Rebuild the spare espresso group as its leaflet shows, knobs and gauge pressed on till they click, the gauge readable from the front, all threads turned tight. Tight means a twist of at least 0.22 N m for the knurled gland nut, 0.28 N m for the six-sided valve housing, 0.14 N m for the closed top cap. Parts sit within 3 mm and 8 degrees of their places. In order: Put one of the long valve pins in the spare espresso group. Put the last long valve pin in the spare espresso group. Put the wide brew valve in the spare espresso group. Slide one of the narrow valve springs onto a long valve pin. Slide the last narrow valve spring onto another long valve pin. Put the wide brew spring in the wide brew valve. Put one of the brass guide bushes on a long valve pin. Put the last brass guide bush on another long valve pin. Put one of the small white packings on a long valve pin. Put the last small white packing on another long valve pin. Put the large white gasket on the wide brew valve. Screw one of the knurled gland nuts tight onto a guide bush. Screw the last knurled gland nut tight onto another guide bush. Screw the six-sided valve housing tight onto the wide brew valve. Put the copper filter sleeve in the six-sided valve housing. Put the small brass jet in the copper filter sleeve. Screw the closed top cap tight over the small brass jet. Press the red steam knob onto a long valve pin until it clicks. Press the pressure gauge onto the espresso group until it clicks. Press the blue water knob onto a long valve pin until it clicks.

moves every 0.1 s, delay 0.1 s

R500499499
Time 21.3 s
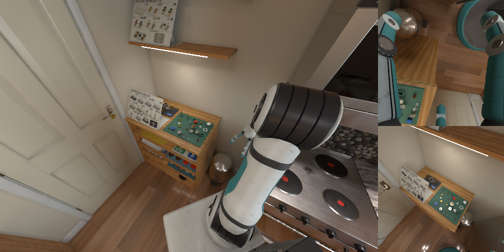C544 R585654370500600500406500467158t500410647i585472647m553573647r447573647l415472647e541538295

Ri502499499l498499499
Ri510497495l490497495
Ri519494490l481494490
Ri518494489l482494489
Ri517495487l483495487
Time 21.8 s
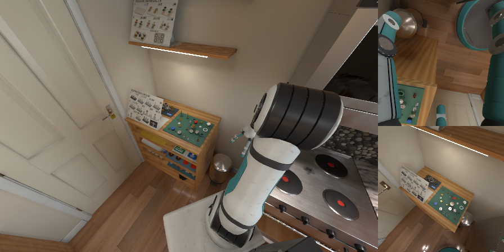C544 R585654370500600500406500467158t500410647i600467640m553573647r447573647l400467640e541538295

Ri509497492l491497492
Ri509497492l491497492
hold
Ri504499496l496499496
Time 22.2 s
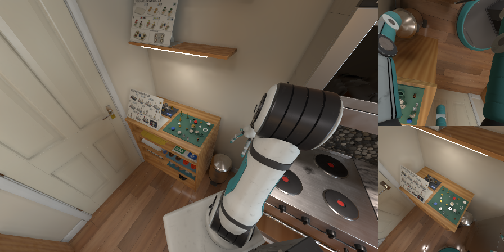C544 R585654370500600500406500467158t500410647i611464631m553573647r447573647l389464631e541538295

Ri501500499l499500499 B501501499
B503505496
B507511492
B511516487
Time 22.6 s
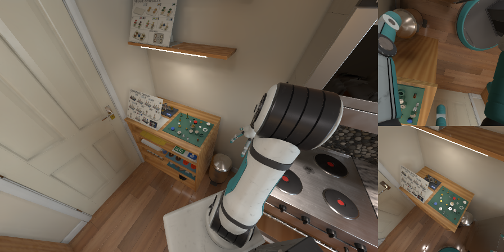C544 R585654370500600500406500467158t500410647i613464629m553573647r447573647l387464629e541538295

B514521483
B517526479
R499500500 B520531476
B523535472
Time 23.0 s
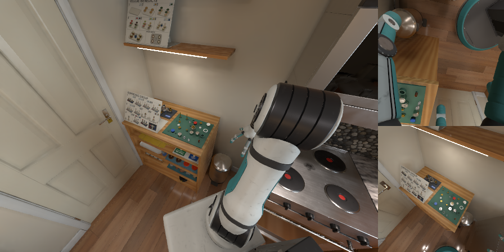C544 R585654370500600500406500467158t500410647i613464629m553573647r447573647l387464629e542538294

B526539468
B529543465
B532546463
B534549460
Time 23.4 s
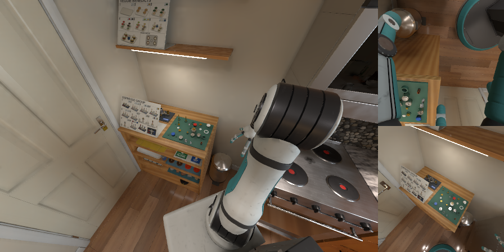C544 R585654370500600500406500467158t500410647i613464629m553573647r447573647l387464629e543538295

B536552457
B538555455
B539557454
B540558453
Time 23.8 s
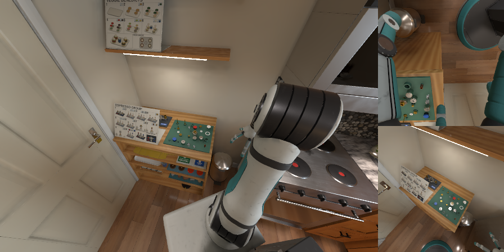C544 R585654370500600500406500467158t500410647i613464629m553573647r447573647l387464629e544538294

B541559452
B542559451
B542560451
B542560451
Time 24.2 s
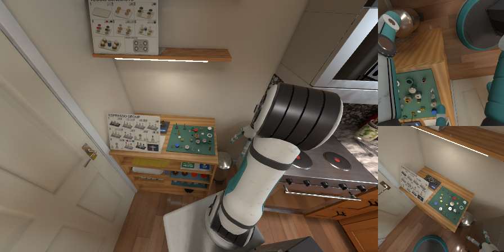C544 R585654370500600500406500467158t500410647i613464629m553573647r447573647l387464629e545538294

B541559452
B540557453
B539556454
B538554455
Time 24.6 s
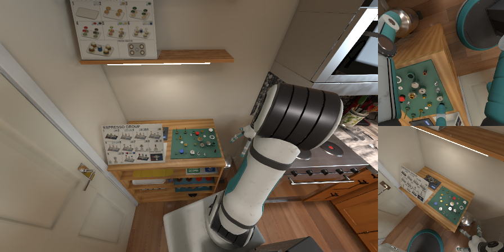C544 R585654370500600500406500467158t500410647i613464629m553573647r447573647l387464629e545538294

B536552458
B534549460
B531546463
B529543466
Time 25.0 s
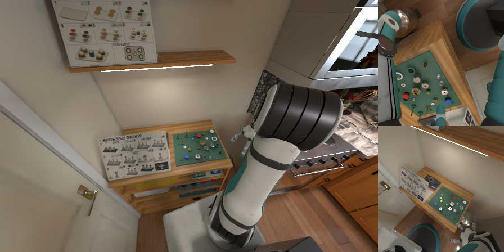C544 R585654370500600500406500467158t500410647i613464629m553573647r447573647l387464629e544538294

B526539469
B523534472
B520529475
B517525479
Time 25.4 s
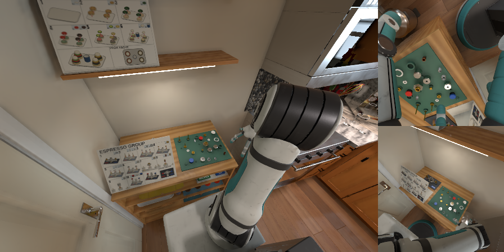C544 R585654370500600500406500467158t500410647i613464629m553573647r447573647l387464629e543538294

B513521484
B510516488
B506510492
B503505496
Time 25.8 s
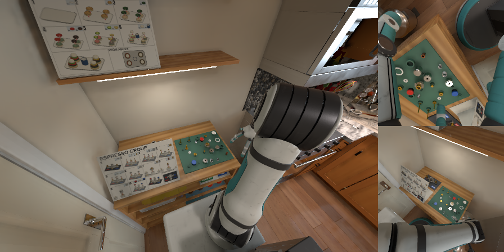C544 R585654370500600500406500467158t500410647i613464629m553573647r447573647l387464629e542538295

hold
hold
hold
hold
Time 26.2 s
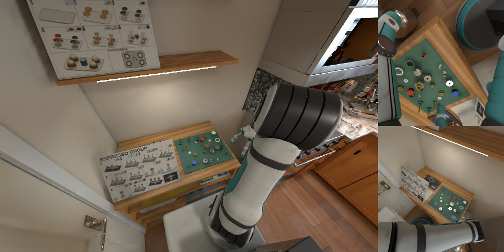C544 R585654370500600500406500467158t500410647i613464629m553573647r447573647l387464629e541538295

R493493502500498500500t500501500
R485488506500496500500t500504500m498497500r502497500
R475488511500493500500t500508500m496494500r504494500
R466491515500490500500t500510500m494492500r506492500
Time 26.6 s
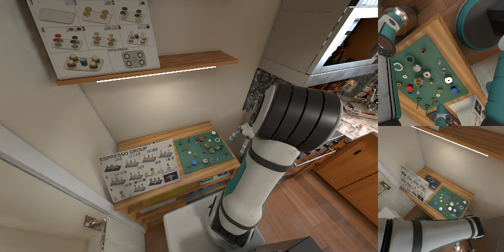C544 R581651372500600500407500463158t500413647i613464629m551571647r449571647l387464629e540538294

R459494519500488500500t500510500m494492500r506492500
R455496521500488500500t500508500m494492500r506492500
R454499522500487501500t500506500m494492500r506492500
R454501522500487501500t500505500m494491500r506491500
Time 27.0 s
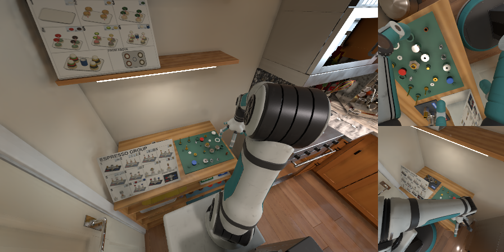C544 R562649381501600500415501447133t500426647i613464629m544560647r456560647l387464629e536538295

R454503521500487501500t500505500m494491500r506491500
R454504521501488501500t500506500m494491500r506491500
R455505521501489501500t500507500m493491500r507491500
R455506521500489501500t500508500m493491500r507491500
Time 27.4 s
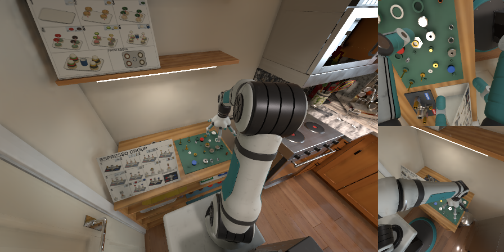C544 R542650390501600500427500432110t500433647i613464629m536549647r464549647l387464629e533539301

R455508521500489501500t500508500m493491500r507491500
R455509521501489501500t500508500m493491500r507491500
R455511521501490501500t500508500m493491500r507491500
R456512520501491500500t500509500m493491500r507491500
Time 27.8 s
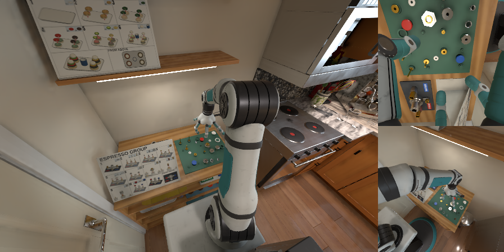C544 R522654400500600500439500420085t500443647i613464629m528538647r472538647l387464629e528542310

R457514520500491500500t500510500m493490500r507490500
R458516519500491501500t500510500m493490500r507490500
R458519519501492501500t500510499m493490499r507490499
R459521519501493501500t500511499m493491499r507491499
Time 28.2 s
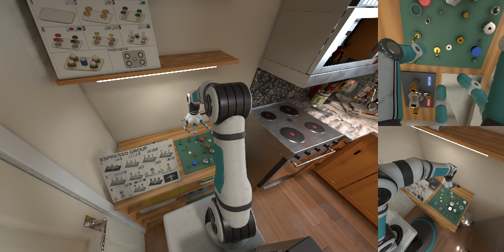C544 R503661409501600499451500413058t500455647i613464629m519527647r481527647l387464629e521549321

R461525518501493501500t500511500m493491500r507491500
R464529517501494501500t500511500m496494500r504494500
R470532514500495501500t500511500m497496500r503496500
R476535511500496501500t500511500m498496500r502496500
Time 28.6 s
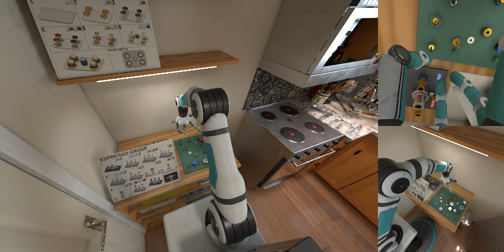C544 R486673418500600500460500409033t500469647i613464629m513518647r487518647l387464629e513558332

R484534508t500511500
R491531504501499500500t500505497i499500501m496494497r504494497l501500501
R497524501501499500500t500501500i500499500m499499500r501499500l500499500
R500518500t500502501i500499500m500501500r500501500l500499500
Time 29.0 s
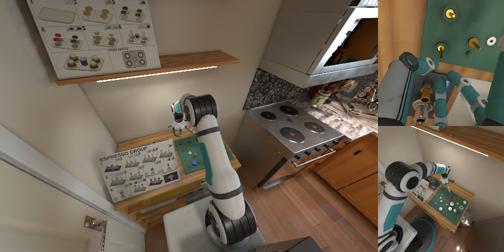C544 R480688421501600499463500407018t500480645i613463629m510513646r490513646l387463629e508568340

R501509499t500507497i499501501m497496497r503496497l501501501
R501502499t500500501i500501500m501501500r499501500l500501500
R501499499t500501500m500500501r500500501
Rt500498502m502503502r498503502
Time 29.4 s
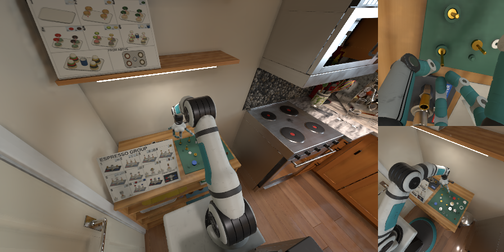C544 R480692421500600500463500407016t500483646i612464630m509512645r491512645l388464630e507571342

hold
hold
R502499499
R503498499
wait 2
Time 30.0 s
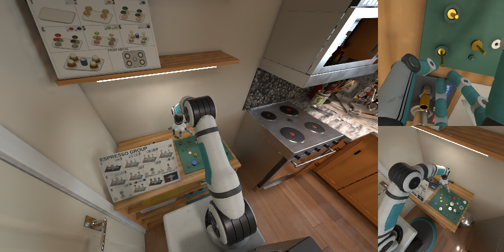C544 R480692421500600500463500407020t500482647i613464629m510514647r489514647l387464629e507571341

R501499499
hold
R501501499
R502505499
R502508499
R502509499
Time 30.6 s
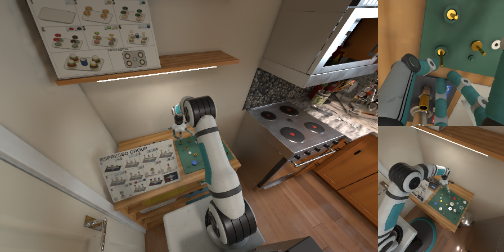C544 R480693421500600500463500407020t500482647i613464629m510514647r489514647l387464629e507571342

R502510499
R501511499
R501511500
R501511500
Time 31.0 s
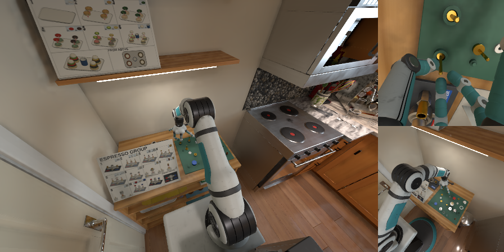C544 R480697421500600500463500407020t500482647i613464629m510515647r489514647l387464629e507573343

R501510499
R501509499
R501506499
hold
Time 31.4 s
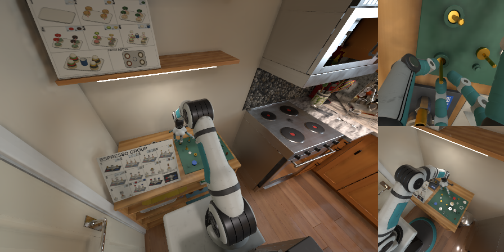C544 R480702421500600500463500407020t500482647i613464629m510515647r489514647l387464629e506576345

hold
hold
Rt500504500m498497500r502497500
Rt500505500m497496500r503496500
Rt500505500m497496500r503496500
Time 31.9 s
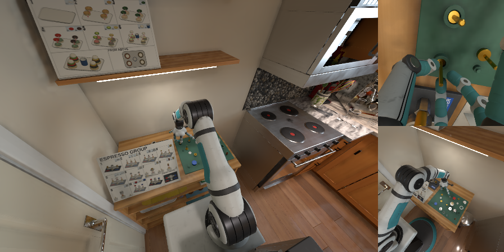C544 R480703421500600500463500407017t500484647i613464629m510513647r490513647l387464629e506576345

Rt500505500m497495500r503495500
Rt500505500m497495500r503495500
Rt500505500m496495500r504495500
Rt500505500m495494502r505494502
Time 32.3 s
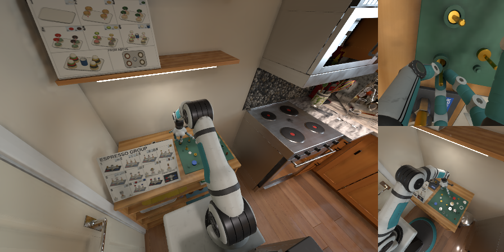C544 R480703421500600500463500407005t500490647i613464629m507508648r493508648l387464629e506576345

Rt500502498i499500501m496496500r504496499l501500501
R501496499t500502498i497501503m498497495r503497495l503501503
R501490500i495501504l505501504
R500481499i495501504r502498496l505501504
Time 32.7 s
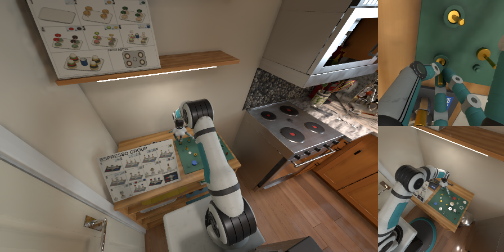C544 R480702421500600500463500407002t500490647i611464631m506506649r494507649l389464631e506576345

R497474498500499500500i496501503m498499498l504501503
R489468497500498500500
R480466495500496500500
R471467493500494500500
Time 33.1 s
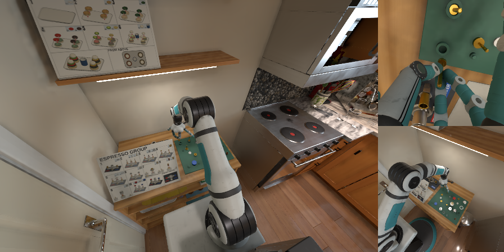C544 R476690420500600500465500406003t500491647i607465634m506507647r494507647l393465634e506571341

R465470492500493500500
R462476491500493501500
R462481491500493501500
R465488491499494500500
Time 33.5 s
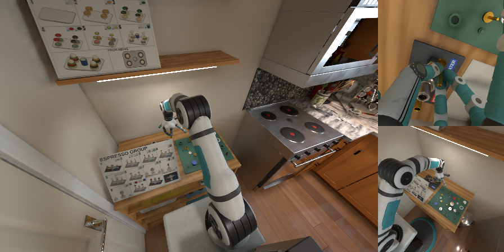C544 R461679417500600500475500403003t500491647i606465634m506507647r494508647l394465634e501567336

R469495492499495500500
R477502495500496500500
R488508497500497501500
R496509498
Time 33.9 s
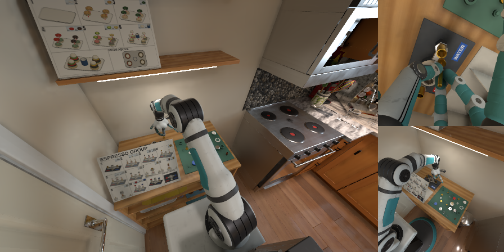C544 R449678415501600500482500402003t500491647i606465634m506507647r494508647l394465634e495570335

R500503499
Ri499500501m499498499r501497498l501500501
hold
hold
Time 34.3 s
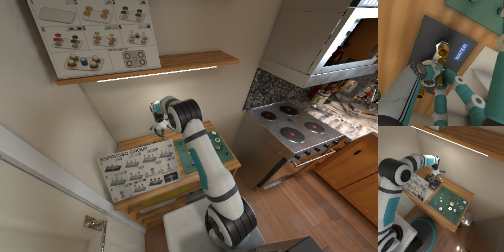C544 R448680414500600500483500402003t500491647i606465635m506507647r493507647l394465635e494571336

R503504499
R504510499501500500500
R504512499
R503512499
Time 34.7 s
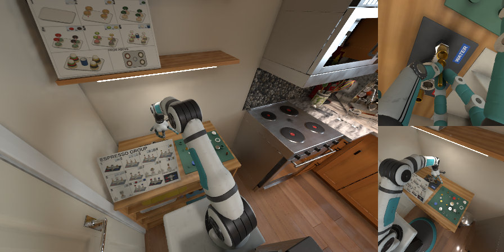C544 R448683414500600500483500402003t500491647i606465635m506507647r493507647l394465635e494571336

R502511499
R501510499
R501508499
R502508499
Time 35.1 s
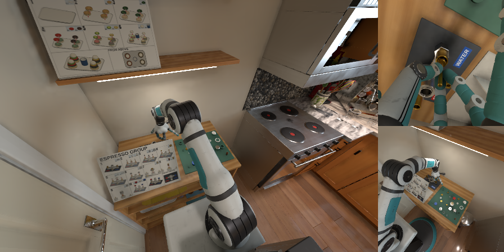C544 R449688414500600500483500402003t500491647i606465635m506507647r493507647l394465635e493573337

R502509498
R502510498
R501510498
R501509499
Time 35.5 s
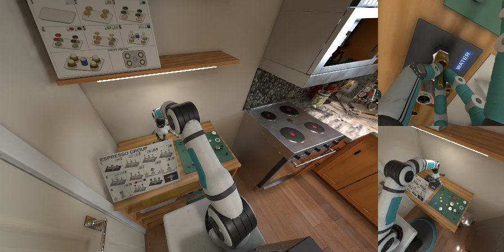C544 R449693414500600500483500402003t500491647i606465635m506507647r493507647l394465635e493575338

R501505499
hold
hold
Rm499499499r501499499
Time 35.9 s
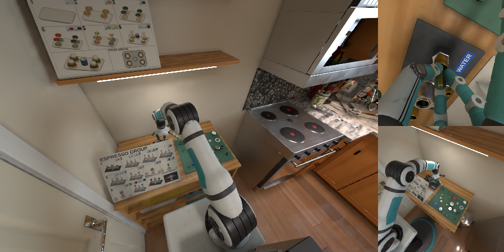C544 R449695413500600500483500402003t500491647i606465635m506507647r493507647l394465635e492577339

Rt500501500
R501499500500499500500t500499500m500501500r499500500
R501498500m501501500
R502489499500500500500t500499500r499501500
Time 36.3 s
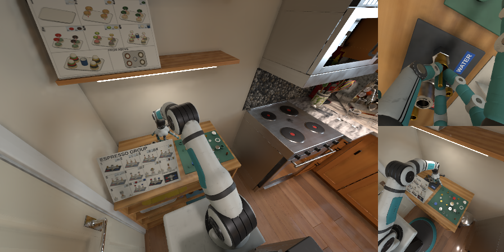C544 R449695414500600500483500401005t500490647i606465635m507508647r492508647l394465635e492577339

R503478499500501500500t500499500m501501500
R507469500500502500500t500497500m502503500r499503500
R513465503500503500500t500494500i504499497m503505500r497505500l496499497
R528472507500505500500t500493500i505499496m503505500r497506500l495499496
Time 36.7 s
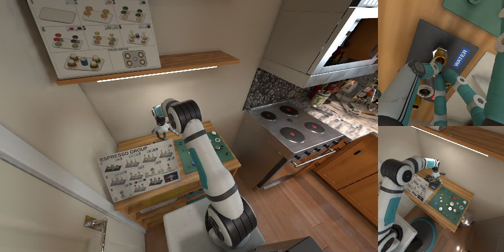C544 R451685414500600501481501402009t500488647i606465635m508510647r491510647l394465635e494572337

R543483511499507500500i505499496m502504500r498504500l495499496
R551493514499509500500i504499497l496499497
R551498514500509500500
R551502513500509500500
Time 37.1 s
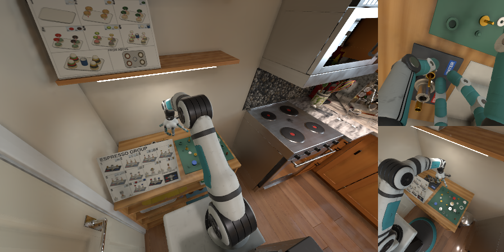C544 R468679419500600500470500405020t500482647i612464630m511514647r489514647l388464630e502567336

R550505513500509500500i502499498l498499498
R548510513500509500500
R545514512500509500500l498499498
R537517509500507499500
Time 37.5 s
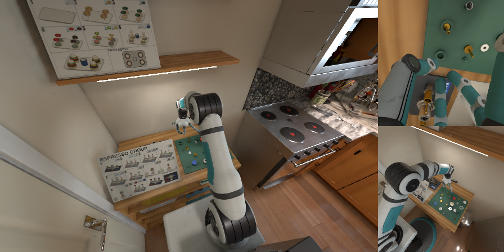C544 R489682425499600500457499409020t500482647i613463629m511514647r489514647l387463629e511567340

R527519507501505499500
R514519504
R506517500
R502509499
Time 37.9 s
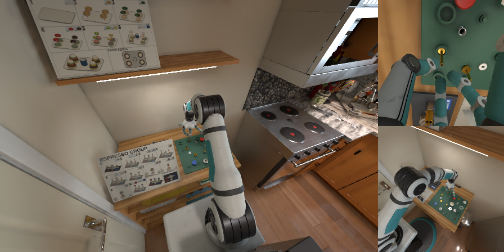C544 R499691427500600500452500412020t500482647i613463629m511514647r489514647l387463629e516571344

R501503499
hold
hold
R499503498
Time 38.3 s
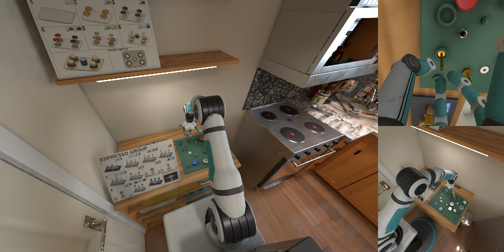C544 R499693427500600500452500412020t500482647i613463629m511514647r489514647l387463629e516572345

R499508497
R500511498
R500512499
R500512499
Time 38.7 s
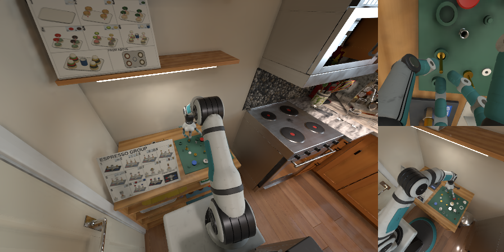C544 R499697427500600500452500412020t500482647i613463629m511514647r489514647l387463629e515573346

R501513499
R501512499
R501510499
R501505499
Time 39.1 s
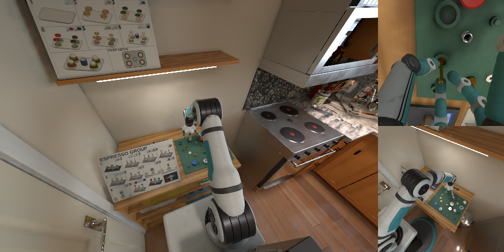C544 R499702427500600500452500412020t500482647i613463629m511514647r489514647l387463629e515576348

hold
hold
Rt500503500m498498500r502498500
Rt500506500m497496500r504496500
Rt500506500m497495500r504495500
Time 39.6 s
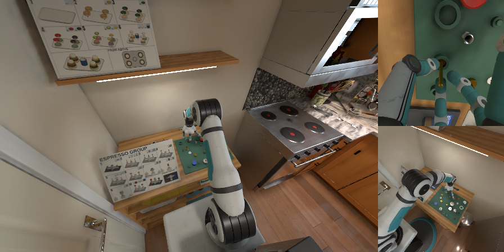C544 R499703427500600500452500412018t500483647i613463629m510514647r490513647l387463629e515577348

Rt500506499m496495499r504495499
Rt500506499m496495499r504495499
Rt500506500m496495500r504495500
Rt500505500m496495501r505494502
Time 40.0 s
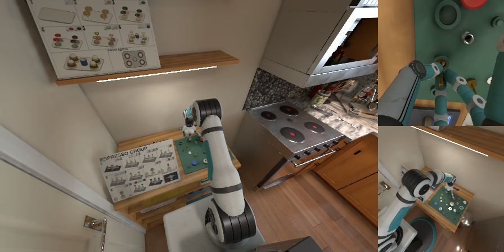C544 R499703427500600500452500412004t500491647i613463629m506508647r494508647l387463629e515577348

Rt500502498i499500501m498498498r502497498l501500501
R500499499i498501502r502497495l502501502
R500493499i497501503m499499497l503501503
R500484499i497501503
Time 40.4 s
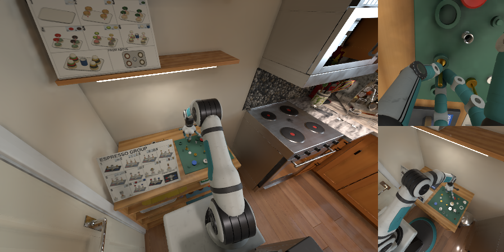C544 R498703427500600500452500412003t500491647i612464630m506507647r494508648l388464630e515577348

R498474498500498500500l502501502
R492468496499496500500
R481465493500493500500
R471465490500490500500
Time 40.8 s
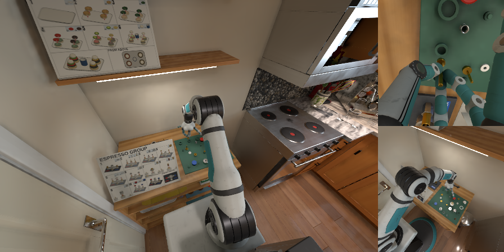C544 R496692426500600500456500410003t500491646i610464632m506508647r494508647l390464632e514572344

R463468488500488500500
R458473487500487500500
R456479485499486500500
R455482485499486501500
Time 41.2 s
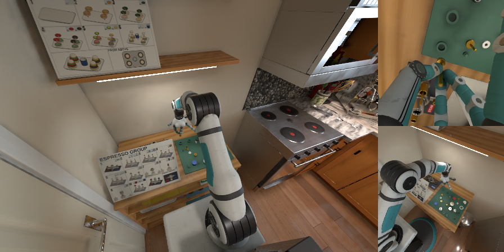C544 R479679421501600501473501404003t500491646i610464632m506508647r494508647l391465632e509565338

R454485485500486501500
R453486485500486500500
R453489484500486500500
R453491484500486501500
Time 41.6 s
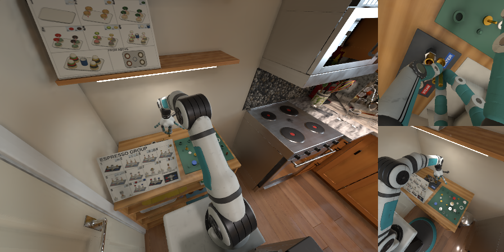C544 R458673415501600500494500400003t500491646i610464632m506508647r494508647l391465632e501565334

R453494484500487501500
R452495485499487500500
R452498485500486500500
R453501484500486501500
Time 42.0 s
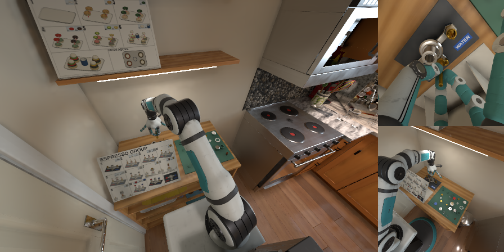C544 R436671409501600500515500401003t500491646i610464632m506508647r494508647l391465632e492568331

R455504484500488501500
R458508486500489501500
R465513489500490501500i499500501m499498499r501497498l501500501
R474517491500492501500
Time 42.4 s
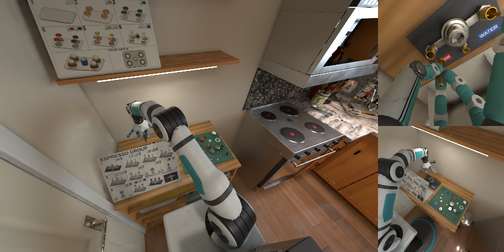C544 R417674403500600500533500406003t500491646i610464632m506508647r494508647l391465632e482575331

R486517495
R496515497500498500500
R501509499
hold
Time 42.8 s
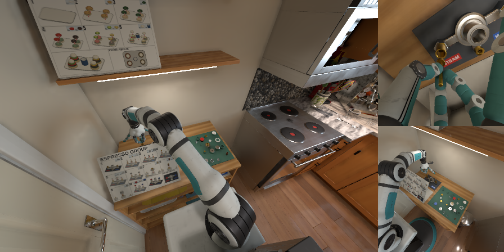C544 R411681401501600500539500408003t500491646i609464633m506508647r494508647l391465633e477582331

hold
R501498499500500501500
hold
hold
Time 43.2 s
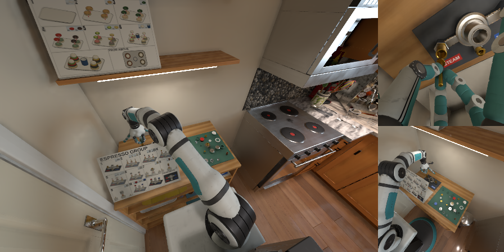C544 R411681401500600500539500408003t500491646i609464633m506508647r494508647l392465633e477582331

R503503501
R503508502
R503510502
R503510501
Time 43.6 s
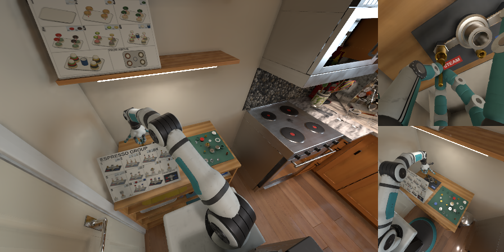C544 R411684402500600500539500408003t500491646i609464633m506508647r494508647l392465633e476583332

R502509499
R501507499
R501507499
R501507498
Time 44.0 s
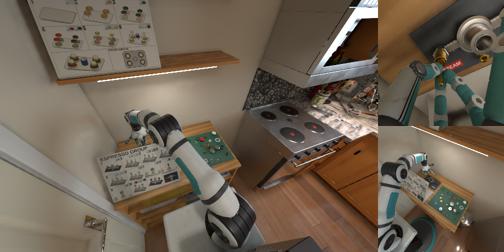C544 R411688402500600500539500408003t500491647i609464633m506508647r494508647l392465633e476585333

R501509498
R501509498
R502509498
R502507499
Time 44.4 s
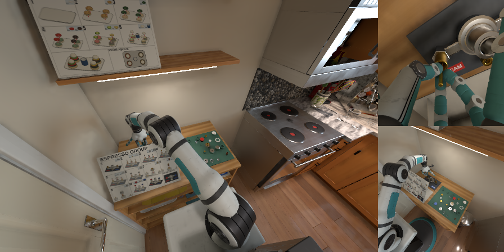C544 R411693401500600500539500408003t500491647i609464633m506508647r494508647l392465633e475587333

R501504500
hold
hold
Rr501498499
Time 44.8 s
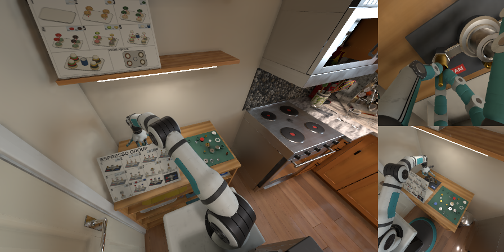C544 R411695401500600500539500408003t500491647i609464633m506508647r494508647l392465633e475589334

Rt500502499
Rt500501500m500499500r500499500
Rt500499500m500501500r500500499
R502499499500499500500m500501500r500501500
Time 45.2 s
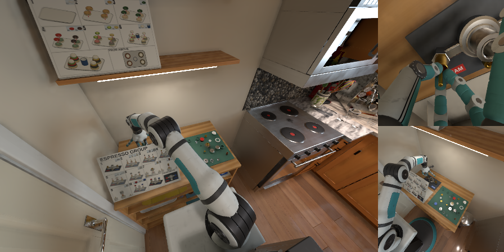C544 R411694401500600500539500408004t500490647i609464633m506508647r493508647l392465633e475589334

R502497499t500499500m501501500r499501500
R501488499t500499500m501501500r499501500
R502478499500501500500t500497500m502503500r498503500
R506468499t500493500i502500498m504505500r497505500l498499498
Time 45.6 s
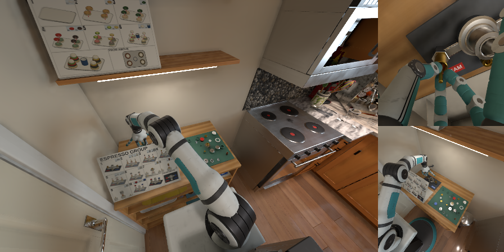C544 R411692401500600500540500408007t500489647i609464633m507509647r492509647l392465633e475588333

R513463500500502500500i503499497m503505500r497505500l497499497
R528467502500504500500l497499497
R543476503500506500500m501502500r499502500l496499496
R551485503500507500500i504499496
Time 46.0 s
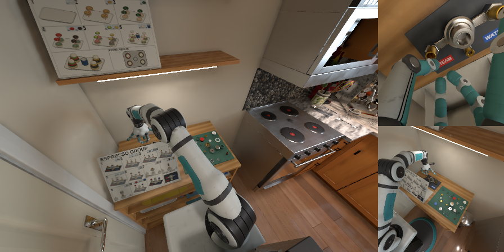C544 R420678402500600500535500406019t500482647i608465633m510514647r489514647l391464633e481577331

R553491503500507500500
R553496503500508500500
R553499503500508499500
R554501503500508499500
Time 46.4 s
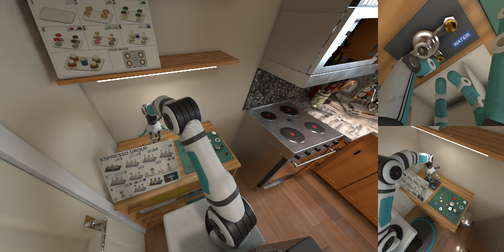C544 R442675403499600500524501403020t500482647i609465633m511514647r489514647l391465632e492565329

R554503503500509500500
R553505503500509500500
R552508503500509499500
R552511503500509499500
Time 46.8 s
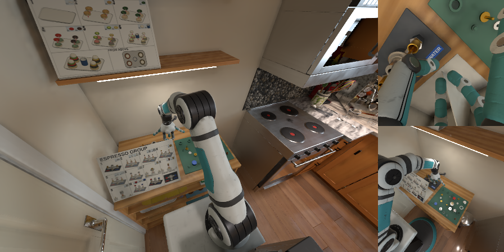C544 R465677405499600500511500401020t500482647i609465633m511514647r489515647l391465632e502559328

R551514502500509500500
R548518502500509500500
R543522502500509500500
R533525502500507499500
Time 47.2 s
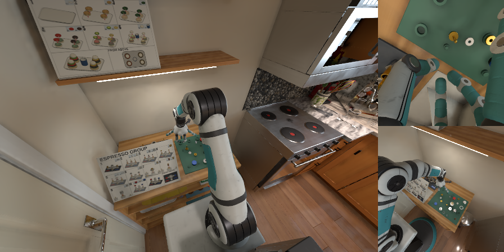C544 R486685406499600500497500400020t500482647i609465633m511514647r489515647l391465632e510557330

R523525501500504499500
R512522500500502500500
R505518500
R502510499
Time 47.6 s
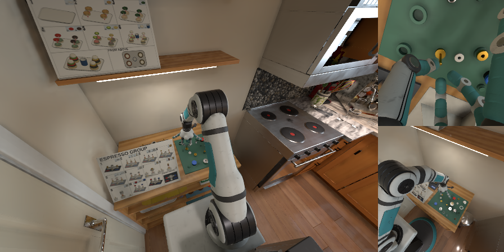C544 R494695406500600500491500400020t500482647i609465633m511514647r489515647l391465632e514561335

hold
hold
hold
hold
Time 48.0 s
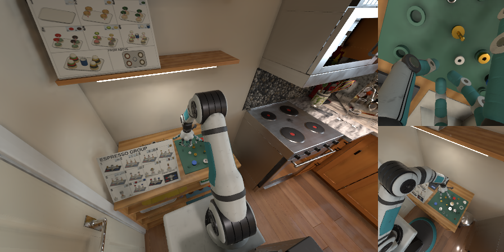C544 R494697406500600500492500400020t500482647i609465633m511514647r489515647l391465632e513562336

hold
R501490500t500498500m501501500r500501500
R501479500t500495500m503504500r497504500
R503470501t500492500m505507500r495507500
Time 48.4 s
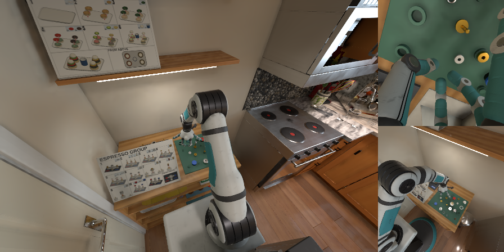C544 R494694406500600500492500400021t500481647i609465633m511515647r489515647l391465632e514562335

R505465503t500490500m506508500r494509500
R509461509t500489500m506509500r493509500
R512460513t500489500m507509500r493509500
R514466514t500489500m507510500r493509500
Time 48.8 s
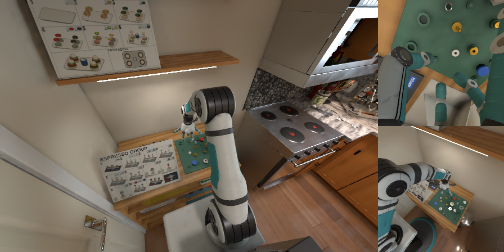C544 R497679409500600500491500400045t500469647i609465633m518524647r482525646l391465632e516556330

R514473514t500489500m507510500r493510500
R512480512t500489500m507510500r493510500
R508485508t500489500m507510500r493510500
R505492503t500490500m507509500r493509500
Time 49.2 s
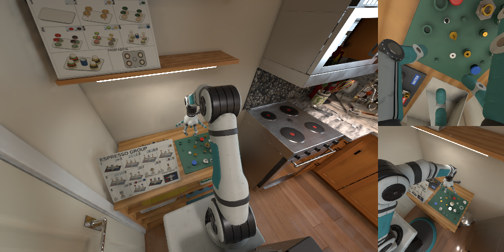C544 R502668415500600500492500400074t500454647i609465633m526536647r474536647l391465632e519554328

Rt500490500m507509500r494509500
Rt500489500m507509500r493509500
Rt500491500m506508500r494508500
hold
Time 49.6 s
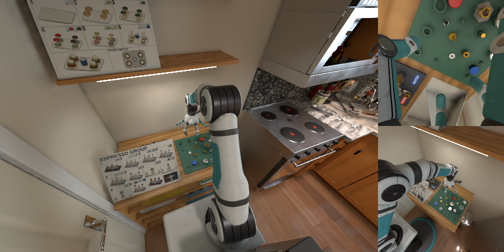C544 R502667415500600500492500400101t500441647i609465633m535547647r466547647l391465632e520554328

hold
R506503497500505500500t500502500m498498500r502498500
R512508494500510500500t500506500m496495500r504494500
R514519492500514500500t500509500m494492500r506492500
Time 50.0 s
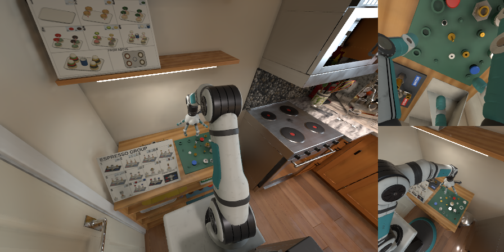C544 R504668415500600500486500401106t500439647i609465633m536549647r464549647l391465632e520554328

R514530492500517500500t500511500m493491500r507491500
R512537493500518500500t500511500m493491500r507491500
R510538495501518500500t500511500m493491500r507491500
R507536496501516499500t500511500m493491500r507491500
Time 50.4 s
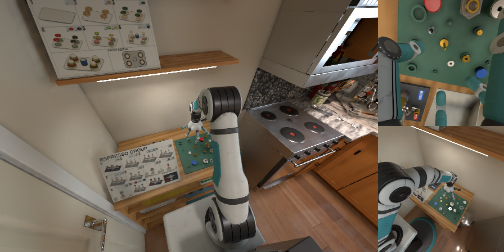C544 R509682412500600500462500408080t500452647i609465633m528539647r472539647l391465632e521556331

R505533497500513500500t500511500m493490500r507490500
R502526498500509500500t500511500m493490500r507490500
R501519498500506500500t500511500m493490500r507490500
R501509499t500511500m493491500r507491500
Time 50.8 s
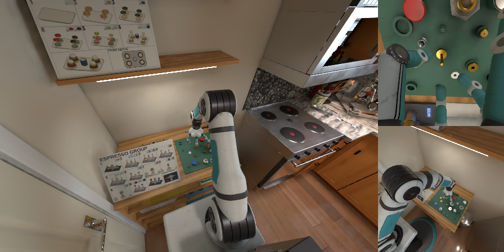C544 R511695411500600500446500416051t500467647i609465633m520527647r480527647l391465632e521562337

Rt500511500m493491500r507491500
R501499499t500506499m496495499r503495499
Rt500506499m496494499r503495499
Rt500504498m498497498l497499497
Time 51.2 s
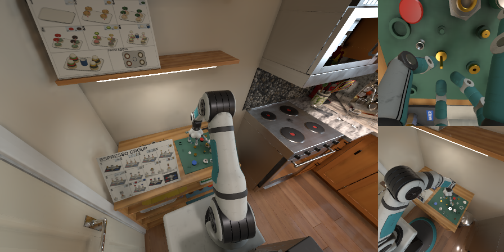C544 R511697411500600500445500416029t500478647i609465633m513519647r487518647l391464632e521563339

Rt500511495i502499498m494492496r506492496l499500499
Rt500501500i504499496m499498500r501499500l497499497
Rt500502499i504499497m498497499r502497498l497499497
R500501499t500495503i504499496m502502502r498502502
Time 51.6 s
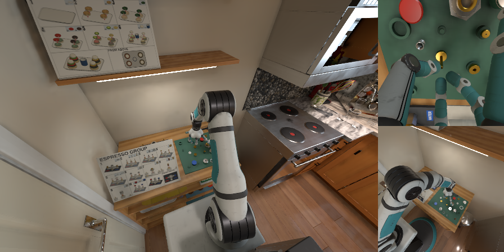C544 R511697411500600500445500416016t500484644i609465633m510513645r490514645l391465633e521563339

R500505499t500497501m501501501r499502501l496499496
R501508499t500507497i499500500m496495497r504495497l498499498
R501509500t500500501i501499499m500500501r500501501l496499496
R501509499t500501500m500499500r500499500
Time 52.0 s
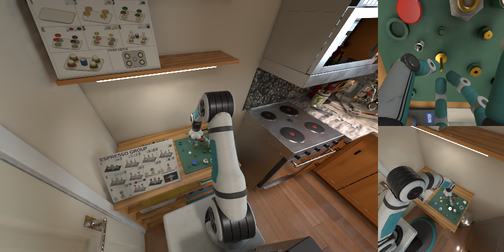C544 R511700411500600500445500416013t500486644i611464631m508512644r491512644l391465633e521564340

R500509499t500508495i498501502m495493496r505494496l499499499
R500506499t500499501i501500500m501501501r500500501l496499496
R501502500501500500500t500503499i499501501m498497499r502498499l498499498
Rt500506497i494502505m496495497r504495497l501500501
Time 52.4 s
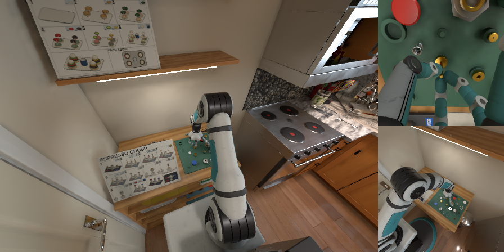C544 R511703411500600500445500416010t500487644i611464630m508510645r492511644l390465632e520567341

Rt500496502i501499499m502503502r498502502l496499496
Rt500493504i503499497r497504503l496499496
Rt500492504m504506503r496505503
Rt500500501m499500501r500500501
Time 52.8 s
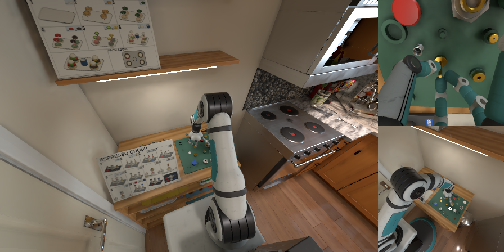C544 R511703411500600500445500416014t500484646i611464630m509512646r491512646l390465632e521567341

Rt500504500m497497500r502497500
Rt500505500m497496500r503496500
Rt500505500m497496500r503496500
Rt500505500m497496500r503496500
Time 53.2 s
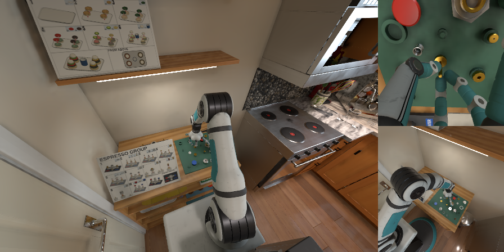C544 R511703411500600500445500416009t500488646i613463629m507510647r492510647l390465632e521567341

R500499499t500505500m496495500r503496500
Rt500505500m495494502r504495501
Rt500502498i499500501m497496499r502498498l497499497
R501496499i498501502m498497495l499499499
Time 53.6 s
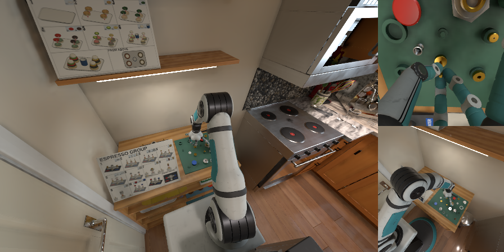C544 R511703411500600500445500416003t500491648i613463629m506507651r494508649l390465632e520566341

R501489499i497501503
R499480499i496501503l500500499
R495471499t500502499i496501504r501499499l501500500
R487466498500499500500
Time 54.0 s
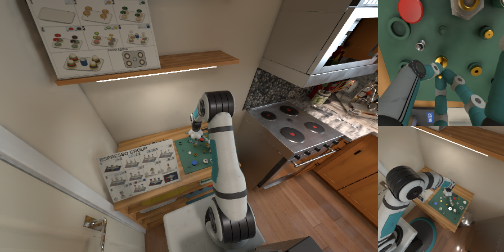C544 R510697411500600501445501416003t500490646i609464632m506507647r494508647l392465633e521564339

R476463497500497500500i497501503
R466465497499495500500i500501500l497499497
R459469497499494500500
R456474497500493500500
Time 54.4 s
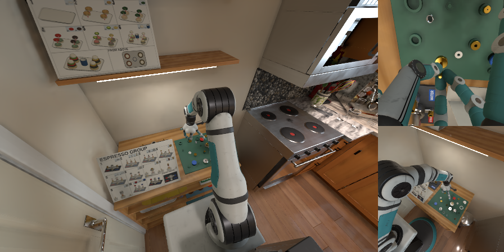C544 R498682410500600500450500414003t500490646i607466634m506507647r494508647l396466636e517558332

R454478497500493500500i499500501m499498499r501498499
R452481497500493501500
R451485496500493501500
R451488496500493500500t500503499i501499499
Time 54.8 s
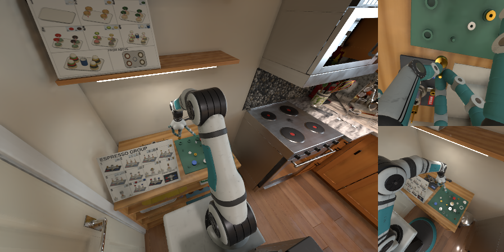C544 R477673410500600501459501409003t500490646i607466634m506507647r494508647l396466637e510557329

R450490497500494500500
R450492497500494501500
R450495496500493501500
R451498496500494501500
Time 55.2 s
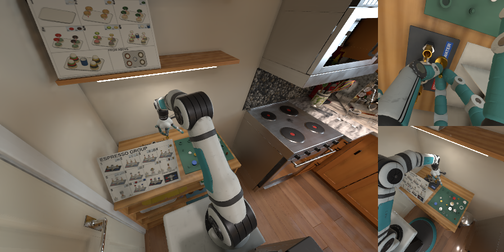C544 R455670409501600501468501405003t500491647i608465633m506507647r494508647l396466637e501560329

R452502496500495501500
R457507497500495500500
R466512498500496500500
R477515498500498501500
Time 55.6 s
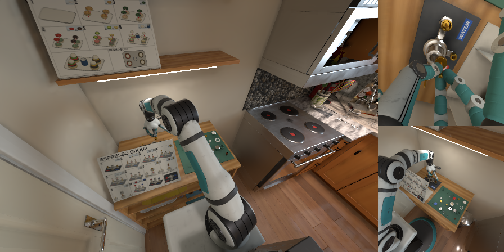C544 R435672408501600500476501403003t500491647i608465633m506507647r494508647l396466637e491568331

R489516499
R497513499
hold
hold
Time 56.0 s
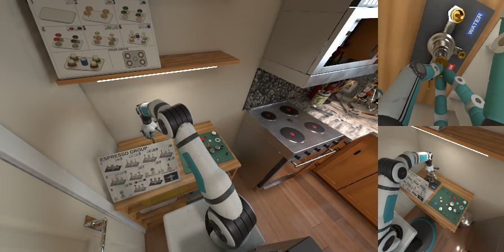C544 R430678407500600500477500403003t500491647i608465633m506507647r494508647l396466637e486574333

R501499499
hold
R502501499
R502505499
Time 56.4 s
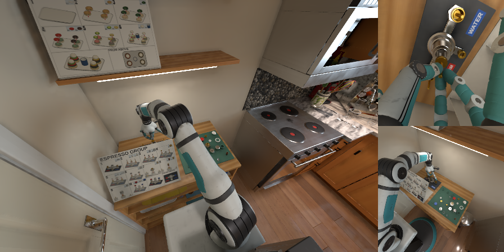C544 R429679407500600500477500403003t500491647i608465633m506507647r494508647l396466637e486574333

R502509500
R501511500
R501510499
R502508499
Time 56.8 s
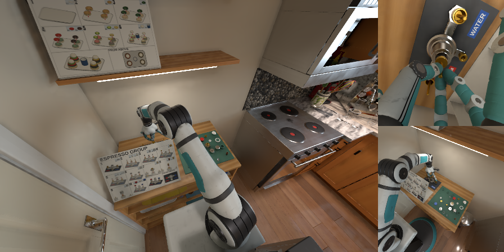C544 R430683407500600500477500403003t500491647i608465633m506507647r494508647l396466637e485576334

R502507499
R502507499
R502508499
R502510499
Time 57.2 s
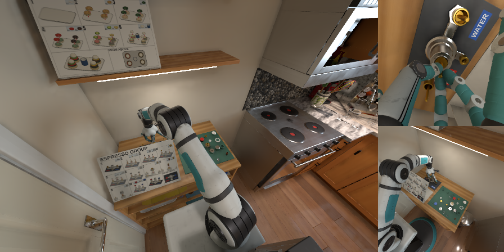C544 R430687407500600500477500403003t500491647i608465633m506507647r494508647l396466637e485577335

R502510498
R502509499
R501507499
hold
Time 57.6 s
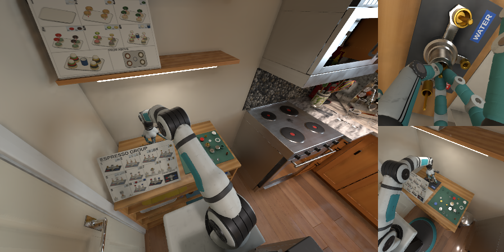C544 R430692407500600500477500403003t500491647i608465633m506507647r494508647l396466637e484579335

hold
hold
hold
Rt500501499m499499499r500499499l497499498
R502499500500499500500t500501500m500499500r500499500l499500500
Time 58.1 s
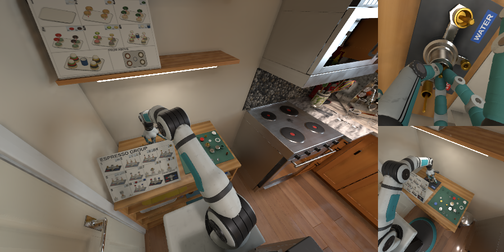C544 R430692407500600500477500403003t500491647i608465633m506507647r494508647l396466637e484580336

Rt500499500m500501500r500501500
R501497499m501501500r500501500l501500501
R502488499500501500500t500498500r499501500
R505478500500504500500t500498500m501501500r499501500
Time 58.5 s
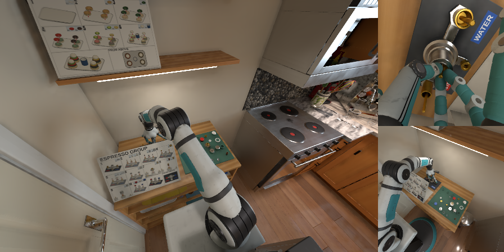C544 R430692407500600500478500402005t500490647i608465633m506508647r493509647l396466637e484580336

R517473502500509500500t500495500i501500499m503504500r497504500l498499498
R530474505500514500500t500493500i503499498m504507500r496506500l495499496
R539481507500518500500t500490500i503499497m506509500r495508500l493498494
R543488508500519500500i504499496m505507500
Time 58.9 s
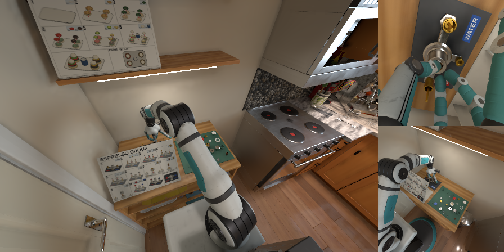C544 R437682408500600500466501406014t500485647i609465633m509512647r491512647l394465635e489572334

R544494508500519500500l496499496
R544496508500519500500
R544499507500519500500l497499497
R544501507500518500500l497499497
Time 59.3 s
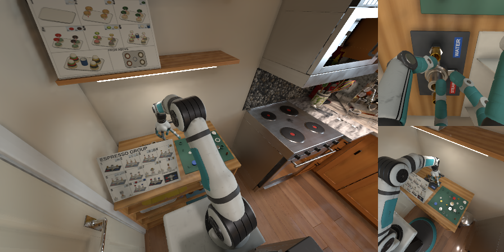C544 R455679412500600500440500420029t500477647i612464629m514518647r487518647l390464632e498566333

R543502508500518500500
R543503508500519500500l496499497
R543505508500519500500
R542507507500519500500l498500498
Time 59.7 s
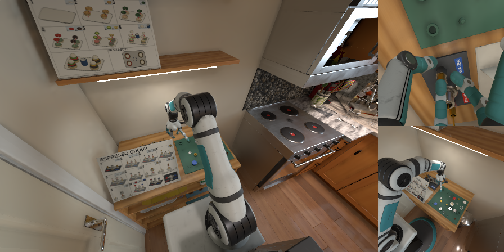C544 R473680415500600500420500440029t500477647i613464629m514518647r487518647l389464631e506563335

R542509507500519499500
R542510507500519499500
R541513507500519500500
R540515507500518500500
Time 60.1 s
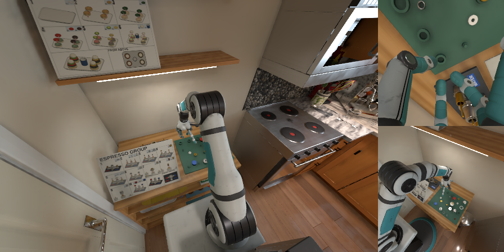C544 R491684418500600500406500466029t500477647i613464629m514518647r487518647l387464629e513563337

R539519507500518500500
R536523506500518500500
R529527505500517500500
R521528503501514499500
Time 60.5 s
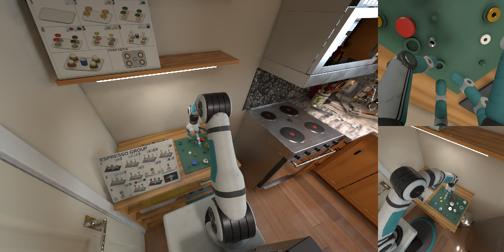C544 R508693422500600500400499493029t500477647i613464629m514518647r487518647l387464629e520567342

R512525501501509499500
R505519500500504500500
R501511499500502500500
hold
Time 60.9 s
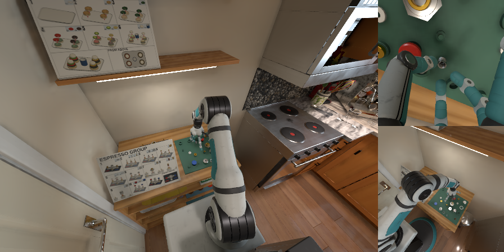C544 R514704423500600500400500508029t500477647i613464629m514518647r487518647l387464629e522573347

hold
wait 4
R500499499
hold
hold
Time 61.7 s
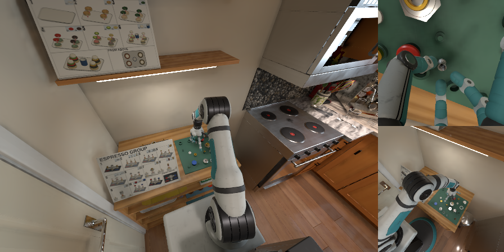C544 R514705422500600500400500509029t500477647i613464629m514518647r487518647l387464629e522574347

hold
R500502499
R500505499
R500508499
R501508499
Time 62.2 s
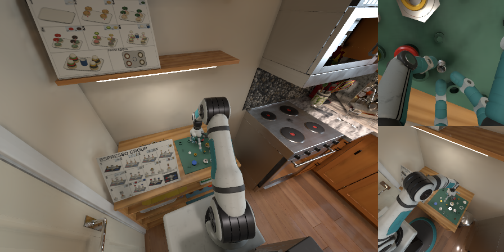C544 R513707422500600500400500509029t500477647i613464629m514518647r487518647l387464629e522575348

R501507499
R501506499
R500504499
hold
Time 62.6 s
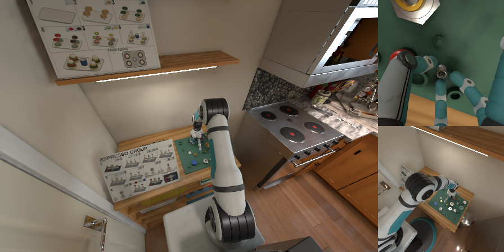C544 R513710422500600500400500509029t500477647i613464629m514518647r487518647l387464629e522577349

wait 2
Rt500504500m497497500r503496500
Rt500507500m495494500r505494500
Rt500510500m494491500r504495500
Rt500505500m496495499r504495499
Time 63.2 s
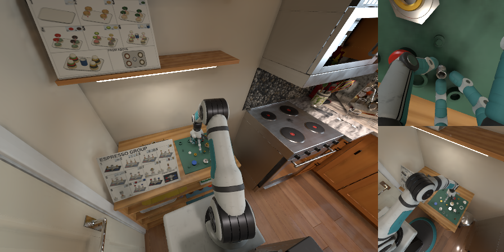C544 R513710422500600500400500509023t500481647i613464629m512516647r489515647l387464629e522577349

Rt500503500m498497499r502497499
Rt500501499i498500502l502500502
R501494499t500502498i497501503l503501503
R501487499i496501503l504501504
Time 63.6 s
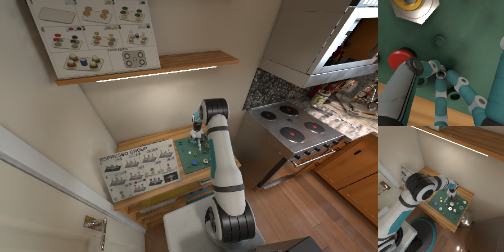C544 R513710422500600500400500509013t500486647i612464629m509512647r491512647l387464629e522577349

R499477499500499500500i497501503l502501502
R495469498m499498499
R487462496500497500500
R477459493500495500500t500501500i500500499
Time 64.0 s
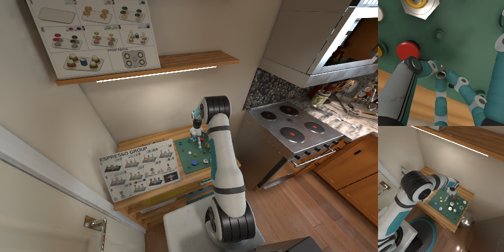C544 R512702422500600500400500508013t500486646i609464633m509512647r491512647l390465632e521572345

R468460492500494500500
R461465491500492500500
R457470490500491500500
R454474489499491500500
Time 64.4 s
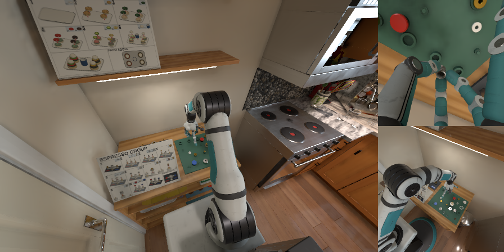C544 R499685419500600501400500498013t500485647i606466635m509512647r491512647l391465633e516563338

R453477488499491501500
R452480489500491501500
R451483488500490500500
R450485488500490500500
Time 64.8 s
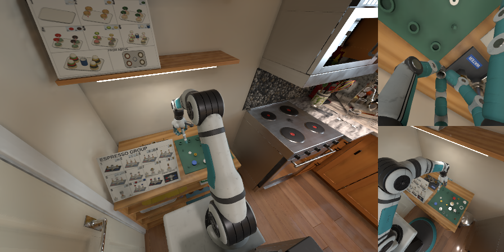C544 R478675415500600500401500485013t500485647i605466636m509512647r491512647l391465633e509560332

R450487489500490501500
R450489488500491501500
R449491488500491501500
R449493488500491500500
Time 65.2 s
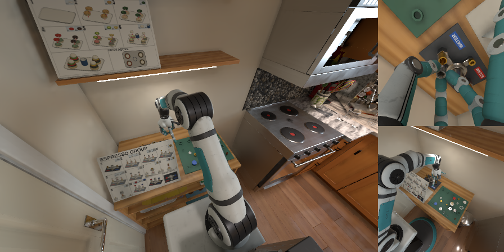C544 R456669410500600501405501470013t500485647i605466636m509512647r491512647l391465633e500561330

R449496488500491500500
R449498487500491501500
R450502488500491501500
R452506488500492501500
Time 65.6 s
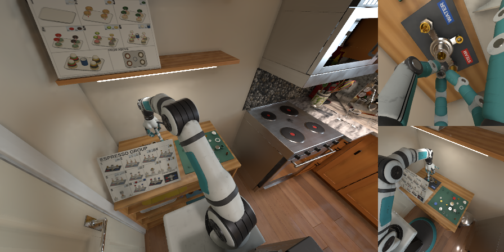C544 R433668406501600501410501457013t500485647i605466636m509512647r491512647l391465633e489567329

R458511490500494501500
R467516492500495501500
R479519494500496501500
R490519497
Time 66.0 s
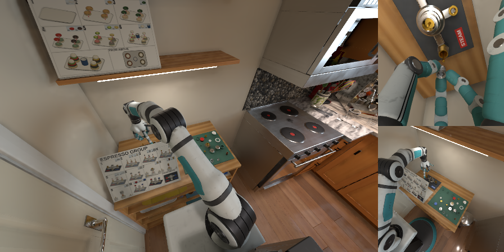C544 R414673402500600500414500448013t500485647i605466636m509512647r491512647l391465633e479577330

R498513499
R501505499
R502500499500500500500
hold
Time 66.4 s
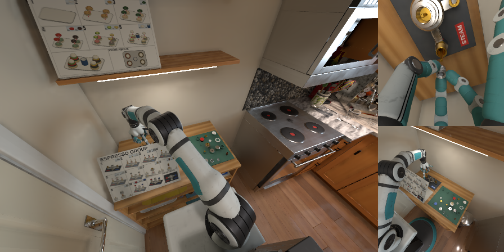C544 R411679401500600500415500447013t500485647i605466636m509512647r491512647l391465633e477581331

hold
R502504499
R503509499
R503511500
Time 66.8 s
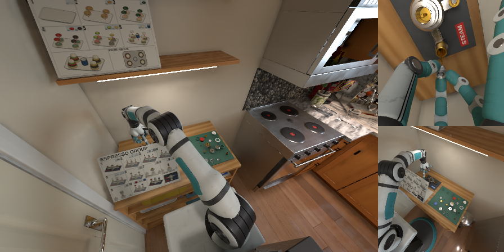C544 R411680401500600500415500447013t500485647i605466636m509512647r491512647l391465633e477582331

R503510500
R502509499t500502499m500499499r500498499
R502507499
R501507499
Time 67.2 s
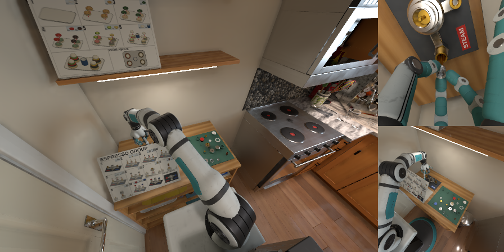C544 R411685401500600500415500447013t500485647i605466636m509511647r491512647l391465633e476583332

R501508499
R501509500
R501509500
R501511499
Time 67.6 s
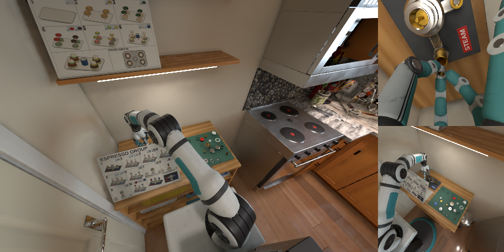C544 R411689401500600500415500447013t500486647i605466636m509512647r491511647l391465633e476585333

R501512499
R502511499
R502508500
R502505499
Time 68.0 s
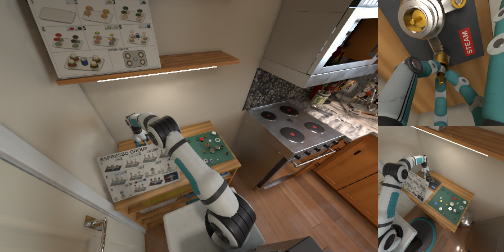C544 R411694401500600500415500447013t500486647i605466636m509512647r491511647l391465633e475588333

hold
Rm498498499r502498499
hold
Rt500501499i504499497m499499499r502499499
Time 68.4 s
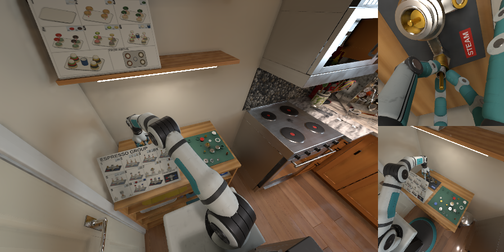C544 R411696401500600500415500447013t500486647i605466636m509512647r491511647l391465633e475589334

Rt500501500i501500499m500499500r501500500
Rt500499500i499500500m501500500r500501500
Ri499500501m501501500r499501500
Rt500499500r499501500
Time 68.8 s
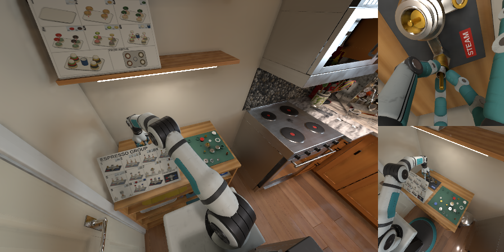C544 R411696401500600500415500447014t500485647i605466636m509512647r491512647l391465633e475589334

Rt500499500m501502500r499502500
Rt500497500m502503500r498503500
Rt500494500i502499498m504505500r495507500
Ri504499496m503504500r495507500l498499498
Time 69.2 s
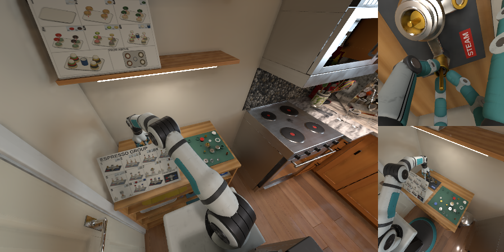C544 R411696401500600500415500447017t500483647i606465636m510514647r490513646l391465633e475589334

Ri506498495r498504500l497499497
Rr500501500
Ri503499497l497499497
Ri502500498r501499500l496499496
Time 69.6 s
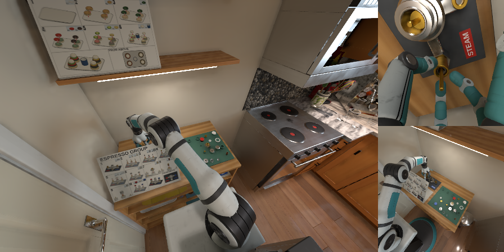C544 R411696401500600500415500447028t500478647i611464630m513517647r486519646l390465632e475589334

hold
hold
Rl496498496
hold
R502498500l498499497
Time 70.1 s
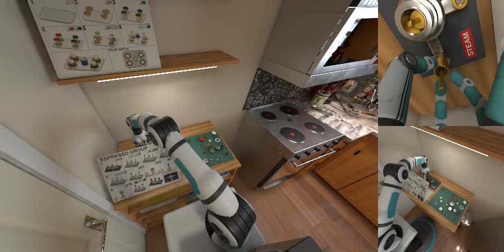C544 R411696401500600500415500447028t500478647i613464629m513517647r487518646l388464630e475589334

Rl500500499
hold
hold
R501488499t500499500m500501500r500501500l498499498
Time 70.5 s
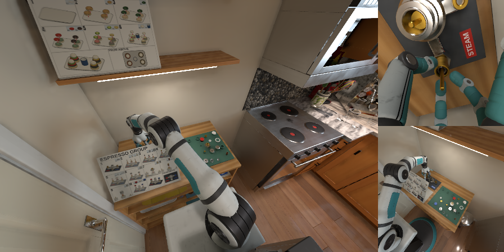C544 R411696401500600500415500447028t500478647i613464629m513517647r487518646l391465632e475589334

R502476499l498499498
R506467501500502500500
R514464504500504500500l496499496
R529469509500508500500
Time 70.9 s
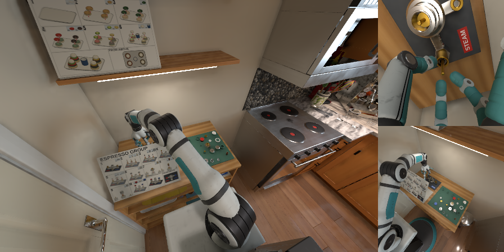C544 R413685402500600500414500449029t500477647i613464629m513518647r487518646l391464633e477584333

R542478514500511500500
R550486517500513500500l498499498
R551489517500514500500
R552491516499514500500
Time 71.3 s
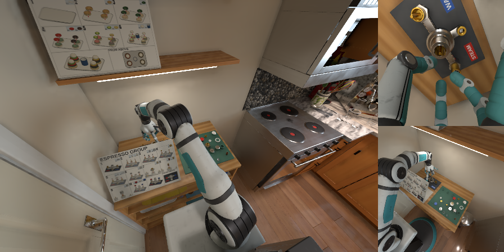C544 R431677408500600501407500464029t500477647i613464629m513518647r487519646l391465633e486574332

R552493515500514500500l496499496
R553495513500515499500
R554495511500515499500
R554496509500514500500
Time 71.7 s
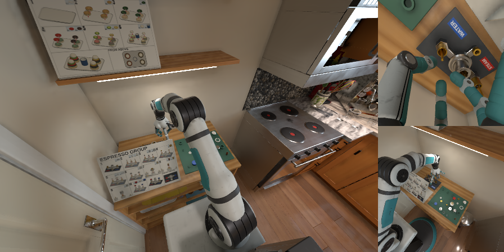C544 R453674414500600500401500486029t500477647i613464629m513518647r487519646l391465633e496567334

R554497506500514500500
R554498502500515500500
R555499499500515500500
R555501495500514499500
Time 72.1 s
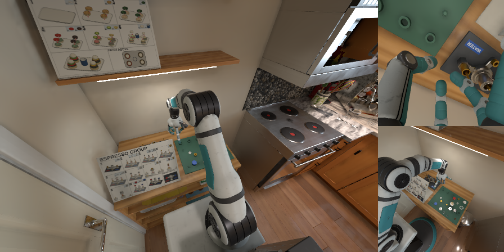C544 R476674416499600500400499508029t500477647i613464629m513518647r487519646l391465633e507561333

R554502492500514499500
R553502489500515500500
R552503485500515500500
R551505482500515499500
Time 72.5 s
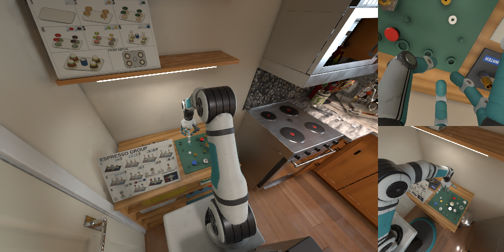C544 R500675412499600500405499530029t500477647i613464629m513518647r487519646l391465633e517556330

R550507479500514499500
R549508476500514500500
R547509475500515500500
R546511473499515499500
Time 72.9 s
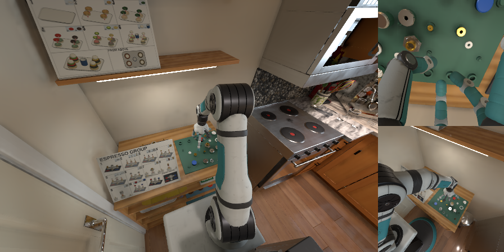C544 R521679403499600501413499550029t500477647i613464629m513518647r487519646l391465633e526551325

R544513472499516499500
R543516472500516500500
R541519471500515500500
R538524473500515499500
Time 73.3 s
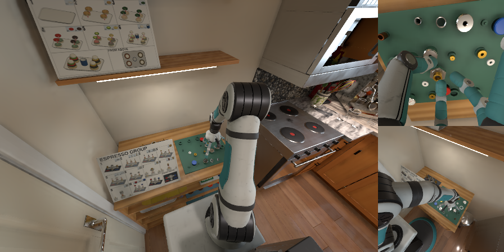C544 R540685391499600500428499569029t500477647i613464629m513518647r487519646l391465633e533548321

R533528476500514499500
R524530482500511500500
R515529488500508500500
R508525493500504499500
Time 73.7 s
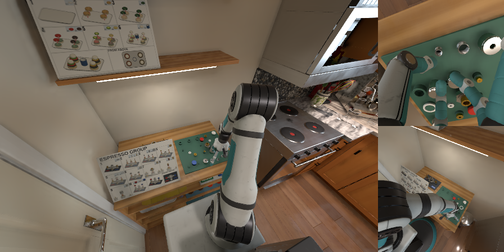C544 R552698382499600500442499581029t500477647i613464629m513518647r487519646l391465633e540551324

R503519497500502499500
R500510499
R500502499
hold
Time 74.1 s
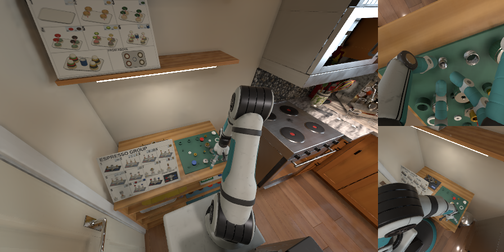C544 R553705381500600500445500583029t500477647i613464629m513518647r487519646l391465633e542555329

hold
hold
hold
R499500499
hold
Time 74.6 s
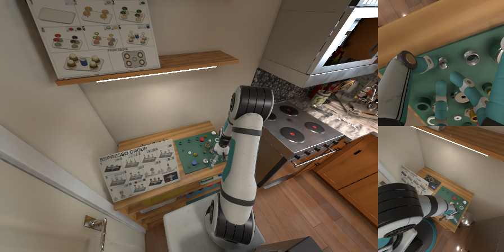C544 R553705381500600500445500583029t500477647i613464629m513518647r487519646l391465633e542555329

hold
hold
R499502498
R498505497
R499508497
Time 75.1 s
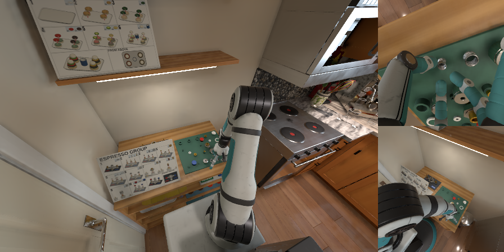C544 R553706380500600500445500583029t500477647i613464629m513518647r487519646l391465633e542555330

R500509498
R500508499
R500506499
R500503499
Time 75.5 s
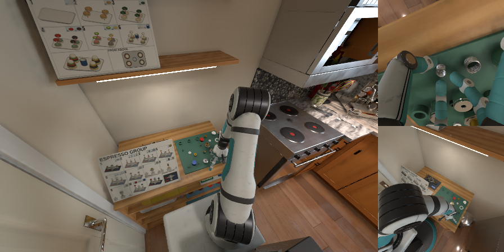C544 R552710380500600500444500583029t500477647i613464629m513518647r487519646l391465633e542557332

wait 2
Rt500502500m499498500r500499500
Rt500506500m497496500r502496500
Rt500509500m495493500r505494500
Rt500506500m497496500r506492500
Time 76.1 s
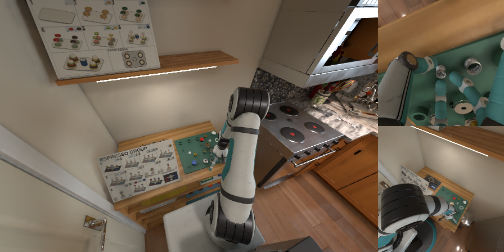C544 R552710380500600500445500583026t500480647i613464629m512517647r487517646l391465633e542558333

Rt500506500m497495500r503496500
Rm497496500r503496500
Rt500502499i498500502m499498499r501499499l497499497
Ri497501503m499499498l498499498
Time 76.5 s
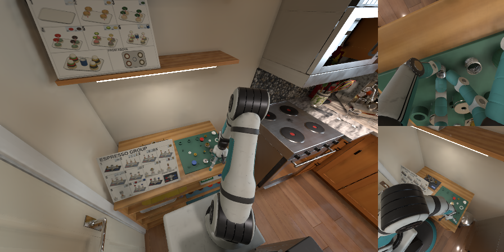C544 R552710380500600500445500583013t500486648i613464629m509512648r491512647l391465633e542558333

R501499499i496501504
R501492499l499500499
R500483499
R497473501500499500500i500500499r500499499
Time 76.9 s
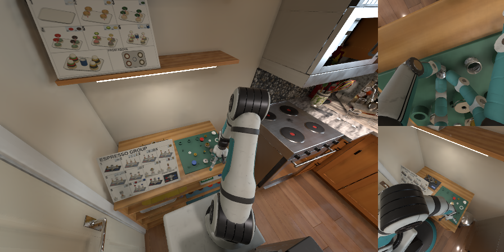C544 R552709380500600500445500583013t500486647i610464632m509512647r491512647l392465633e542557332

R494466504500498500500
R486462510500496500500
R478461517500494500500
R472463524500492500500
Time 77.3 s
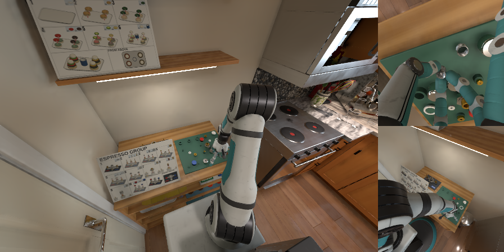C544 R549696382500600500442500581013t500486647i606466635m509512647r491512646l393466635e538550324

R468468526499491500500
R464473527499491501500
R462476527500491501500
R461478527501491500500
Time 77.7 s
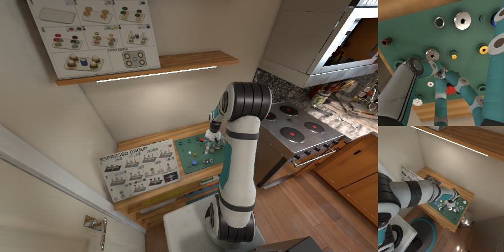C544 R536681394500600500432501573013t500486647i606466635m509512647r491512646l393466635e532548321

R459480526500491500500
R456483523500490501500
R455486521500490501500
R453487518500491501500
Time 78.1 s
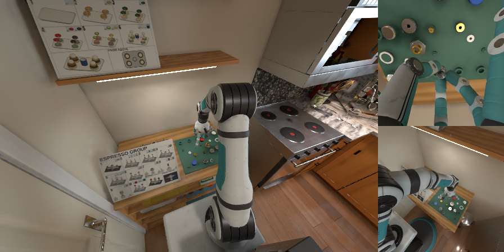C544 R517673406500600500422501563013t500486647i606466635m509512647r491512646l393466635e525550324

R452488515500491501500
R450490512501491500500
R449493509501490500500
R449495505500490501500
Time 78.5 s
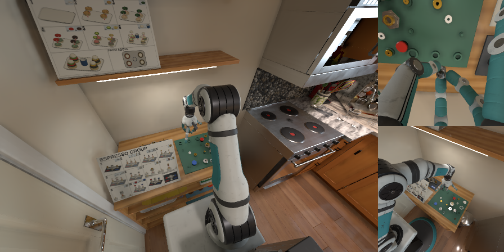C544 R496668413501600500414501551013t500486647i606466635m509512647r491512646l393466635e517554327

R449496503500491501500
R448499500500491501500
R448502497500491501500
R450506497501491501500
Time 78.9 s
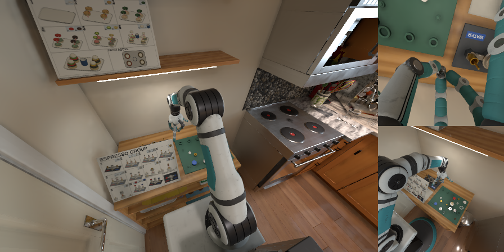C544 R473667415500600500408501538013t500486647i606466635m509512647r491512646l393466635e507559330

R454510496501492500500
R463515496500493500500
R473518496500495501500
R486519498
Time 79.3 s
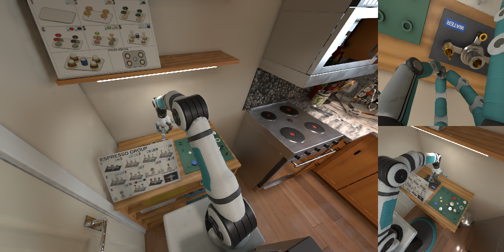C544 R453672414501600500404501527013t500486647i606466635m509512647r491512646l393466635e498566333

R495516499500499501500
R500509499
hold
hold
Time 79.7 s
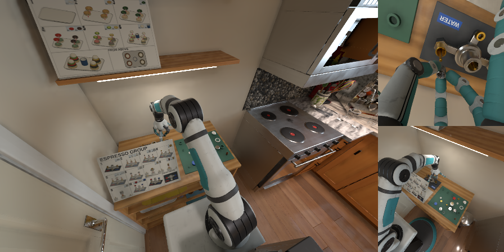C544 R448679413500600500403500524013t500486647i606466635m509512647r491512646l393466635e495570335

hold
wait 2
R502499499
R503499499
hold
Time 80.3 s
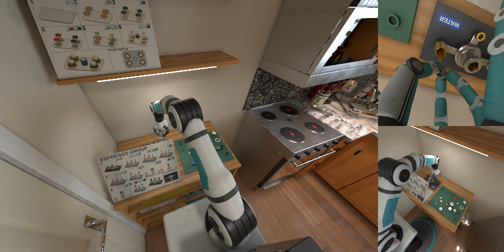C544 R449679413500600500403500524013t500486647i606466635m509512647r491512646l393466635e495569335

hold
hold
R501504499
R500509499
R500512499
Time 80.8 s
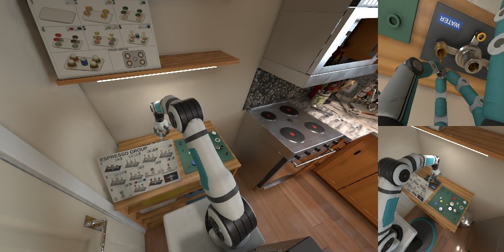C544 R449679413500600500403500524013t500486647i606466635m509512647r491512646l393466635e495570335

R501511500
R502509499
R502508499
R501507499
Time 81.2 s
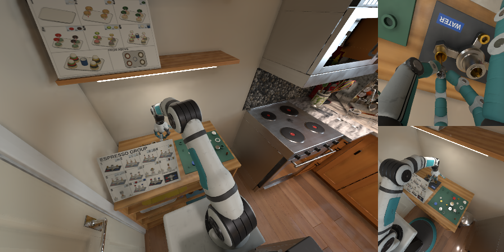C544 R449685413500600500403500524013t500486647i606466635m509512647r491512646l393466635e494572336

R501508500
R501509500
R501510499
R501511499
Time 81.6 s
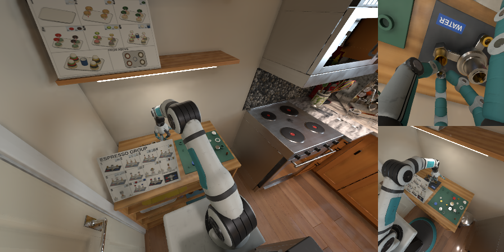C544 R449689413500600500403500524013t500486647i606466635m509512647r491512646l393466635e493574338

R502512499
R502511499
R502509499
R501505499
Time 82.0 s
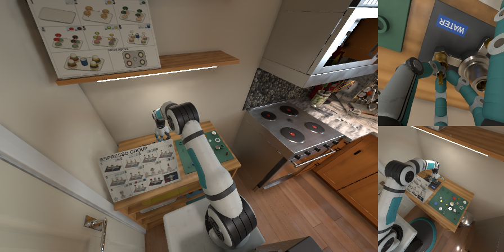C544 R449694413500600500403500524013t500486647i606466635m509512647r491512646l393466635e492576339

hold
hold
hold
Rt500501499i502499498m499500500r501500500l498499499
Rt500501500i501500500m500499500r500499500l499500500
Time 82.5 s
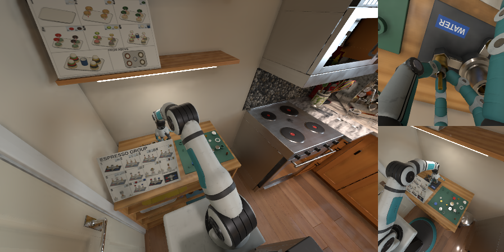C544 R449696413500600500403500524013t500486647i606466635m509512647r491512646l393466635e492577339

Rt500499500m501500500r499500500
Ri501500499m501501500r499501500
Rt500498500i499500500l501500501
Rt500498500i501500500m501502500r499502500
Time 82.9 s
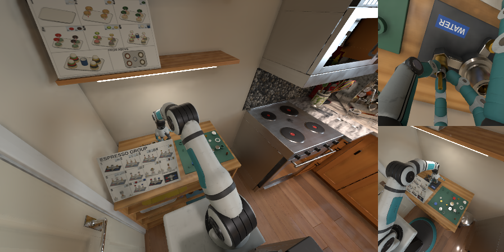C544 R449696413500600500403500524015t500485647i606466636m510513647r490513647l393466635e492577339

Rt500494500i503499498m503504500r497504500l498499498
Rt500494500i504498496m503505500r497505500l496498496
Ri505498496m502503500r498503500l495498495
Rl495499496
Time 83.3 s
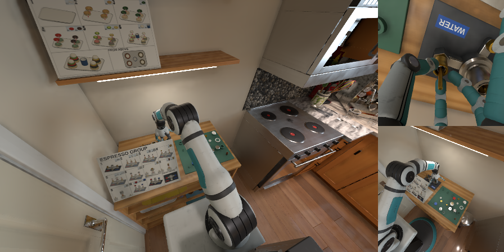C544 R449696413500600500403500524024t500480647i609465633m512516647r488516646l392465634e492577339

Rl497499497
Ri504499496
hold
Ri504499496l499500499
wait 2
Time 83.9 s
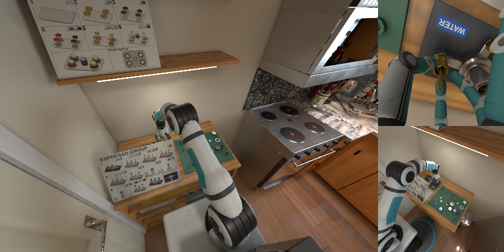C544 R449696413500600500403500524027t500478647i610464632m513517647r487517646l388463629e492577339

R501488500t500497499m502502500r498503500
R502476500t500495499m503504500r497504500
R505466499501501500500m503504500
R510462499500503500500
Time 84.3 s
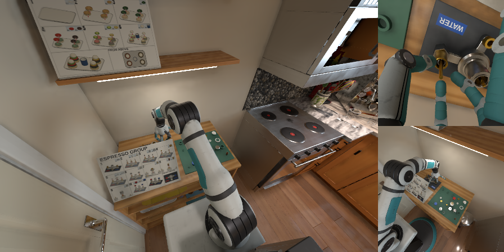C544 R449689413500600500403500524034t500475646i610464631m514520647r485520646l387464629e493575338

R525465501500508500500
R541474503500512500500
R551483503499514500500
R554490502499515500500
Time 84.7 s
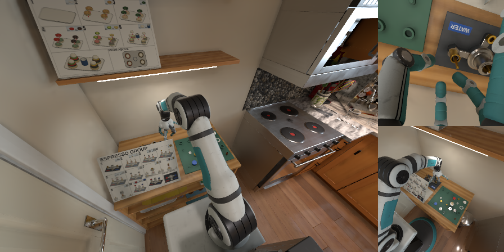C544 R461676414500600501407500537037t500473646i611464631m516522647r484521646l387464629e500565334

R554495499500515500500
R554497496500515500500
R554500493500516499500
R554502490500516499500
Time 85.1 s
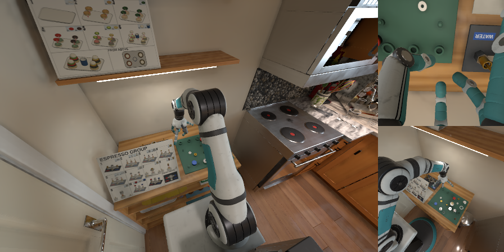C544 R484674413499600500418499558037t500473646i611464631m516522647r484521646l387464629e511558331

R552504486500515500500
R550506482500515500500
R548509477500515499500
R546511474500515499500
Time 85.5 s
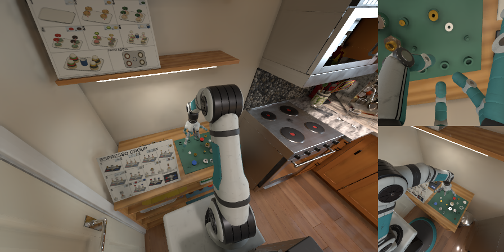C544 R506677406499600500434499575037t500473646i611464631m516522647r484521647l387464629e520553327

R543513471500514500500
R541515469500514500500
R539518467499515500500
R536520467499515499500
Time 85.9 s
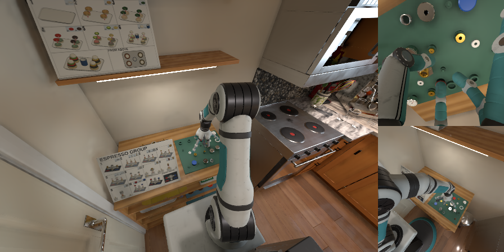C544 R525684394499600501452499588037t500473646i611464631m516522647r484521647l387464629e527549322

R533525469500513499500
R528528472500512500500
R521530478500511500500
R514529485500508499500
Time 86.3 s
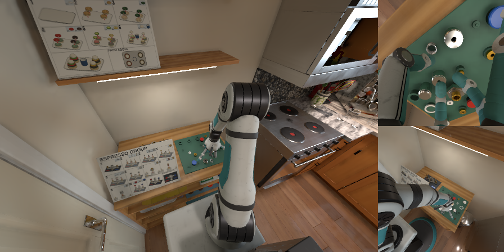C544 R538695381499600500471500596037t500473646i611464631m516522647r484521646l387464629e533549322

R507524492500505499500
R503519496
R501510499
hold
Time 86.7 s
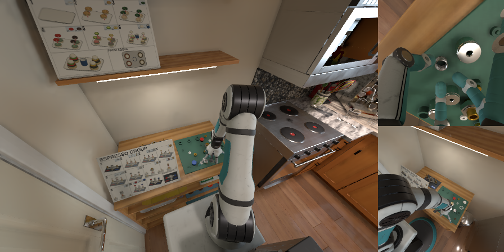C544 R540705378500600500477500597037t500473646i611464631m516522647r484521646l387464629e535553328

R500499499
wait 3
R500500499
R499500499
hold
hold
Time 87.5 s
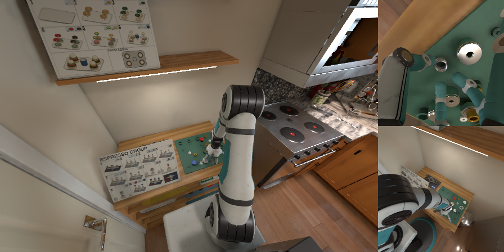C544 R540706378500600500477500597037t500473646i611464631m516522647r484521646l387464629e535554329

hold
R501502498i502499498
R501505498t500504498m497496498r503497498l501500501
R501507499t500500501m499499500r501499500l500499500
R501508499t500502499m498498499r501498499l500500501
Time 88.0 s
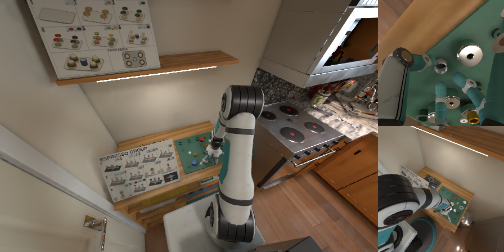C544 R540707378500600500477500597036t500474646i611464631m515521646r485521646l387464629e535555330

R501508499t500508497i499500500m495493497r505494497l504501504
R501506499t500501500i502499498m500499500r500500501l501500500
R500503499t500504499i501500499m498497499r502497499l501501501
Rt500496502i504499496m503504502r497503502l497499497
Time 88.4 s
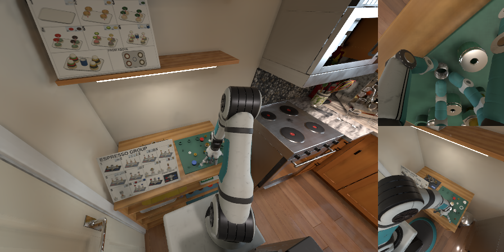C544 R540710378500600500477500597025t500479644i609464633m512516645r488517645l390464632e536557332

Rl497499498
Rt500496502l496499496
Rt500500501m500500501r500500501l498499498
Rt500504500m497496500r503496500
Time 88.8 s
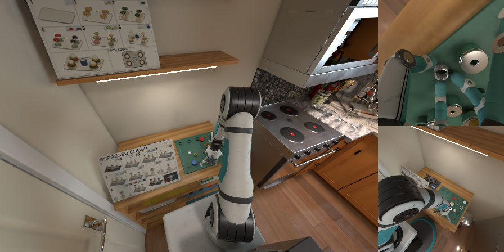C544 R540711378500600500477500597033t500476646i609464632m514520646r485519646l389464631e536557333

Rt500508500m495493500r505493500
Rt500505500m497496500r503496500
Rt500505500m497496500r504496500
Rt500501499i503499497m499499499r501499499
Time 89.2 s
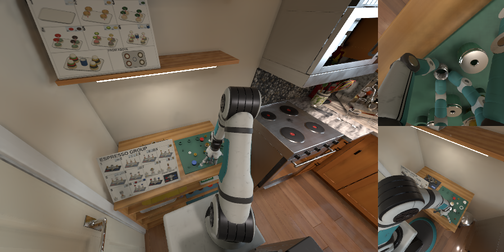C544 R540711378500600500477500597021t500482647i609464632m511515647r489515647l387463629e536557332

R501498499i502499498l501501501
R501491499i501500499l502501502
R500482499l502501502
R497472501l502501502
R492465505500498500500
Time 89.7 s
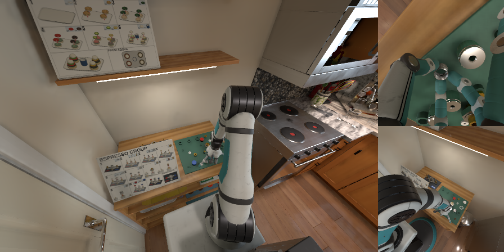C544 R540707378500600500477500597021t500482646i608465634m511515646r489515647l389464631e535555329

R483462512500495500500
R475461518500493500500
R468465523500492500500
R464469525500491501500
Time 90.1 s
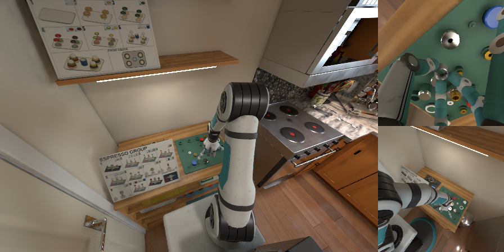C544 R533691383500600500471500596021t500482646i607465634m511515646r489515646l390465632e531548321

R461474526499490501500
R459478526500490500500
R456481525500491500500
R455482523500491501500
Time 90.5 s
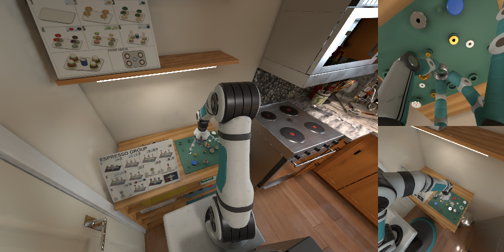C544 R516680395501600500457500590021t500482646i607465634m511515646r489515646l390465632e525548320

R454484521500491501500
R452487519500491501500
R450489516501490501500
R449490513501490501500
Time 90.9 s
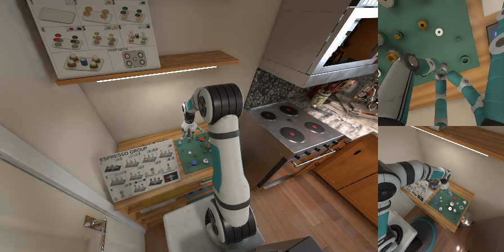C544 R496673405500600500445501584021t500482646i607465634m511515646r489515646l390465632e517551324

R448492509500491500500
R448494506500491500500
R447496503500491501500
R447497500500491501500
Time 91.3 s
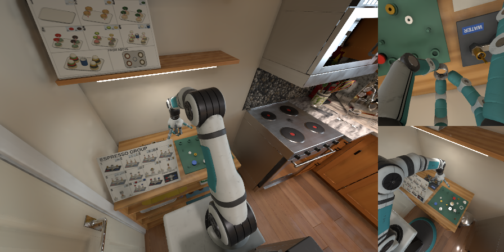C544 R473670410501600500434501575021t500482646i607465634m511515646r489515646l390465632e507557328

R447500498500491501500
R448503496501491501500
R450508494501491501500r500499500
R453512493500492501500
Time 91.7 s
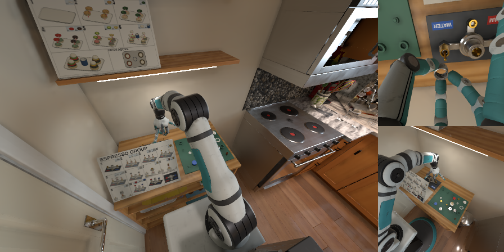C544 R449670409500600500424500565021t500482646i607465634m511515646r489515646l390465632e497564330

R461516494500494501500
R472519496500495500500m500499500
R485519497r501499499
R495517498500499501500
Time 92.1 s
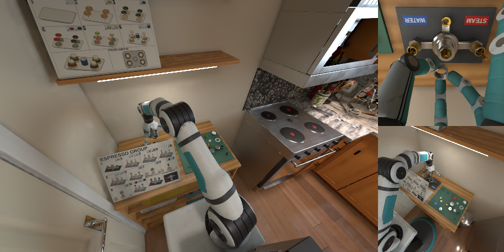C544 R431677407501600500418501557021t500482646i607465634m511515647r489514647l390465632e487573333

R500510499
hold
Rm499499499
hold
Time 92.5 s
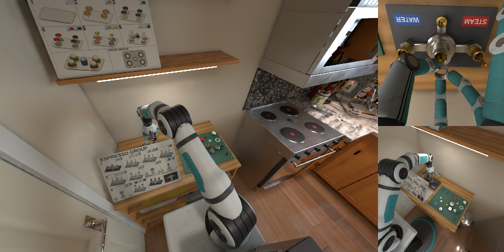C544 R430682407500600500417500556021t500482646i607465634m511515647r489514646l390465632e485575334

hold
hold
hold
R502498499
hold
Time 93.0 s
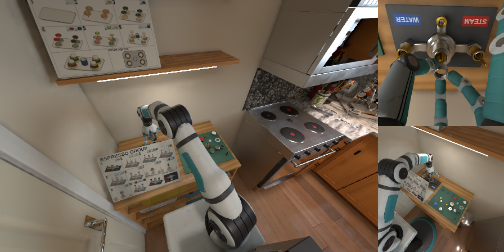C544 R430682407500600500417500556020t500481646i607465634m511514646r489514646l390465632e486575334

hold
R502499500
hold
R502501499
R501506499
R501510500
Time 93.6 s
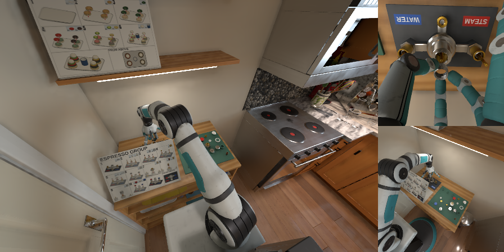C544 R430682407500600500417500556020t500481646i607465634m511514646r489514646l390465632e486575334

R501512500
R501511500
R501510499
R501509499
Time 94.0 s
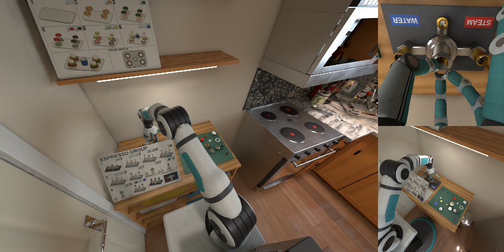C544 R430688407500600500417500556020t500481646i607465634m511514646r489514646l390465632e485578335

R502508499
R501507500
R501506500
R501504499
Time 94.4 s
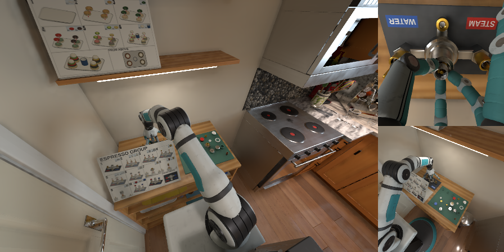C544 R430692407500600500417500556020t500481646i607465634m511514646r489514646l390465632e484580336

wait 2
Rr501500500
hold
Ri501499499
Rt500499500i501500500m500499500r499500500
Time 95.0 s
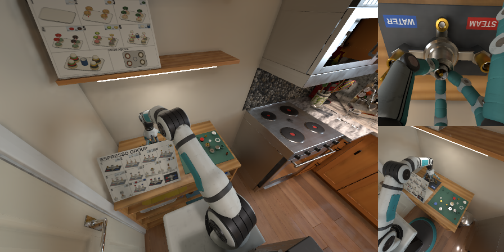C544 R430693407500600500417500556020t500481646i607465634m511514646r489514646l390465632e484580336

R502499499500499500500m500501500
Rt500499500m501501500r499501500
R502494500t500499500i499500501m501501500r499502500
R501484500t500498500i498501502m502502500
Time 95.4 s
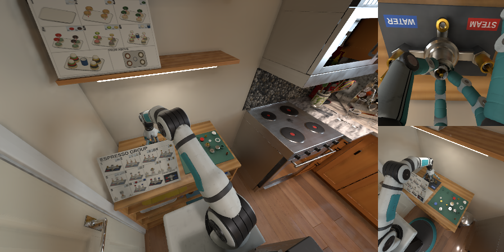C544 R430693407500600500417500556022t500480646i607466634m511515646r488515646l390465632e484580336

R507474502501503500500t500495500i501499499m503505500r497505500l499500499
R518468505501508500500t500494500i504499496m504506500r496506500l498499498
R531469508500511500500i505498495
R541474512499513500500i505498496l498499498
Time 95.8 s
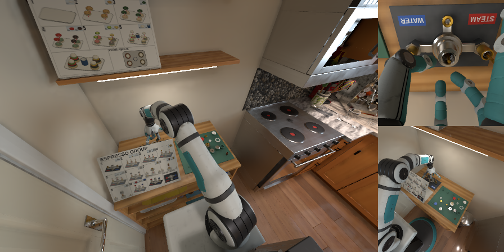C544 R435682409500600501421500562034t500475646i609465633m514520646r485520646l389464631e487575334

R547479513500515500500
R550483511500516500500
R551486507500516500500l499500499
R552490504500516500500
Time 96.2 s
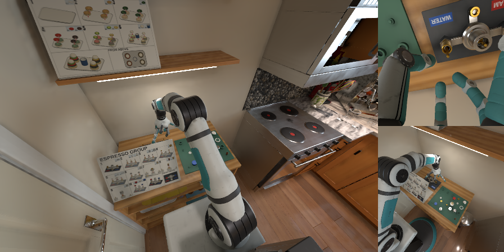C544 R455674414500600500437500578037t500473646i612463629m516522646r484521646l388464630e497566333

R553493499500516500500
R553496493500515500500
R552500487500515499500
R550505482500515499500
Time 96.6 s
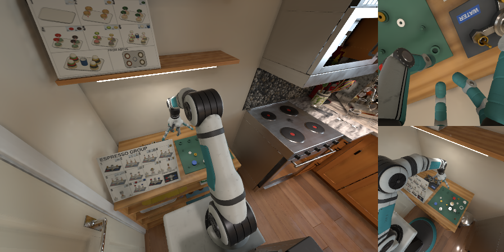C544 R477671413499600501458499591037t500473646i612463629m516522646r484521646l387464629e508558330

R547510477499514500500
R544515474499514500500
R540520473500514499500
R536526473500513499500
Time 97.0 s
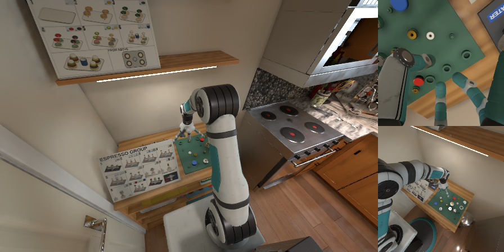C544 R497677403499600500478500598037t500473646i612463629m516522646r484521646l387464629e516552325

R530533475500512500500
R524538480500511500500
R517539486500509500500
R510537491500507500500
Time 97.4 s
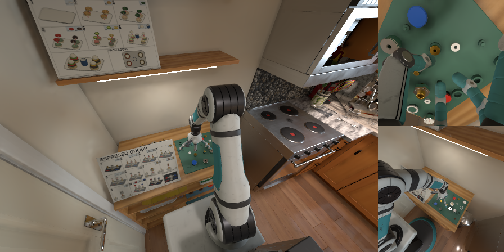C544 R508692393500600500496500600037t500473646i612463629m516522646r484521646l387464629e520552326

R505530495500505500500
R503523498500503500500
R501514499
R501505499
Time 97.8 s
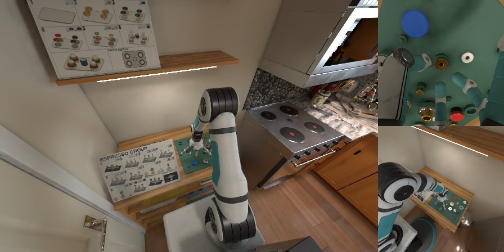C544 R510705391500600500503500600037t500473646i612463629m516522646r484521646l387464629e520558333

hold
R501499499
hold
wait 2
R500500499
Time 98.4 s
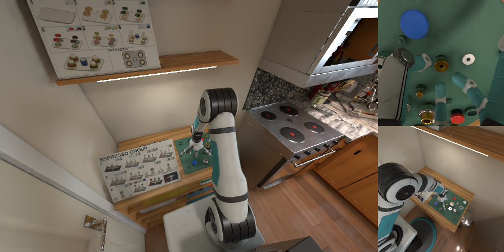C544 R510706391500600500502500600037t500473646i612463629m516522646r484521646l387464629e520559334

hold
hold
hold
R501502500
R501505500t500504499i499501501m498497499r503497499l502500501
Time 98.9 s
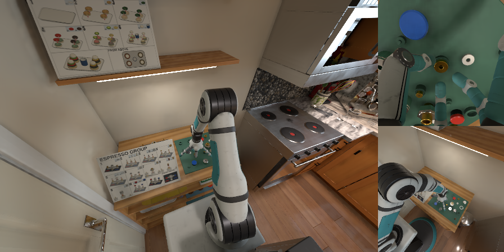C544 R510706391500600500502500600037t500473646i612463629m516522646r484521646l387464629e520559334

R501508500t500501500i501500500m500499500r501500500l500499500
R500508499t500503499i500500499m499498499r502498499l500499500
R500507499t500507497i497501503m496495498r504495498l504502504
R501506499t500499501i501500499m500501501r500500501l500501500
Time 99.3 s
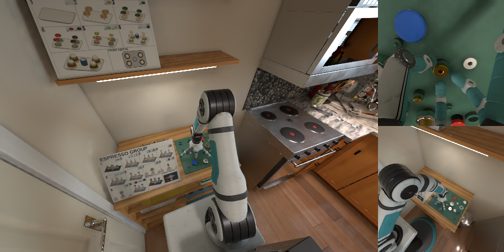C544 R510709391500600500502500600032t500476646i612464630m515520646r486520646l387463629e520561336

Ri503499497l499500499
hold
hold
hold
Rt500504500i502499498m498497500r502497500
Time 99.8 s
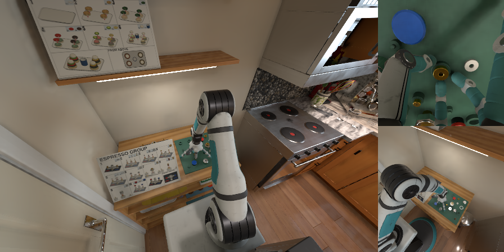C544 R510711391500600500502500600034t500475647i611464631m515521647r486520647l388463629e520562337

Rt500505500m496494500r503496500
Rt500506500m497496500r503496500
Rt500505500m497495500r503496500
Rt500501500m497495500r503495500
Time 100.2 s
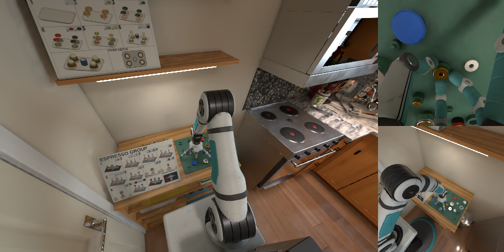C544 R510711391500600500502500600025t500480647i612464630m512517647r488517647l388463629e520562337

Rt500503498i499500500m498497498r502498498l501500501
R501496499i498501502m499498498l504501503
R501489499i498501502m499499498r501499498l505502504
R500479500500501500500t500503499i499500501m499499499l505502504
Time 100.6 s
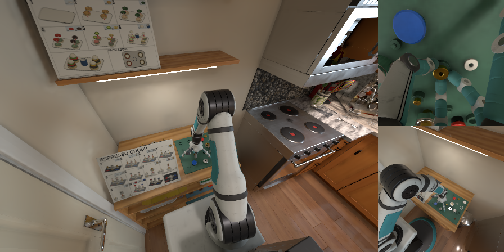C544 R510710391500600500502500600021t500481646i609465633m511515646r489515646l390464632e520562337

R499469500500502500500
R495460501500502500500l502501502
R491454502
R485452504
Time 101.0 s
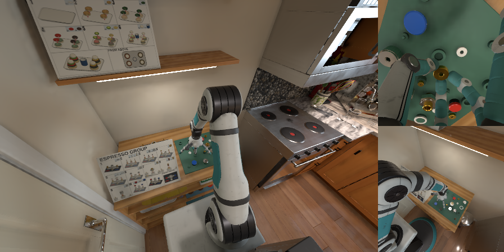C544 R509695392500600500505500600021t500482646i609464633m511515646r489515646l394466635e520555329

R478453507
R471457509500499500500
R466462510500497500500
R462467511500496500500
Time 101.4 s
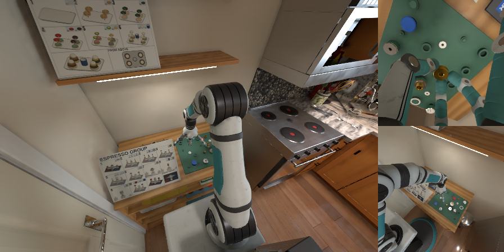C544 R498676396500600501504499600021t500482646i609464633m511515646r489515646l394466635e519548320

R458472512500496500500
R454477511500496500500
R452482510500495500500
R451487508500495501500
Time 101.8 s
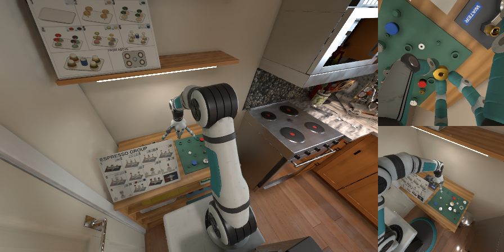C544 R478664401501600501497499600021t500482646i609464633m511515646r489515646l394466635e513549319

R450491507500496501500
R450494505500496501500
R449497503500495501500
R449501500500495500500
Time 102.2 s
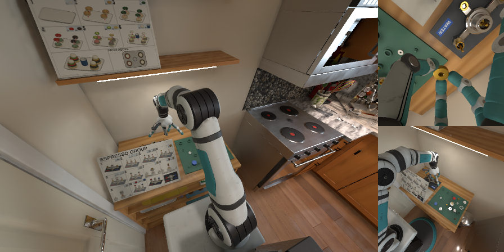C544 R456661404500600500490500600021t500482646i609464633m511515646r489515646l394466635e503554323

R449504498500496500500
R449507497500496501500
R450510496500497501500
R453514494500497501500
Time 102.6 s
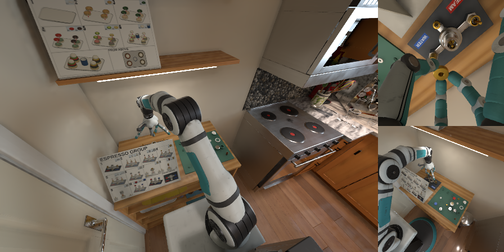C544 R433664404501600500484500599021t500482646i609464633m511515646r489515646l394466635e492563327

R456518493500497501500
R462521494501498501500
R471523496501499501500
R482522497
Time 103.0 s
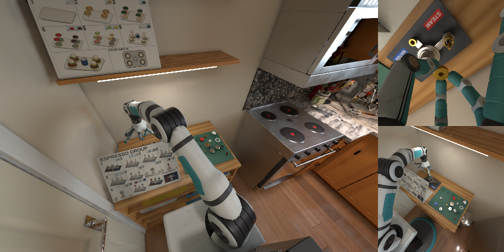C544 R415673402501600500481500598021t500482646i609464633m511515646r489515646l394466635e481575330

R492519498
R498512499
R501505499
R502500499
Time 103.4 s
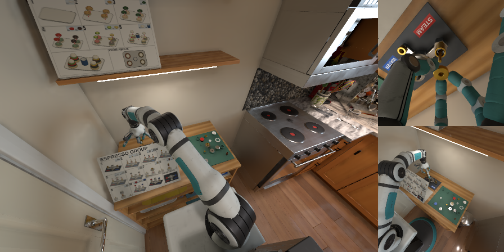C544 R411680401500600500481500598021t500482646i609464633m511515646r489515646l394466635e477582331

hold
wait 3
R502498499
hold
hold
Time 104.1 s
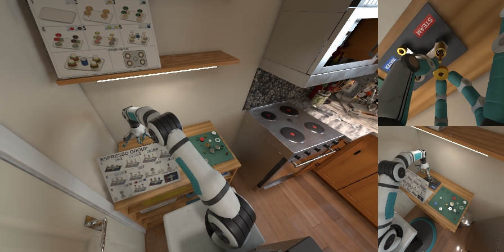C544 R411680401500600500481500598021t500482646i609464633m511515646r489515646l394466635e477582331

hold
R502503499
R502508499
R502511499
R502511499
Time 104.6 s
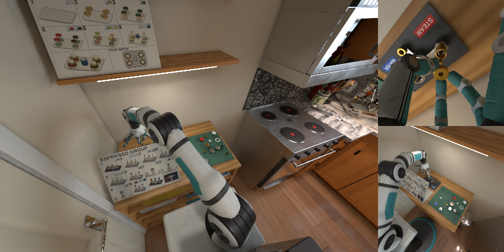C544 R411682401500600500481500598021t500482646i609464633m511515646r489515646l394466635e477582332

R502510499
R502508499
R501507499
R501507499
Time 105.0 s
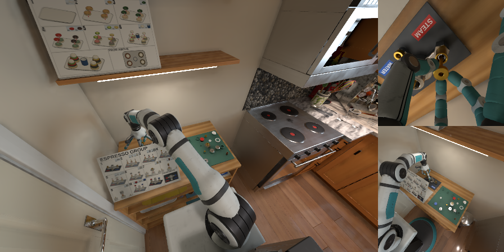C544 R411687401500600500481500598021t500482646i609464633m511515646r489515646l394466635e476584332

R501508499
R501509499
R501510499
R501511500
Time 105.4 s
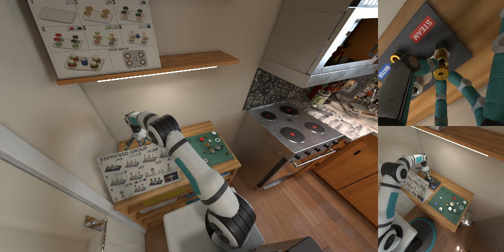C544 R411691401500600500481500598021t500482646i609464633m511515646r489515646l394466635e475586333

R502510500
R502509499
hold
hold
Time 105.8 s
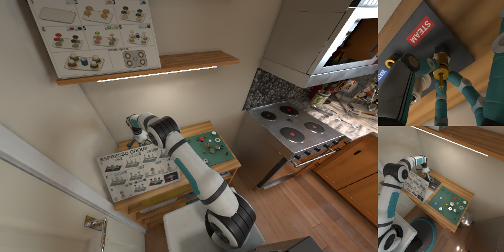C544 R411696401500600500481500598021t500482646i609464633m511515646r489515646l394466635e475589334

hold
Rm498497499r500499500l501500501
Rm499498499
R501499500t500501500m500499500l501500500
Rt500499500m500501500r500501500l500500499
Rl499500499
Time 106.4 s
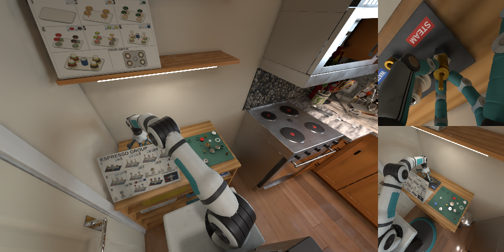C544 R411696401500600500481500598021t500482647i609464633m511515647r489515646l395466636e474589334

R502497499500499500500t500499500m501501500r499501500
R502488499500500500500t500499500m501501500r499501500
R502477500t500497500m502503500r498503500
R506466501t500493500i501500499m504505500r496506500l498499498
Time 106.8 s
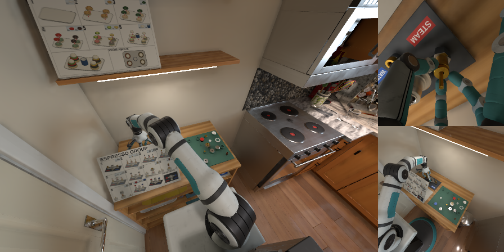C544 R411695401500600500480500598024t500480647i609464633m512516647r488516646l394466635e475588333

R512462502i502499498r497505500l496498497
R528468507500499500500i503499497l495498496
R543478513r499501500l496499496
R551486516i504499496l497499498
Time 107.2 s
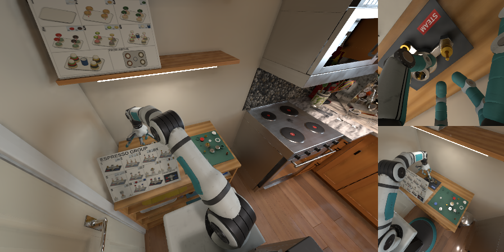C544 R417681403500600501480499598036t500474647i609464633m515521647r485521646l390464632e480579332

R552490516
R552493516
R553494516
R553496516500501499500
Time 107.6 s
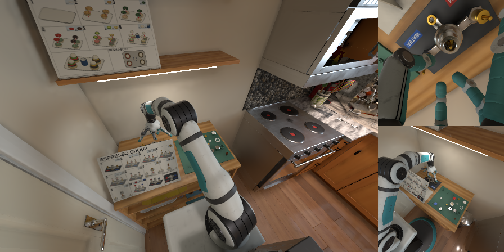C544 R439676410500600500480499598037t500473647i609464632m516521647r485521646l387463629e491570333

R553497516500502500500
R553498516
R553500516500501499500
R553501516500501499500
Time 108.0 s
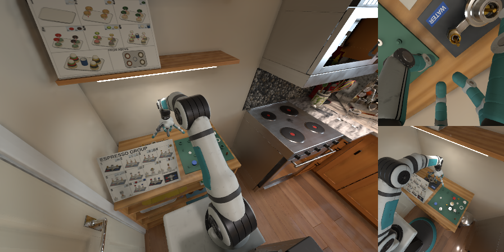C544 R462675417499600500481500598037t500473647i609464632m516521647r485521646l388463629e501565335

R552502517500502500500
R553503516
R553505516500501499500
R552507516500501499500
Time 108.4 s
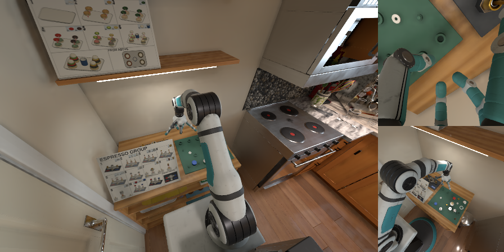C544 R484677424499600500483500599037t500473647i609464632m516521647r485521646l388463629e511565338

R552508516500501500500
R552510516500501500500
R551513515
R549516515501501500500
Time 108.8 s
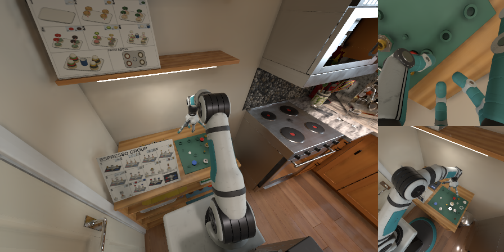C544 R507680431500600500485500599037t500473647i609464632m516521647r485521646l388463629e520568343

R548519515
R544524513500500499500
R539528511500499499500
R528531508501498500500
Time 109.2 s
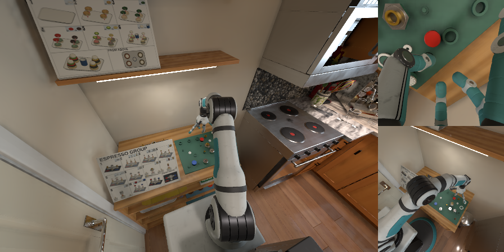C544 R527689438500600500485500599037t500473647i609464632m516521647r485521646l388463629e529576349

R518530505501497500500
R509525502
R503519500
R500510499501499499500
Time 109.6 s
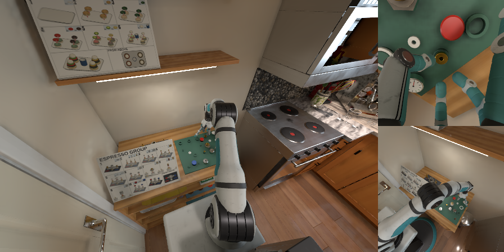C544 R536703440500600500482500598037t500473647i609464632m516521647r485521646l388463629e533585354

hold
hold
hold
hold
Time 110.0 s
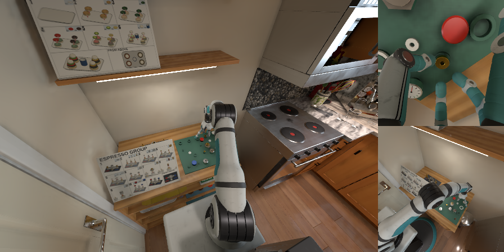C544 R536705440500600500481500598037t500473647i609464632m516521647r485521646l388463629e533587355

hold
R499499499
hold
R499499499
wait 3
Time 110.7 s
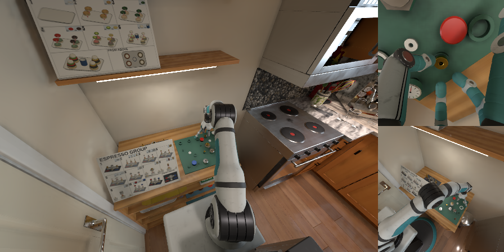C544 R536705440500600500481500598037t500473647i609464632m516521647r485521646l388463629e533587355

R499502496500497501500
R499504494500494501500
R499507495
R500509497
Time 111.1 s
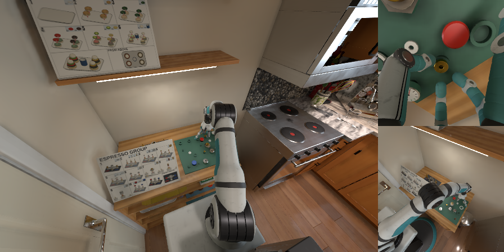C544 R535707439500600500476500597037t500473647i609464632m516521647r485521646l388463629e533586354

R500510499
R500507500
R500504499
hold
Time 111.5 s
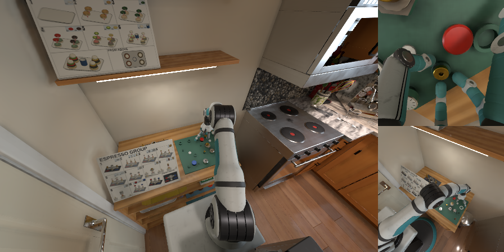C544 R535711439500600500476500597037t500473647i609464632m516521647r485521646l388463629e533589355

hold
Rt500502500m499498500r500499500
Rt500505500m497496500r502496500
Rt500508500m495493500r505494500
Rt500505500m496496500r506492500
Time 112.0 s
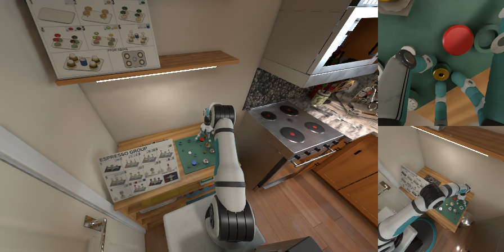C544 R535711439500600500476500597031t500477647i609464632m514519647r485519646l388463629e533589356

Rt500505500m496495500r503496500
Rt500501499m499499499r500499500
Rt500503498i502499498m498497498r501499499l502501502
Ri501500499l504501504
R500498499i500501500l505502504
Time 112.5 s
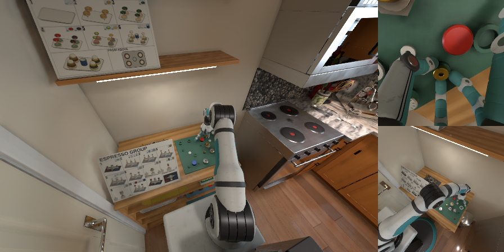C544 R535711439500600500476500597024t500480647i609464632m512516647r488516647l388464630e533589356

R500492499r501498499l503501503
R500484498i501500499
R497474498500499500500l502501502
R492466497500498500500l501500500
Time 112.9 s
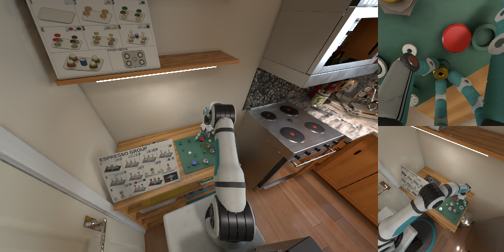C544 R535708439500600500476500597021t500482646i606466635m511515646r489515646l392465633e533587354

R483461494500497500500r501500499l500500499
R473461491500496500500l499500499
R465464488499494500500l502501501
R461468487499493500500
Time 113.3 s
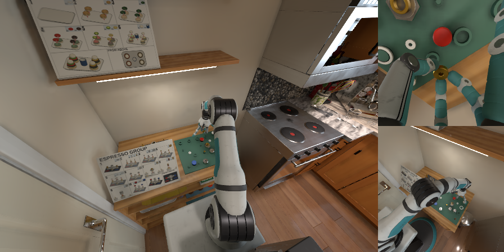C544 R528692437500600501472499596021t500482646i606466636m511515646r489515646l393465634e529576349

R457472486500492500500r500499500
R455476486500491500500
R454479485500491500500
R454482484500491500500
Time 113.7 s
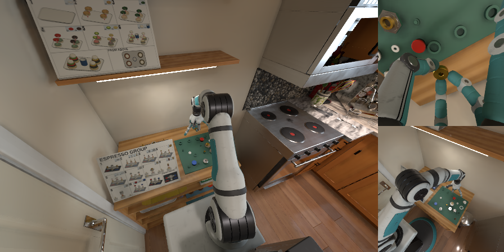C544 R509680431500600500461500592021t500482646i606466636m511515646r489515646l396466636e521568343

R453484484499491500500
R452486485499491501500
R452489485500491501500
R452491484500491500500
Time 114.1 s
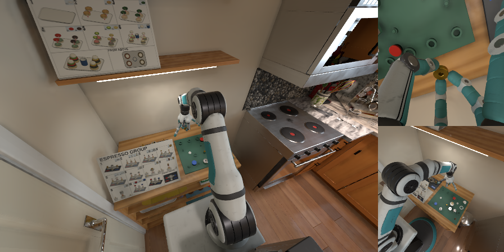C544 R488674425500600500448500586021t500482646i606466636m511515646r489515646l396466636e513564338

R452494484500491500500
R452497484500490501500
R453501485500491501500
R456505486500492501500
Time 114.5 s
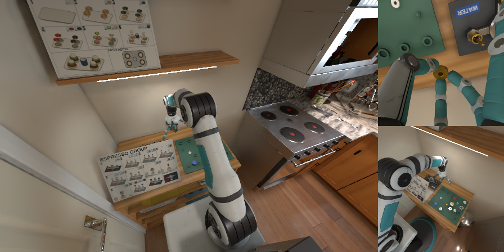C544 R467671419500600500437500577021t500482646i606466636m511515646r489515646l396466636e504564334

R464511488500493501500
R473515490500495500500
R485517494500497500500
R495515498
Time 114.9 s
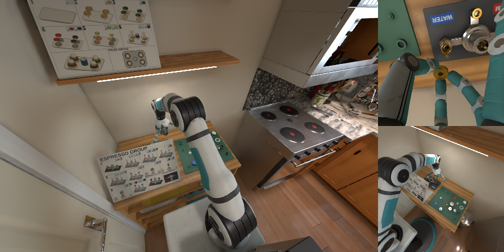C544 R450676414501600500429500570021t500482646i606466636m511515646r489515646l396466636e496568334

R500509499
R501502499500500501500
hold
hold
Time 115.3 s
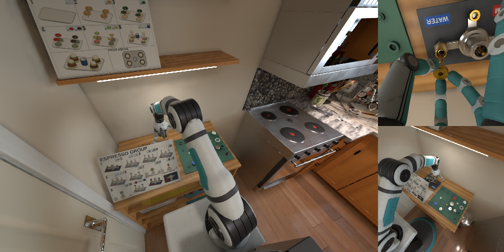C544 R448681413500600500428500570021t500482646i606466636m511515646r489515646l396466636e494570335

hold
hold
R503499500
hold
Rr501500500
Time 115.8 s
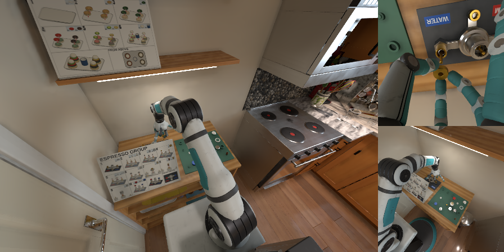C544 R449681414500600500428500570021t500482646i606466636m511515646r489515646l396466636e495570335

Rt500502499
hold
hold
R501503499r500499499
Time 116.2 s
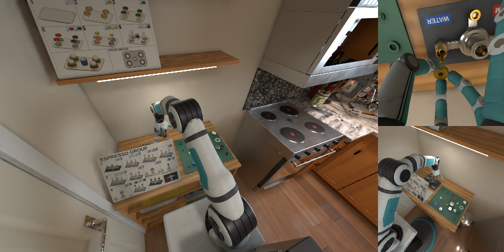C544 R449681414500600500428500570021t500482646i606466636m511515646r489516646l396466636e495570335

R501508499t500501500
R501511499
R501511499
R501509499t500502499
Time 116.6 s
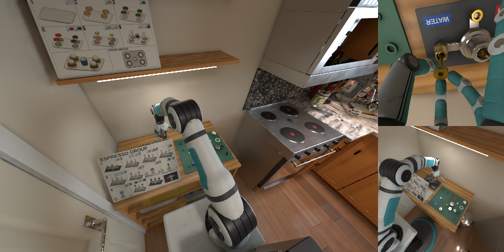C544 R449684414500600500428500570021t500482646i606466636m511515646r489515646l396466636e494572336

R501507499
R501506499
R501507499
R501508499
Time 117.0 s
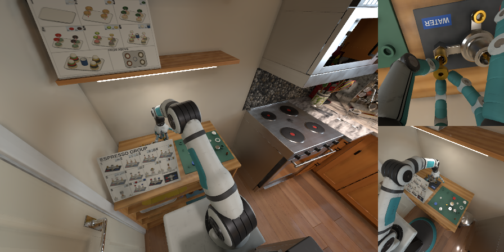C544 R448688413500600500428500570021t500482646i606466636m511515646r489515646l396466636e493573337

R502509499r501500500
R502510499
R502511499
R501510500
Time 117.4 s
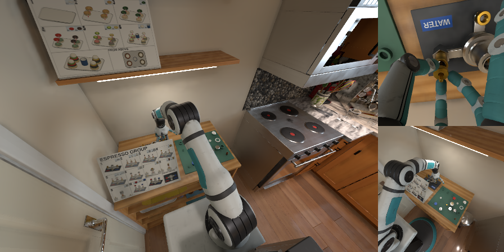C544 R449693413500600500428500570021t500482646i606466636m511515646r489516646l396466636e493575338

R501508499
R501504499
hold
hold
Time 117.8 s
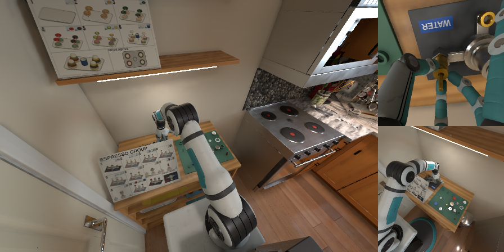C544 R449696413500600500428500570021t500482646i606466636m511515646r489516646l396466636e492577339

R501499500500499500500t500501500i502499498
Ri501500499m500499500
Rt500499500i501500500m500501500r500501500
R502497499r499501500
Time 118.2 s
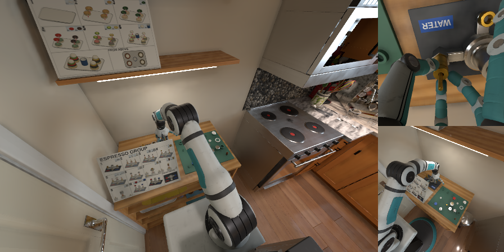C544 R448696413500600500428500569021t500482646i604467637m511515646r489516646l396466636e492578340

R502490499t500499500m501501500
R502482499t500499500i501500500m501501500r499501500
R501474499t500496500i502499499m503503500r498503500l498499498
R501471499t500494500i504498496m503504500r497504500l495498496
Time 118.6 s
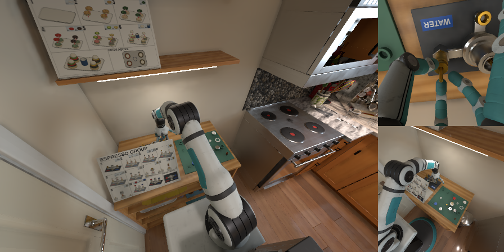C544 R449691413500600500428500569024t500480646i606466635m512516646r488517646l396466636e493575338

R501473500i505498495m503504500l494498495
R501479500i505498495l494498496
R501487500
Ri502499498l498499499
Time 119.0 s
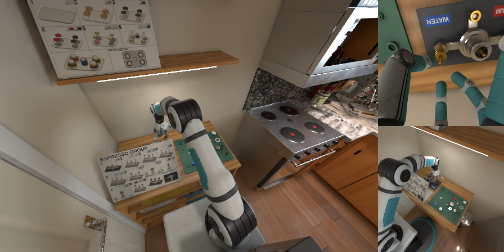C544 R448681414500600500428500569034t500475646i611464631m515520646r486520646l388464630e494571336

R502499499
hold
Rt500499501r499500501l499500499
Rt500490504m505508504r494508504
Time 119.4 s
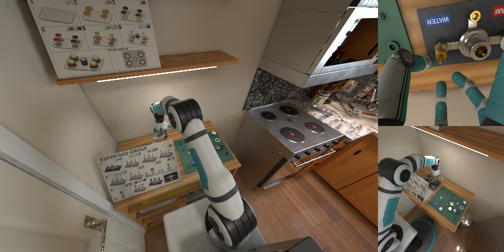C544 R449681413500600500428500569034t500475646i612464630m515520646r486521646l389464631e495570335

Rt500473506m517524506r482524506
Rt500452503m527537503r473537503l498499498
Rt500449497m527538498r472538498
Rm522531494r478531494
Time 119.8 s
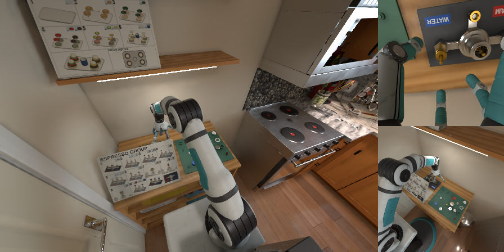C544 R449681413500600500428500569107t500436653i612464630m535549652r464549652l388464630e495570335

Rt500482495m513518495l499500499
Rr494508497
hold
R501497499t500506500m500499500r500499500
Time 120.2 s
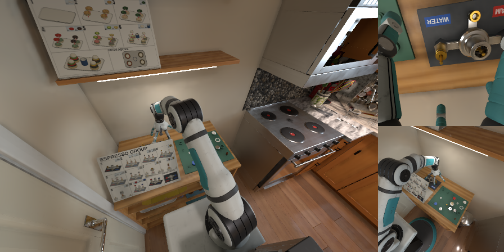C544 R449681413500600500428500569158t500410647i612464630m552572647r448572647l388464630e495570335

R502489500t500511500m497496500r503496500
R504480502500501500500t500512500m495494500r505493500
R511472507500502500500t500510499m495492499r506492499
R519471513500503500500t500507499m494492499r506492499
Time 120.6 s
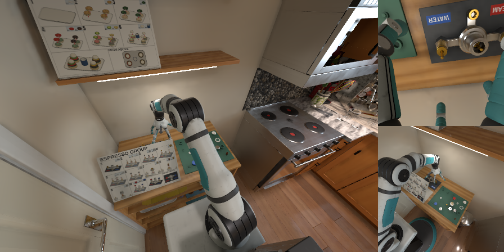C544 R450675414500600500428500570146t500422647i612464629m548567647r452566647l389464631e495569334

R529476520500505500500t500505500m494492500r506492500
R537485525500507500500t500504500m494492500r506492500
R543495526500508500500t500505500m494491500r506492500
R545503522500508500500t500506500m494491500r506491500
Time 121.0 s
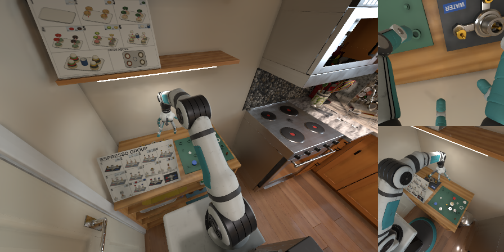C544 R463666424500600500434500575124t500429647i612464629m541556647r459556647l389464631e501567336

R545512514500508500500t500507500m494491500r507491500
R545518505500507500500t500507500m493491500r507491500
R541523492500506500500t500507500m493491500r507491500
R536526480501504500500t500508500m493491500r507491500
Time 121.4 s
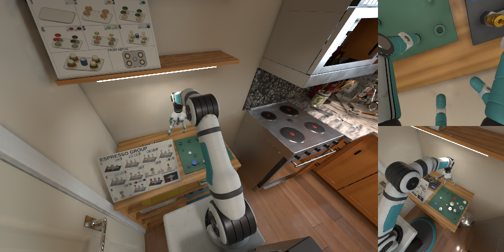C544 R482673428500600500443500582100t500438647i612464629m533545647r467545647l389464631e509568340

R529528470501503499500t500508500m493491498r507490498
R524528465t500508500m493490494r507490494
R519528463t500509500m493491491r506491491
R517529463t500510499m494492489r506492489
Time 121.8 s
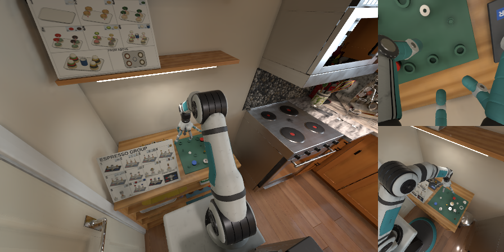C544 R493686415500600501446500584073t500448647i612464629m524533643r476533643l389464631e514562336

R514529464t500511495m495492492r506492492
R512529467t500511491m495492495r506492495
R509528474t500511489m498496498r502497498
R506526481t500510491m498498499r502497499
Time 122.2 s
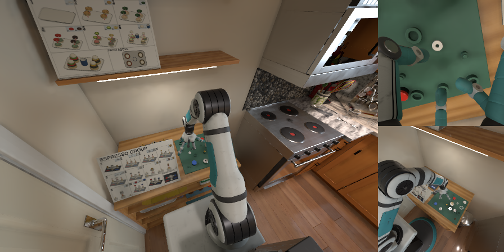C544 R499699401500600501446500584047t500463640i612464629m517523633r483523633l389464631e515560334

R503522489t500510495m497497500r502497500
R502517496t500508498
R501509498t500498502m499498499r501499499
R501502499t500500498i497501503m496494496r504494496l501500500
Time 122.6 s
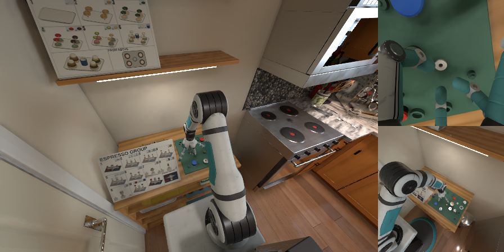C544 R500708397500600500446500584035t500474633i612464629m515521633r485520633l389464631e514563337

R501499499t500496499i501500500m500499500r500499500l498499498
Rt500501499
R501500500t500504501m501502502r499502502
R501504500t500507497i498500502m497497498r503497498l500500499
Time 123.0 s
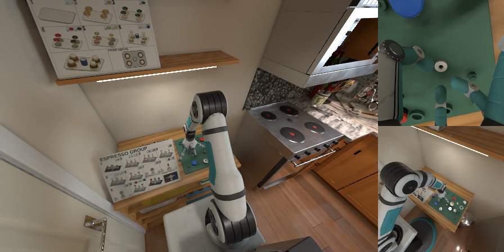C544 R500708397500600500446500584034t500472632i613464629m514519632r486519632l388464630e514563338

R502508499500500501500t500501500i500499500m500501500r500501500l499500499
R502511499t500501501
R501512499i501500499
R500512500m501501501r499501501l497499497
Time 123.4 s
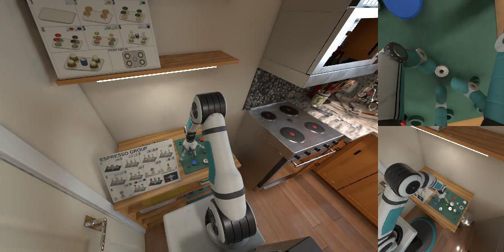C544 R500712397500600500446500584031t500476633i612463629m514519632r486519632l389464631e514566339

R500510500500500500500
R501506499
hold
Rt500499500
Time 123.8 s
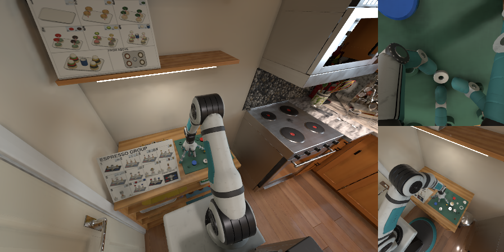C544 R500716397500600500446500584031t500477632i611464631m514519632r486519632l389464631e514568342

Ri502499498
Rt500501501m499499501r501499501l499500499
Rt500504501m497497501r503497501
Ri501500499m497496500r503496500
Rt500504500m497496500r503496500l498499498
Rt500504500m497496500r503496500
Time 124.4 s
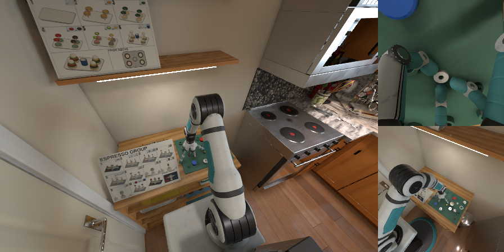C544 R500716397500600500446500584025t500480632i613463629m512517632r488517632l390464632e514568342

Rt500504501m498496501r502496501
Rt500504501m498496501r502496501
Rt500499500m500500499r499500500
Rt500502498i500500499m499499498r501499498l500500499
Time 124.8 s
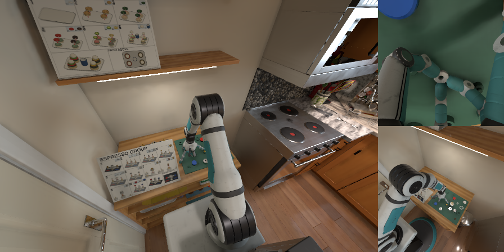C544 R500715397500600500446500584016t500484633i611464631m510513633r491513633l389464630e514568342

Rt500503497i497501502m498498497r502498497l503501503
R501500498i496501504m498498499l505502504
R501494498i497501502r501498499l504501504
R501486499t500502499i498501502l505501504
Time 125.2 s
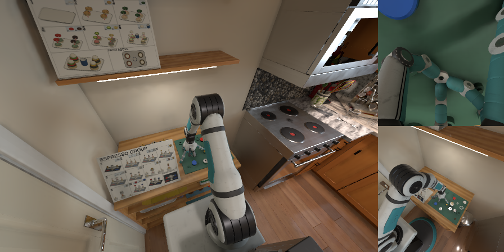C544 R500716397500600500446500584016t500484632i607465635m509513632r491513632l391465633e514568342

R501477503t500502499i497501502m499497498r501498499l506502505
R501471508t500503499i494502504m498497498r502498499l506502504
R497468520t500503498l504501503
R492467531500499500500i494502504l503501502
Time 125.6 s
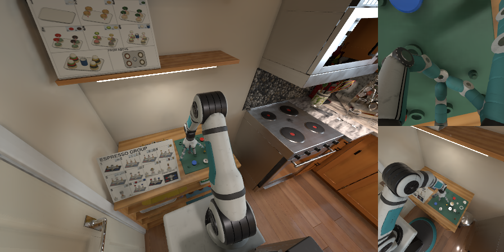C544 R500707399500600500446500584015t500484632i602467638m509513632r491512632l398467638e515564338

R484467534500498500500i493502504m498497498r502497498l504502503
R475467529500496500500l503501502
R466468521500494500500i495501503
R460470514500492500500i496501502
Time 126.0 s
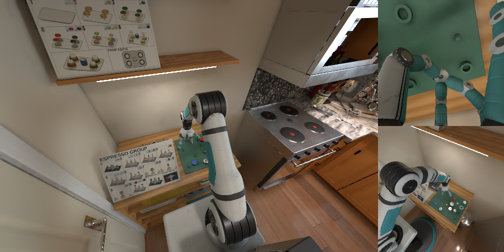C544 R493693412500600500444500583015t500484632i595469643m509513632r491512632l402468641e513564337

R456474508500491500500
R453477503500491500500r502498498l501500501
R452481498500491501500i498501501
R451483494500491501500l500501500
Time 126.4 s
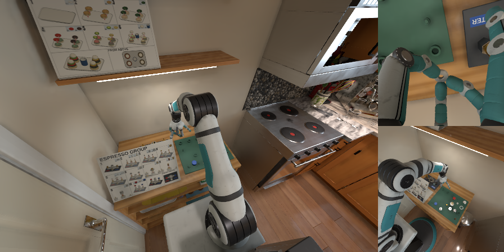C544 R474681417500600500434500575015t500484632i591470645m509513632r491512632l402468641e506565336

R451486491500491500500l498500499
R450488490500490500500
R450491488500490501500l499499499
R451493486500491501500
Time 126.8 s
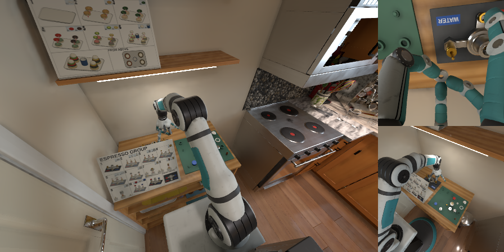C544 R451675414501600500424501564015t500484632i590471645m509513632r491512632l401468641e496568334

R451495485500491501500
R452498484500491501500l501501501
R453502483500491501500l502501501
R456505483500491500500
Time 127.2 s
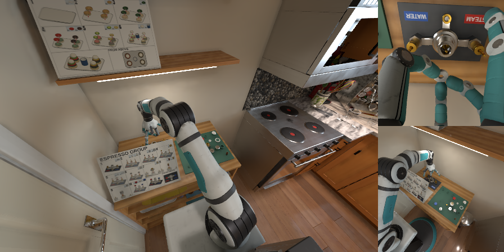C544 R429674408500600500415500553015t500484632i589471645m509513632r491512632l402468641e487573332

R464511485500493500500l500500499
R473515488500495501500l502500501
R485517493500497501500l504501502
R495515497
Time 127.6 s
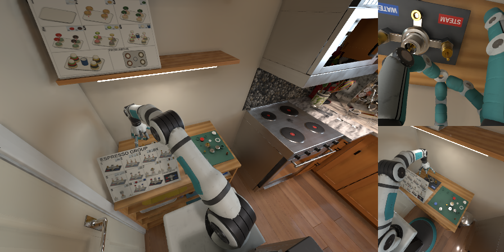C544 R413678402500600499410501544015t500484632i589471645m509513632r491512632l404469642e478581332

R500509499
Rl503501501
hold
Rl503501501
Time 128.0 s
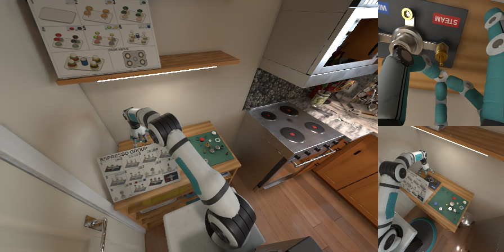C544 R411683401500600499410500543015t500484632i589471645m509513632r491512632l409470644e476584332

R502500499
R502504499
R502508498
R501511498501499500500
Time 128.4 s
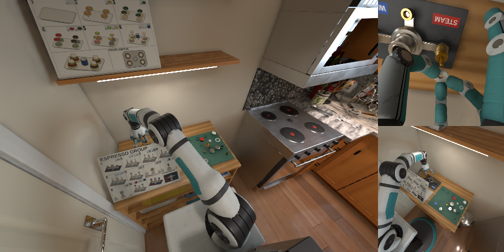C544 R411684401500600500410500543015t500484632i589471645m509513632r491512632l411471645e476584332

R501511498
R501509499
R502508500
R502507499
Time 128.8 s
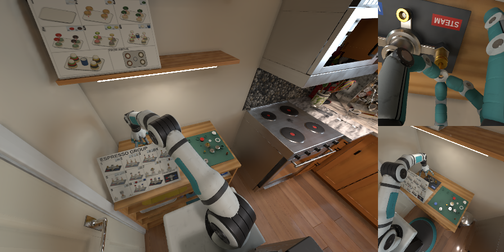C544 R411689401500600500409500542015t500484632i589471645m509513632r491512632l411471645e476585333

R502507499
R501508499
R501510500
R501510500
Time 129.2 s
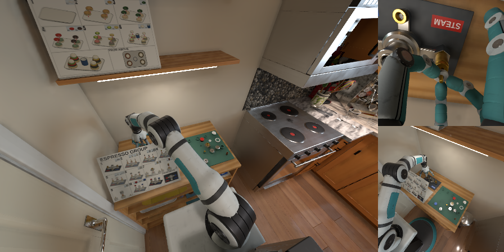C544 R411694401500600500409500542015t500484632i589471645m509513632r491512632l411471645e475587333

R502508499
R502504499
hold
hold
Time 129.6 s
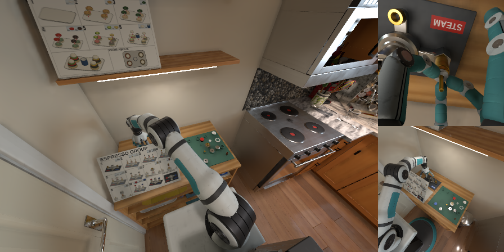C544 R411697401500600500409500542015t500484632i589471645m509513632r491512632l411471645e474589334

Rt500503499r502498499
R501499499t500501500m499499500r501499500
Rt500499500m500501500r500501500
R501500499500499500500m501501500r499501500
Rt500498500
Rt500498500m501502500r499502500
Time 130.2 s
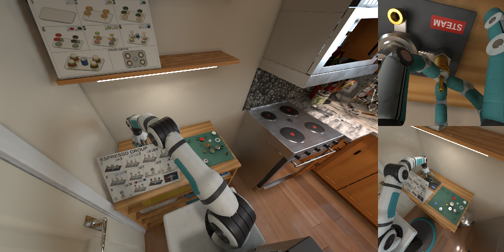C544 R411697401500600500409500541016t500483632i589471645m509513632r491513632l411471645e474589334

R502498499500499501500t500496500m502503500r498503500
R502496499t500494500i508497496m504505500r496506500l492497496
R501487500500501500500i513496492l487496492
R503478500i516495489l487496492
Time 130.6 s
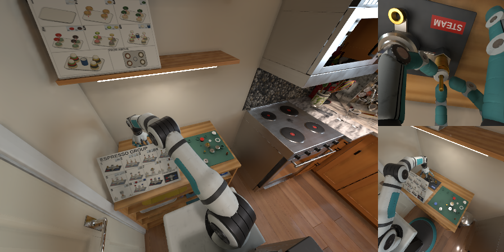C544 R411696401500600500409500541027t500478632i594469643m512517632r488517632l407470643e475589334

R511470501500497500500i514495489m501502500l488496492
R522468504500492500500i510497492l491497494
R537474507500487500500i506498495l492498494
R548482509500485500500i504499497l494498495
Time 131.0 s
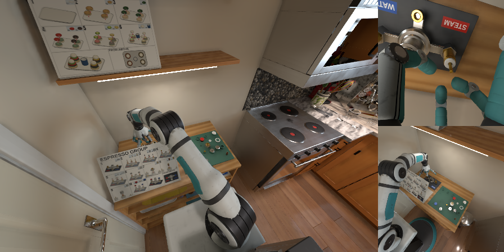C544 R417684402500600500406500534031t500476632i609464632m514519632r486519632l392465634e479581332

R554488510500485500500
R554491510499485500500
R554493510499485499500
R554495511500485499500
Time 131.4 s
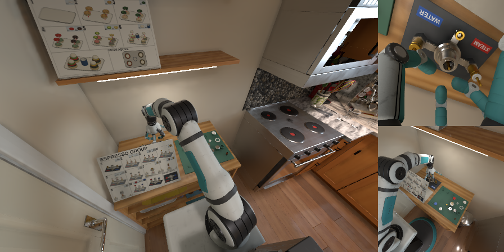C544 R440679407499600500401499511031t500476632i613464629m514520632r486519632l388463630e490570332

R555496511500485500500
R555497510500486500500
R555499511501487500500
R554500511500486499500
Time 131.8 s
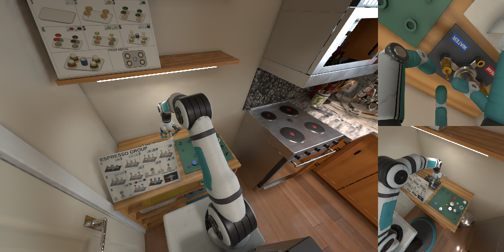C544 R463678411499600500401499489031t500476632i613464629m514520632r486519632l388463630e501563332

R554501510500486499500
R554502510500487500500
R555503510500487500500
R555505511500487499500
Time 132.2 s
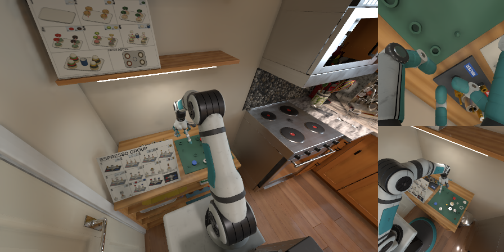C544 R487679416499600500405499469031t500476632i613464629m514520632r486519632l388463630e511561334

R554507511501487499500
R553508510501487500500
R553510510500487500500
R553512510500486499500
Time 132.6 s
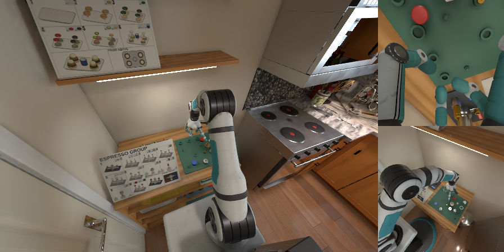C544 R510683421499600500413499450031t500476632i613464629m514520632r486519632l388463630e520562337

R551516510500486499500
R549519509501486500500
R546524509501486500500
R541528508500486499500
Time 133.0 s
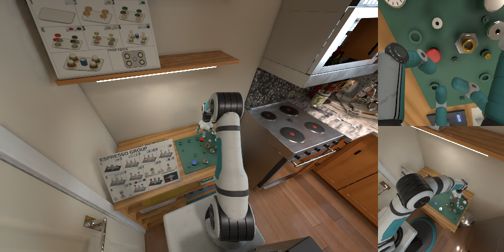C544 R532691425499600500426499433031t500476632i613464629m514520632r486519632l388463630e530567342

R530531505500486499500
R519530503501487500500
R509525501501491500500
R503519500501494500500
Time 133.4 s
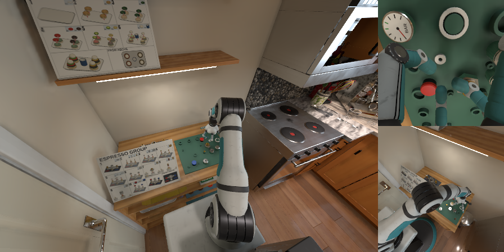C544 R543704427499600500441499419031t500476632i613464629m514520632r486519632l388463630e536576348

R500511498
hold
hold
hold
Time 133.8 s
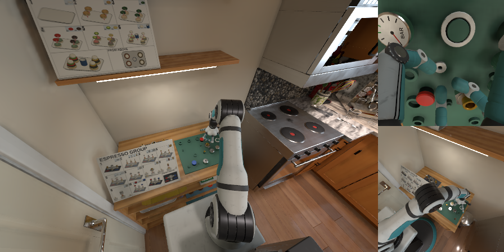C544 R544709427499600500444500417031t500476632i613464629m514520632r486519632l388463630e537579350

hold
hold
hold
R499499499
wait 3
R500503499
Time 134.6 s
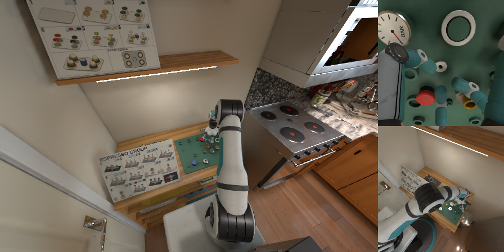C544 R543709427499600500444500417031t500476632i613464629m514520632r486519632l388463630e537579350

R501508500500500499500
R501511500
R500511500
R500511499
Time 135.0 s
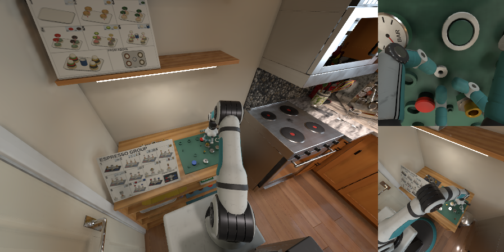C544 R543712427500600500444500417031t500476632i613464629m514520632r486519632l388463630e537581351

R500509499
R500505499
Rt500499501
hold
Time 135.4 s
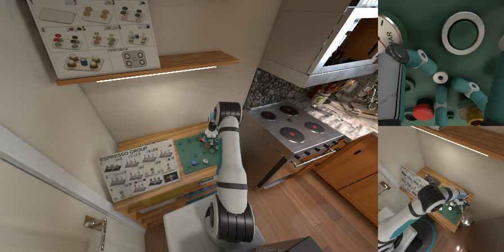C544 R543715428501600501444501417031t500477632i613464629m514520632r486519632l388463630e537583353

R501501500t500498501
Rt500501501m500499501r500499501
Rt500504501m498496501r502496501
Rt500505500
Rt500505500m497496500r503496500
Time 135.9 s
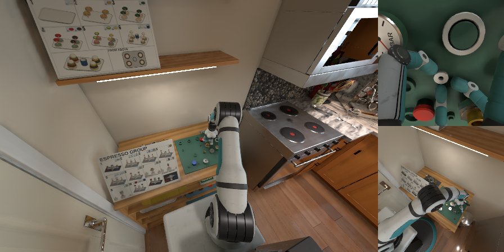C544 R543715428501600501444501417026t500480633i613464629m513517633r488517633l388463630e537583353

Rt500505500m497496500r503496500
Rt500504500m497496500r503496500
Rm497496500r503496500
Rt500501499m499499499r500499499
Rt500503497i496501504m499498497r501498497l503501503
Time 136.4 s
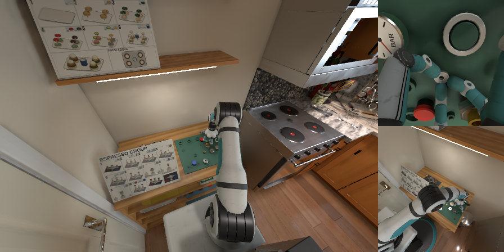C544 R543715428500600500444500417016t500484633i613464629m510513633r491513633l388463630e537584353

Ri494502505m499499498l506502505
R500500498i494502505r502498499l506502505
R500494498i494502505l505502505
R500486498t500502499i494502505l506502505
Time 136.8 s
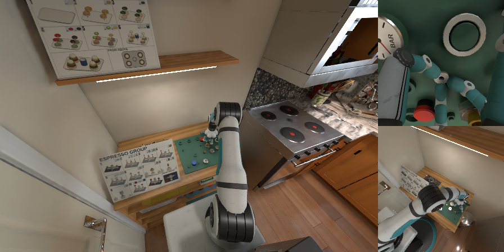C544 R543716428500600500444500417016t500485632i608465633m510513632r490513632l392465634e537584353

R500476499t500503499i494502505m498498499
R498467499i495502503m498497498r502497497l503501502
R491460498500498500500t500503498i497501502l501500500
R482457496500496500500t500504498i497501502r502497498
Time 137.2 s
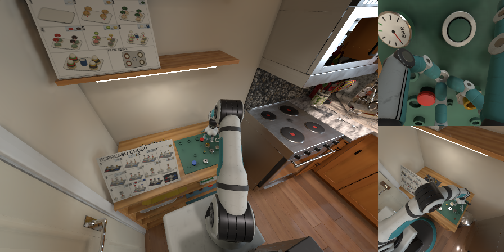C544 R543706427500600500444500417015t500485632i601467639m510513632r491513632l399467640e536578349

R472459494500495500500i495502503l499500499
R464464493499494500500i495501503
R458469493499492500500
R455474492500491501500t500504497i497501502
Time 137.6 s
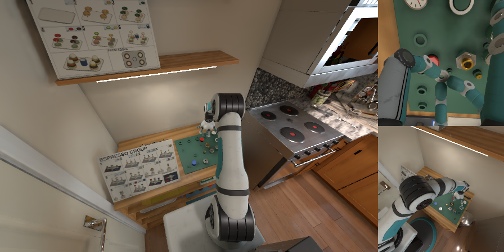C544 R532689426500600500450501413015t500485633i596469642m510513632r491513632l404469643e530567343

R454477492500491501500
R453480491499491500500
R451484491499491500500
R451485491500490501500
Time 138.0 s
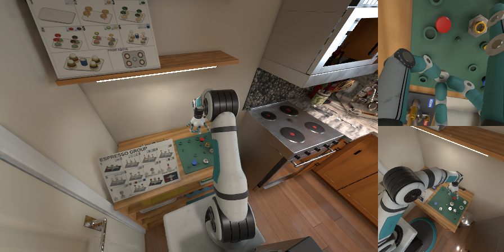C544 R511679423500600500462500407015t500485633i594470644m510513632r491513632l405469643e522562337

R451487491500490501500
R450490491500490500500
R450492491500491500500
R450494491500491501500
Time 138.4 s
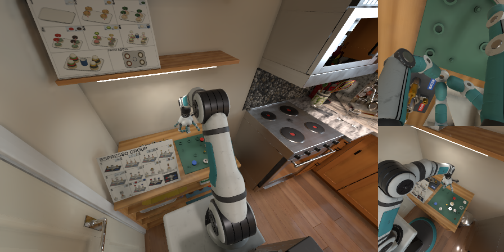C544 R489674419501600500477500403015t500485633i593470644m510513632r491513632l405469643e513560334

R450497491500490501500
R450499491500490501500
R452503492500491501500
R455508492500492500500
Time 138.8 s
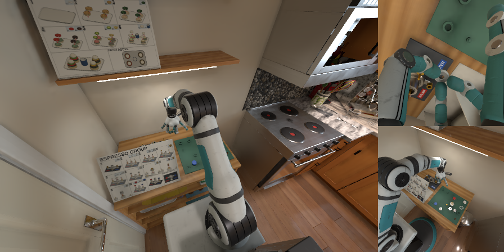C544 R467673416500600500491500400015t500485633i593470644m510513632r491513632l405469643e504563333

R464513493500494500500
R473517495500495501500
R486518497
R495516498
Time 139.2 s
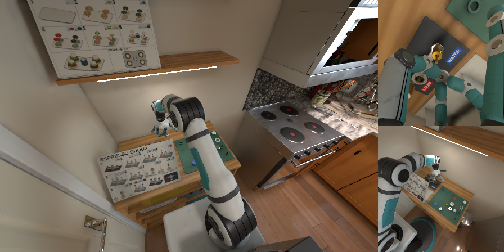C544 R450678414501600500501500400015t500485633i593470644m510513632r491513632l405469643e496569335

R500508499
hold
hold
hold
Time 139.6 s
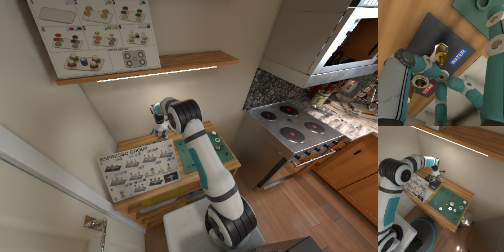C544 R448683413500600500502500400015t500485633i593470644m510513632r491513632l405469643e494571336

hold
R502499500
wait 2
R502499499t500504496i501500499m498498499l496498497
hold
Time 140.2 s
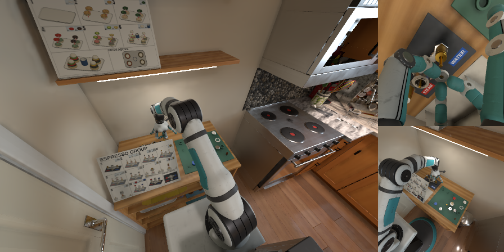C544 R449683414500600500502500400015t500485633i593470644m510513632r491513632l405469643e494571336

Ri500500499
R501502499t500504497i498500501r502497497
R501506499i496501502m498497498
R500510499
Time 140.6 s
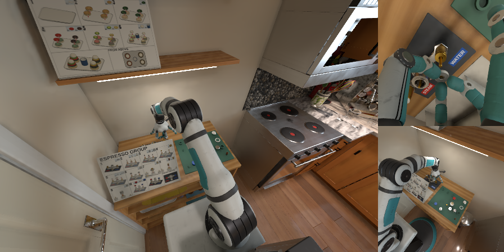C544 R449683414500600500502500400015t500486632i593470643m510514633r491513633l405469643e494571336

R500511500
R501511500
R501509499
R502508499
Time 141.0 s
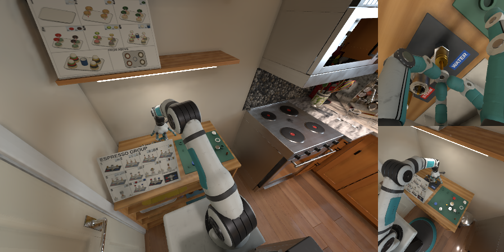C544 R448688414500600500502500400016t500486632i590471645m510514633r491513632l405469643e493574338

R501507499
R501508500
R501510499
R502511499
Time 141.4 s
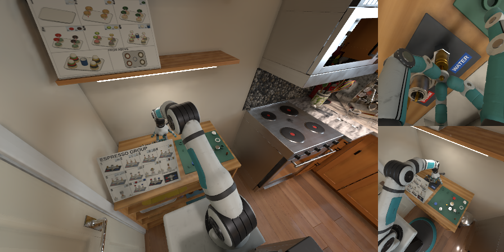C544 R448692414500600500502500400016t500486632i590471645m510514633r491513632l405469643e493576339

R502510499
R501506500
hold
R501500499
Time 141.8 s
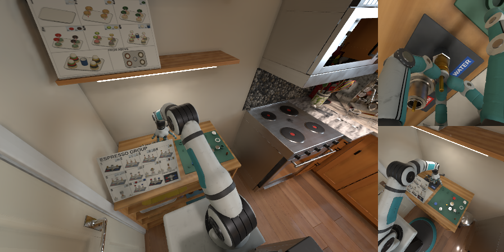C544 R448697414500600500502500400016t500486632i590471645m510514633r491513632l405469643e492578340

hold
hold
R502500499500499500500t500502499m499498499r501498499l498499499
Rt500501500m499500500r500500501l499500500
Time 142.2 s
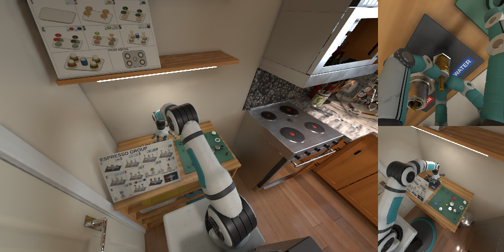C544 R448697414500600500502500400015t500485632i590471645m510513632r491513632l405469643e492578340

Rt500499500m500501500r500501500
Rm501501500r499501500
R501500499500499500500t500498500m501502500r499502500
Rt500497500i502500499m502502500r499502500l498499499
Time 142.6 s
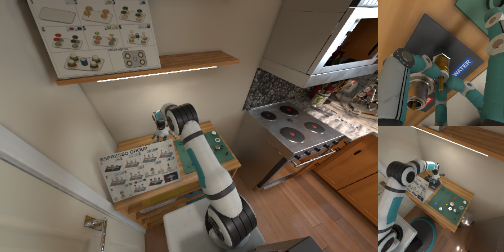C544 R448697414500600500503500400017t500485632i590471645m510514632r490514632l406469644e492578340

Rt500493500i505498497m503504500r497504500l495498497
R501497500t500491500i513496492m505506500r495507500l490497493
R502488500t500490500i513496492m506508500r493509500l487496490
R503477499500501500500t500490501i513496491m507509502r493509502l490497492
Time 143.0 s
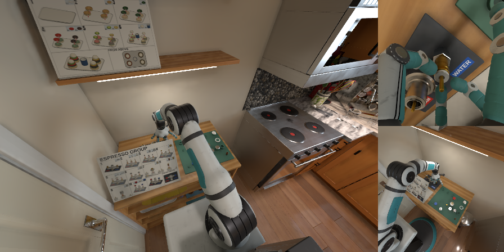C544 R448696413500600500504500400031t500476632i598468640m514519632r487519632l400467640e492578340

R506468499500502500500i510496492m504506501r496506501l494498495
R513464501i508497493l496499497
R527467504500502500500r499501500
R541474505500504500500i503499497l496499497
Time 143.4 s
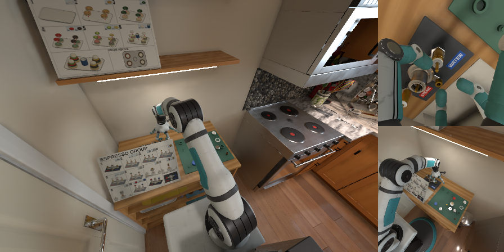C544 R452683414500600500502500400048t500468633i610464631m519526633r481526633l394466635e495571337

R549481507500505500500l496499496
R552487507500505500500i501500499l496499496
R553492507500506500500
R553495507500507500500l493498494
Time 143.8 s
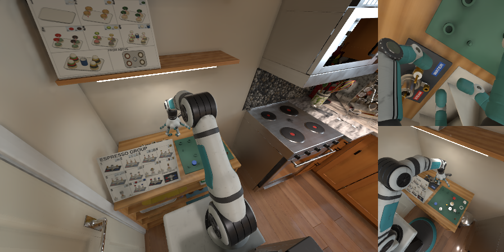C544 R473676417500600500494500400048t500468633i612463629m519526633r481526633l393465634e505563334

R552498506499507500500
R552500506499506499500l496499496
R553502507500506499500l498499497
R553503507500507500500l498499498
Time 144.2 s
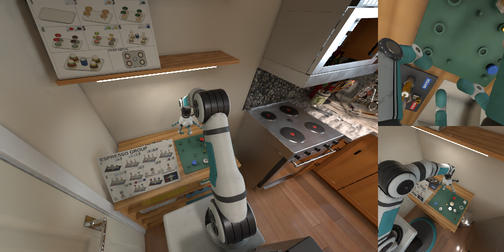C544 R496676420500600500484500401049t500468633i612464629m519526633r481526633l389464631e515560334

R553504506500507500500
R552506506501506499500
R551508506501506499500
R551510506500507500500
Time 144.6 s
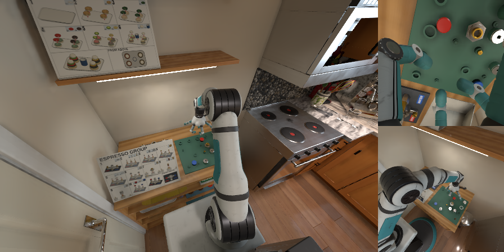C544 R518678423500600500474500403049t500468633i612464629m519526633r481526633l387463629e524560336

R551512507500507500500
R550515507500506499500
R548518506500505499500
R547520505500505500500
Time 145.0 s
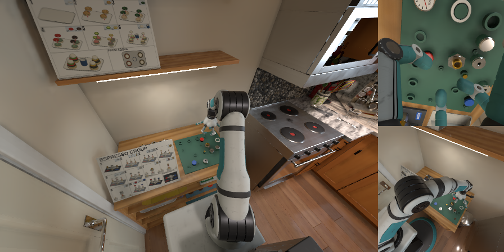C544 R540684426500600500465500406049t500468633i612464629m519526633r481526633l387463629e533565340

R543524505501505500500
R537528504501504499500
R527530503
R517529502
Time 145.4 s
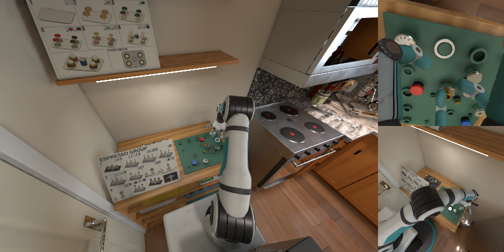C544 R557696428500600500459500409049t500468633i612464629m519526633r481526633l387463629e542573346

R508524500
R502518499
R500509498
hold
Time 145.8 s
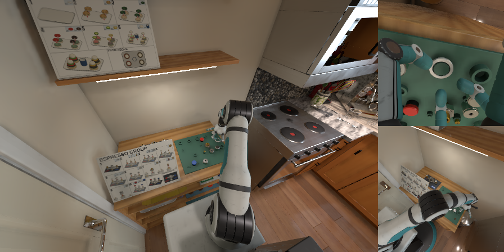C544 R561706428500600500459500409049t500468633i612464629m519526633r481526633l387463629e545580349

hold
hold
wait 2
R499499499
R498499499
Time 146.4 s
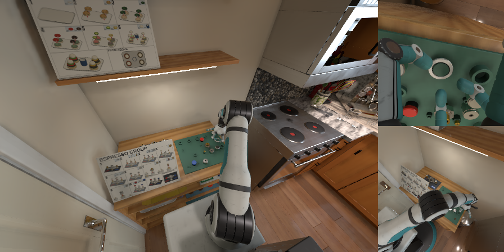C544 R561706428500600500459500409049t500468633i612464629m519526633r481526633l387463629e545580350

hold
hold
hold
R499502498500503500500
R498506497500505500500
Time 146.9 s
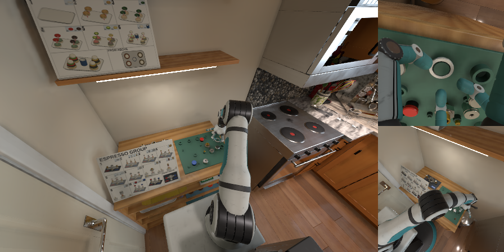C544 R560706428500600500459500409049t500468633i612464629m519526633r481526633l387463629e545580350

R498509498500505500500
R499510498500503500500
R500510498
R500510499
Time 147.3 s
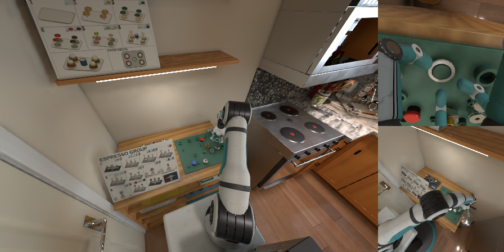C544 R560710428500600500453500412049t500468633i612464629m519526633r481526633l387463629e545582351

R500509499
R500508499
R500504499
hold
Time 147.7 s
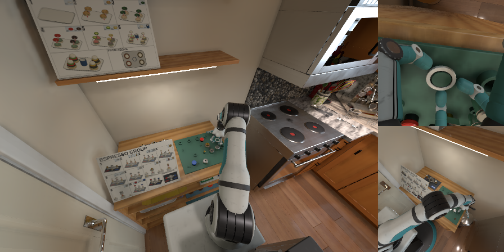C544 R560714428500600500453500412048t500468633i612464629m518526633r481526633l387463629e545585352

Rm502501501
hold
Rt500501499m500499500r501499499
Rt500504499m498496500r503496499
hold
Rt500503500m498496500r503496500
Rm497496500r503496500
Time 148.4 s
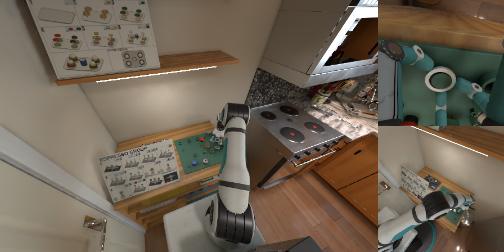C544 R560715427500600500453500412041t500471632i612464629m516523633r483524632l387463629e545585352

Rt500498500m499499499r501499499l501500500
Rt500500499i498500502m498498498r501498498l503501502
Rt500502498i496501504r502498497l506502505
R500498500t500503498i494502505m497495498r503496498l506502505
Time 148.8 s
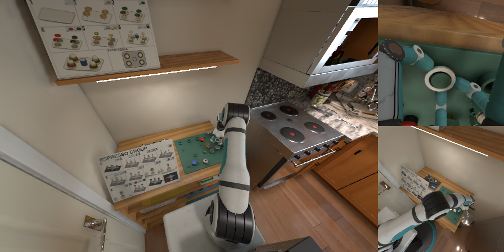C544 R560715427500600500453500412040t500471632i612464630m516521633r484522632l392465633e545585352

R500491500t500503499i494502505l505501504
R500483499500501500500i494502505l504501503
R499473499500502500500i494502505m496496497
R496466498500504500500i494502504l501501501
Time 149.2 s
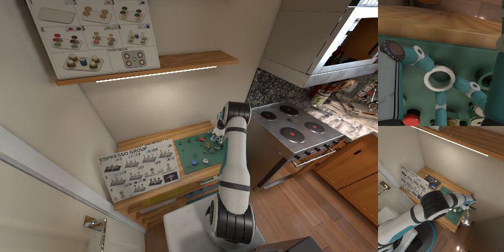C544 R560710427500600500452500412038t500471632i605466636m515520633r484521632l399467639e545582351

R486459497500506500500t500502499i494502504m498498499
R474458494500507500500i494502504r502498499l499500499
R463462492500507500500i495502503l498499499
R456469492499505500500t500503498m497498498
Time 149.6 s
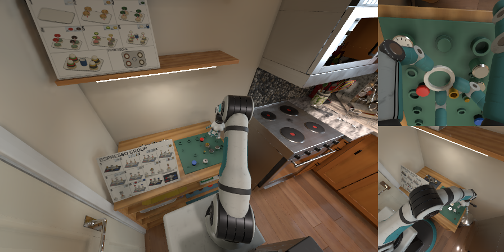C544 R552693426500600501445501417038t500471632i597468641m515520633r484521632l400468640e541572345

R452475491499504501500i496501502m497497498r502497499l498499499
R450479491500504501500t500504498i496501502l501500501
R449482490500504500500i496501502r503497498
R448485490499503500500i497501502
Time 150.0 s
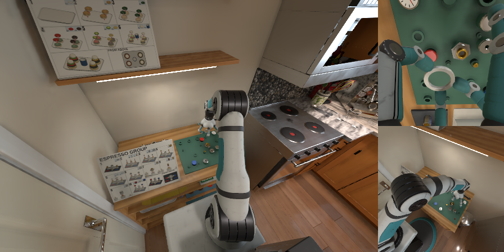C544 R531683423500600501439501421038t500471632i593470643m515520633r484521633l399467639e531563339

R447488490499503501500i498501501
R447490490500503501500
R447492490500503500500
R447493491500503500500
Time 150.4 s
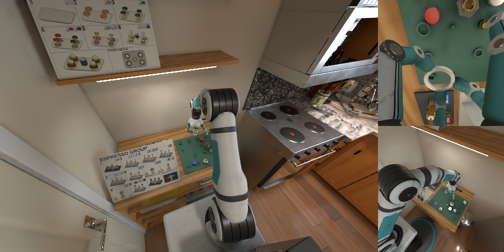C544 R507678419500600500435500424038t500471632i590471645m515520633r484521633l400467640e522560335

R447494491500503501500
R448495490500503501500
R448497490500503501500
R447498490500503501500
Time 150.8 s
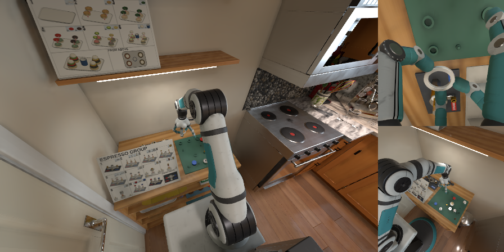C544 R484676416500600500432500427038t500471632i590471645m515520633r484521633l400467640e512560333

R447499490500503501500
R447501490500503500500
R447502490500504500500
R448503490500504501500
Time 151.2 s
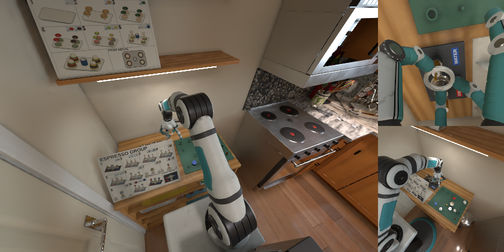C544 R460676412501600500428501430038t500471632i590471645m515520633r484521633l400467640e502563333

R450505491500504501500
R452508491500504501500
R459511492500504501500
R467512493500504501500
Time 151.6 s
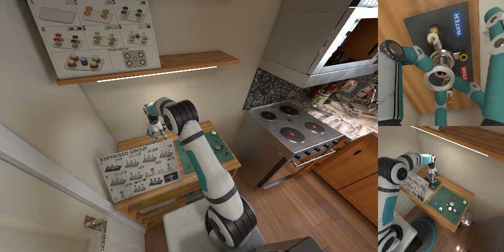C544 R438680408500600500424500435038t500471632i590471645m515520633r484521633l400467640e491570333

R480514496500503501500
R491514498500502501500
R498508499
hold
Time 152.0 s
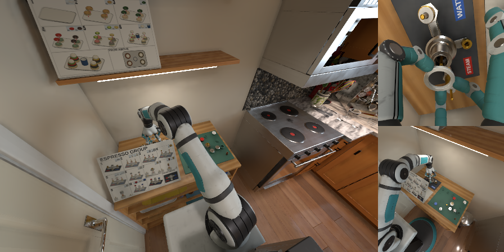C544 R430686407500600500421500438038t500471632i590471645m515520633r484521633l400467640e485577334

R501499499
hold
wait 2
R503498499
hold
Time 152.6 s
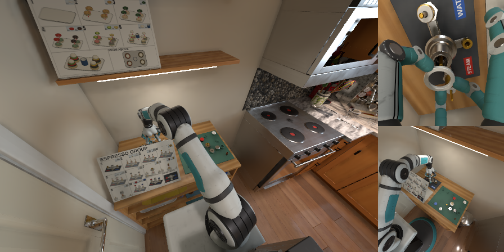C544 R429686407500600500421500438038t500471632i590471645m515520633r484521633l400467640e485577335

hold
R502499500
hold
hold
R501504498
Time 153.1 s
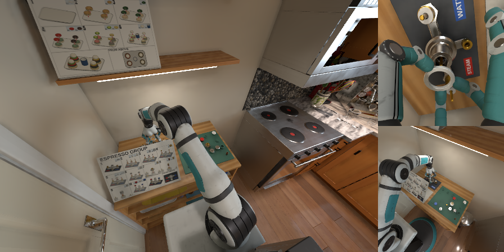C544 R430686407500600500421500438038t500471632i590471645m515520633r484521633l400467640e485577335

R500509498
R500512498
R500512499
R501512498
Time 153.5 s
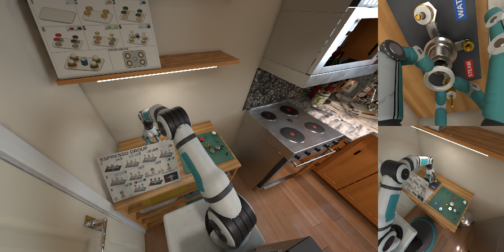C544 R430690407500600500421500438038t500471632i590471645m515520633r484521633l400467640e484578335

R501511499
R501509499
R502509499501501500500
R502508499
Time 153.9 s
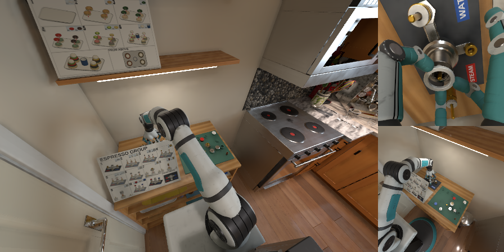C544 R429696407500600500421500438038t500471632i590471645m515520633r484521633l400467640e483581336

R501506499500500500500
R501503500
hold
hold
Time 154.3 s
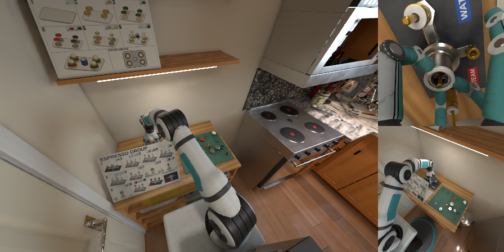C544 R430698407500600500421500439037t500471632i590471645m515520633r484521632l400467640e483583337

hold
Rt500501500m498499499r501498499
R501499499500499500500t500499500m500499500r500499500
Rm500501500r500501500
R501498499m501501500r500501500
R501493500t500499500r500502500
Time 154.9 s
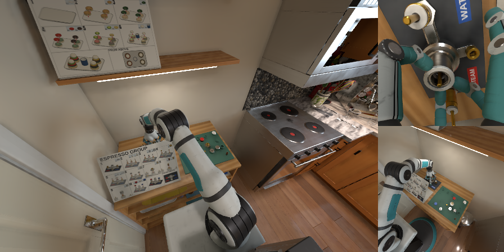C544 R429698407500600500422500438040t500470632i590471645m515521633r484522633l400467640e483583337

R501486500500501500500m501501500r499501500
R502479499t500497501m502503500r498503500
R502475499i503499499m502504500l498500499
R501475499t500499501i512496493m503504500r498503500l493498495
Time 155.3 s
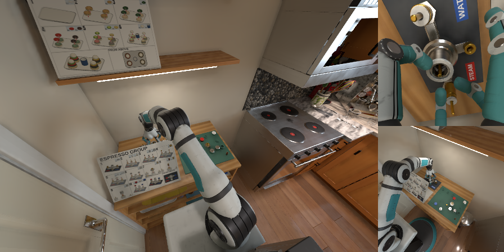C544 R430692407500600500421500439044t500468633i590471645m517523633r482524633l400467640e484580336

R501475499i513496492
R501478500t500501500i513496491l496499497
R501483500i511496492l496499497
R501491499i509497493l496499497
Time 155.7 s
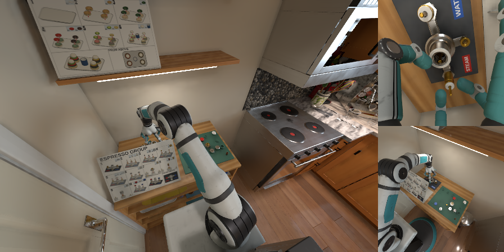C544 R429682407500600500421500439049t500467633i604466636m519526633r481526633l395466636e485575334

R502496499i506498495l496499496
Rl496498496
Rl495498495
Rt500499500r500500501
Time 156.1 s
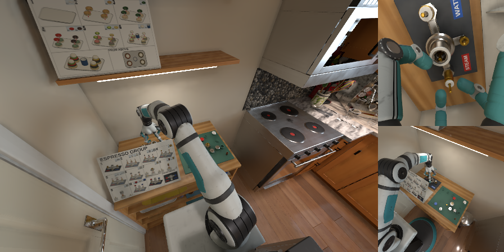C544 R430681407500600500421500439049t500468633i612464630m519526633r481526633l390464632e486574333

Rt500493506i497501503m504506506r496506506l502501502
Rt500477513i488504509m514520514r486520514l511504509
Rt500457514i479507514m524533514r476533514l521507514
Rt500457507i478507513m527538506r473538506l522507513
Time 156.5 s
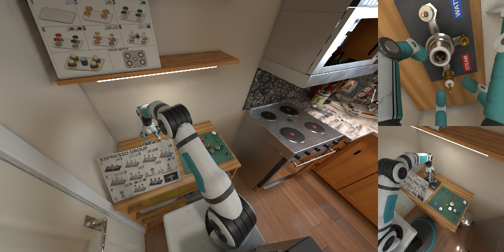C544 R430681407500600500421500439081t500452644i605466636m528539644r472539644l395466635e486574333

Rt500468500i485505508m518525501r482525501l516505509
Rt500484498m510515498r490514498
Rt500493498
Rt500497499r498502499
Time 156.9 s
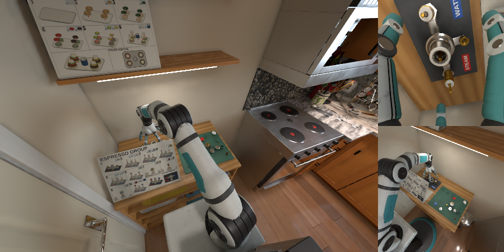C544 R430681407500600500421500439158t500411647i587472646m552572647r448571647l414472647e486574333

R502497499t500504499i498501500m500499499r500499499l502501499
R509492499500501500500t500509500i494502500m497496500r503496500l505502500
R518487498500502500500t500511500i492503500m495493500r505494500l508502500
R531487496500504501500t500510500i491503500m494492500r506493500l509503500
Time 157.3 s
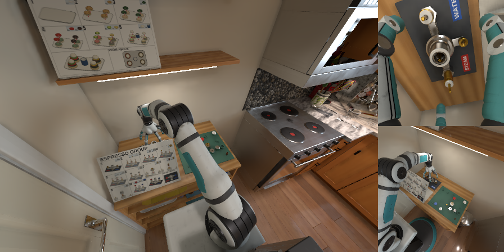C544 R432679406500600500420500440154t500417647i581474647m550570647r450569647l418474647e487573333

R541489495500505501500t500507500i491503500m494492500r506492500l510503500
R549491495500507500500t500505500i490503500m494492500r506492500l510503500
R553494494500508499500t500504500i490503500m494492500r506492500l510503500
R554496492500508499500t500505500i490503500m494491500r506492500l510503500
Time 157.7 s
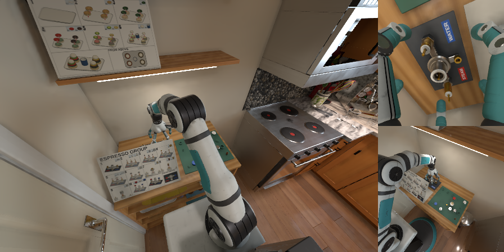C544 R450675404499600500415500447130t500427647i569478647m543559647r457559647l431478647e495563329

R554498492500508500500t500506500i490503500m494491500r506491500l510503500
R554500492500508500500t500507500i489503500m494491500r506491500l510503500
R554501491500509500500t500507500i489504500m494491500r506491500l510503500
R553503490499509499500t500508500i489504500m493491500r506491500l511504500
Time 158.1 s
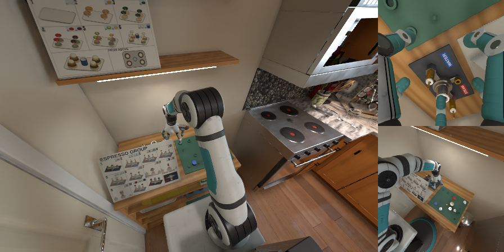C544 R473675401499600500409500458108t500435647i557481647m535548647r465549647l443481647e506554325

R553505489499510499500t500508500i489504500m493491500r506491500l511504500
R553506489500510500500t500508500i489503500m493491500r507491500l511504500
R553507487500510500500t500508500i489503500m493491500r507491500l511504500
R552510486500510499500t500509500i489503500m493490500r507491500l511504500
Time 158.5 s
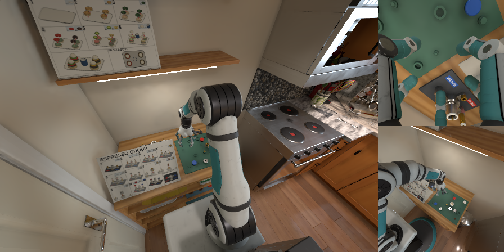C544 R495677396499600500404499472083t500445647i544486647m527538647r472538647l456486647e516550321

R550513485500510499500t500510500i495502500m496495500l506502500
R548517482500511499500t500511499i495502499m497495499r504495499l506502499
R545520480500510499500t500511499i496502499m498496499r503496499
R539525477500509500500t500508500i499500500m499499500r501499500l502500500
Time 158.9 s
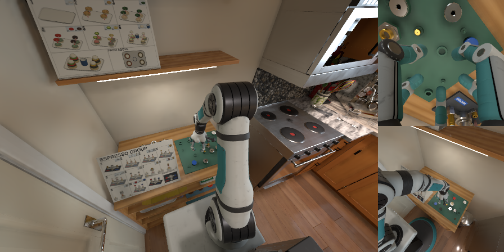C544 R517684389500600500401500488061t500457646i535488647m522530647r478530647l465489647e524547319

R532528476500508500500t500505499i490503497m493491497r507491497l511503497
R520528476500505499500t500500501i499500500m499499500r501499500l501500500
R510526479500502499500t500502500
R503523485t500506498i494502498m497495498r503495498l505502498
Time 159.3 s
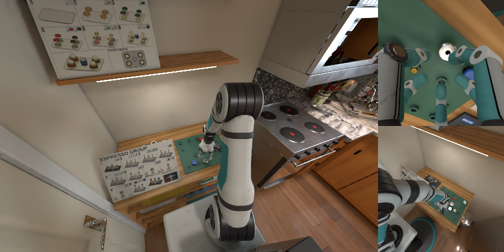C544 R528696379500600500400500497050t500463647i530490645m518525646r482525646l470490646e529549322

R500517491t500515494i481506492m489484492r511484492l518506492
R500509495t500499501i501500501m501501501r499501501l499500501
Rt500495502i509497503m505508503r495508503l491497503
Rt500494503r493510504
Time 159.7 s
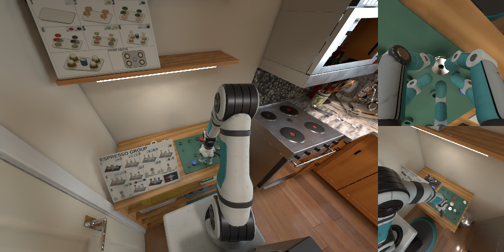C544 R528703376500600500400500497037t500470645i524492644m515520644r485520644l476492644e529551326

hold
hold
hold
R500500500
hold
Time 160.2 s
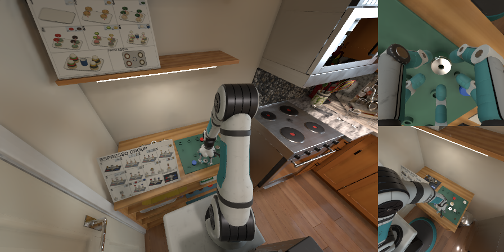C544 R528703376500600500400500497051t500466647i532489646m519527646r481527646l468489646e529551326

R500500499
hold
R500499499
hold
R501501499t500502500i498501500m499498500r501498500l502501500
R502505499t500503499i497501499m498497499r502497499l503501499
R502508499t500510496i487504495m492488495r508488495l514504495
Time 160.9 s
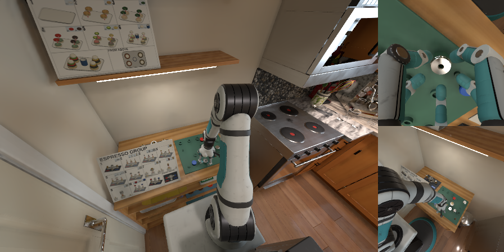C544 R528703376500600500400500497050t500467646i532489646m519527646r481527646l468490646e529552326

R502510499t500500501i499500501m500500501r500500501l501500501
R501510499t500503499i496501499m498496499r503496499l504501499
R501509498t500496502i505499503m504505503r496505503l495498503
R500506498
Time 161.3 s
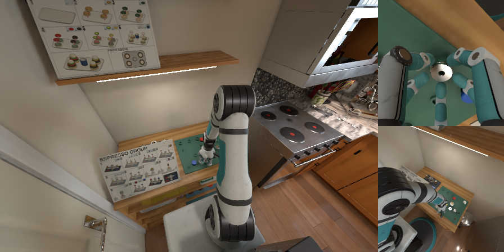C544 R528708376500600500400500497040t500471646i527491645m516522645r484522645l474491645e529554330

R501503499r497504501
Rl498500500
hold
R500499499
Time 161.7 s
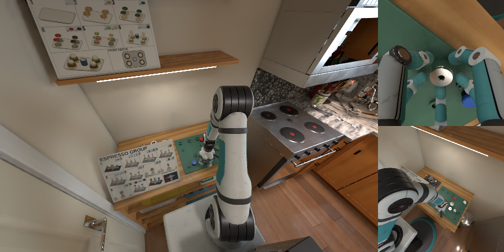C544 R528710376500600500400500497047t500469647i530491647m519525647r481525646l470490647e529555331

Rt500503500i496501500m497497500r502497500l504501500
Rt500507500i493502500m495494500r504494500l507502500
Rt500510500i490503500m495494500r506492500l510503500
Rt500505500i494502500m496495500r503496500l505502500
Rt500503500r501499500l501500500
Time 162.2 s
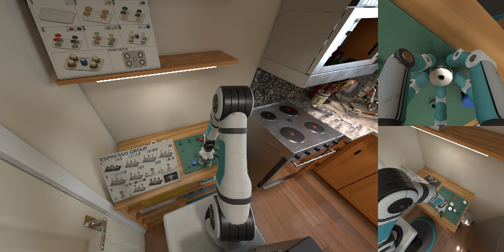C544 R528710376500600500400500497035t500475647i524492647m515521647r484521647l476492647e529555331

Rt500504497i494502496m496494496r504495496l506502496
Rt500507496i489503494m493490493r507490494l511504494
hold
R501494500m493491495
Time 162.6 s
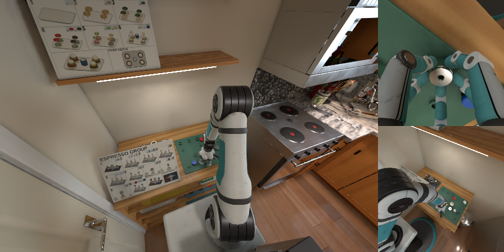C544 R528710375500600500400500497031t500477646i521493646m514519646r486520646l477492646e529555331

R501487499m494492496
R500478503500498500500
R498470510500493500500
R493464517500488500500t500508497i489504495m492491495r506490495l512505495
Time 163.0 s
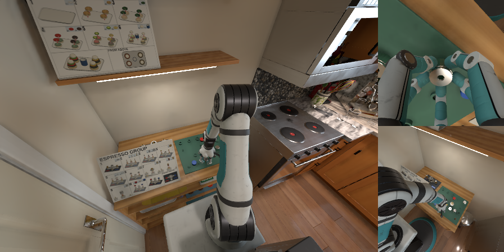C544 R528703377500600500400500495031t500477646i521493646m514519646r486520646l477492646e529552327

R486462520500485500500t500509496i488504494m491489494r507489494l513505494
R478464521500483500500t500510495i486505493m491488493r508487493l515506493
R473469519500482500500l515506492
R470473518500481501500
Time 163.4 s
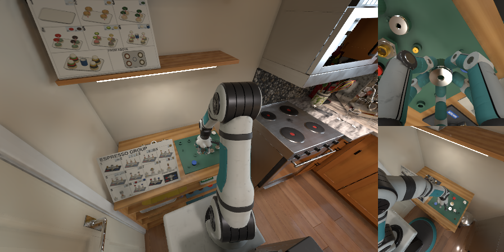C544 R521688386500600500404500471031t500478646i521493646m513519646r485520646l478492646e527548320

R468476516500481501500i487504493
R467478514500481500500
R466481513500481500500
R464483512500482501500
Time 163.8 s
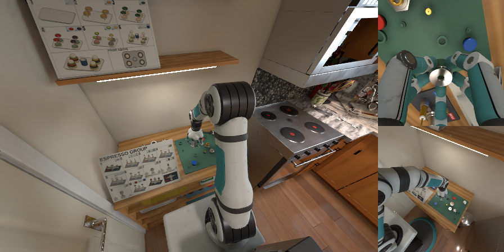C544 R506678393500600500416500445031t500478646i521493646m513519646r485520646l478492646e522547318

R463484512500482501500
R463485511500481500500
R462487511500481500500
R461488510500482501500
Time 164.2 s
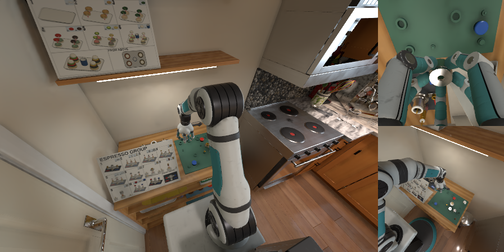C544 R490671399501600500435500424031t500478646i521493646m513519646r485520646l478492646e516549319

R460489509500482501500
R460490509501481501500
R459491508501481501500
R458492507500482500500
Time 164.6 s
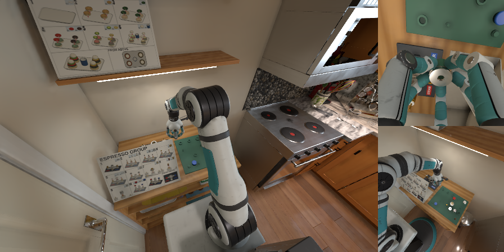C544 R472667403500600500459500409031t500478646i521493646m513519646r485520646l478492646e509552322

R457492507500482500500
R457494506500481501500
R457496505500481501500
R457497504500482501500
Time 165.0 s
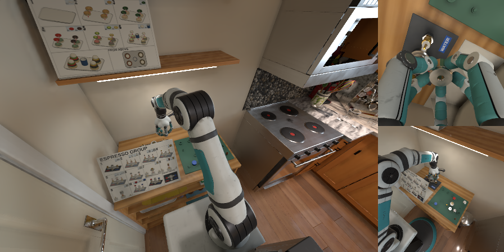C544 R453665406500600500487500401031t500478646i521493646m513519646r485520646l478492646e501558326

R456499503500482501500
R455501501500481500500
R455503499501481500500
R456506497501482501500m490488493l514507492
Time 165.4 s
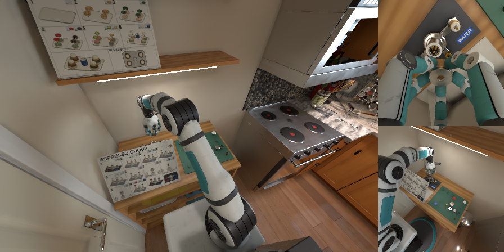C544 R433665408501600500515499401031t500478646i521493646m513519646r485520646l478492646e491567330

R458510494500482501500
R463515490500483501500
R471518486500485501500
R482518486500488501500
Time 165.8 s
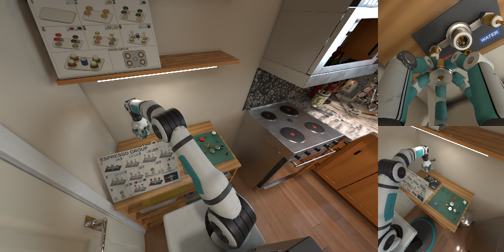C544 R415671405500600500541500409031t500478646i521493646m513519647r485520646l478493646e481578332

R492517489501492501500
R498512492501496500500
R501504496500499500500
hold
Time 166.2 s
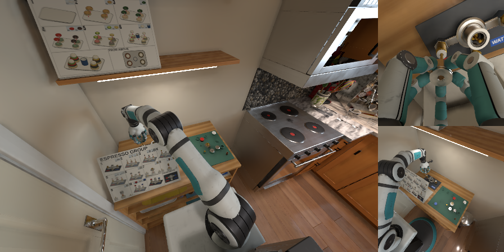C544 R411678401500600500550500413031t500478646i521493646m513519647r485520646l478493646e477581331

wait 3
R502498499
hold
hold
R502503500
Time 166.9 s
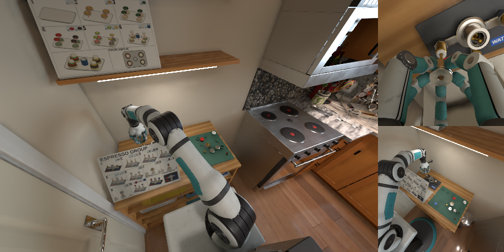C544 R411678401500600500550500413031t500478646i521493646m513519647r485520646l478493646e477581331

R502508500
R502511499t499509496i488503494m491488492r508486493l514507492
R502511499
R502511499
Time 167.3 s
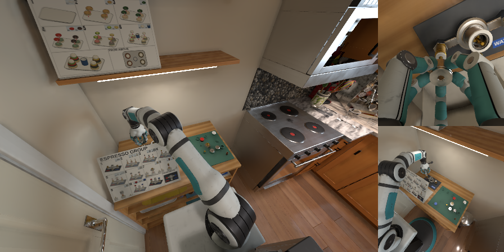C544 R411682401500600500550500413031t500478646i521493646m513519646r485520646l478493646e477582331

R502512500
R501513500
R501512499
R501511499
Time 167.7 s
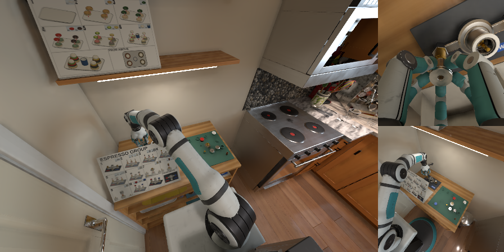C544 R411688401500600500550500413031t500478646i521493646m513519646r485519646l478493646e476585332

R502510499
R502509499
R501507499
R501506500
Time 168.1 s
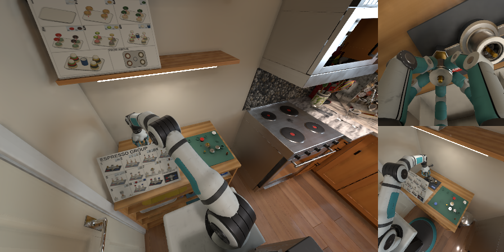C544 R411693401500600500550500413031t500478646i521493646m513519646r485519646l478493646e475587333

R501504500
hold
R502499499
R502500499500499500500
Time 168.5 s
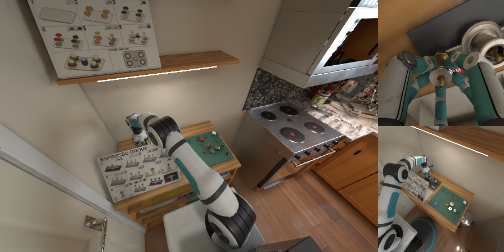C544 R411695401500600500550500413031t500478646i521493646m513519646r485519646l477493646e475588334

hold
R502499499500500500500
R502499499500502500500
R502499499500513500500t499509495i489504494r508486492
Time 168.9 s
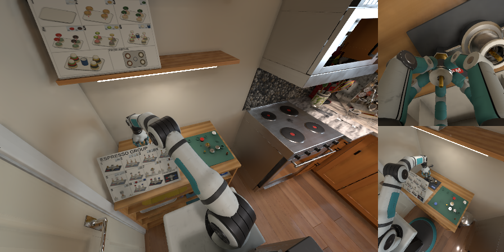C544 R411695401500600500550500413031t500478646i521493646m513519646r485519646l477493646e475588334

R502499499500527500500
R502500500500539500500
R502499500500548500500
R502499500500551500500
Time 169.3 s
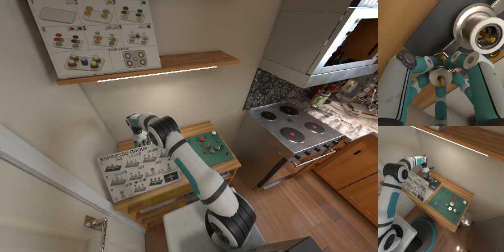C544 R411695401500600500507500400031t500478646i521493646m514519646r485519646l478493646e475588334

R502499500500552500500
R502499500500552500500
R501499500500552500500t499509496i489504495m490489493l515506492
R501499500500552500500
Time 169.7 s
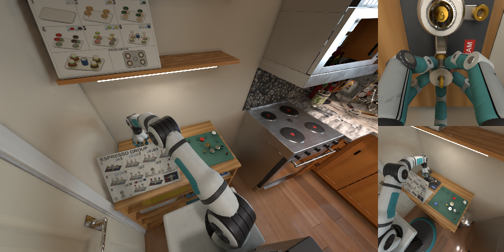C544 R411695401500600500434500425031t500478645i521493646m514519646r486520646l478493646e475588334

R502499500500552500500
R502499500500552500500
R502499500500552500500
R502499501500552500500
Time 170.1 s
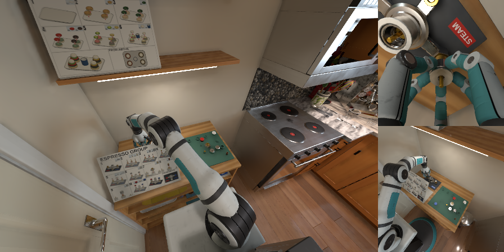C544 R411695401500600500400500493031t500478646i522493646m514519646r486520646l478493646e475588334

R502499501500552500500
R502499501500552500500
R502499500500552500500
R502499500500551500500
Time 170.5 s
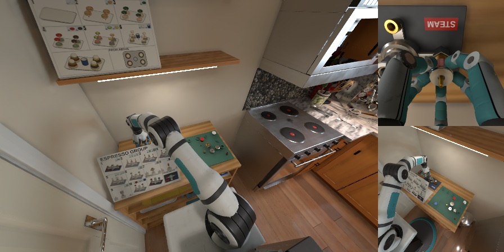C544 R411695401500600500425500566031t500478646i522493646m514519646r486519646l478493646e475588334

R502499501500551500500
R502499501500552500500
R503499500501552500500
R503499500501552500500
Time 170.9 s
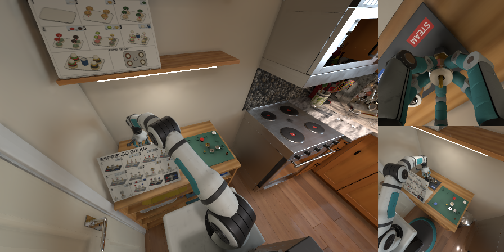C544 R411695401500600500493500600031t500477646i522493646m514519646r486519646l478493646e475589334

R502499500500552500500
R503499501500552500500
R503499500500552500500
R503499500500552500500i488506494m489490493l514505493
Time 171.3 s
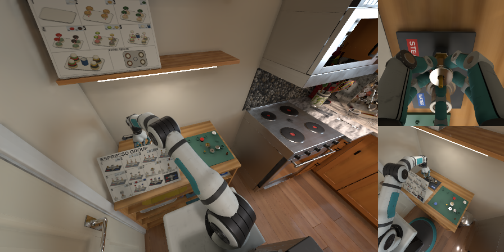C544 R411695401500600500565500576030t500477646i522492646m514518646r486519646l478492646e475588334

R503500500500552500500
R502500500500552500500
R502499500500552500500
R502499500500552500500
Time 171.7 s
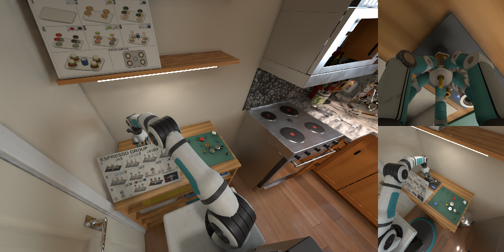C544 R411695401499600500600501507030t500477646i522493646m513519646r486519646l478492646e475588334

R502500500500546500500
R502499500500537500500
R502499500500523500500
R502499500500509500500
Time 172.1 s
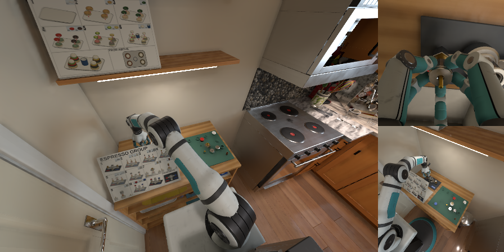C544 R411695401499600500585501448030t500477646i521493646m513519646r485519646l478492646e475588334

Rt499510495i489504494r508487493l514507492
hold
R502500499t499509496i490504495m492491494r507489494l513507493
Rt500504498i496502498m496496497r503495497l506503497
Rt500499500i500500501m501500500r500499500l500499500
Ri501500500r500501500
R502500499500498499500t500499500i501500500m500501500l499500500
R502500499500490500500m500501500r500501500
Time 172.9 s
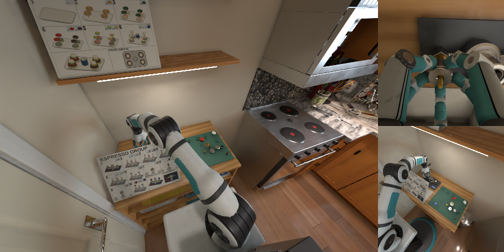C544 R411695401499600500583500444034t500475646i523493647m514520646r484520646l476491646e475588334

R502500499500479500500t500498500i502500500m501502500r499501500l499500500
R502498499500465500500t500496500i504498500m502503500r497503500l496499500
R501498499500454500500i504499500m502503500r498502500
R501498500500449500500m502502500r499501500l498500500
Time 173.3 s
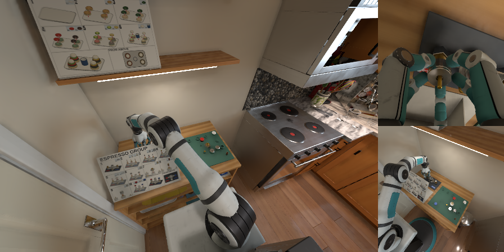C544 R411695401500600500598500481039t500472646i525492647m515522646r483522646l473490647e475589334

R501499500500447500500i502499500r500501500
R501499499500447501500m501501500l500501500
R501498499500447501500t500499500i501499500m501501500r500501500
R501498499500447500500r500501500
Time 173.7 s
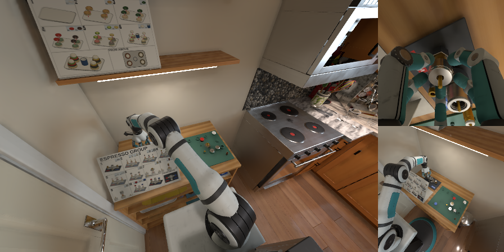C544 R411695401500600500582500557042t500471646i528491647m517524646r482523646l472490647e475589334

R501498499500447500500i501500500
R501499499500447500500
R502499500500447500500
R502499500500447500500
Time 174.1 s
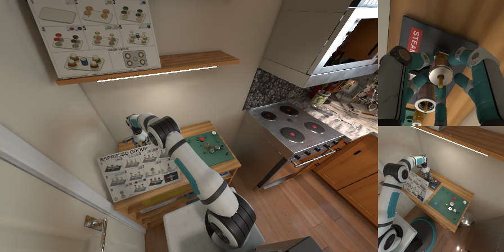C544 R411695401500600500516500599043t500470646i528491647m517524646r482524646l472491647e475589334

R502498499500448501500
R501498499500448501500
R501499499500447500500
R501499499501447500500
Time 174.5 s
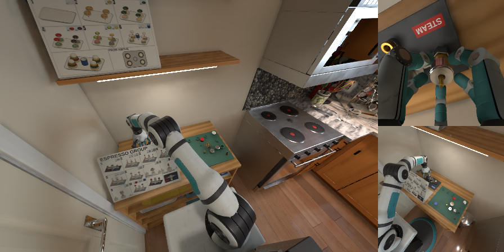C544 R411695401499600500441500581043t500470646i529491647m517524646r482524646l472491647e475588334

R501499499501447500500
R502498500500447500500
R502499500500447500500
R501499500500447500500
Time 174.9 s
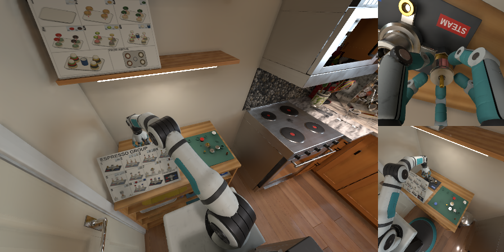C544 R411695401500600500401500513043t500470646i529491647m517524646r482524646l472491647e475588334

R501498499500447500500
R501498499500447500500
R502498499500448500500
R502499499501454500500
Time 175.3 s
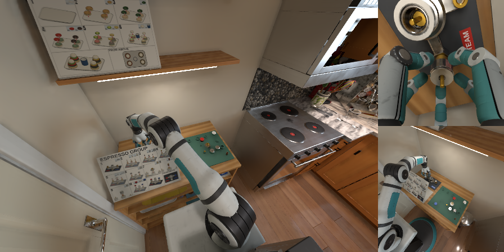C544 R411695401500600500421500438043t500470646i529491647m517524646r482524646l472491647e475589334

R501499499501463500500
R501499499500477500500
hold
hold
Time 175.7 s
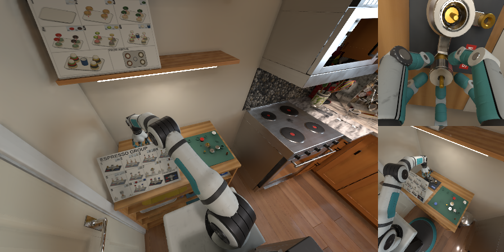C544 R411695401500600500457500410043t500470646i529491647m517524646r482524646l472491647e475589334

Ri499500500
Rt500504500i496501500m498497500r502497500l504502500
Rt500507500i495501500m496494500r504495500l505502500
Rt500505500i495502500r503497500l505502500
Rt500505500i495502500r503496500l505502500
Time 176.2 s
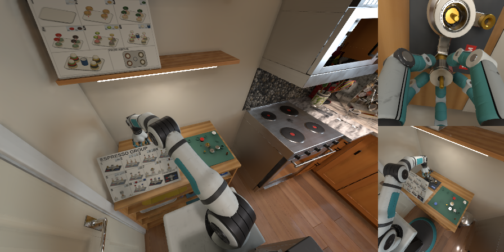C544 R411695401500600500457500410035t500475646i525492647m515521647r484521647l475492647e475589334

Rt500504500i495502500m501500500r500501500l505502500
Rt500503499i496501498m497495498r503496498l505502498
Rt500506496i490503494m492489494r507490494l511503494
Rt500510494i484505491m488484490r511485491l517505490
R502498499500509500500
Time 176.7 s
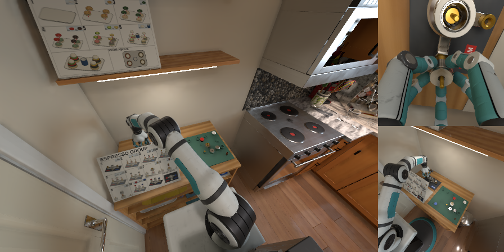C544 R411695401500600500457500410032t500477646i522493646m514520647r485520646l478493647e475589334

R502498499500522500500r510487492l515505491
R502498499500535500500i486506492
R502498499500546500500
R501498500500551500500
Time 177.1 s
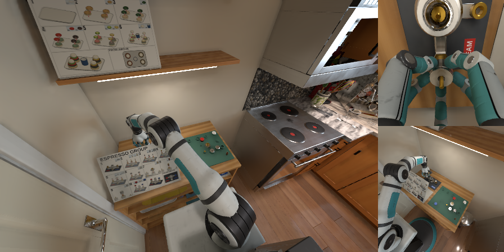C544 R411695401500600500432500427031t500478646i521493646m514519646r486519646l478493646e475589334

R501498500500553500500
R501498500501553500500
R501498500501553500500
R501498500500553501500m489487492
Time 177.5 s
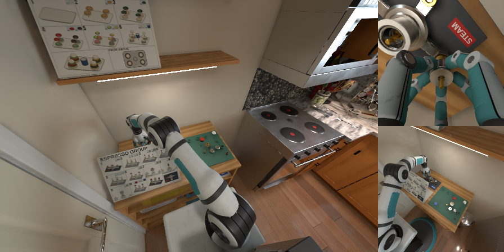C544 R411695401500600500400500496031t500478646i522493646m514519646r486519646l478493646e475589334

R502498500500553501500
R502498500500553500500
R501498500500553500500
R501498500500553500500
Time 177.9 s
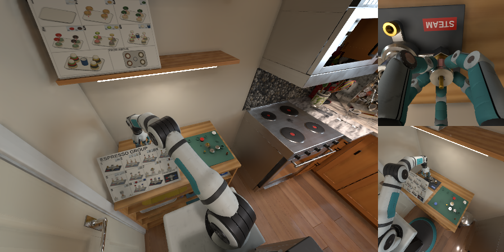C544 R411695401500600500428500569031t500478646i522492646m514519646r486519646l478493646e475589334

R502498501500553500500
R502498501500553500500
R502498501501553500500
R502498501501553500500i485508492r508488493l514505493
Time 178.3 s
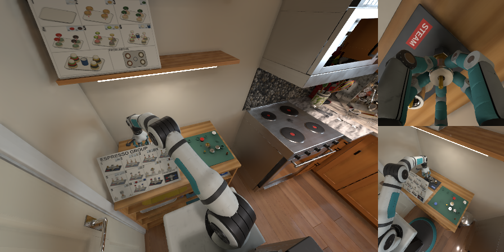C544 R411695401500600499499501600030t500477646i522492646m514519646r486519646l479493646e475589334

R502498500500553500500
R502498500500553500500
R502498500500553500500
R503498500500553500500
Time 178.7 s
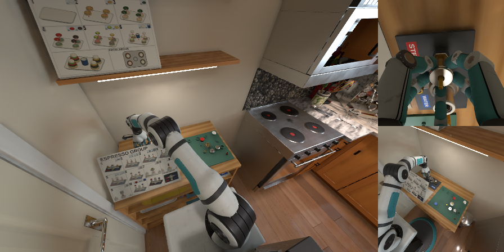C544 R411696401500600500571500570030t500477646i522493646m514519646r486518646l478492646e475589334

R503498500500553500500
R503498500500553500500
R503498500500553500500
R503498500500546500500
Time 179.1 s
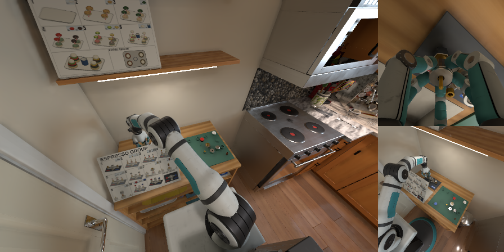C544 R411696401500600500600500498030t500477646i522493646m514519646r485518646l478492646e475589334

R502498500500537500500t500511495i486507492r510489493l515507492
R502498500500523500500
R502498500500509500500
hold
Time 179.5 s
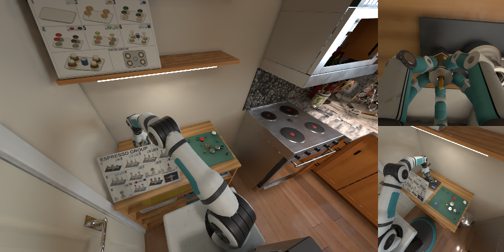C544 R411696401499600500584500445030t500477646i522493646m513519646r485519646l478492646e475589334

hold
Rt500507497i491504495m494491495r507493496l510504495
Rt500502499i498501499m498498499r502498499l503501499
Rt500499500i501500500m500501500r499500500l499500500
R503498499500496500500
R502498499500486500500t500499500i501500500m501500500r500501500
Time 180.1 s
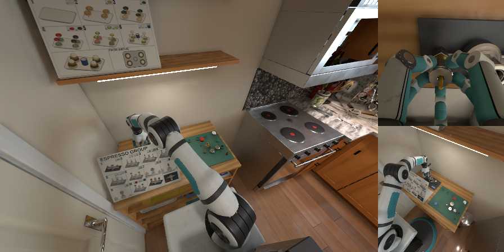C544 R411695401500600500583500445034t500476646i523492646m514520647r484520647l476492647e475589334

R502499499501475500500m501501500l500500499
R502499499501462500500t500497499i503499499m502503499r499504499l497499499
R502499499500452500500t500496499i504499500m502503500r498503499l496500499
R501499499500448500500i503499500r499502500
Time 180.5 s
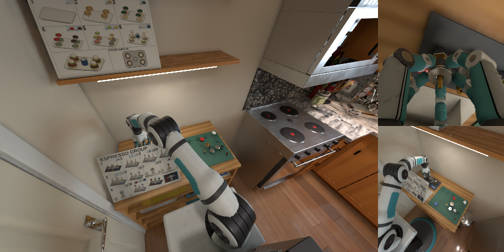C544 R411695401500600500599500487038t500473646i524492646m515522646r484522646l474491646e475588334

R501499500500447500500i502499500l498500500
R501498499500447500500t500499501i502499501m501501501r500501501
R501499499500447500500m501501500
R501499499500447500500m501501500l500500501
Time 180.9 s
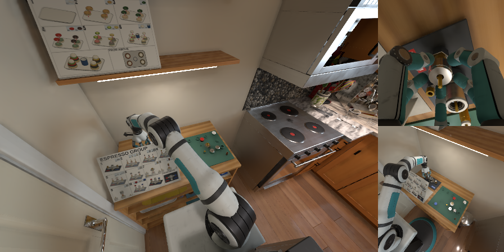C544 R411695401500600500579500562043t500470646i527491646m517524647r483524646l472491646e475589334

R502499500500447500500
R502498500500447500500
R501498499500447500500
R501499499500447500500
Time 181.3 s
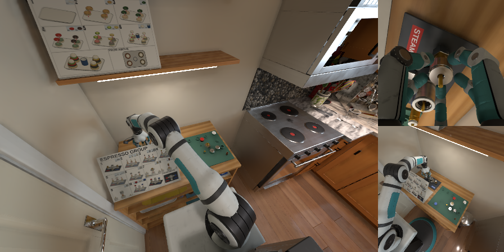C544 R411695401500600500510500599043t500470647i528491647m517524647r482524647l472491647e475589334

R501499499500448500500
R502499499500448500500
R502498499500447500500
R501498500500447500500
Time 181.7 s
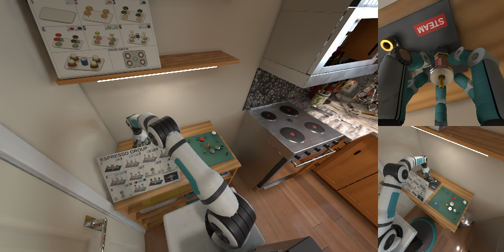C544 R411695401500600500436500577044t500470647i528491647m517524647r482524647l472491647e475589334

R501499500500447500500
R501499499500447500500
R502499499500447500500
R502498499500447500500
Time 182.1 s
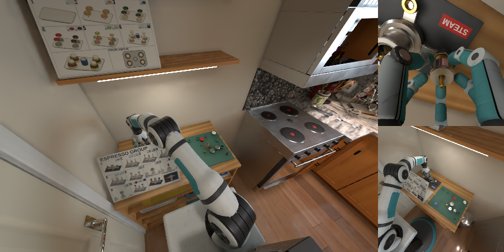C544 R411695401500600500400500507044t500470647i528491647m517524647r482524647l472491647e475589334

R502499499500448500500
R501499499500448500500
R501499499500449500500
R501498499500456500500
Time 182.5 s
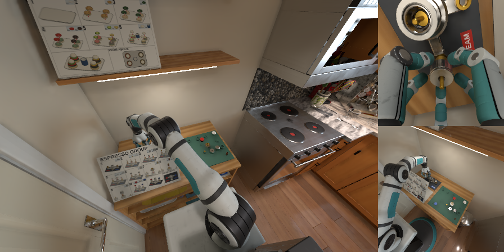C544 R411695401500600500425500434044t500470647i528491647m517524647r482524647l472491647e475589334

R501498499500467501500
R501499500500481501500
R502499500
hold
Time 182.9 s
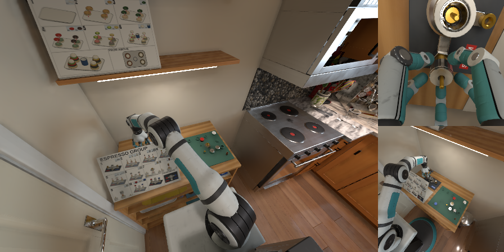C544 R411695401500600500458499409044t500470647i528491647m517524647r482524647l472491647e475589334

hold
Rt500502500i498501500m499498500r501498500l502501500
Rt500505500i495502500m497496500r503496500l505502500
Ri495502500m497496500r503496500l505502500
Rt500505500i495502500m497495500r503496500l506501500
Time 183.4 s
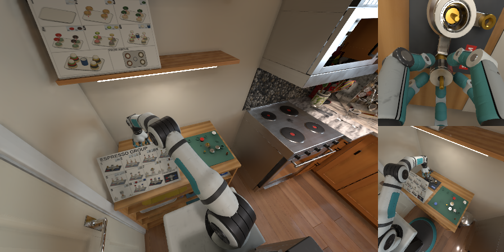C544 R411695401500600500457500410038t500474647i525492647m516522647r484522647l474492647e475589334

Rt500505500i494502500m497495500r501500500l506501500
Rt500501500i498500499m499498499r502498499l502500499
Rt500504498i493502496m495494496r505493496l508503496
Rt500507496i488504493m492489493r509488493l513504493
R502499499501502500500r508489494
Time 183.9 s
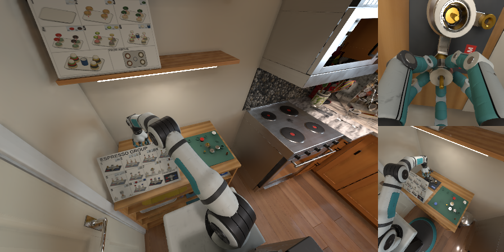C544 R411695401500600500457499410033t500477647i522493647m514520647r485520647l477493647e475589334

R502498499501513500500l512504494
R501498499500526500500
R502498500500539500500t500507496m492490494r508489494l513504493
R502498500500548500500
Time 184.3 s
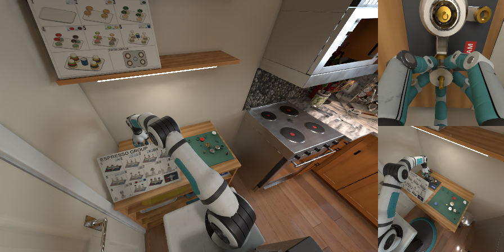C544 R411696401500600500440500420031t500477646i521493646m514519646r485520646l478493647e475588334

R501498500500552500500i489505494
R501498500500553500500t500508496i487505493m490489493r509488493l514504493
R502498500500553500500t500509496i485506492m489488492r509487492l515505492
R502498500500553500500i484507492m488487492r509486492l516505492
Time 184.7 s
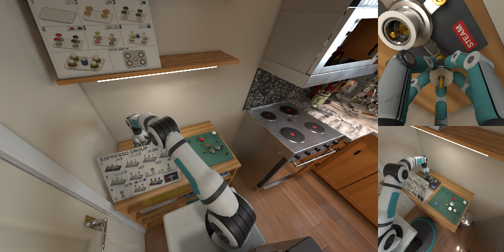C544 R411696401500600500402500483031t500478646i522492646m515519646r486519646l478493646e475589334

R502498500500553500500t500510495
R501498500500553500500
R502498500500553500500
R502498500501553500500
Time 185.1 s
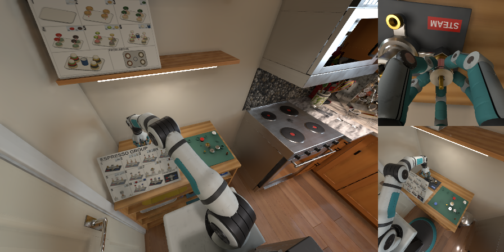C544 R411696401500600500419500559030t500478646i522493646m515519646r486519646l479493646e475589334

R502498500501553500500
R502498501500553500500
R502498501500553501500
R502498501500553500500i484507491m488488491
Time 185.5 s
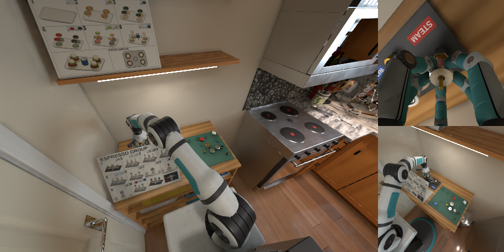C544 R411696401500600500486500599030t500477646i522492646m515518646r486519646l479493646e475589334

R502498500500553500500
R502498500500553500500
R502498500500553500500
R503498500500553500500
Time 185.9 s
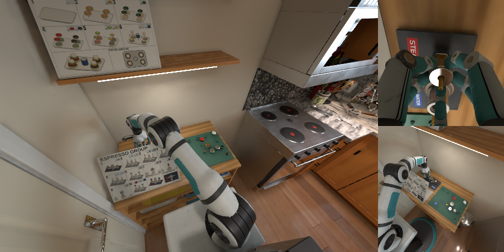C544 R411696401500600500561500579030t500477646i521492646m514518646r486518646l478492647e475589334

R503498500501553500500
R503498500500553500500m488489492r510488493
R502498500500553500500
R502498500500552500500
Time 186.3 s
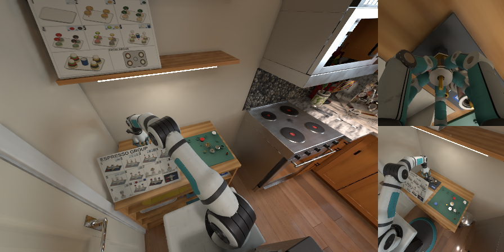C544 R411696401500600500599500512030t500477646i521492646m514518646r485518646l478492647e475589334

R503498500500544500500
R503498500500533500500
R502498500501518500500
R502498499501506500500
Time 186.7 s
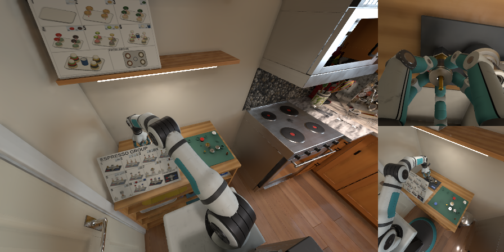C544 R411696401499600500586500449030t500477646i521493646m513519646r485519646l478492647e475589334

Ri485506492m490488492r512488492l516507491
hold
Rt500508496i489505494m492491494r509491494l513506493
Rt500503499i496502498m497497498r503497498l504502498
R502498500500499500500t500499500i501500500m500501500r499500500l500499500
Rl499500500
R502499499500497500500t500499500r500501500
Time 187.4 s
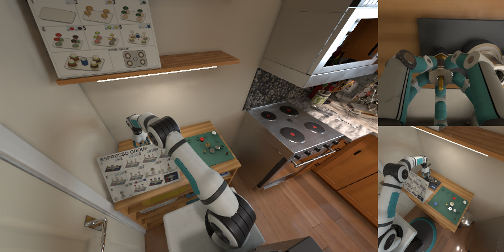C544 R411696401500600500583500444033t500476646i522492646m514520646r484520647l477492647e475589334

R502499499500487500500i501500500m500501500r500501500l500500499
R502499499500474500500t500497500i503499500m502502500r499502500l498499500
R502499499500462500500t500496500i504498500m503503500r498503500l496499500
R501499499500453500500t500496499i503499500
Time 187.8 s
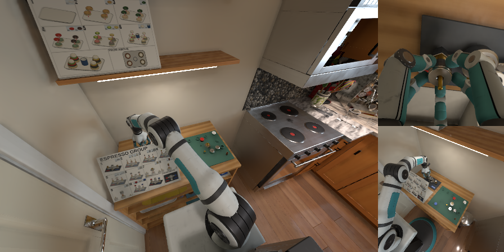C544 R411696401500600500592500462036t500474646i524492646m514521646r483521647l475490647e475589334

R501498499500449500500t500498500i503499500
R501498499500449500500m501501500l499501499
R501498500500449500500m501501500
R501499500500449500500i501500500r501501499
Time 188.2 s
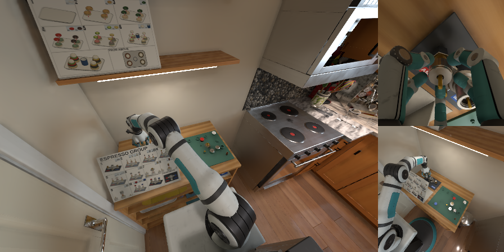C544 R411696401500600500594500534043t500470646i527491646m517523646r482523647l472490647e475589334

R502499499500449500500
R502499499500449501500r500501500
R501498499500449501500
R501499499500449500500
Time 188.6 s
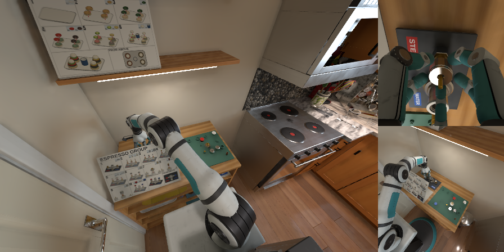C544 R411696401500600500544500590043t500470646i528491646m517524646r483524646l472491646e475589334

R501499499500449500500
R502499500500449500500
R502498500500449500500
R502498499500448500500
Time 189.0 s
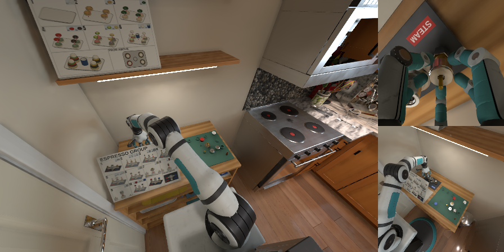C544 R411696401500600500469500595044t500470646i528491646m517524646r482524647l472491646e475589334

R501499499500448500500
R501499499500449500500
R501499499500449500500
R501499499500449500500
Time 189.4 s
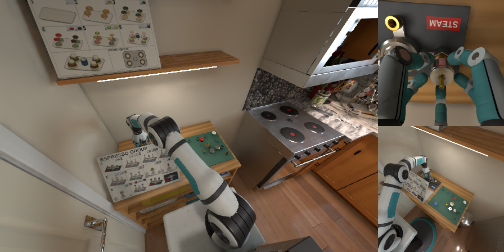C544 R411696401500600500411500545044t500470646i528491646m517524646r482524647l472491646e475589334

R502499499500449501500
R502499499500449501500
R502498500501449500500
R501498500501449500500
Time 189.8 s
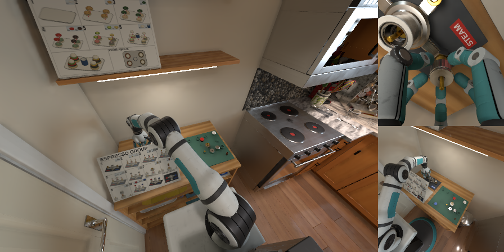C544 R411696401500600500405499470044t500470646i528491646m517524646r482524647l472491646e475589334

R501498499500449500500
R501499499500449500500
R501499499500449500500
R501499499500456500500
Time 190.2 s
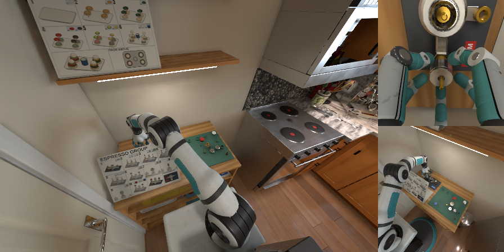C544 R411696401500600500453500412044t500470646i528491646m517524646r482524647l472491646e475589334

R502499499500465500500
R502499499500478500500
hold
R501498500
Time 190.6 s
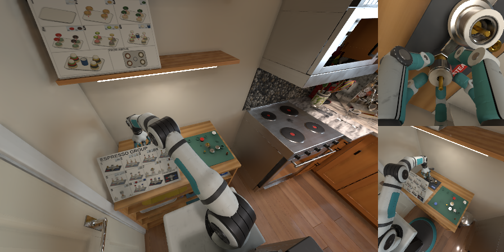C544 R411696401500600500504500400044t500470646i528491646m517524646r482524647l472491646e475589334

hold
Ri499500500r501499500
Rt500504500i496501500m498497500r503496500l503501500
Rt500507500m496494500r505494500l507502500
Rt500504500i496502500m497496500r503496500l509503500
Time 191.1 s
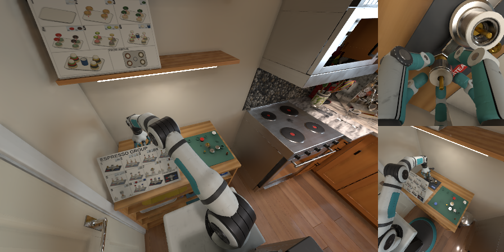C544 R411696401500600500504500400042t500471646i527491646m517523646r483523647l472491646e475589334

Rt500504500i495502500m497496500l504501500
Rt500504500m499500500r500500499l499500500
Rt500501500i499500500m498498499r502497499l503501499
Rt500505497i492502496m494492495r507491495l511504495
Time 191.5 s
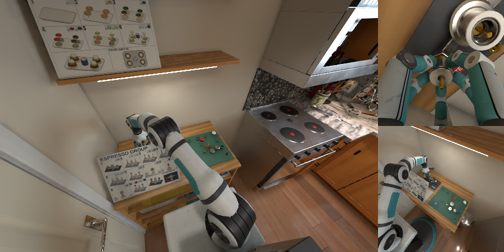C544 R411696401500600500504500400034t500477647i523493647m515521647r485521647l476492647e475589334

Rt500509495i487504493m491487492r510486492l517505492
R502499499500510501500l516505492
R502499499500523501500
R502498499500537500500i488505494
R502498499500547500500m491489494
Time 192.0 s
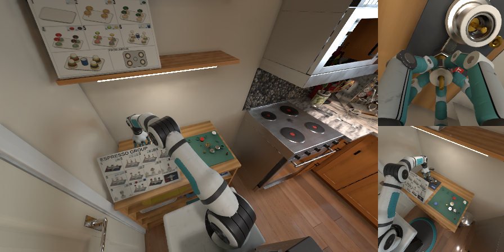C544 R411696401499600500488500401031t500477646i521492646m514519646r486519646l478493647e475589334

R502499500500552500500t500510495i487506492m490487492r509486492l517506491
R502498500500553500500t500511494i485507491m489486491r511485491l518506490
R501498500500553500500t500512494i483507490m488484490r512483490l520507489
R501498500500553500500l520506489
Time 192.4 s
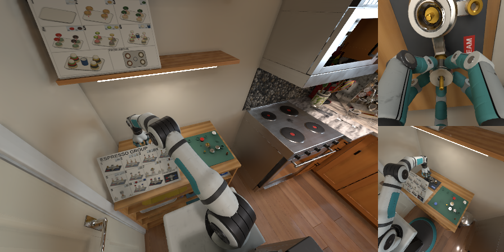C544 R411696401500600500424500436031t500478646i521493646m514519646r486520646l478493646e475589334

R501498500500553500500m487484490r511483490
R501498500500553500500
R501498500500553500500
R501498500500553500500
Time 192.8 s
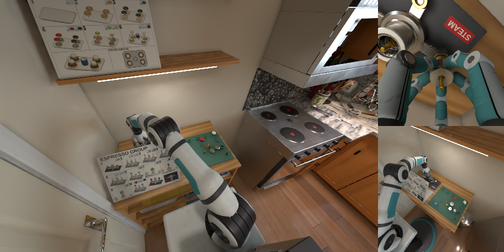C544 R411696401500600500400500510030t500478646i522493646m514519646r487519646l479493646e475589334

R502498500500553500500
R502498500500553500500
R502498500500553500500
R502498500500553500500
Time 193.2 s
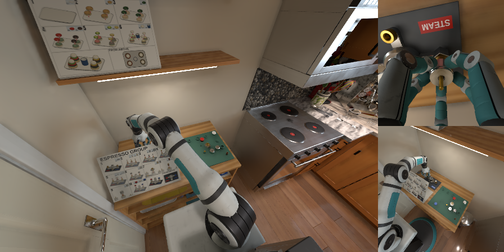C544 R411696401500600500438500578030t500478646i522492646m514519646r487519646l479493646e475589334

R502498501500553500500
R502498501501553500500
R502498500501553500500
R502498500500553501500t500513493i483509490m488485490r510484490
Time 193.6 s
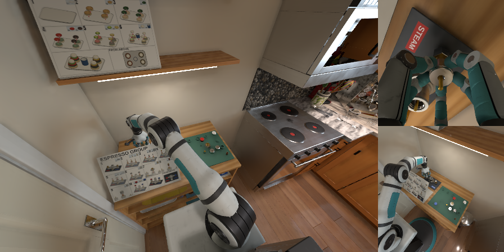C544 R411696401500600500513500599030t500477646i522492646m514519646r487519646l479492646e475589334

R502498501500553501500
R502498501500553500500
R502498500500553500500
R502498501500553500500
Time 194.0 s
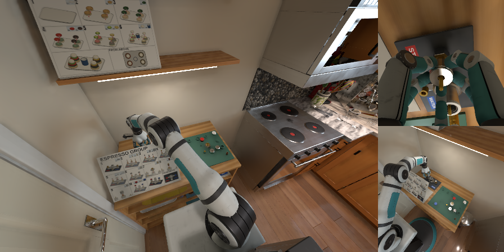C544 R411696401500600500580500560030t500477646i522492646m515518646r487519646l478493646e475589334

R503498501500546500500i483511490m484488490r506481490l520502490
R503498500501537500500i485514490m482490490r504480490l521499489
R503498500501523500500i486516491m481492491r502479491l522496490
Ri487518490r501478490l523495489
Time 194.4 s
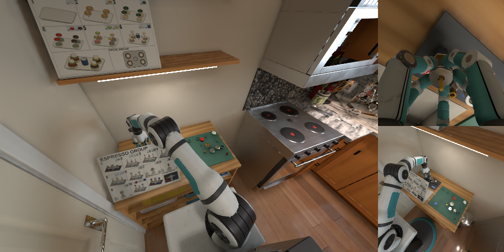C544 R411696401500600500600500498030t500477646i520488645m518515646r491521646l477497646e475589334

Rm479493490r500477490l523494489
Ri488519490r499477490l523493489
Rt500511494i489516492m482494492r500480492l520495491
Rt500505498i495505497m494497497r501492497l508499497
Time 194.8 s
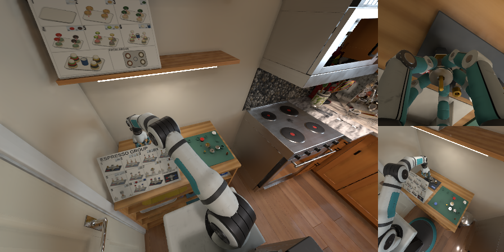C544 R411696401500600500600500491030t500477646i520489645m517515645r491521646l478495646e475589334

Rt500501500i500499500m501500500r501500500l500502500
R502498500500501500500t500499500i500499500r500501500l499502500
R502498500m500501500
R502490500t500500499i501501500m500501500r499500500l500500499
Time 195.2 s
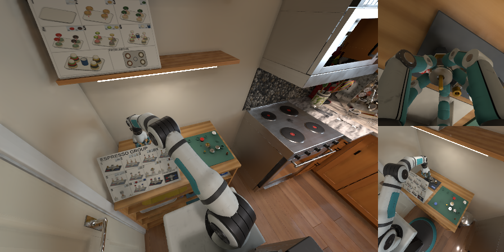C544 R411696401500600500600500491033t500475647i521488646m519515646r491523646l476495647e475589334

R502480500t500499499i502500500m501502500r498501500l499500499
R503468501500497500500t500495499i506499500m502506500r495504500l494498499
R505461503500491500500t500492500i509500500m502509501r492505500l492495500
R517461507500481500500i508501501m501509501r492504501
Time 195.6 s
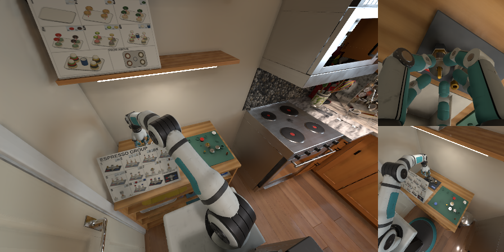C544 R411688401500600500600500492037t500473646i523488646m520517646r489524646l474495646e476585333

R532466510500470500500
R544473509500466500500i503501500m500504500r497501500l499498500
R549480507500465500500t500499501
R552486505500466499500
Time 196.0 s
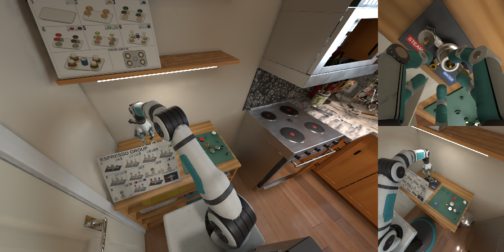C544 R423674405499600501595500531051t500467646i531489647m521526647r481528647l467490646e484574331

R553490503500466499500
R553493502500466500500
R553495502500466500500
R554497501500467499500
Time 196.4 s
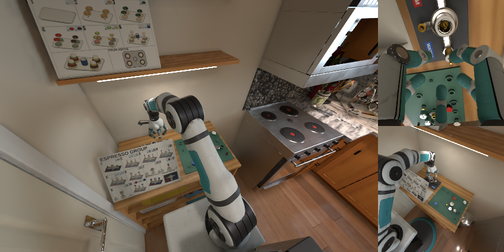C544 R446670407499600501567500574052t500466647i532489646m520527646r480528646l467490646e496563329

R554499500500467499500
R554500500500467499500
R554502499500468499500
R554504499500468500500
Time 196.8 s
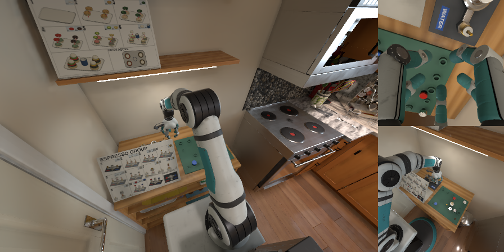C544 R469669407500600501523500597052t500466647i532489646m520527646r480528646l467490646e506556326

R553505498499468500500
R553506498500468499500
R553508497500468499500
R553509496500469499500
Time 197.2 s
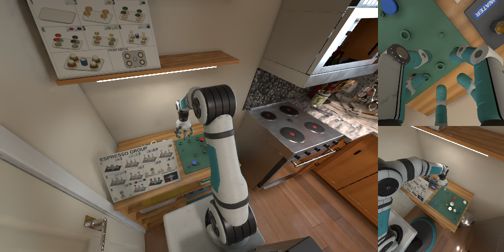C544 R491672406499600500475500597052t500466647i532489646m520527646r480528646l467490646e515552325

R552511496500469500500
R551513496500469500500
R551515495500469499500
R549519494500468499500
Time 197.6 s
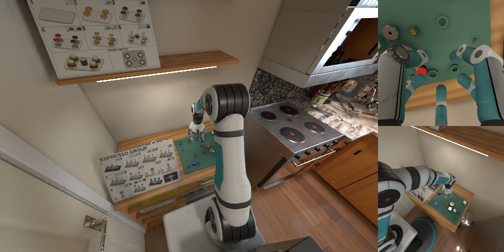C544 R514677405499600500434499575052t500466647i532489646m520527646r480528646l467490646e524551325

R547522493501468500500
R543526491501469500500
R538529491501469499500
R528530490500471499500
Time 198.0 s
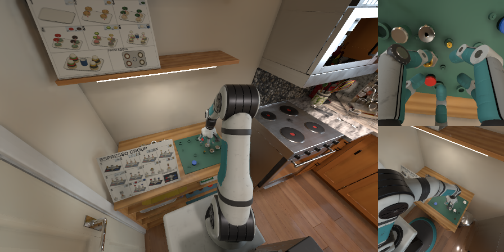C544 R534687402499600500407499537052t500466647i532489646m520527646r480528646l467490646e532553328

R518529490500475499500
R509525492500482499500
R504520495500489500500
R501511497501494500500
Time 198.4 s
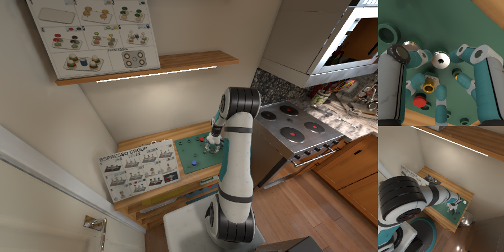C544 R543700398500600500400500500052t500466647i532489646m520527646r480528646l467490646e536558334

hold
R500499499
hold
hold
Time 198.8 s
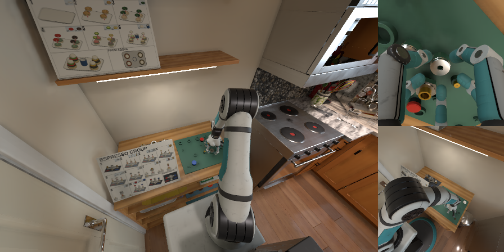C544 R543703398500600500400500495052t500466647i532489646m520527646r480528646l467490646e536560335

hold
R499499499
hold
R499500499
hold
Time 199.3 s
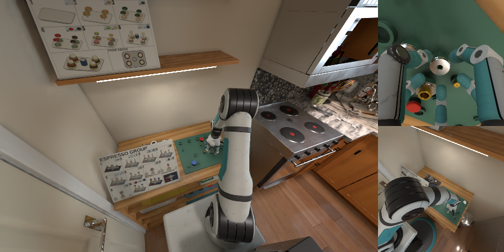C544 R543703398500600500400500495052t500466647i532489646m520527646r480528646l467490646e536560335

R500499499
hold
R501500499t500503499i498501500m498498500r501498500l502501500
R502504500t500505498i495502498m496496498r503495498l505502498
R502507500t500501500i500500501m499500500r500499500l500500501
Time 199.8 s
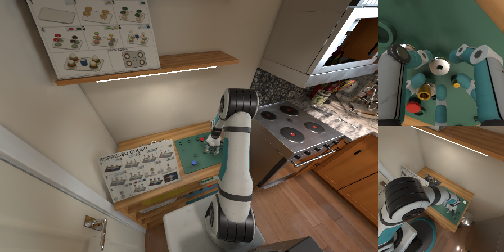C544 R543704398500600500400500495050t500467646i531490646m520527646r481527646l468490646e536560336

R502509500t500501500i499501500m499499500r501498500l502500500
R501510500t500507498i491503497m494491497r506492497l510503497
R501509499t500499500i500501500m501500500r499500500l501500500
R500507499t500498501i502499501m502502501r498502501
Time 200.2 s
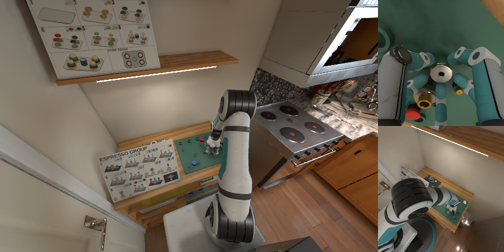C544 R543708398500600500400500495038t500473645i526492645m516521645r485521645l475492645e537562338

Rr497505502
Rm501502501r499502501
R501499499500500500500
R501499499
Rt500503500i498501500m499498500r501498500l502501500
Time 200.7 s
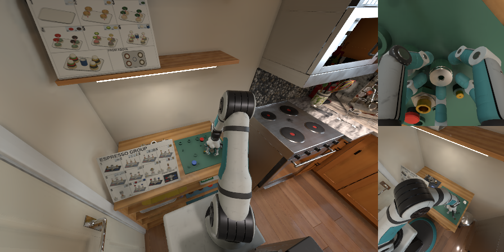C544 R543710398500600500400500495047t500469647i529490646m518525646r482525646l471490646e537564339

Rt500506500i495502500m497495500r503495500l506502500
Rt500509500i492503500m495493500r505493500l509503500
Rt500505500i496501500m497496500r503496500l505501500
Rt500505500i495501500m497496500r501500500l505502500
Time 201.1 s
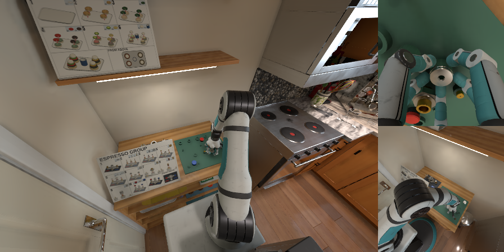C544 R543709398500600500400500495035t500476647i524492647m516521647r485521647l476492647e537564339

Rt500501499i499500499m498499499r501498499l502501499
Rt500505497i493502497m495494496r505493496l508503496
Rt500509495i488504494m491489493r509488493l513504493
R500496499t500511495i486505493m490486492r510486492l516505492
R500488499
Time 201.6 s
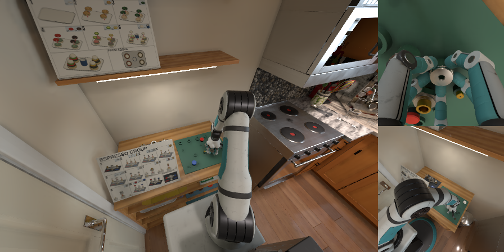C544 R543709398500600500400500495031t500478646i522493646m515520646r486520646l478493646e537564339

R499479500500498500500t500507497i491504495m493490495r507491495l510504495
R496469500500493500500i491503496m493491495r506492496
R490463501500488500500i489504495m492490494r507490495l511504495
R482463502500484500500t500509496i488505494m491488493r508489494l513505494
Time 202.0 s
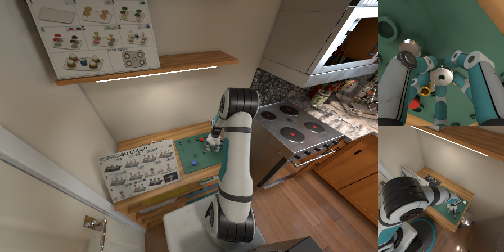C544 R542699398500600500401500488031t500478646i522493646m515520646r486520646l478493646e536559334

R475466503500482500500t500510495i486505493m491487492r509488493l514505493
R472470503500481500500i487505493
R470474503500481500500
R468478504499481500500
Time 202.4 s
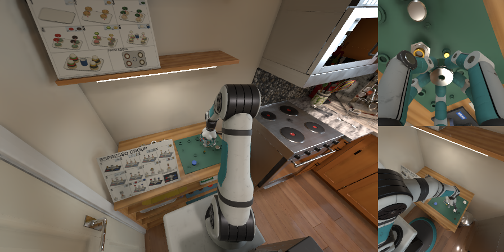C544 R531685400500600500408500461031t500478646i522493646m514520646r486519646l478493646e531552327

R467480505499482500500
R467482505500482501500
R467484504500481501500
R466485504500481501500
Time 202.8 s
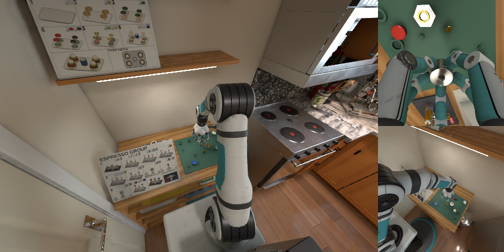C544 R516677402500600500422500437031t500478646i522493646m514520646r486519646l478493646e525550324

R465486505500481500500
R465488505500482500500
R465490505500482501500
R464490505500481501500
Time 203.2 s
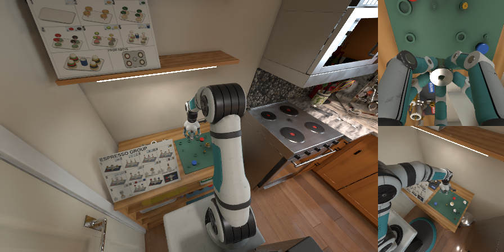C544 R501672405500600500443500418031t500478646i522493646m514520646r486519646l478493646e520551324

R463490505500481501500
R463492505501481500500
R463494505500482500500
R462494505500482501500r510488493l514506492
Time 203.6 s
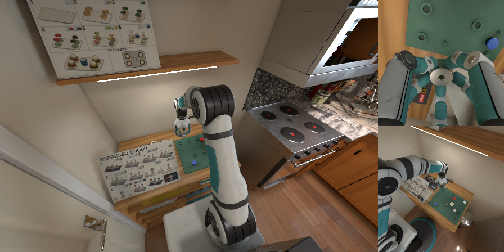C544 R484669408501600500469500405031t500478646i522493646m514520646r486519646l478493646e513553325

R462496505500481501500
R461497506500481501500
R461500506500482500500
R461503506501482500500
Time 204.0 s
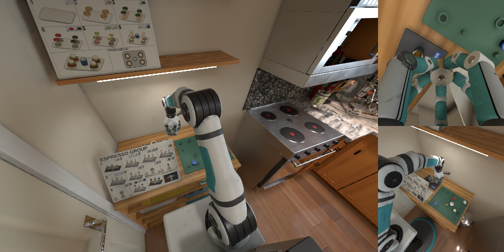C544 R467668411500600500497500400031t500478646i522493646m515520646r486520646l479493646e506557328

R462507505501482501500
R467513504500483501500
R475517503500486501500
R487518502500491501500
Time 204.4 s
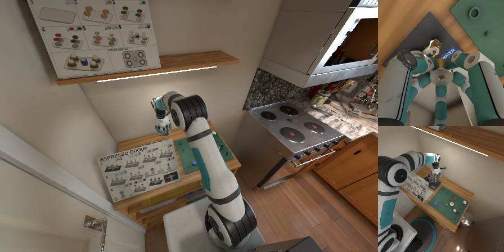C544 R451673413501600500523499403031t500478646i522493646m515520646r486520646l479493646e498565332

R496514500500496501500
hold
R501501499
R501499500501500500500
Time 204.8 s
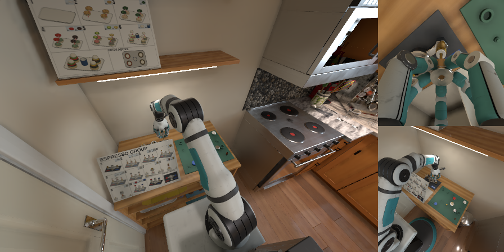C544 R449678414500600499529500404031t500478646i522493646m515520646r486520646l479493646e495569335

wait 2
R502498499
hold
R503498499i487506494m491486493r509488493
R503498499
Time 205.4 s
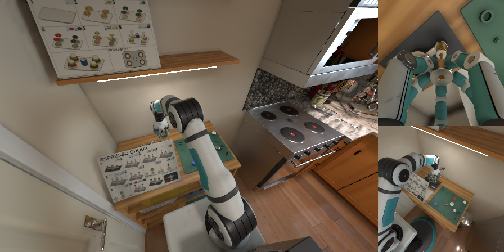C544 R449678414500600500529500404031t500478646i522493646m515520646r486520646l479493646e495569335

hold
hold
R501503500
R500508500
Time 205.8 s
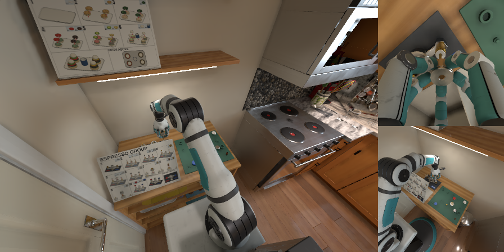C544 R449678414500600500529500404031t500478646i522493646m515520647r486520646l479493646e495569335

R500511500
R500511500
R501512499
R501512499t500509496i487507492m490486491l513505493
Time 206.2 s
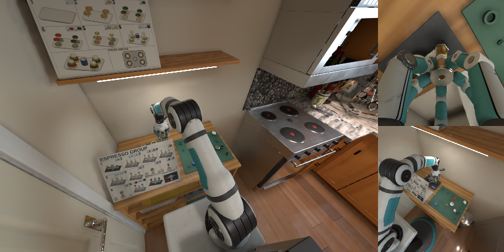C544 R448683414500600500529500404031t500478646i522493646m515520647r486520646l479493646e494571336

R502512499
R501512499
R501512499
R501511499
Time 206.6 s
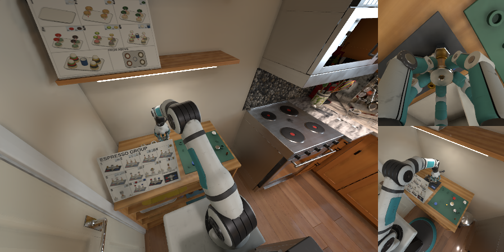C544 R448689414500600500529500404031t500478646i522493646m514520646r486519646l478493646e493574338

R502509500
R502507500
R502505499
R501504499
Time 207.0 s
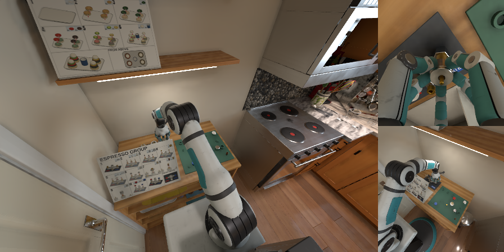C544 R449694414500600500529500404031t500478646i522493646m514520646r486519646l478493646e493576339

R501502499
hold
Ri487505493m492486492
hold
R501499500500502500500
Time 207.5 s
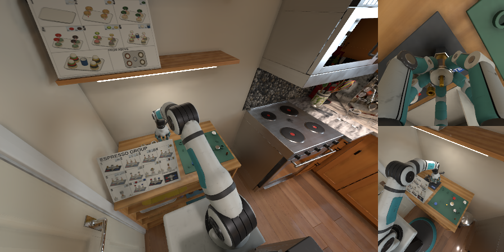C544 R448695414500600500529500404031t500478646i522493646m514520646r486519646l478493646e492577339

R501499500500513500500
R502499500500526500500
R502499500500539500500
R502499500500547500500
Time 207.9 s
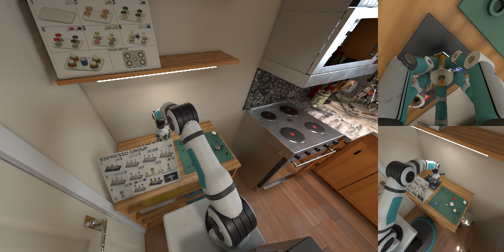C544 R449695414500600500502500400031t500478646i522493646m515519646r486520646l478494646e492577340

R502499500500551500500
R502499500501552500500
R502499500501552500500i487507493m490487492r508487493l514504493
R502499500500552500500
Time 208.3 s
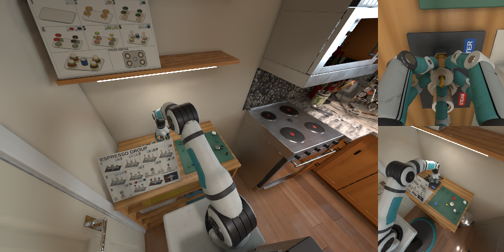C544 R449695414500600500432500427031t500478646i522493646m516519646r487520646l478494646e492577340

R502499500500552500500
R502499500500552500500
R502499500500552500500
R502499500500552500500
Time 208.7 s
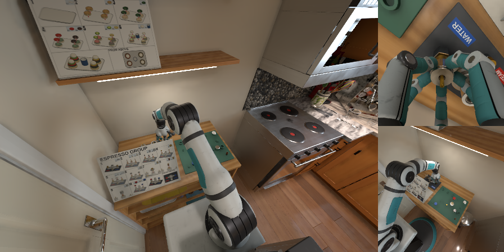C544 R449695414500600500400500496031t500478646i522493646m515520646r486520646l479494646e492577340

R502499500501552500500
R501499500501552500500
R501499500500552500500m489487492r507487494l513503494
R501499500500552500500
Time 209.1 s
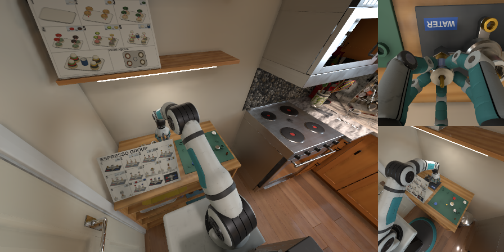C544 R449695414500600500427500568031t500478646i522493646m515519646r487520646l479493646e493577340

R502499500500552500500
R502499500500552500500
R502499500500552500500
R502499500500551500500
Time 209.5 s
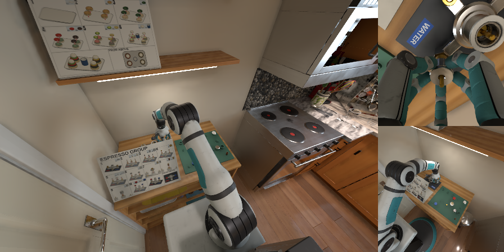C544 R449695413500600500496500600031t500478646i522493646m515519646r486519646l479492646e493577340

R502499500500551500500r508489493l513506493
R501499500500552500500
R501499500501552500500
R502499500501552500500
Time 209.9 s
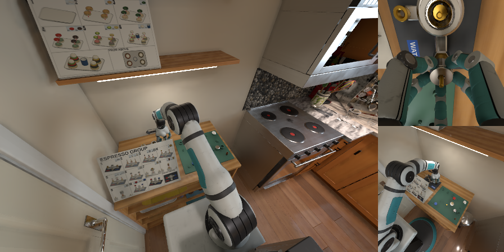C544 R449695413500600500568500574031t500478646i522493646m514519646r486519646l478493646e492577340

R502499500500552500500
R501499500500552500500
R501499500500552500500
R502499500500552500500
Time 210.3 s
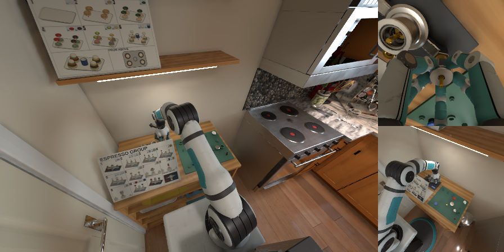C544 R448695413500600500600500504031t500478646i522493646m514519646r486519646l478493646e492577339

R502499500500552500500
R502499500500546500500
R502499500500537500500
R502499500500523500500
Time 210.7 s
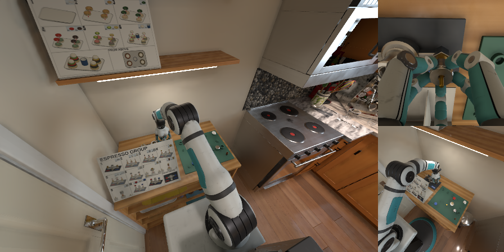C544 R448695414500600500578500437031t500478646i522493646m514519646r486519646l478493646e492577339

R501499500500509500500t501510495i487505493m491486492
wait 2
Rt500507497i492504496m494491495r506492496l509503496
Rt500502499i498501499m499498499r501498499l502501499
Rt500499500i501500500m500501500r500501500l499500500
R502500499500497500500
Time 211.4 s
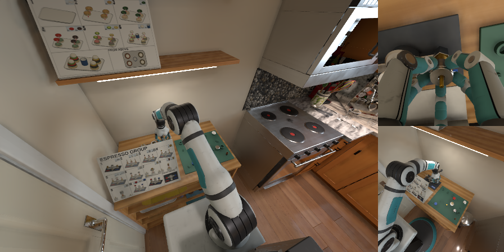C544 R448695414500600500569500427032t500478646i522493646m515520646r485520647l478493646e492577340

R502500499500487500500t500499500i501500500m500500499r500500499
R502500499500475500500t500499500m501500500l499500500
R501499499500462500500t500496500i503499500m503502500r498503500l497499500
R501499499500452500500t500494500i504498500m503503500r498504500l495499499
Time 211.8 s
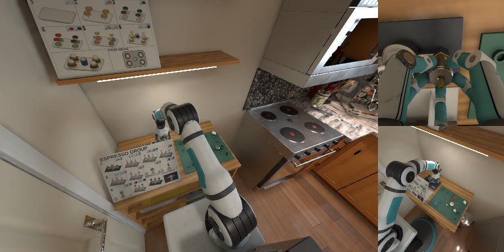C544 R448695414500600500581500442035t500476646i524493646m515521646r484521646l476492647e492577340

R502499499500448501500
R502499500500447501500t500498500l497499500
R501498500500447500500i502500500
R501498499500447500500
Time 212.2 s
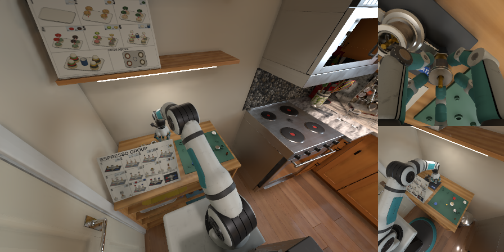C544 R449695414500600500599500514044t500470646i527491646m518524646r482524646l472491646e492577340

R501499499500447501500
R502499499500447501500
R502499499500447500500
R501499500501447500500
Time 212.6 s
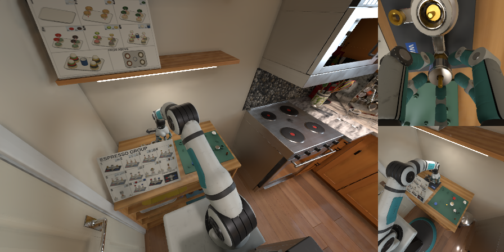C544 R449695414500600500559501581044t500470646i528491646m518524646r482525646l471491646e492577340

R501499500500447500500
R501499499500448500500
R502499499500448500500
R502498499500447500500
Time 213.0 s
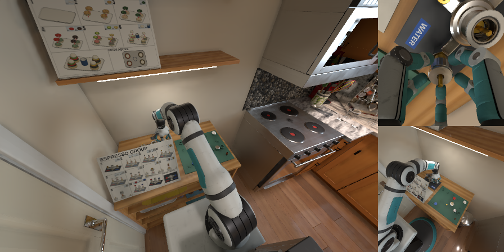C544 R449695414500600500483500599044t500470646i529491646m518524646r482525646l471491646e492577339

R501498499500447500500
R501499499500447500500
R501499499500447500500
R502499500500447500500
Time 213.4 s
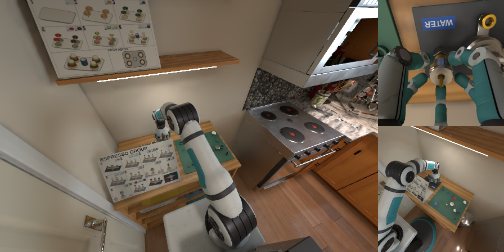C544 R449695414500600500418500557044t500470646i529491646m518524646r482525646l471491646e492577339

R502499500500447500500
R501499499500447500500
R501499499500448500500
R501499499500449500500
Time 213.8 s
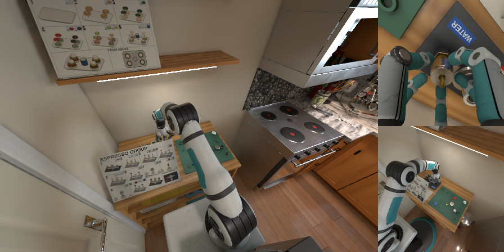C544 R449695414500600500402500480044t500470646i529491646m518524646r482525646l471491646e492577339

R502499499500456501500
R502499499500467501500
R502498500500482500500
hold
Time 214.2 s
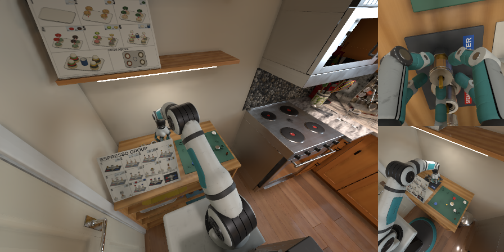C544 R449695414500600500434500425044t500470646i529491646m518524646r482525646l471491646e492577339

R501499499
hold
R501499499
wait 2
R500500500
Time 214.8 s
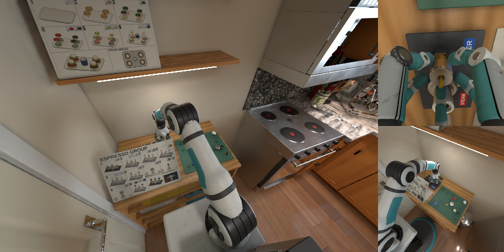C544 R449695414500600500438500422044t500470646i529491646m518524646r482525646l471491646e492577339

hold
R501499499
hold
hold
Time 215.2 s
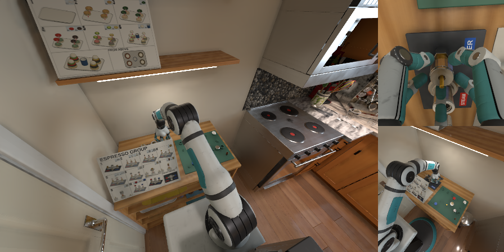C544 R448695414500600500438500422044t500470646i529491646m518524646r482525646l471491646e492577340

Rt500503500i498500500m498498500r502498500l503501500
Rt500507500i495501500m496495500r504495500l506502500
Rt500505500i491502500m494493500r506493500l509503500
Rt500505500i496501500m497496500r503496500l505501500
Rt500501500m500501500r503496500l505501500
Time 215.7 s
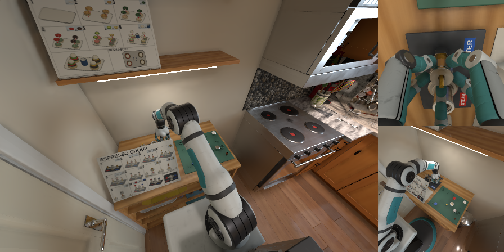C544 R448695414500600500438500422034t500476647i524492647m515520647r486520647l477493647e492577340

Rt500504498i495502497m496495497r503495497l505502497
Rt500508496i490504495m493490494r506491494l510504494
Rt500508496i489504495m492488494r507491494l511504494
R501498499500506500500m492489494l510503495
R501498499500519500500
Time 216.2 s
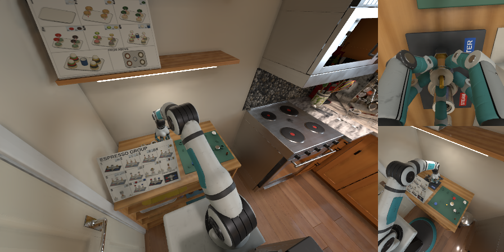C544 R449695414500600500438500422031t500477646i523492646m515520646r486519646l479493646e492577339

R501498500500533500500
R501498500500544500500m492491494
R501499499501551500500t500508496i489505494m491490494
R501499499501553500500t500509496i487505494m490488493r508489494l512504494
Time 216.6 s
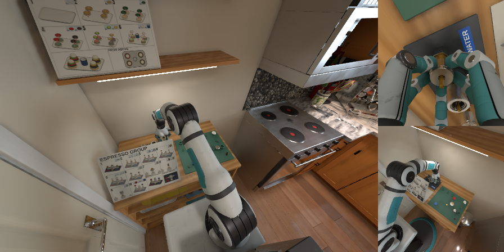C544 R448695414500600499410500457031t500477646i523492646m515519646r487519646l479493646e492577340

R501498500500553501500t500510495i486506493m490487492r509488493l514504493
R501498500500553501500t500511494i485506492r509488492l515505492
R501498500500553500500
R501498500500553500500t500511495m489487492
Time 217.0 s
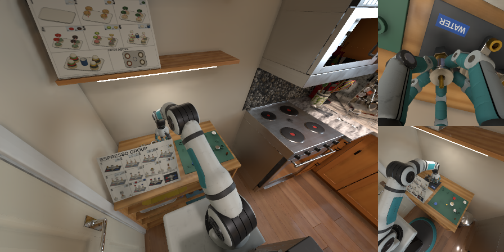C544 R449695414500600500406500535030t500477646i522492646m515519646r487519646l479493646e492577339

R501498500500553500500
R501498500500553500500
R501498500500553500500
R501498500500553500500
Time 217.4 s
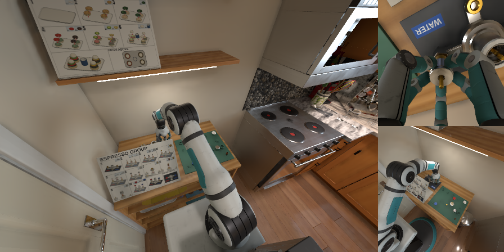C544 R449695414500600500460500591030t500477646i522492646m514519646r487518646l479493646e492577340

R501498500501553500500
R501498500501553500500
R501498500500553500500
R501498500500553500500
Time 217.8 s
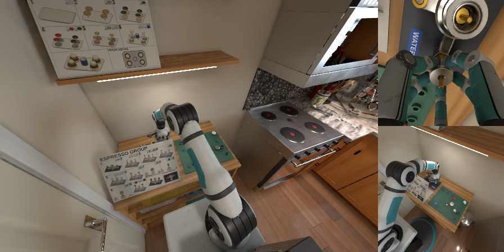C544 R449696414500600500537500593030t500477646i522492646m514519646r486518646l479493646e492577340

R501498500501553500500
R501498500501553500500i486507493r510489493l515504492
R501498501500553500500
R501498501500553500500
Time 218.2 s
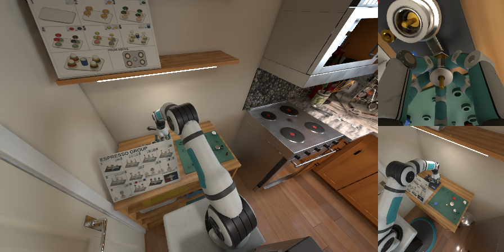C544 R449696413500600500593500538030t500477646i522492646m514519646r486519646l479493646e492577340

R501498500501553500500
R502498500501553500500
R502498500500548500500
R502498500500539500500
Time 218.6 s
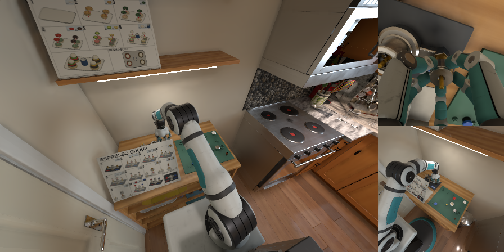C544 R448696414500600500592500460030t500478646i522493646m514519646r486519646l479493646e492577340

R502498500500526500500
hold
hold
R502498500500500500500
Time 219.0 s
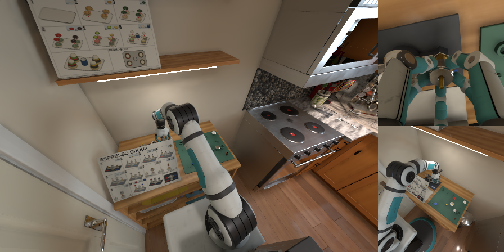C544 R449696414500600500568500427031t500478646i522493646m514519646r486519646l479493646e492577340

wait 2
Rt500505497i493503496m495493496r506494496l508503496
Rt500499500i499500500m500499500r500499500l501500500
Ri501500500m500501500r500501500l499500500
R502499500501497500500
R501499500501486500500t500499500i501500500m501500500r500500499
R501499499500474500500m501500500r500500499l500499500
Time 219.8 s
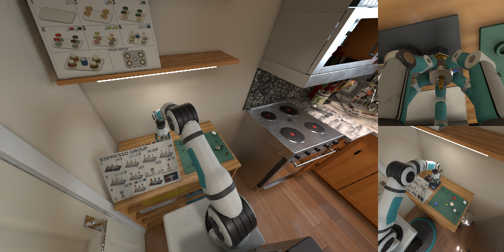C544 R449695414500600500569500428034t500476646i523493646m514521647r484521647l476493647e492577340

R502499499500462500500t500496500i504499500m503503500r499503500l497499500
R502499499500452501500i503499500r499504499l496499499
R501499499500448501500r499503500
R501499499500447500500t500498500i501499500r499501500
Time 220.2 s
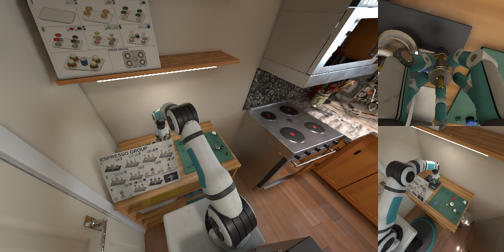C544 R449695414500600500597500474040t500473646i526492646m517523647r483523646l474491646e492577339

R501499499500447500500i502499500l499500501
R501499500500447500500l499500501
R502499500500447500500
R502499499500447500500t500499500
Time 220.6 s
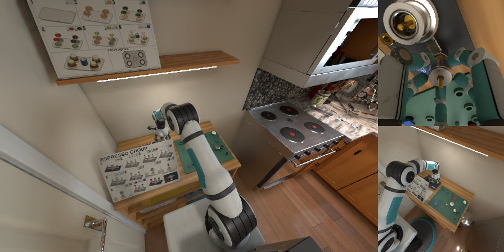C544 R448696414500600500586500551043t500471646i528491646m517524647r482524646l472491647e492577340

R501499499500447500500
R501499499500447500500
R501499499500448500500
R501499499500448500500
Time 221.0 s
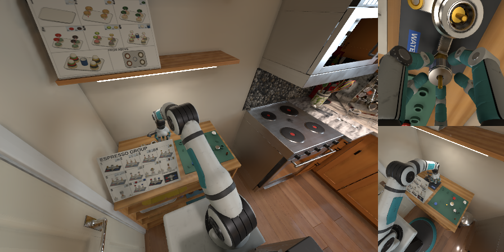C544 R448696414500600500523500597044t500470646i528491646m517524647r482524646l472491647e492577340

R501498500500447500500
R501498500500447500500
R502499499500447500500
R502499499500447500500
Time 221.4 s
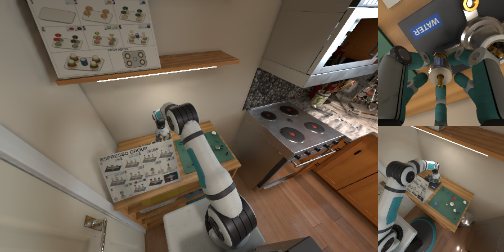C544 R448695414500600500446500584044t500470646i528491646m517524647r482524646l472491647e492577340

R501499499500447500500
R501499499500447500500
R501499499500447500500
R501499500500448500500
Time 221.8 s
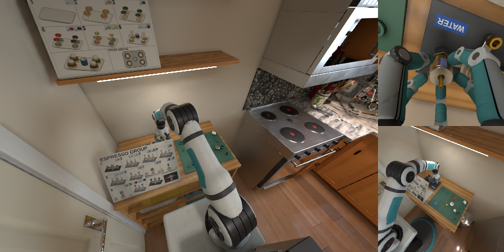C544 R448696414500600500402500520044t500470646i528491646m517524647r482524646l472491647e492577340

R501499500500448500500
R502499499500449500500
R502499499500456500500
R501498499500467500500
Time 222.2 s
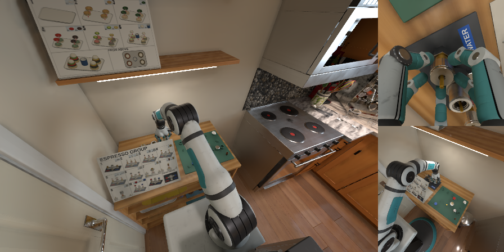C544 R448696414500600500417500445044t500470646i528491646m517524647r482524646l472491647e492577340

R501499499500482500500
R501499499500494501500
hold
R502498500500500500500
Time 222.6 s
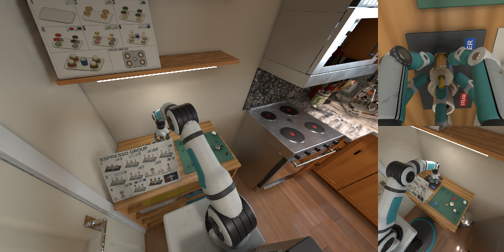C544 R448696414500600500438500422044t500470646i528491646m517524647r482524646l472491647e492577340

hold
hold
Rt500501501i499500501m499498500l502501500
R501499499t500504501i496501501m497496500r503497501l505502500
Rt500508500i493502500m497496500r505494500
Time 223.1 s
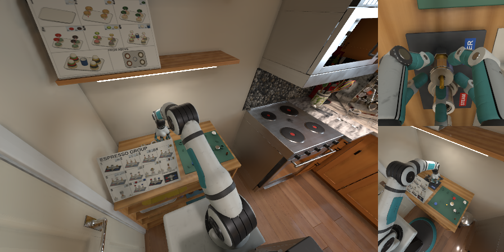C544 R449695414500600500438500421043t500470647i528491646m517524647r482524646l472491647e492577340

Rm497496500r503496500l505502500
Rt500506500i494502500m497495500r503495500l505502500
Rt500503498i496501498m498497498r502497498l503501498
Rt500507496i490503495m494492495r506492495l509502495
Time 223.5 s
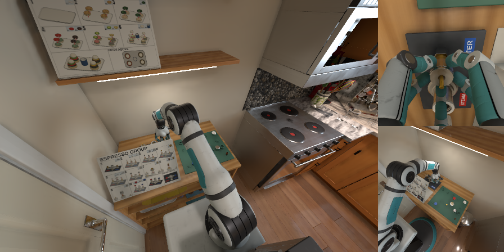C544 R448695414500600500438500422033t500476647i523492647m515520648r485520647l477493647e492577340

Rt500511494i485505491m491487491r509487492l514504492
R501499499500502500500t500509496i488504494m493490494r507490494l511503495
R501498499500513500500t500508496l510503495
R501498500500526500500r507491495
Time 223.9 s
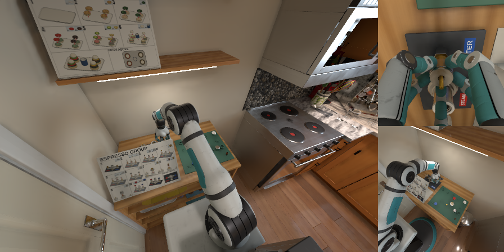C544 R449696414500600500437500422031t500477646i522492646m514519646r486519646l478493646e492577340

R501498500501539500500
R501498500501548500500
R501498500500552501500t500509496i487505494m491490494r507489494l512503495
R501498500500553501500t500511495i486506493m490489493r508488493l513503494
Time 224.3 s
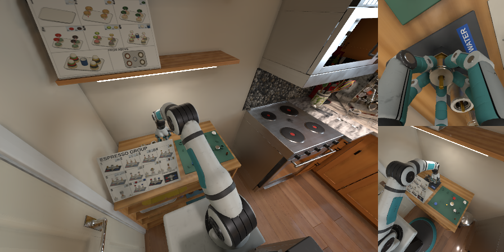C544 R449696414500600500406500466031t500477646i522492646m515519646r487519646l478493646e492577340

R501498500500553500500t500512494i484507491m489487492r509486492l515504493
R501498500500553500500
R501498500500553500500
R501498500500553500500r509487492
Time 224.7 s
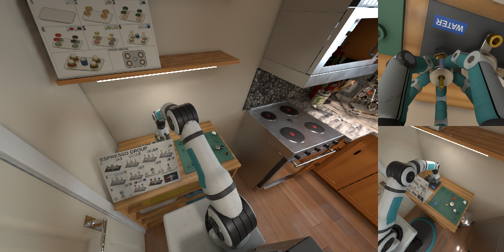C544 R449696414500600500410500544030t500477646i522492646m514519646r487519646l478493646e492577340

R501498500500553500500
R501498500501553500500
R501498500501553500500
R501498500500553501500
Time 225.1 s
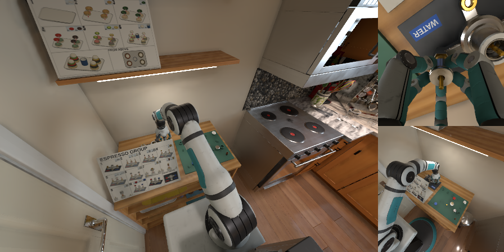C544 R449696414500600500469500595030t500477646i522492646m514519646r486519646l478493646e492577340

R501498500500553501500
R501498500500553500500
R501498500500553500500
R501498500501553500500
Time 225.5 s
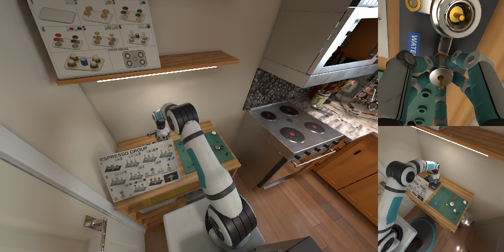C544 R449696413500600500546500589030t500477646i522492646m514519646r486519646l478493646e492577340

R501498500501553500500i485506492m491488492l515503492
R501498500500553500500
R501498501500553500500
R501498500500553500500
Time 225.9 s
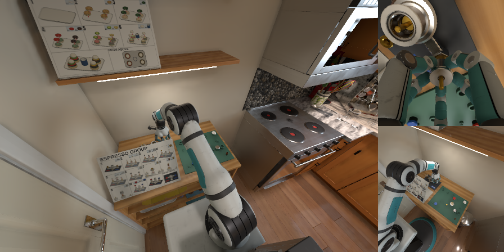C544 R449696413500600500596500528030t500477646i522492646m513519646r486519646l478493646e492578340

R501498500501553500500
R502498500501552500500
R502498500500544500500
R501498500500533500500
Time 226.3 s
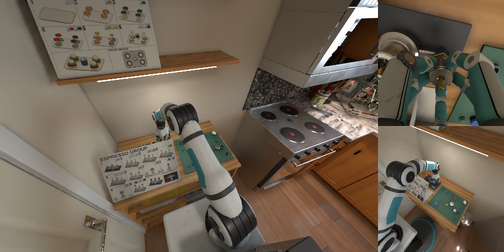C544 R449696414500600500587500452030t500477646i522493646m513519646r486519646l478493646e492577340

R501498500500518500500
hold
R502498500501501500500
hold
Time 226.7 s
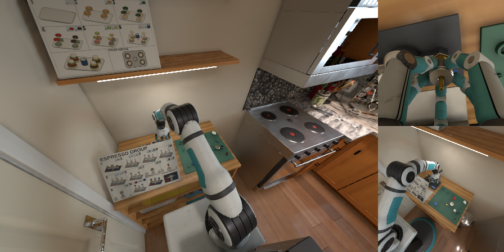C544 R448696414500600499568500427030t500477646i522493646m513519646r486519646l478493646e492578340

hold
R501498500500499500500t500509496i488504494m494490495r508490494l512503494
Rt500503498i496501498m498496498r503496498l504501498
Rt500499500i501500500m500501500r499500500l499500500
R502498500500496500500
R502499500500486500500t500499500m500500499r500500499
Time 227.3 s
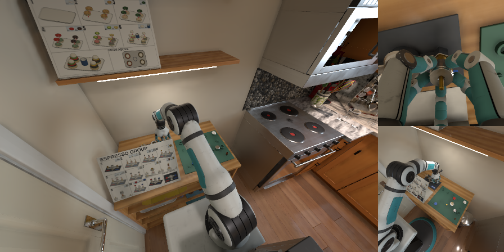C544 R448696414500600500568500427033t500476646i523493646m514520646r485520646l477493646e492578340

R501499499500474500500t500499500i501499500m501500500r500500499l500499500
R501499499500462500500t500497500i503499500m502502500r500502500l498499500
R502499499500453500500t500496500i504498500m503503500r499504500l496499499
R502499499500450501500i503499500m502502500
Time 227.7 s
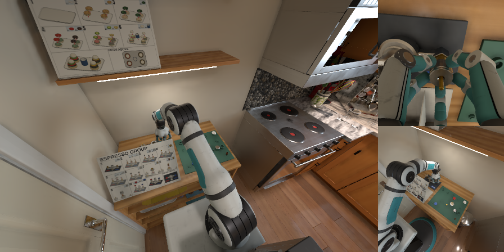C544 R448696414500600500590500456036t500474646i524492646m515522646r483521646l475492647e492578340

R501499499500449501500t500498500i502499500r499502500l498500500
R501499499500449500500i502500500l499500501
R501499499500449500500t500499500m501500500
R501499499500449500500i501500500
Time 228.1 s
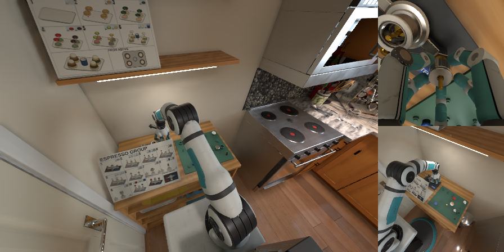C544 R448696414500600500595500530042t500471646i527491646m517524646r483524646l472491646e492577340

R502499500500449500500m501501500
R502499500500448500500
R501499499500449500500
R501499499500449500500l499500500
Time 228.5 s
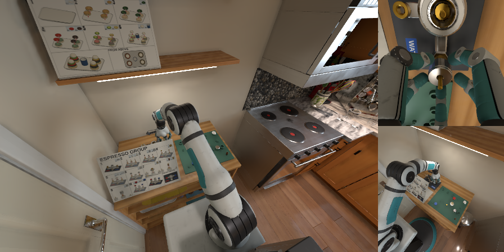C544 R449696414500600500546500589043t500470646i528491646m518524646r483524646l472491647e492577340

R501499499500449500500
R502499500500449500500
R501499499500449500500
R501498499500449500500
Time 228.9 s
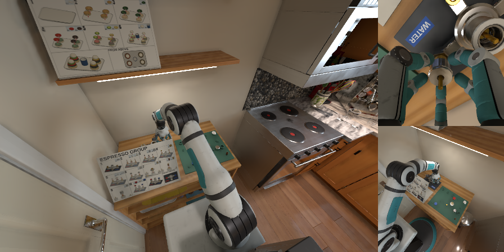C544 R449696414500600500472500596044t500470646i528491646m518524646r483524646l471491647e492577340

R501498499500449500500
R502499500500449500500
R502499500500449500500
R501499499500449500500
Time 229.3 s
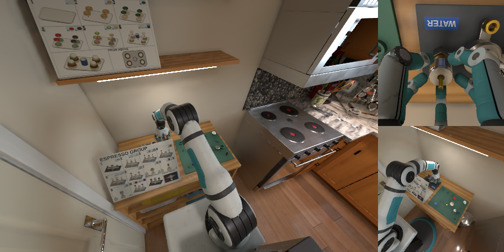C544 R449696414500600500413500549044t500470646i528491646m518524646r483524646l471491647e492577340

R501499499500449500500
R501499499500448500500
R501499500500448500500
R501499499500449500500
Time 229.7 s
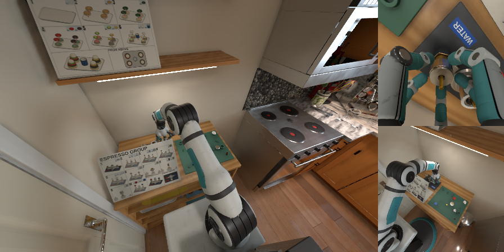C544 R449696414500600500404500473044t500470646i528491646m518524646r483524646l471491647e492577340

R501499499500449500500
R502498499500450500500
R502498499500456500500
R501499499500464501500
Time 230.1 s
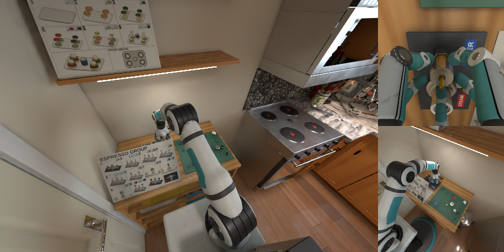C544 R448696414500600500449500414044t500470646i528491646m518524646r483524646l471491647e492577340

R501499500500478501500
hold
hold
hold
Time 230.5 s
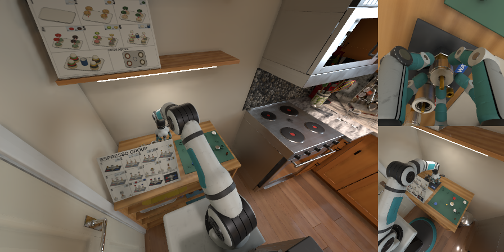C544 R448696414500600500482500402044t500470646i528491646m518524646r483524646l471491647e492577340

R501499499t500502500i498500500m499498500r501498500l503501500
Rt500506500i494502500m497495500r503495500l505501500
Rt500504500i491503500m495493500l505501500
Rt500504500i496501500m497496500r503496500l505501500
Rt500504500i499500500m500501500r501499500l505502500
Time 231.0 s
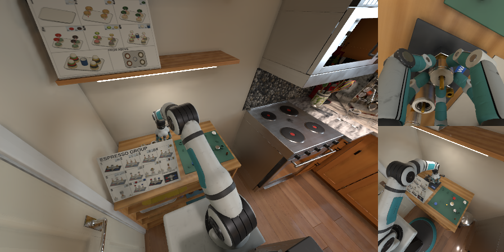C544 R448696414500600500482500402035t500475646i524492647m515521647r485521646l475492647e492577340

Rr500501500l505502500
Rt500503498i492503497m495493497r504495497l506502497
Rt500507496i485505493m490487493r509488493l511503493
R502499499500504500500t500508495i484505492m489485492r510487492l513504492
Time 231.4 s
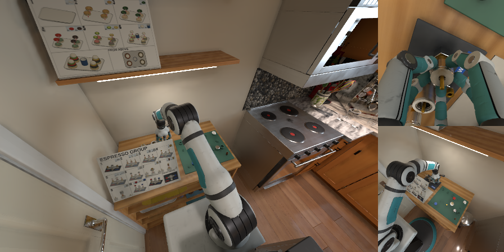C544 R448696414500600500482500402032t500477646i523493647m515520647r485520646l478493647e492577340

R501499499500516500500t500508496m491487493r509488494
R501498499500530500500i486506493r509489494
R501498499500543500500
R501499500500550500500i485507492m489488493r509489493
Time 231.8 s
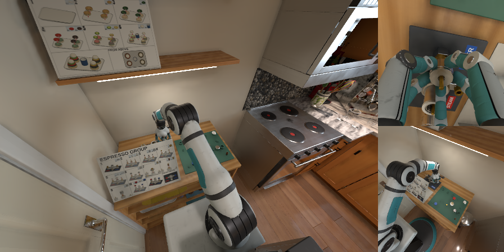C544 R449696414500600500451500413031t500477646i522492647m515519646r486519646l478493646e492577340

R501499500500552500500t500510495i483507491m488486491r510487492l515505492
R501498499500553500500t500511495i481508490m487485490r511485491l517505491
R501498500500553500500t500512494i481508489m486484489r512485490l518506490
R501499500500553500500
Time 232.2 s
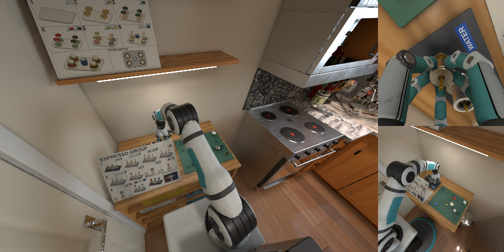C544 R449696414500600500404500473030t500478646i522492647m514519646r486518646l479493646e492578340

R501498500500553500500
R501498500500553500500
R501499500501553500500
R501498500501553500500
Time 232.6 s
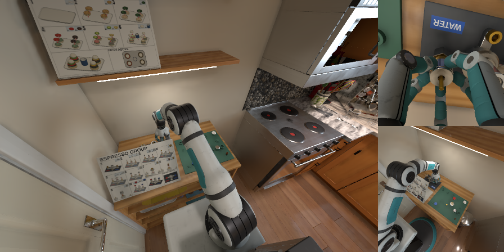C544 R449696414500600499414500550030t500477646i522492647m514519646r486518646l479493646e492578340

R501498500500553500500
R501498500500553500500
R501498500500553500500
R501498500500553500500
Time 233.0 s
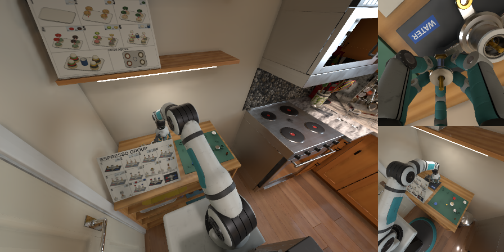C544 R449696413500600500476500597030t500477646i522492646m514519646r486518646l479493646e492578340

R501498501500553500500
R501498501501553500500i481509489
R501498500501553500500
R501498500500553500500
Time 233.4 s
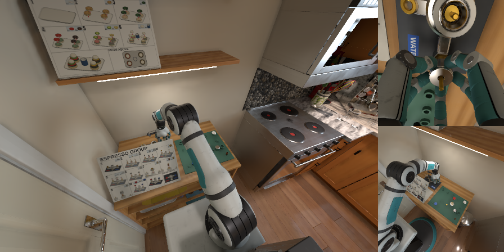C544 R449696414500600500553500585030t500477646i521492646m514518646r486518646l479493646e492578340

R501498501500553500500
R501498501500553500500
R501498500501553500500
R502499500501550500500i482511489m485486490l519504490
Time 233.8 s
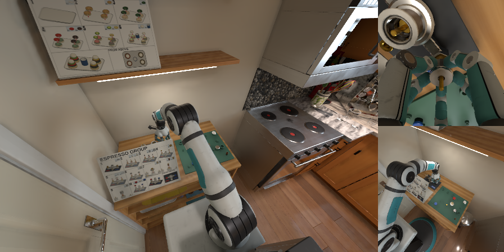C544 R448696414500600499598500522030t500478646i521491646m516517646r487519646l478495646e492578340

R502498501500542500500i483513489m483487490r509483491l519501491
R502498500500530500500i485517489m482489490r506481490l521497490
R502498500500515500500i487519490m481491490r504479490l522494490
R502498499500505501500i487520490m480491490l522492490
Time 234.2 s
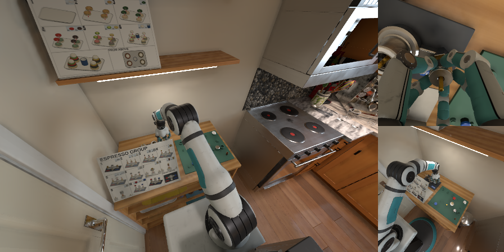C544 R449696414500600500595500470030t500478646i518487646m517515646r491522646l477499646e492578340

Ri487521489m479492490r503478490l523491489
Rr502478490l523490489
Rt500507497i490510494m490493495r502486495l514498494
Rt500501499i498502499m498499499r501498499l503500499
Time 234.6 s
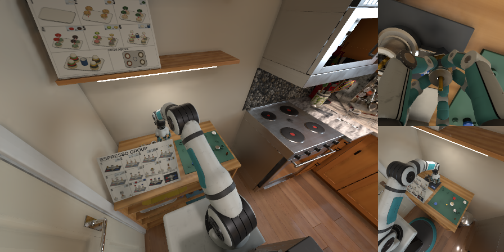C544 R449696414500600500595500469030t500478646i519489646m516516646r489521646l477497646e492578340

Rt500500499i500499500m501500500r501501500l500501500
R501499500500501500500t500500499m500501500r500501500l499500500
R501495500t500500499i501501500m500501500r499500500
R501484499t500499500m500501500r499500500l500499500
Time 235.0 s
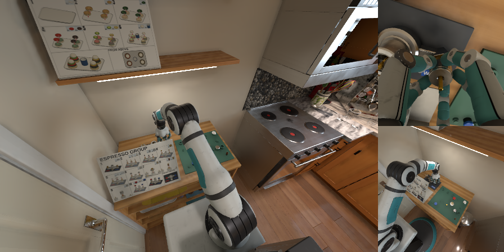C544 R449696414500600499595500468034t500476646i520486646m519516646r490524647l474499647e492578340

R503472499501498500500t500496500i504500499m502503499r497503499l497498499
R507462499501489500500t500492501i510500500m503508500r493505500l493494500
R515462499500478500500t500489501i513500500m504511500r491507500l491492500
R530470499499466500500t500488501i514500501m504512501r490507501l490492501
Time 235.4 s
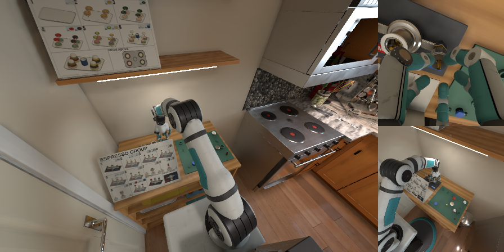C544 R450683414500600501598500479044t500470646i526487646m520521646r485527646l470495646e494572337

R542479499499458500500t500493500l493495500
R547487499500456500500m502505500
R548492499500457500500t500499500i502500500
R549496499500457500500
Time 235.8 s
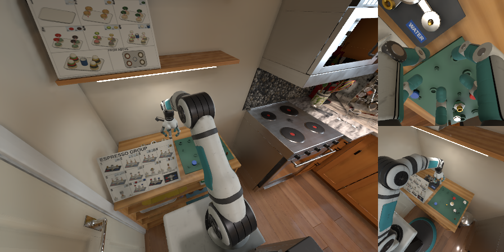C544 R468676413499600500592501540063t500461646i537487647m524531647r477532647l462488647e503563333

R549498499500457499500m500501500l500499500
R549500499500457499500
R549503499500458500500
R549504499500458500500
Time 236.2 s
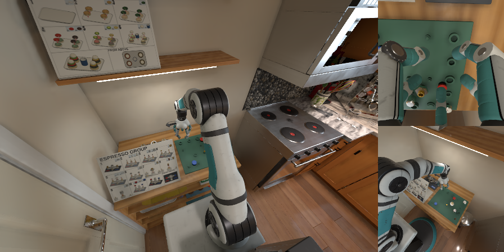C544 R488675413500600500549500587064t500460647i537487647m524532646r477532647l462488646e512558331

R549506498500458499500
R548508498500458499500
R547511499500458500500
R547513499500457500500
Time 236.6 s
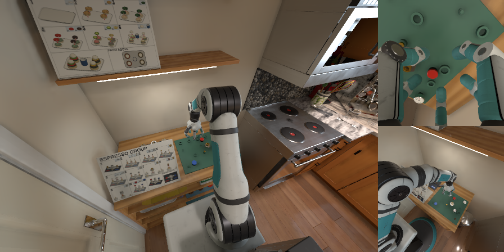C544 R509679412500600500488500599064t500460647i538487647m524532646r477532647l462487646e521556331

R545516499500457500500
R543520499500458500500
R539524498501459499500
R530527498501461499500
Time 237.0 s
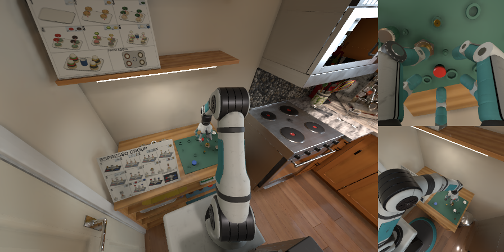C544 R528687412499600500431500573064t500460647i538487647m524532646r477532647l462487646e528558334

R519527498500467499500
R510523499500478500500
R503516499501487500500
R500508499
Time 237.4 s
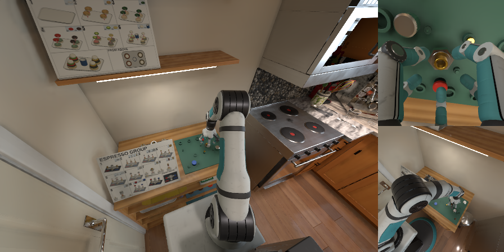C544 R536698411499600499407500538064t500460647i538487647m524532646r477532647l462487646e533563339

hold
hold
hold
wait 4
R500503499
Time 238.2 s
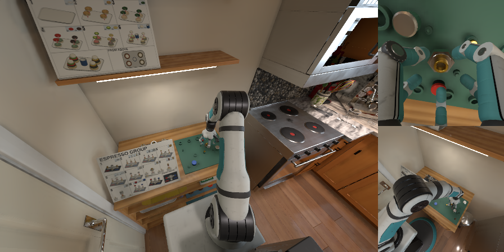C544 R535700412500600500407500535064t500460647i538487647m524532646r477532647l462487646e533564340

R501507499
R501509499
R501510499
R500511499
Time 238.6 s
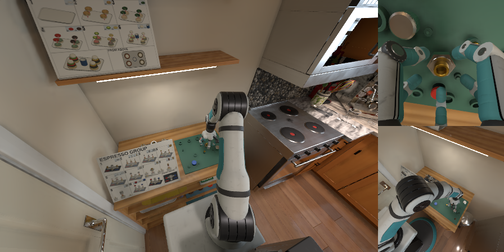C544 R536703412500600500407500535064t500460647i538487647m524532646r477532647l462487646e533566341

R500510499
R500510499
R501508499
R501504499
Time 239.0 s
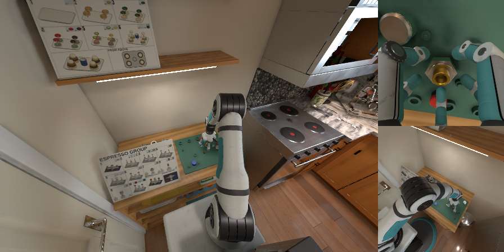C544 R535708411500600500407500535064t500460647i538487647m524532646r477532647l462487646e533568344

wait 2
R500499499t500502500i498501500m499499500r501498500l501501500
Rt500505500i495502500m497496500r503495500l505502500
Rt500508500i492503500m495494500r505492500l508503500
Rt500510500i490504500m494492500r506491500l510503500
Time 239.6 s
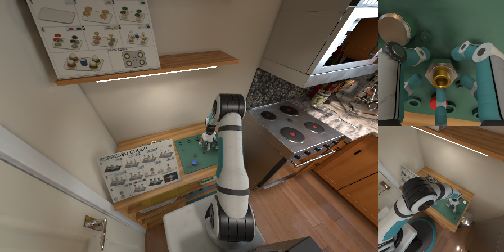C544 R536709411500600500407500536060t500463647i536488647m523531646r478531647l464488646e533569344

Rt500511500i490504500m493491500l511503500
Rt500505500i498501500m497496500r504495500l505502500
Rt500502499i497500499m499499500r502498499l501500500
Rt500505497i491502496m496494497r505493496l506502497
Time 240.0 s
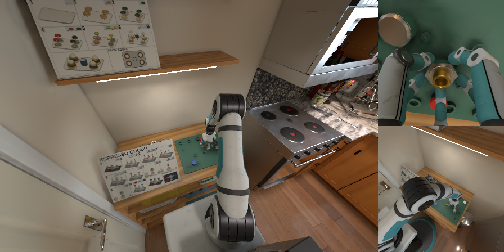C544 R536708412500600500407500535043t500471648i529491648m518524647r483524648l472491647e533569344

Rt500510495i485504493m492489494r508489493l512504494
Rt500513494i482506492m490486492r510486492l515505492
R500498499t500512495m491487493l515505493
R500491499i482505492l514504494
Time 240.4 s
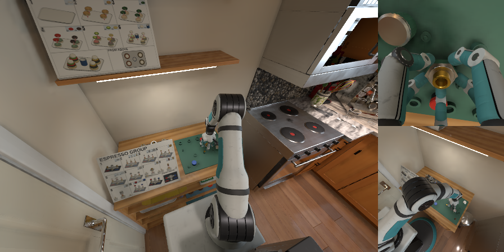C544 R536709411500600500407500535040t500472646i528492647m517523646r484522646l474492646e533569344

R500482499500499500500i482504492
R497473499500494500500
R494466499500488500500
R488465498500484500500
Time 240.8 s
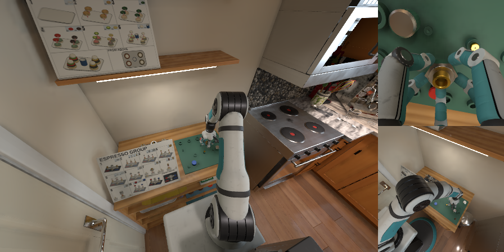C544 R535701411500600500404500530040t500472646i528492647m517523646r483522646l474491646e532565341

R482468498500483500500
R477472499500482500500
R475476499499482500500
R474479498499482500500
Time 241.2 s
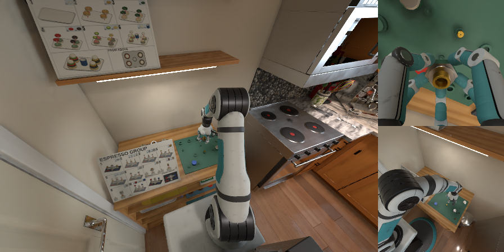C544 R526688411500600500400500503040t500472646i528492647m517523646r483522646l474491646e529559334

R473481498500482500500
R473483497500482500500
R472484498500482501500i482503492m492486493
R472485498500482501500
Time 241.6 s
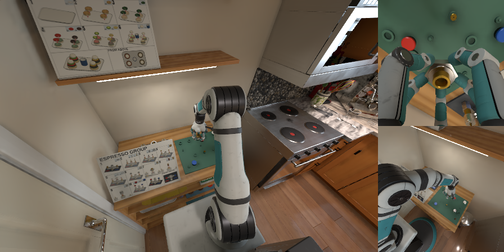C544 R514680411500600500403500476040t500472646i528492647m517523646r483522646l474491646e524556331

R472487498500482500500
R471488497500482500500
R471489498500482501500
R471489498500482501500
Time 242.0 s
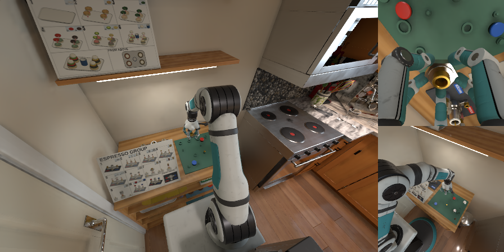C544 R501675410500600500413500450040t500472647i528491647m517523646r484522646l474491646e519554328

R470490497500482500500
R470491497500482500500
R470492498500482501500
R471492498500482501500
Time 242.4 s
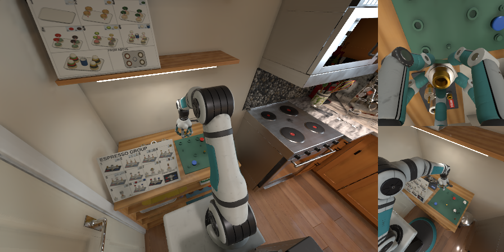C544 R488672410500600500430500428040t500472647i528491647m517523646r484522646l474491646e514554327

R470493498500482501500
R470494498500482500500r510488493
R470494498500482500500
R469495497500482501500
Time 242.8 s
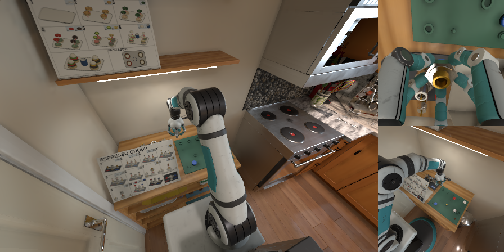C544 R474669409500600500452500412040t500472647i528491647m517523646r484522646l474491646e509556327

R469495497500482501500
R469496498500482500500
R469497498500482500500
R469499497500482501500
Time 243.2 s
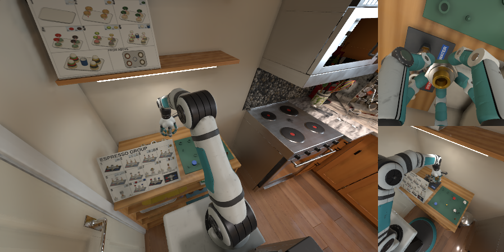C544 R460668409501600499478500402040t500472647i528491647m517523646r484522646l474492646e503559328

R469500497501482501500
R469500498501482501500
R468502498500482501500
R468505498500482500500
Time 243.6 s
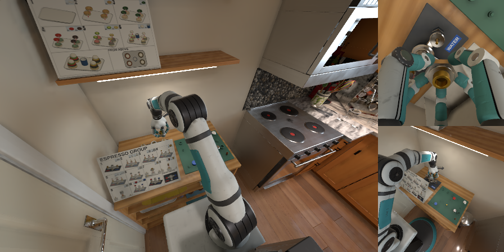C544 R446669408500600500506500400040t500472647i528491647m517523646r484522646l474492646e496563329

R469508498500482500500
R472513497500483501500
R477517498500485501500
R487518498500489501500
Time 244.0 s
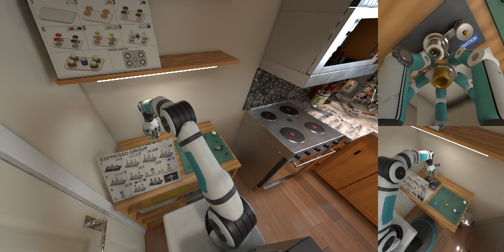C544 R432674407500600499532500405040t500472647i528491647m517523646r484522646l474492646e489570332

R496515499500493501500
R500508499i482502493r509488494l514503494
hold
R501498500501500500500
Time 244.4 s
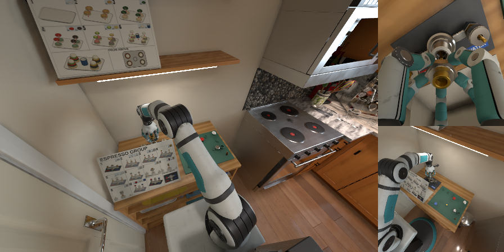C544 R430680407500600499540499408040t500472647i528491647m517523646r484522646l474491646e486575333

hold
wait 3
R502497499
R503497499
hold
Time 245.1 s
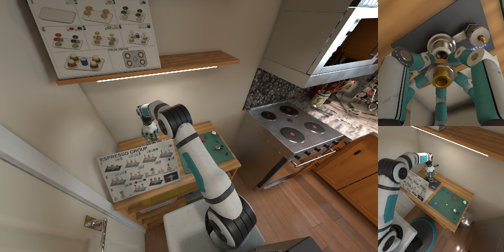C544 R430680407500600500540500408040t500471647i528491647m517523646r484522646l474491646e486575333

hold
hold
R501503499
R501508499i482504492r508488494l514503494
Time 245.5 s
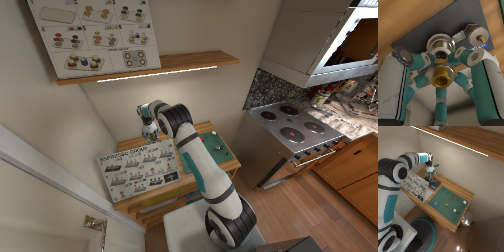C544 R430680407500600500540500408040t500471647i528491647m517523646r484522646l474491646e486574333

R501510498
R501510498
R501511499
R502512499
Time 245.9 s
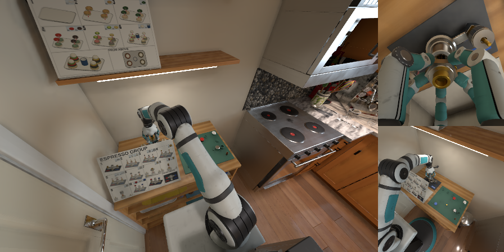C544 R430686407500600500540500408040t500471647i528491647m517523646r484522646l474491646e485576334

R502510499
R502508499
R501506500
R501504500
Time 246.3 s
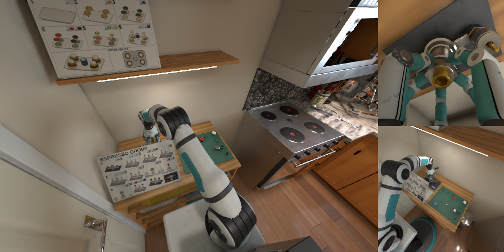C544 R430691407500600500540500408040t500471647i528491647m517523646r484522646l474491646e484579335

R501501499
hold
hold
R501500499500513500500t501512495m492487493r508489495
R501500499500528500500
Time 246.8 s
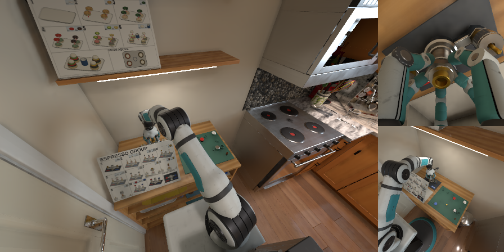C544 R430691407500600500540500408040t500471647i528491647m517523646r484522646l474491646e484579336

R502500500500540500500
R501500500499548500500
R501500500500552500500
R501500500500553500500
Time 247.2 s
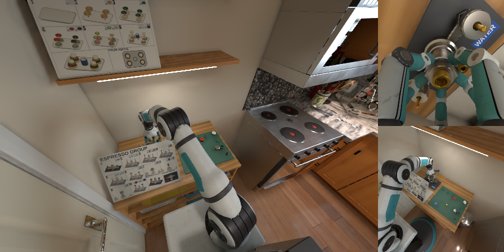C544 R430691408500600500487500401040t500471647i528491647m517522646r484522647l474491646e484580336

R501500500500553500500
R502500500500552500500
R502500500500552500500
R502500500500553501500
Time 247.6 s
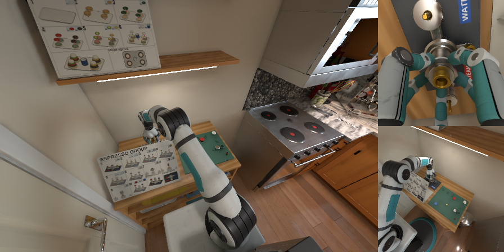C544 R430691408500600500421500439040t500471647i528491647m518522646r484522647l474491646e484580336

R502500500500553500500t501513494r507489494l513502494
R502500500500553500500
R502500501500552500500
R502500500501552500500
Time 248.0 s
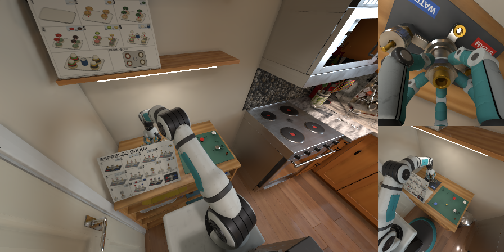C544 R430691407500600499401500513040t500471647i528491647m518522646r484522646l474491646e484580336

R502500500501553500500
R502500500500553500500
R502500500500553500500
R502500500500552500500t501513495i481503492m491488493r506489495
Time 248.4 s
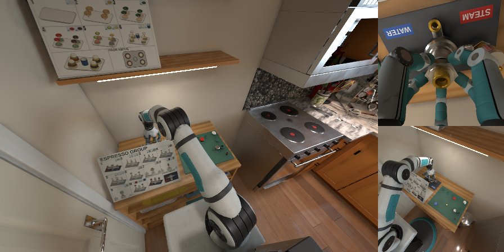C544 R430691407500600500439500579040t500471647i528491647m518522646r484522646l474491646e484580336

R502500500501552500500
R502500500501553500500
R503500500500553500500
R503500500500552500500
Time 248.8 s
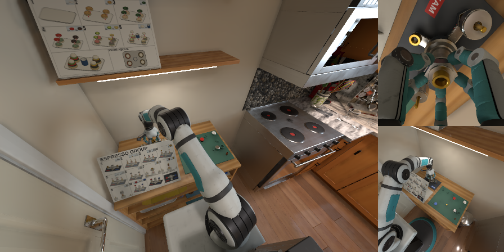C544 R430691407500600500513500599040t500471647i528491647m517522646r484522646l474491646e484580336

R503500500500552500500
R502500499501553500500
R502500499500553499500
R502500499500552499500
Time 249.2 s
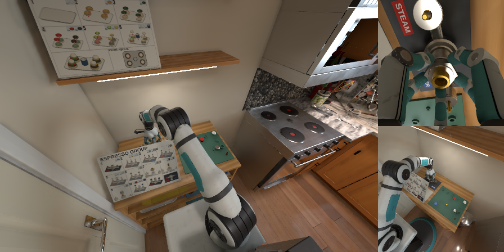C544 R430692407499600500579501561040t500471647i528491647m517522646r484522646l474490646e484579336

R502500499500552500500
R502500499500552500500
R502500499500552499500
R502500499500546499500
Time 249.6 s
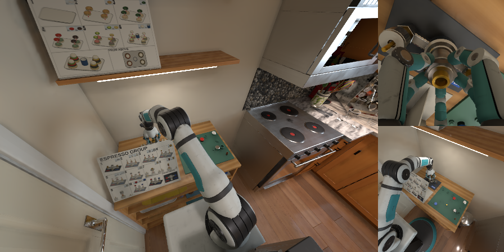C544 R430692407499600500599501487040t500471647i528491647m517522646r483522646l474490646e484579336

R502500499500537500500
R502500499500523500500
R502500499500510500500t501513494r507491496l513502495
hold
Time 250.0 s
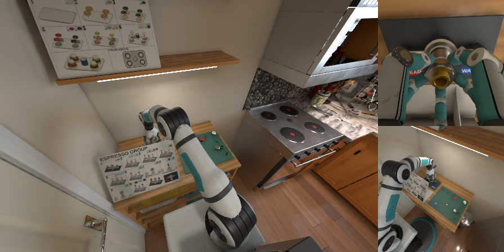C544 R430692407500600500578500437040t500471647i528491647m517522646r483521646l474490646e484579336

hold
R501501499t501509496i488502495m495492496r504494497l509502496
Rt500502499i497500499m499498499r501498499l502500499
R502501499500498500500t500499500i501500500m501500500r500501500l499500500
hold
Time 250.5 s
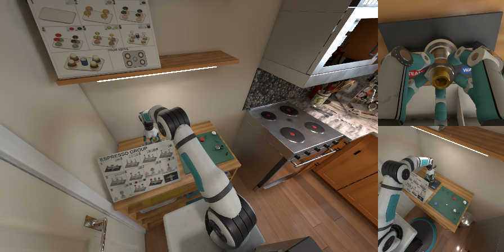C544 R430692407500600500576500435041t500471647i529491647m517523646r483522647l473490646e484579336

Rt500499500m501500500r500501500l499500500
R501500499499497500500t500499500i501499500m501501500r499501500
R501499499500487500500t500497500i503498500m502503500r497503500l497499500
R501499499500476500500t500493500i507497500m504507500r495507500l493498500
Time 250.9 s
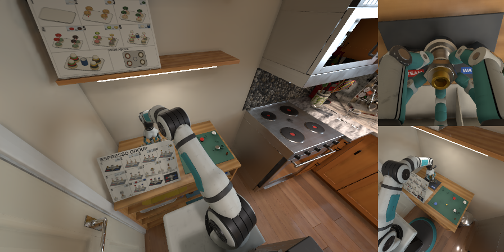C544 R430692407500600500578500437045t500468647i530490647m518524646r482523647l472490646e484580336

R501498499500464500500t500493500i507498499m505507500r495507500l492498500
R501498500500454500500i504499499m503505500
R502498500500450500500r499503500
R502499499500450500500
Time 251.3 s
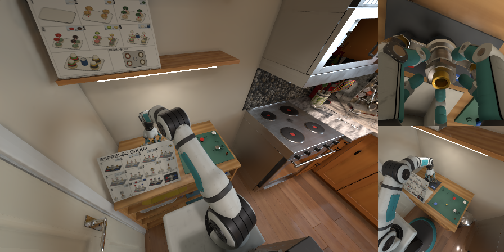C544 R430692407500600500599500484060t500461647i537488646m522531646r477530647l464488646e484580336

R501499499500450501500
R501499500500450501500
R502499500500450500500
R502499500500449500500
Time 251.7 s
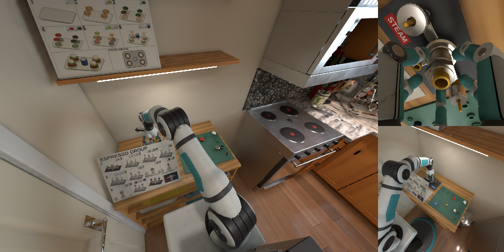C544 R430692407500600500583500556062t500461647i537488646m523531646r477531647l463488646e484580336

R501498499500449500500
R501498499500450500500
R501499499500450500500
R501499500500450500500
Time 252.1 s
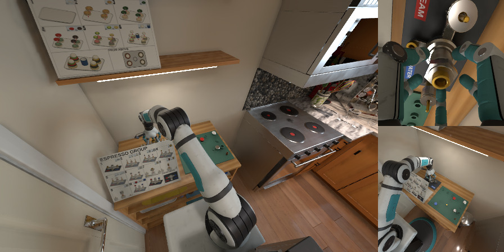C544 R430692407500600500521500598062t500461647i537488646m523531646r477531647l463488646e484580336

R501499500500450500500
R502499499500449500500
R502499499500449500500
R501498500500450500500
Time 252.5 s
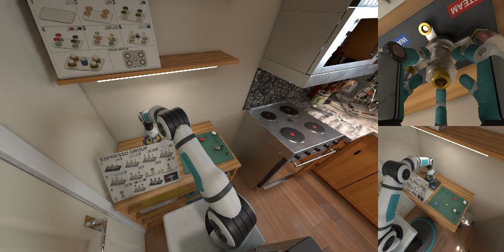C544 R430692407500600500447500585062t500461647i537488646m523531646r477531647l463488646e484580336

R501498500500450500500
R502499499500450500500
R502499499500450500500
R501498499500449500500
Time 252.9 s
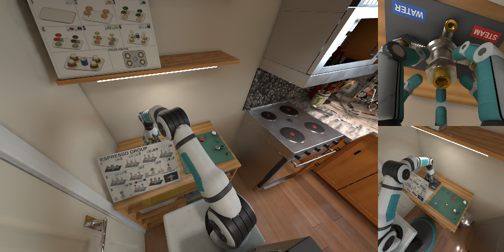C544 R430692407500600500403500525062t500461647i537488646m523531646r477531647l463488646e484580336

R501498499500449500500
R501499499500451500500
R502499500500459500500
R502499500500469500500
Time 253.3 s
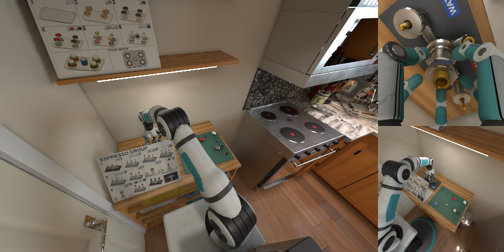C544 R430692407500600500412500452062t500461647i537488646m523531646r477531647l463488646e484580336

R501499499500482500500
R501499499
hold
hold
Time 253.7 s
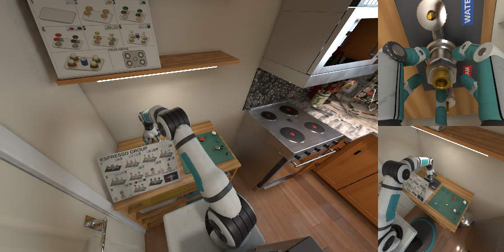C544 R430692407500600500431500428062t500461647i537488646m523531646r477531647l463488646e484580336

Rt500504499i498501500m499498500r502497499l503501500
Rt500508499i494502500m497495500r504494499l506502500
Rt500510500i491503500m495493500r506491500l509503500
Rt500511500i490503500m493491500r507491500l510504500
Rt500499500i498501500m498498500r501499500l502501500
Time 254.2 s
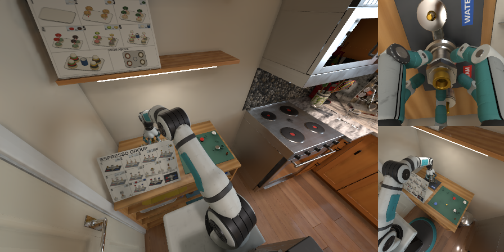C544 R430692407500600500431500428050t500468646i532490646m520527646r481527646l469489647e484580336

Rt500500499i498501498m498498498r503497497l503501498
Rt500504496i493502495m495493495r506492494l508503495
Rt500509496i488504494m491489493r510487493l513504493
hold
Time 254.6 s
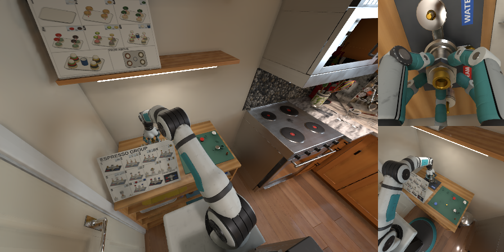C544 R430692407500600500430500428044t500472645i527491645m518524646r482525646l473491645e484580336

Rm492490495r509489494
R502497499500507500500l511504495
R502497499500518500500
R502497500500531500500
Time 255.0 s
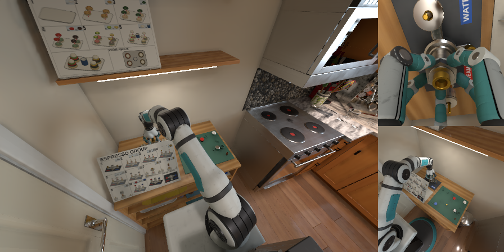C544 R430692407500600500425500434042t500473645i526491644m518523645r482524646l474491645e484580336

R502497500500543501500
R502497500500549501500r509489494
R502497499500551500500m491491495
R501498500500551500500
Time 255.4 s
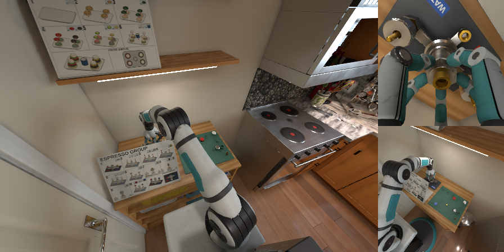C544 R430692407500600500400500492042t500473644i526491644m519523645r482524645l474492645e484580336

R501498500500551500500i490505495m490491494
R501497500500550500500
R501498500500550500500
R501498500500551500500
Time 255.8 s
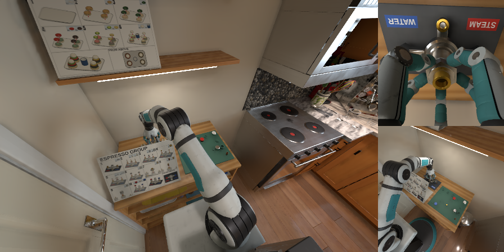C544 R430692407500600499422500563041t500473645i526491644m518523645r482524645l474491645e484580336

R501497500501551500500m490492495l510504495
R501497500501550500500
R501498500500550500500
R501498500500551500500
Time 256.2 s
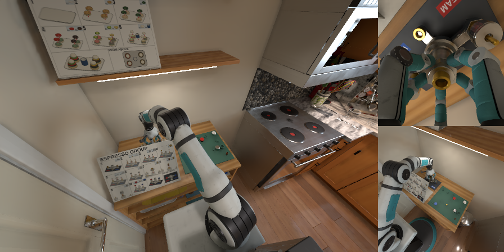C544 R430692407500600500487500599041t500473645i526491644m518523645r482524645l474491645e484580336

R502497500501551500500
R502497501501550500500
R502498501500550500500
R502498501500551500500
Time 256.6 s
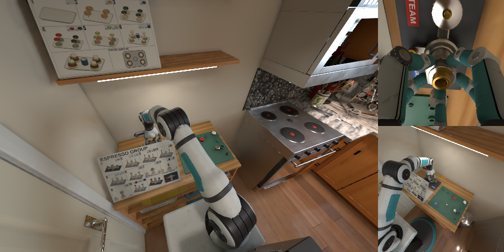C544 R430692407500600500559500580041t500473645i526491644m518523645r482523645l474491645e484580336

R502497500501551500500
R502497500501551500500
R502498500500551500500
R502498500500550500500
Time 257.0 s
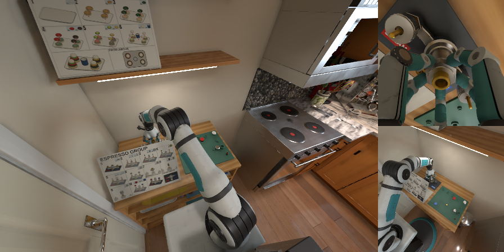C544 R430692407500600500599500516041t500473645i526491644m518523645r482523645l474491645e484580336

R502497500500550500500
R502497500500546500500
R502498500500537499500
R502498500500525499500
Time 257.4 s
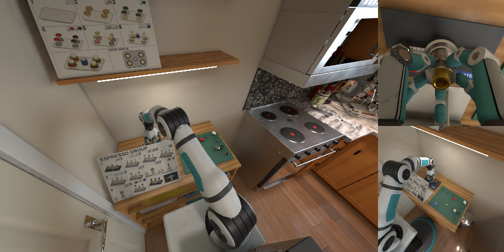C544 R430692407500600499586500448041t500473645i526491644m518523645r482523645l474491645e484580336

hold
hold
R502497500501500500500
hold
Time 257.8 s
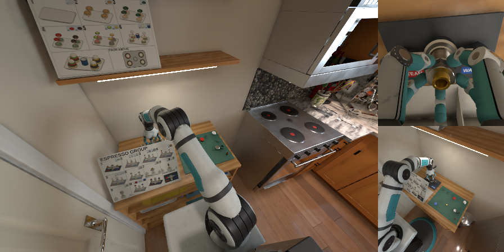C544 R430692407500600500576500436041t500473645i526491644m517523645r481523645l474491645e484580336

Ri491506496m491493495r511490494
Rt500503499i495503498m495496498r505495498l506502498
Rt500499500i499500500m500499500r500499500l501500500
R502498500500499500500i500499500m501500500r499500500l499500500
R502498500i501500500m500501500
R502498500500499500500t500499499m500501499r500501499l500500499
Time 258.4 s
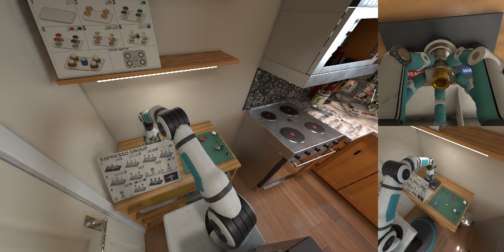C544 R430692407500600500577500436045t500471645i527490645m518524645r479525646l472490646e484580336

Rt500499500i502500500m501501500l500500499
R502499499500493500500t500495500i505498500m503504500r499504499l496499499
R501499499500482500500t500493501i507498501m504505501r498506500l493498500
R501499499500470500500t500493501i507498501m503505501r498506500l491498501
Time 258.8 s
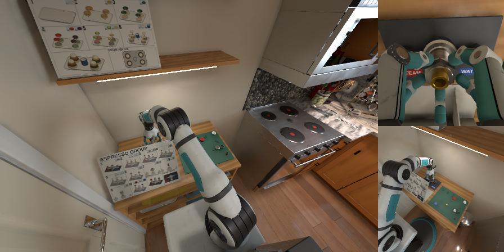C544 R430692407500600500582500442050t500468645i530490645m520526645r479527645l469489645e484580336

R501499499500458500500t500495501i505499501m502504501r499503501l495499501
R501499499500452500500t500497501i503499501l498500501
R501499499499450500500i502500501
R502499499499449500500
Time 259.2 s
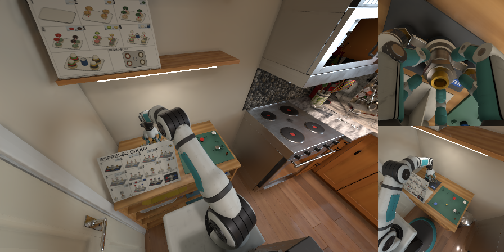C544 R430692407500600500600500502061t500462646i536488646m522531646r477532646l463488646e484580336

R502499500500449501500
R501498500500450501500
R501498499500450500500
R501499499500450500500
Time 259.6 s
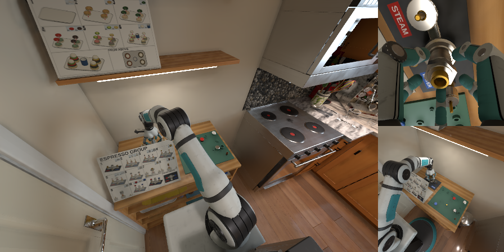C544 R430692407500600500571500571061t500461646i537488646m522531646r477531646l463488646e484580336

R501499499500450500500
R502499499500450500500
R502499499500449500500
R501499500500449501500
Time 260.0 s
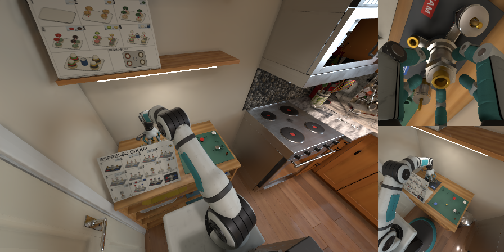C544 R430692407500600500502500600061t500461646i537488646m522531646r477531646l463488646e484580336

R501498500500450500500
R502498499500450500500
R501499499500450500500
R501499499500450500500
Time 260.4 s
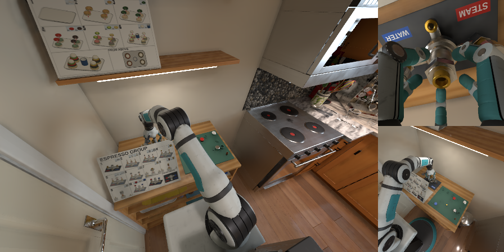C544 R430692407500600500432500574061t500461646i537488646m522531646r477531646l463488646e484580336

R501499499500449500500
R502499499500449500500
R502499500500450500500
R501498500500450500500
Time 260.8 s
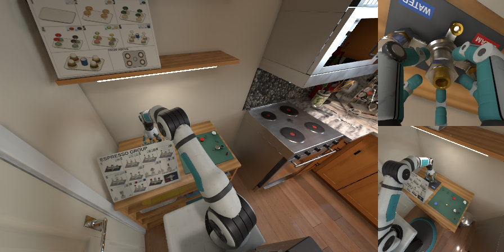C544 R430692407500600500400500506061t500461646i537488646m522531646r477531646l463488646e484580336

R501499499500450500500
R501499499500454500500
R501499499500463500500
R501498499500476500500
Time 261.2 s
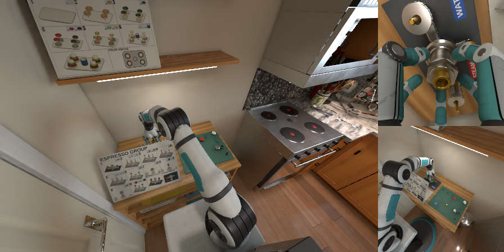C544 R430692407500600500420500440061t500461646i537488646m522531646r477531646l463488646e484580336

R502499499500489500500
hold
hold
hold
Rt500503500i497501500m499498500r502498500l503501500
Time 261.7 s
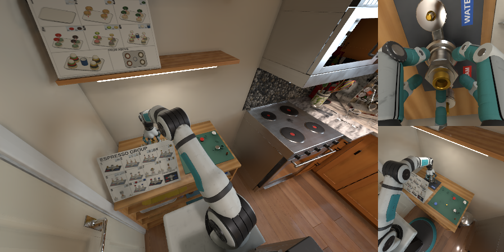C544 R430692407500600500430500428061t500461646i537488646m522531646r477531646l463488646e484580336

Rt500506500i494502500m496495500r504495500l506502500
Rt500509500i491503500m495492500r506492500l509503500
Rt500510500i489503500m494491500r506491500l510503500
Rt500501500i498500500m499499500r501498500l501500500
Rt500504498i494502497m496495497r503495497l506502497
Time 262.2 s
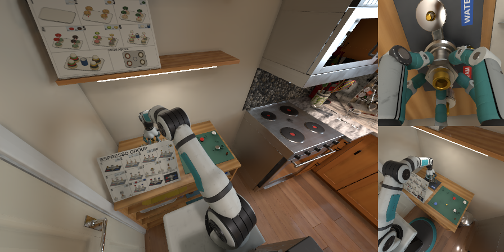C544 R430692407500600500430500428044t500470647i528491647m518524647r482525647l471491647e484580336

Rt500509496i488504494m493490494r507490494l512504494
Rt500511495i485505493m491488493r509487493l515505493
R501498500500507501500l514504494
R501497500500518501500
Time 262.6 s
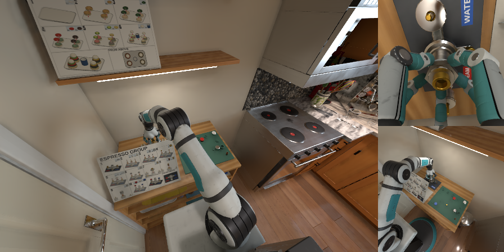C544 R430692407500600500430500428041t500471646i527492646m517523645r483523646l472492645e484580336

R501497499500531500500i487504494
R501498500500542500500
R501498500500549500500
R501497500500551500500
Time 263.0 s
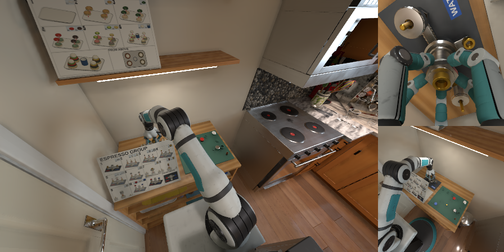C544 R430693407500600500407500464041t500471646i527492646m517523645r484523646l473492645e484580336

R501498500500550500500
R501498500501550500500r507488494l513502494
R501497500501551500500
R501498501500551500500
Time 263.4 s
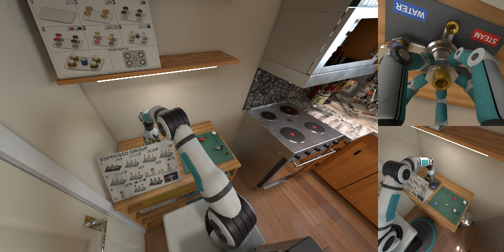C544 R430693407500600500408500539041t500471646i527491646m517522645r484523645l473492645e484580336

R501498501500551500500
R501497501501550500500
R502497501501550500500
R502498501501551501500t500511495m491491495r506489494
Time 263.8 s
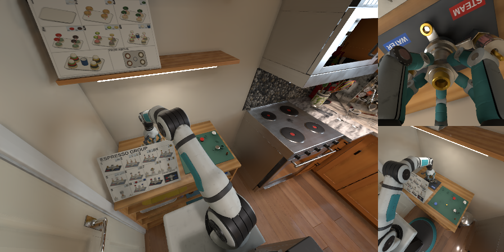C544 R430693407501600500460501592041t500470646i527491646m517522645r484523645l473491645e484580336

R502498501500551500500
R502497501500550500500
R502498501501550500500
R502498500501551500500
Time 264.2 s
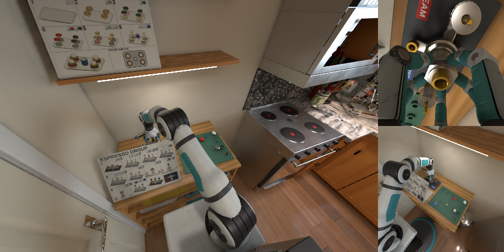C544 R430693407500600499535501594041t500470646i527491646m517522645r483522645l472491645e484580336

R502497500500551500500
R503498500500551500500
R503498500500551500500
R503497500500550499500
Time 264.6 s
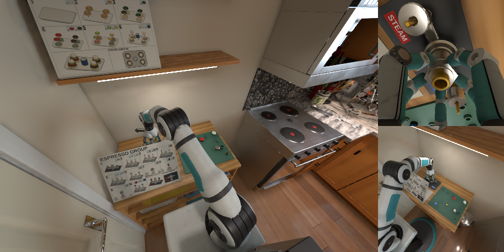C544 R430693407500600500590501543041t500470646i526491646m516522645r483522645l472491645e484580336

R503498500500550499500
R502498500500551500500
R502497499500546500500i487504494m493491495l514502494
R502498499500537500500
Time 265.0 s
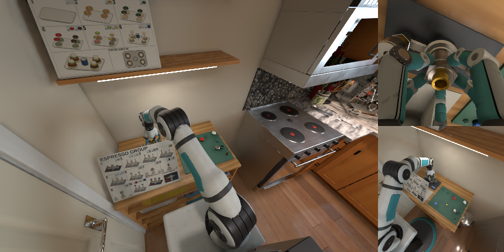C544 R430693407500600500595500469041t500470646i526491645m516522645r483522645l472491645e484580336

R502498499500525500500
hold
R502498499500502499500
hold
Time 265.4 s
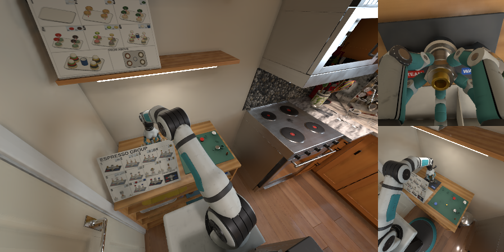C544 R430693407499600500576500435041t500470646i526491645m516522645r483522645l472491645e484580336

R502497499500500500500
Rt500506498i493502498m497495498r504495498l507501498
Rt500501500i499500500m499500500r500499500l501500500
R502498499500499500500t500499500i501500500m500501500r500501500l499500500
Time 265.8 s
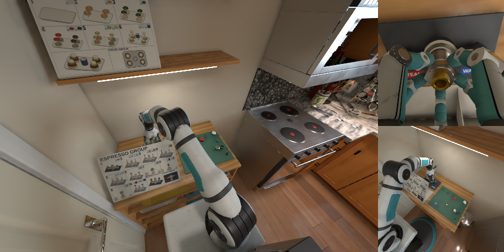C544 R430693407500600500576500435042t500470646i527491646m516522645r482523646l472490646e484580336

Rr500501499
Rt500500499i501500499m501501499r500501499l500500499
Rt500499500m501501500r499501500l499500500
R501498500500493500500t500496500i505498500m503504500r497504500l496499500
R501498500500482500500t500493500i508497501m505506501r496506501l493498500
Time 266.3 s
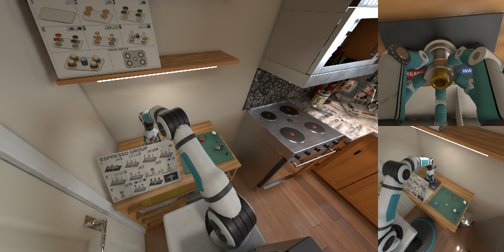C544 R430693407500600500577500436045t500468646i528491645m517524645r482524645l470490646e484580336

R501499499500469500500m505506501r496506501l495498500
R501499499500457500500
R501499499500451501500l498500500
R502499499500449501500i501500500
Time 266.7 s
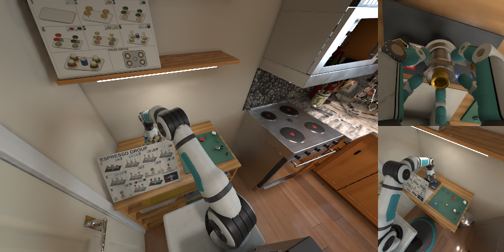C544 R430692407501600500597499475060t500461646i536488646m522530646r477530646l464488646e484580336

R502499499500449500500i501500500m501501500r500501500
R501499500500449500500
R501499500500448500500
R502499499500448500500
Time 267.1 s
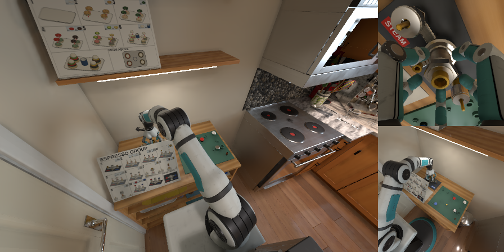C544 R430693407500600500587500550062t500461646i537488646m523531646r477531646l463488646e484580336

R502498499500449500500
R501498499500449500500
R501499499500448500500
R501499499499448500500
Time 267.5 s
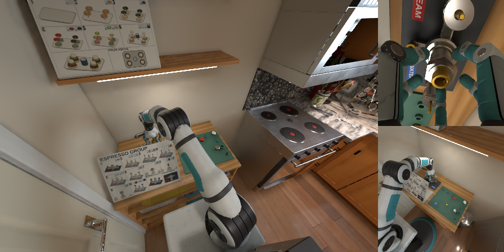C544 R430692407500600500527500596062t500461646i537488646m523531646r477531646l463488646e484580336

R501499500499449500500
R502499500500449501500
R502499499500449501500
R501498499500449500500
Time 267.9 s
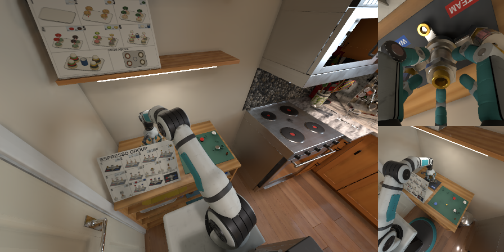C544 R430693407500600500451500587062t500461646i537488646m523531646r477531646l463488646e484580336

R501498499500448500500
R501499499500448500500
R502499500500449500500
R501499500500449500500
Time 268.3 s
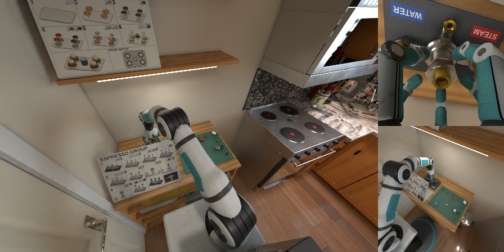C544 R430692407500600500404500527062t500461646i537488646m523531646r477531646l463488646e484580336

R501499499500448501500
R501499499500448501500
R502498499500449500500
R502499499500449500500
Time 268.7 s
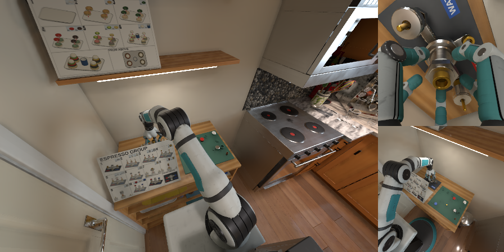C544 R430693407500600499412499452062t500461646i537488646m523531646r477531646l463488646e484580336

R501499499500453500500
R501499500501462500500
R501498500501475501500
R501498499500489501500
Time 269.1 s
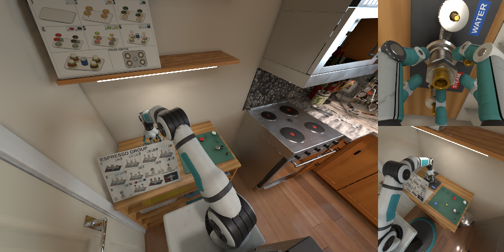C544 R430693407500600500463500407062t500461646i537488646m523531646r477531646l463488646e484580336

R502499499
hold
hold
Rt500502500i497501500m498498500r502498500l502500500
Rt500506500i494502500m496495500r504495500l506502500
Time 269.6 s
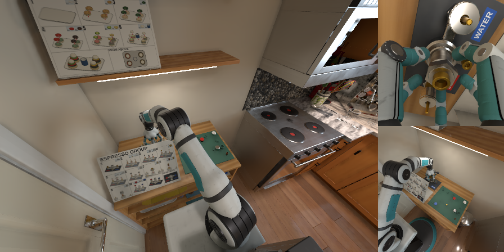C544 R430693407500600500472500404062t500461646i537488646m523531646r477531646l463488646e484580336

Rt500509500i491503500m494493500r506492500l509503500
Rt500510500i490503500m494491500r506491500l510503500
Rt500505500i499500500m497496500r502496500l505501500
Rt500502499i496502498m498497498r503496498l504501498
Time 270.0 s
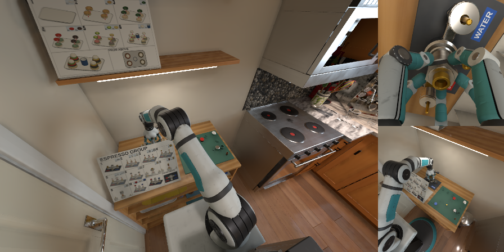C544 R430692407500600500472500404043t500470646i528491647m517524647r482524647l470490647e484580336

Rt500506497i489504495m494491495r507490494l511504495
Rt500512494i482506491m490486491r511484490l518506491
R502498499500507500500i484505492m490487492r510485491
R501498500500518500500t500510495
R501498500500531500500
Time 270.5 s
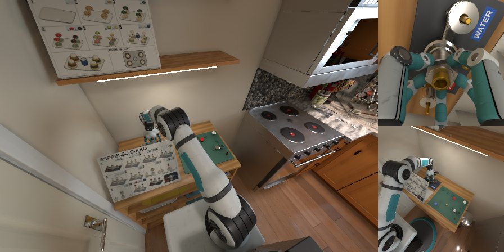C544 R430693407500600500468500405040t500472645i526492645m516522645r484523646l471491646e484580336

R501497500500542500500l517504492
R501497500500549500500m490489493
R501498500500551500500
R501497500500550500500
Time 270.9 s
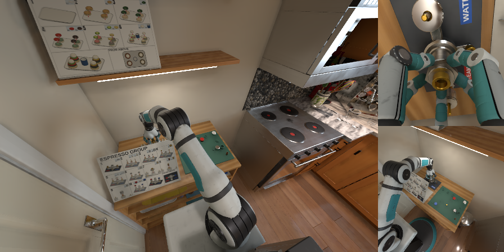C544 R430693407500600500421500439040t500472645i526491645m517522645r484523646l472491645e484580336

R501497500500550500500
R501498500500551500500
R501497500500551500500
R502497500500550500500r508485493l517503493
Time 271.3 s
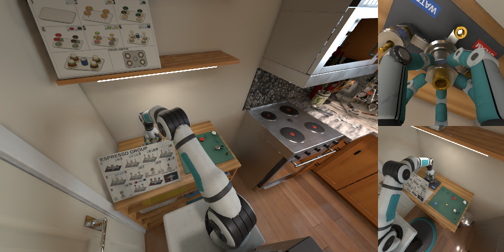C544 R430693407500600500401500510040t500471645i526491645m517522645r484523645l472491645e484580336

R502498500500550500500
R502498501500551500500
R502497501500551500500
R502498500501551500500
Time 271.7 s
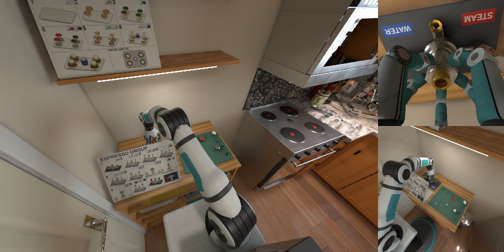C544 R430693407500600499435500576040t500471645i526491645m516522645r484523646l472491645e484580336

R502498500501550500500t500511495m489490493r507486492l517504492
R502497500500550500500
R502498500500551500500
R502498500500551500500
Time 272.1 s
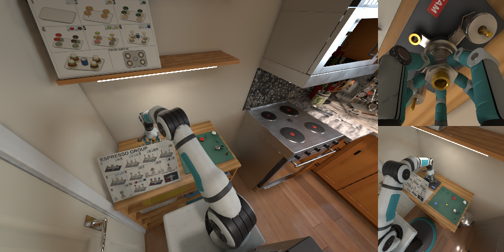C544 R430693407500600500506500600040t500471645i526491645m516522645r484522645l472491645e484580336

R502497500500550500500m490491494r508486493
R502497500500550500500
R502498500501551500500
R502498500501551500500
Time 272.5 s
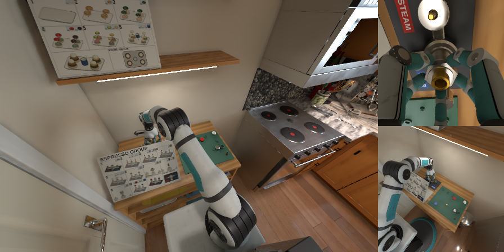C544 R430693407500600499573500568040t500471645i526491645m516522645r483522645l472490646e484580336

R502497500500551500500
R502497500500546500500
R502498500500537500500
R502497500500525500500i487508493m488493495r505484493l519500492
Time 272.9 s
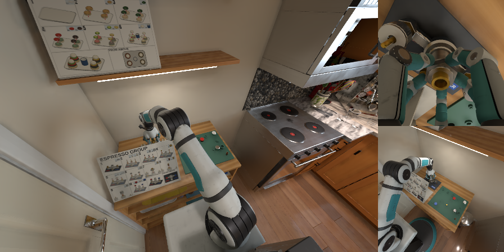C544 R430693407500600499600500501039t500472645i525489645m517520645r485524645l470492646e484580336

R502497500501512500500t500509496i488511493m486495494r502481492l521497491
R502497499501504500500i490514494m484497495l522496491
Ri491514494r500479492l520501491
hold
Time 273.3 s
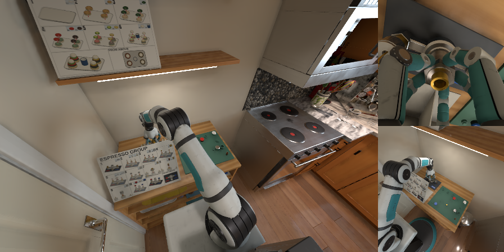C544 R430693407500600500598500480038t500472645i522487644m518518644r487525645l473489645e484580336

R501498499500504500500i492513494m485497495r499479492l518504491
R501498499500508500500
R501498499500511500500m485498495r498477492l519505491
R501498498500512500500
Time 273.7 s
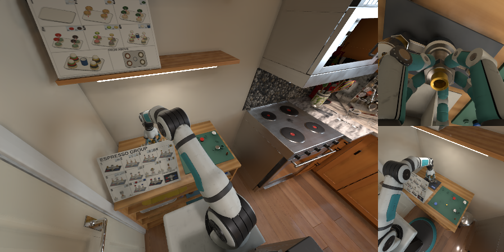C544 R430693407500600500597500476038t500473644i523491644m517519645r486525646l473488645e484580336

R501498498500510500500
Ri492511495m485498495r499477491
hold
hold
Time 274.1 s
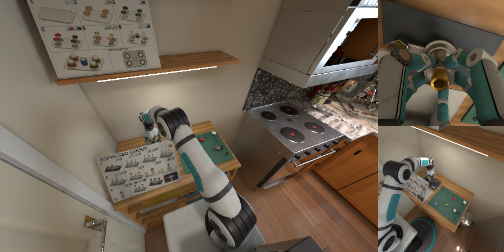C544 R430693407500600500594500466039t500473644i523491644m517519645r486526646l472489645e484580336

Rt500504498i496505498m494497498r502489496l510502496
Rt500499500i499500500m500499500r500499500l501500500
Ri500499500m500501500r499500500l499500500
R502498499500501500500i500500499r498500500
Rt500499500i501501500m499502500l499499500
R501498499r498500500
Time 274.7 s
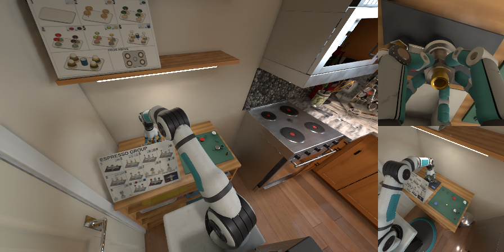C544 R430693407500600500594500465042t500471645i525489645m519520645r487528646l470489646e484580336

R501492499t500495500i505500500m502505500r495503500l496498500
R501486499500501501500t500492501i511498500m504510500r491505500l494499500
R501480499i510498501
R502478499t500496501m503506501r496502500l496500501
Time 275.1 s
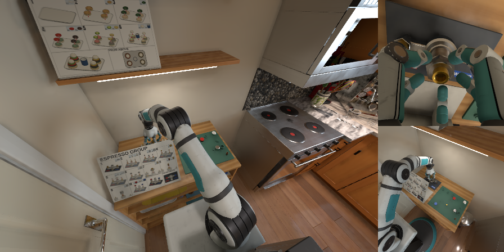C544 R430689407500600500593500464055t500465645i532489645m521527645r480531646l466488646e484579335

R502479499t500498501m501503501
R502483500
R501490500r499499500
hold
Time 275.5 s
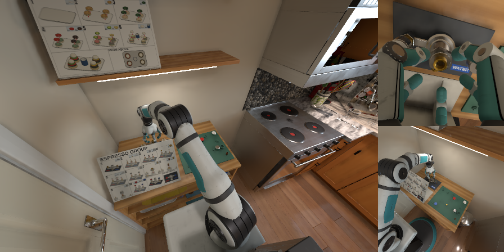C544 R430681408500600500593500464061t500462646i536488646m523531646r478532646l463488647e486575334

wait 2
Rt500497501i505499502m502502501r499502501l496499501
Rt500485504i519494504m509512504r492512504l482495503
Rt500467504i543486501m519527504r483524504l457486501
Rt500461501i562480487m522531501r475535500l437480487
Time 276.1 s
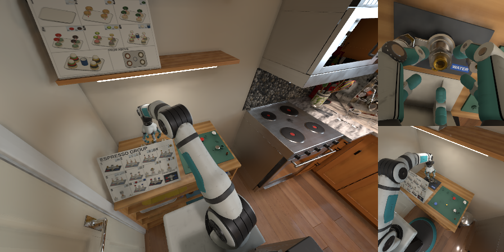C544 R430681407500600500593500464071t500456648i543486648m526535648r475535648l458486648e486575333

Rt500468497i555482480m520528496l450484484
Rt500481496m513518496r487518496
Rt500489497m507509497r494508497l487496491
Ri505499495l491497493
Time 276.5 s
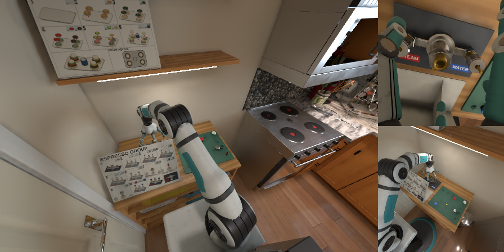C544 R430681407500600500593500464155t500414648i608465634m550570648r450569648l397467637e486575333

Rt500499499l493498494
R506495499t500506500m498498500r502498500
R513488498500501500500t500509500i503499497m496495500r504494500l498499498
R523483497500503500500t500510500m494492500r505492500
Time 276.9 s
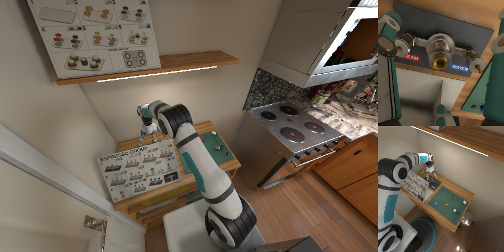C544 R431680407500600500593500464158t500411647i609465633m552572647r448572647l388464630e486574333

R535483496500505500500t500510499m494492499r506492499
R546486495500506500500t500508499m494492499r506492499
R552488495500507500500t500506500m494492500r506492500
R554490495500508499500t500505500m494492500r506492500
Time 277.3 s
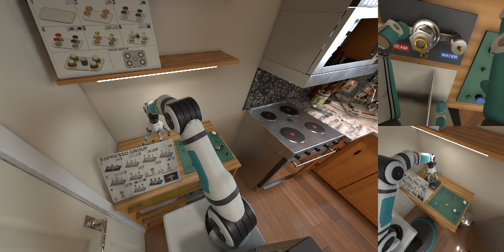C544 R444674406500600500591501458135t500425646i610465632m544561647r456561647l387463629e494564330

R555492494500509499500t500506500m494491500r506491500
R555494494499509500500t500507500m493491500r506491500
R556496494499509500500t500508500m493491500r507491500
R556497494500510499500t500508500m493491500r507491500
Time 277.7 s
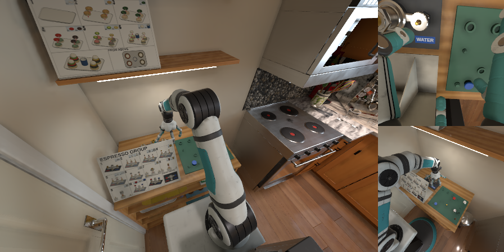C544 R468671403500600500584500446113t500432646i610465632m537551647r463551647l387463629e506555325

R555498494500510499500t500508500m493491500r507491500
R555499494500510499500t500508500m493491500r507491500
R556500494500511500500t500508500m493490496r507491496
R556501494500511500500t500509500m493490492r507490492
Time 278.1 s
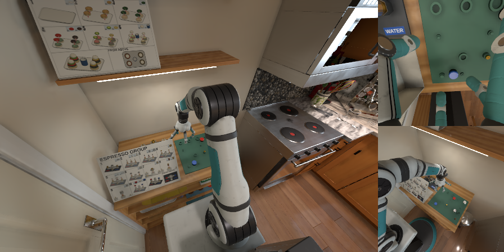C544 R491670401500600500575500434088t500442647i610465632m529540647r471540647l387463629e516549321

R555503494500512499500t500510500m494491489r506491490
R555504494500512499500t500510498m494492490r506492490
R555505494500512499500t500510494m495492494r506492494
R555506494500512499500t500511490m494492497r506492497
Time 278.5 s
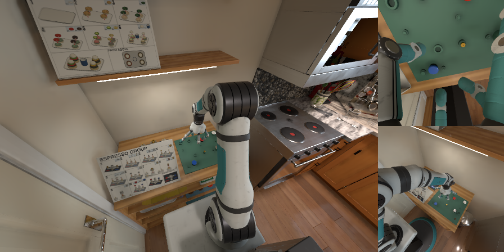C544 R515672398500600500562500422060t500455646i610465632m520528635r480528636l387463629e525547318

R554508494500512500500t500511489m498497499r502497499
R553510494500512500500t500510492m498497499r502497499
R553512494500512499500t500509496m498498500r502497500
R552515495500512499500t500507499
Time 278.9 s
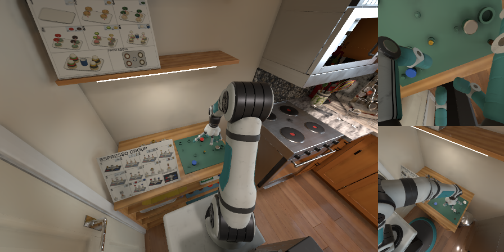C544 R539676396499600500547500412040t500469634i610465632m515521633r485522633l387463629e533547318

R551519494500512499500t500496502m499498499r501498499l501500501
R548523494500511499500t500501498i500500499m496494496r504494496l505502504
R544528495500510499500t500503499i504499496m500499500r500500499l500500501
R535531496500508500500i504498496m501501501r499501501
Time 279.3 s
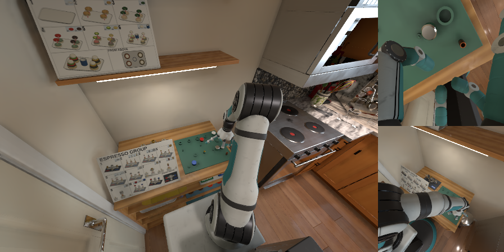C544 R561684393500600500530500405032t500472633i609465633m513518631r487518632l389464630e542550323

R524532497500505500500i504498496l497499498
R513529497501503499500i504499496
R505523498i503499497
R501514498
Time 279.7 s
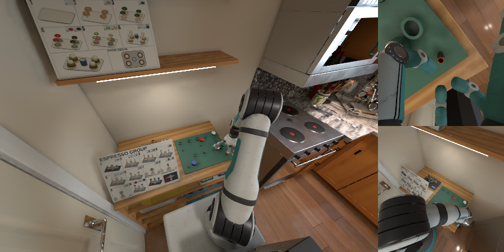C544 R572698392500600500522500402031t500476632i610464632m514519632r486518632l387463629e549558330

R500506499
Ri503499497
hold
hold
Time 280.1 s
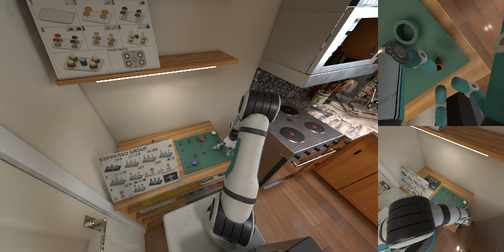C544 R572702392500600500521500402031t500476632i611464631m514519632r486519632l387463629e551560332

hold
hold
R498499499
hold
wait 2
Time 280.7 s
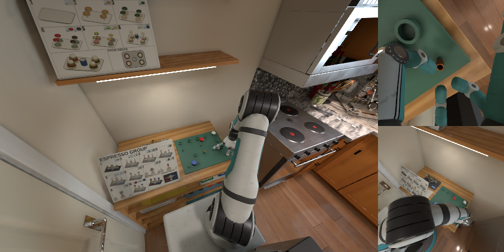C544 R572702392500600500521500402031t500476632i611464630m514519632r486519632l387463629e550560332

R500502499i501500499
R499506498t500503498m498498498r502497498l501500501
R499509498t500501500m499499500r501499500l501500500
R499510499t500502499m499499499r501499499
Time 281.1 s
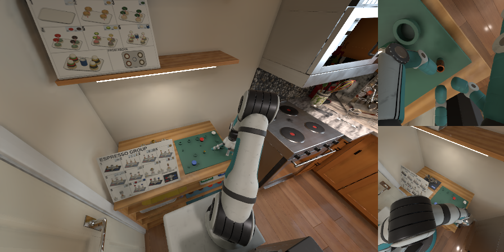C544 R571704392500600500521500402028t500478631i610464631m513518631r487517632l387463629e550560333

R500510499t500506497i499500500m497495497r503496497l502501502
R500509499t500499501i503499497m501501501r500501501l497499497
R500509499t500502499i502499498m498498499r502498499l498499498
R500508499t500498502i502499498m501501502r499502502l496499496
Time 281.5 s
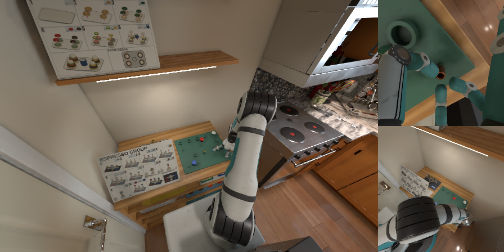C544 R571709392500600500521500402024t500480631i609465633m512516631r489516631l391464632e551563335

R500504499i504499496
hold
Ri504499496
Ri502499498
Rt500501500i504499496m499499500r501499500l497499497
Rt500504500m497497500r502496500
hold
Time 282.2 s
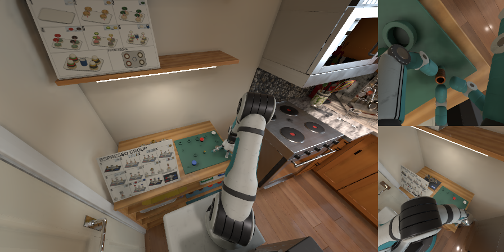C544 R571711392500600500521500402025t500479632i609465633m512516632r488517632l390464632e552565337

Rt500504500m497496500r503496500
Rt500504500m497496500r503496500
Rt500504500m497496500r503496500
Rt500504500m497496500r503496500
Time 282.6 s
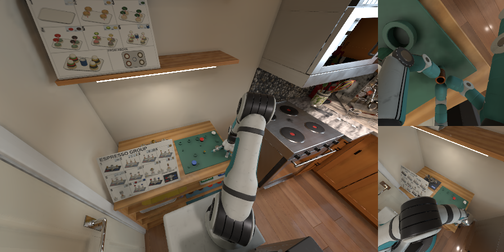C544 R571711392500600500521500402015t500484632i609465633m509512632r491512633l390464632e552565337

Rt500499500m500499500r500499500
Rt500501498i503499497m499499498r501498498l498499498
Rt500503497i499500500m499498497r502498497l501500501
R500498499i497501503l504501503
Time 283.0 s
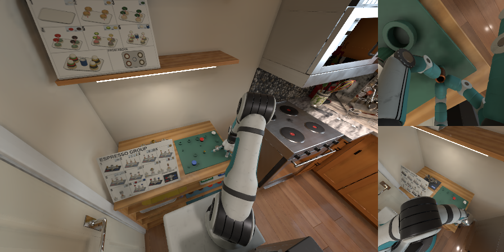C544 R571710392500600500521500402011t500485632i609465633m508510633r492510633l390464632e552565337

R500492499i496501503l505502504
R499484499i497500502l505502504
R496475499i497500502l506502505
R492468499500499500500i496501503m498498499l506502504
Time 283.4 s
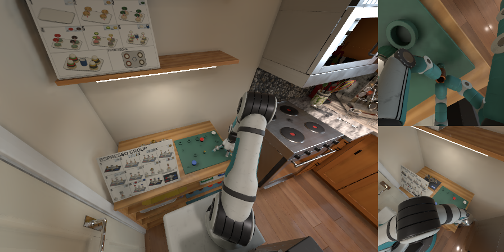C544 R571707392500600500521500402010t500486632i604466637m508510632r492510632l395466636e551563335

R482462501500496500500l503501502
R471460502499493500500
R461464503499491500500l502501501
R456469503500490500500
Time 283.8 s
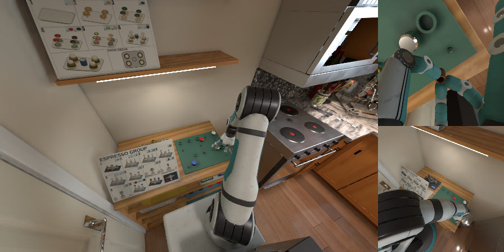C544 R564692393500600500527500404010t500486632i601467639m507510632r492510632l400468640e544554327

R453474503500489501500
R451478504500489501500l503501502
R450482504500488501500
R449484504500488500500
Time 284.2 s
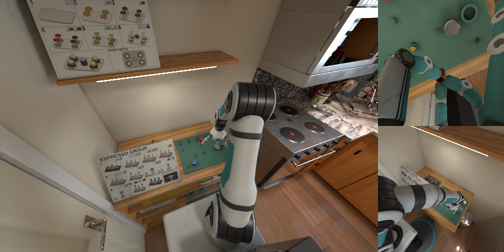C544 R543680395501600500542500409010t500486632i600467640m507510632r492510632l403469641e535548321

R449485505500488500500
R448488504499488501500
R448490504499488501500
R448491504500488501500
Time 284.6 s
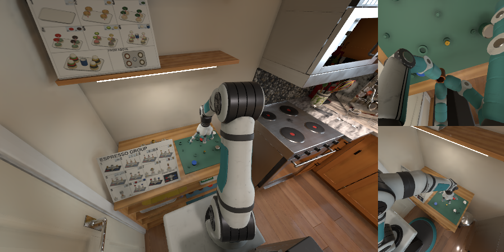C544 R521674398501600500558499419010t500486632i600467640m507510632r492510632l405469643e526547319

R448492504500488501500
R448494504500489501500
R448495505500489501500
R447496504500490501500
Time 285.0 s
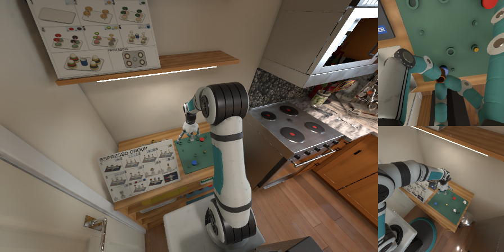C544 R498671400501600500572499430010t500486632i600467640m507510632r492510632l405469643e518549320

R447497504500490501500
R448498504500490501500
R448499505500490501500
R448500505501491501500
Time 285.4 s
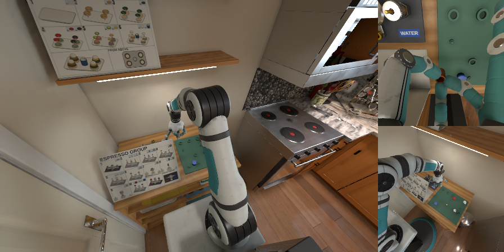C544 R474670402501600499582499442010t500486632i600467640m507510632r492510632l405469643e509553324

R448502505501492501500
R448503504500492501500
R450505504500492500500
R453508504500493500500
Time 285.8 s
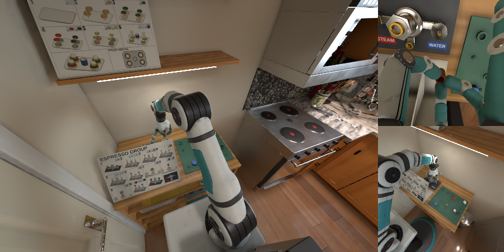C544 R451671405501600500589499454010t500486632i600467640m507510632r492510632l405469643e498561328

R459510504500494501500
R468512503500495501500
R481514501
R491514500501499501500
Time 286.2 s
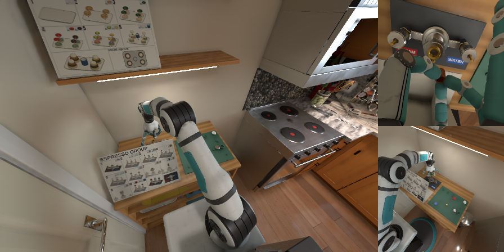C544 R432676407501600499593499462010t500486632i600467640m507510632r492510632l405469643e488572332

R498508500
R501502499r501498499
hold
hold
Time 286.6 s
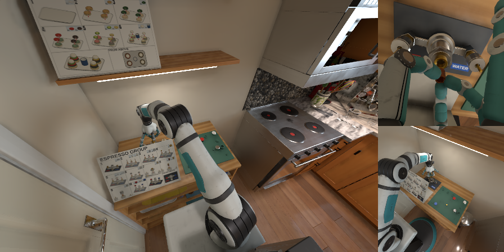C544 R430680407501600500593500463010t500486632i600467640m507510632r492510632l405469643e486575333

hold
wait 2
R503499500
hold
hold
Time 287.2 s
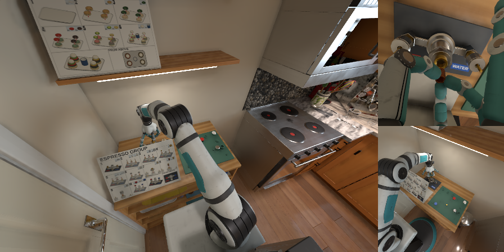C544 R430680407500600500593500463010t500486632i600467640m507510632r492510632l405469643e486574333

hold
R501504498
R501509498
R501512498
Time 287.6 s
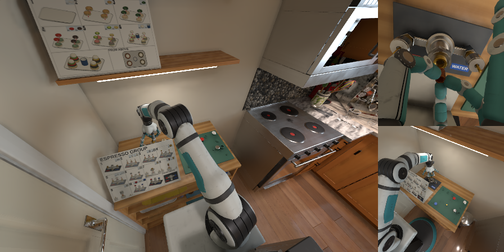C544 R430681407500600500593500463010t500486632i600467640m507510632r492510632l405469643e486575333

R501511499
R501510499
R501508499
R502506499
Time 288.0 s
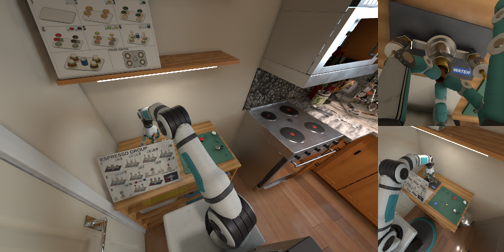C544 R430687407500600500593500463010t500486632i600467640m507510632r492510632l405469643e485577334

R502504499
R501502500
R501500500
hold
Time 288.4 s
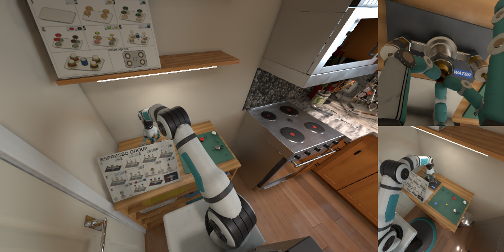C544 R430689407500600500593500463010t500486632i600467640m507510632r492510632l405469643e484578335

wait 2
Rt500501499m499499499r501499499
R501499499500499500500t500500501m500499500r500499500
Rt500499500m500501500r500501500
Rm501501500r499501500
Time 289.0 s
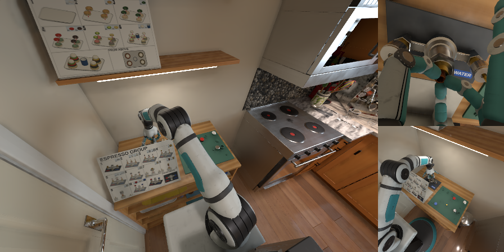C544 R430689407500600500593500464011t500486632i600467640m507510632r492510633l405469643e484578335

Rt500499499m501501500r499501500
R502499499500499500500t500498500m501501500r499502500
Rt500495500i501500499m503504500r496505500l499500499
R502497500t500493500i506498495m505507500r495507500l491497494
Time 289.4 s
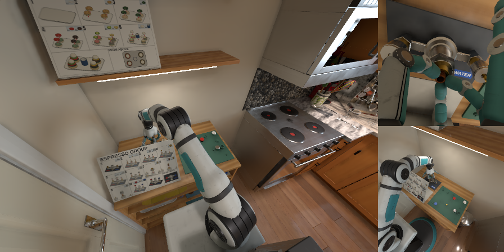C544 R430689407500600500594500465014t500484632i600467640m508511632r491512632l405469643e484578335

R502488500500501501500t500495500i509497493l488496492
R504478499500503501500i510497492l488496491
R516473497500505500500i507498494l491497493
R530473497500506500500l496499497
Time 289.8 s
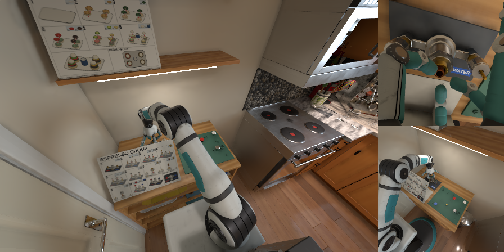C544 R431685407500600500593500463029t500478632i609465633m513518632r486518632l393466635e486575334

R543478497500508500500i503499497l494498494
R550485495500510500500l496499496
R553491495500511500500l497499497
R554494495499511499500
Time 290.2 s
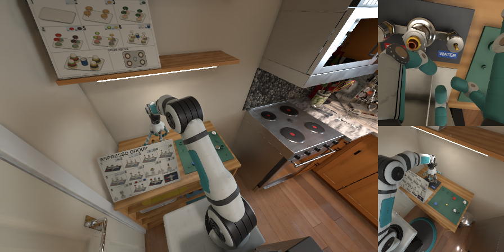C544 R447676405500600500588501452030t500477632i611464631m513518632r486518633l389464630e495564330

R554498495499511499500
R554501495500512500500
R554503495500512500500
R554504495500512499500
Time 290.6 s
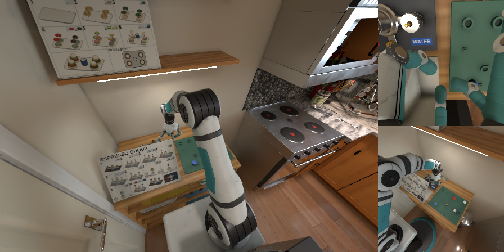C544 R470675403500600500578500438030t500477632i611464631m513518632r486518633l387464629e506556326

R554506495500513499500
R553509495500513500500
R553511495500513500500
R552514495500514499500
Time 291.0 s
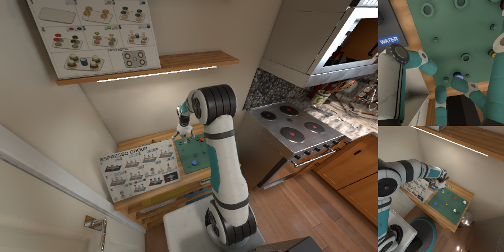C544 R493678401499600500565500424030t500477632i611464631m513518632r486518633l387464629e516552324

R551517495500514499500
R549520495500513499500
R545524496500512500500
R540528496500512500500
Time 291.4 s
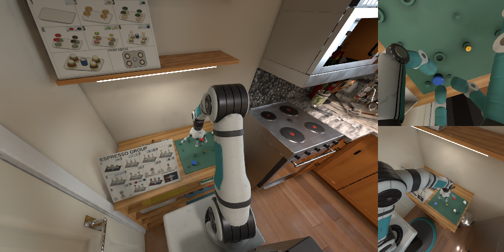C544 R515686399500600500547500412030t500477632i611464631m513518632r486518633l387464629e524552326

R530529496500509499500
R519529497500506499500
R509525499
R504519499501501500500
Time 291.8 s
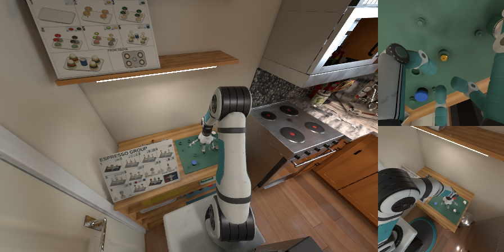C544 R528699398500600499535499406030t500477632i611464631m513518632r486518633l387464629e529557333

R501509499501501500500
hold
R500499499
hold
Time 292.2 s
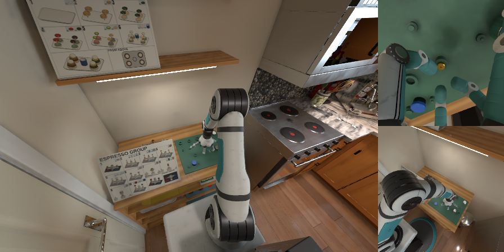C544 R529704398500600500533500406030t500477632i611464631m513518632r486518633l387464629e529560336

hold
hold
hold
R500499500
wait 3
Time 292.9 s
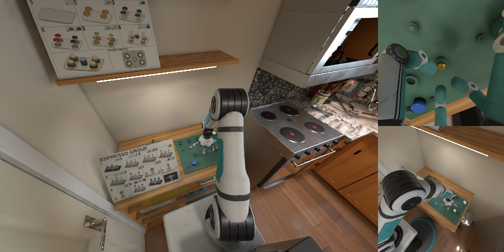C544 R528704398500600500533500406030t500477632i611464631m513518632r486518633l387464629e529560336

R501504498
R501509498t500503498i501500499m498497498r502498498l502500502
R501512499t500501500i502499498m499499500r501499500l500499500
R501513499t500501499m499499499r501499499l501500500
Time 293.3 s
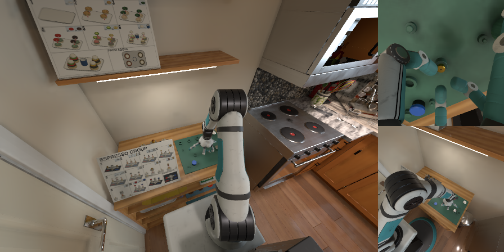C544 R529707398500600500533500406027t500479631i611464631m513517632r487518632l387463629e529561337

R500512499t500506497i499500500m497495497r504495497l502501502
R500510499t500499501i501500499m500500501r500500501l499500499
R500506499t500503499i499500500m498497499r502497499l502501502
Rt500498503i504499496m501502502r499502502l499500499
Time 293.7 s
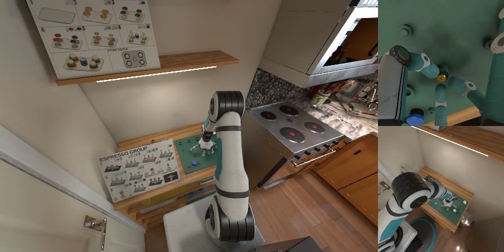C544 R529712397500600500533500406022t500481631i609464632m511515631r489515631l388464630e529564340

Ri504499496
R501499499i504499496
Rt500501501m499499501r501499501
Rt500505500m497496500r503496500
Rt500505500m497496500r503496500
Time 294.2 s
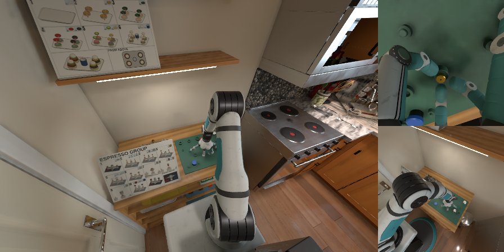C544 R529712397500600500533500406024t500480633i609465633m512516633r488516633l387464629e529565341

Rt500505500m497496500r503496500
Rt500505500m497496500r503496500
Rt500505500m497496500r503496500
Rt500501499m500499499r500499499
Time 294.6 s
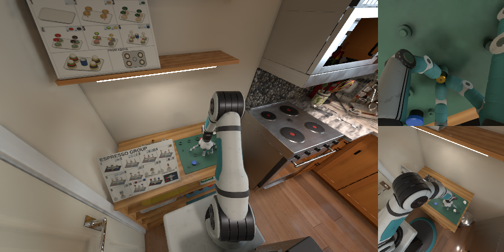C544 R529712397500600500533500406012t500487633i608465633m508511633r492512633l387464629e529565341

Rt500502497i503499497m499498497r501498497l502501502
Rt500503496i499500500m498497496r502497496l506502505
Rt500504497i497501502m498497498r502497498
Ri497501502l506502505
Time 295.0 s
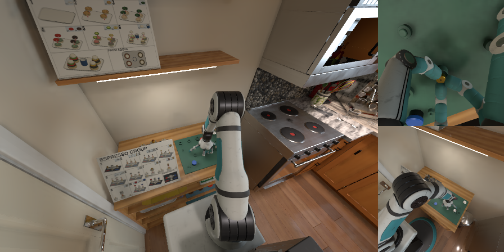C544 R529712397500600500533500406010t500487632i607465634m508511632r492511632l389464631e529565341

Ri499500501l506502505
Rl506502505
R500498499i501500499r502497498l506502504
R500492499l506502504
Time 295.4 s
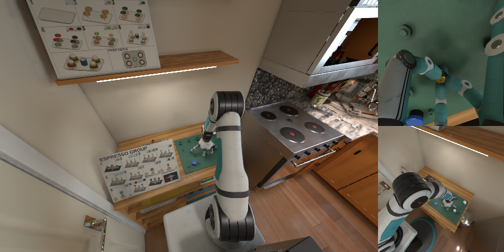C544 R529712397500600500533500406010t500488632i602467639m508511633r492511633l397467637e529565341

R500485499
R499475499500499500500i497501502l505501503
R495468500
R486461501500497500500
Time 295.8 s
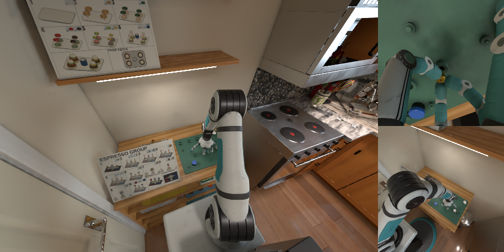C544 R528706397500600500534500406010t500488632i601467639m508511633r492511633l403469641e529561337

R476459502500494500500
R468461502500492500500
R462465502499491500500t500503498i499500501m498498498l502501501
R457469503499491500500
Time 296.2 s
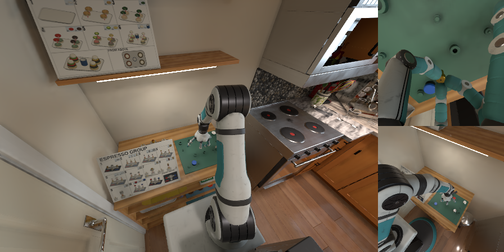C544 R519689399500600501541500409010t500488632i599468641m508511633r492511633l405469643e525553328

R455473504500491500500i500500499
R453477504500490500500i503499498
R452479503500490501500
R451482503500490501500
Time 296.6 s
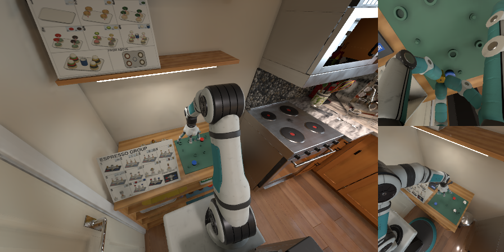C544 R499677401501600500554500416010t500488632i598468642m508511632r492511633l407470643e518551323

R451484504500490501500
R450486504499490501500
R450488503499491500500
R450491503500491500500
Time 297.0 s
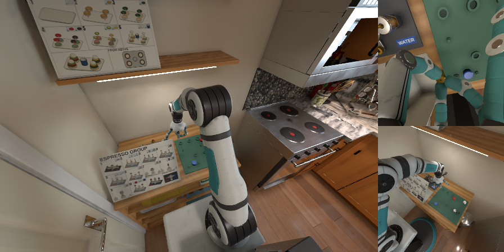C544 R477670403500600500566500425010t500488632i602467639m508511632r492511633l407470643e510553323

R449493504500491501500
R449495504500492501500
R449498504500492501500
R451503504501492501500
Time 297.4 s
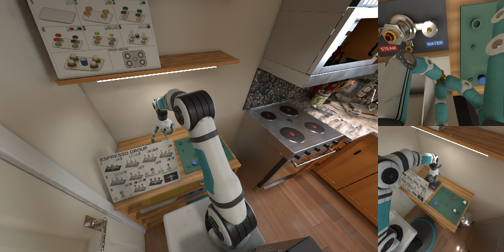C544 R454668405501600499575499434010t500488632i602467639m508511632r492511633l407470643e500559326

R454507503501493501500
R463512502500495501500
R473516502500496501500
R485518501
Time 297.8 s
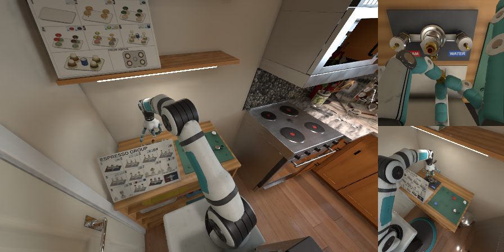C544 R434671407501600500582499442010t500488632i602467639m508511632r492511633l407470643e490568331

R494516500
R500509499
R501502499
hold
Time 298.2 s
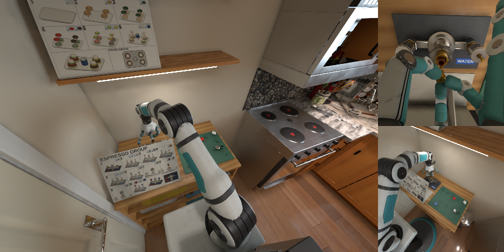C544 R430678407500600500583500444010t500488632i602467639m508511632r492511633l407470643e486573333

hold
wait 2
R503498500
hold
R502499499
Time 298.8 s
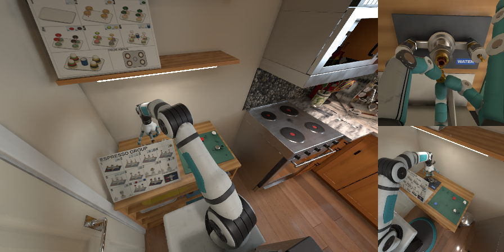C544 R430678407500600500583500444010t500488632i602467639m508511632r492511633l407470643e486573333

hold
hold
R501503500
R501507500
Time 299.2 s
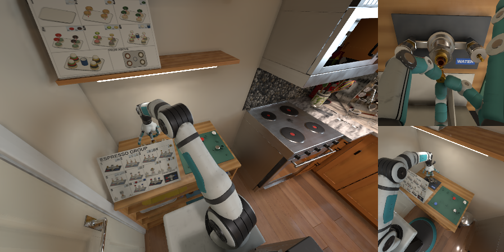C544 R430678407500600500583500444010t500488632i602467639m508511632r492511633l407470643e486573333

R501510500
R501510499
R501509499
R501508499
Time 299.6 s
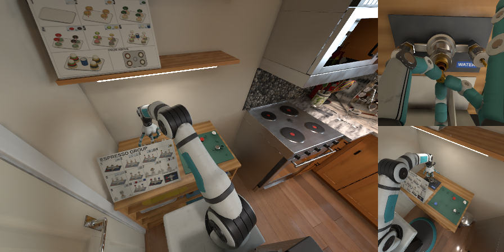C544 R430683407500600500583500444010t500488632i602467639m508511632r492511633l407470643e486575334

R502506499
R502505499t500503499m497498498r503497497
R501504500
R501504500
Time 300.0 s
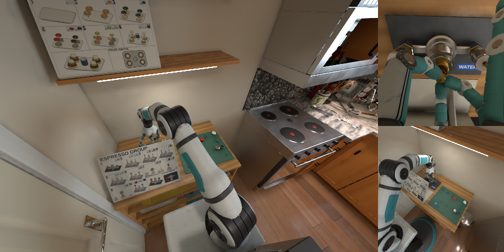C544 R430686407500600500583500444010t500487633i602467639m507511632r492511632l407470643e485577334

hold
hold
hold
hold
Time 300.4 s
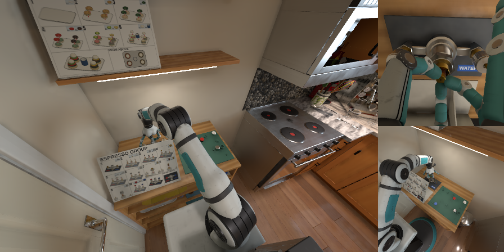C544 R429687407500600500583500444010t500487633i602467639m507511632r492511632l407470643e485577335

Rt500502498m499498498r502498498
R502499499500499500500t500501499m499499499r501499499
Rt500499500m500501500r500501500
Rm500501500
R501499499500499500500t500499500m501501500r499501500
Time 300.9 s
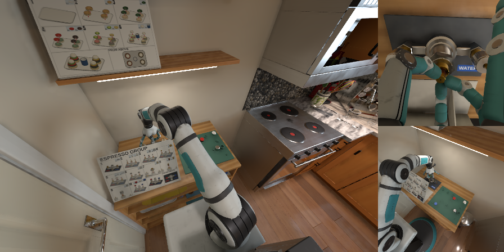C544 R430687407500600500583500445011t500487633i602467639m508511632r492512632l407470643e485577335

Rt500499500m501501500
Rt500497500m502503500r498503500
R501498499t500493500i504499497m504505500r496505500l494498496
R501493499i506498495m503504500r497504500l487496492
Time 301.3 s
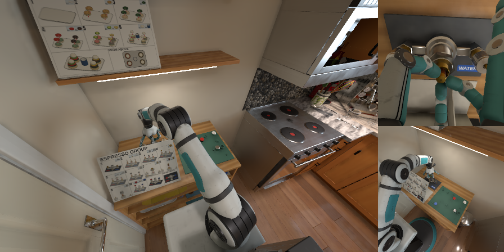C544 R430687407500600500584500445015t500485633i602467639m509513633r491513633l407470643e485577335

R502487499500501500500t500497499l486495490
R502484500500502500500i504499497l488496491
R501486500i504499497l492498494
R501491499l495499496
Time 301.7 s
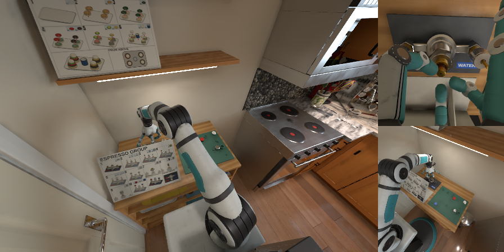C544 R430683407500600500583500444025t500480633i605466636m512517633r488517633l393465634e485576334

Ri504499496l498499498
Ri504498496
Ri504498496
Ri503499497
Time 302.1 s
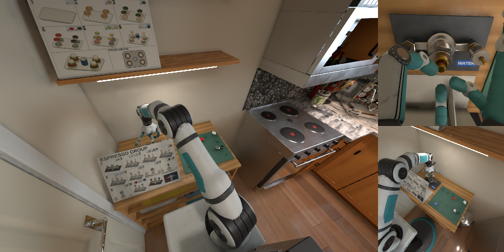C544 R430681407500600500583500444025t500480632i610464632m512517633r488517633l388464630e486575333

Rt500492507i498501502m505507507r495506507l503501503
Rt500471516i489504509m518524516r483524516l512504509
Rt500452516i479507514m531542516r470542516l521507514
Rt500445506i477507513m531543507r469543507l522507513
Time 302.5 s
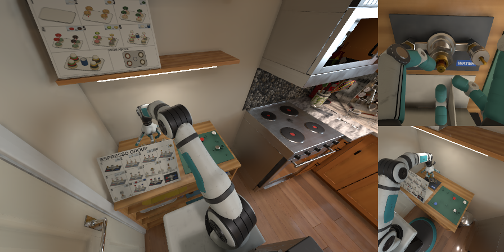C544 R430681407500600500583500444046t500468641i609465633m518525641r482525641l392465633e486575333

Ri484505508m524533498r476533498l515505508
Rt500479496
Rr494508497
hold
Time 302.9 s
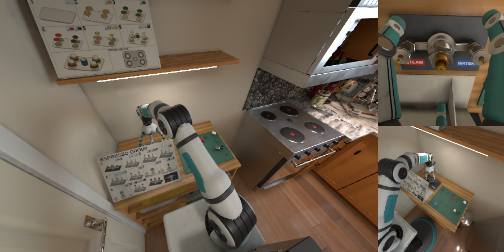C544 R430681407500600500583500444157t500414648i587472646m551570648r449570648l413472646e486575333

hold
R509492500500491500500t500505500i497501500m499499499r501499500l502501500
R517485500500482501500t500508500i494502500m497496499r503496500l506502500
R529484499500475501500t500510500i492503500m496494499r505493500l508503500
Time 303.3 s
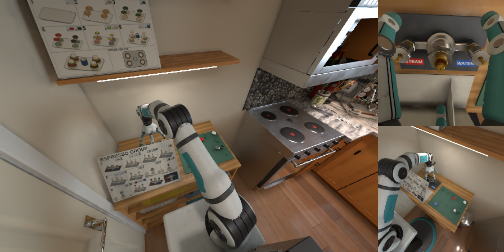C544 R431680407501600500586499448158t500412647i585472646m552572647r448572647l415472646e487574333

R540486499500469500500t500510500i491503500m495493500r505492500l509503500
R547488499500464500500t500507500i490503500m494492500r506492500l509503500
R551491500500462500500t500506500i490503500m494492500r506492500l510503500
R554493499500461500500t500504500i490503500m494491500r506491500l510503500
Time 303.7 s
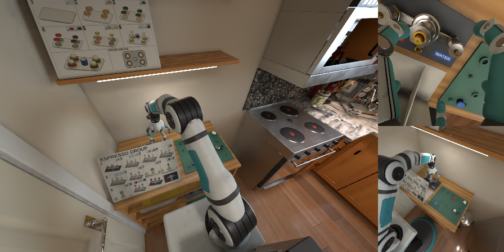C544 R446674407499600500600501491138t500425647i573476646m546563647r454563647l426476647e495564330

R554495499500461500500t500505500i490504500m494491500r506491500l511503500
R554496499500461499500t500506500i489504500m493491500r506491500l511503500
R554497500500461499500t500507500i489504500m493491500r507491500l511504500
R553499500500462500500t500507500i489503500m493491500r507491500l511504500
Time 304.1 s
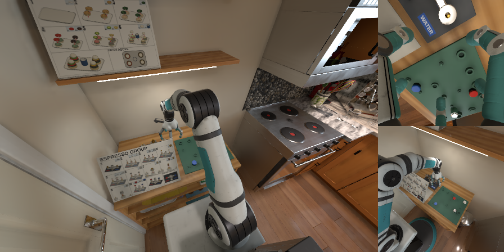C544 R469672407499600500588500548116t500431647i561480646m538552647r462552647l439480647e506556327

R553500499500462500500t500508500i489503500m493491500r507491500l511504500
R554501499500462499500t500508500i489503500m493491500r507491500l511503500
R554502499500463499500t500509500i489504500m493491500r507491500l511503500
R554503499500463499500t500509500i489504500m493490500r507491500l511504500
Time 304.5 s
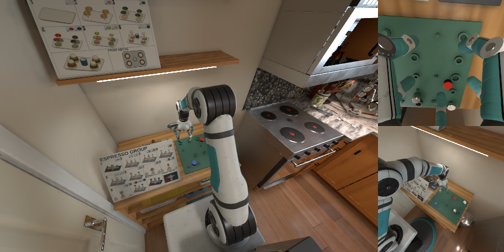C544 R492672406499600500547500588091t500441647i547484646m530541647r470541647l452484647e515552325

R553505499500463500500t500510500i489504500m493490500r507490500l511504500
R553506499500463500500t500510500i491503500m494491500r506491500l510504500
R553508499500463499500t500510500i495501500m497496500r503495500l505502500
R552510500501463499500t500511500i497501500m498497500r502497500l504501500
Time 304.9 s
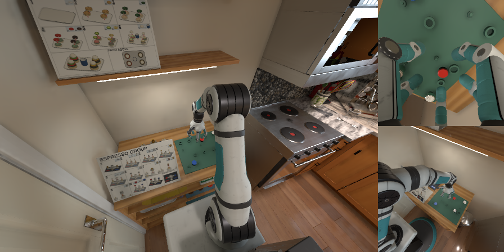C544 R515675406499600500493500600064t500453647i535489647m522530647r478530647l465489647e524551325

R551512500501463500500t500506500
R550515499500463499500t500506500
R548519499500463499500t500503499i497501499m498497499r502497499l504501499
R544524499500463499500t500508497i489504496m493491496r507491496l511504496
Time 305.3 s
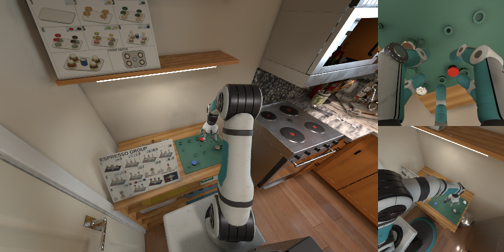C544 R537680406499600500441499581053t500463647i532490647m520527647r480527647l468490647e533553327

R539528499500464499500t500501500i499500500m500499500r500499500l500500499
R528529499500467500500t500500501i503499501m502503501r498503501l496499501
R517528499501471500500
R508524498501480499500i503499501
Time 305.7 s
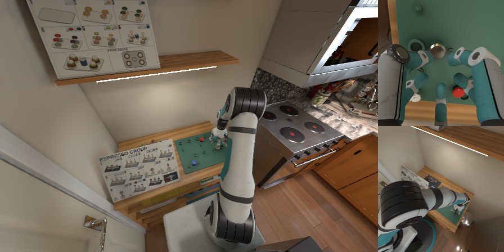C544 R553692406499600499408499540046t500467646i528491646m518524646r482524646l472491645e540559334

R503519499501488499500
R500510499
R500502499
R500499499500500500500
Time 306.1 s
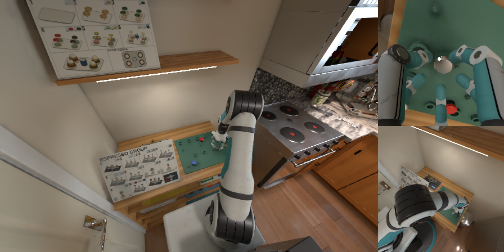C544 R556701406500600500402500519050t500467647i531490647m519527646r481527647l469490646e542563338

hold
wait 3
R499499499
hold
R499499498
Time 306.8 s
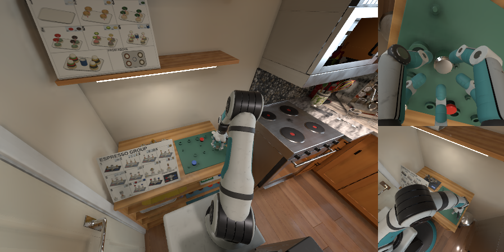C544 R555701406500600500402500519050t500467647i531490647m519527646r481527647l469490646e542563338

hold
hold
hold
R500503498t500503500i498501500m499498500r501498500l502501500
R499507498t500506498i493502497m496494497r505493497l507502497
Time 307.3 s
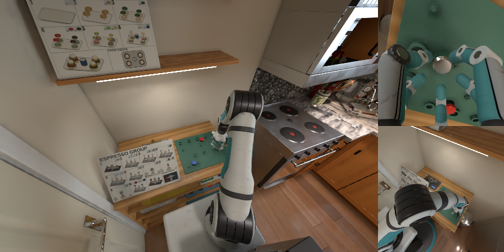C544 R555701405500600500402500519050t500467647i531490647m519527646r481527647l469490646e542563338

R499510498t500501500i499500500m500499500r501499500l501500500
R500511498t500502499i497501499m499498499r502498499l502501499
R500510498t500507497i491503496m494492496r506492496l509503496
R500509499t500499500i501500500m500501500r500500501l499500500
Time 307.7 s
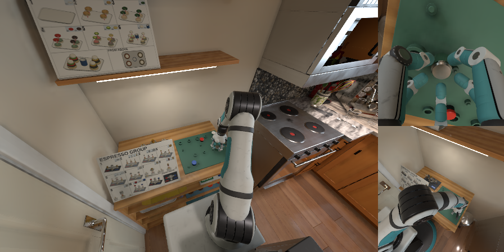C544 R555705405500600500402500519043t500470646i528491646m518524645r483524646l472491646e542565340

R500505500t500497502i504499502m502503502r497503502l497499502
Rr496506503
Rr498503501
hold
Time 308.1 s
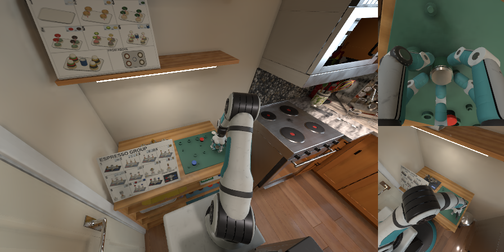C544 R555708405500600500402500519043t500470647i528491646m517524646r483524646l472491646e543567341

Rt500502500i499500501m500500501r501498500l501500501
Rt500506500i496501501m498497501r503495500l504501501
Rt500509500i492503500m495494500r505493500l508502500
Rt500506500i494502500m494491500r503495500l506502500
Rt500506500i494502500m497495500r504495500l506502500
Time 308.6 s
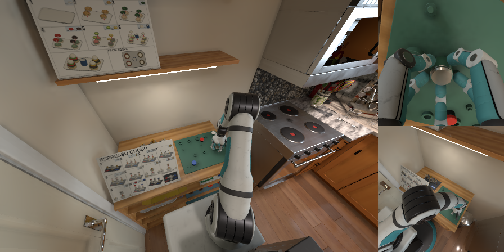C544 R555708405500600500402500519036t500475647i525492647m516522647r485521647l475492647e543567341

Rt500502499i497501499m499498499r502498499l502501499
Rt500506497i492503496m496494496r505493496l507503496
Rt500510494i487504492m492489492r508489492l513504492
R500498499t500509496i489503494m493491494r507490494l511503495
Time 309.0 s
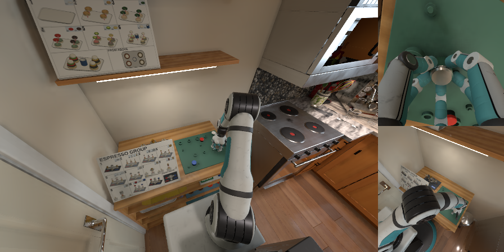C544 R555708405500600500402500519030t500478647i522493647m514519647r487519647l479493647e543567341

R500491499l510503495
R500482499500499500500
R497472499500495500500
R493465498500491500500
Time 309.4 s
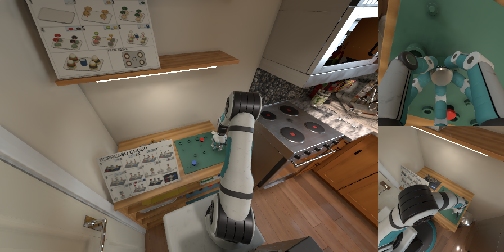C544 R555703405500600500402500518029t500478647i522493646m513519646r487518646l479493646e542565339

R485461499500487500500t500510495i487504494m493490494r508489494l512504494
R478461499500483500500t500511494i486504493m492488493r509488493l513504493
R471466500500482500500i485505492m491488493r509487492l514505492
R468472499500482500500
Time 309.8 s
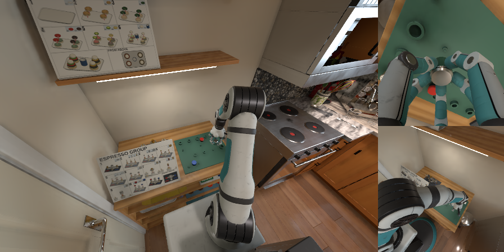C544 R547687405500600500400500496029t500478646i521493646m513519646r487518646l479493646e538556331

R467476499500481500500l514504493
R466479499500481500500
R465481500500482500500
R464484500499482501500
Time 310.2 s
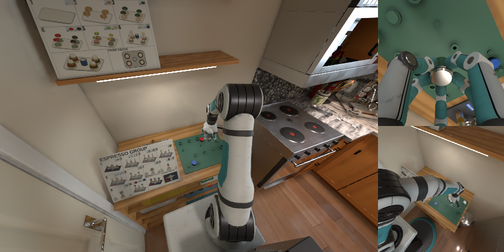C544 R532677405501600500405501468029t500479646i521493646m513519646r487518646l480493646e531551326

R464485500500482501500
R464487499500482500500
R464488498500482500500
R464489499500481501500
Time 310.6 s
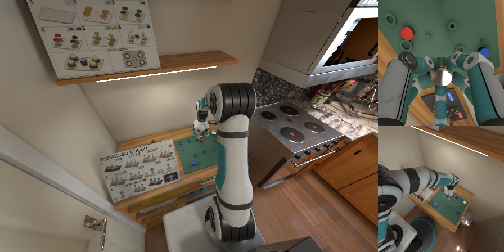C544 R516671406501600500417501444029t500479646i521493646m513519646r487518646l480493646e525550323

R464489500500481501500
R463490500500482500500
R463492499500482500500
R463492499500482501500i485503493m492487493l513505493
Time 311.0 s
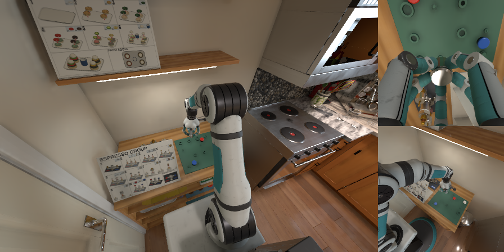C544 R500667406501600500436501423029t500479646i521493646m513519646r487518646l480493646e520550322

R462493499500482501500
R462494500500482500500
R462495500500482500500
R461495500500482501500
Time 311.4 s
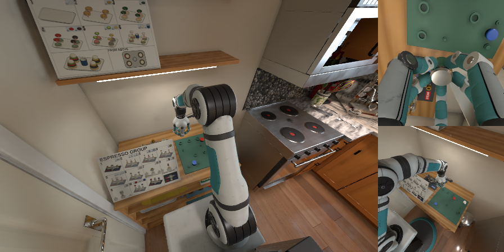C544 R483665406501600500460500408029t500478646i521493646m514518646r487518646l479494646e513551323

R461496499500482501500
R461496499500482500500
R460497499500481500500i486505493m491488493l514504493
R460498499500481501500
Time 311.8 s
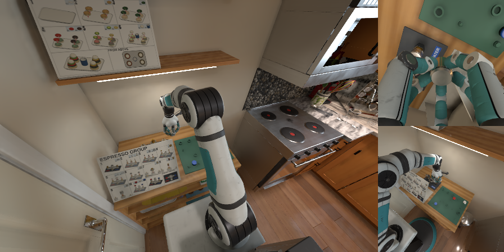C544 R465664406501600500487500401029t500478646i521493646m514518646r487518646l479494646e506554324

R460499500500482501500
R459500500500482501500
R459502500500482501500
R459504499500482501500
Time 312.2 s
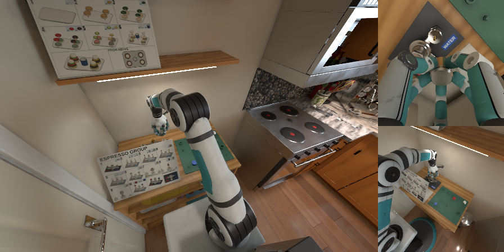C544 R447664407500600500515500401029t500478646i521493646m514519646r487518646l479493646e498560327

R463507499500484500500
R469509499500486500500
R480512500501490501500
R491513500501494501500
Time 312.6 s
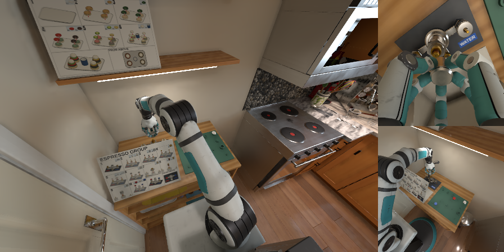C544 R431668407501600500538499407029t500478646i521493646m514519646r487518646l479493646e489569330

R498508499
hold
hold
hold
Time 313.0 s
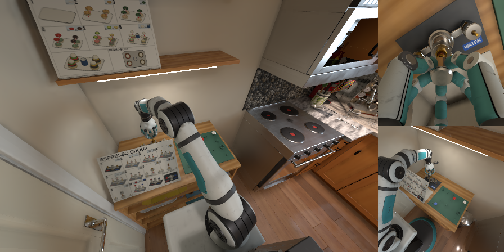C544 R429671407500600500541500409029t500478646i521493646m514519646r487518646l479493646e487571331

hold
hold
R502498500
R503498500
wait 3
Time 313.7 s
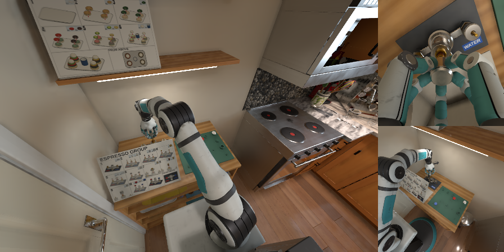C544 R430671407500600500541500409029t500478646i521493646m514519646r487518646l479493646e487571331

R501503499m490488493r508486492
R501509499
R501512499
R500512499
R501512499
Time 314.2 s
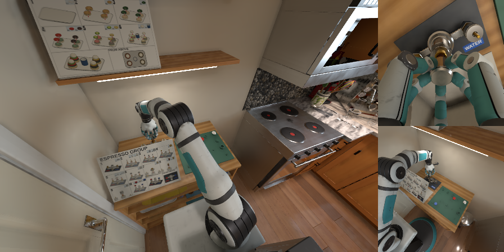C544 R430675407500600500541500409029t500478646i521493646m513519646r486518646l479493646e487572332

R501512499
R502511500
R501510500
R501507499
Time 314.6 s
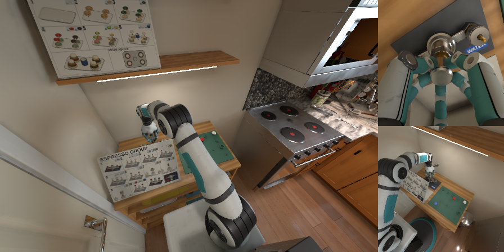C544 R430681407500600500541500409029t500478646i521494646m513519646r486518646l479493646e486575333

R501504499
R502501499
hold
Ri485503493m492487493r510487492l513505494
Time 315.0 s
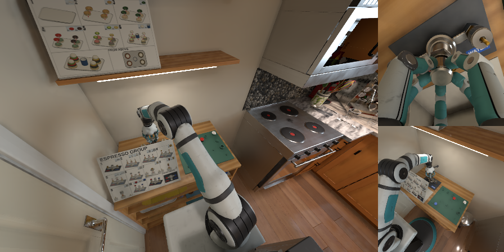C544 R429683407500600500541500409029t500478646i521494646m513519646r486518646l479493646e485576334

hold
R501500499500502500500
R501500499500513500500
R501500500500527500500
R501500500500539501500
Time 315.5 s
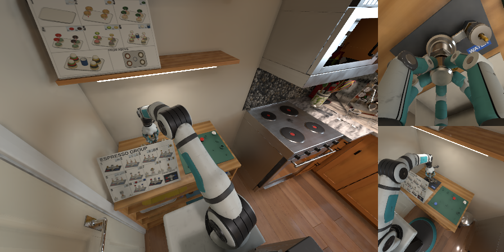C544 R429683407500600500528500404029t500478646i521492647m514518646r487518646l479494646e485576334

R501500500500548501500
R502500500500552500500
R502500500500552500500
R502500500500552500500i486505492m490489492r507486492l514503493
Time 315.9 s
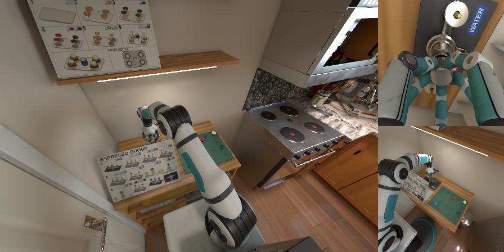C544 R429683408500600500458500409029t500478646i521492647m514518646r488518646l479494646e485576334

R502500500500552500500
R502500500500552500500
R502500500500552500500
R502500500500552500500
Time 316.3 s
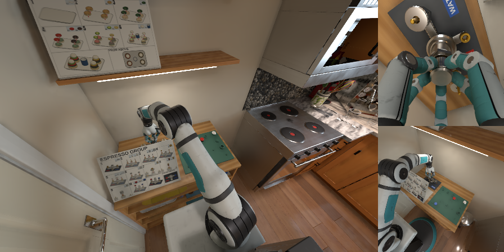C544 R430684408500600500406500465029t500478646i521493646m514518646r487518646l480493646e485576334

R502500500500552500500
R502499500500552501500
R502499500500552501500
R502500500500552500500
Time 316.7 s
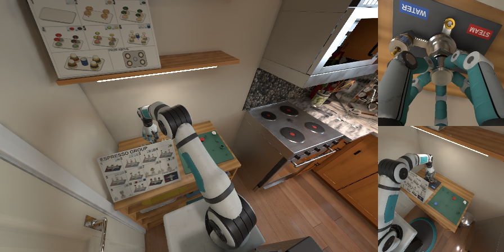C544 R430684408500600500409500542028t500478646i521493646m514518646r487518646l480493646e485576334

R502500500500552500500
R502499500500552500500
R502499500500552500500
R502500500500552500500
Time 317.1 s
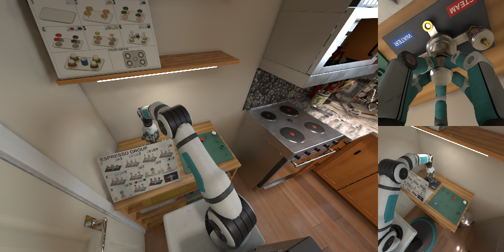C544 R430684407500600500465500594028t500478646i521493646m514518646r487518646l480493646e485576334

R502500499500552501500
R502499499501552501500
R502499499500552500500
R502500499500552500500
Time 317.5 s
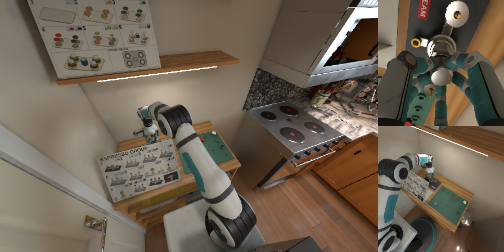C544 R430684407500600500541500591028t500478646i521493646m514518646r487518646l480493646e486576334

R502500499500552500500
R502499499500552500500
R502500499500552500500
R501500499500552500500
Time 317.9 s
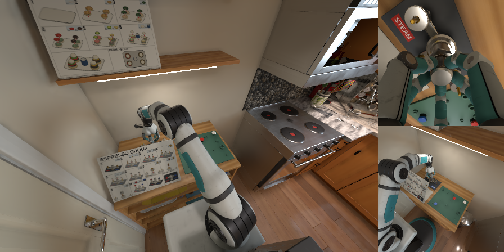C544 R430684407500600500594500535028t500478646i521492646m513518646r487518646l480493646e486576334

R501499499500552500500
R501499499500551500500
R501500500501545500500
R501500500501537500500
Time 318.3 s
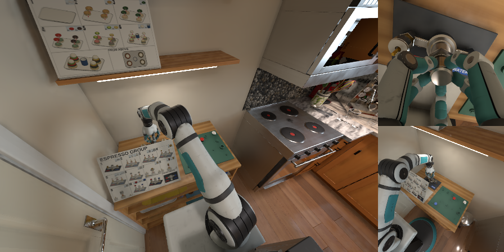C544 R430684407499600500592500460028t500478646i521493646m513518646r487518646l480493646e485576334

R501499499500524500500i486506494m491489494
hold
hold
Ri487504493m492490494r507488493l512504494
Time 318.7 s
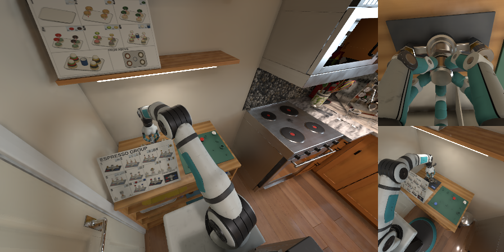C544 R429684407500600500577500436029t500478646i521493647m513519646r487518646l480493646e485576334

R502500499t500505498i494502497m496495497r503494497l506502497
Rt500499500i500500499m501500500r501500500l500500501
R501500499500497500500i501500500r500501500l499500500
R501500499500487500500m500501500
R502500500500474500500t500499500i501500500m500501500r499501500l499500499
R502500500500461500500t500498500i501499500m501501500r499501500l498499500
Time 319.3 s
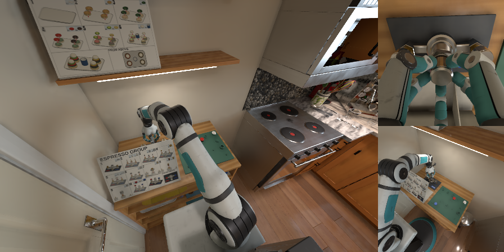C544 R429684407500600500582500443032t500476647i523493647m514520647r486519647l478492647e485576334

R501499499500452500500t500494500i505498500m504504500r497505500l494498500
R501498499500448500500t500495500
R501498500500447500500i503499500m502502500r498503500l496499500
R502498500500447500500
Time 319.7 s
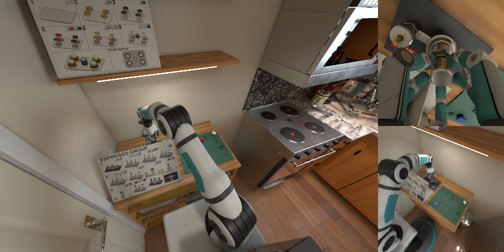C544 R430684407500600500600500506041t500471647i527492647m517523647r483523646l474491647e485576334

R502499499500447500500
R502499499500447501500l500501500
R501499499500447501500
R501498500500447500500
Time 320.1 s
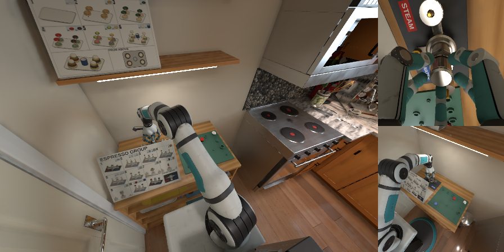C544 R430684407500600500565500576043t500470647i528491647m517524647r483524647l472490647e485576334

R501498500500446500500
R502499499500446500500
R502499499500447500500
R501499499500447500500
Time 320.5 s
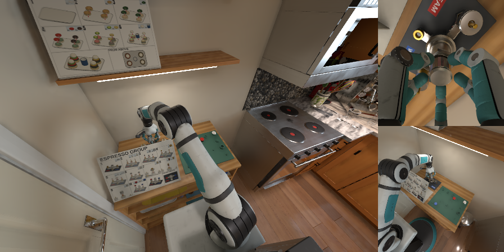C544 R430684407500600500489500599043t500470647i528491647m517524647r483524647l472491647e485576334

R501499500500447500500
R502499500500447500500
R502498499500447500500
R502498499500447500500
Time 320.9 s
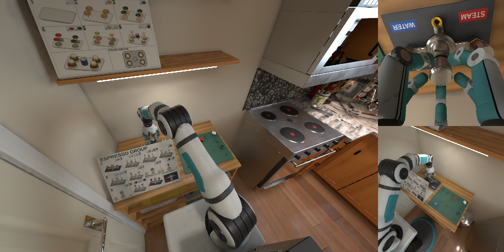C544 R430684407500600500421500561043t500470647i528491647m517524647r483524647l472491647e485576334

R501499499500447500500
R501499500500447500500
R501499499500448500500
R502499499500456501500
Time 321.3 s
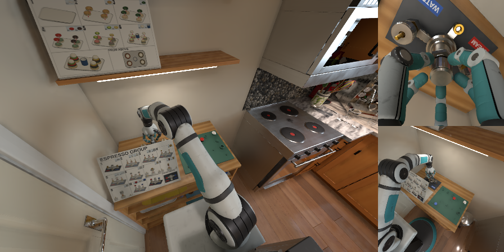C544 R430684407500600500401500486043t500470647i528491647m517524647r483524647l472491647e485576334

R502498499500467501500
R502498500500482500500
R501499500501494500500
hold
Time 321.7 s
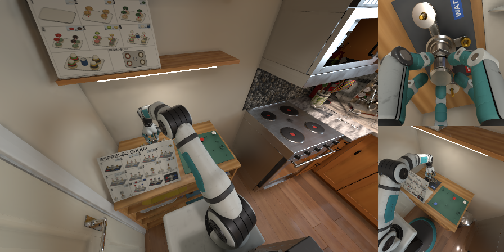C544 R430684407500600500420500440043t500470647i528491647m517524647r483524647l472491647e485576334

R501499499500500500500
hold
hold
Rt500502500i498500500m499499500r501499500l502500500
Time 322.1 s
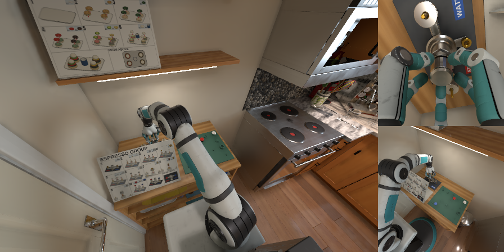C544 R430684407500600500421500439043t500470647i528491647m517524647r483524647l472491647e485576334

Rt500506500i495501500m497496500r503496500l505501500
Rm495493500r505493500l505502500
Rt500505500i495502500m497496500r503496500l505502500
Rt500505500i495502500m497496500r503496500l505502500
Rt500503499i497501499m499498499r501499499
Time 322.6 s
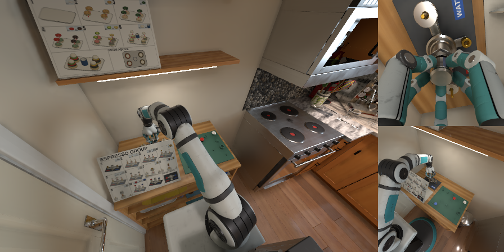C544 R430684407500600500421500439032t500476647i523492647m514520647r486519647l477493647e485576334

Rt500505497i493502496m495493496r505493496l506502496
Rt500509495i487504493m491487492r509488493l512504493
R502499499500502500500t500508496i488504494m491488493l511503494
R502498499500513500500m492489494r508490494l510503495
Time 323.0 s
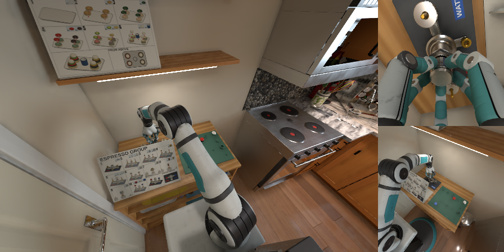C544 R430684407500600500421500439029t500478646i522493646m514519647r487518647l479493646e485576334

R502498499500526500500i489505494
R502498499500539500500
R502498499500549500500m491489493
R501498499500553500500t500509495i487505493m490487492r509488492l512504493
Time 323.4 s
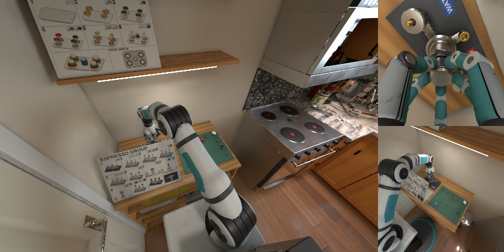C544 R430684407500600500404500472029t500478646i521493646m514519647r487518646l479494646e485576334

R501498499500553500500t500510494i486506492m490486491r510487491l514504492
R501498500500553500500t500511494i485506491r510486491
R502498500500553500500t500511495i485507492m489485491
R502498499501553500500m489486491
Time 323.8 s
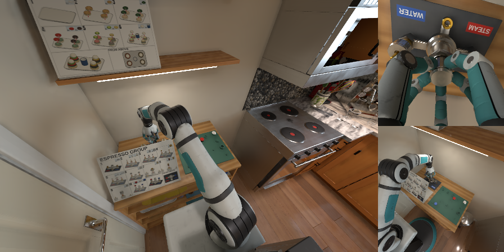C544 R430684407500600500413500549028t500478646i521492646m514518646r487518646l480493646e485576334

R501498500501553500500
R501498500500554500500
R501498500500554501500
R502498500500553501500
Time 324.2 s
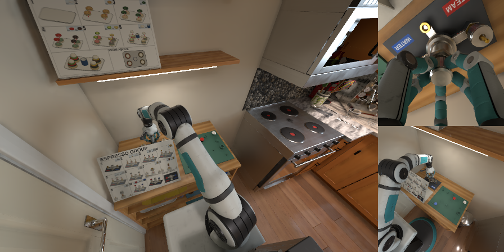C544 R430684407500600500475500597028t500478646i521493646m513518646r487517646l479493646e485576334

R502498500500553500500
R501498500500553500500
R501498500500553500500
R502498500500554500500
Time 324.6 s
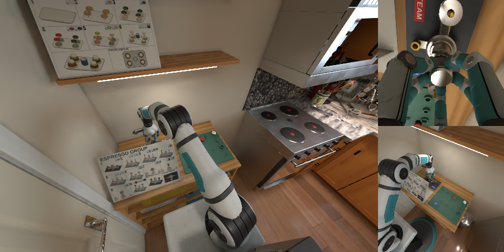C544 R430684407500600500552500585028t500478646i521493646m513518646r486517646l479493646e485576334

R502498500500554500500
R502498500501553500500m491486492r511488492l514506493
R502498500500553500500
R502498500500553500500
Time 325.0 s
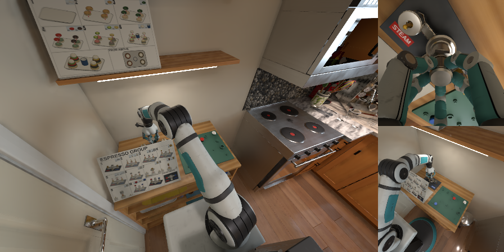C544 R430684407500600500598500521028t500478646i521493646m513518646r486517646l479493646e486576334

R502498500500552500500
R502498500500544500500
R502498500500533500500
R502498500500519500500
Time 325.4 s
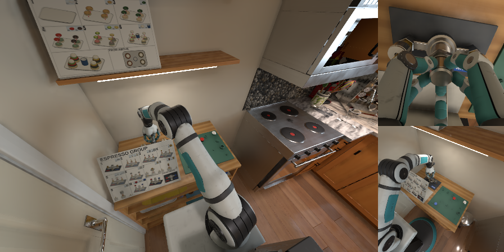C544 R430684407500600500586500449028t500478646i521493646m513518646r487518646l479494646e486576334

hold
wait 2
Rt500506497i493504496m495492496r506493496l507502496
Rt500499500i499500500m500499500r500499500l501500500
R502498500501498500500i501500500m500501500r500501500l499500500
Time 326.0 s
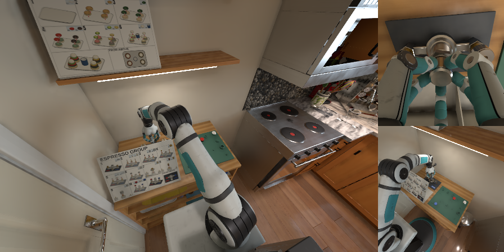C544 R430684407500600500576500435029t500478646i521492646m513518647r486518647l478493646e486576334

R502498500501496500500m500501500
R502499499500487500500t500500499i501500499m501500499r500500499l500500499
R502499499500475500500t500499499m501500499r500501499l500500499
R502499499500461500500t500495500i505498500m503504500r498504499l496499499
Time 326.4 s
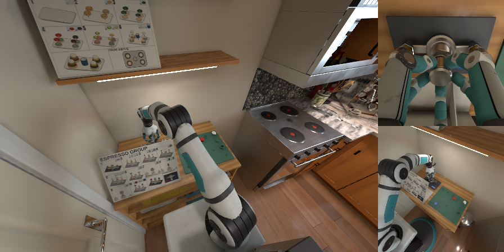C544 R430684407500600500585500447033t500476646i522492646m514520647r485520647l477492646e485576334

R502499499500451500500t500494501r498505500l495499500
R501499499500448500500r498503500
R501499499500447500500i502500501
R501499499500446500500
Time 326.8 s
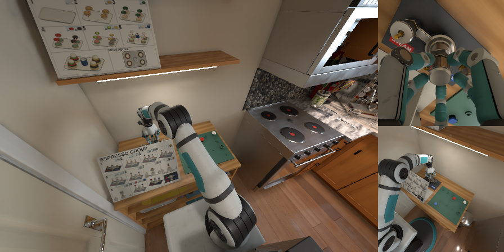C544 R430684407500600500599500516042t500471647i527491646m517524647r483524646l472491646e485576334

R501499499500447500500
R501499499500447500500
R502499499500447500500
R502499499500447500500
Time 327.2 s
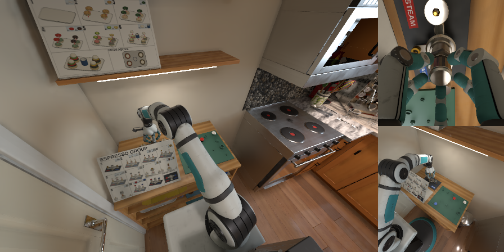C544 R430684407500600500557500582043t500470647i528491647m517524647r483524646l472491646e485576334

R501498500500447500500
R501498500500447500500
R501499499500447500500
R502499499500447500500
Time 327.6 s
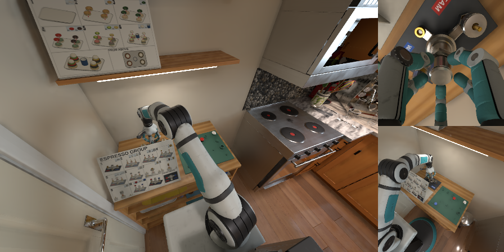C544 R430684407500600500480500598043t500470647i528491647m517524647r483524646l472491646e485576334

R502499499500447500500
R501499499500447500500
R501499499500447500500
R501499500500446500500
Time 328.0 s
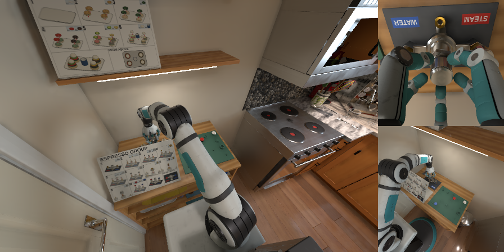C544 R430684407500600500416500554043t500470647i528491647m517524647r483524646l472491646e485576334

R502499500500446500500
R502499499500447500500
R501498499500449500500
R501498499500456500500
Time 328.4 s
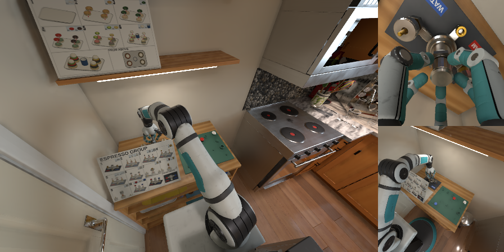C544 R430684407500600500403500476043t500470647i528491647m517524647r483524646l472491646e485576334

R501499499500467500500
R501499499500482500500
hold
hold
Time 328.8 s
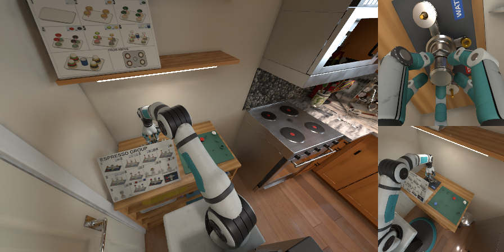C544 R430684407500600500420500440043t500470647i528491647m517524647r483524646l472491646e485576334

Rt500502500i498501500m499498500r501499501l501500501
Rt500506500i495502500m497495500r503497501l504501501
Rt500506500i494502500r505494500l508502500
Rt500506500i494502500m497495500l506502500
Rt500505500i494502500m496495500r504495500l506502500
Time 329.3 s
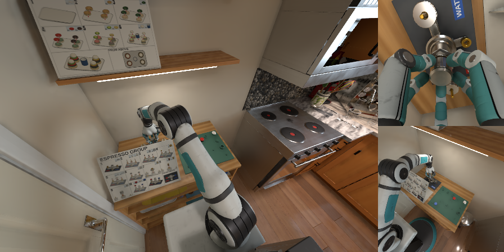C544 R430684407500600500420500440035t500475647i524492647m515520647r485521647l475492647e485576334

Rt500503499i496501498m497496498r502496498l504501498
Rt500506496i490503494m494491494r506491494l510503494
Rt500511493i484505490m490487490r510486490l516505490
R502499500500501500500t500512494i484506491m490486491r510486491l516506491
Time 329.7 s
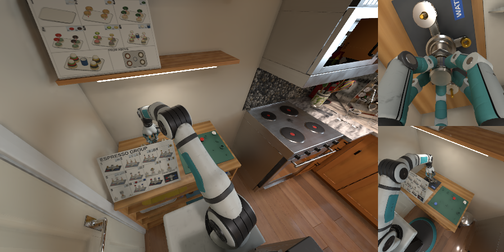C544 R430684407500600500420500440030t500477647i521493647m513518647r486519647l478493647e485576334

R502498500500512501500t500511495
R502498500500526501500
R502498500500540500500l515505492
R502498500500549500500
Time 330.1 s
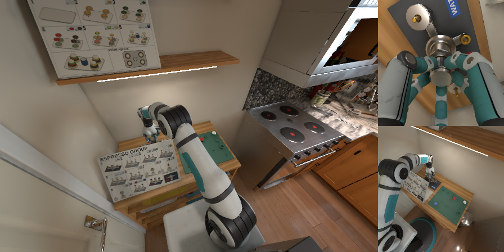C544 R430684407500600500410499456028t500478646i521493646m514518646r487518646l479493646e485576334

R501498499500552500500
R501498500500553500500
R502498500500553500500
R502498500500553500500
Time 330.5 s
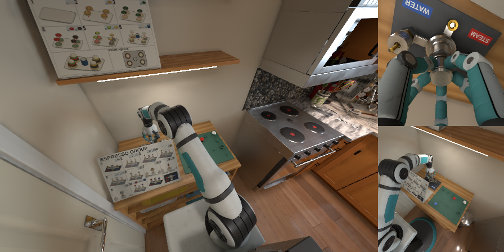C544 R430684407500600500405500531028t500478646i521493646m514518646r487518646l479493646e485576334

R502498500500554500500
R502498500500554500500m489488491
R502498500500553500500
R502498500500553500500
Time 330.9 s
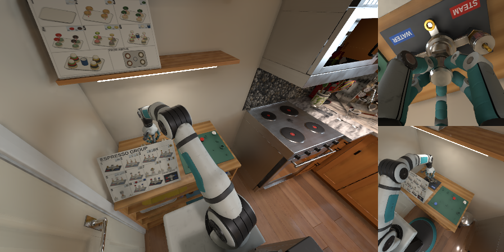C544 R430684407500600500456500590028t500478646i521493646m514518646r487518646l479493646e485576334

R502498500500553500500
R502498500501553500500
R502498500501554500500
R502498500500554500500
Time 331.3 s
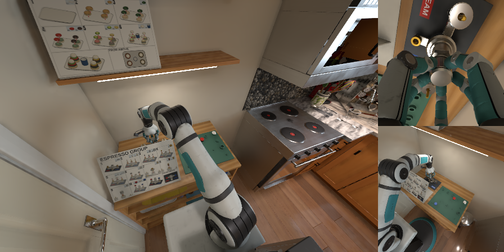C544 R430684407500600500534500594028t500478646i521493646m513518646r487518646l479493646e485576334

R502498500500553500500
R502498500500553500500
R502498500500553500500
R502498500500553500500
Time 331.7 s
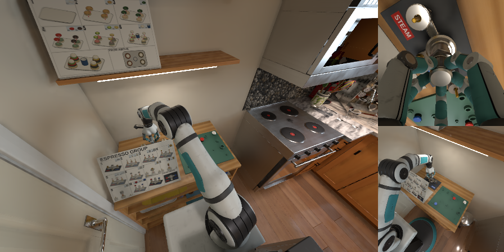C544 R430684407500600500592500540028t500478646i521493646m513518646r487518646l479493646e485576334

R502498500501553500500t500511494m490488492r508486491l515506492
R502498499501552500500
R502498499500544500500
R502498500500534500500
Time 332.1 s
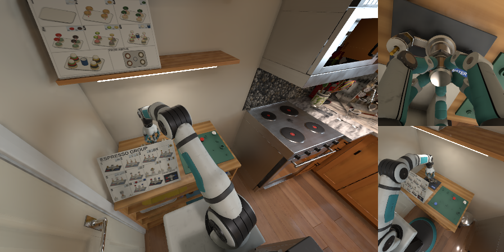C544 R430685407500600500593500463028t500478646i521493646m513518646r487518646l479493646e486576334

R502498500500519500500
hold
hold
Rt500508496i489504494m493491494r507489494l512505494
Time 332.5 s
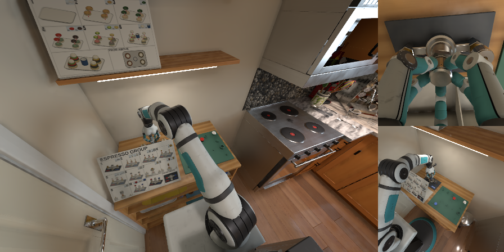C544 R430685407500600500576500435028t500478646i520494646m512518646r486518646l479493646e486576334

Rt500503499i496501498m498497498r503496498l504502498
R502498499500499500500t500499500i501500500m500501500r500501500l499500500
R502498499500497500500
R502498499500487500500t500499500m501500500r500500499
R501499499500474500500i501500500m501500500r500500499l500500499
R501499499500461500500t500498500i503499500m502502500r498502500l498500500
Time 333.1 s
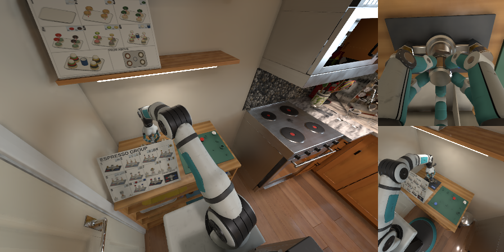C544 R430684407500600500582500442032t500476646i522493646m513519646r485520646l476492647e485576334

R501499499500453500500t500495500i506497500m503504500r497505501l495499500
R501499499500449500500i505498500
R501499499500448500500r499502500l497499500
R502499499500448501500l499500500
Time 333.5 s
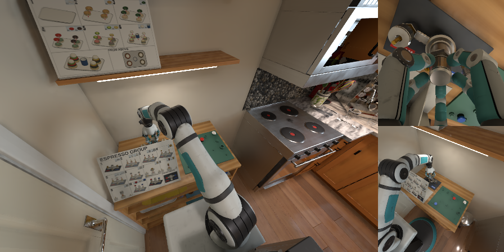C544 R430684407500600500600500505040t500472647i527491646m516522646r483523647l473491647e485576334

R502499500500449501500m501501500
R502498500500449500500
R501499499500448500500
R501499499500448500500
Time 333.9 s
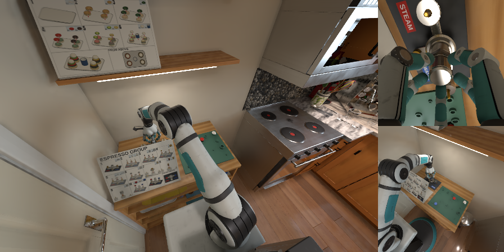C544 R430684407500600500568500574042t500471647i528491647m517524646r483523646l472491647e485576334

R501499499500449500500
R501498499500449500500
R501499499500449500500
R502499500500448500500
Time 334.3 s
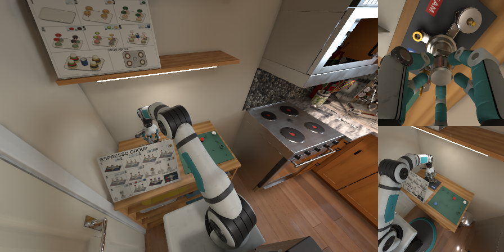C544 R430684407500600500496500600043t500471647i528491647m517524646r483523646l472491647e485576334

R502499500500448500500
R501499499500449500500
R501499499500449500500
R501498499500448500500
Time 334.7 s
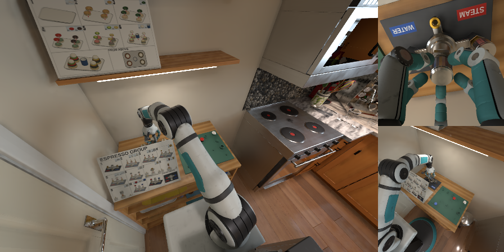C544 R430684407500600500427500568043t500471647i528491647m517524646r483523646l472491647e485576334

R502498499500448500500
R502499499500449500500
R501499500500449500500
R501499500500448500500
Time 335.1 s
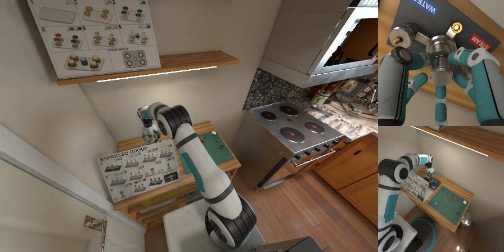C544 R430684407500600500400500497043t500471647i528491647m517524646r483523646l472491647e485576334

R501499499500448500500
R502499499500450500500
R501498499500456501500
R501498499500465501500
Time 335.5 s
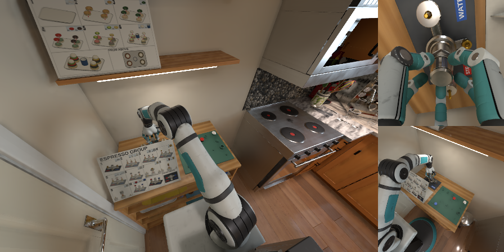C544 R430684407500600500431500428043t500471647i528491647m517524646r483523646l472491647e485576334

R502499499500480500500
hold
hold
R501499500500500500500
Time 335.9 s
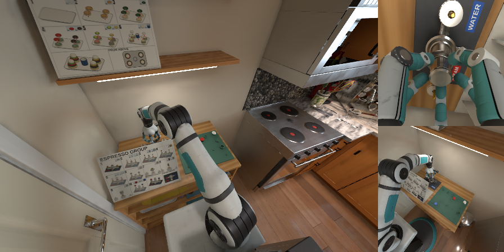C544 R430684407500600500458500409043t500471647i528491647m517524646r483523646l472491647e485576334

hold
Rt500501500i499500500m500499500r501499500l501500500
Rt500505500i495501500m498496500r503497500l505501500
Rt500508500i492502500m495494500r505494500l508503500
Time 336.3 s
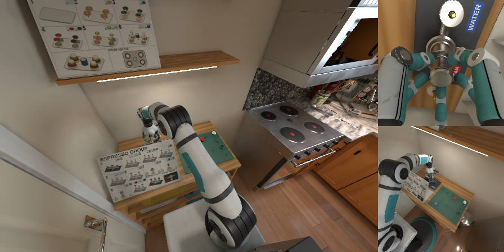C544 R430685407500600500458500409041t500471647i528491647m517523646r483523646l472491647e485576334

Rt500505500i495502500m496495500r503496500l505502500
Rt500505500i495502500m497496500r503496500l505502500
Rt500502499i496501498m498497498r502497498l504501498
Rt500507496i489504494m493491494r507490494l511504494
Rt500512493i483506490m489485490r511485490l517506490
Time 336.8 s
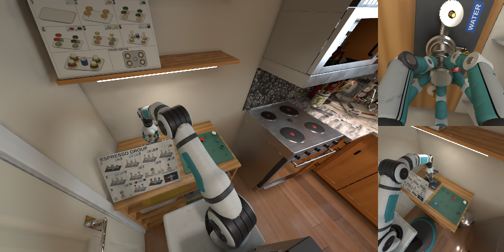C544 R430684407500600500458500409031t500478647i521493647m514519647r486519647l478493647e485576334

R501498499500501500500t500513493i482506489m488484489r512484489l519506489
R501498499500512500500i483506490m488485490l518506490
R501498499501525500500
R502498499501538500500
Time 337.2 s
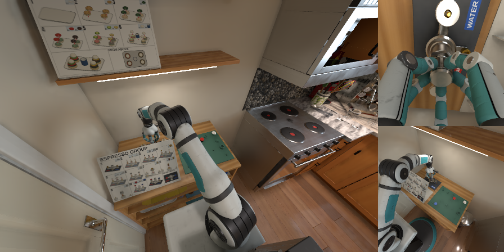C544 R430685407500600500447500415028t500479646i520493646m514518646r487519646l479493646e485577334

R501498499500548501500
R501498499500552501500
R501498499500553500500
R501498500500553500500
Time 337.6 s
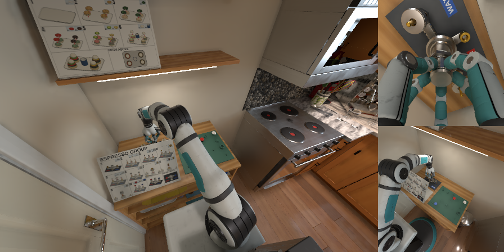C544 R430685407500600500404500470028t500479646i520493646m514518646r487518646l479493646e485576334

R501498500500553500500
R501498500500554500500
R501498500500554500500
R501498500500553501500i483507490m487486490r511485490
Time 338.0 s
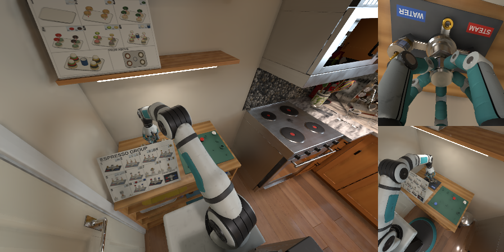C544 R430685407500600500413500549028t500479646i520493646m514518646r487518646l479493646e485576334

R501498500500553501500
R501498500500553500500
R501498500500553500500
R502498501501554500500
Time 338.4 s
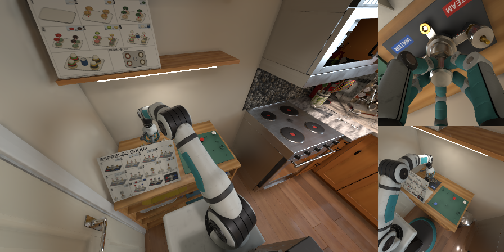C544 R430685407500600500474500597028t500479646i520493646m514518646r487518646l479493646e485576334

R502498501501554500500
R502498500500553500500
R502498500500553500500
R502498500500553500500
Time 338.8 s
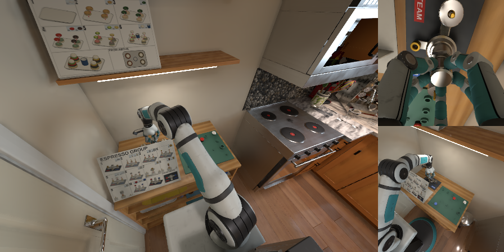C544 R430685407500600500552500585028t500479646i520493646m514518646r487518646l479493646e485576334

R502498500500553500500
R503498500500554500500
R503498500501553500500m486487490l518505490
R502498500501545500500
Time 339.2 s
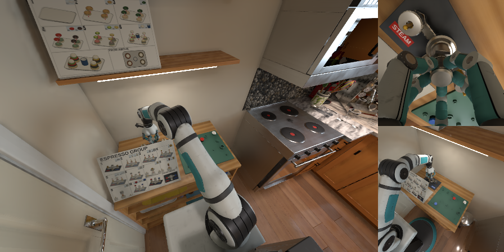C544 R430685407500600500598500522028t500479646i520491646m515517646r488519646l479495646e485577334

R502498500500535500500i484511490m485488490r509484491l518502490
R503498500500521500500m483489490r507482490l519499490
Ri487515491m482491491r504481491l520496491
Ri487516491m481493491r503480491l521494490
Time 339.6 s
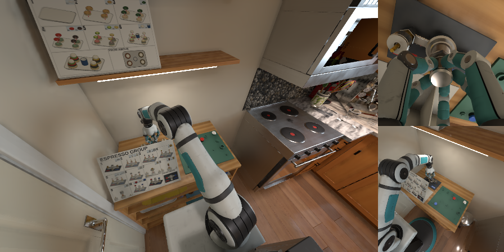C544 R430685407500600500598500480028t500479646i518489645m517515645r492521645l478499646e485576334

Ri488517491m480493491r502479491l521492490
Rt500510495i489512493m485493493r504484493l518496492
Rt500504499i496505498m494498498r501494498l507498498
Rt500500499i500499500m501500500r500501500l500501500
Rt500500499m500501500
R502497499500500500500t500500499i500500499m500501499r499501499l500500499
R502488499500500500500t500500499i501501499l500499499
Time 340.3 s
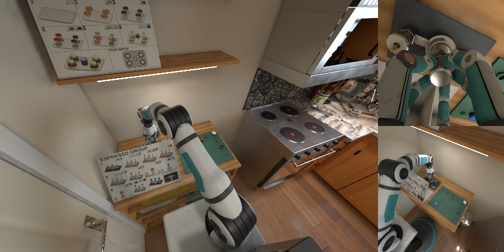C544 R430685407500600500598500480031t500477646i520488646m518515646r491522646l476499647e485576334

R503478500500501500500t500498500i502500500m502502500r498502500l498499500
R511470502500504500500t500494500i507500500m503506501r495504501l494496500
R523467504500506500500t500491500i510500500m504510501r492506501l492493500
R537473508500509500500t500493500i509501501m502508501r492504501
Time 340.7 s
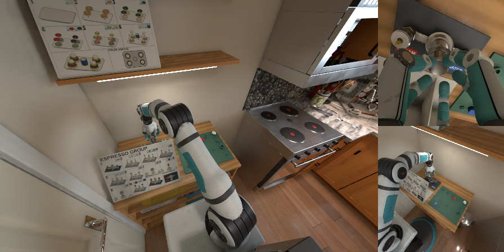C544 R432677408500600500597500477037t500474646i522488646m519518645r489524646l474497646e488572333

R548483510500512500500i506501501m500506501l497496501
R554491512500513500500l499498501
R555496512500513500500r498500500l500498500
R554500512500513500500
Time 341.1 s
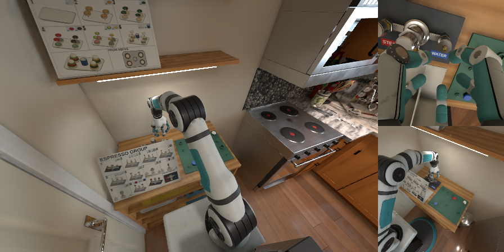C544 R450669412500600500592500462051t500467646i531489646m520527647r481528646l468491647e497564331

R554503512499513500500
R554505512500514500500
R554507512500514499500
R554510512500514499500
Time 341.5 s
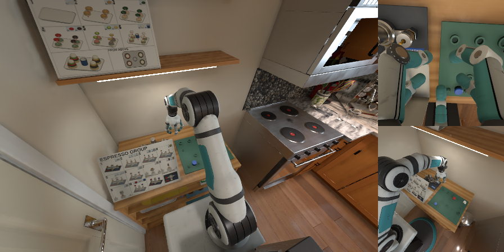C544 R473670417499600500583501444051t500467646i531489646m520527647r480528646l468489646e507561333

R553512512500514500500
R553515511500513500500
R552517511500513499500
R550520511500513499500
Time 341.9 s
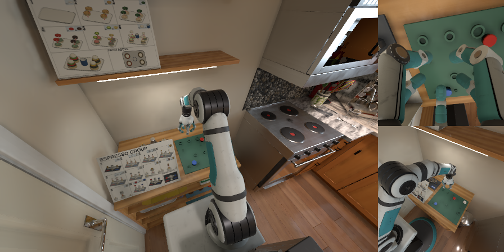C544 R496676422499600500569500428051t500467646i531489646m520527647r480528646l468489646e516562336

R548524511501513500500
R544529510501512500500
R538532508500511499500
R528533506500508499500
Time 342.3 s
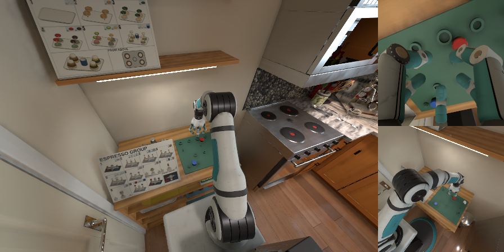C544 R517687427499600500554500416051t500467646i531489646m520527647r480528646l468489646e524567343

R519532503501506500500
R510528500501504500500
R503521499
R500511500
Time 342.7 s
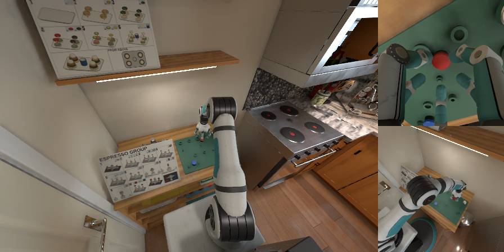C544 R526701429500600500545500411051t500467646i531489646m520527647r480528646l468489646e528575348

hold
hold
hold
hold
R500499499
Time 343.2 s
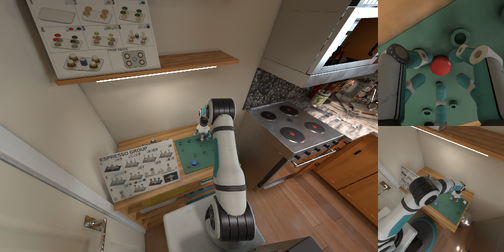C544 R526704429500600500545500411051t500467646i531489646m520527647r480528646l468489646e528577350

hold
R499499498
hold
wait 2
R501502499t500502500i499501500m499499500r501498500l502501500
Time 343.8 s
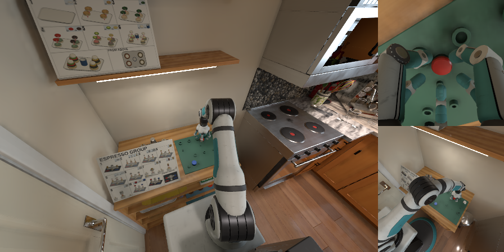C544 R526704429500600500545500411051t500467646i531489646m520527647r480528646l468489646e528577349

R501506499t500504499i493503498m495493498r504494498l507502498
R501508499t500500501i499501500m499499500r500499500l501500500
R501508499t500502500i497501499m498497499r502497499l503501499
R501508499t500499501i502499501m502502501r499501501l498500501
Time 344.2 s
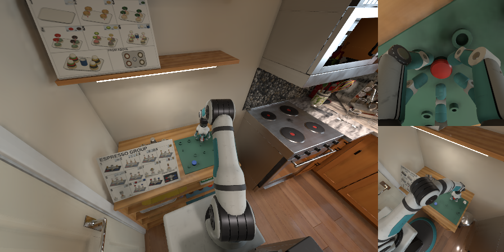C544 R526707429500600500545500411045t500468646i528491646m517524646r482525646l471490646e528578350

R501507499
hold
hold
Rl499499501
hold
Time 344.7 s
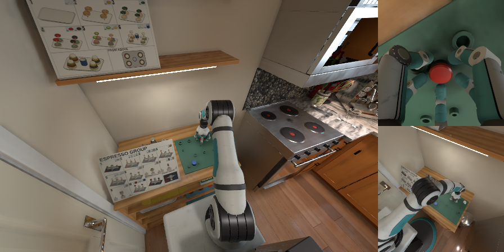C544 R526709429500600500545500411047t500468647i530490646m519525647r481525646l471491646e528580351

Rt500502500i499501500m498499500r501499500l500500501
R500500499t500506500i495502500m496496500r503496500l504501500
Rt500509500i492503500m495493500r505493500l507502500
Rt500505500m497495500l510503500
Rt500506500i495502500m497495500r503496500l504501501
Rt500502499i499500499m499498499r501499499l500500499
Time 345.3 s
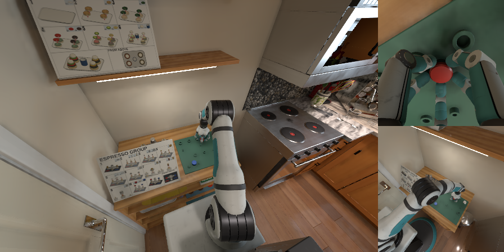C544 R526709429500600500545500411034t500476647i524492647m515520647r485520647l476492647e528580351

Rt500507496i491503495m493491495r506492495l508503495
Rt500513493i483506490m489485490r511485490l517505490
R500498499t500512494i485505492m490486491r510487492l515505492
R500491499t500511495m490487492
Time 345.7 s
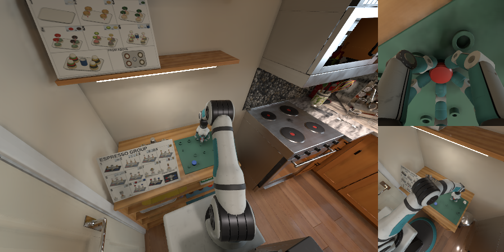C544 R526710429500600500545500411031t500477646i522493646m514519646r486519646l477493646e528580351

R500482499i486504493
R498472499500498500500
R493465497500496500500
R483460495500492500500
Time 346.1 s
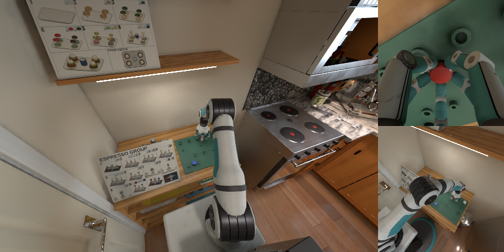C544 R525703429500600500546500411030t500477646i522493646m514519646r486519646l477493646e528576349

R473459492500489500500
R464463490500487500500i485505493m490486492r510486492l515505493
R458469488499486500500i487505494m490487492r509487493l514504493
R455474488499486500500
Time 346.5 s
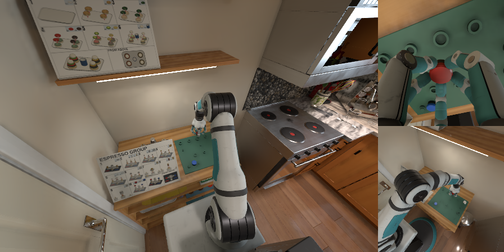C544 R514686426500600501559501419030t500477646i522493646m514519646r486519646l478493646e523566341

R453478487500485500500
R452481486500484500500i486504493l514505493
R451483486499484501500
R451485487499485501500
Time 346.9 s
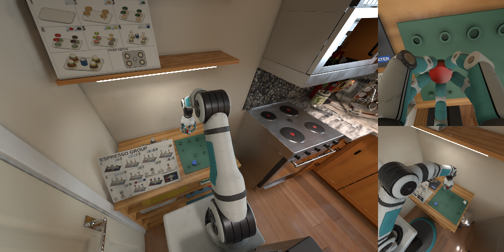C544 R494676421501600500576500435030t500477646i522493646m513519646r486519646l478492646e515561336

R451488487500485500500t500512494i485505492r510486491l515505492
R450490487500484500500t500511495i487505493r509487492l514505493
R449491486500484501500
R450493486500485501500
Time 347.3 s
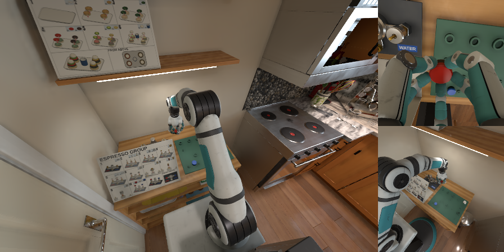C544 R471671416501600500589499455030t500477646i522493646m513519646r486519646l478493646e506561332

R450493486500485501500
R449495486500484501500
R450496486500485500500
R450498486500485500500
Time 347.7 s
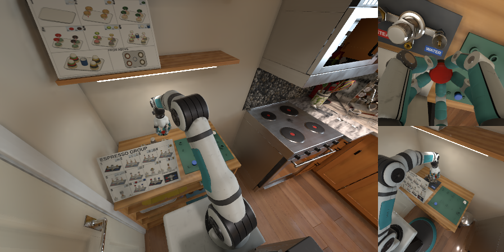C544 R449669410500600500597500477030t500477646i522493646m513519646r486519646l478493646e497564330

R450500486500485501500
R451502487500486501500
R454504487500487501500
R460507489500489501500
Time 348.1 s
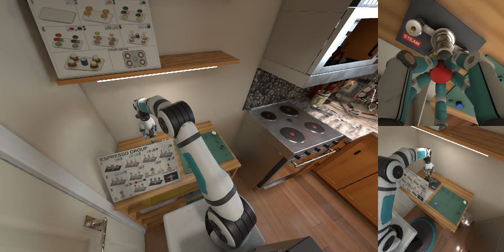C544 R426669405500600500600500499030t500477646i522493646m513519646r486519646l478493646e486570330

R468509491500491500500
R480512494500494500500
R491513496500497501500
R498508498
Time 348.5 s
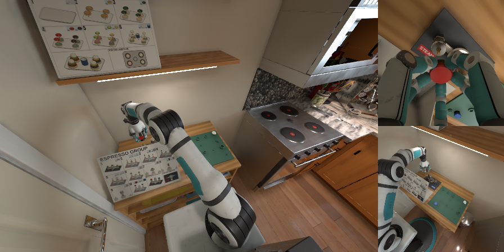C544 R412673401501600500599499513030t500477646i522493646m513519646r486519646l478493646e478579330

R501502499
hold
Ri486504493
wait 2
R503498500
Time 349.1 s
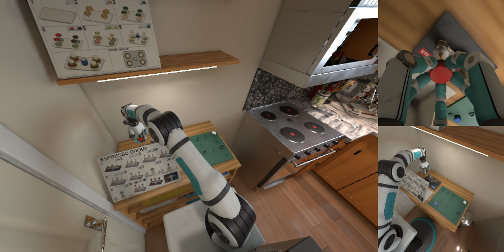C544 R411676401500600500599500514030t500477646i521493646m513519646r486519646l478493646e477580331

hold
hold
R502499499500499500500
hold
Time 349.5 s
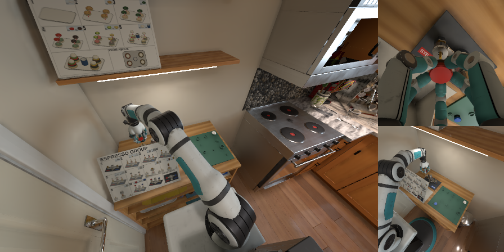C544 R411676401500600500599500514030t500477646i521493646m513519646r486519646l478493646e478580331

hold
R501503500
R501508499
R501511499
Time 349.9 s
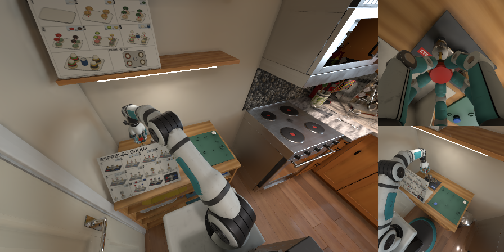C544 R411677401500600500599500514030t500477646i521493646m513519646r486519646l478493646e477580331

R501511499
R501510499
R501509499
R501508499
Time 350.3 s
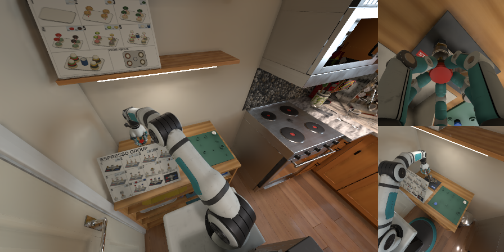C544 R411682401500600500599500514030t500477646i521493646m513519646r486519646l478493646e477583332

R502506499
R502505499
R502504499
hold
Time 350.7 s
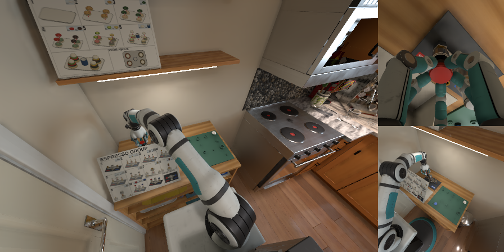C544 R411686401500600500599500514030t500477646i521493646m513519646r486519646l478493646e476584332

R501499500
Rm490488492r508487493
hold
R502499499t500513493i484504492m488486490r510485491l517506491
R502501499t500515493i482505491m488484489r511483490l519506490
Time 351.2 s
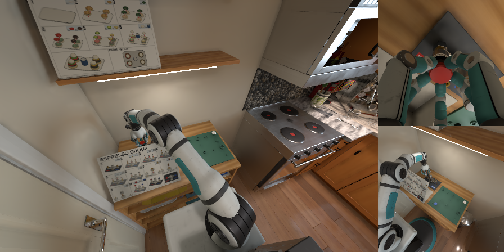C544 R411686401500600500599500514030t500477646i521493646m513519646r486519646l477493646e476584332

R501502499t500515492i482505490r511483489
R501503499l519507489
R501504499t500517491i480506488m486481487r513480487l522508487
R502506499t500519490i477507486m485479485r515478485l524509485
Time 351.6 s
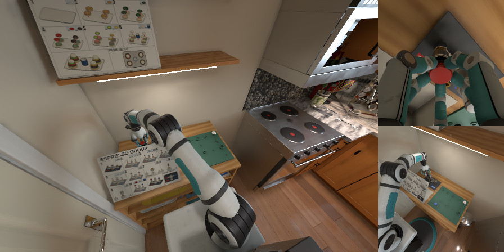C544 R411687401500600500599500514030t500478646i521493646m513518646r486519646l478493646e476585333

R502508499t500520488i475508484m483477482r516476482l527509483
R502509499r516476483
R502511499i475507485m483477483
Rr516477483
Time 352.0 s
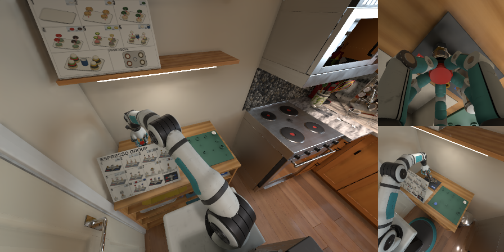C544 R410687402500600500599500514029t500478646i521493645m513518645r486518645l478493645e475585333

Rt500520489i474508484m484477483r517477483
R502506499
R502503499
R502500499
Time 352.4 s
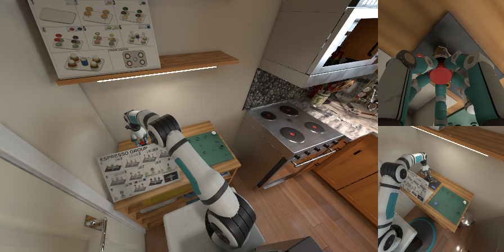C544 R410687402500600500599500514029t500478646i521493645m513518646r486519645l478493645e475586333

R502498499
R502496499
R502495499
Rt500515493i481507489m487483489r512483489l519507490
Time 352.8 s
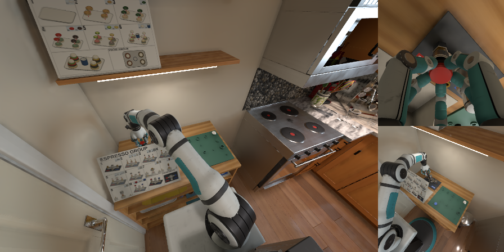C544 R411687401500600500599500514029t500478646i521493645m513518646r486519645l478493645e476585332

Rt500516491i479507487m486481487r514481487l521507488
Rt500518490i476508485m484479485r515479485l524508486
Rt500521488i474509483m483477482r517477483l527509483
Rt500516492i480507488m487482488r513482488l521507488
Rt500505498i493502497m495494497r505494497l507502497
Rt500499500i500499500m500501500r499500500l499500500
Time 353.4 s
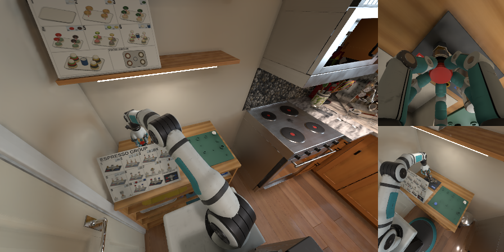C544 R411687401500600500599500514030t500477646i521493646m513518646r486519646l478493646e476584332

Ri501500500
R502495499500499500500t500499499m500500499r500500499
R503487499i500500499m500500499r500500499l500500499
R506479500t500498499i502499499m502502499r499502499l498499499
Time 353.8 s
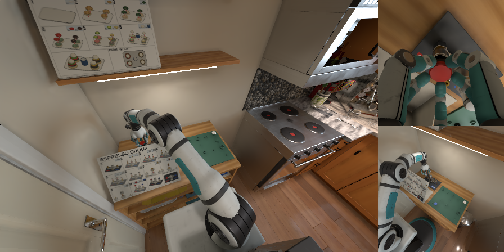C544 R411685401500600500599500515033t500475646i523493646m514520646r485520646l476492646e476584332

R519477505500498500500t500493500i507498500m505506500r496506500l493498500
R534479510500496500500t500490501i510497501m507509501r494509501l490497501
R545483513500495500500t500492501i509497501
R550486515500495500500
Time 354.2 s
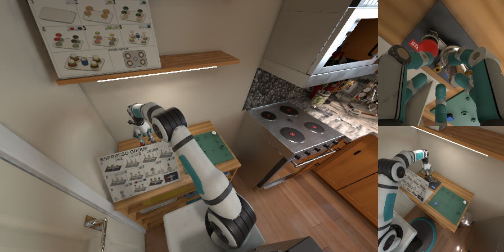C544 R421676404500600500598500519050t500467646i530490646m519526646r481526646l469490646e481577331

R552489515500495500500t500498500
R553491515500495500500
R553493516500496499500
R553495516500496499500
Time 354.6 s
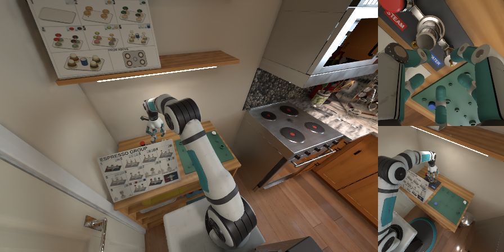C544 R443672411499600500596501527056t500464646i534489646m521529647r479529647l466489646e492568332

R553496516499496500500
R553496516500496500500
R553498516500496499500
R553499516500497499500
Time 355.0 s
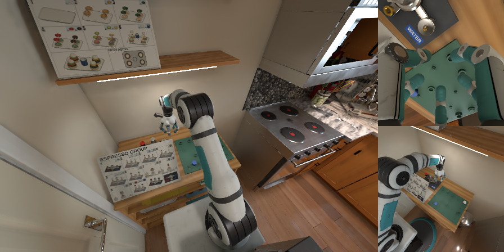C544 R466671418500600500595500532056t500464646i534489646m521529647r479529647l466489646e502564334

R553500516500497500500
R553501516500496500500
R553502516500496500500
R552503516500497500500
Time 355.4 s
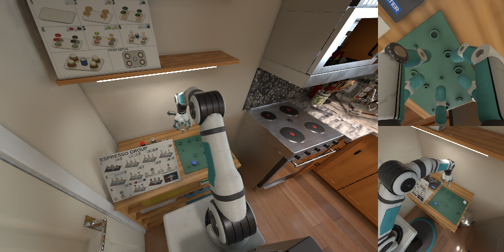C544 R488671425499600500593501538056t500464646i534489646m521529647r479529647l466489646e512563336

R552504516501497499500
R552506516501496499500
R552508515500496500500
R552509515500496500500
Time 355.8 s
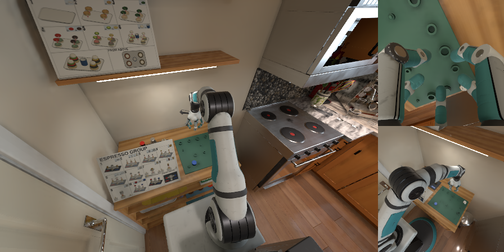C544 R511674432500600500590500543056t500464646i534489646m521529647r479529647l466489646e521565340

R551510515500496500500
R550513515500496499500
R550517515501495499500
R548520514501494500500
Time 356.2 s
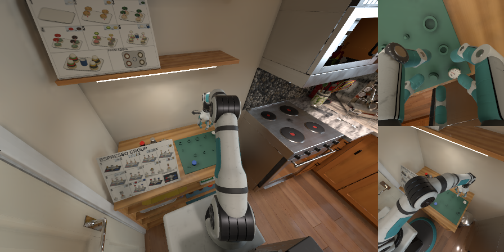C544 R533679439500600499588500548056t500464646i534489646m521529647r479529647l466489646e530572346

R544525513500494500500
R538530511500494500500
R527532508501494499500
R517530505501494499500
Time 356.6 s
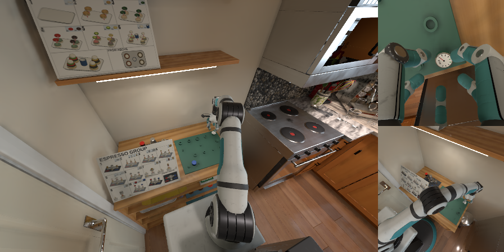C544 R551692444499600499583501556056t500464646i534489646m521529647r479529647l466489646e539584352

R508525501501495500500
R502519499501497500500
R500510499
hold
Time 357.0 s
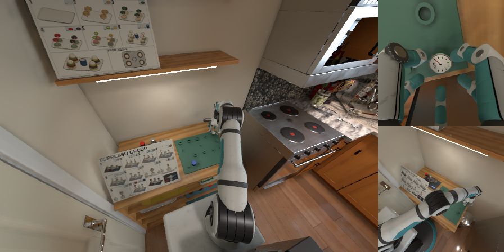C544 R554702445500600500579500561056t500464646i534489646m521529647r479529647l466489646e542591356

hold
hold
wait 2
R498499499
hold
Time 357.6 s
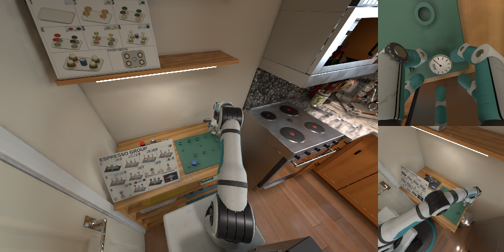C544 R554702445500600500579500561056t500464646i534489646m521529647r479529647l466489646e542592356

hold
hold
R500502498500502500500m500499500
R499506498500503500500t500506498i492503497m495493497r505493497l508503497
R499509498500503500500t500501500i499500500m499499500r501499500l501500500
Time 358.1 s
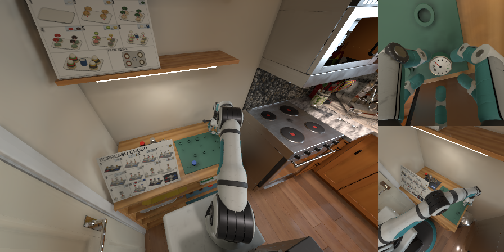C544 R554703445500600500580500560056t500464646i534489646m521529647r479529647l466489646e541592356

R499509499500502500500t500503499i496501499m497496499r503496499l504501499
R500509499t500510497i487504495m491488495r508489495l513504495
R500508499t500501500i499500500m499499500r501499500l501500500
Rt500496502i505499502m503505502r497504502l495499502
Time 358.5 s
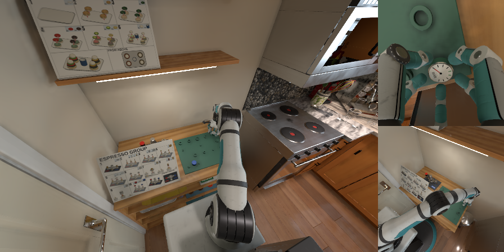C544 R554707445500600500581500558041t500470645i527491644m516522645r483523644l473491644e541595357

Ri508498503m506508503r495507503l492498503
Rm503505502r497504502l496499502
Ri502499501m501501501
Rt500502500i499500500m499498500r501499500l501500500
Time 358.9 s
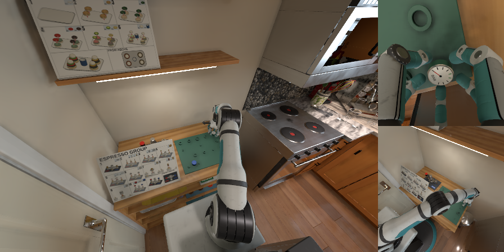C544 R554708445500600500581500558052t500466647i532489646m520528647r480527647l467490647e541595357

Rt500505500i495502500m497495500r503496500l505501500
Rt500508500i492503500m495493500r505493500l508502500
Rt500505500i490503500m496495500l510503500
Rt500505500i495502500m496495500r504495500l505502500
Rt500501499i499500499m499498499r501499499l501501499
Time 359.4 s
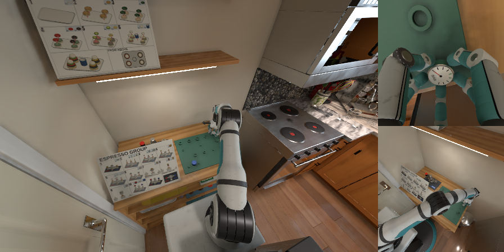C544 R554708445500600500581500558038t500473647i525492647m516522647r484522647l474491647e541595357

Rt500507497i491503495m494491495r506492495l509503495
Rt500513494i483505491m489485490r511485490l518506490
R500498499t500516492i478507488m486481487r514481488l523507488
R500491498l522507488
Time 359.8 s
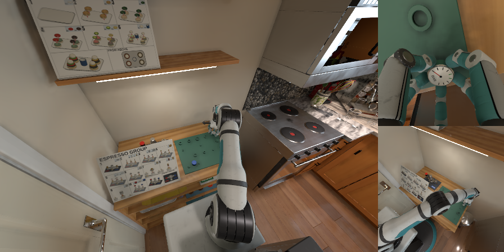C544 R554708445500600500581500558034t500475646i524492646m515520646r485520646l476492646e541595357

R500483497500501500500i480507489r512482489
R498474492500503500500
R495469485500504500500
R485466478500504500500
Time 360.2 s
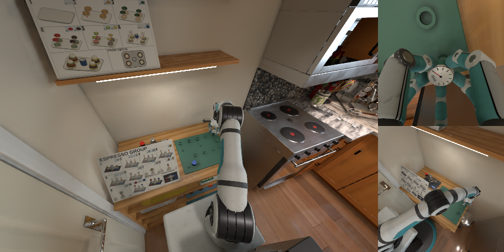C544 R553700443500600500583500556034t500475646i523492646m515520646r486520646l476492646e541590355

R474468473500504500500
R464474471
R460479471
R457484472499501500500
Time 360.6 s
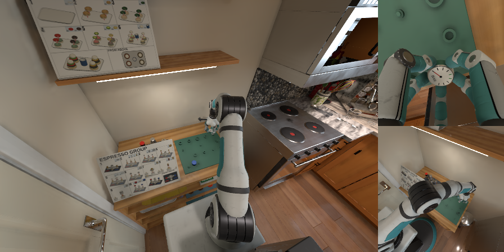C544 R541688432500600501585500552034t500475646i523492646m515520646r486520646l476492646e536573347

R456487473
R455490474
R454491474500499500500
R454493475
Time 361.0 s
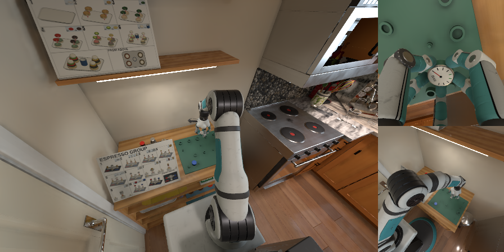C544 R521683421500600500586500551034t500475646i523492646m515520646r486520646l476492646e527563338

R453495476500498501500
R453496476499498501500
R453497477499498500500
R453498478500498500500
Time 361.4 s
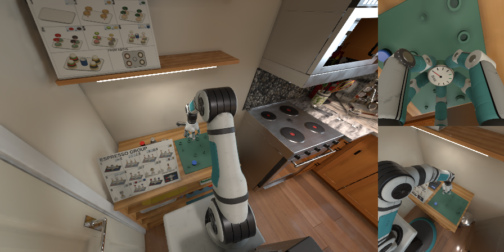C544 R500682411500600500584500554033t500475646i523492646m515520646r486520646l476492646e519557332

R453500478500497501500
R452501479500497501500
R452502479500497501500
R452503480
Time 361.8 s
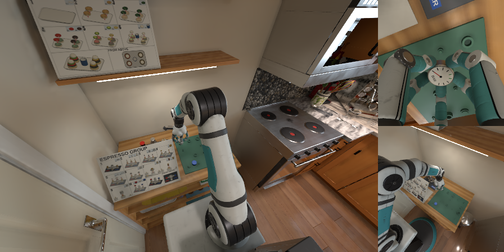C544 R479682402501600500582499557033t500475646i523492646m515520646r486520646l476492646e510556328

R452503481500498501500
R452505483500497500500m486483488r511482489l522506488
R452507484
R453509486499499501500
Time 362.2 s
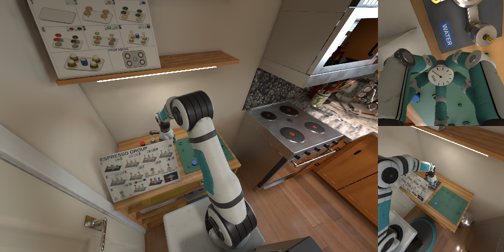C544 R457685395501600500580499560033t500475646i523493646m514520646r485520646l476492646e500558326

R455510489499499501500
R462512494
R470513499
R481513502501501501500
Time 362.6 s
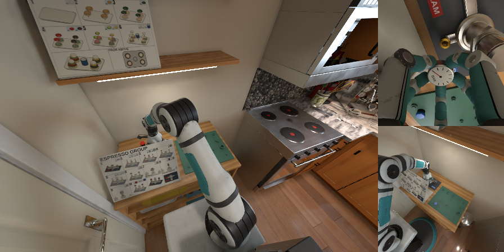C544 R439690391501600499579500561033t500475646i523493646m514520646r485520646l476492646e490565327

R491512504501502501500
R497507503
hold
hold
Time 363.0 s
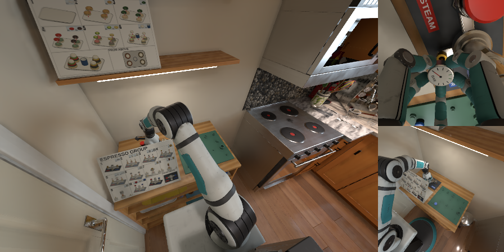C544 R434695393500600500581500559033t500475646i523493646m514520646r485520646l476492646e486570329

Rt500516492i479505489m487483489
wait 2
R502499500
R503499500
hold
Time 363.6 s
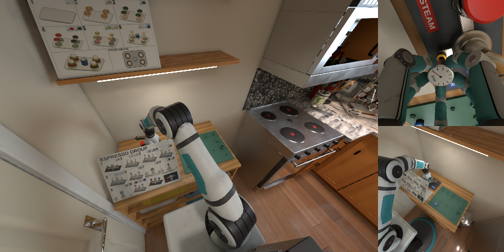C544 R434694393500600500581500559033t500475646i523492646m514520646r485520646l476492646e486570329

hold
hold
R501504499500499500500
R501509500
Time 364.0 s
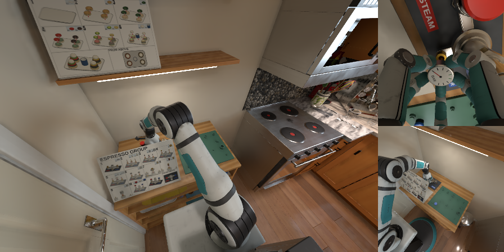C544 R435695393500600500580500559033t500475646i523492646m514520646r485520646l476492646e486570329

R500512500500499500500
R500511500
R501510499500499500500
R502507499
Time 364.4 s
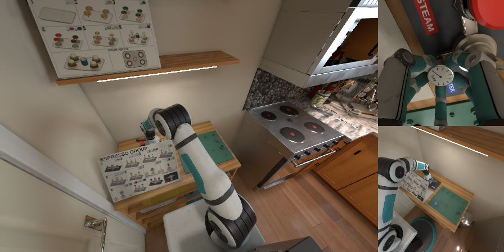C544 R434700393500600500580500560033t500475646i523492646m514520646r485520646l476492646e485573331

R502506499
R501505499m488482489
hold
hold
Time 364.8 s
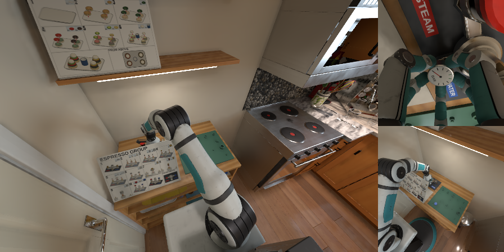C544 R434703393500600500579500561033t500475646i523492646m514520646r485520646l476492646e484575332

R501499499
hold
Rt500518490i476507486m486480487r513479487l525508486
R501501499t500520489i474507484m484478485r515477485l527509484
R501503499t500521488i473507483m484477484r515477484l528509483
R501504499
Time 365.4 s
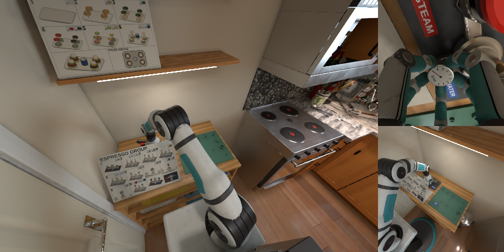C544 R434704393500600500579500561033t500475646i523492646m514520646r485520646l476492646e483575332

R501506499i474507484r515476484
R501508499
R502510499
Rt500519490i474508484m483477483r517477483
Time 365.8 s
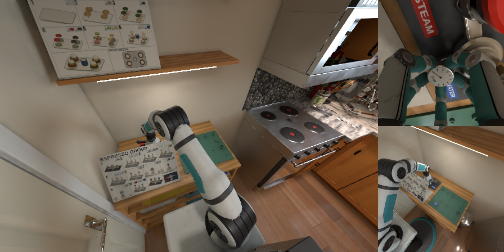C544 R434704394500600500579500561033t500476645i523493645m514520646r485520646l476492646e483576333

hold
R501506499
R501503499
R501500499
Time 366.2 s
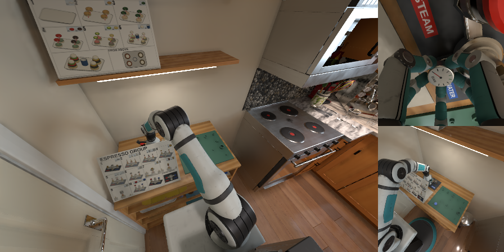C544 R434704394500600500579500561033t500476645i523493645m514520646r485520646l476492646e483576333

R501498499
R501497499
R501496499
hold
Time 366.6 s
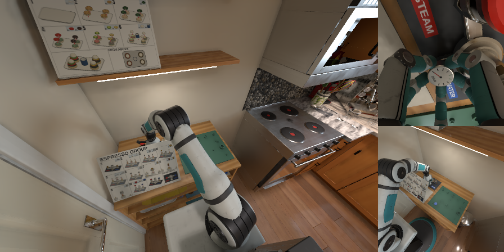C544 R434704393501600500579500561033t500476646i523493645m514520646r485520646l476492646e483575332

R501496499
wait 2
Rt500510495i486504493m491487493r509487493l515505493
Rt500500499i499500500m500499500r500499500l501500500
R501496499500499500500t500499500i501500500m500501500r500501500l499500500
R501495499m500500499r500500499
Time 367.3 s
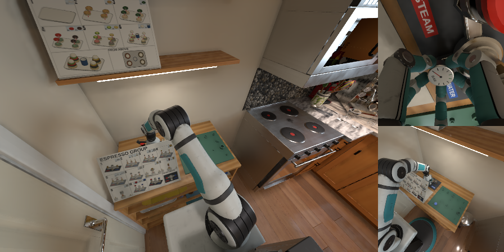C544 R434704393500600500579500561035t500475646i524492646m515520647r485521647l475492646e484575332

R501488499t500499500i500500499m500500499r500500499l500500499
R502478500500501501500m500500499l500500499
R506469500500503501500t500495500i504498500m503503500r498503500l496498500
R512464502500505500500t500494500i507497500m504505500r496505500l494498500
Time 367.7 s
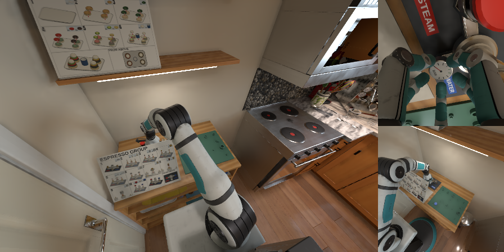C544 R434698393500600500579500561038t500473646i525492645m515522646r484522646l474492646e485572331

R522463504500507499500i506498501
R533466506500509500500t500497501i504499501m502503501
R543473508500511500500i503501501l498499501
R549482509499513500500m501501500
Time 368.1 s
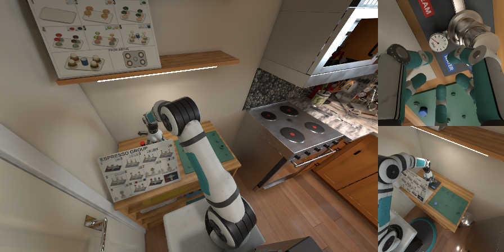C544 R443683395500600501585500553049t500467646i530489646m519526646r481527646l469490646e493562327

R550491507499513500500
R551496505500513499500
R552501503500513499500
R552505502500513500500
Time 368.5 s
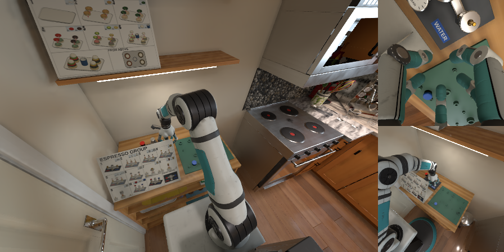C544 R464679398500600500593500535051t500466647i532490647m520527646r480527646l468489647e503556325

R551509500500513500500
R550511496500514499500
R548515492500513499500
R546518488500512500500
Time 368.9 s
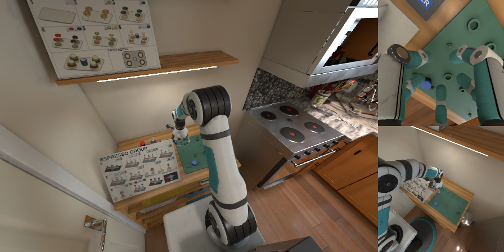C544 R486682397500600500599500516051t500466647i532490647m520527646r480527646l468489647e512553325

R542521482500512500500
R537523476500511499500
R527524469500508499500
R517523464500505500500
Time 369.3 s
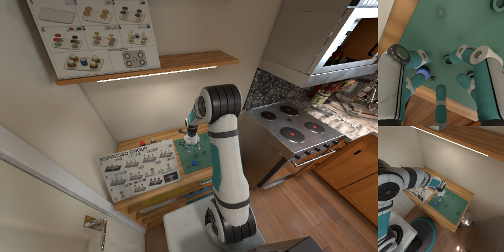C544 R503692390500600500600500498051t500466647i532490647m520527646r480527646l468489647e518552325

R508519465
R502514470
R498512480
R498511488
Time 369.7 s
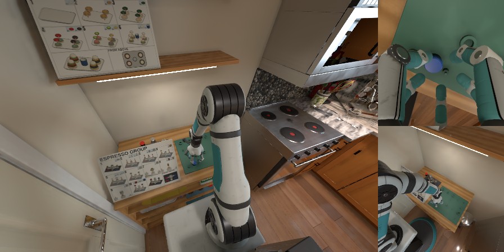C544 R508701376500600500600500493051t500466647i532490647m520527646r480527646l468489647e519551324

R500507494
hold
hold
hold
R501502500t500502500i498500500m499498500r501498501l502501500
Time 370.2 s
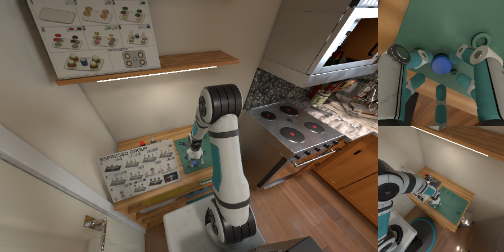C544 R507704373500600500600500493051t500466647i532490647m520527646r480527646l468489647e518552325

R501506501t500505498i494502498m496495498r503496498l507503497
R501509500t500502500i499500500m499500500r500500501l502501500
R501509500m500500501r500500501
R501509499501500500500m501501501
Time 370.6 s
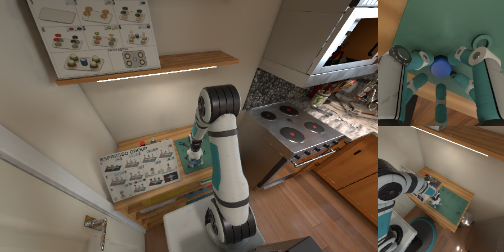C544 R507706373500600499600500493045t500470646i528491646m518524645r482525646l472491646e518553327

R501507499
R501503499
hold
hold
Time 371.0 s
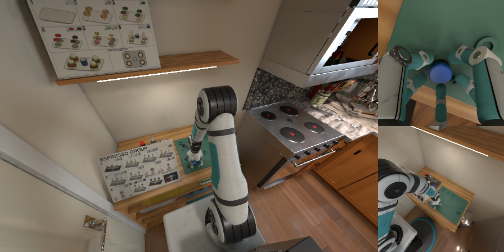C544 R507709373500600500600500493047t500469647i530490646m519526647r481526647l470490647e517555329

R501500499t500502500i499501500m499499500r502498500l502501500
Rt500506500i495502500m497496500r504495500l506502500
Rt500509500i492503500m495493500l509503500
Rt500505500i490503500m494492500r504495499l506502500
Rt500506500i495501500m497496500r504495500l506502500
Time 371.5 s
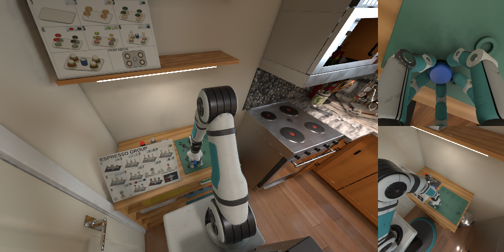C544 R507710373500600500600500493035t500476647i525492647m515521647r485521647l476492647e517555330

Rt500501499m499499499r501498499l502501499
Rt500507496i492503495m494492495r506492495l511503494
Rt500513493i484506490m489485490r510485490l518506489
R501498500t500512494i485505491m490486491l517505491
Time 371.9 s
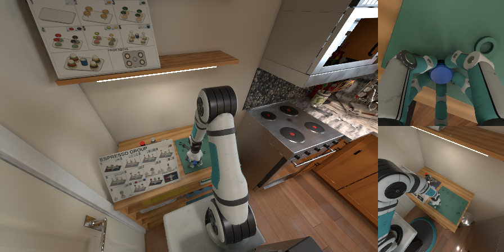C544 R507710373500600500600500493031t500477646i522493646m514519647r486520647l478493647e517555330

R501491500i485505493r509486492
R501482500500501500500t500511495i486505493m490487492
R501472505500502500500l516506492
R499465511500503500500
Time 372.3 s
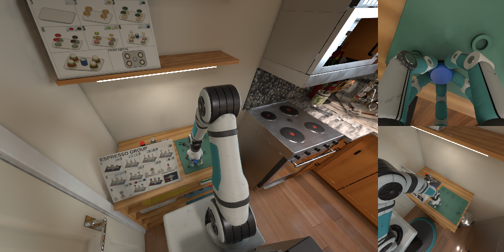C544 R507705373500600500600500492030t500478646i522493646m514519646r486520646l478493646e518553327

R492460519500504500500t500512494i485505492m489486491l517506491
R484459525r509485491
R476461529t500513493i483506490m488484490r511484490l519507489
R470466530t500515493i481506489m487483489r512482489l521507488
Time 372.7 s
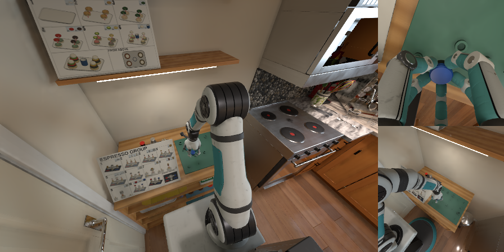C544 R502688383500600500599500488030t500478646i522493646m514519646r486520646l478493646e519548319

R465471529t500515492i480507489m486482488r513481488l522508487
R462475529
R460478529500499500500t500515492
R458482529
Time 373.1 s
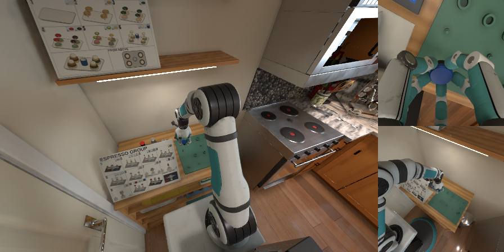C544 R486675396500600500599500489030t500478646i521493646m514519646r486520646l478493646e514549320

R456485528
R455488527500499501500
R455493524
R455498521
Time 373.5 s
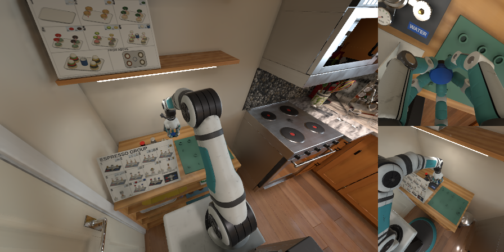C544 R467670409500600500600499490030t500478646i521493646m514519646r486520646l478493646e506557327

R460505514501499501500
R467510507
R480513500
R491514497
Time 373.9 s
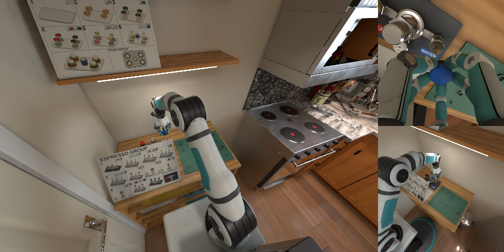C544 R450673414500600500600500491030t500478646i521493646m514519646r486520646l478493646e497566333

R498509496
R500502498500499500500
hold
hold
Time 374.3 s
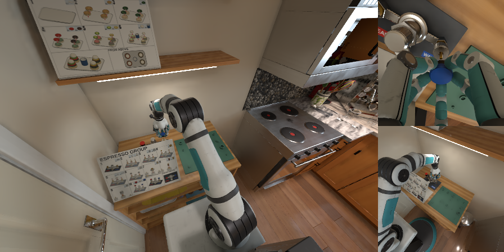C544 R448676414500600500600500492030t500478646i521493646m514519646r486520646l478493646e495569334

R502504499r512480487
R501509499
R501511500
R501511500
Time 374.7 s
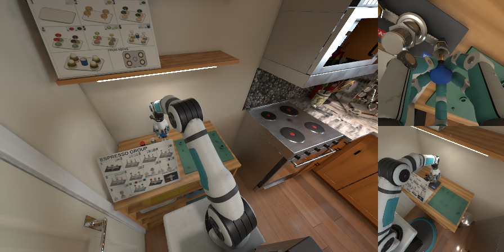C544 R448679414500600500600500492030t500478646i521493646m514519646r486519646l478493646e495570335

R501510500
R501509499
R501508499
R501507499
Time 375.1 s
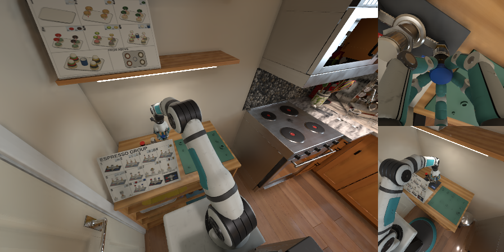C544 R448684414500600500600500492030t500478646i521493646m513519646r486519646l478493646e494572336

R502505499
R502504499
hold
Ri480506489m487482488l522509487
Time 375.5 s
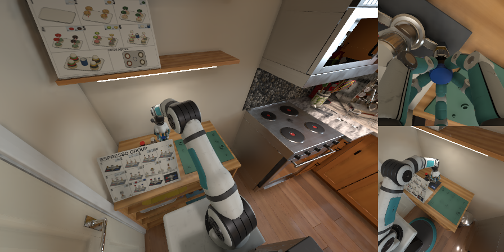C544 R448687414500600500600500492030t500478646i521493646m513519646r486519646l478493646e493573337

hold
R501499500
Rt500518490i477507486m485479485r514478484l525510484
R501501499t500519489i475508484m484477483r516476482l527511482
R501502499t500520489i474508484m483477483r516475482l528511481
R501503499
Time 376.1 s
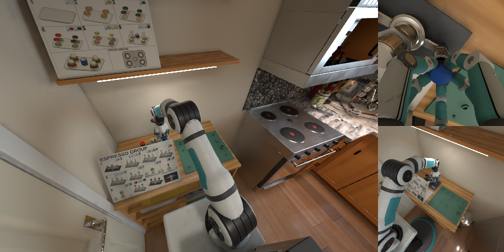C544 R448687414500600500600500492030t500478646i521493646m514518646r487519646l478493646e493573337

R502505499
R502506499
R502508499
R502510499
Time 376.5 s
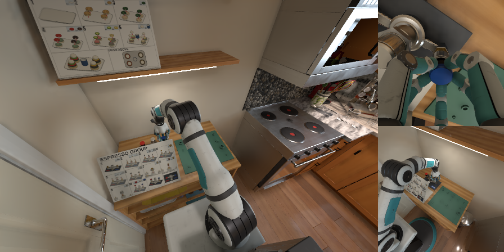C544 R448687414500600500600500492029t500478646i521493645m514519646r487519646l479493646e493574338

R502511499
Ri474509483m483477483r517476483l528509482
hold
R502507499
R502504499
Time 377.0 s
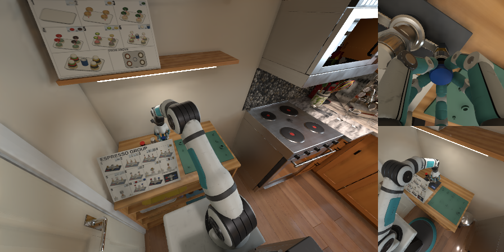C544 R448688415500600500600500492029t500479646i521493645m514519646r487520646l479493646e492574339

R501501500
R502498499
R502497499
R502496500
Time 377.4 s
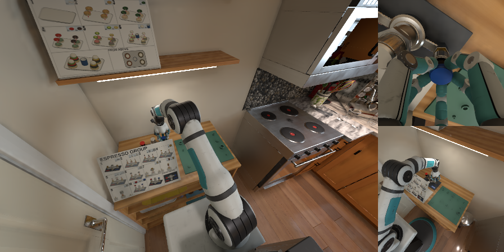C544 R448687414500600500600500492029t500479646i521493645m514519646r487520646l479493646e493574338

hold
R501496499
hold
hold
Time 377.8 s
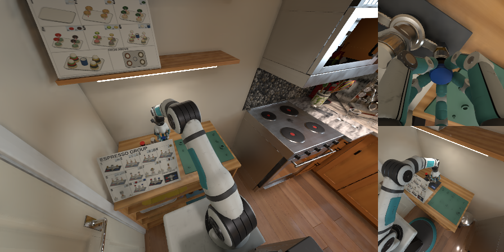C544 R448687413500600500600500492030t500479646i521493645m514519646r487520646l479493646e493573337

Rt500515492i479507488m486482487r513481487l522507487
Rt500505498i493502497m495493497r505493497l508503497
Rt500499500i500500499m500500501r500500501l499500500
R501495500i500500499m500501500r500501500
R501487500t500500499i500500499m500500499r500500499l500500499
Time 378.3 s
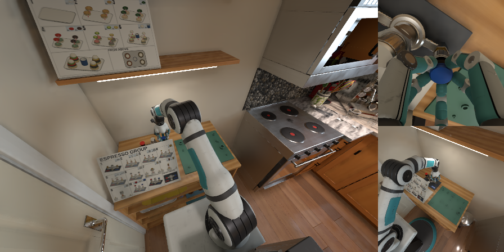C544 R448687414500600500600500492033t500476647i523493646m515520647r486521647l477492647e493573337

R502478499t500500499m500500499r500500499l500500499
R504468499t500497499i503499500m502502499r498502499l498499499
R507463499t500492501i507498501m504506500r496505500l493498500
R518460501t500489501i511497501m506508500r494507500l490497500
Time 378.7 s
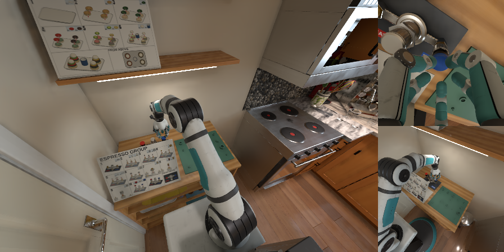C544 R449676414500600500600500492036t500475645i524492645m515521646r485522646l476492646e495569335

R532463503t500489501i511496501m506509501r493508501l490497501
R544474505
R550487505
R552494505r499501500l498499500
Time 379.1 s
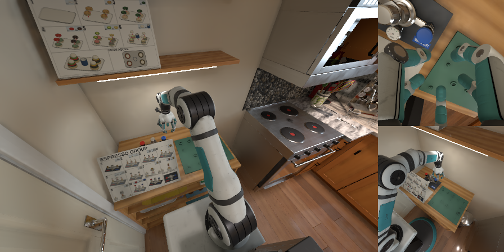C544 R463663415500600500600500492058t500463647i535488647m522530647r478530647l466489647e502561331

R550496505
R545497504
R537497504
R528497503
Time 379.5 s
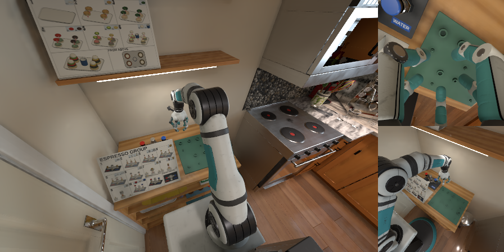C544 R483662417500600500600500492059t500462647i536488647m522531647r478531647l464488647e511556329

R520497502
R511499500
R504500499
hold
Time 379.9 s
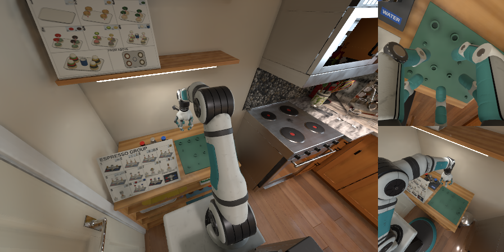C544 R490661418500600500600500492059t500462647i536488647m522531647r478531647l464488647e515555329

R501499499
hold
hold
hold
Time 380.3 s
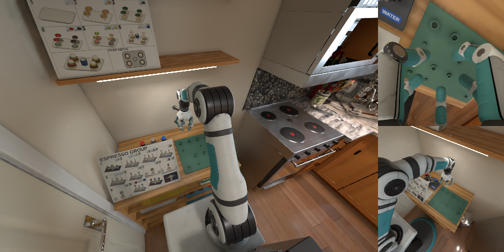C544 R490661418500600500600500492059t500462647i536488647m522531647r478531647l464488647e515555329

hold
hold
hold
hold
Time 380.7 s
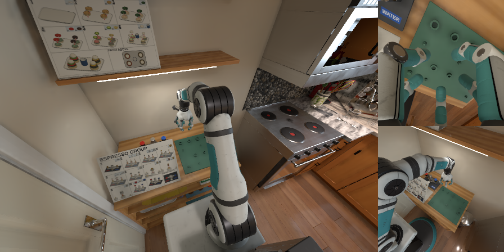C544 R490661418500600500600500492059t500462647i536488647m522531647r478531647l464488647e515555329

done
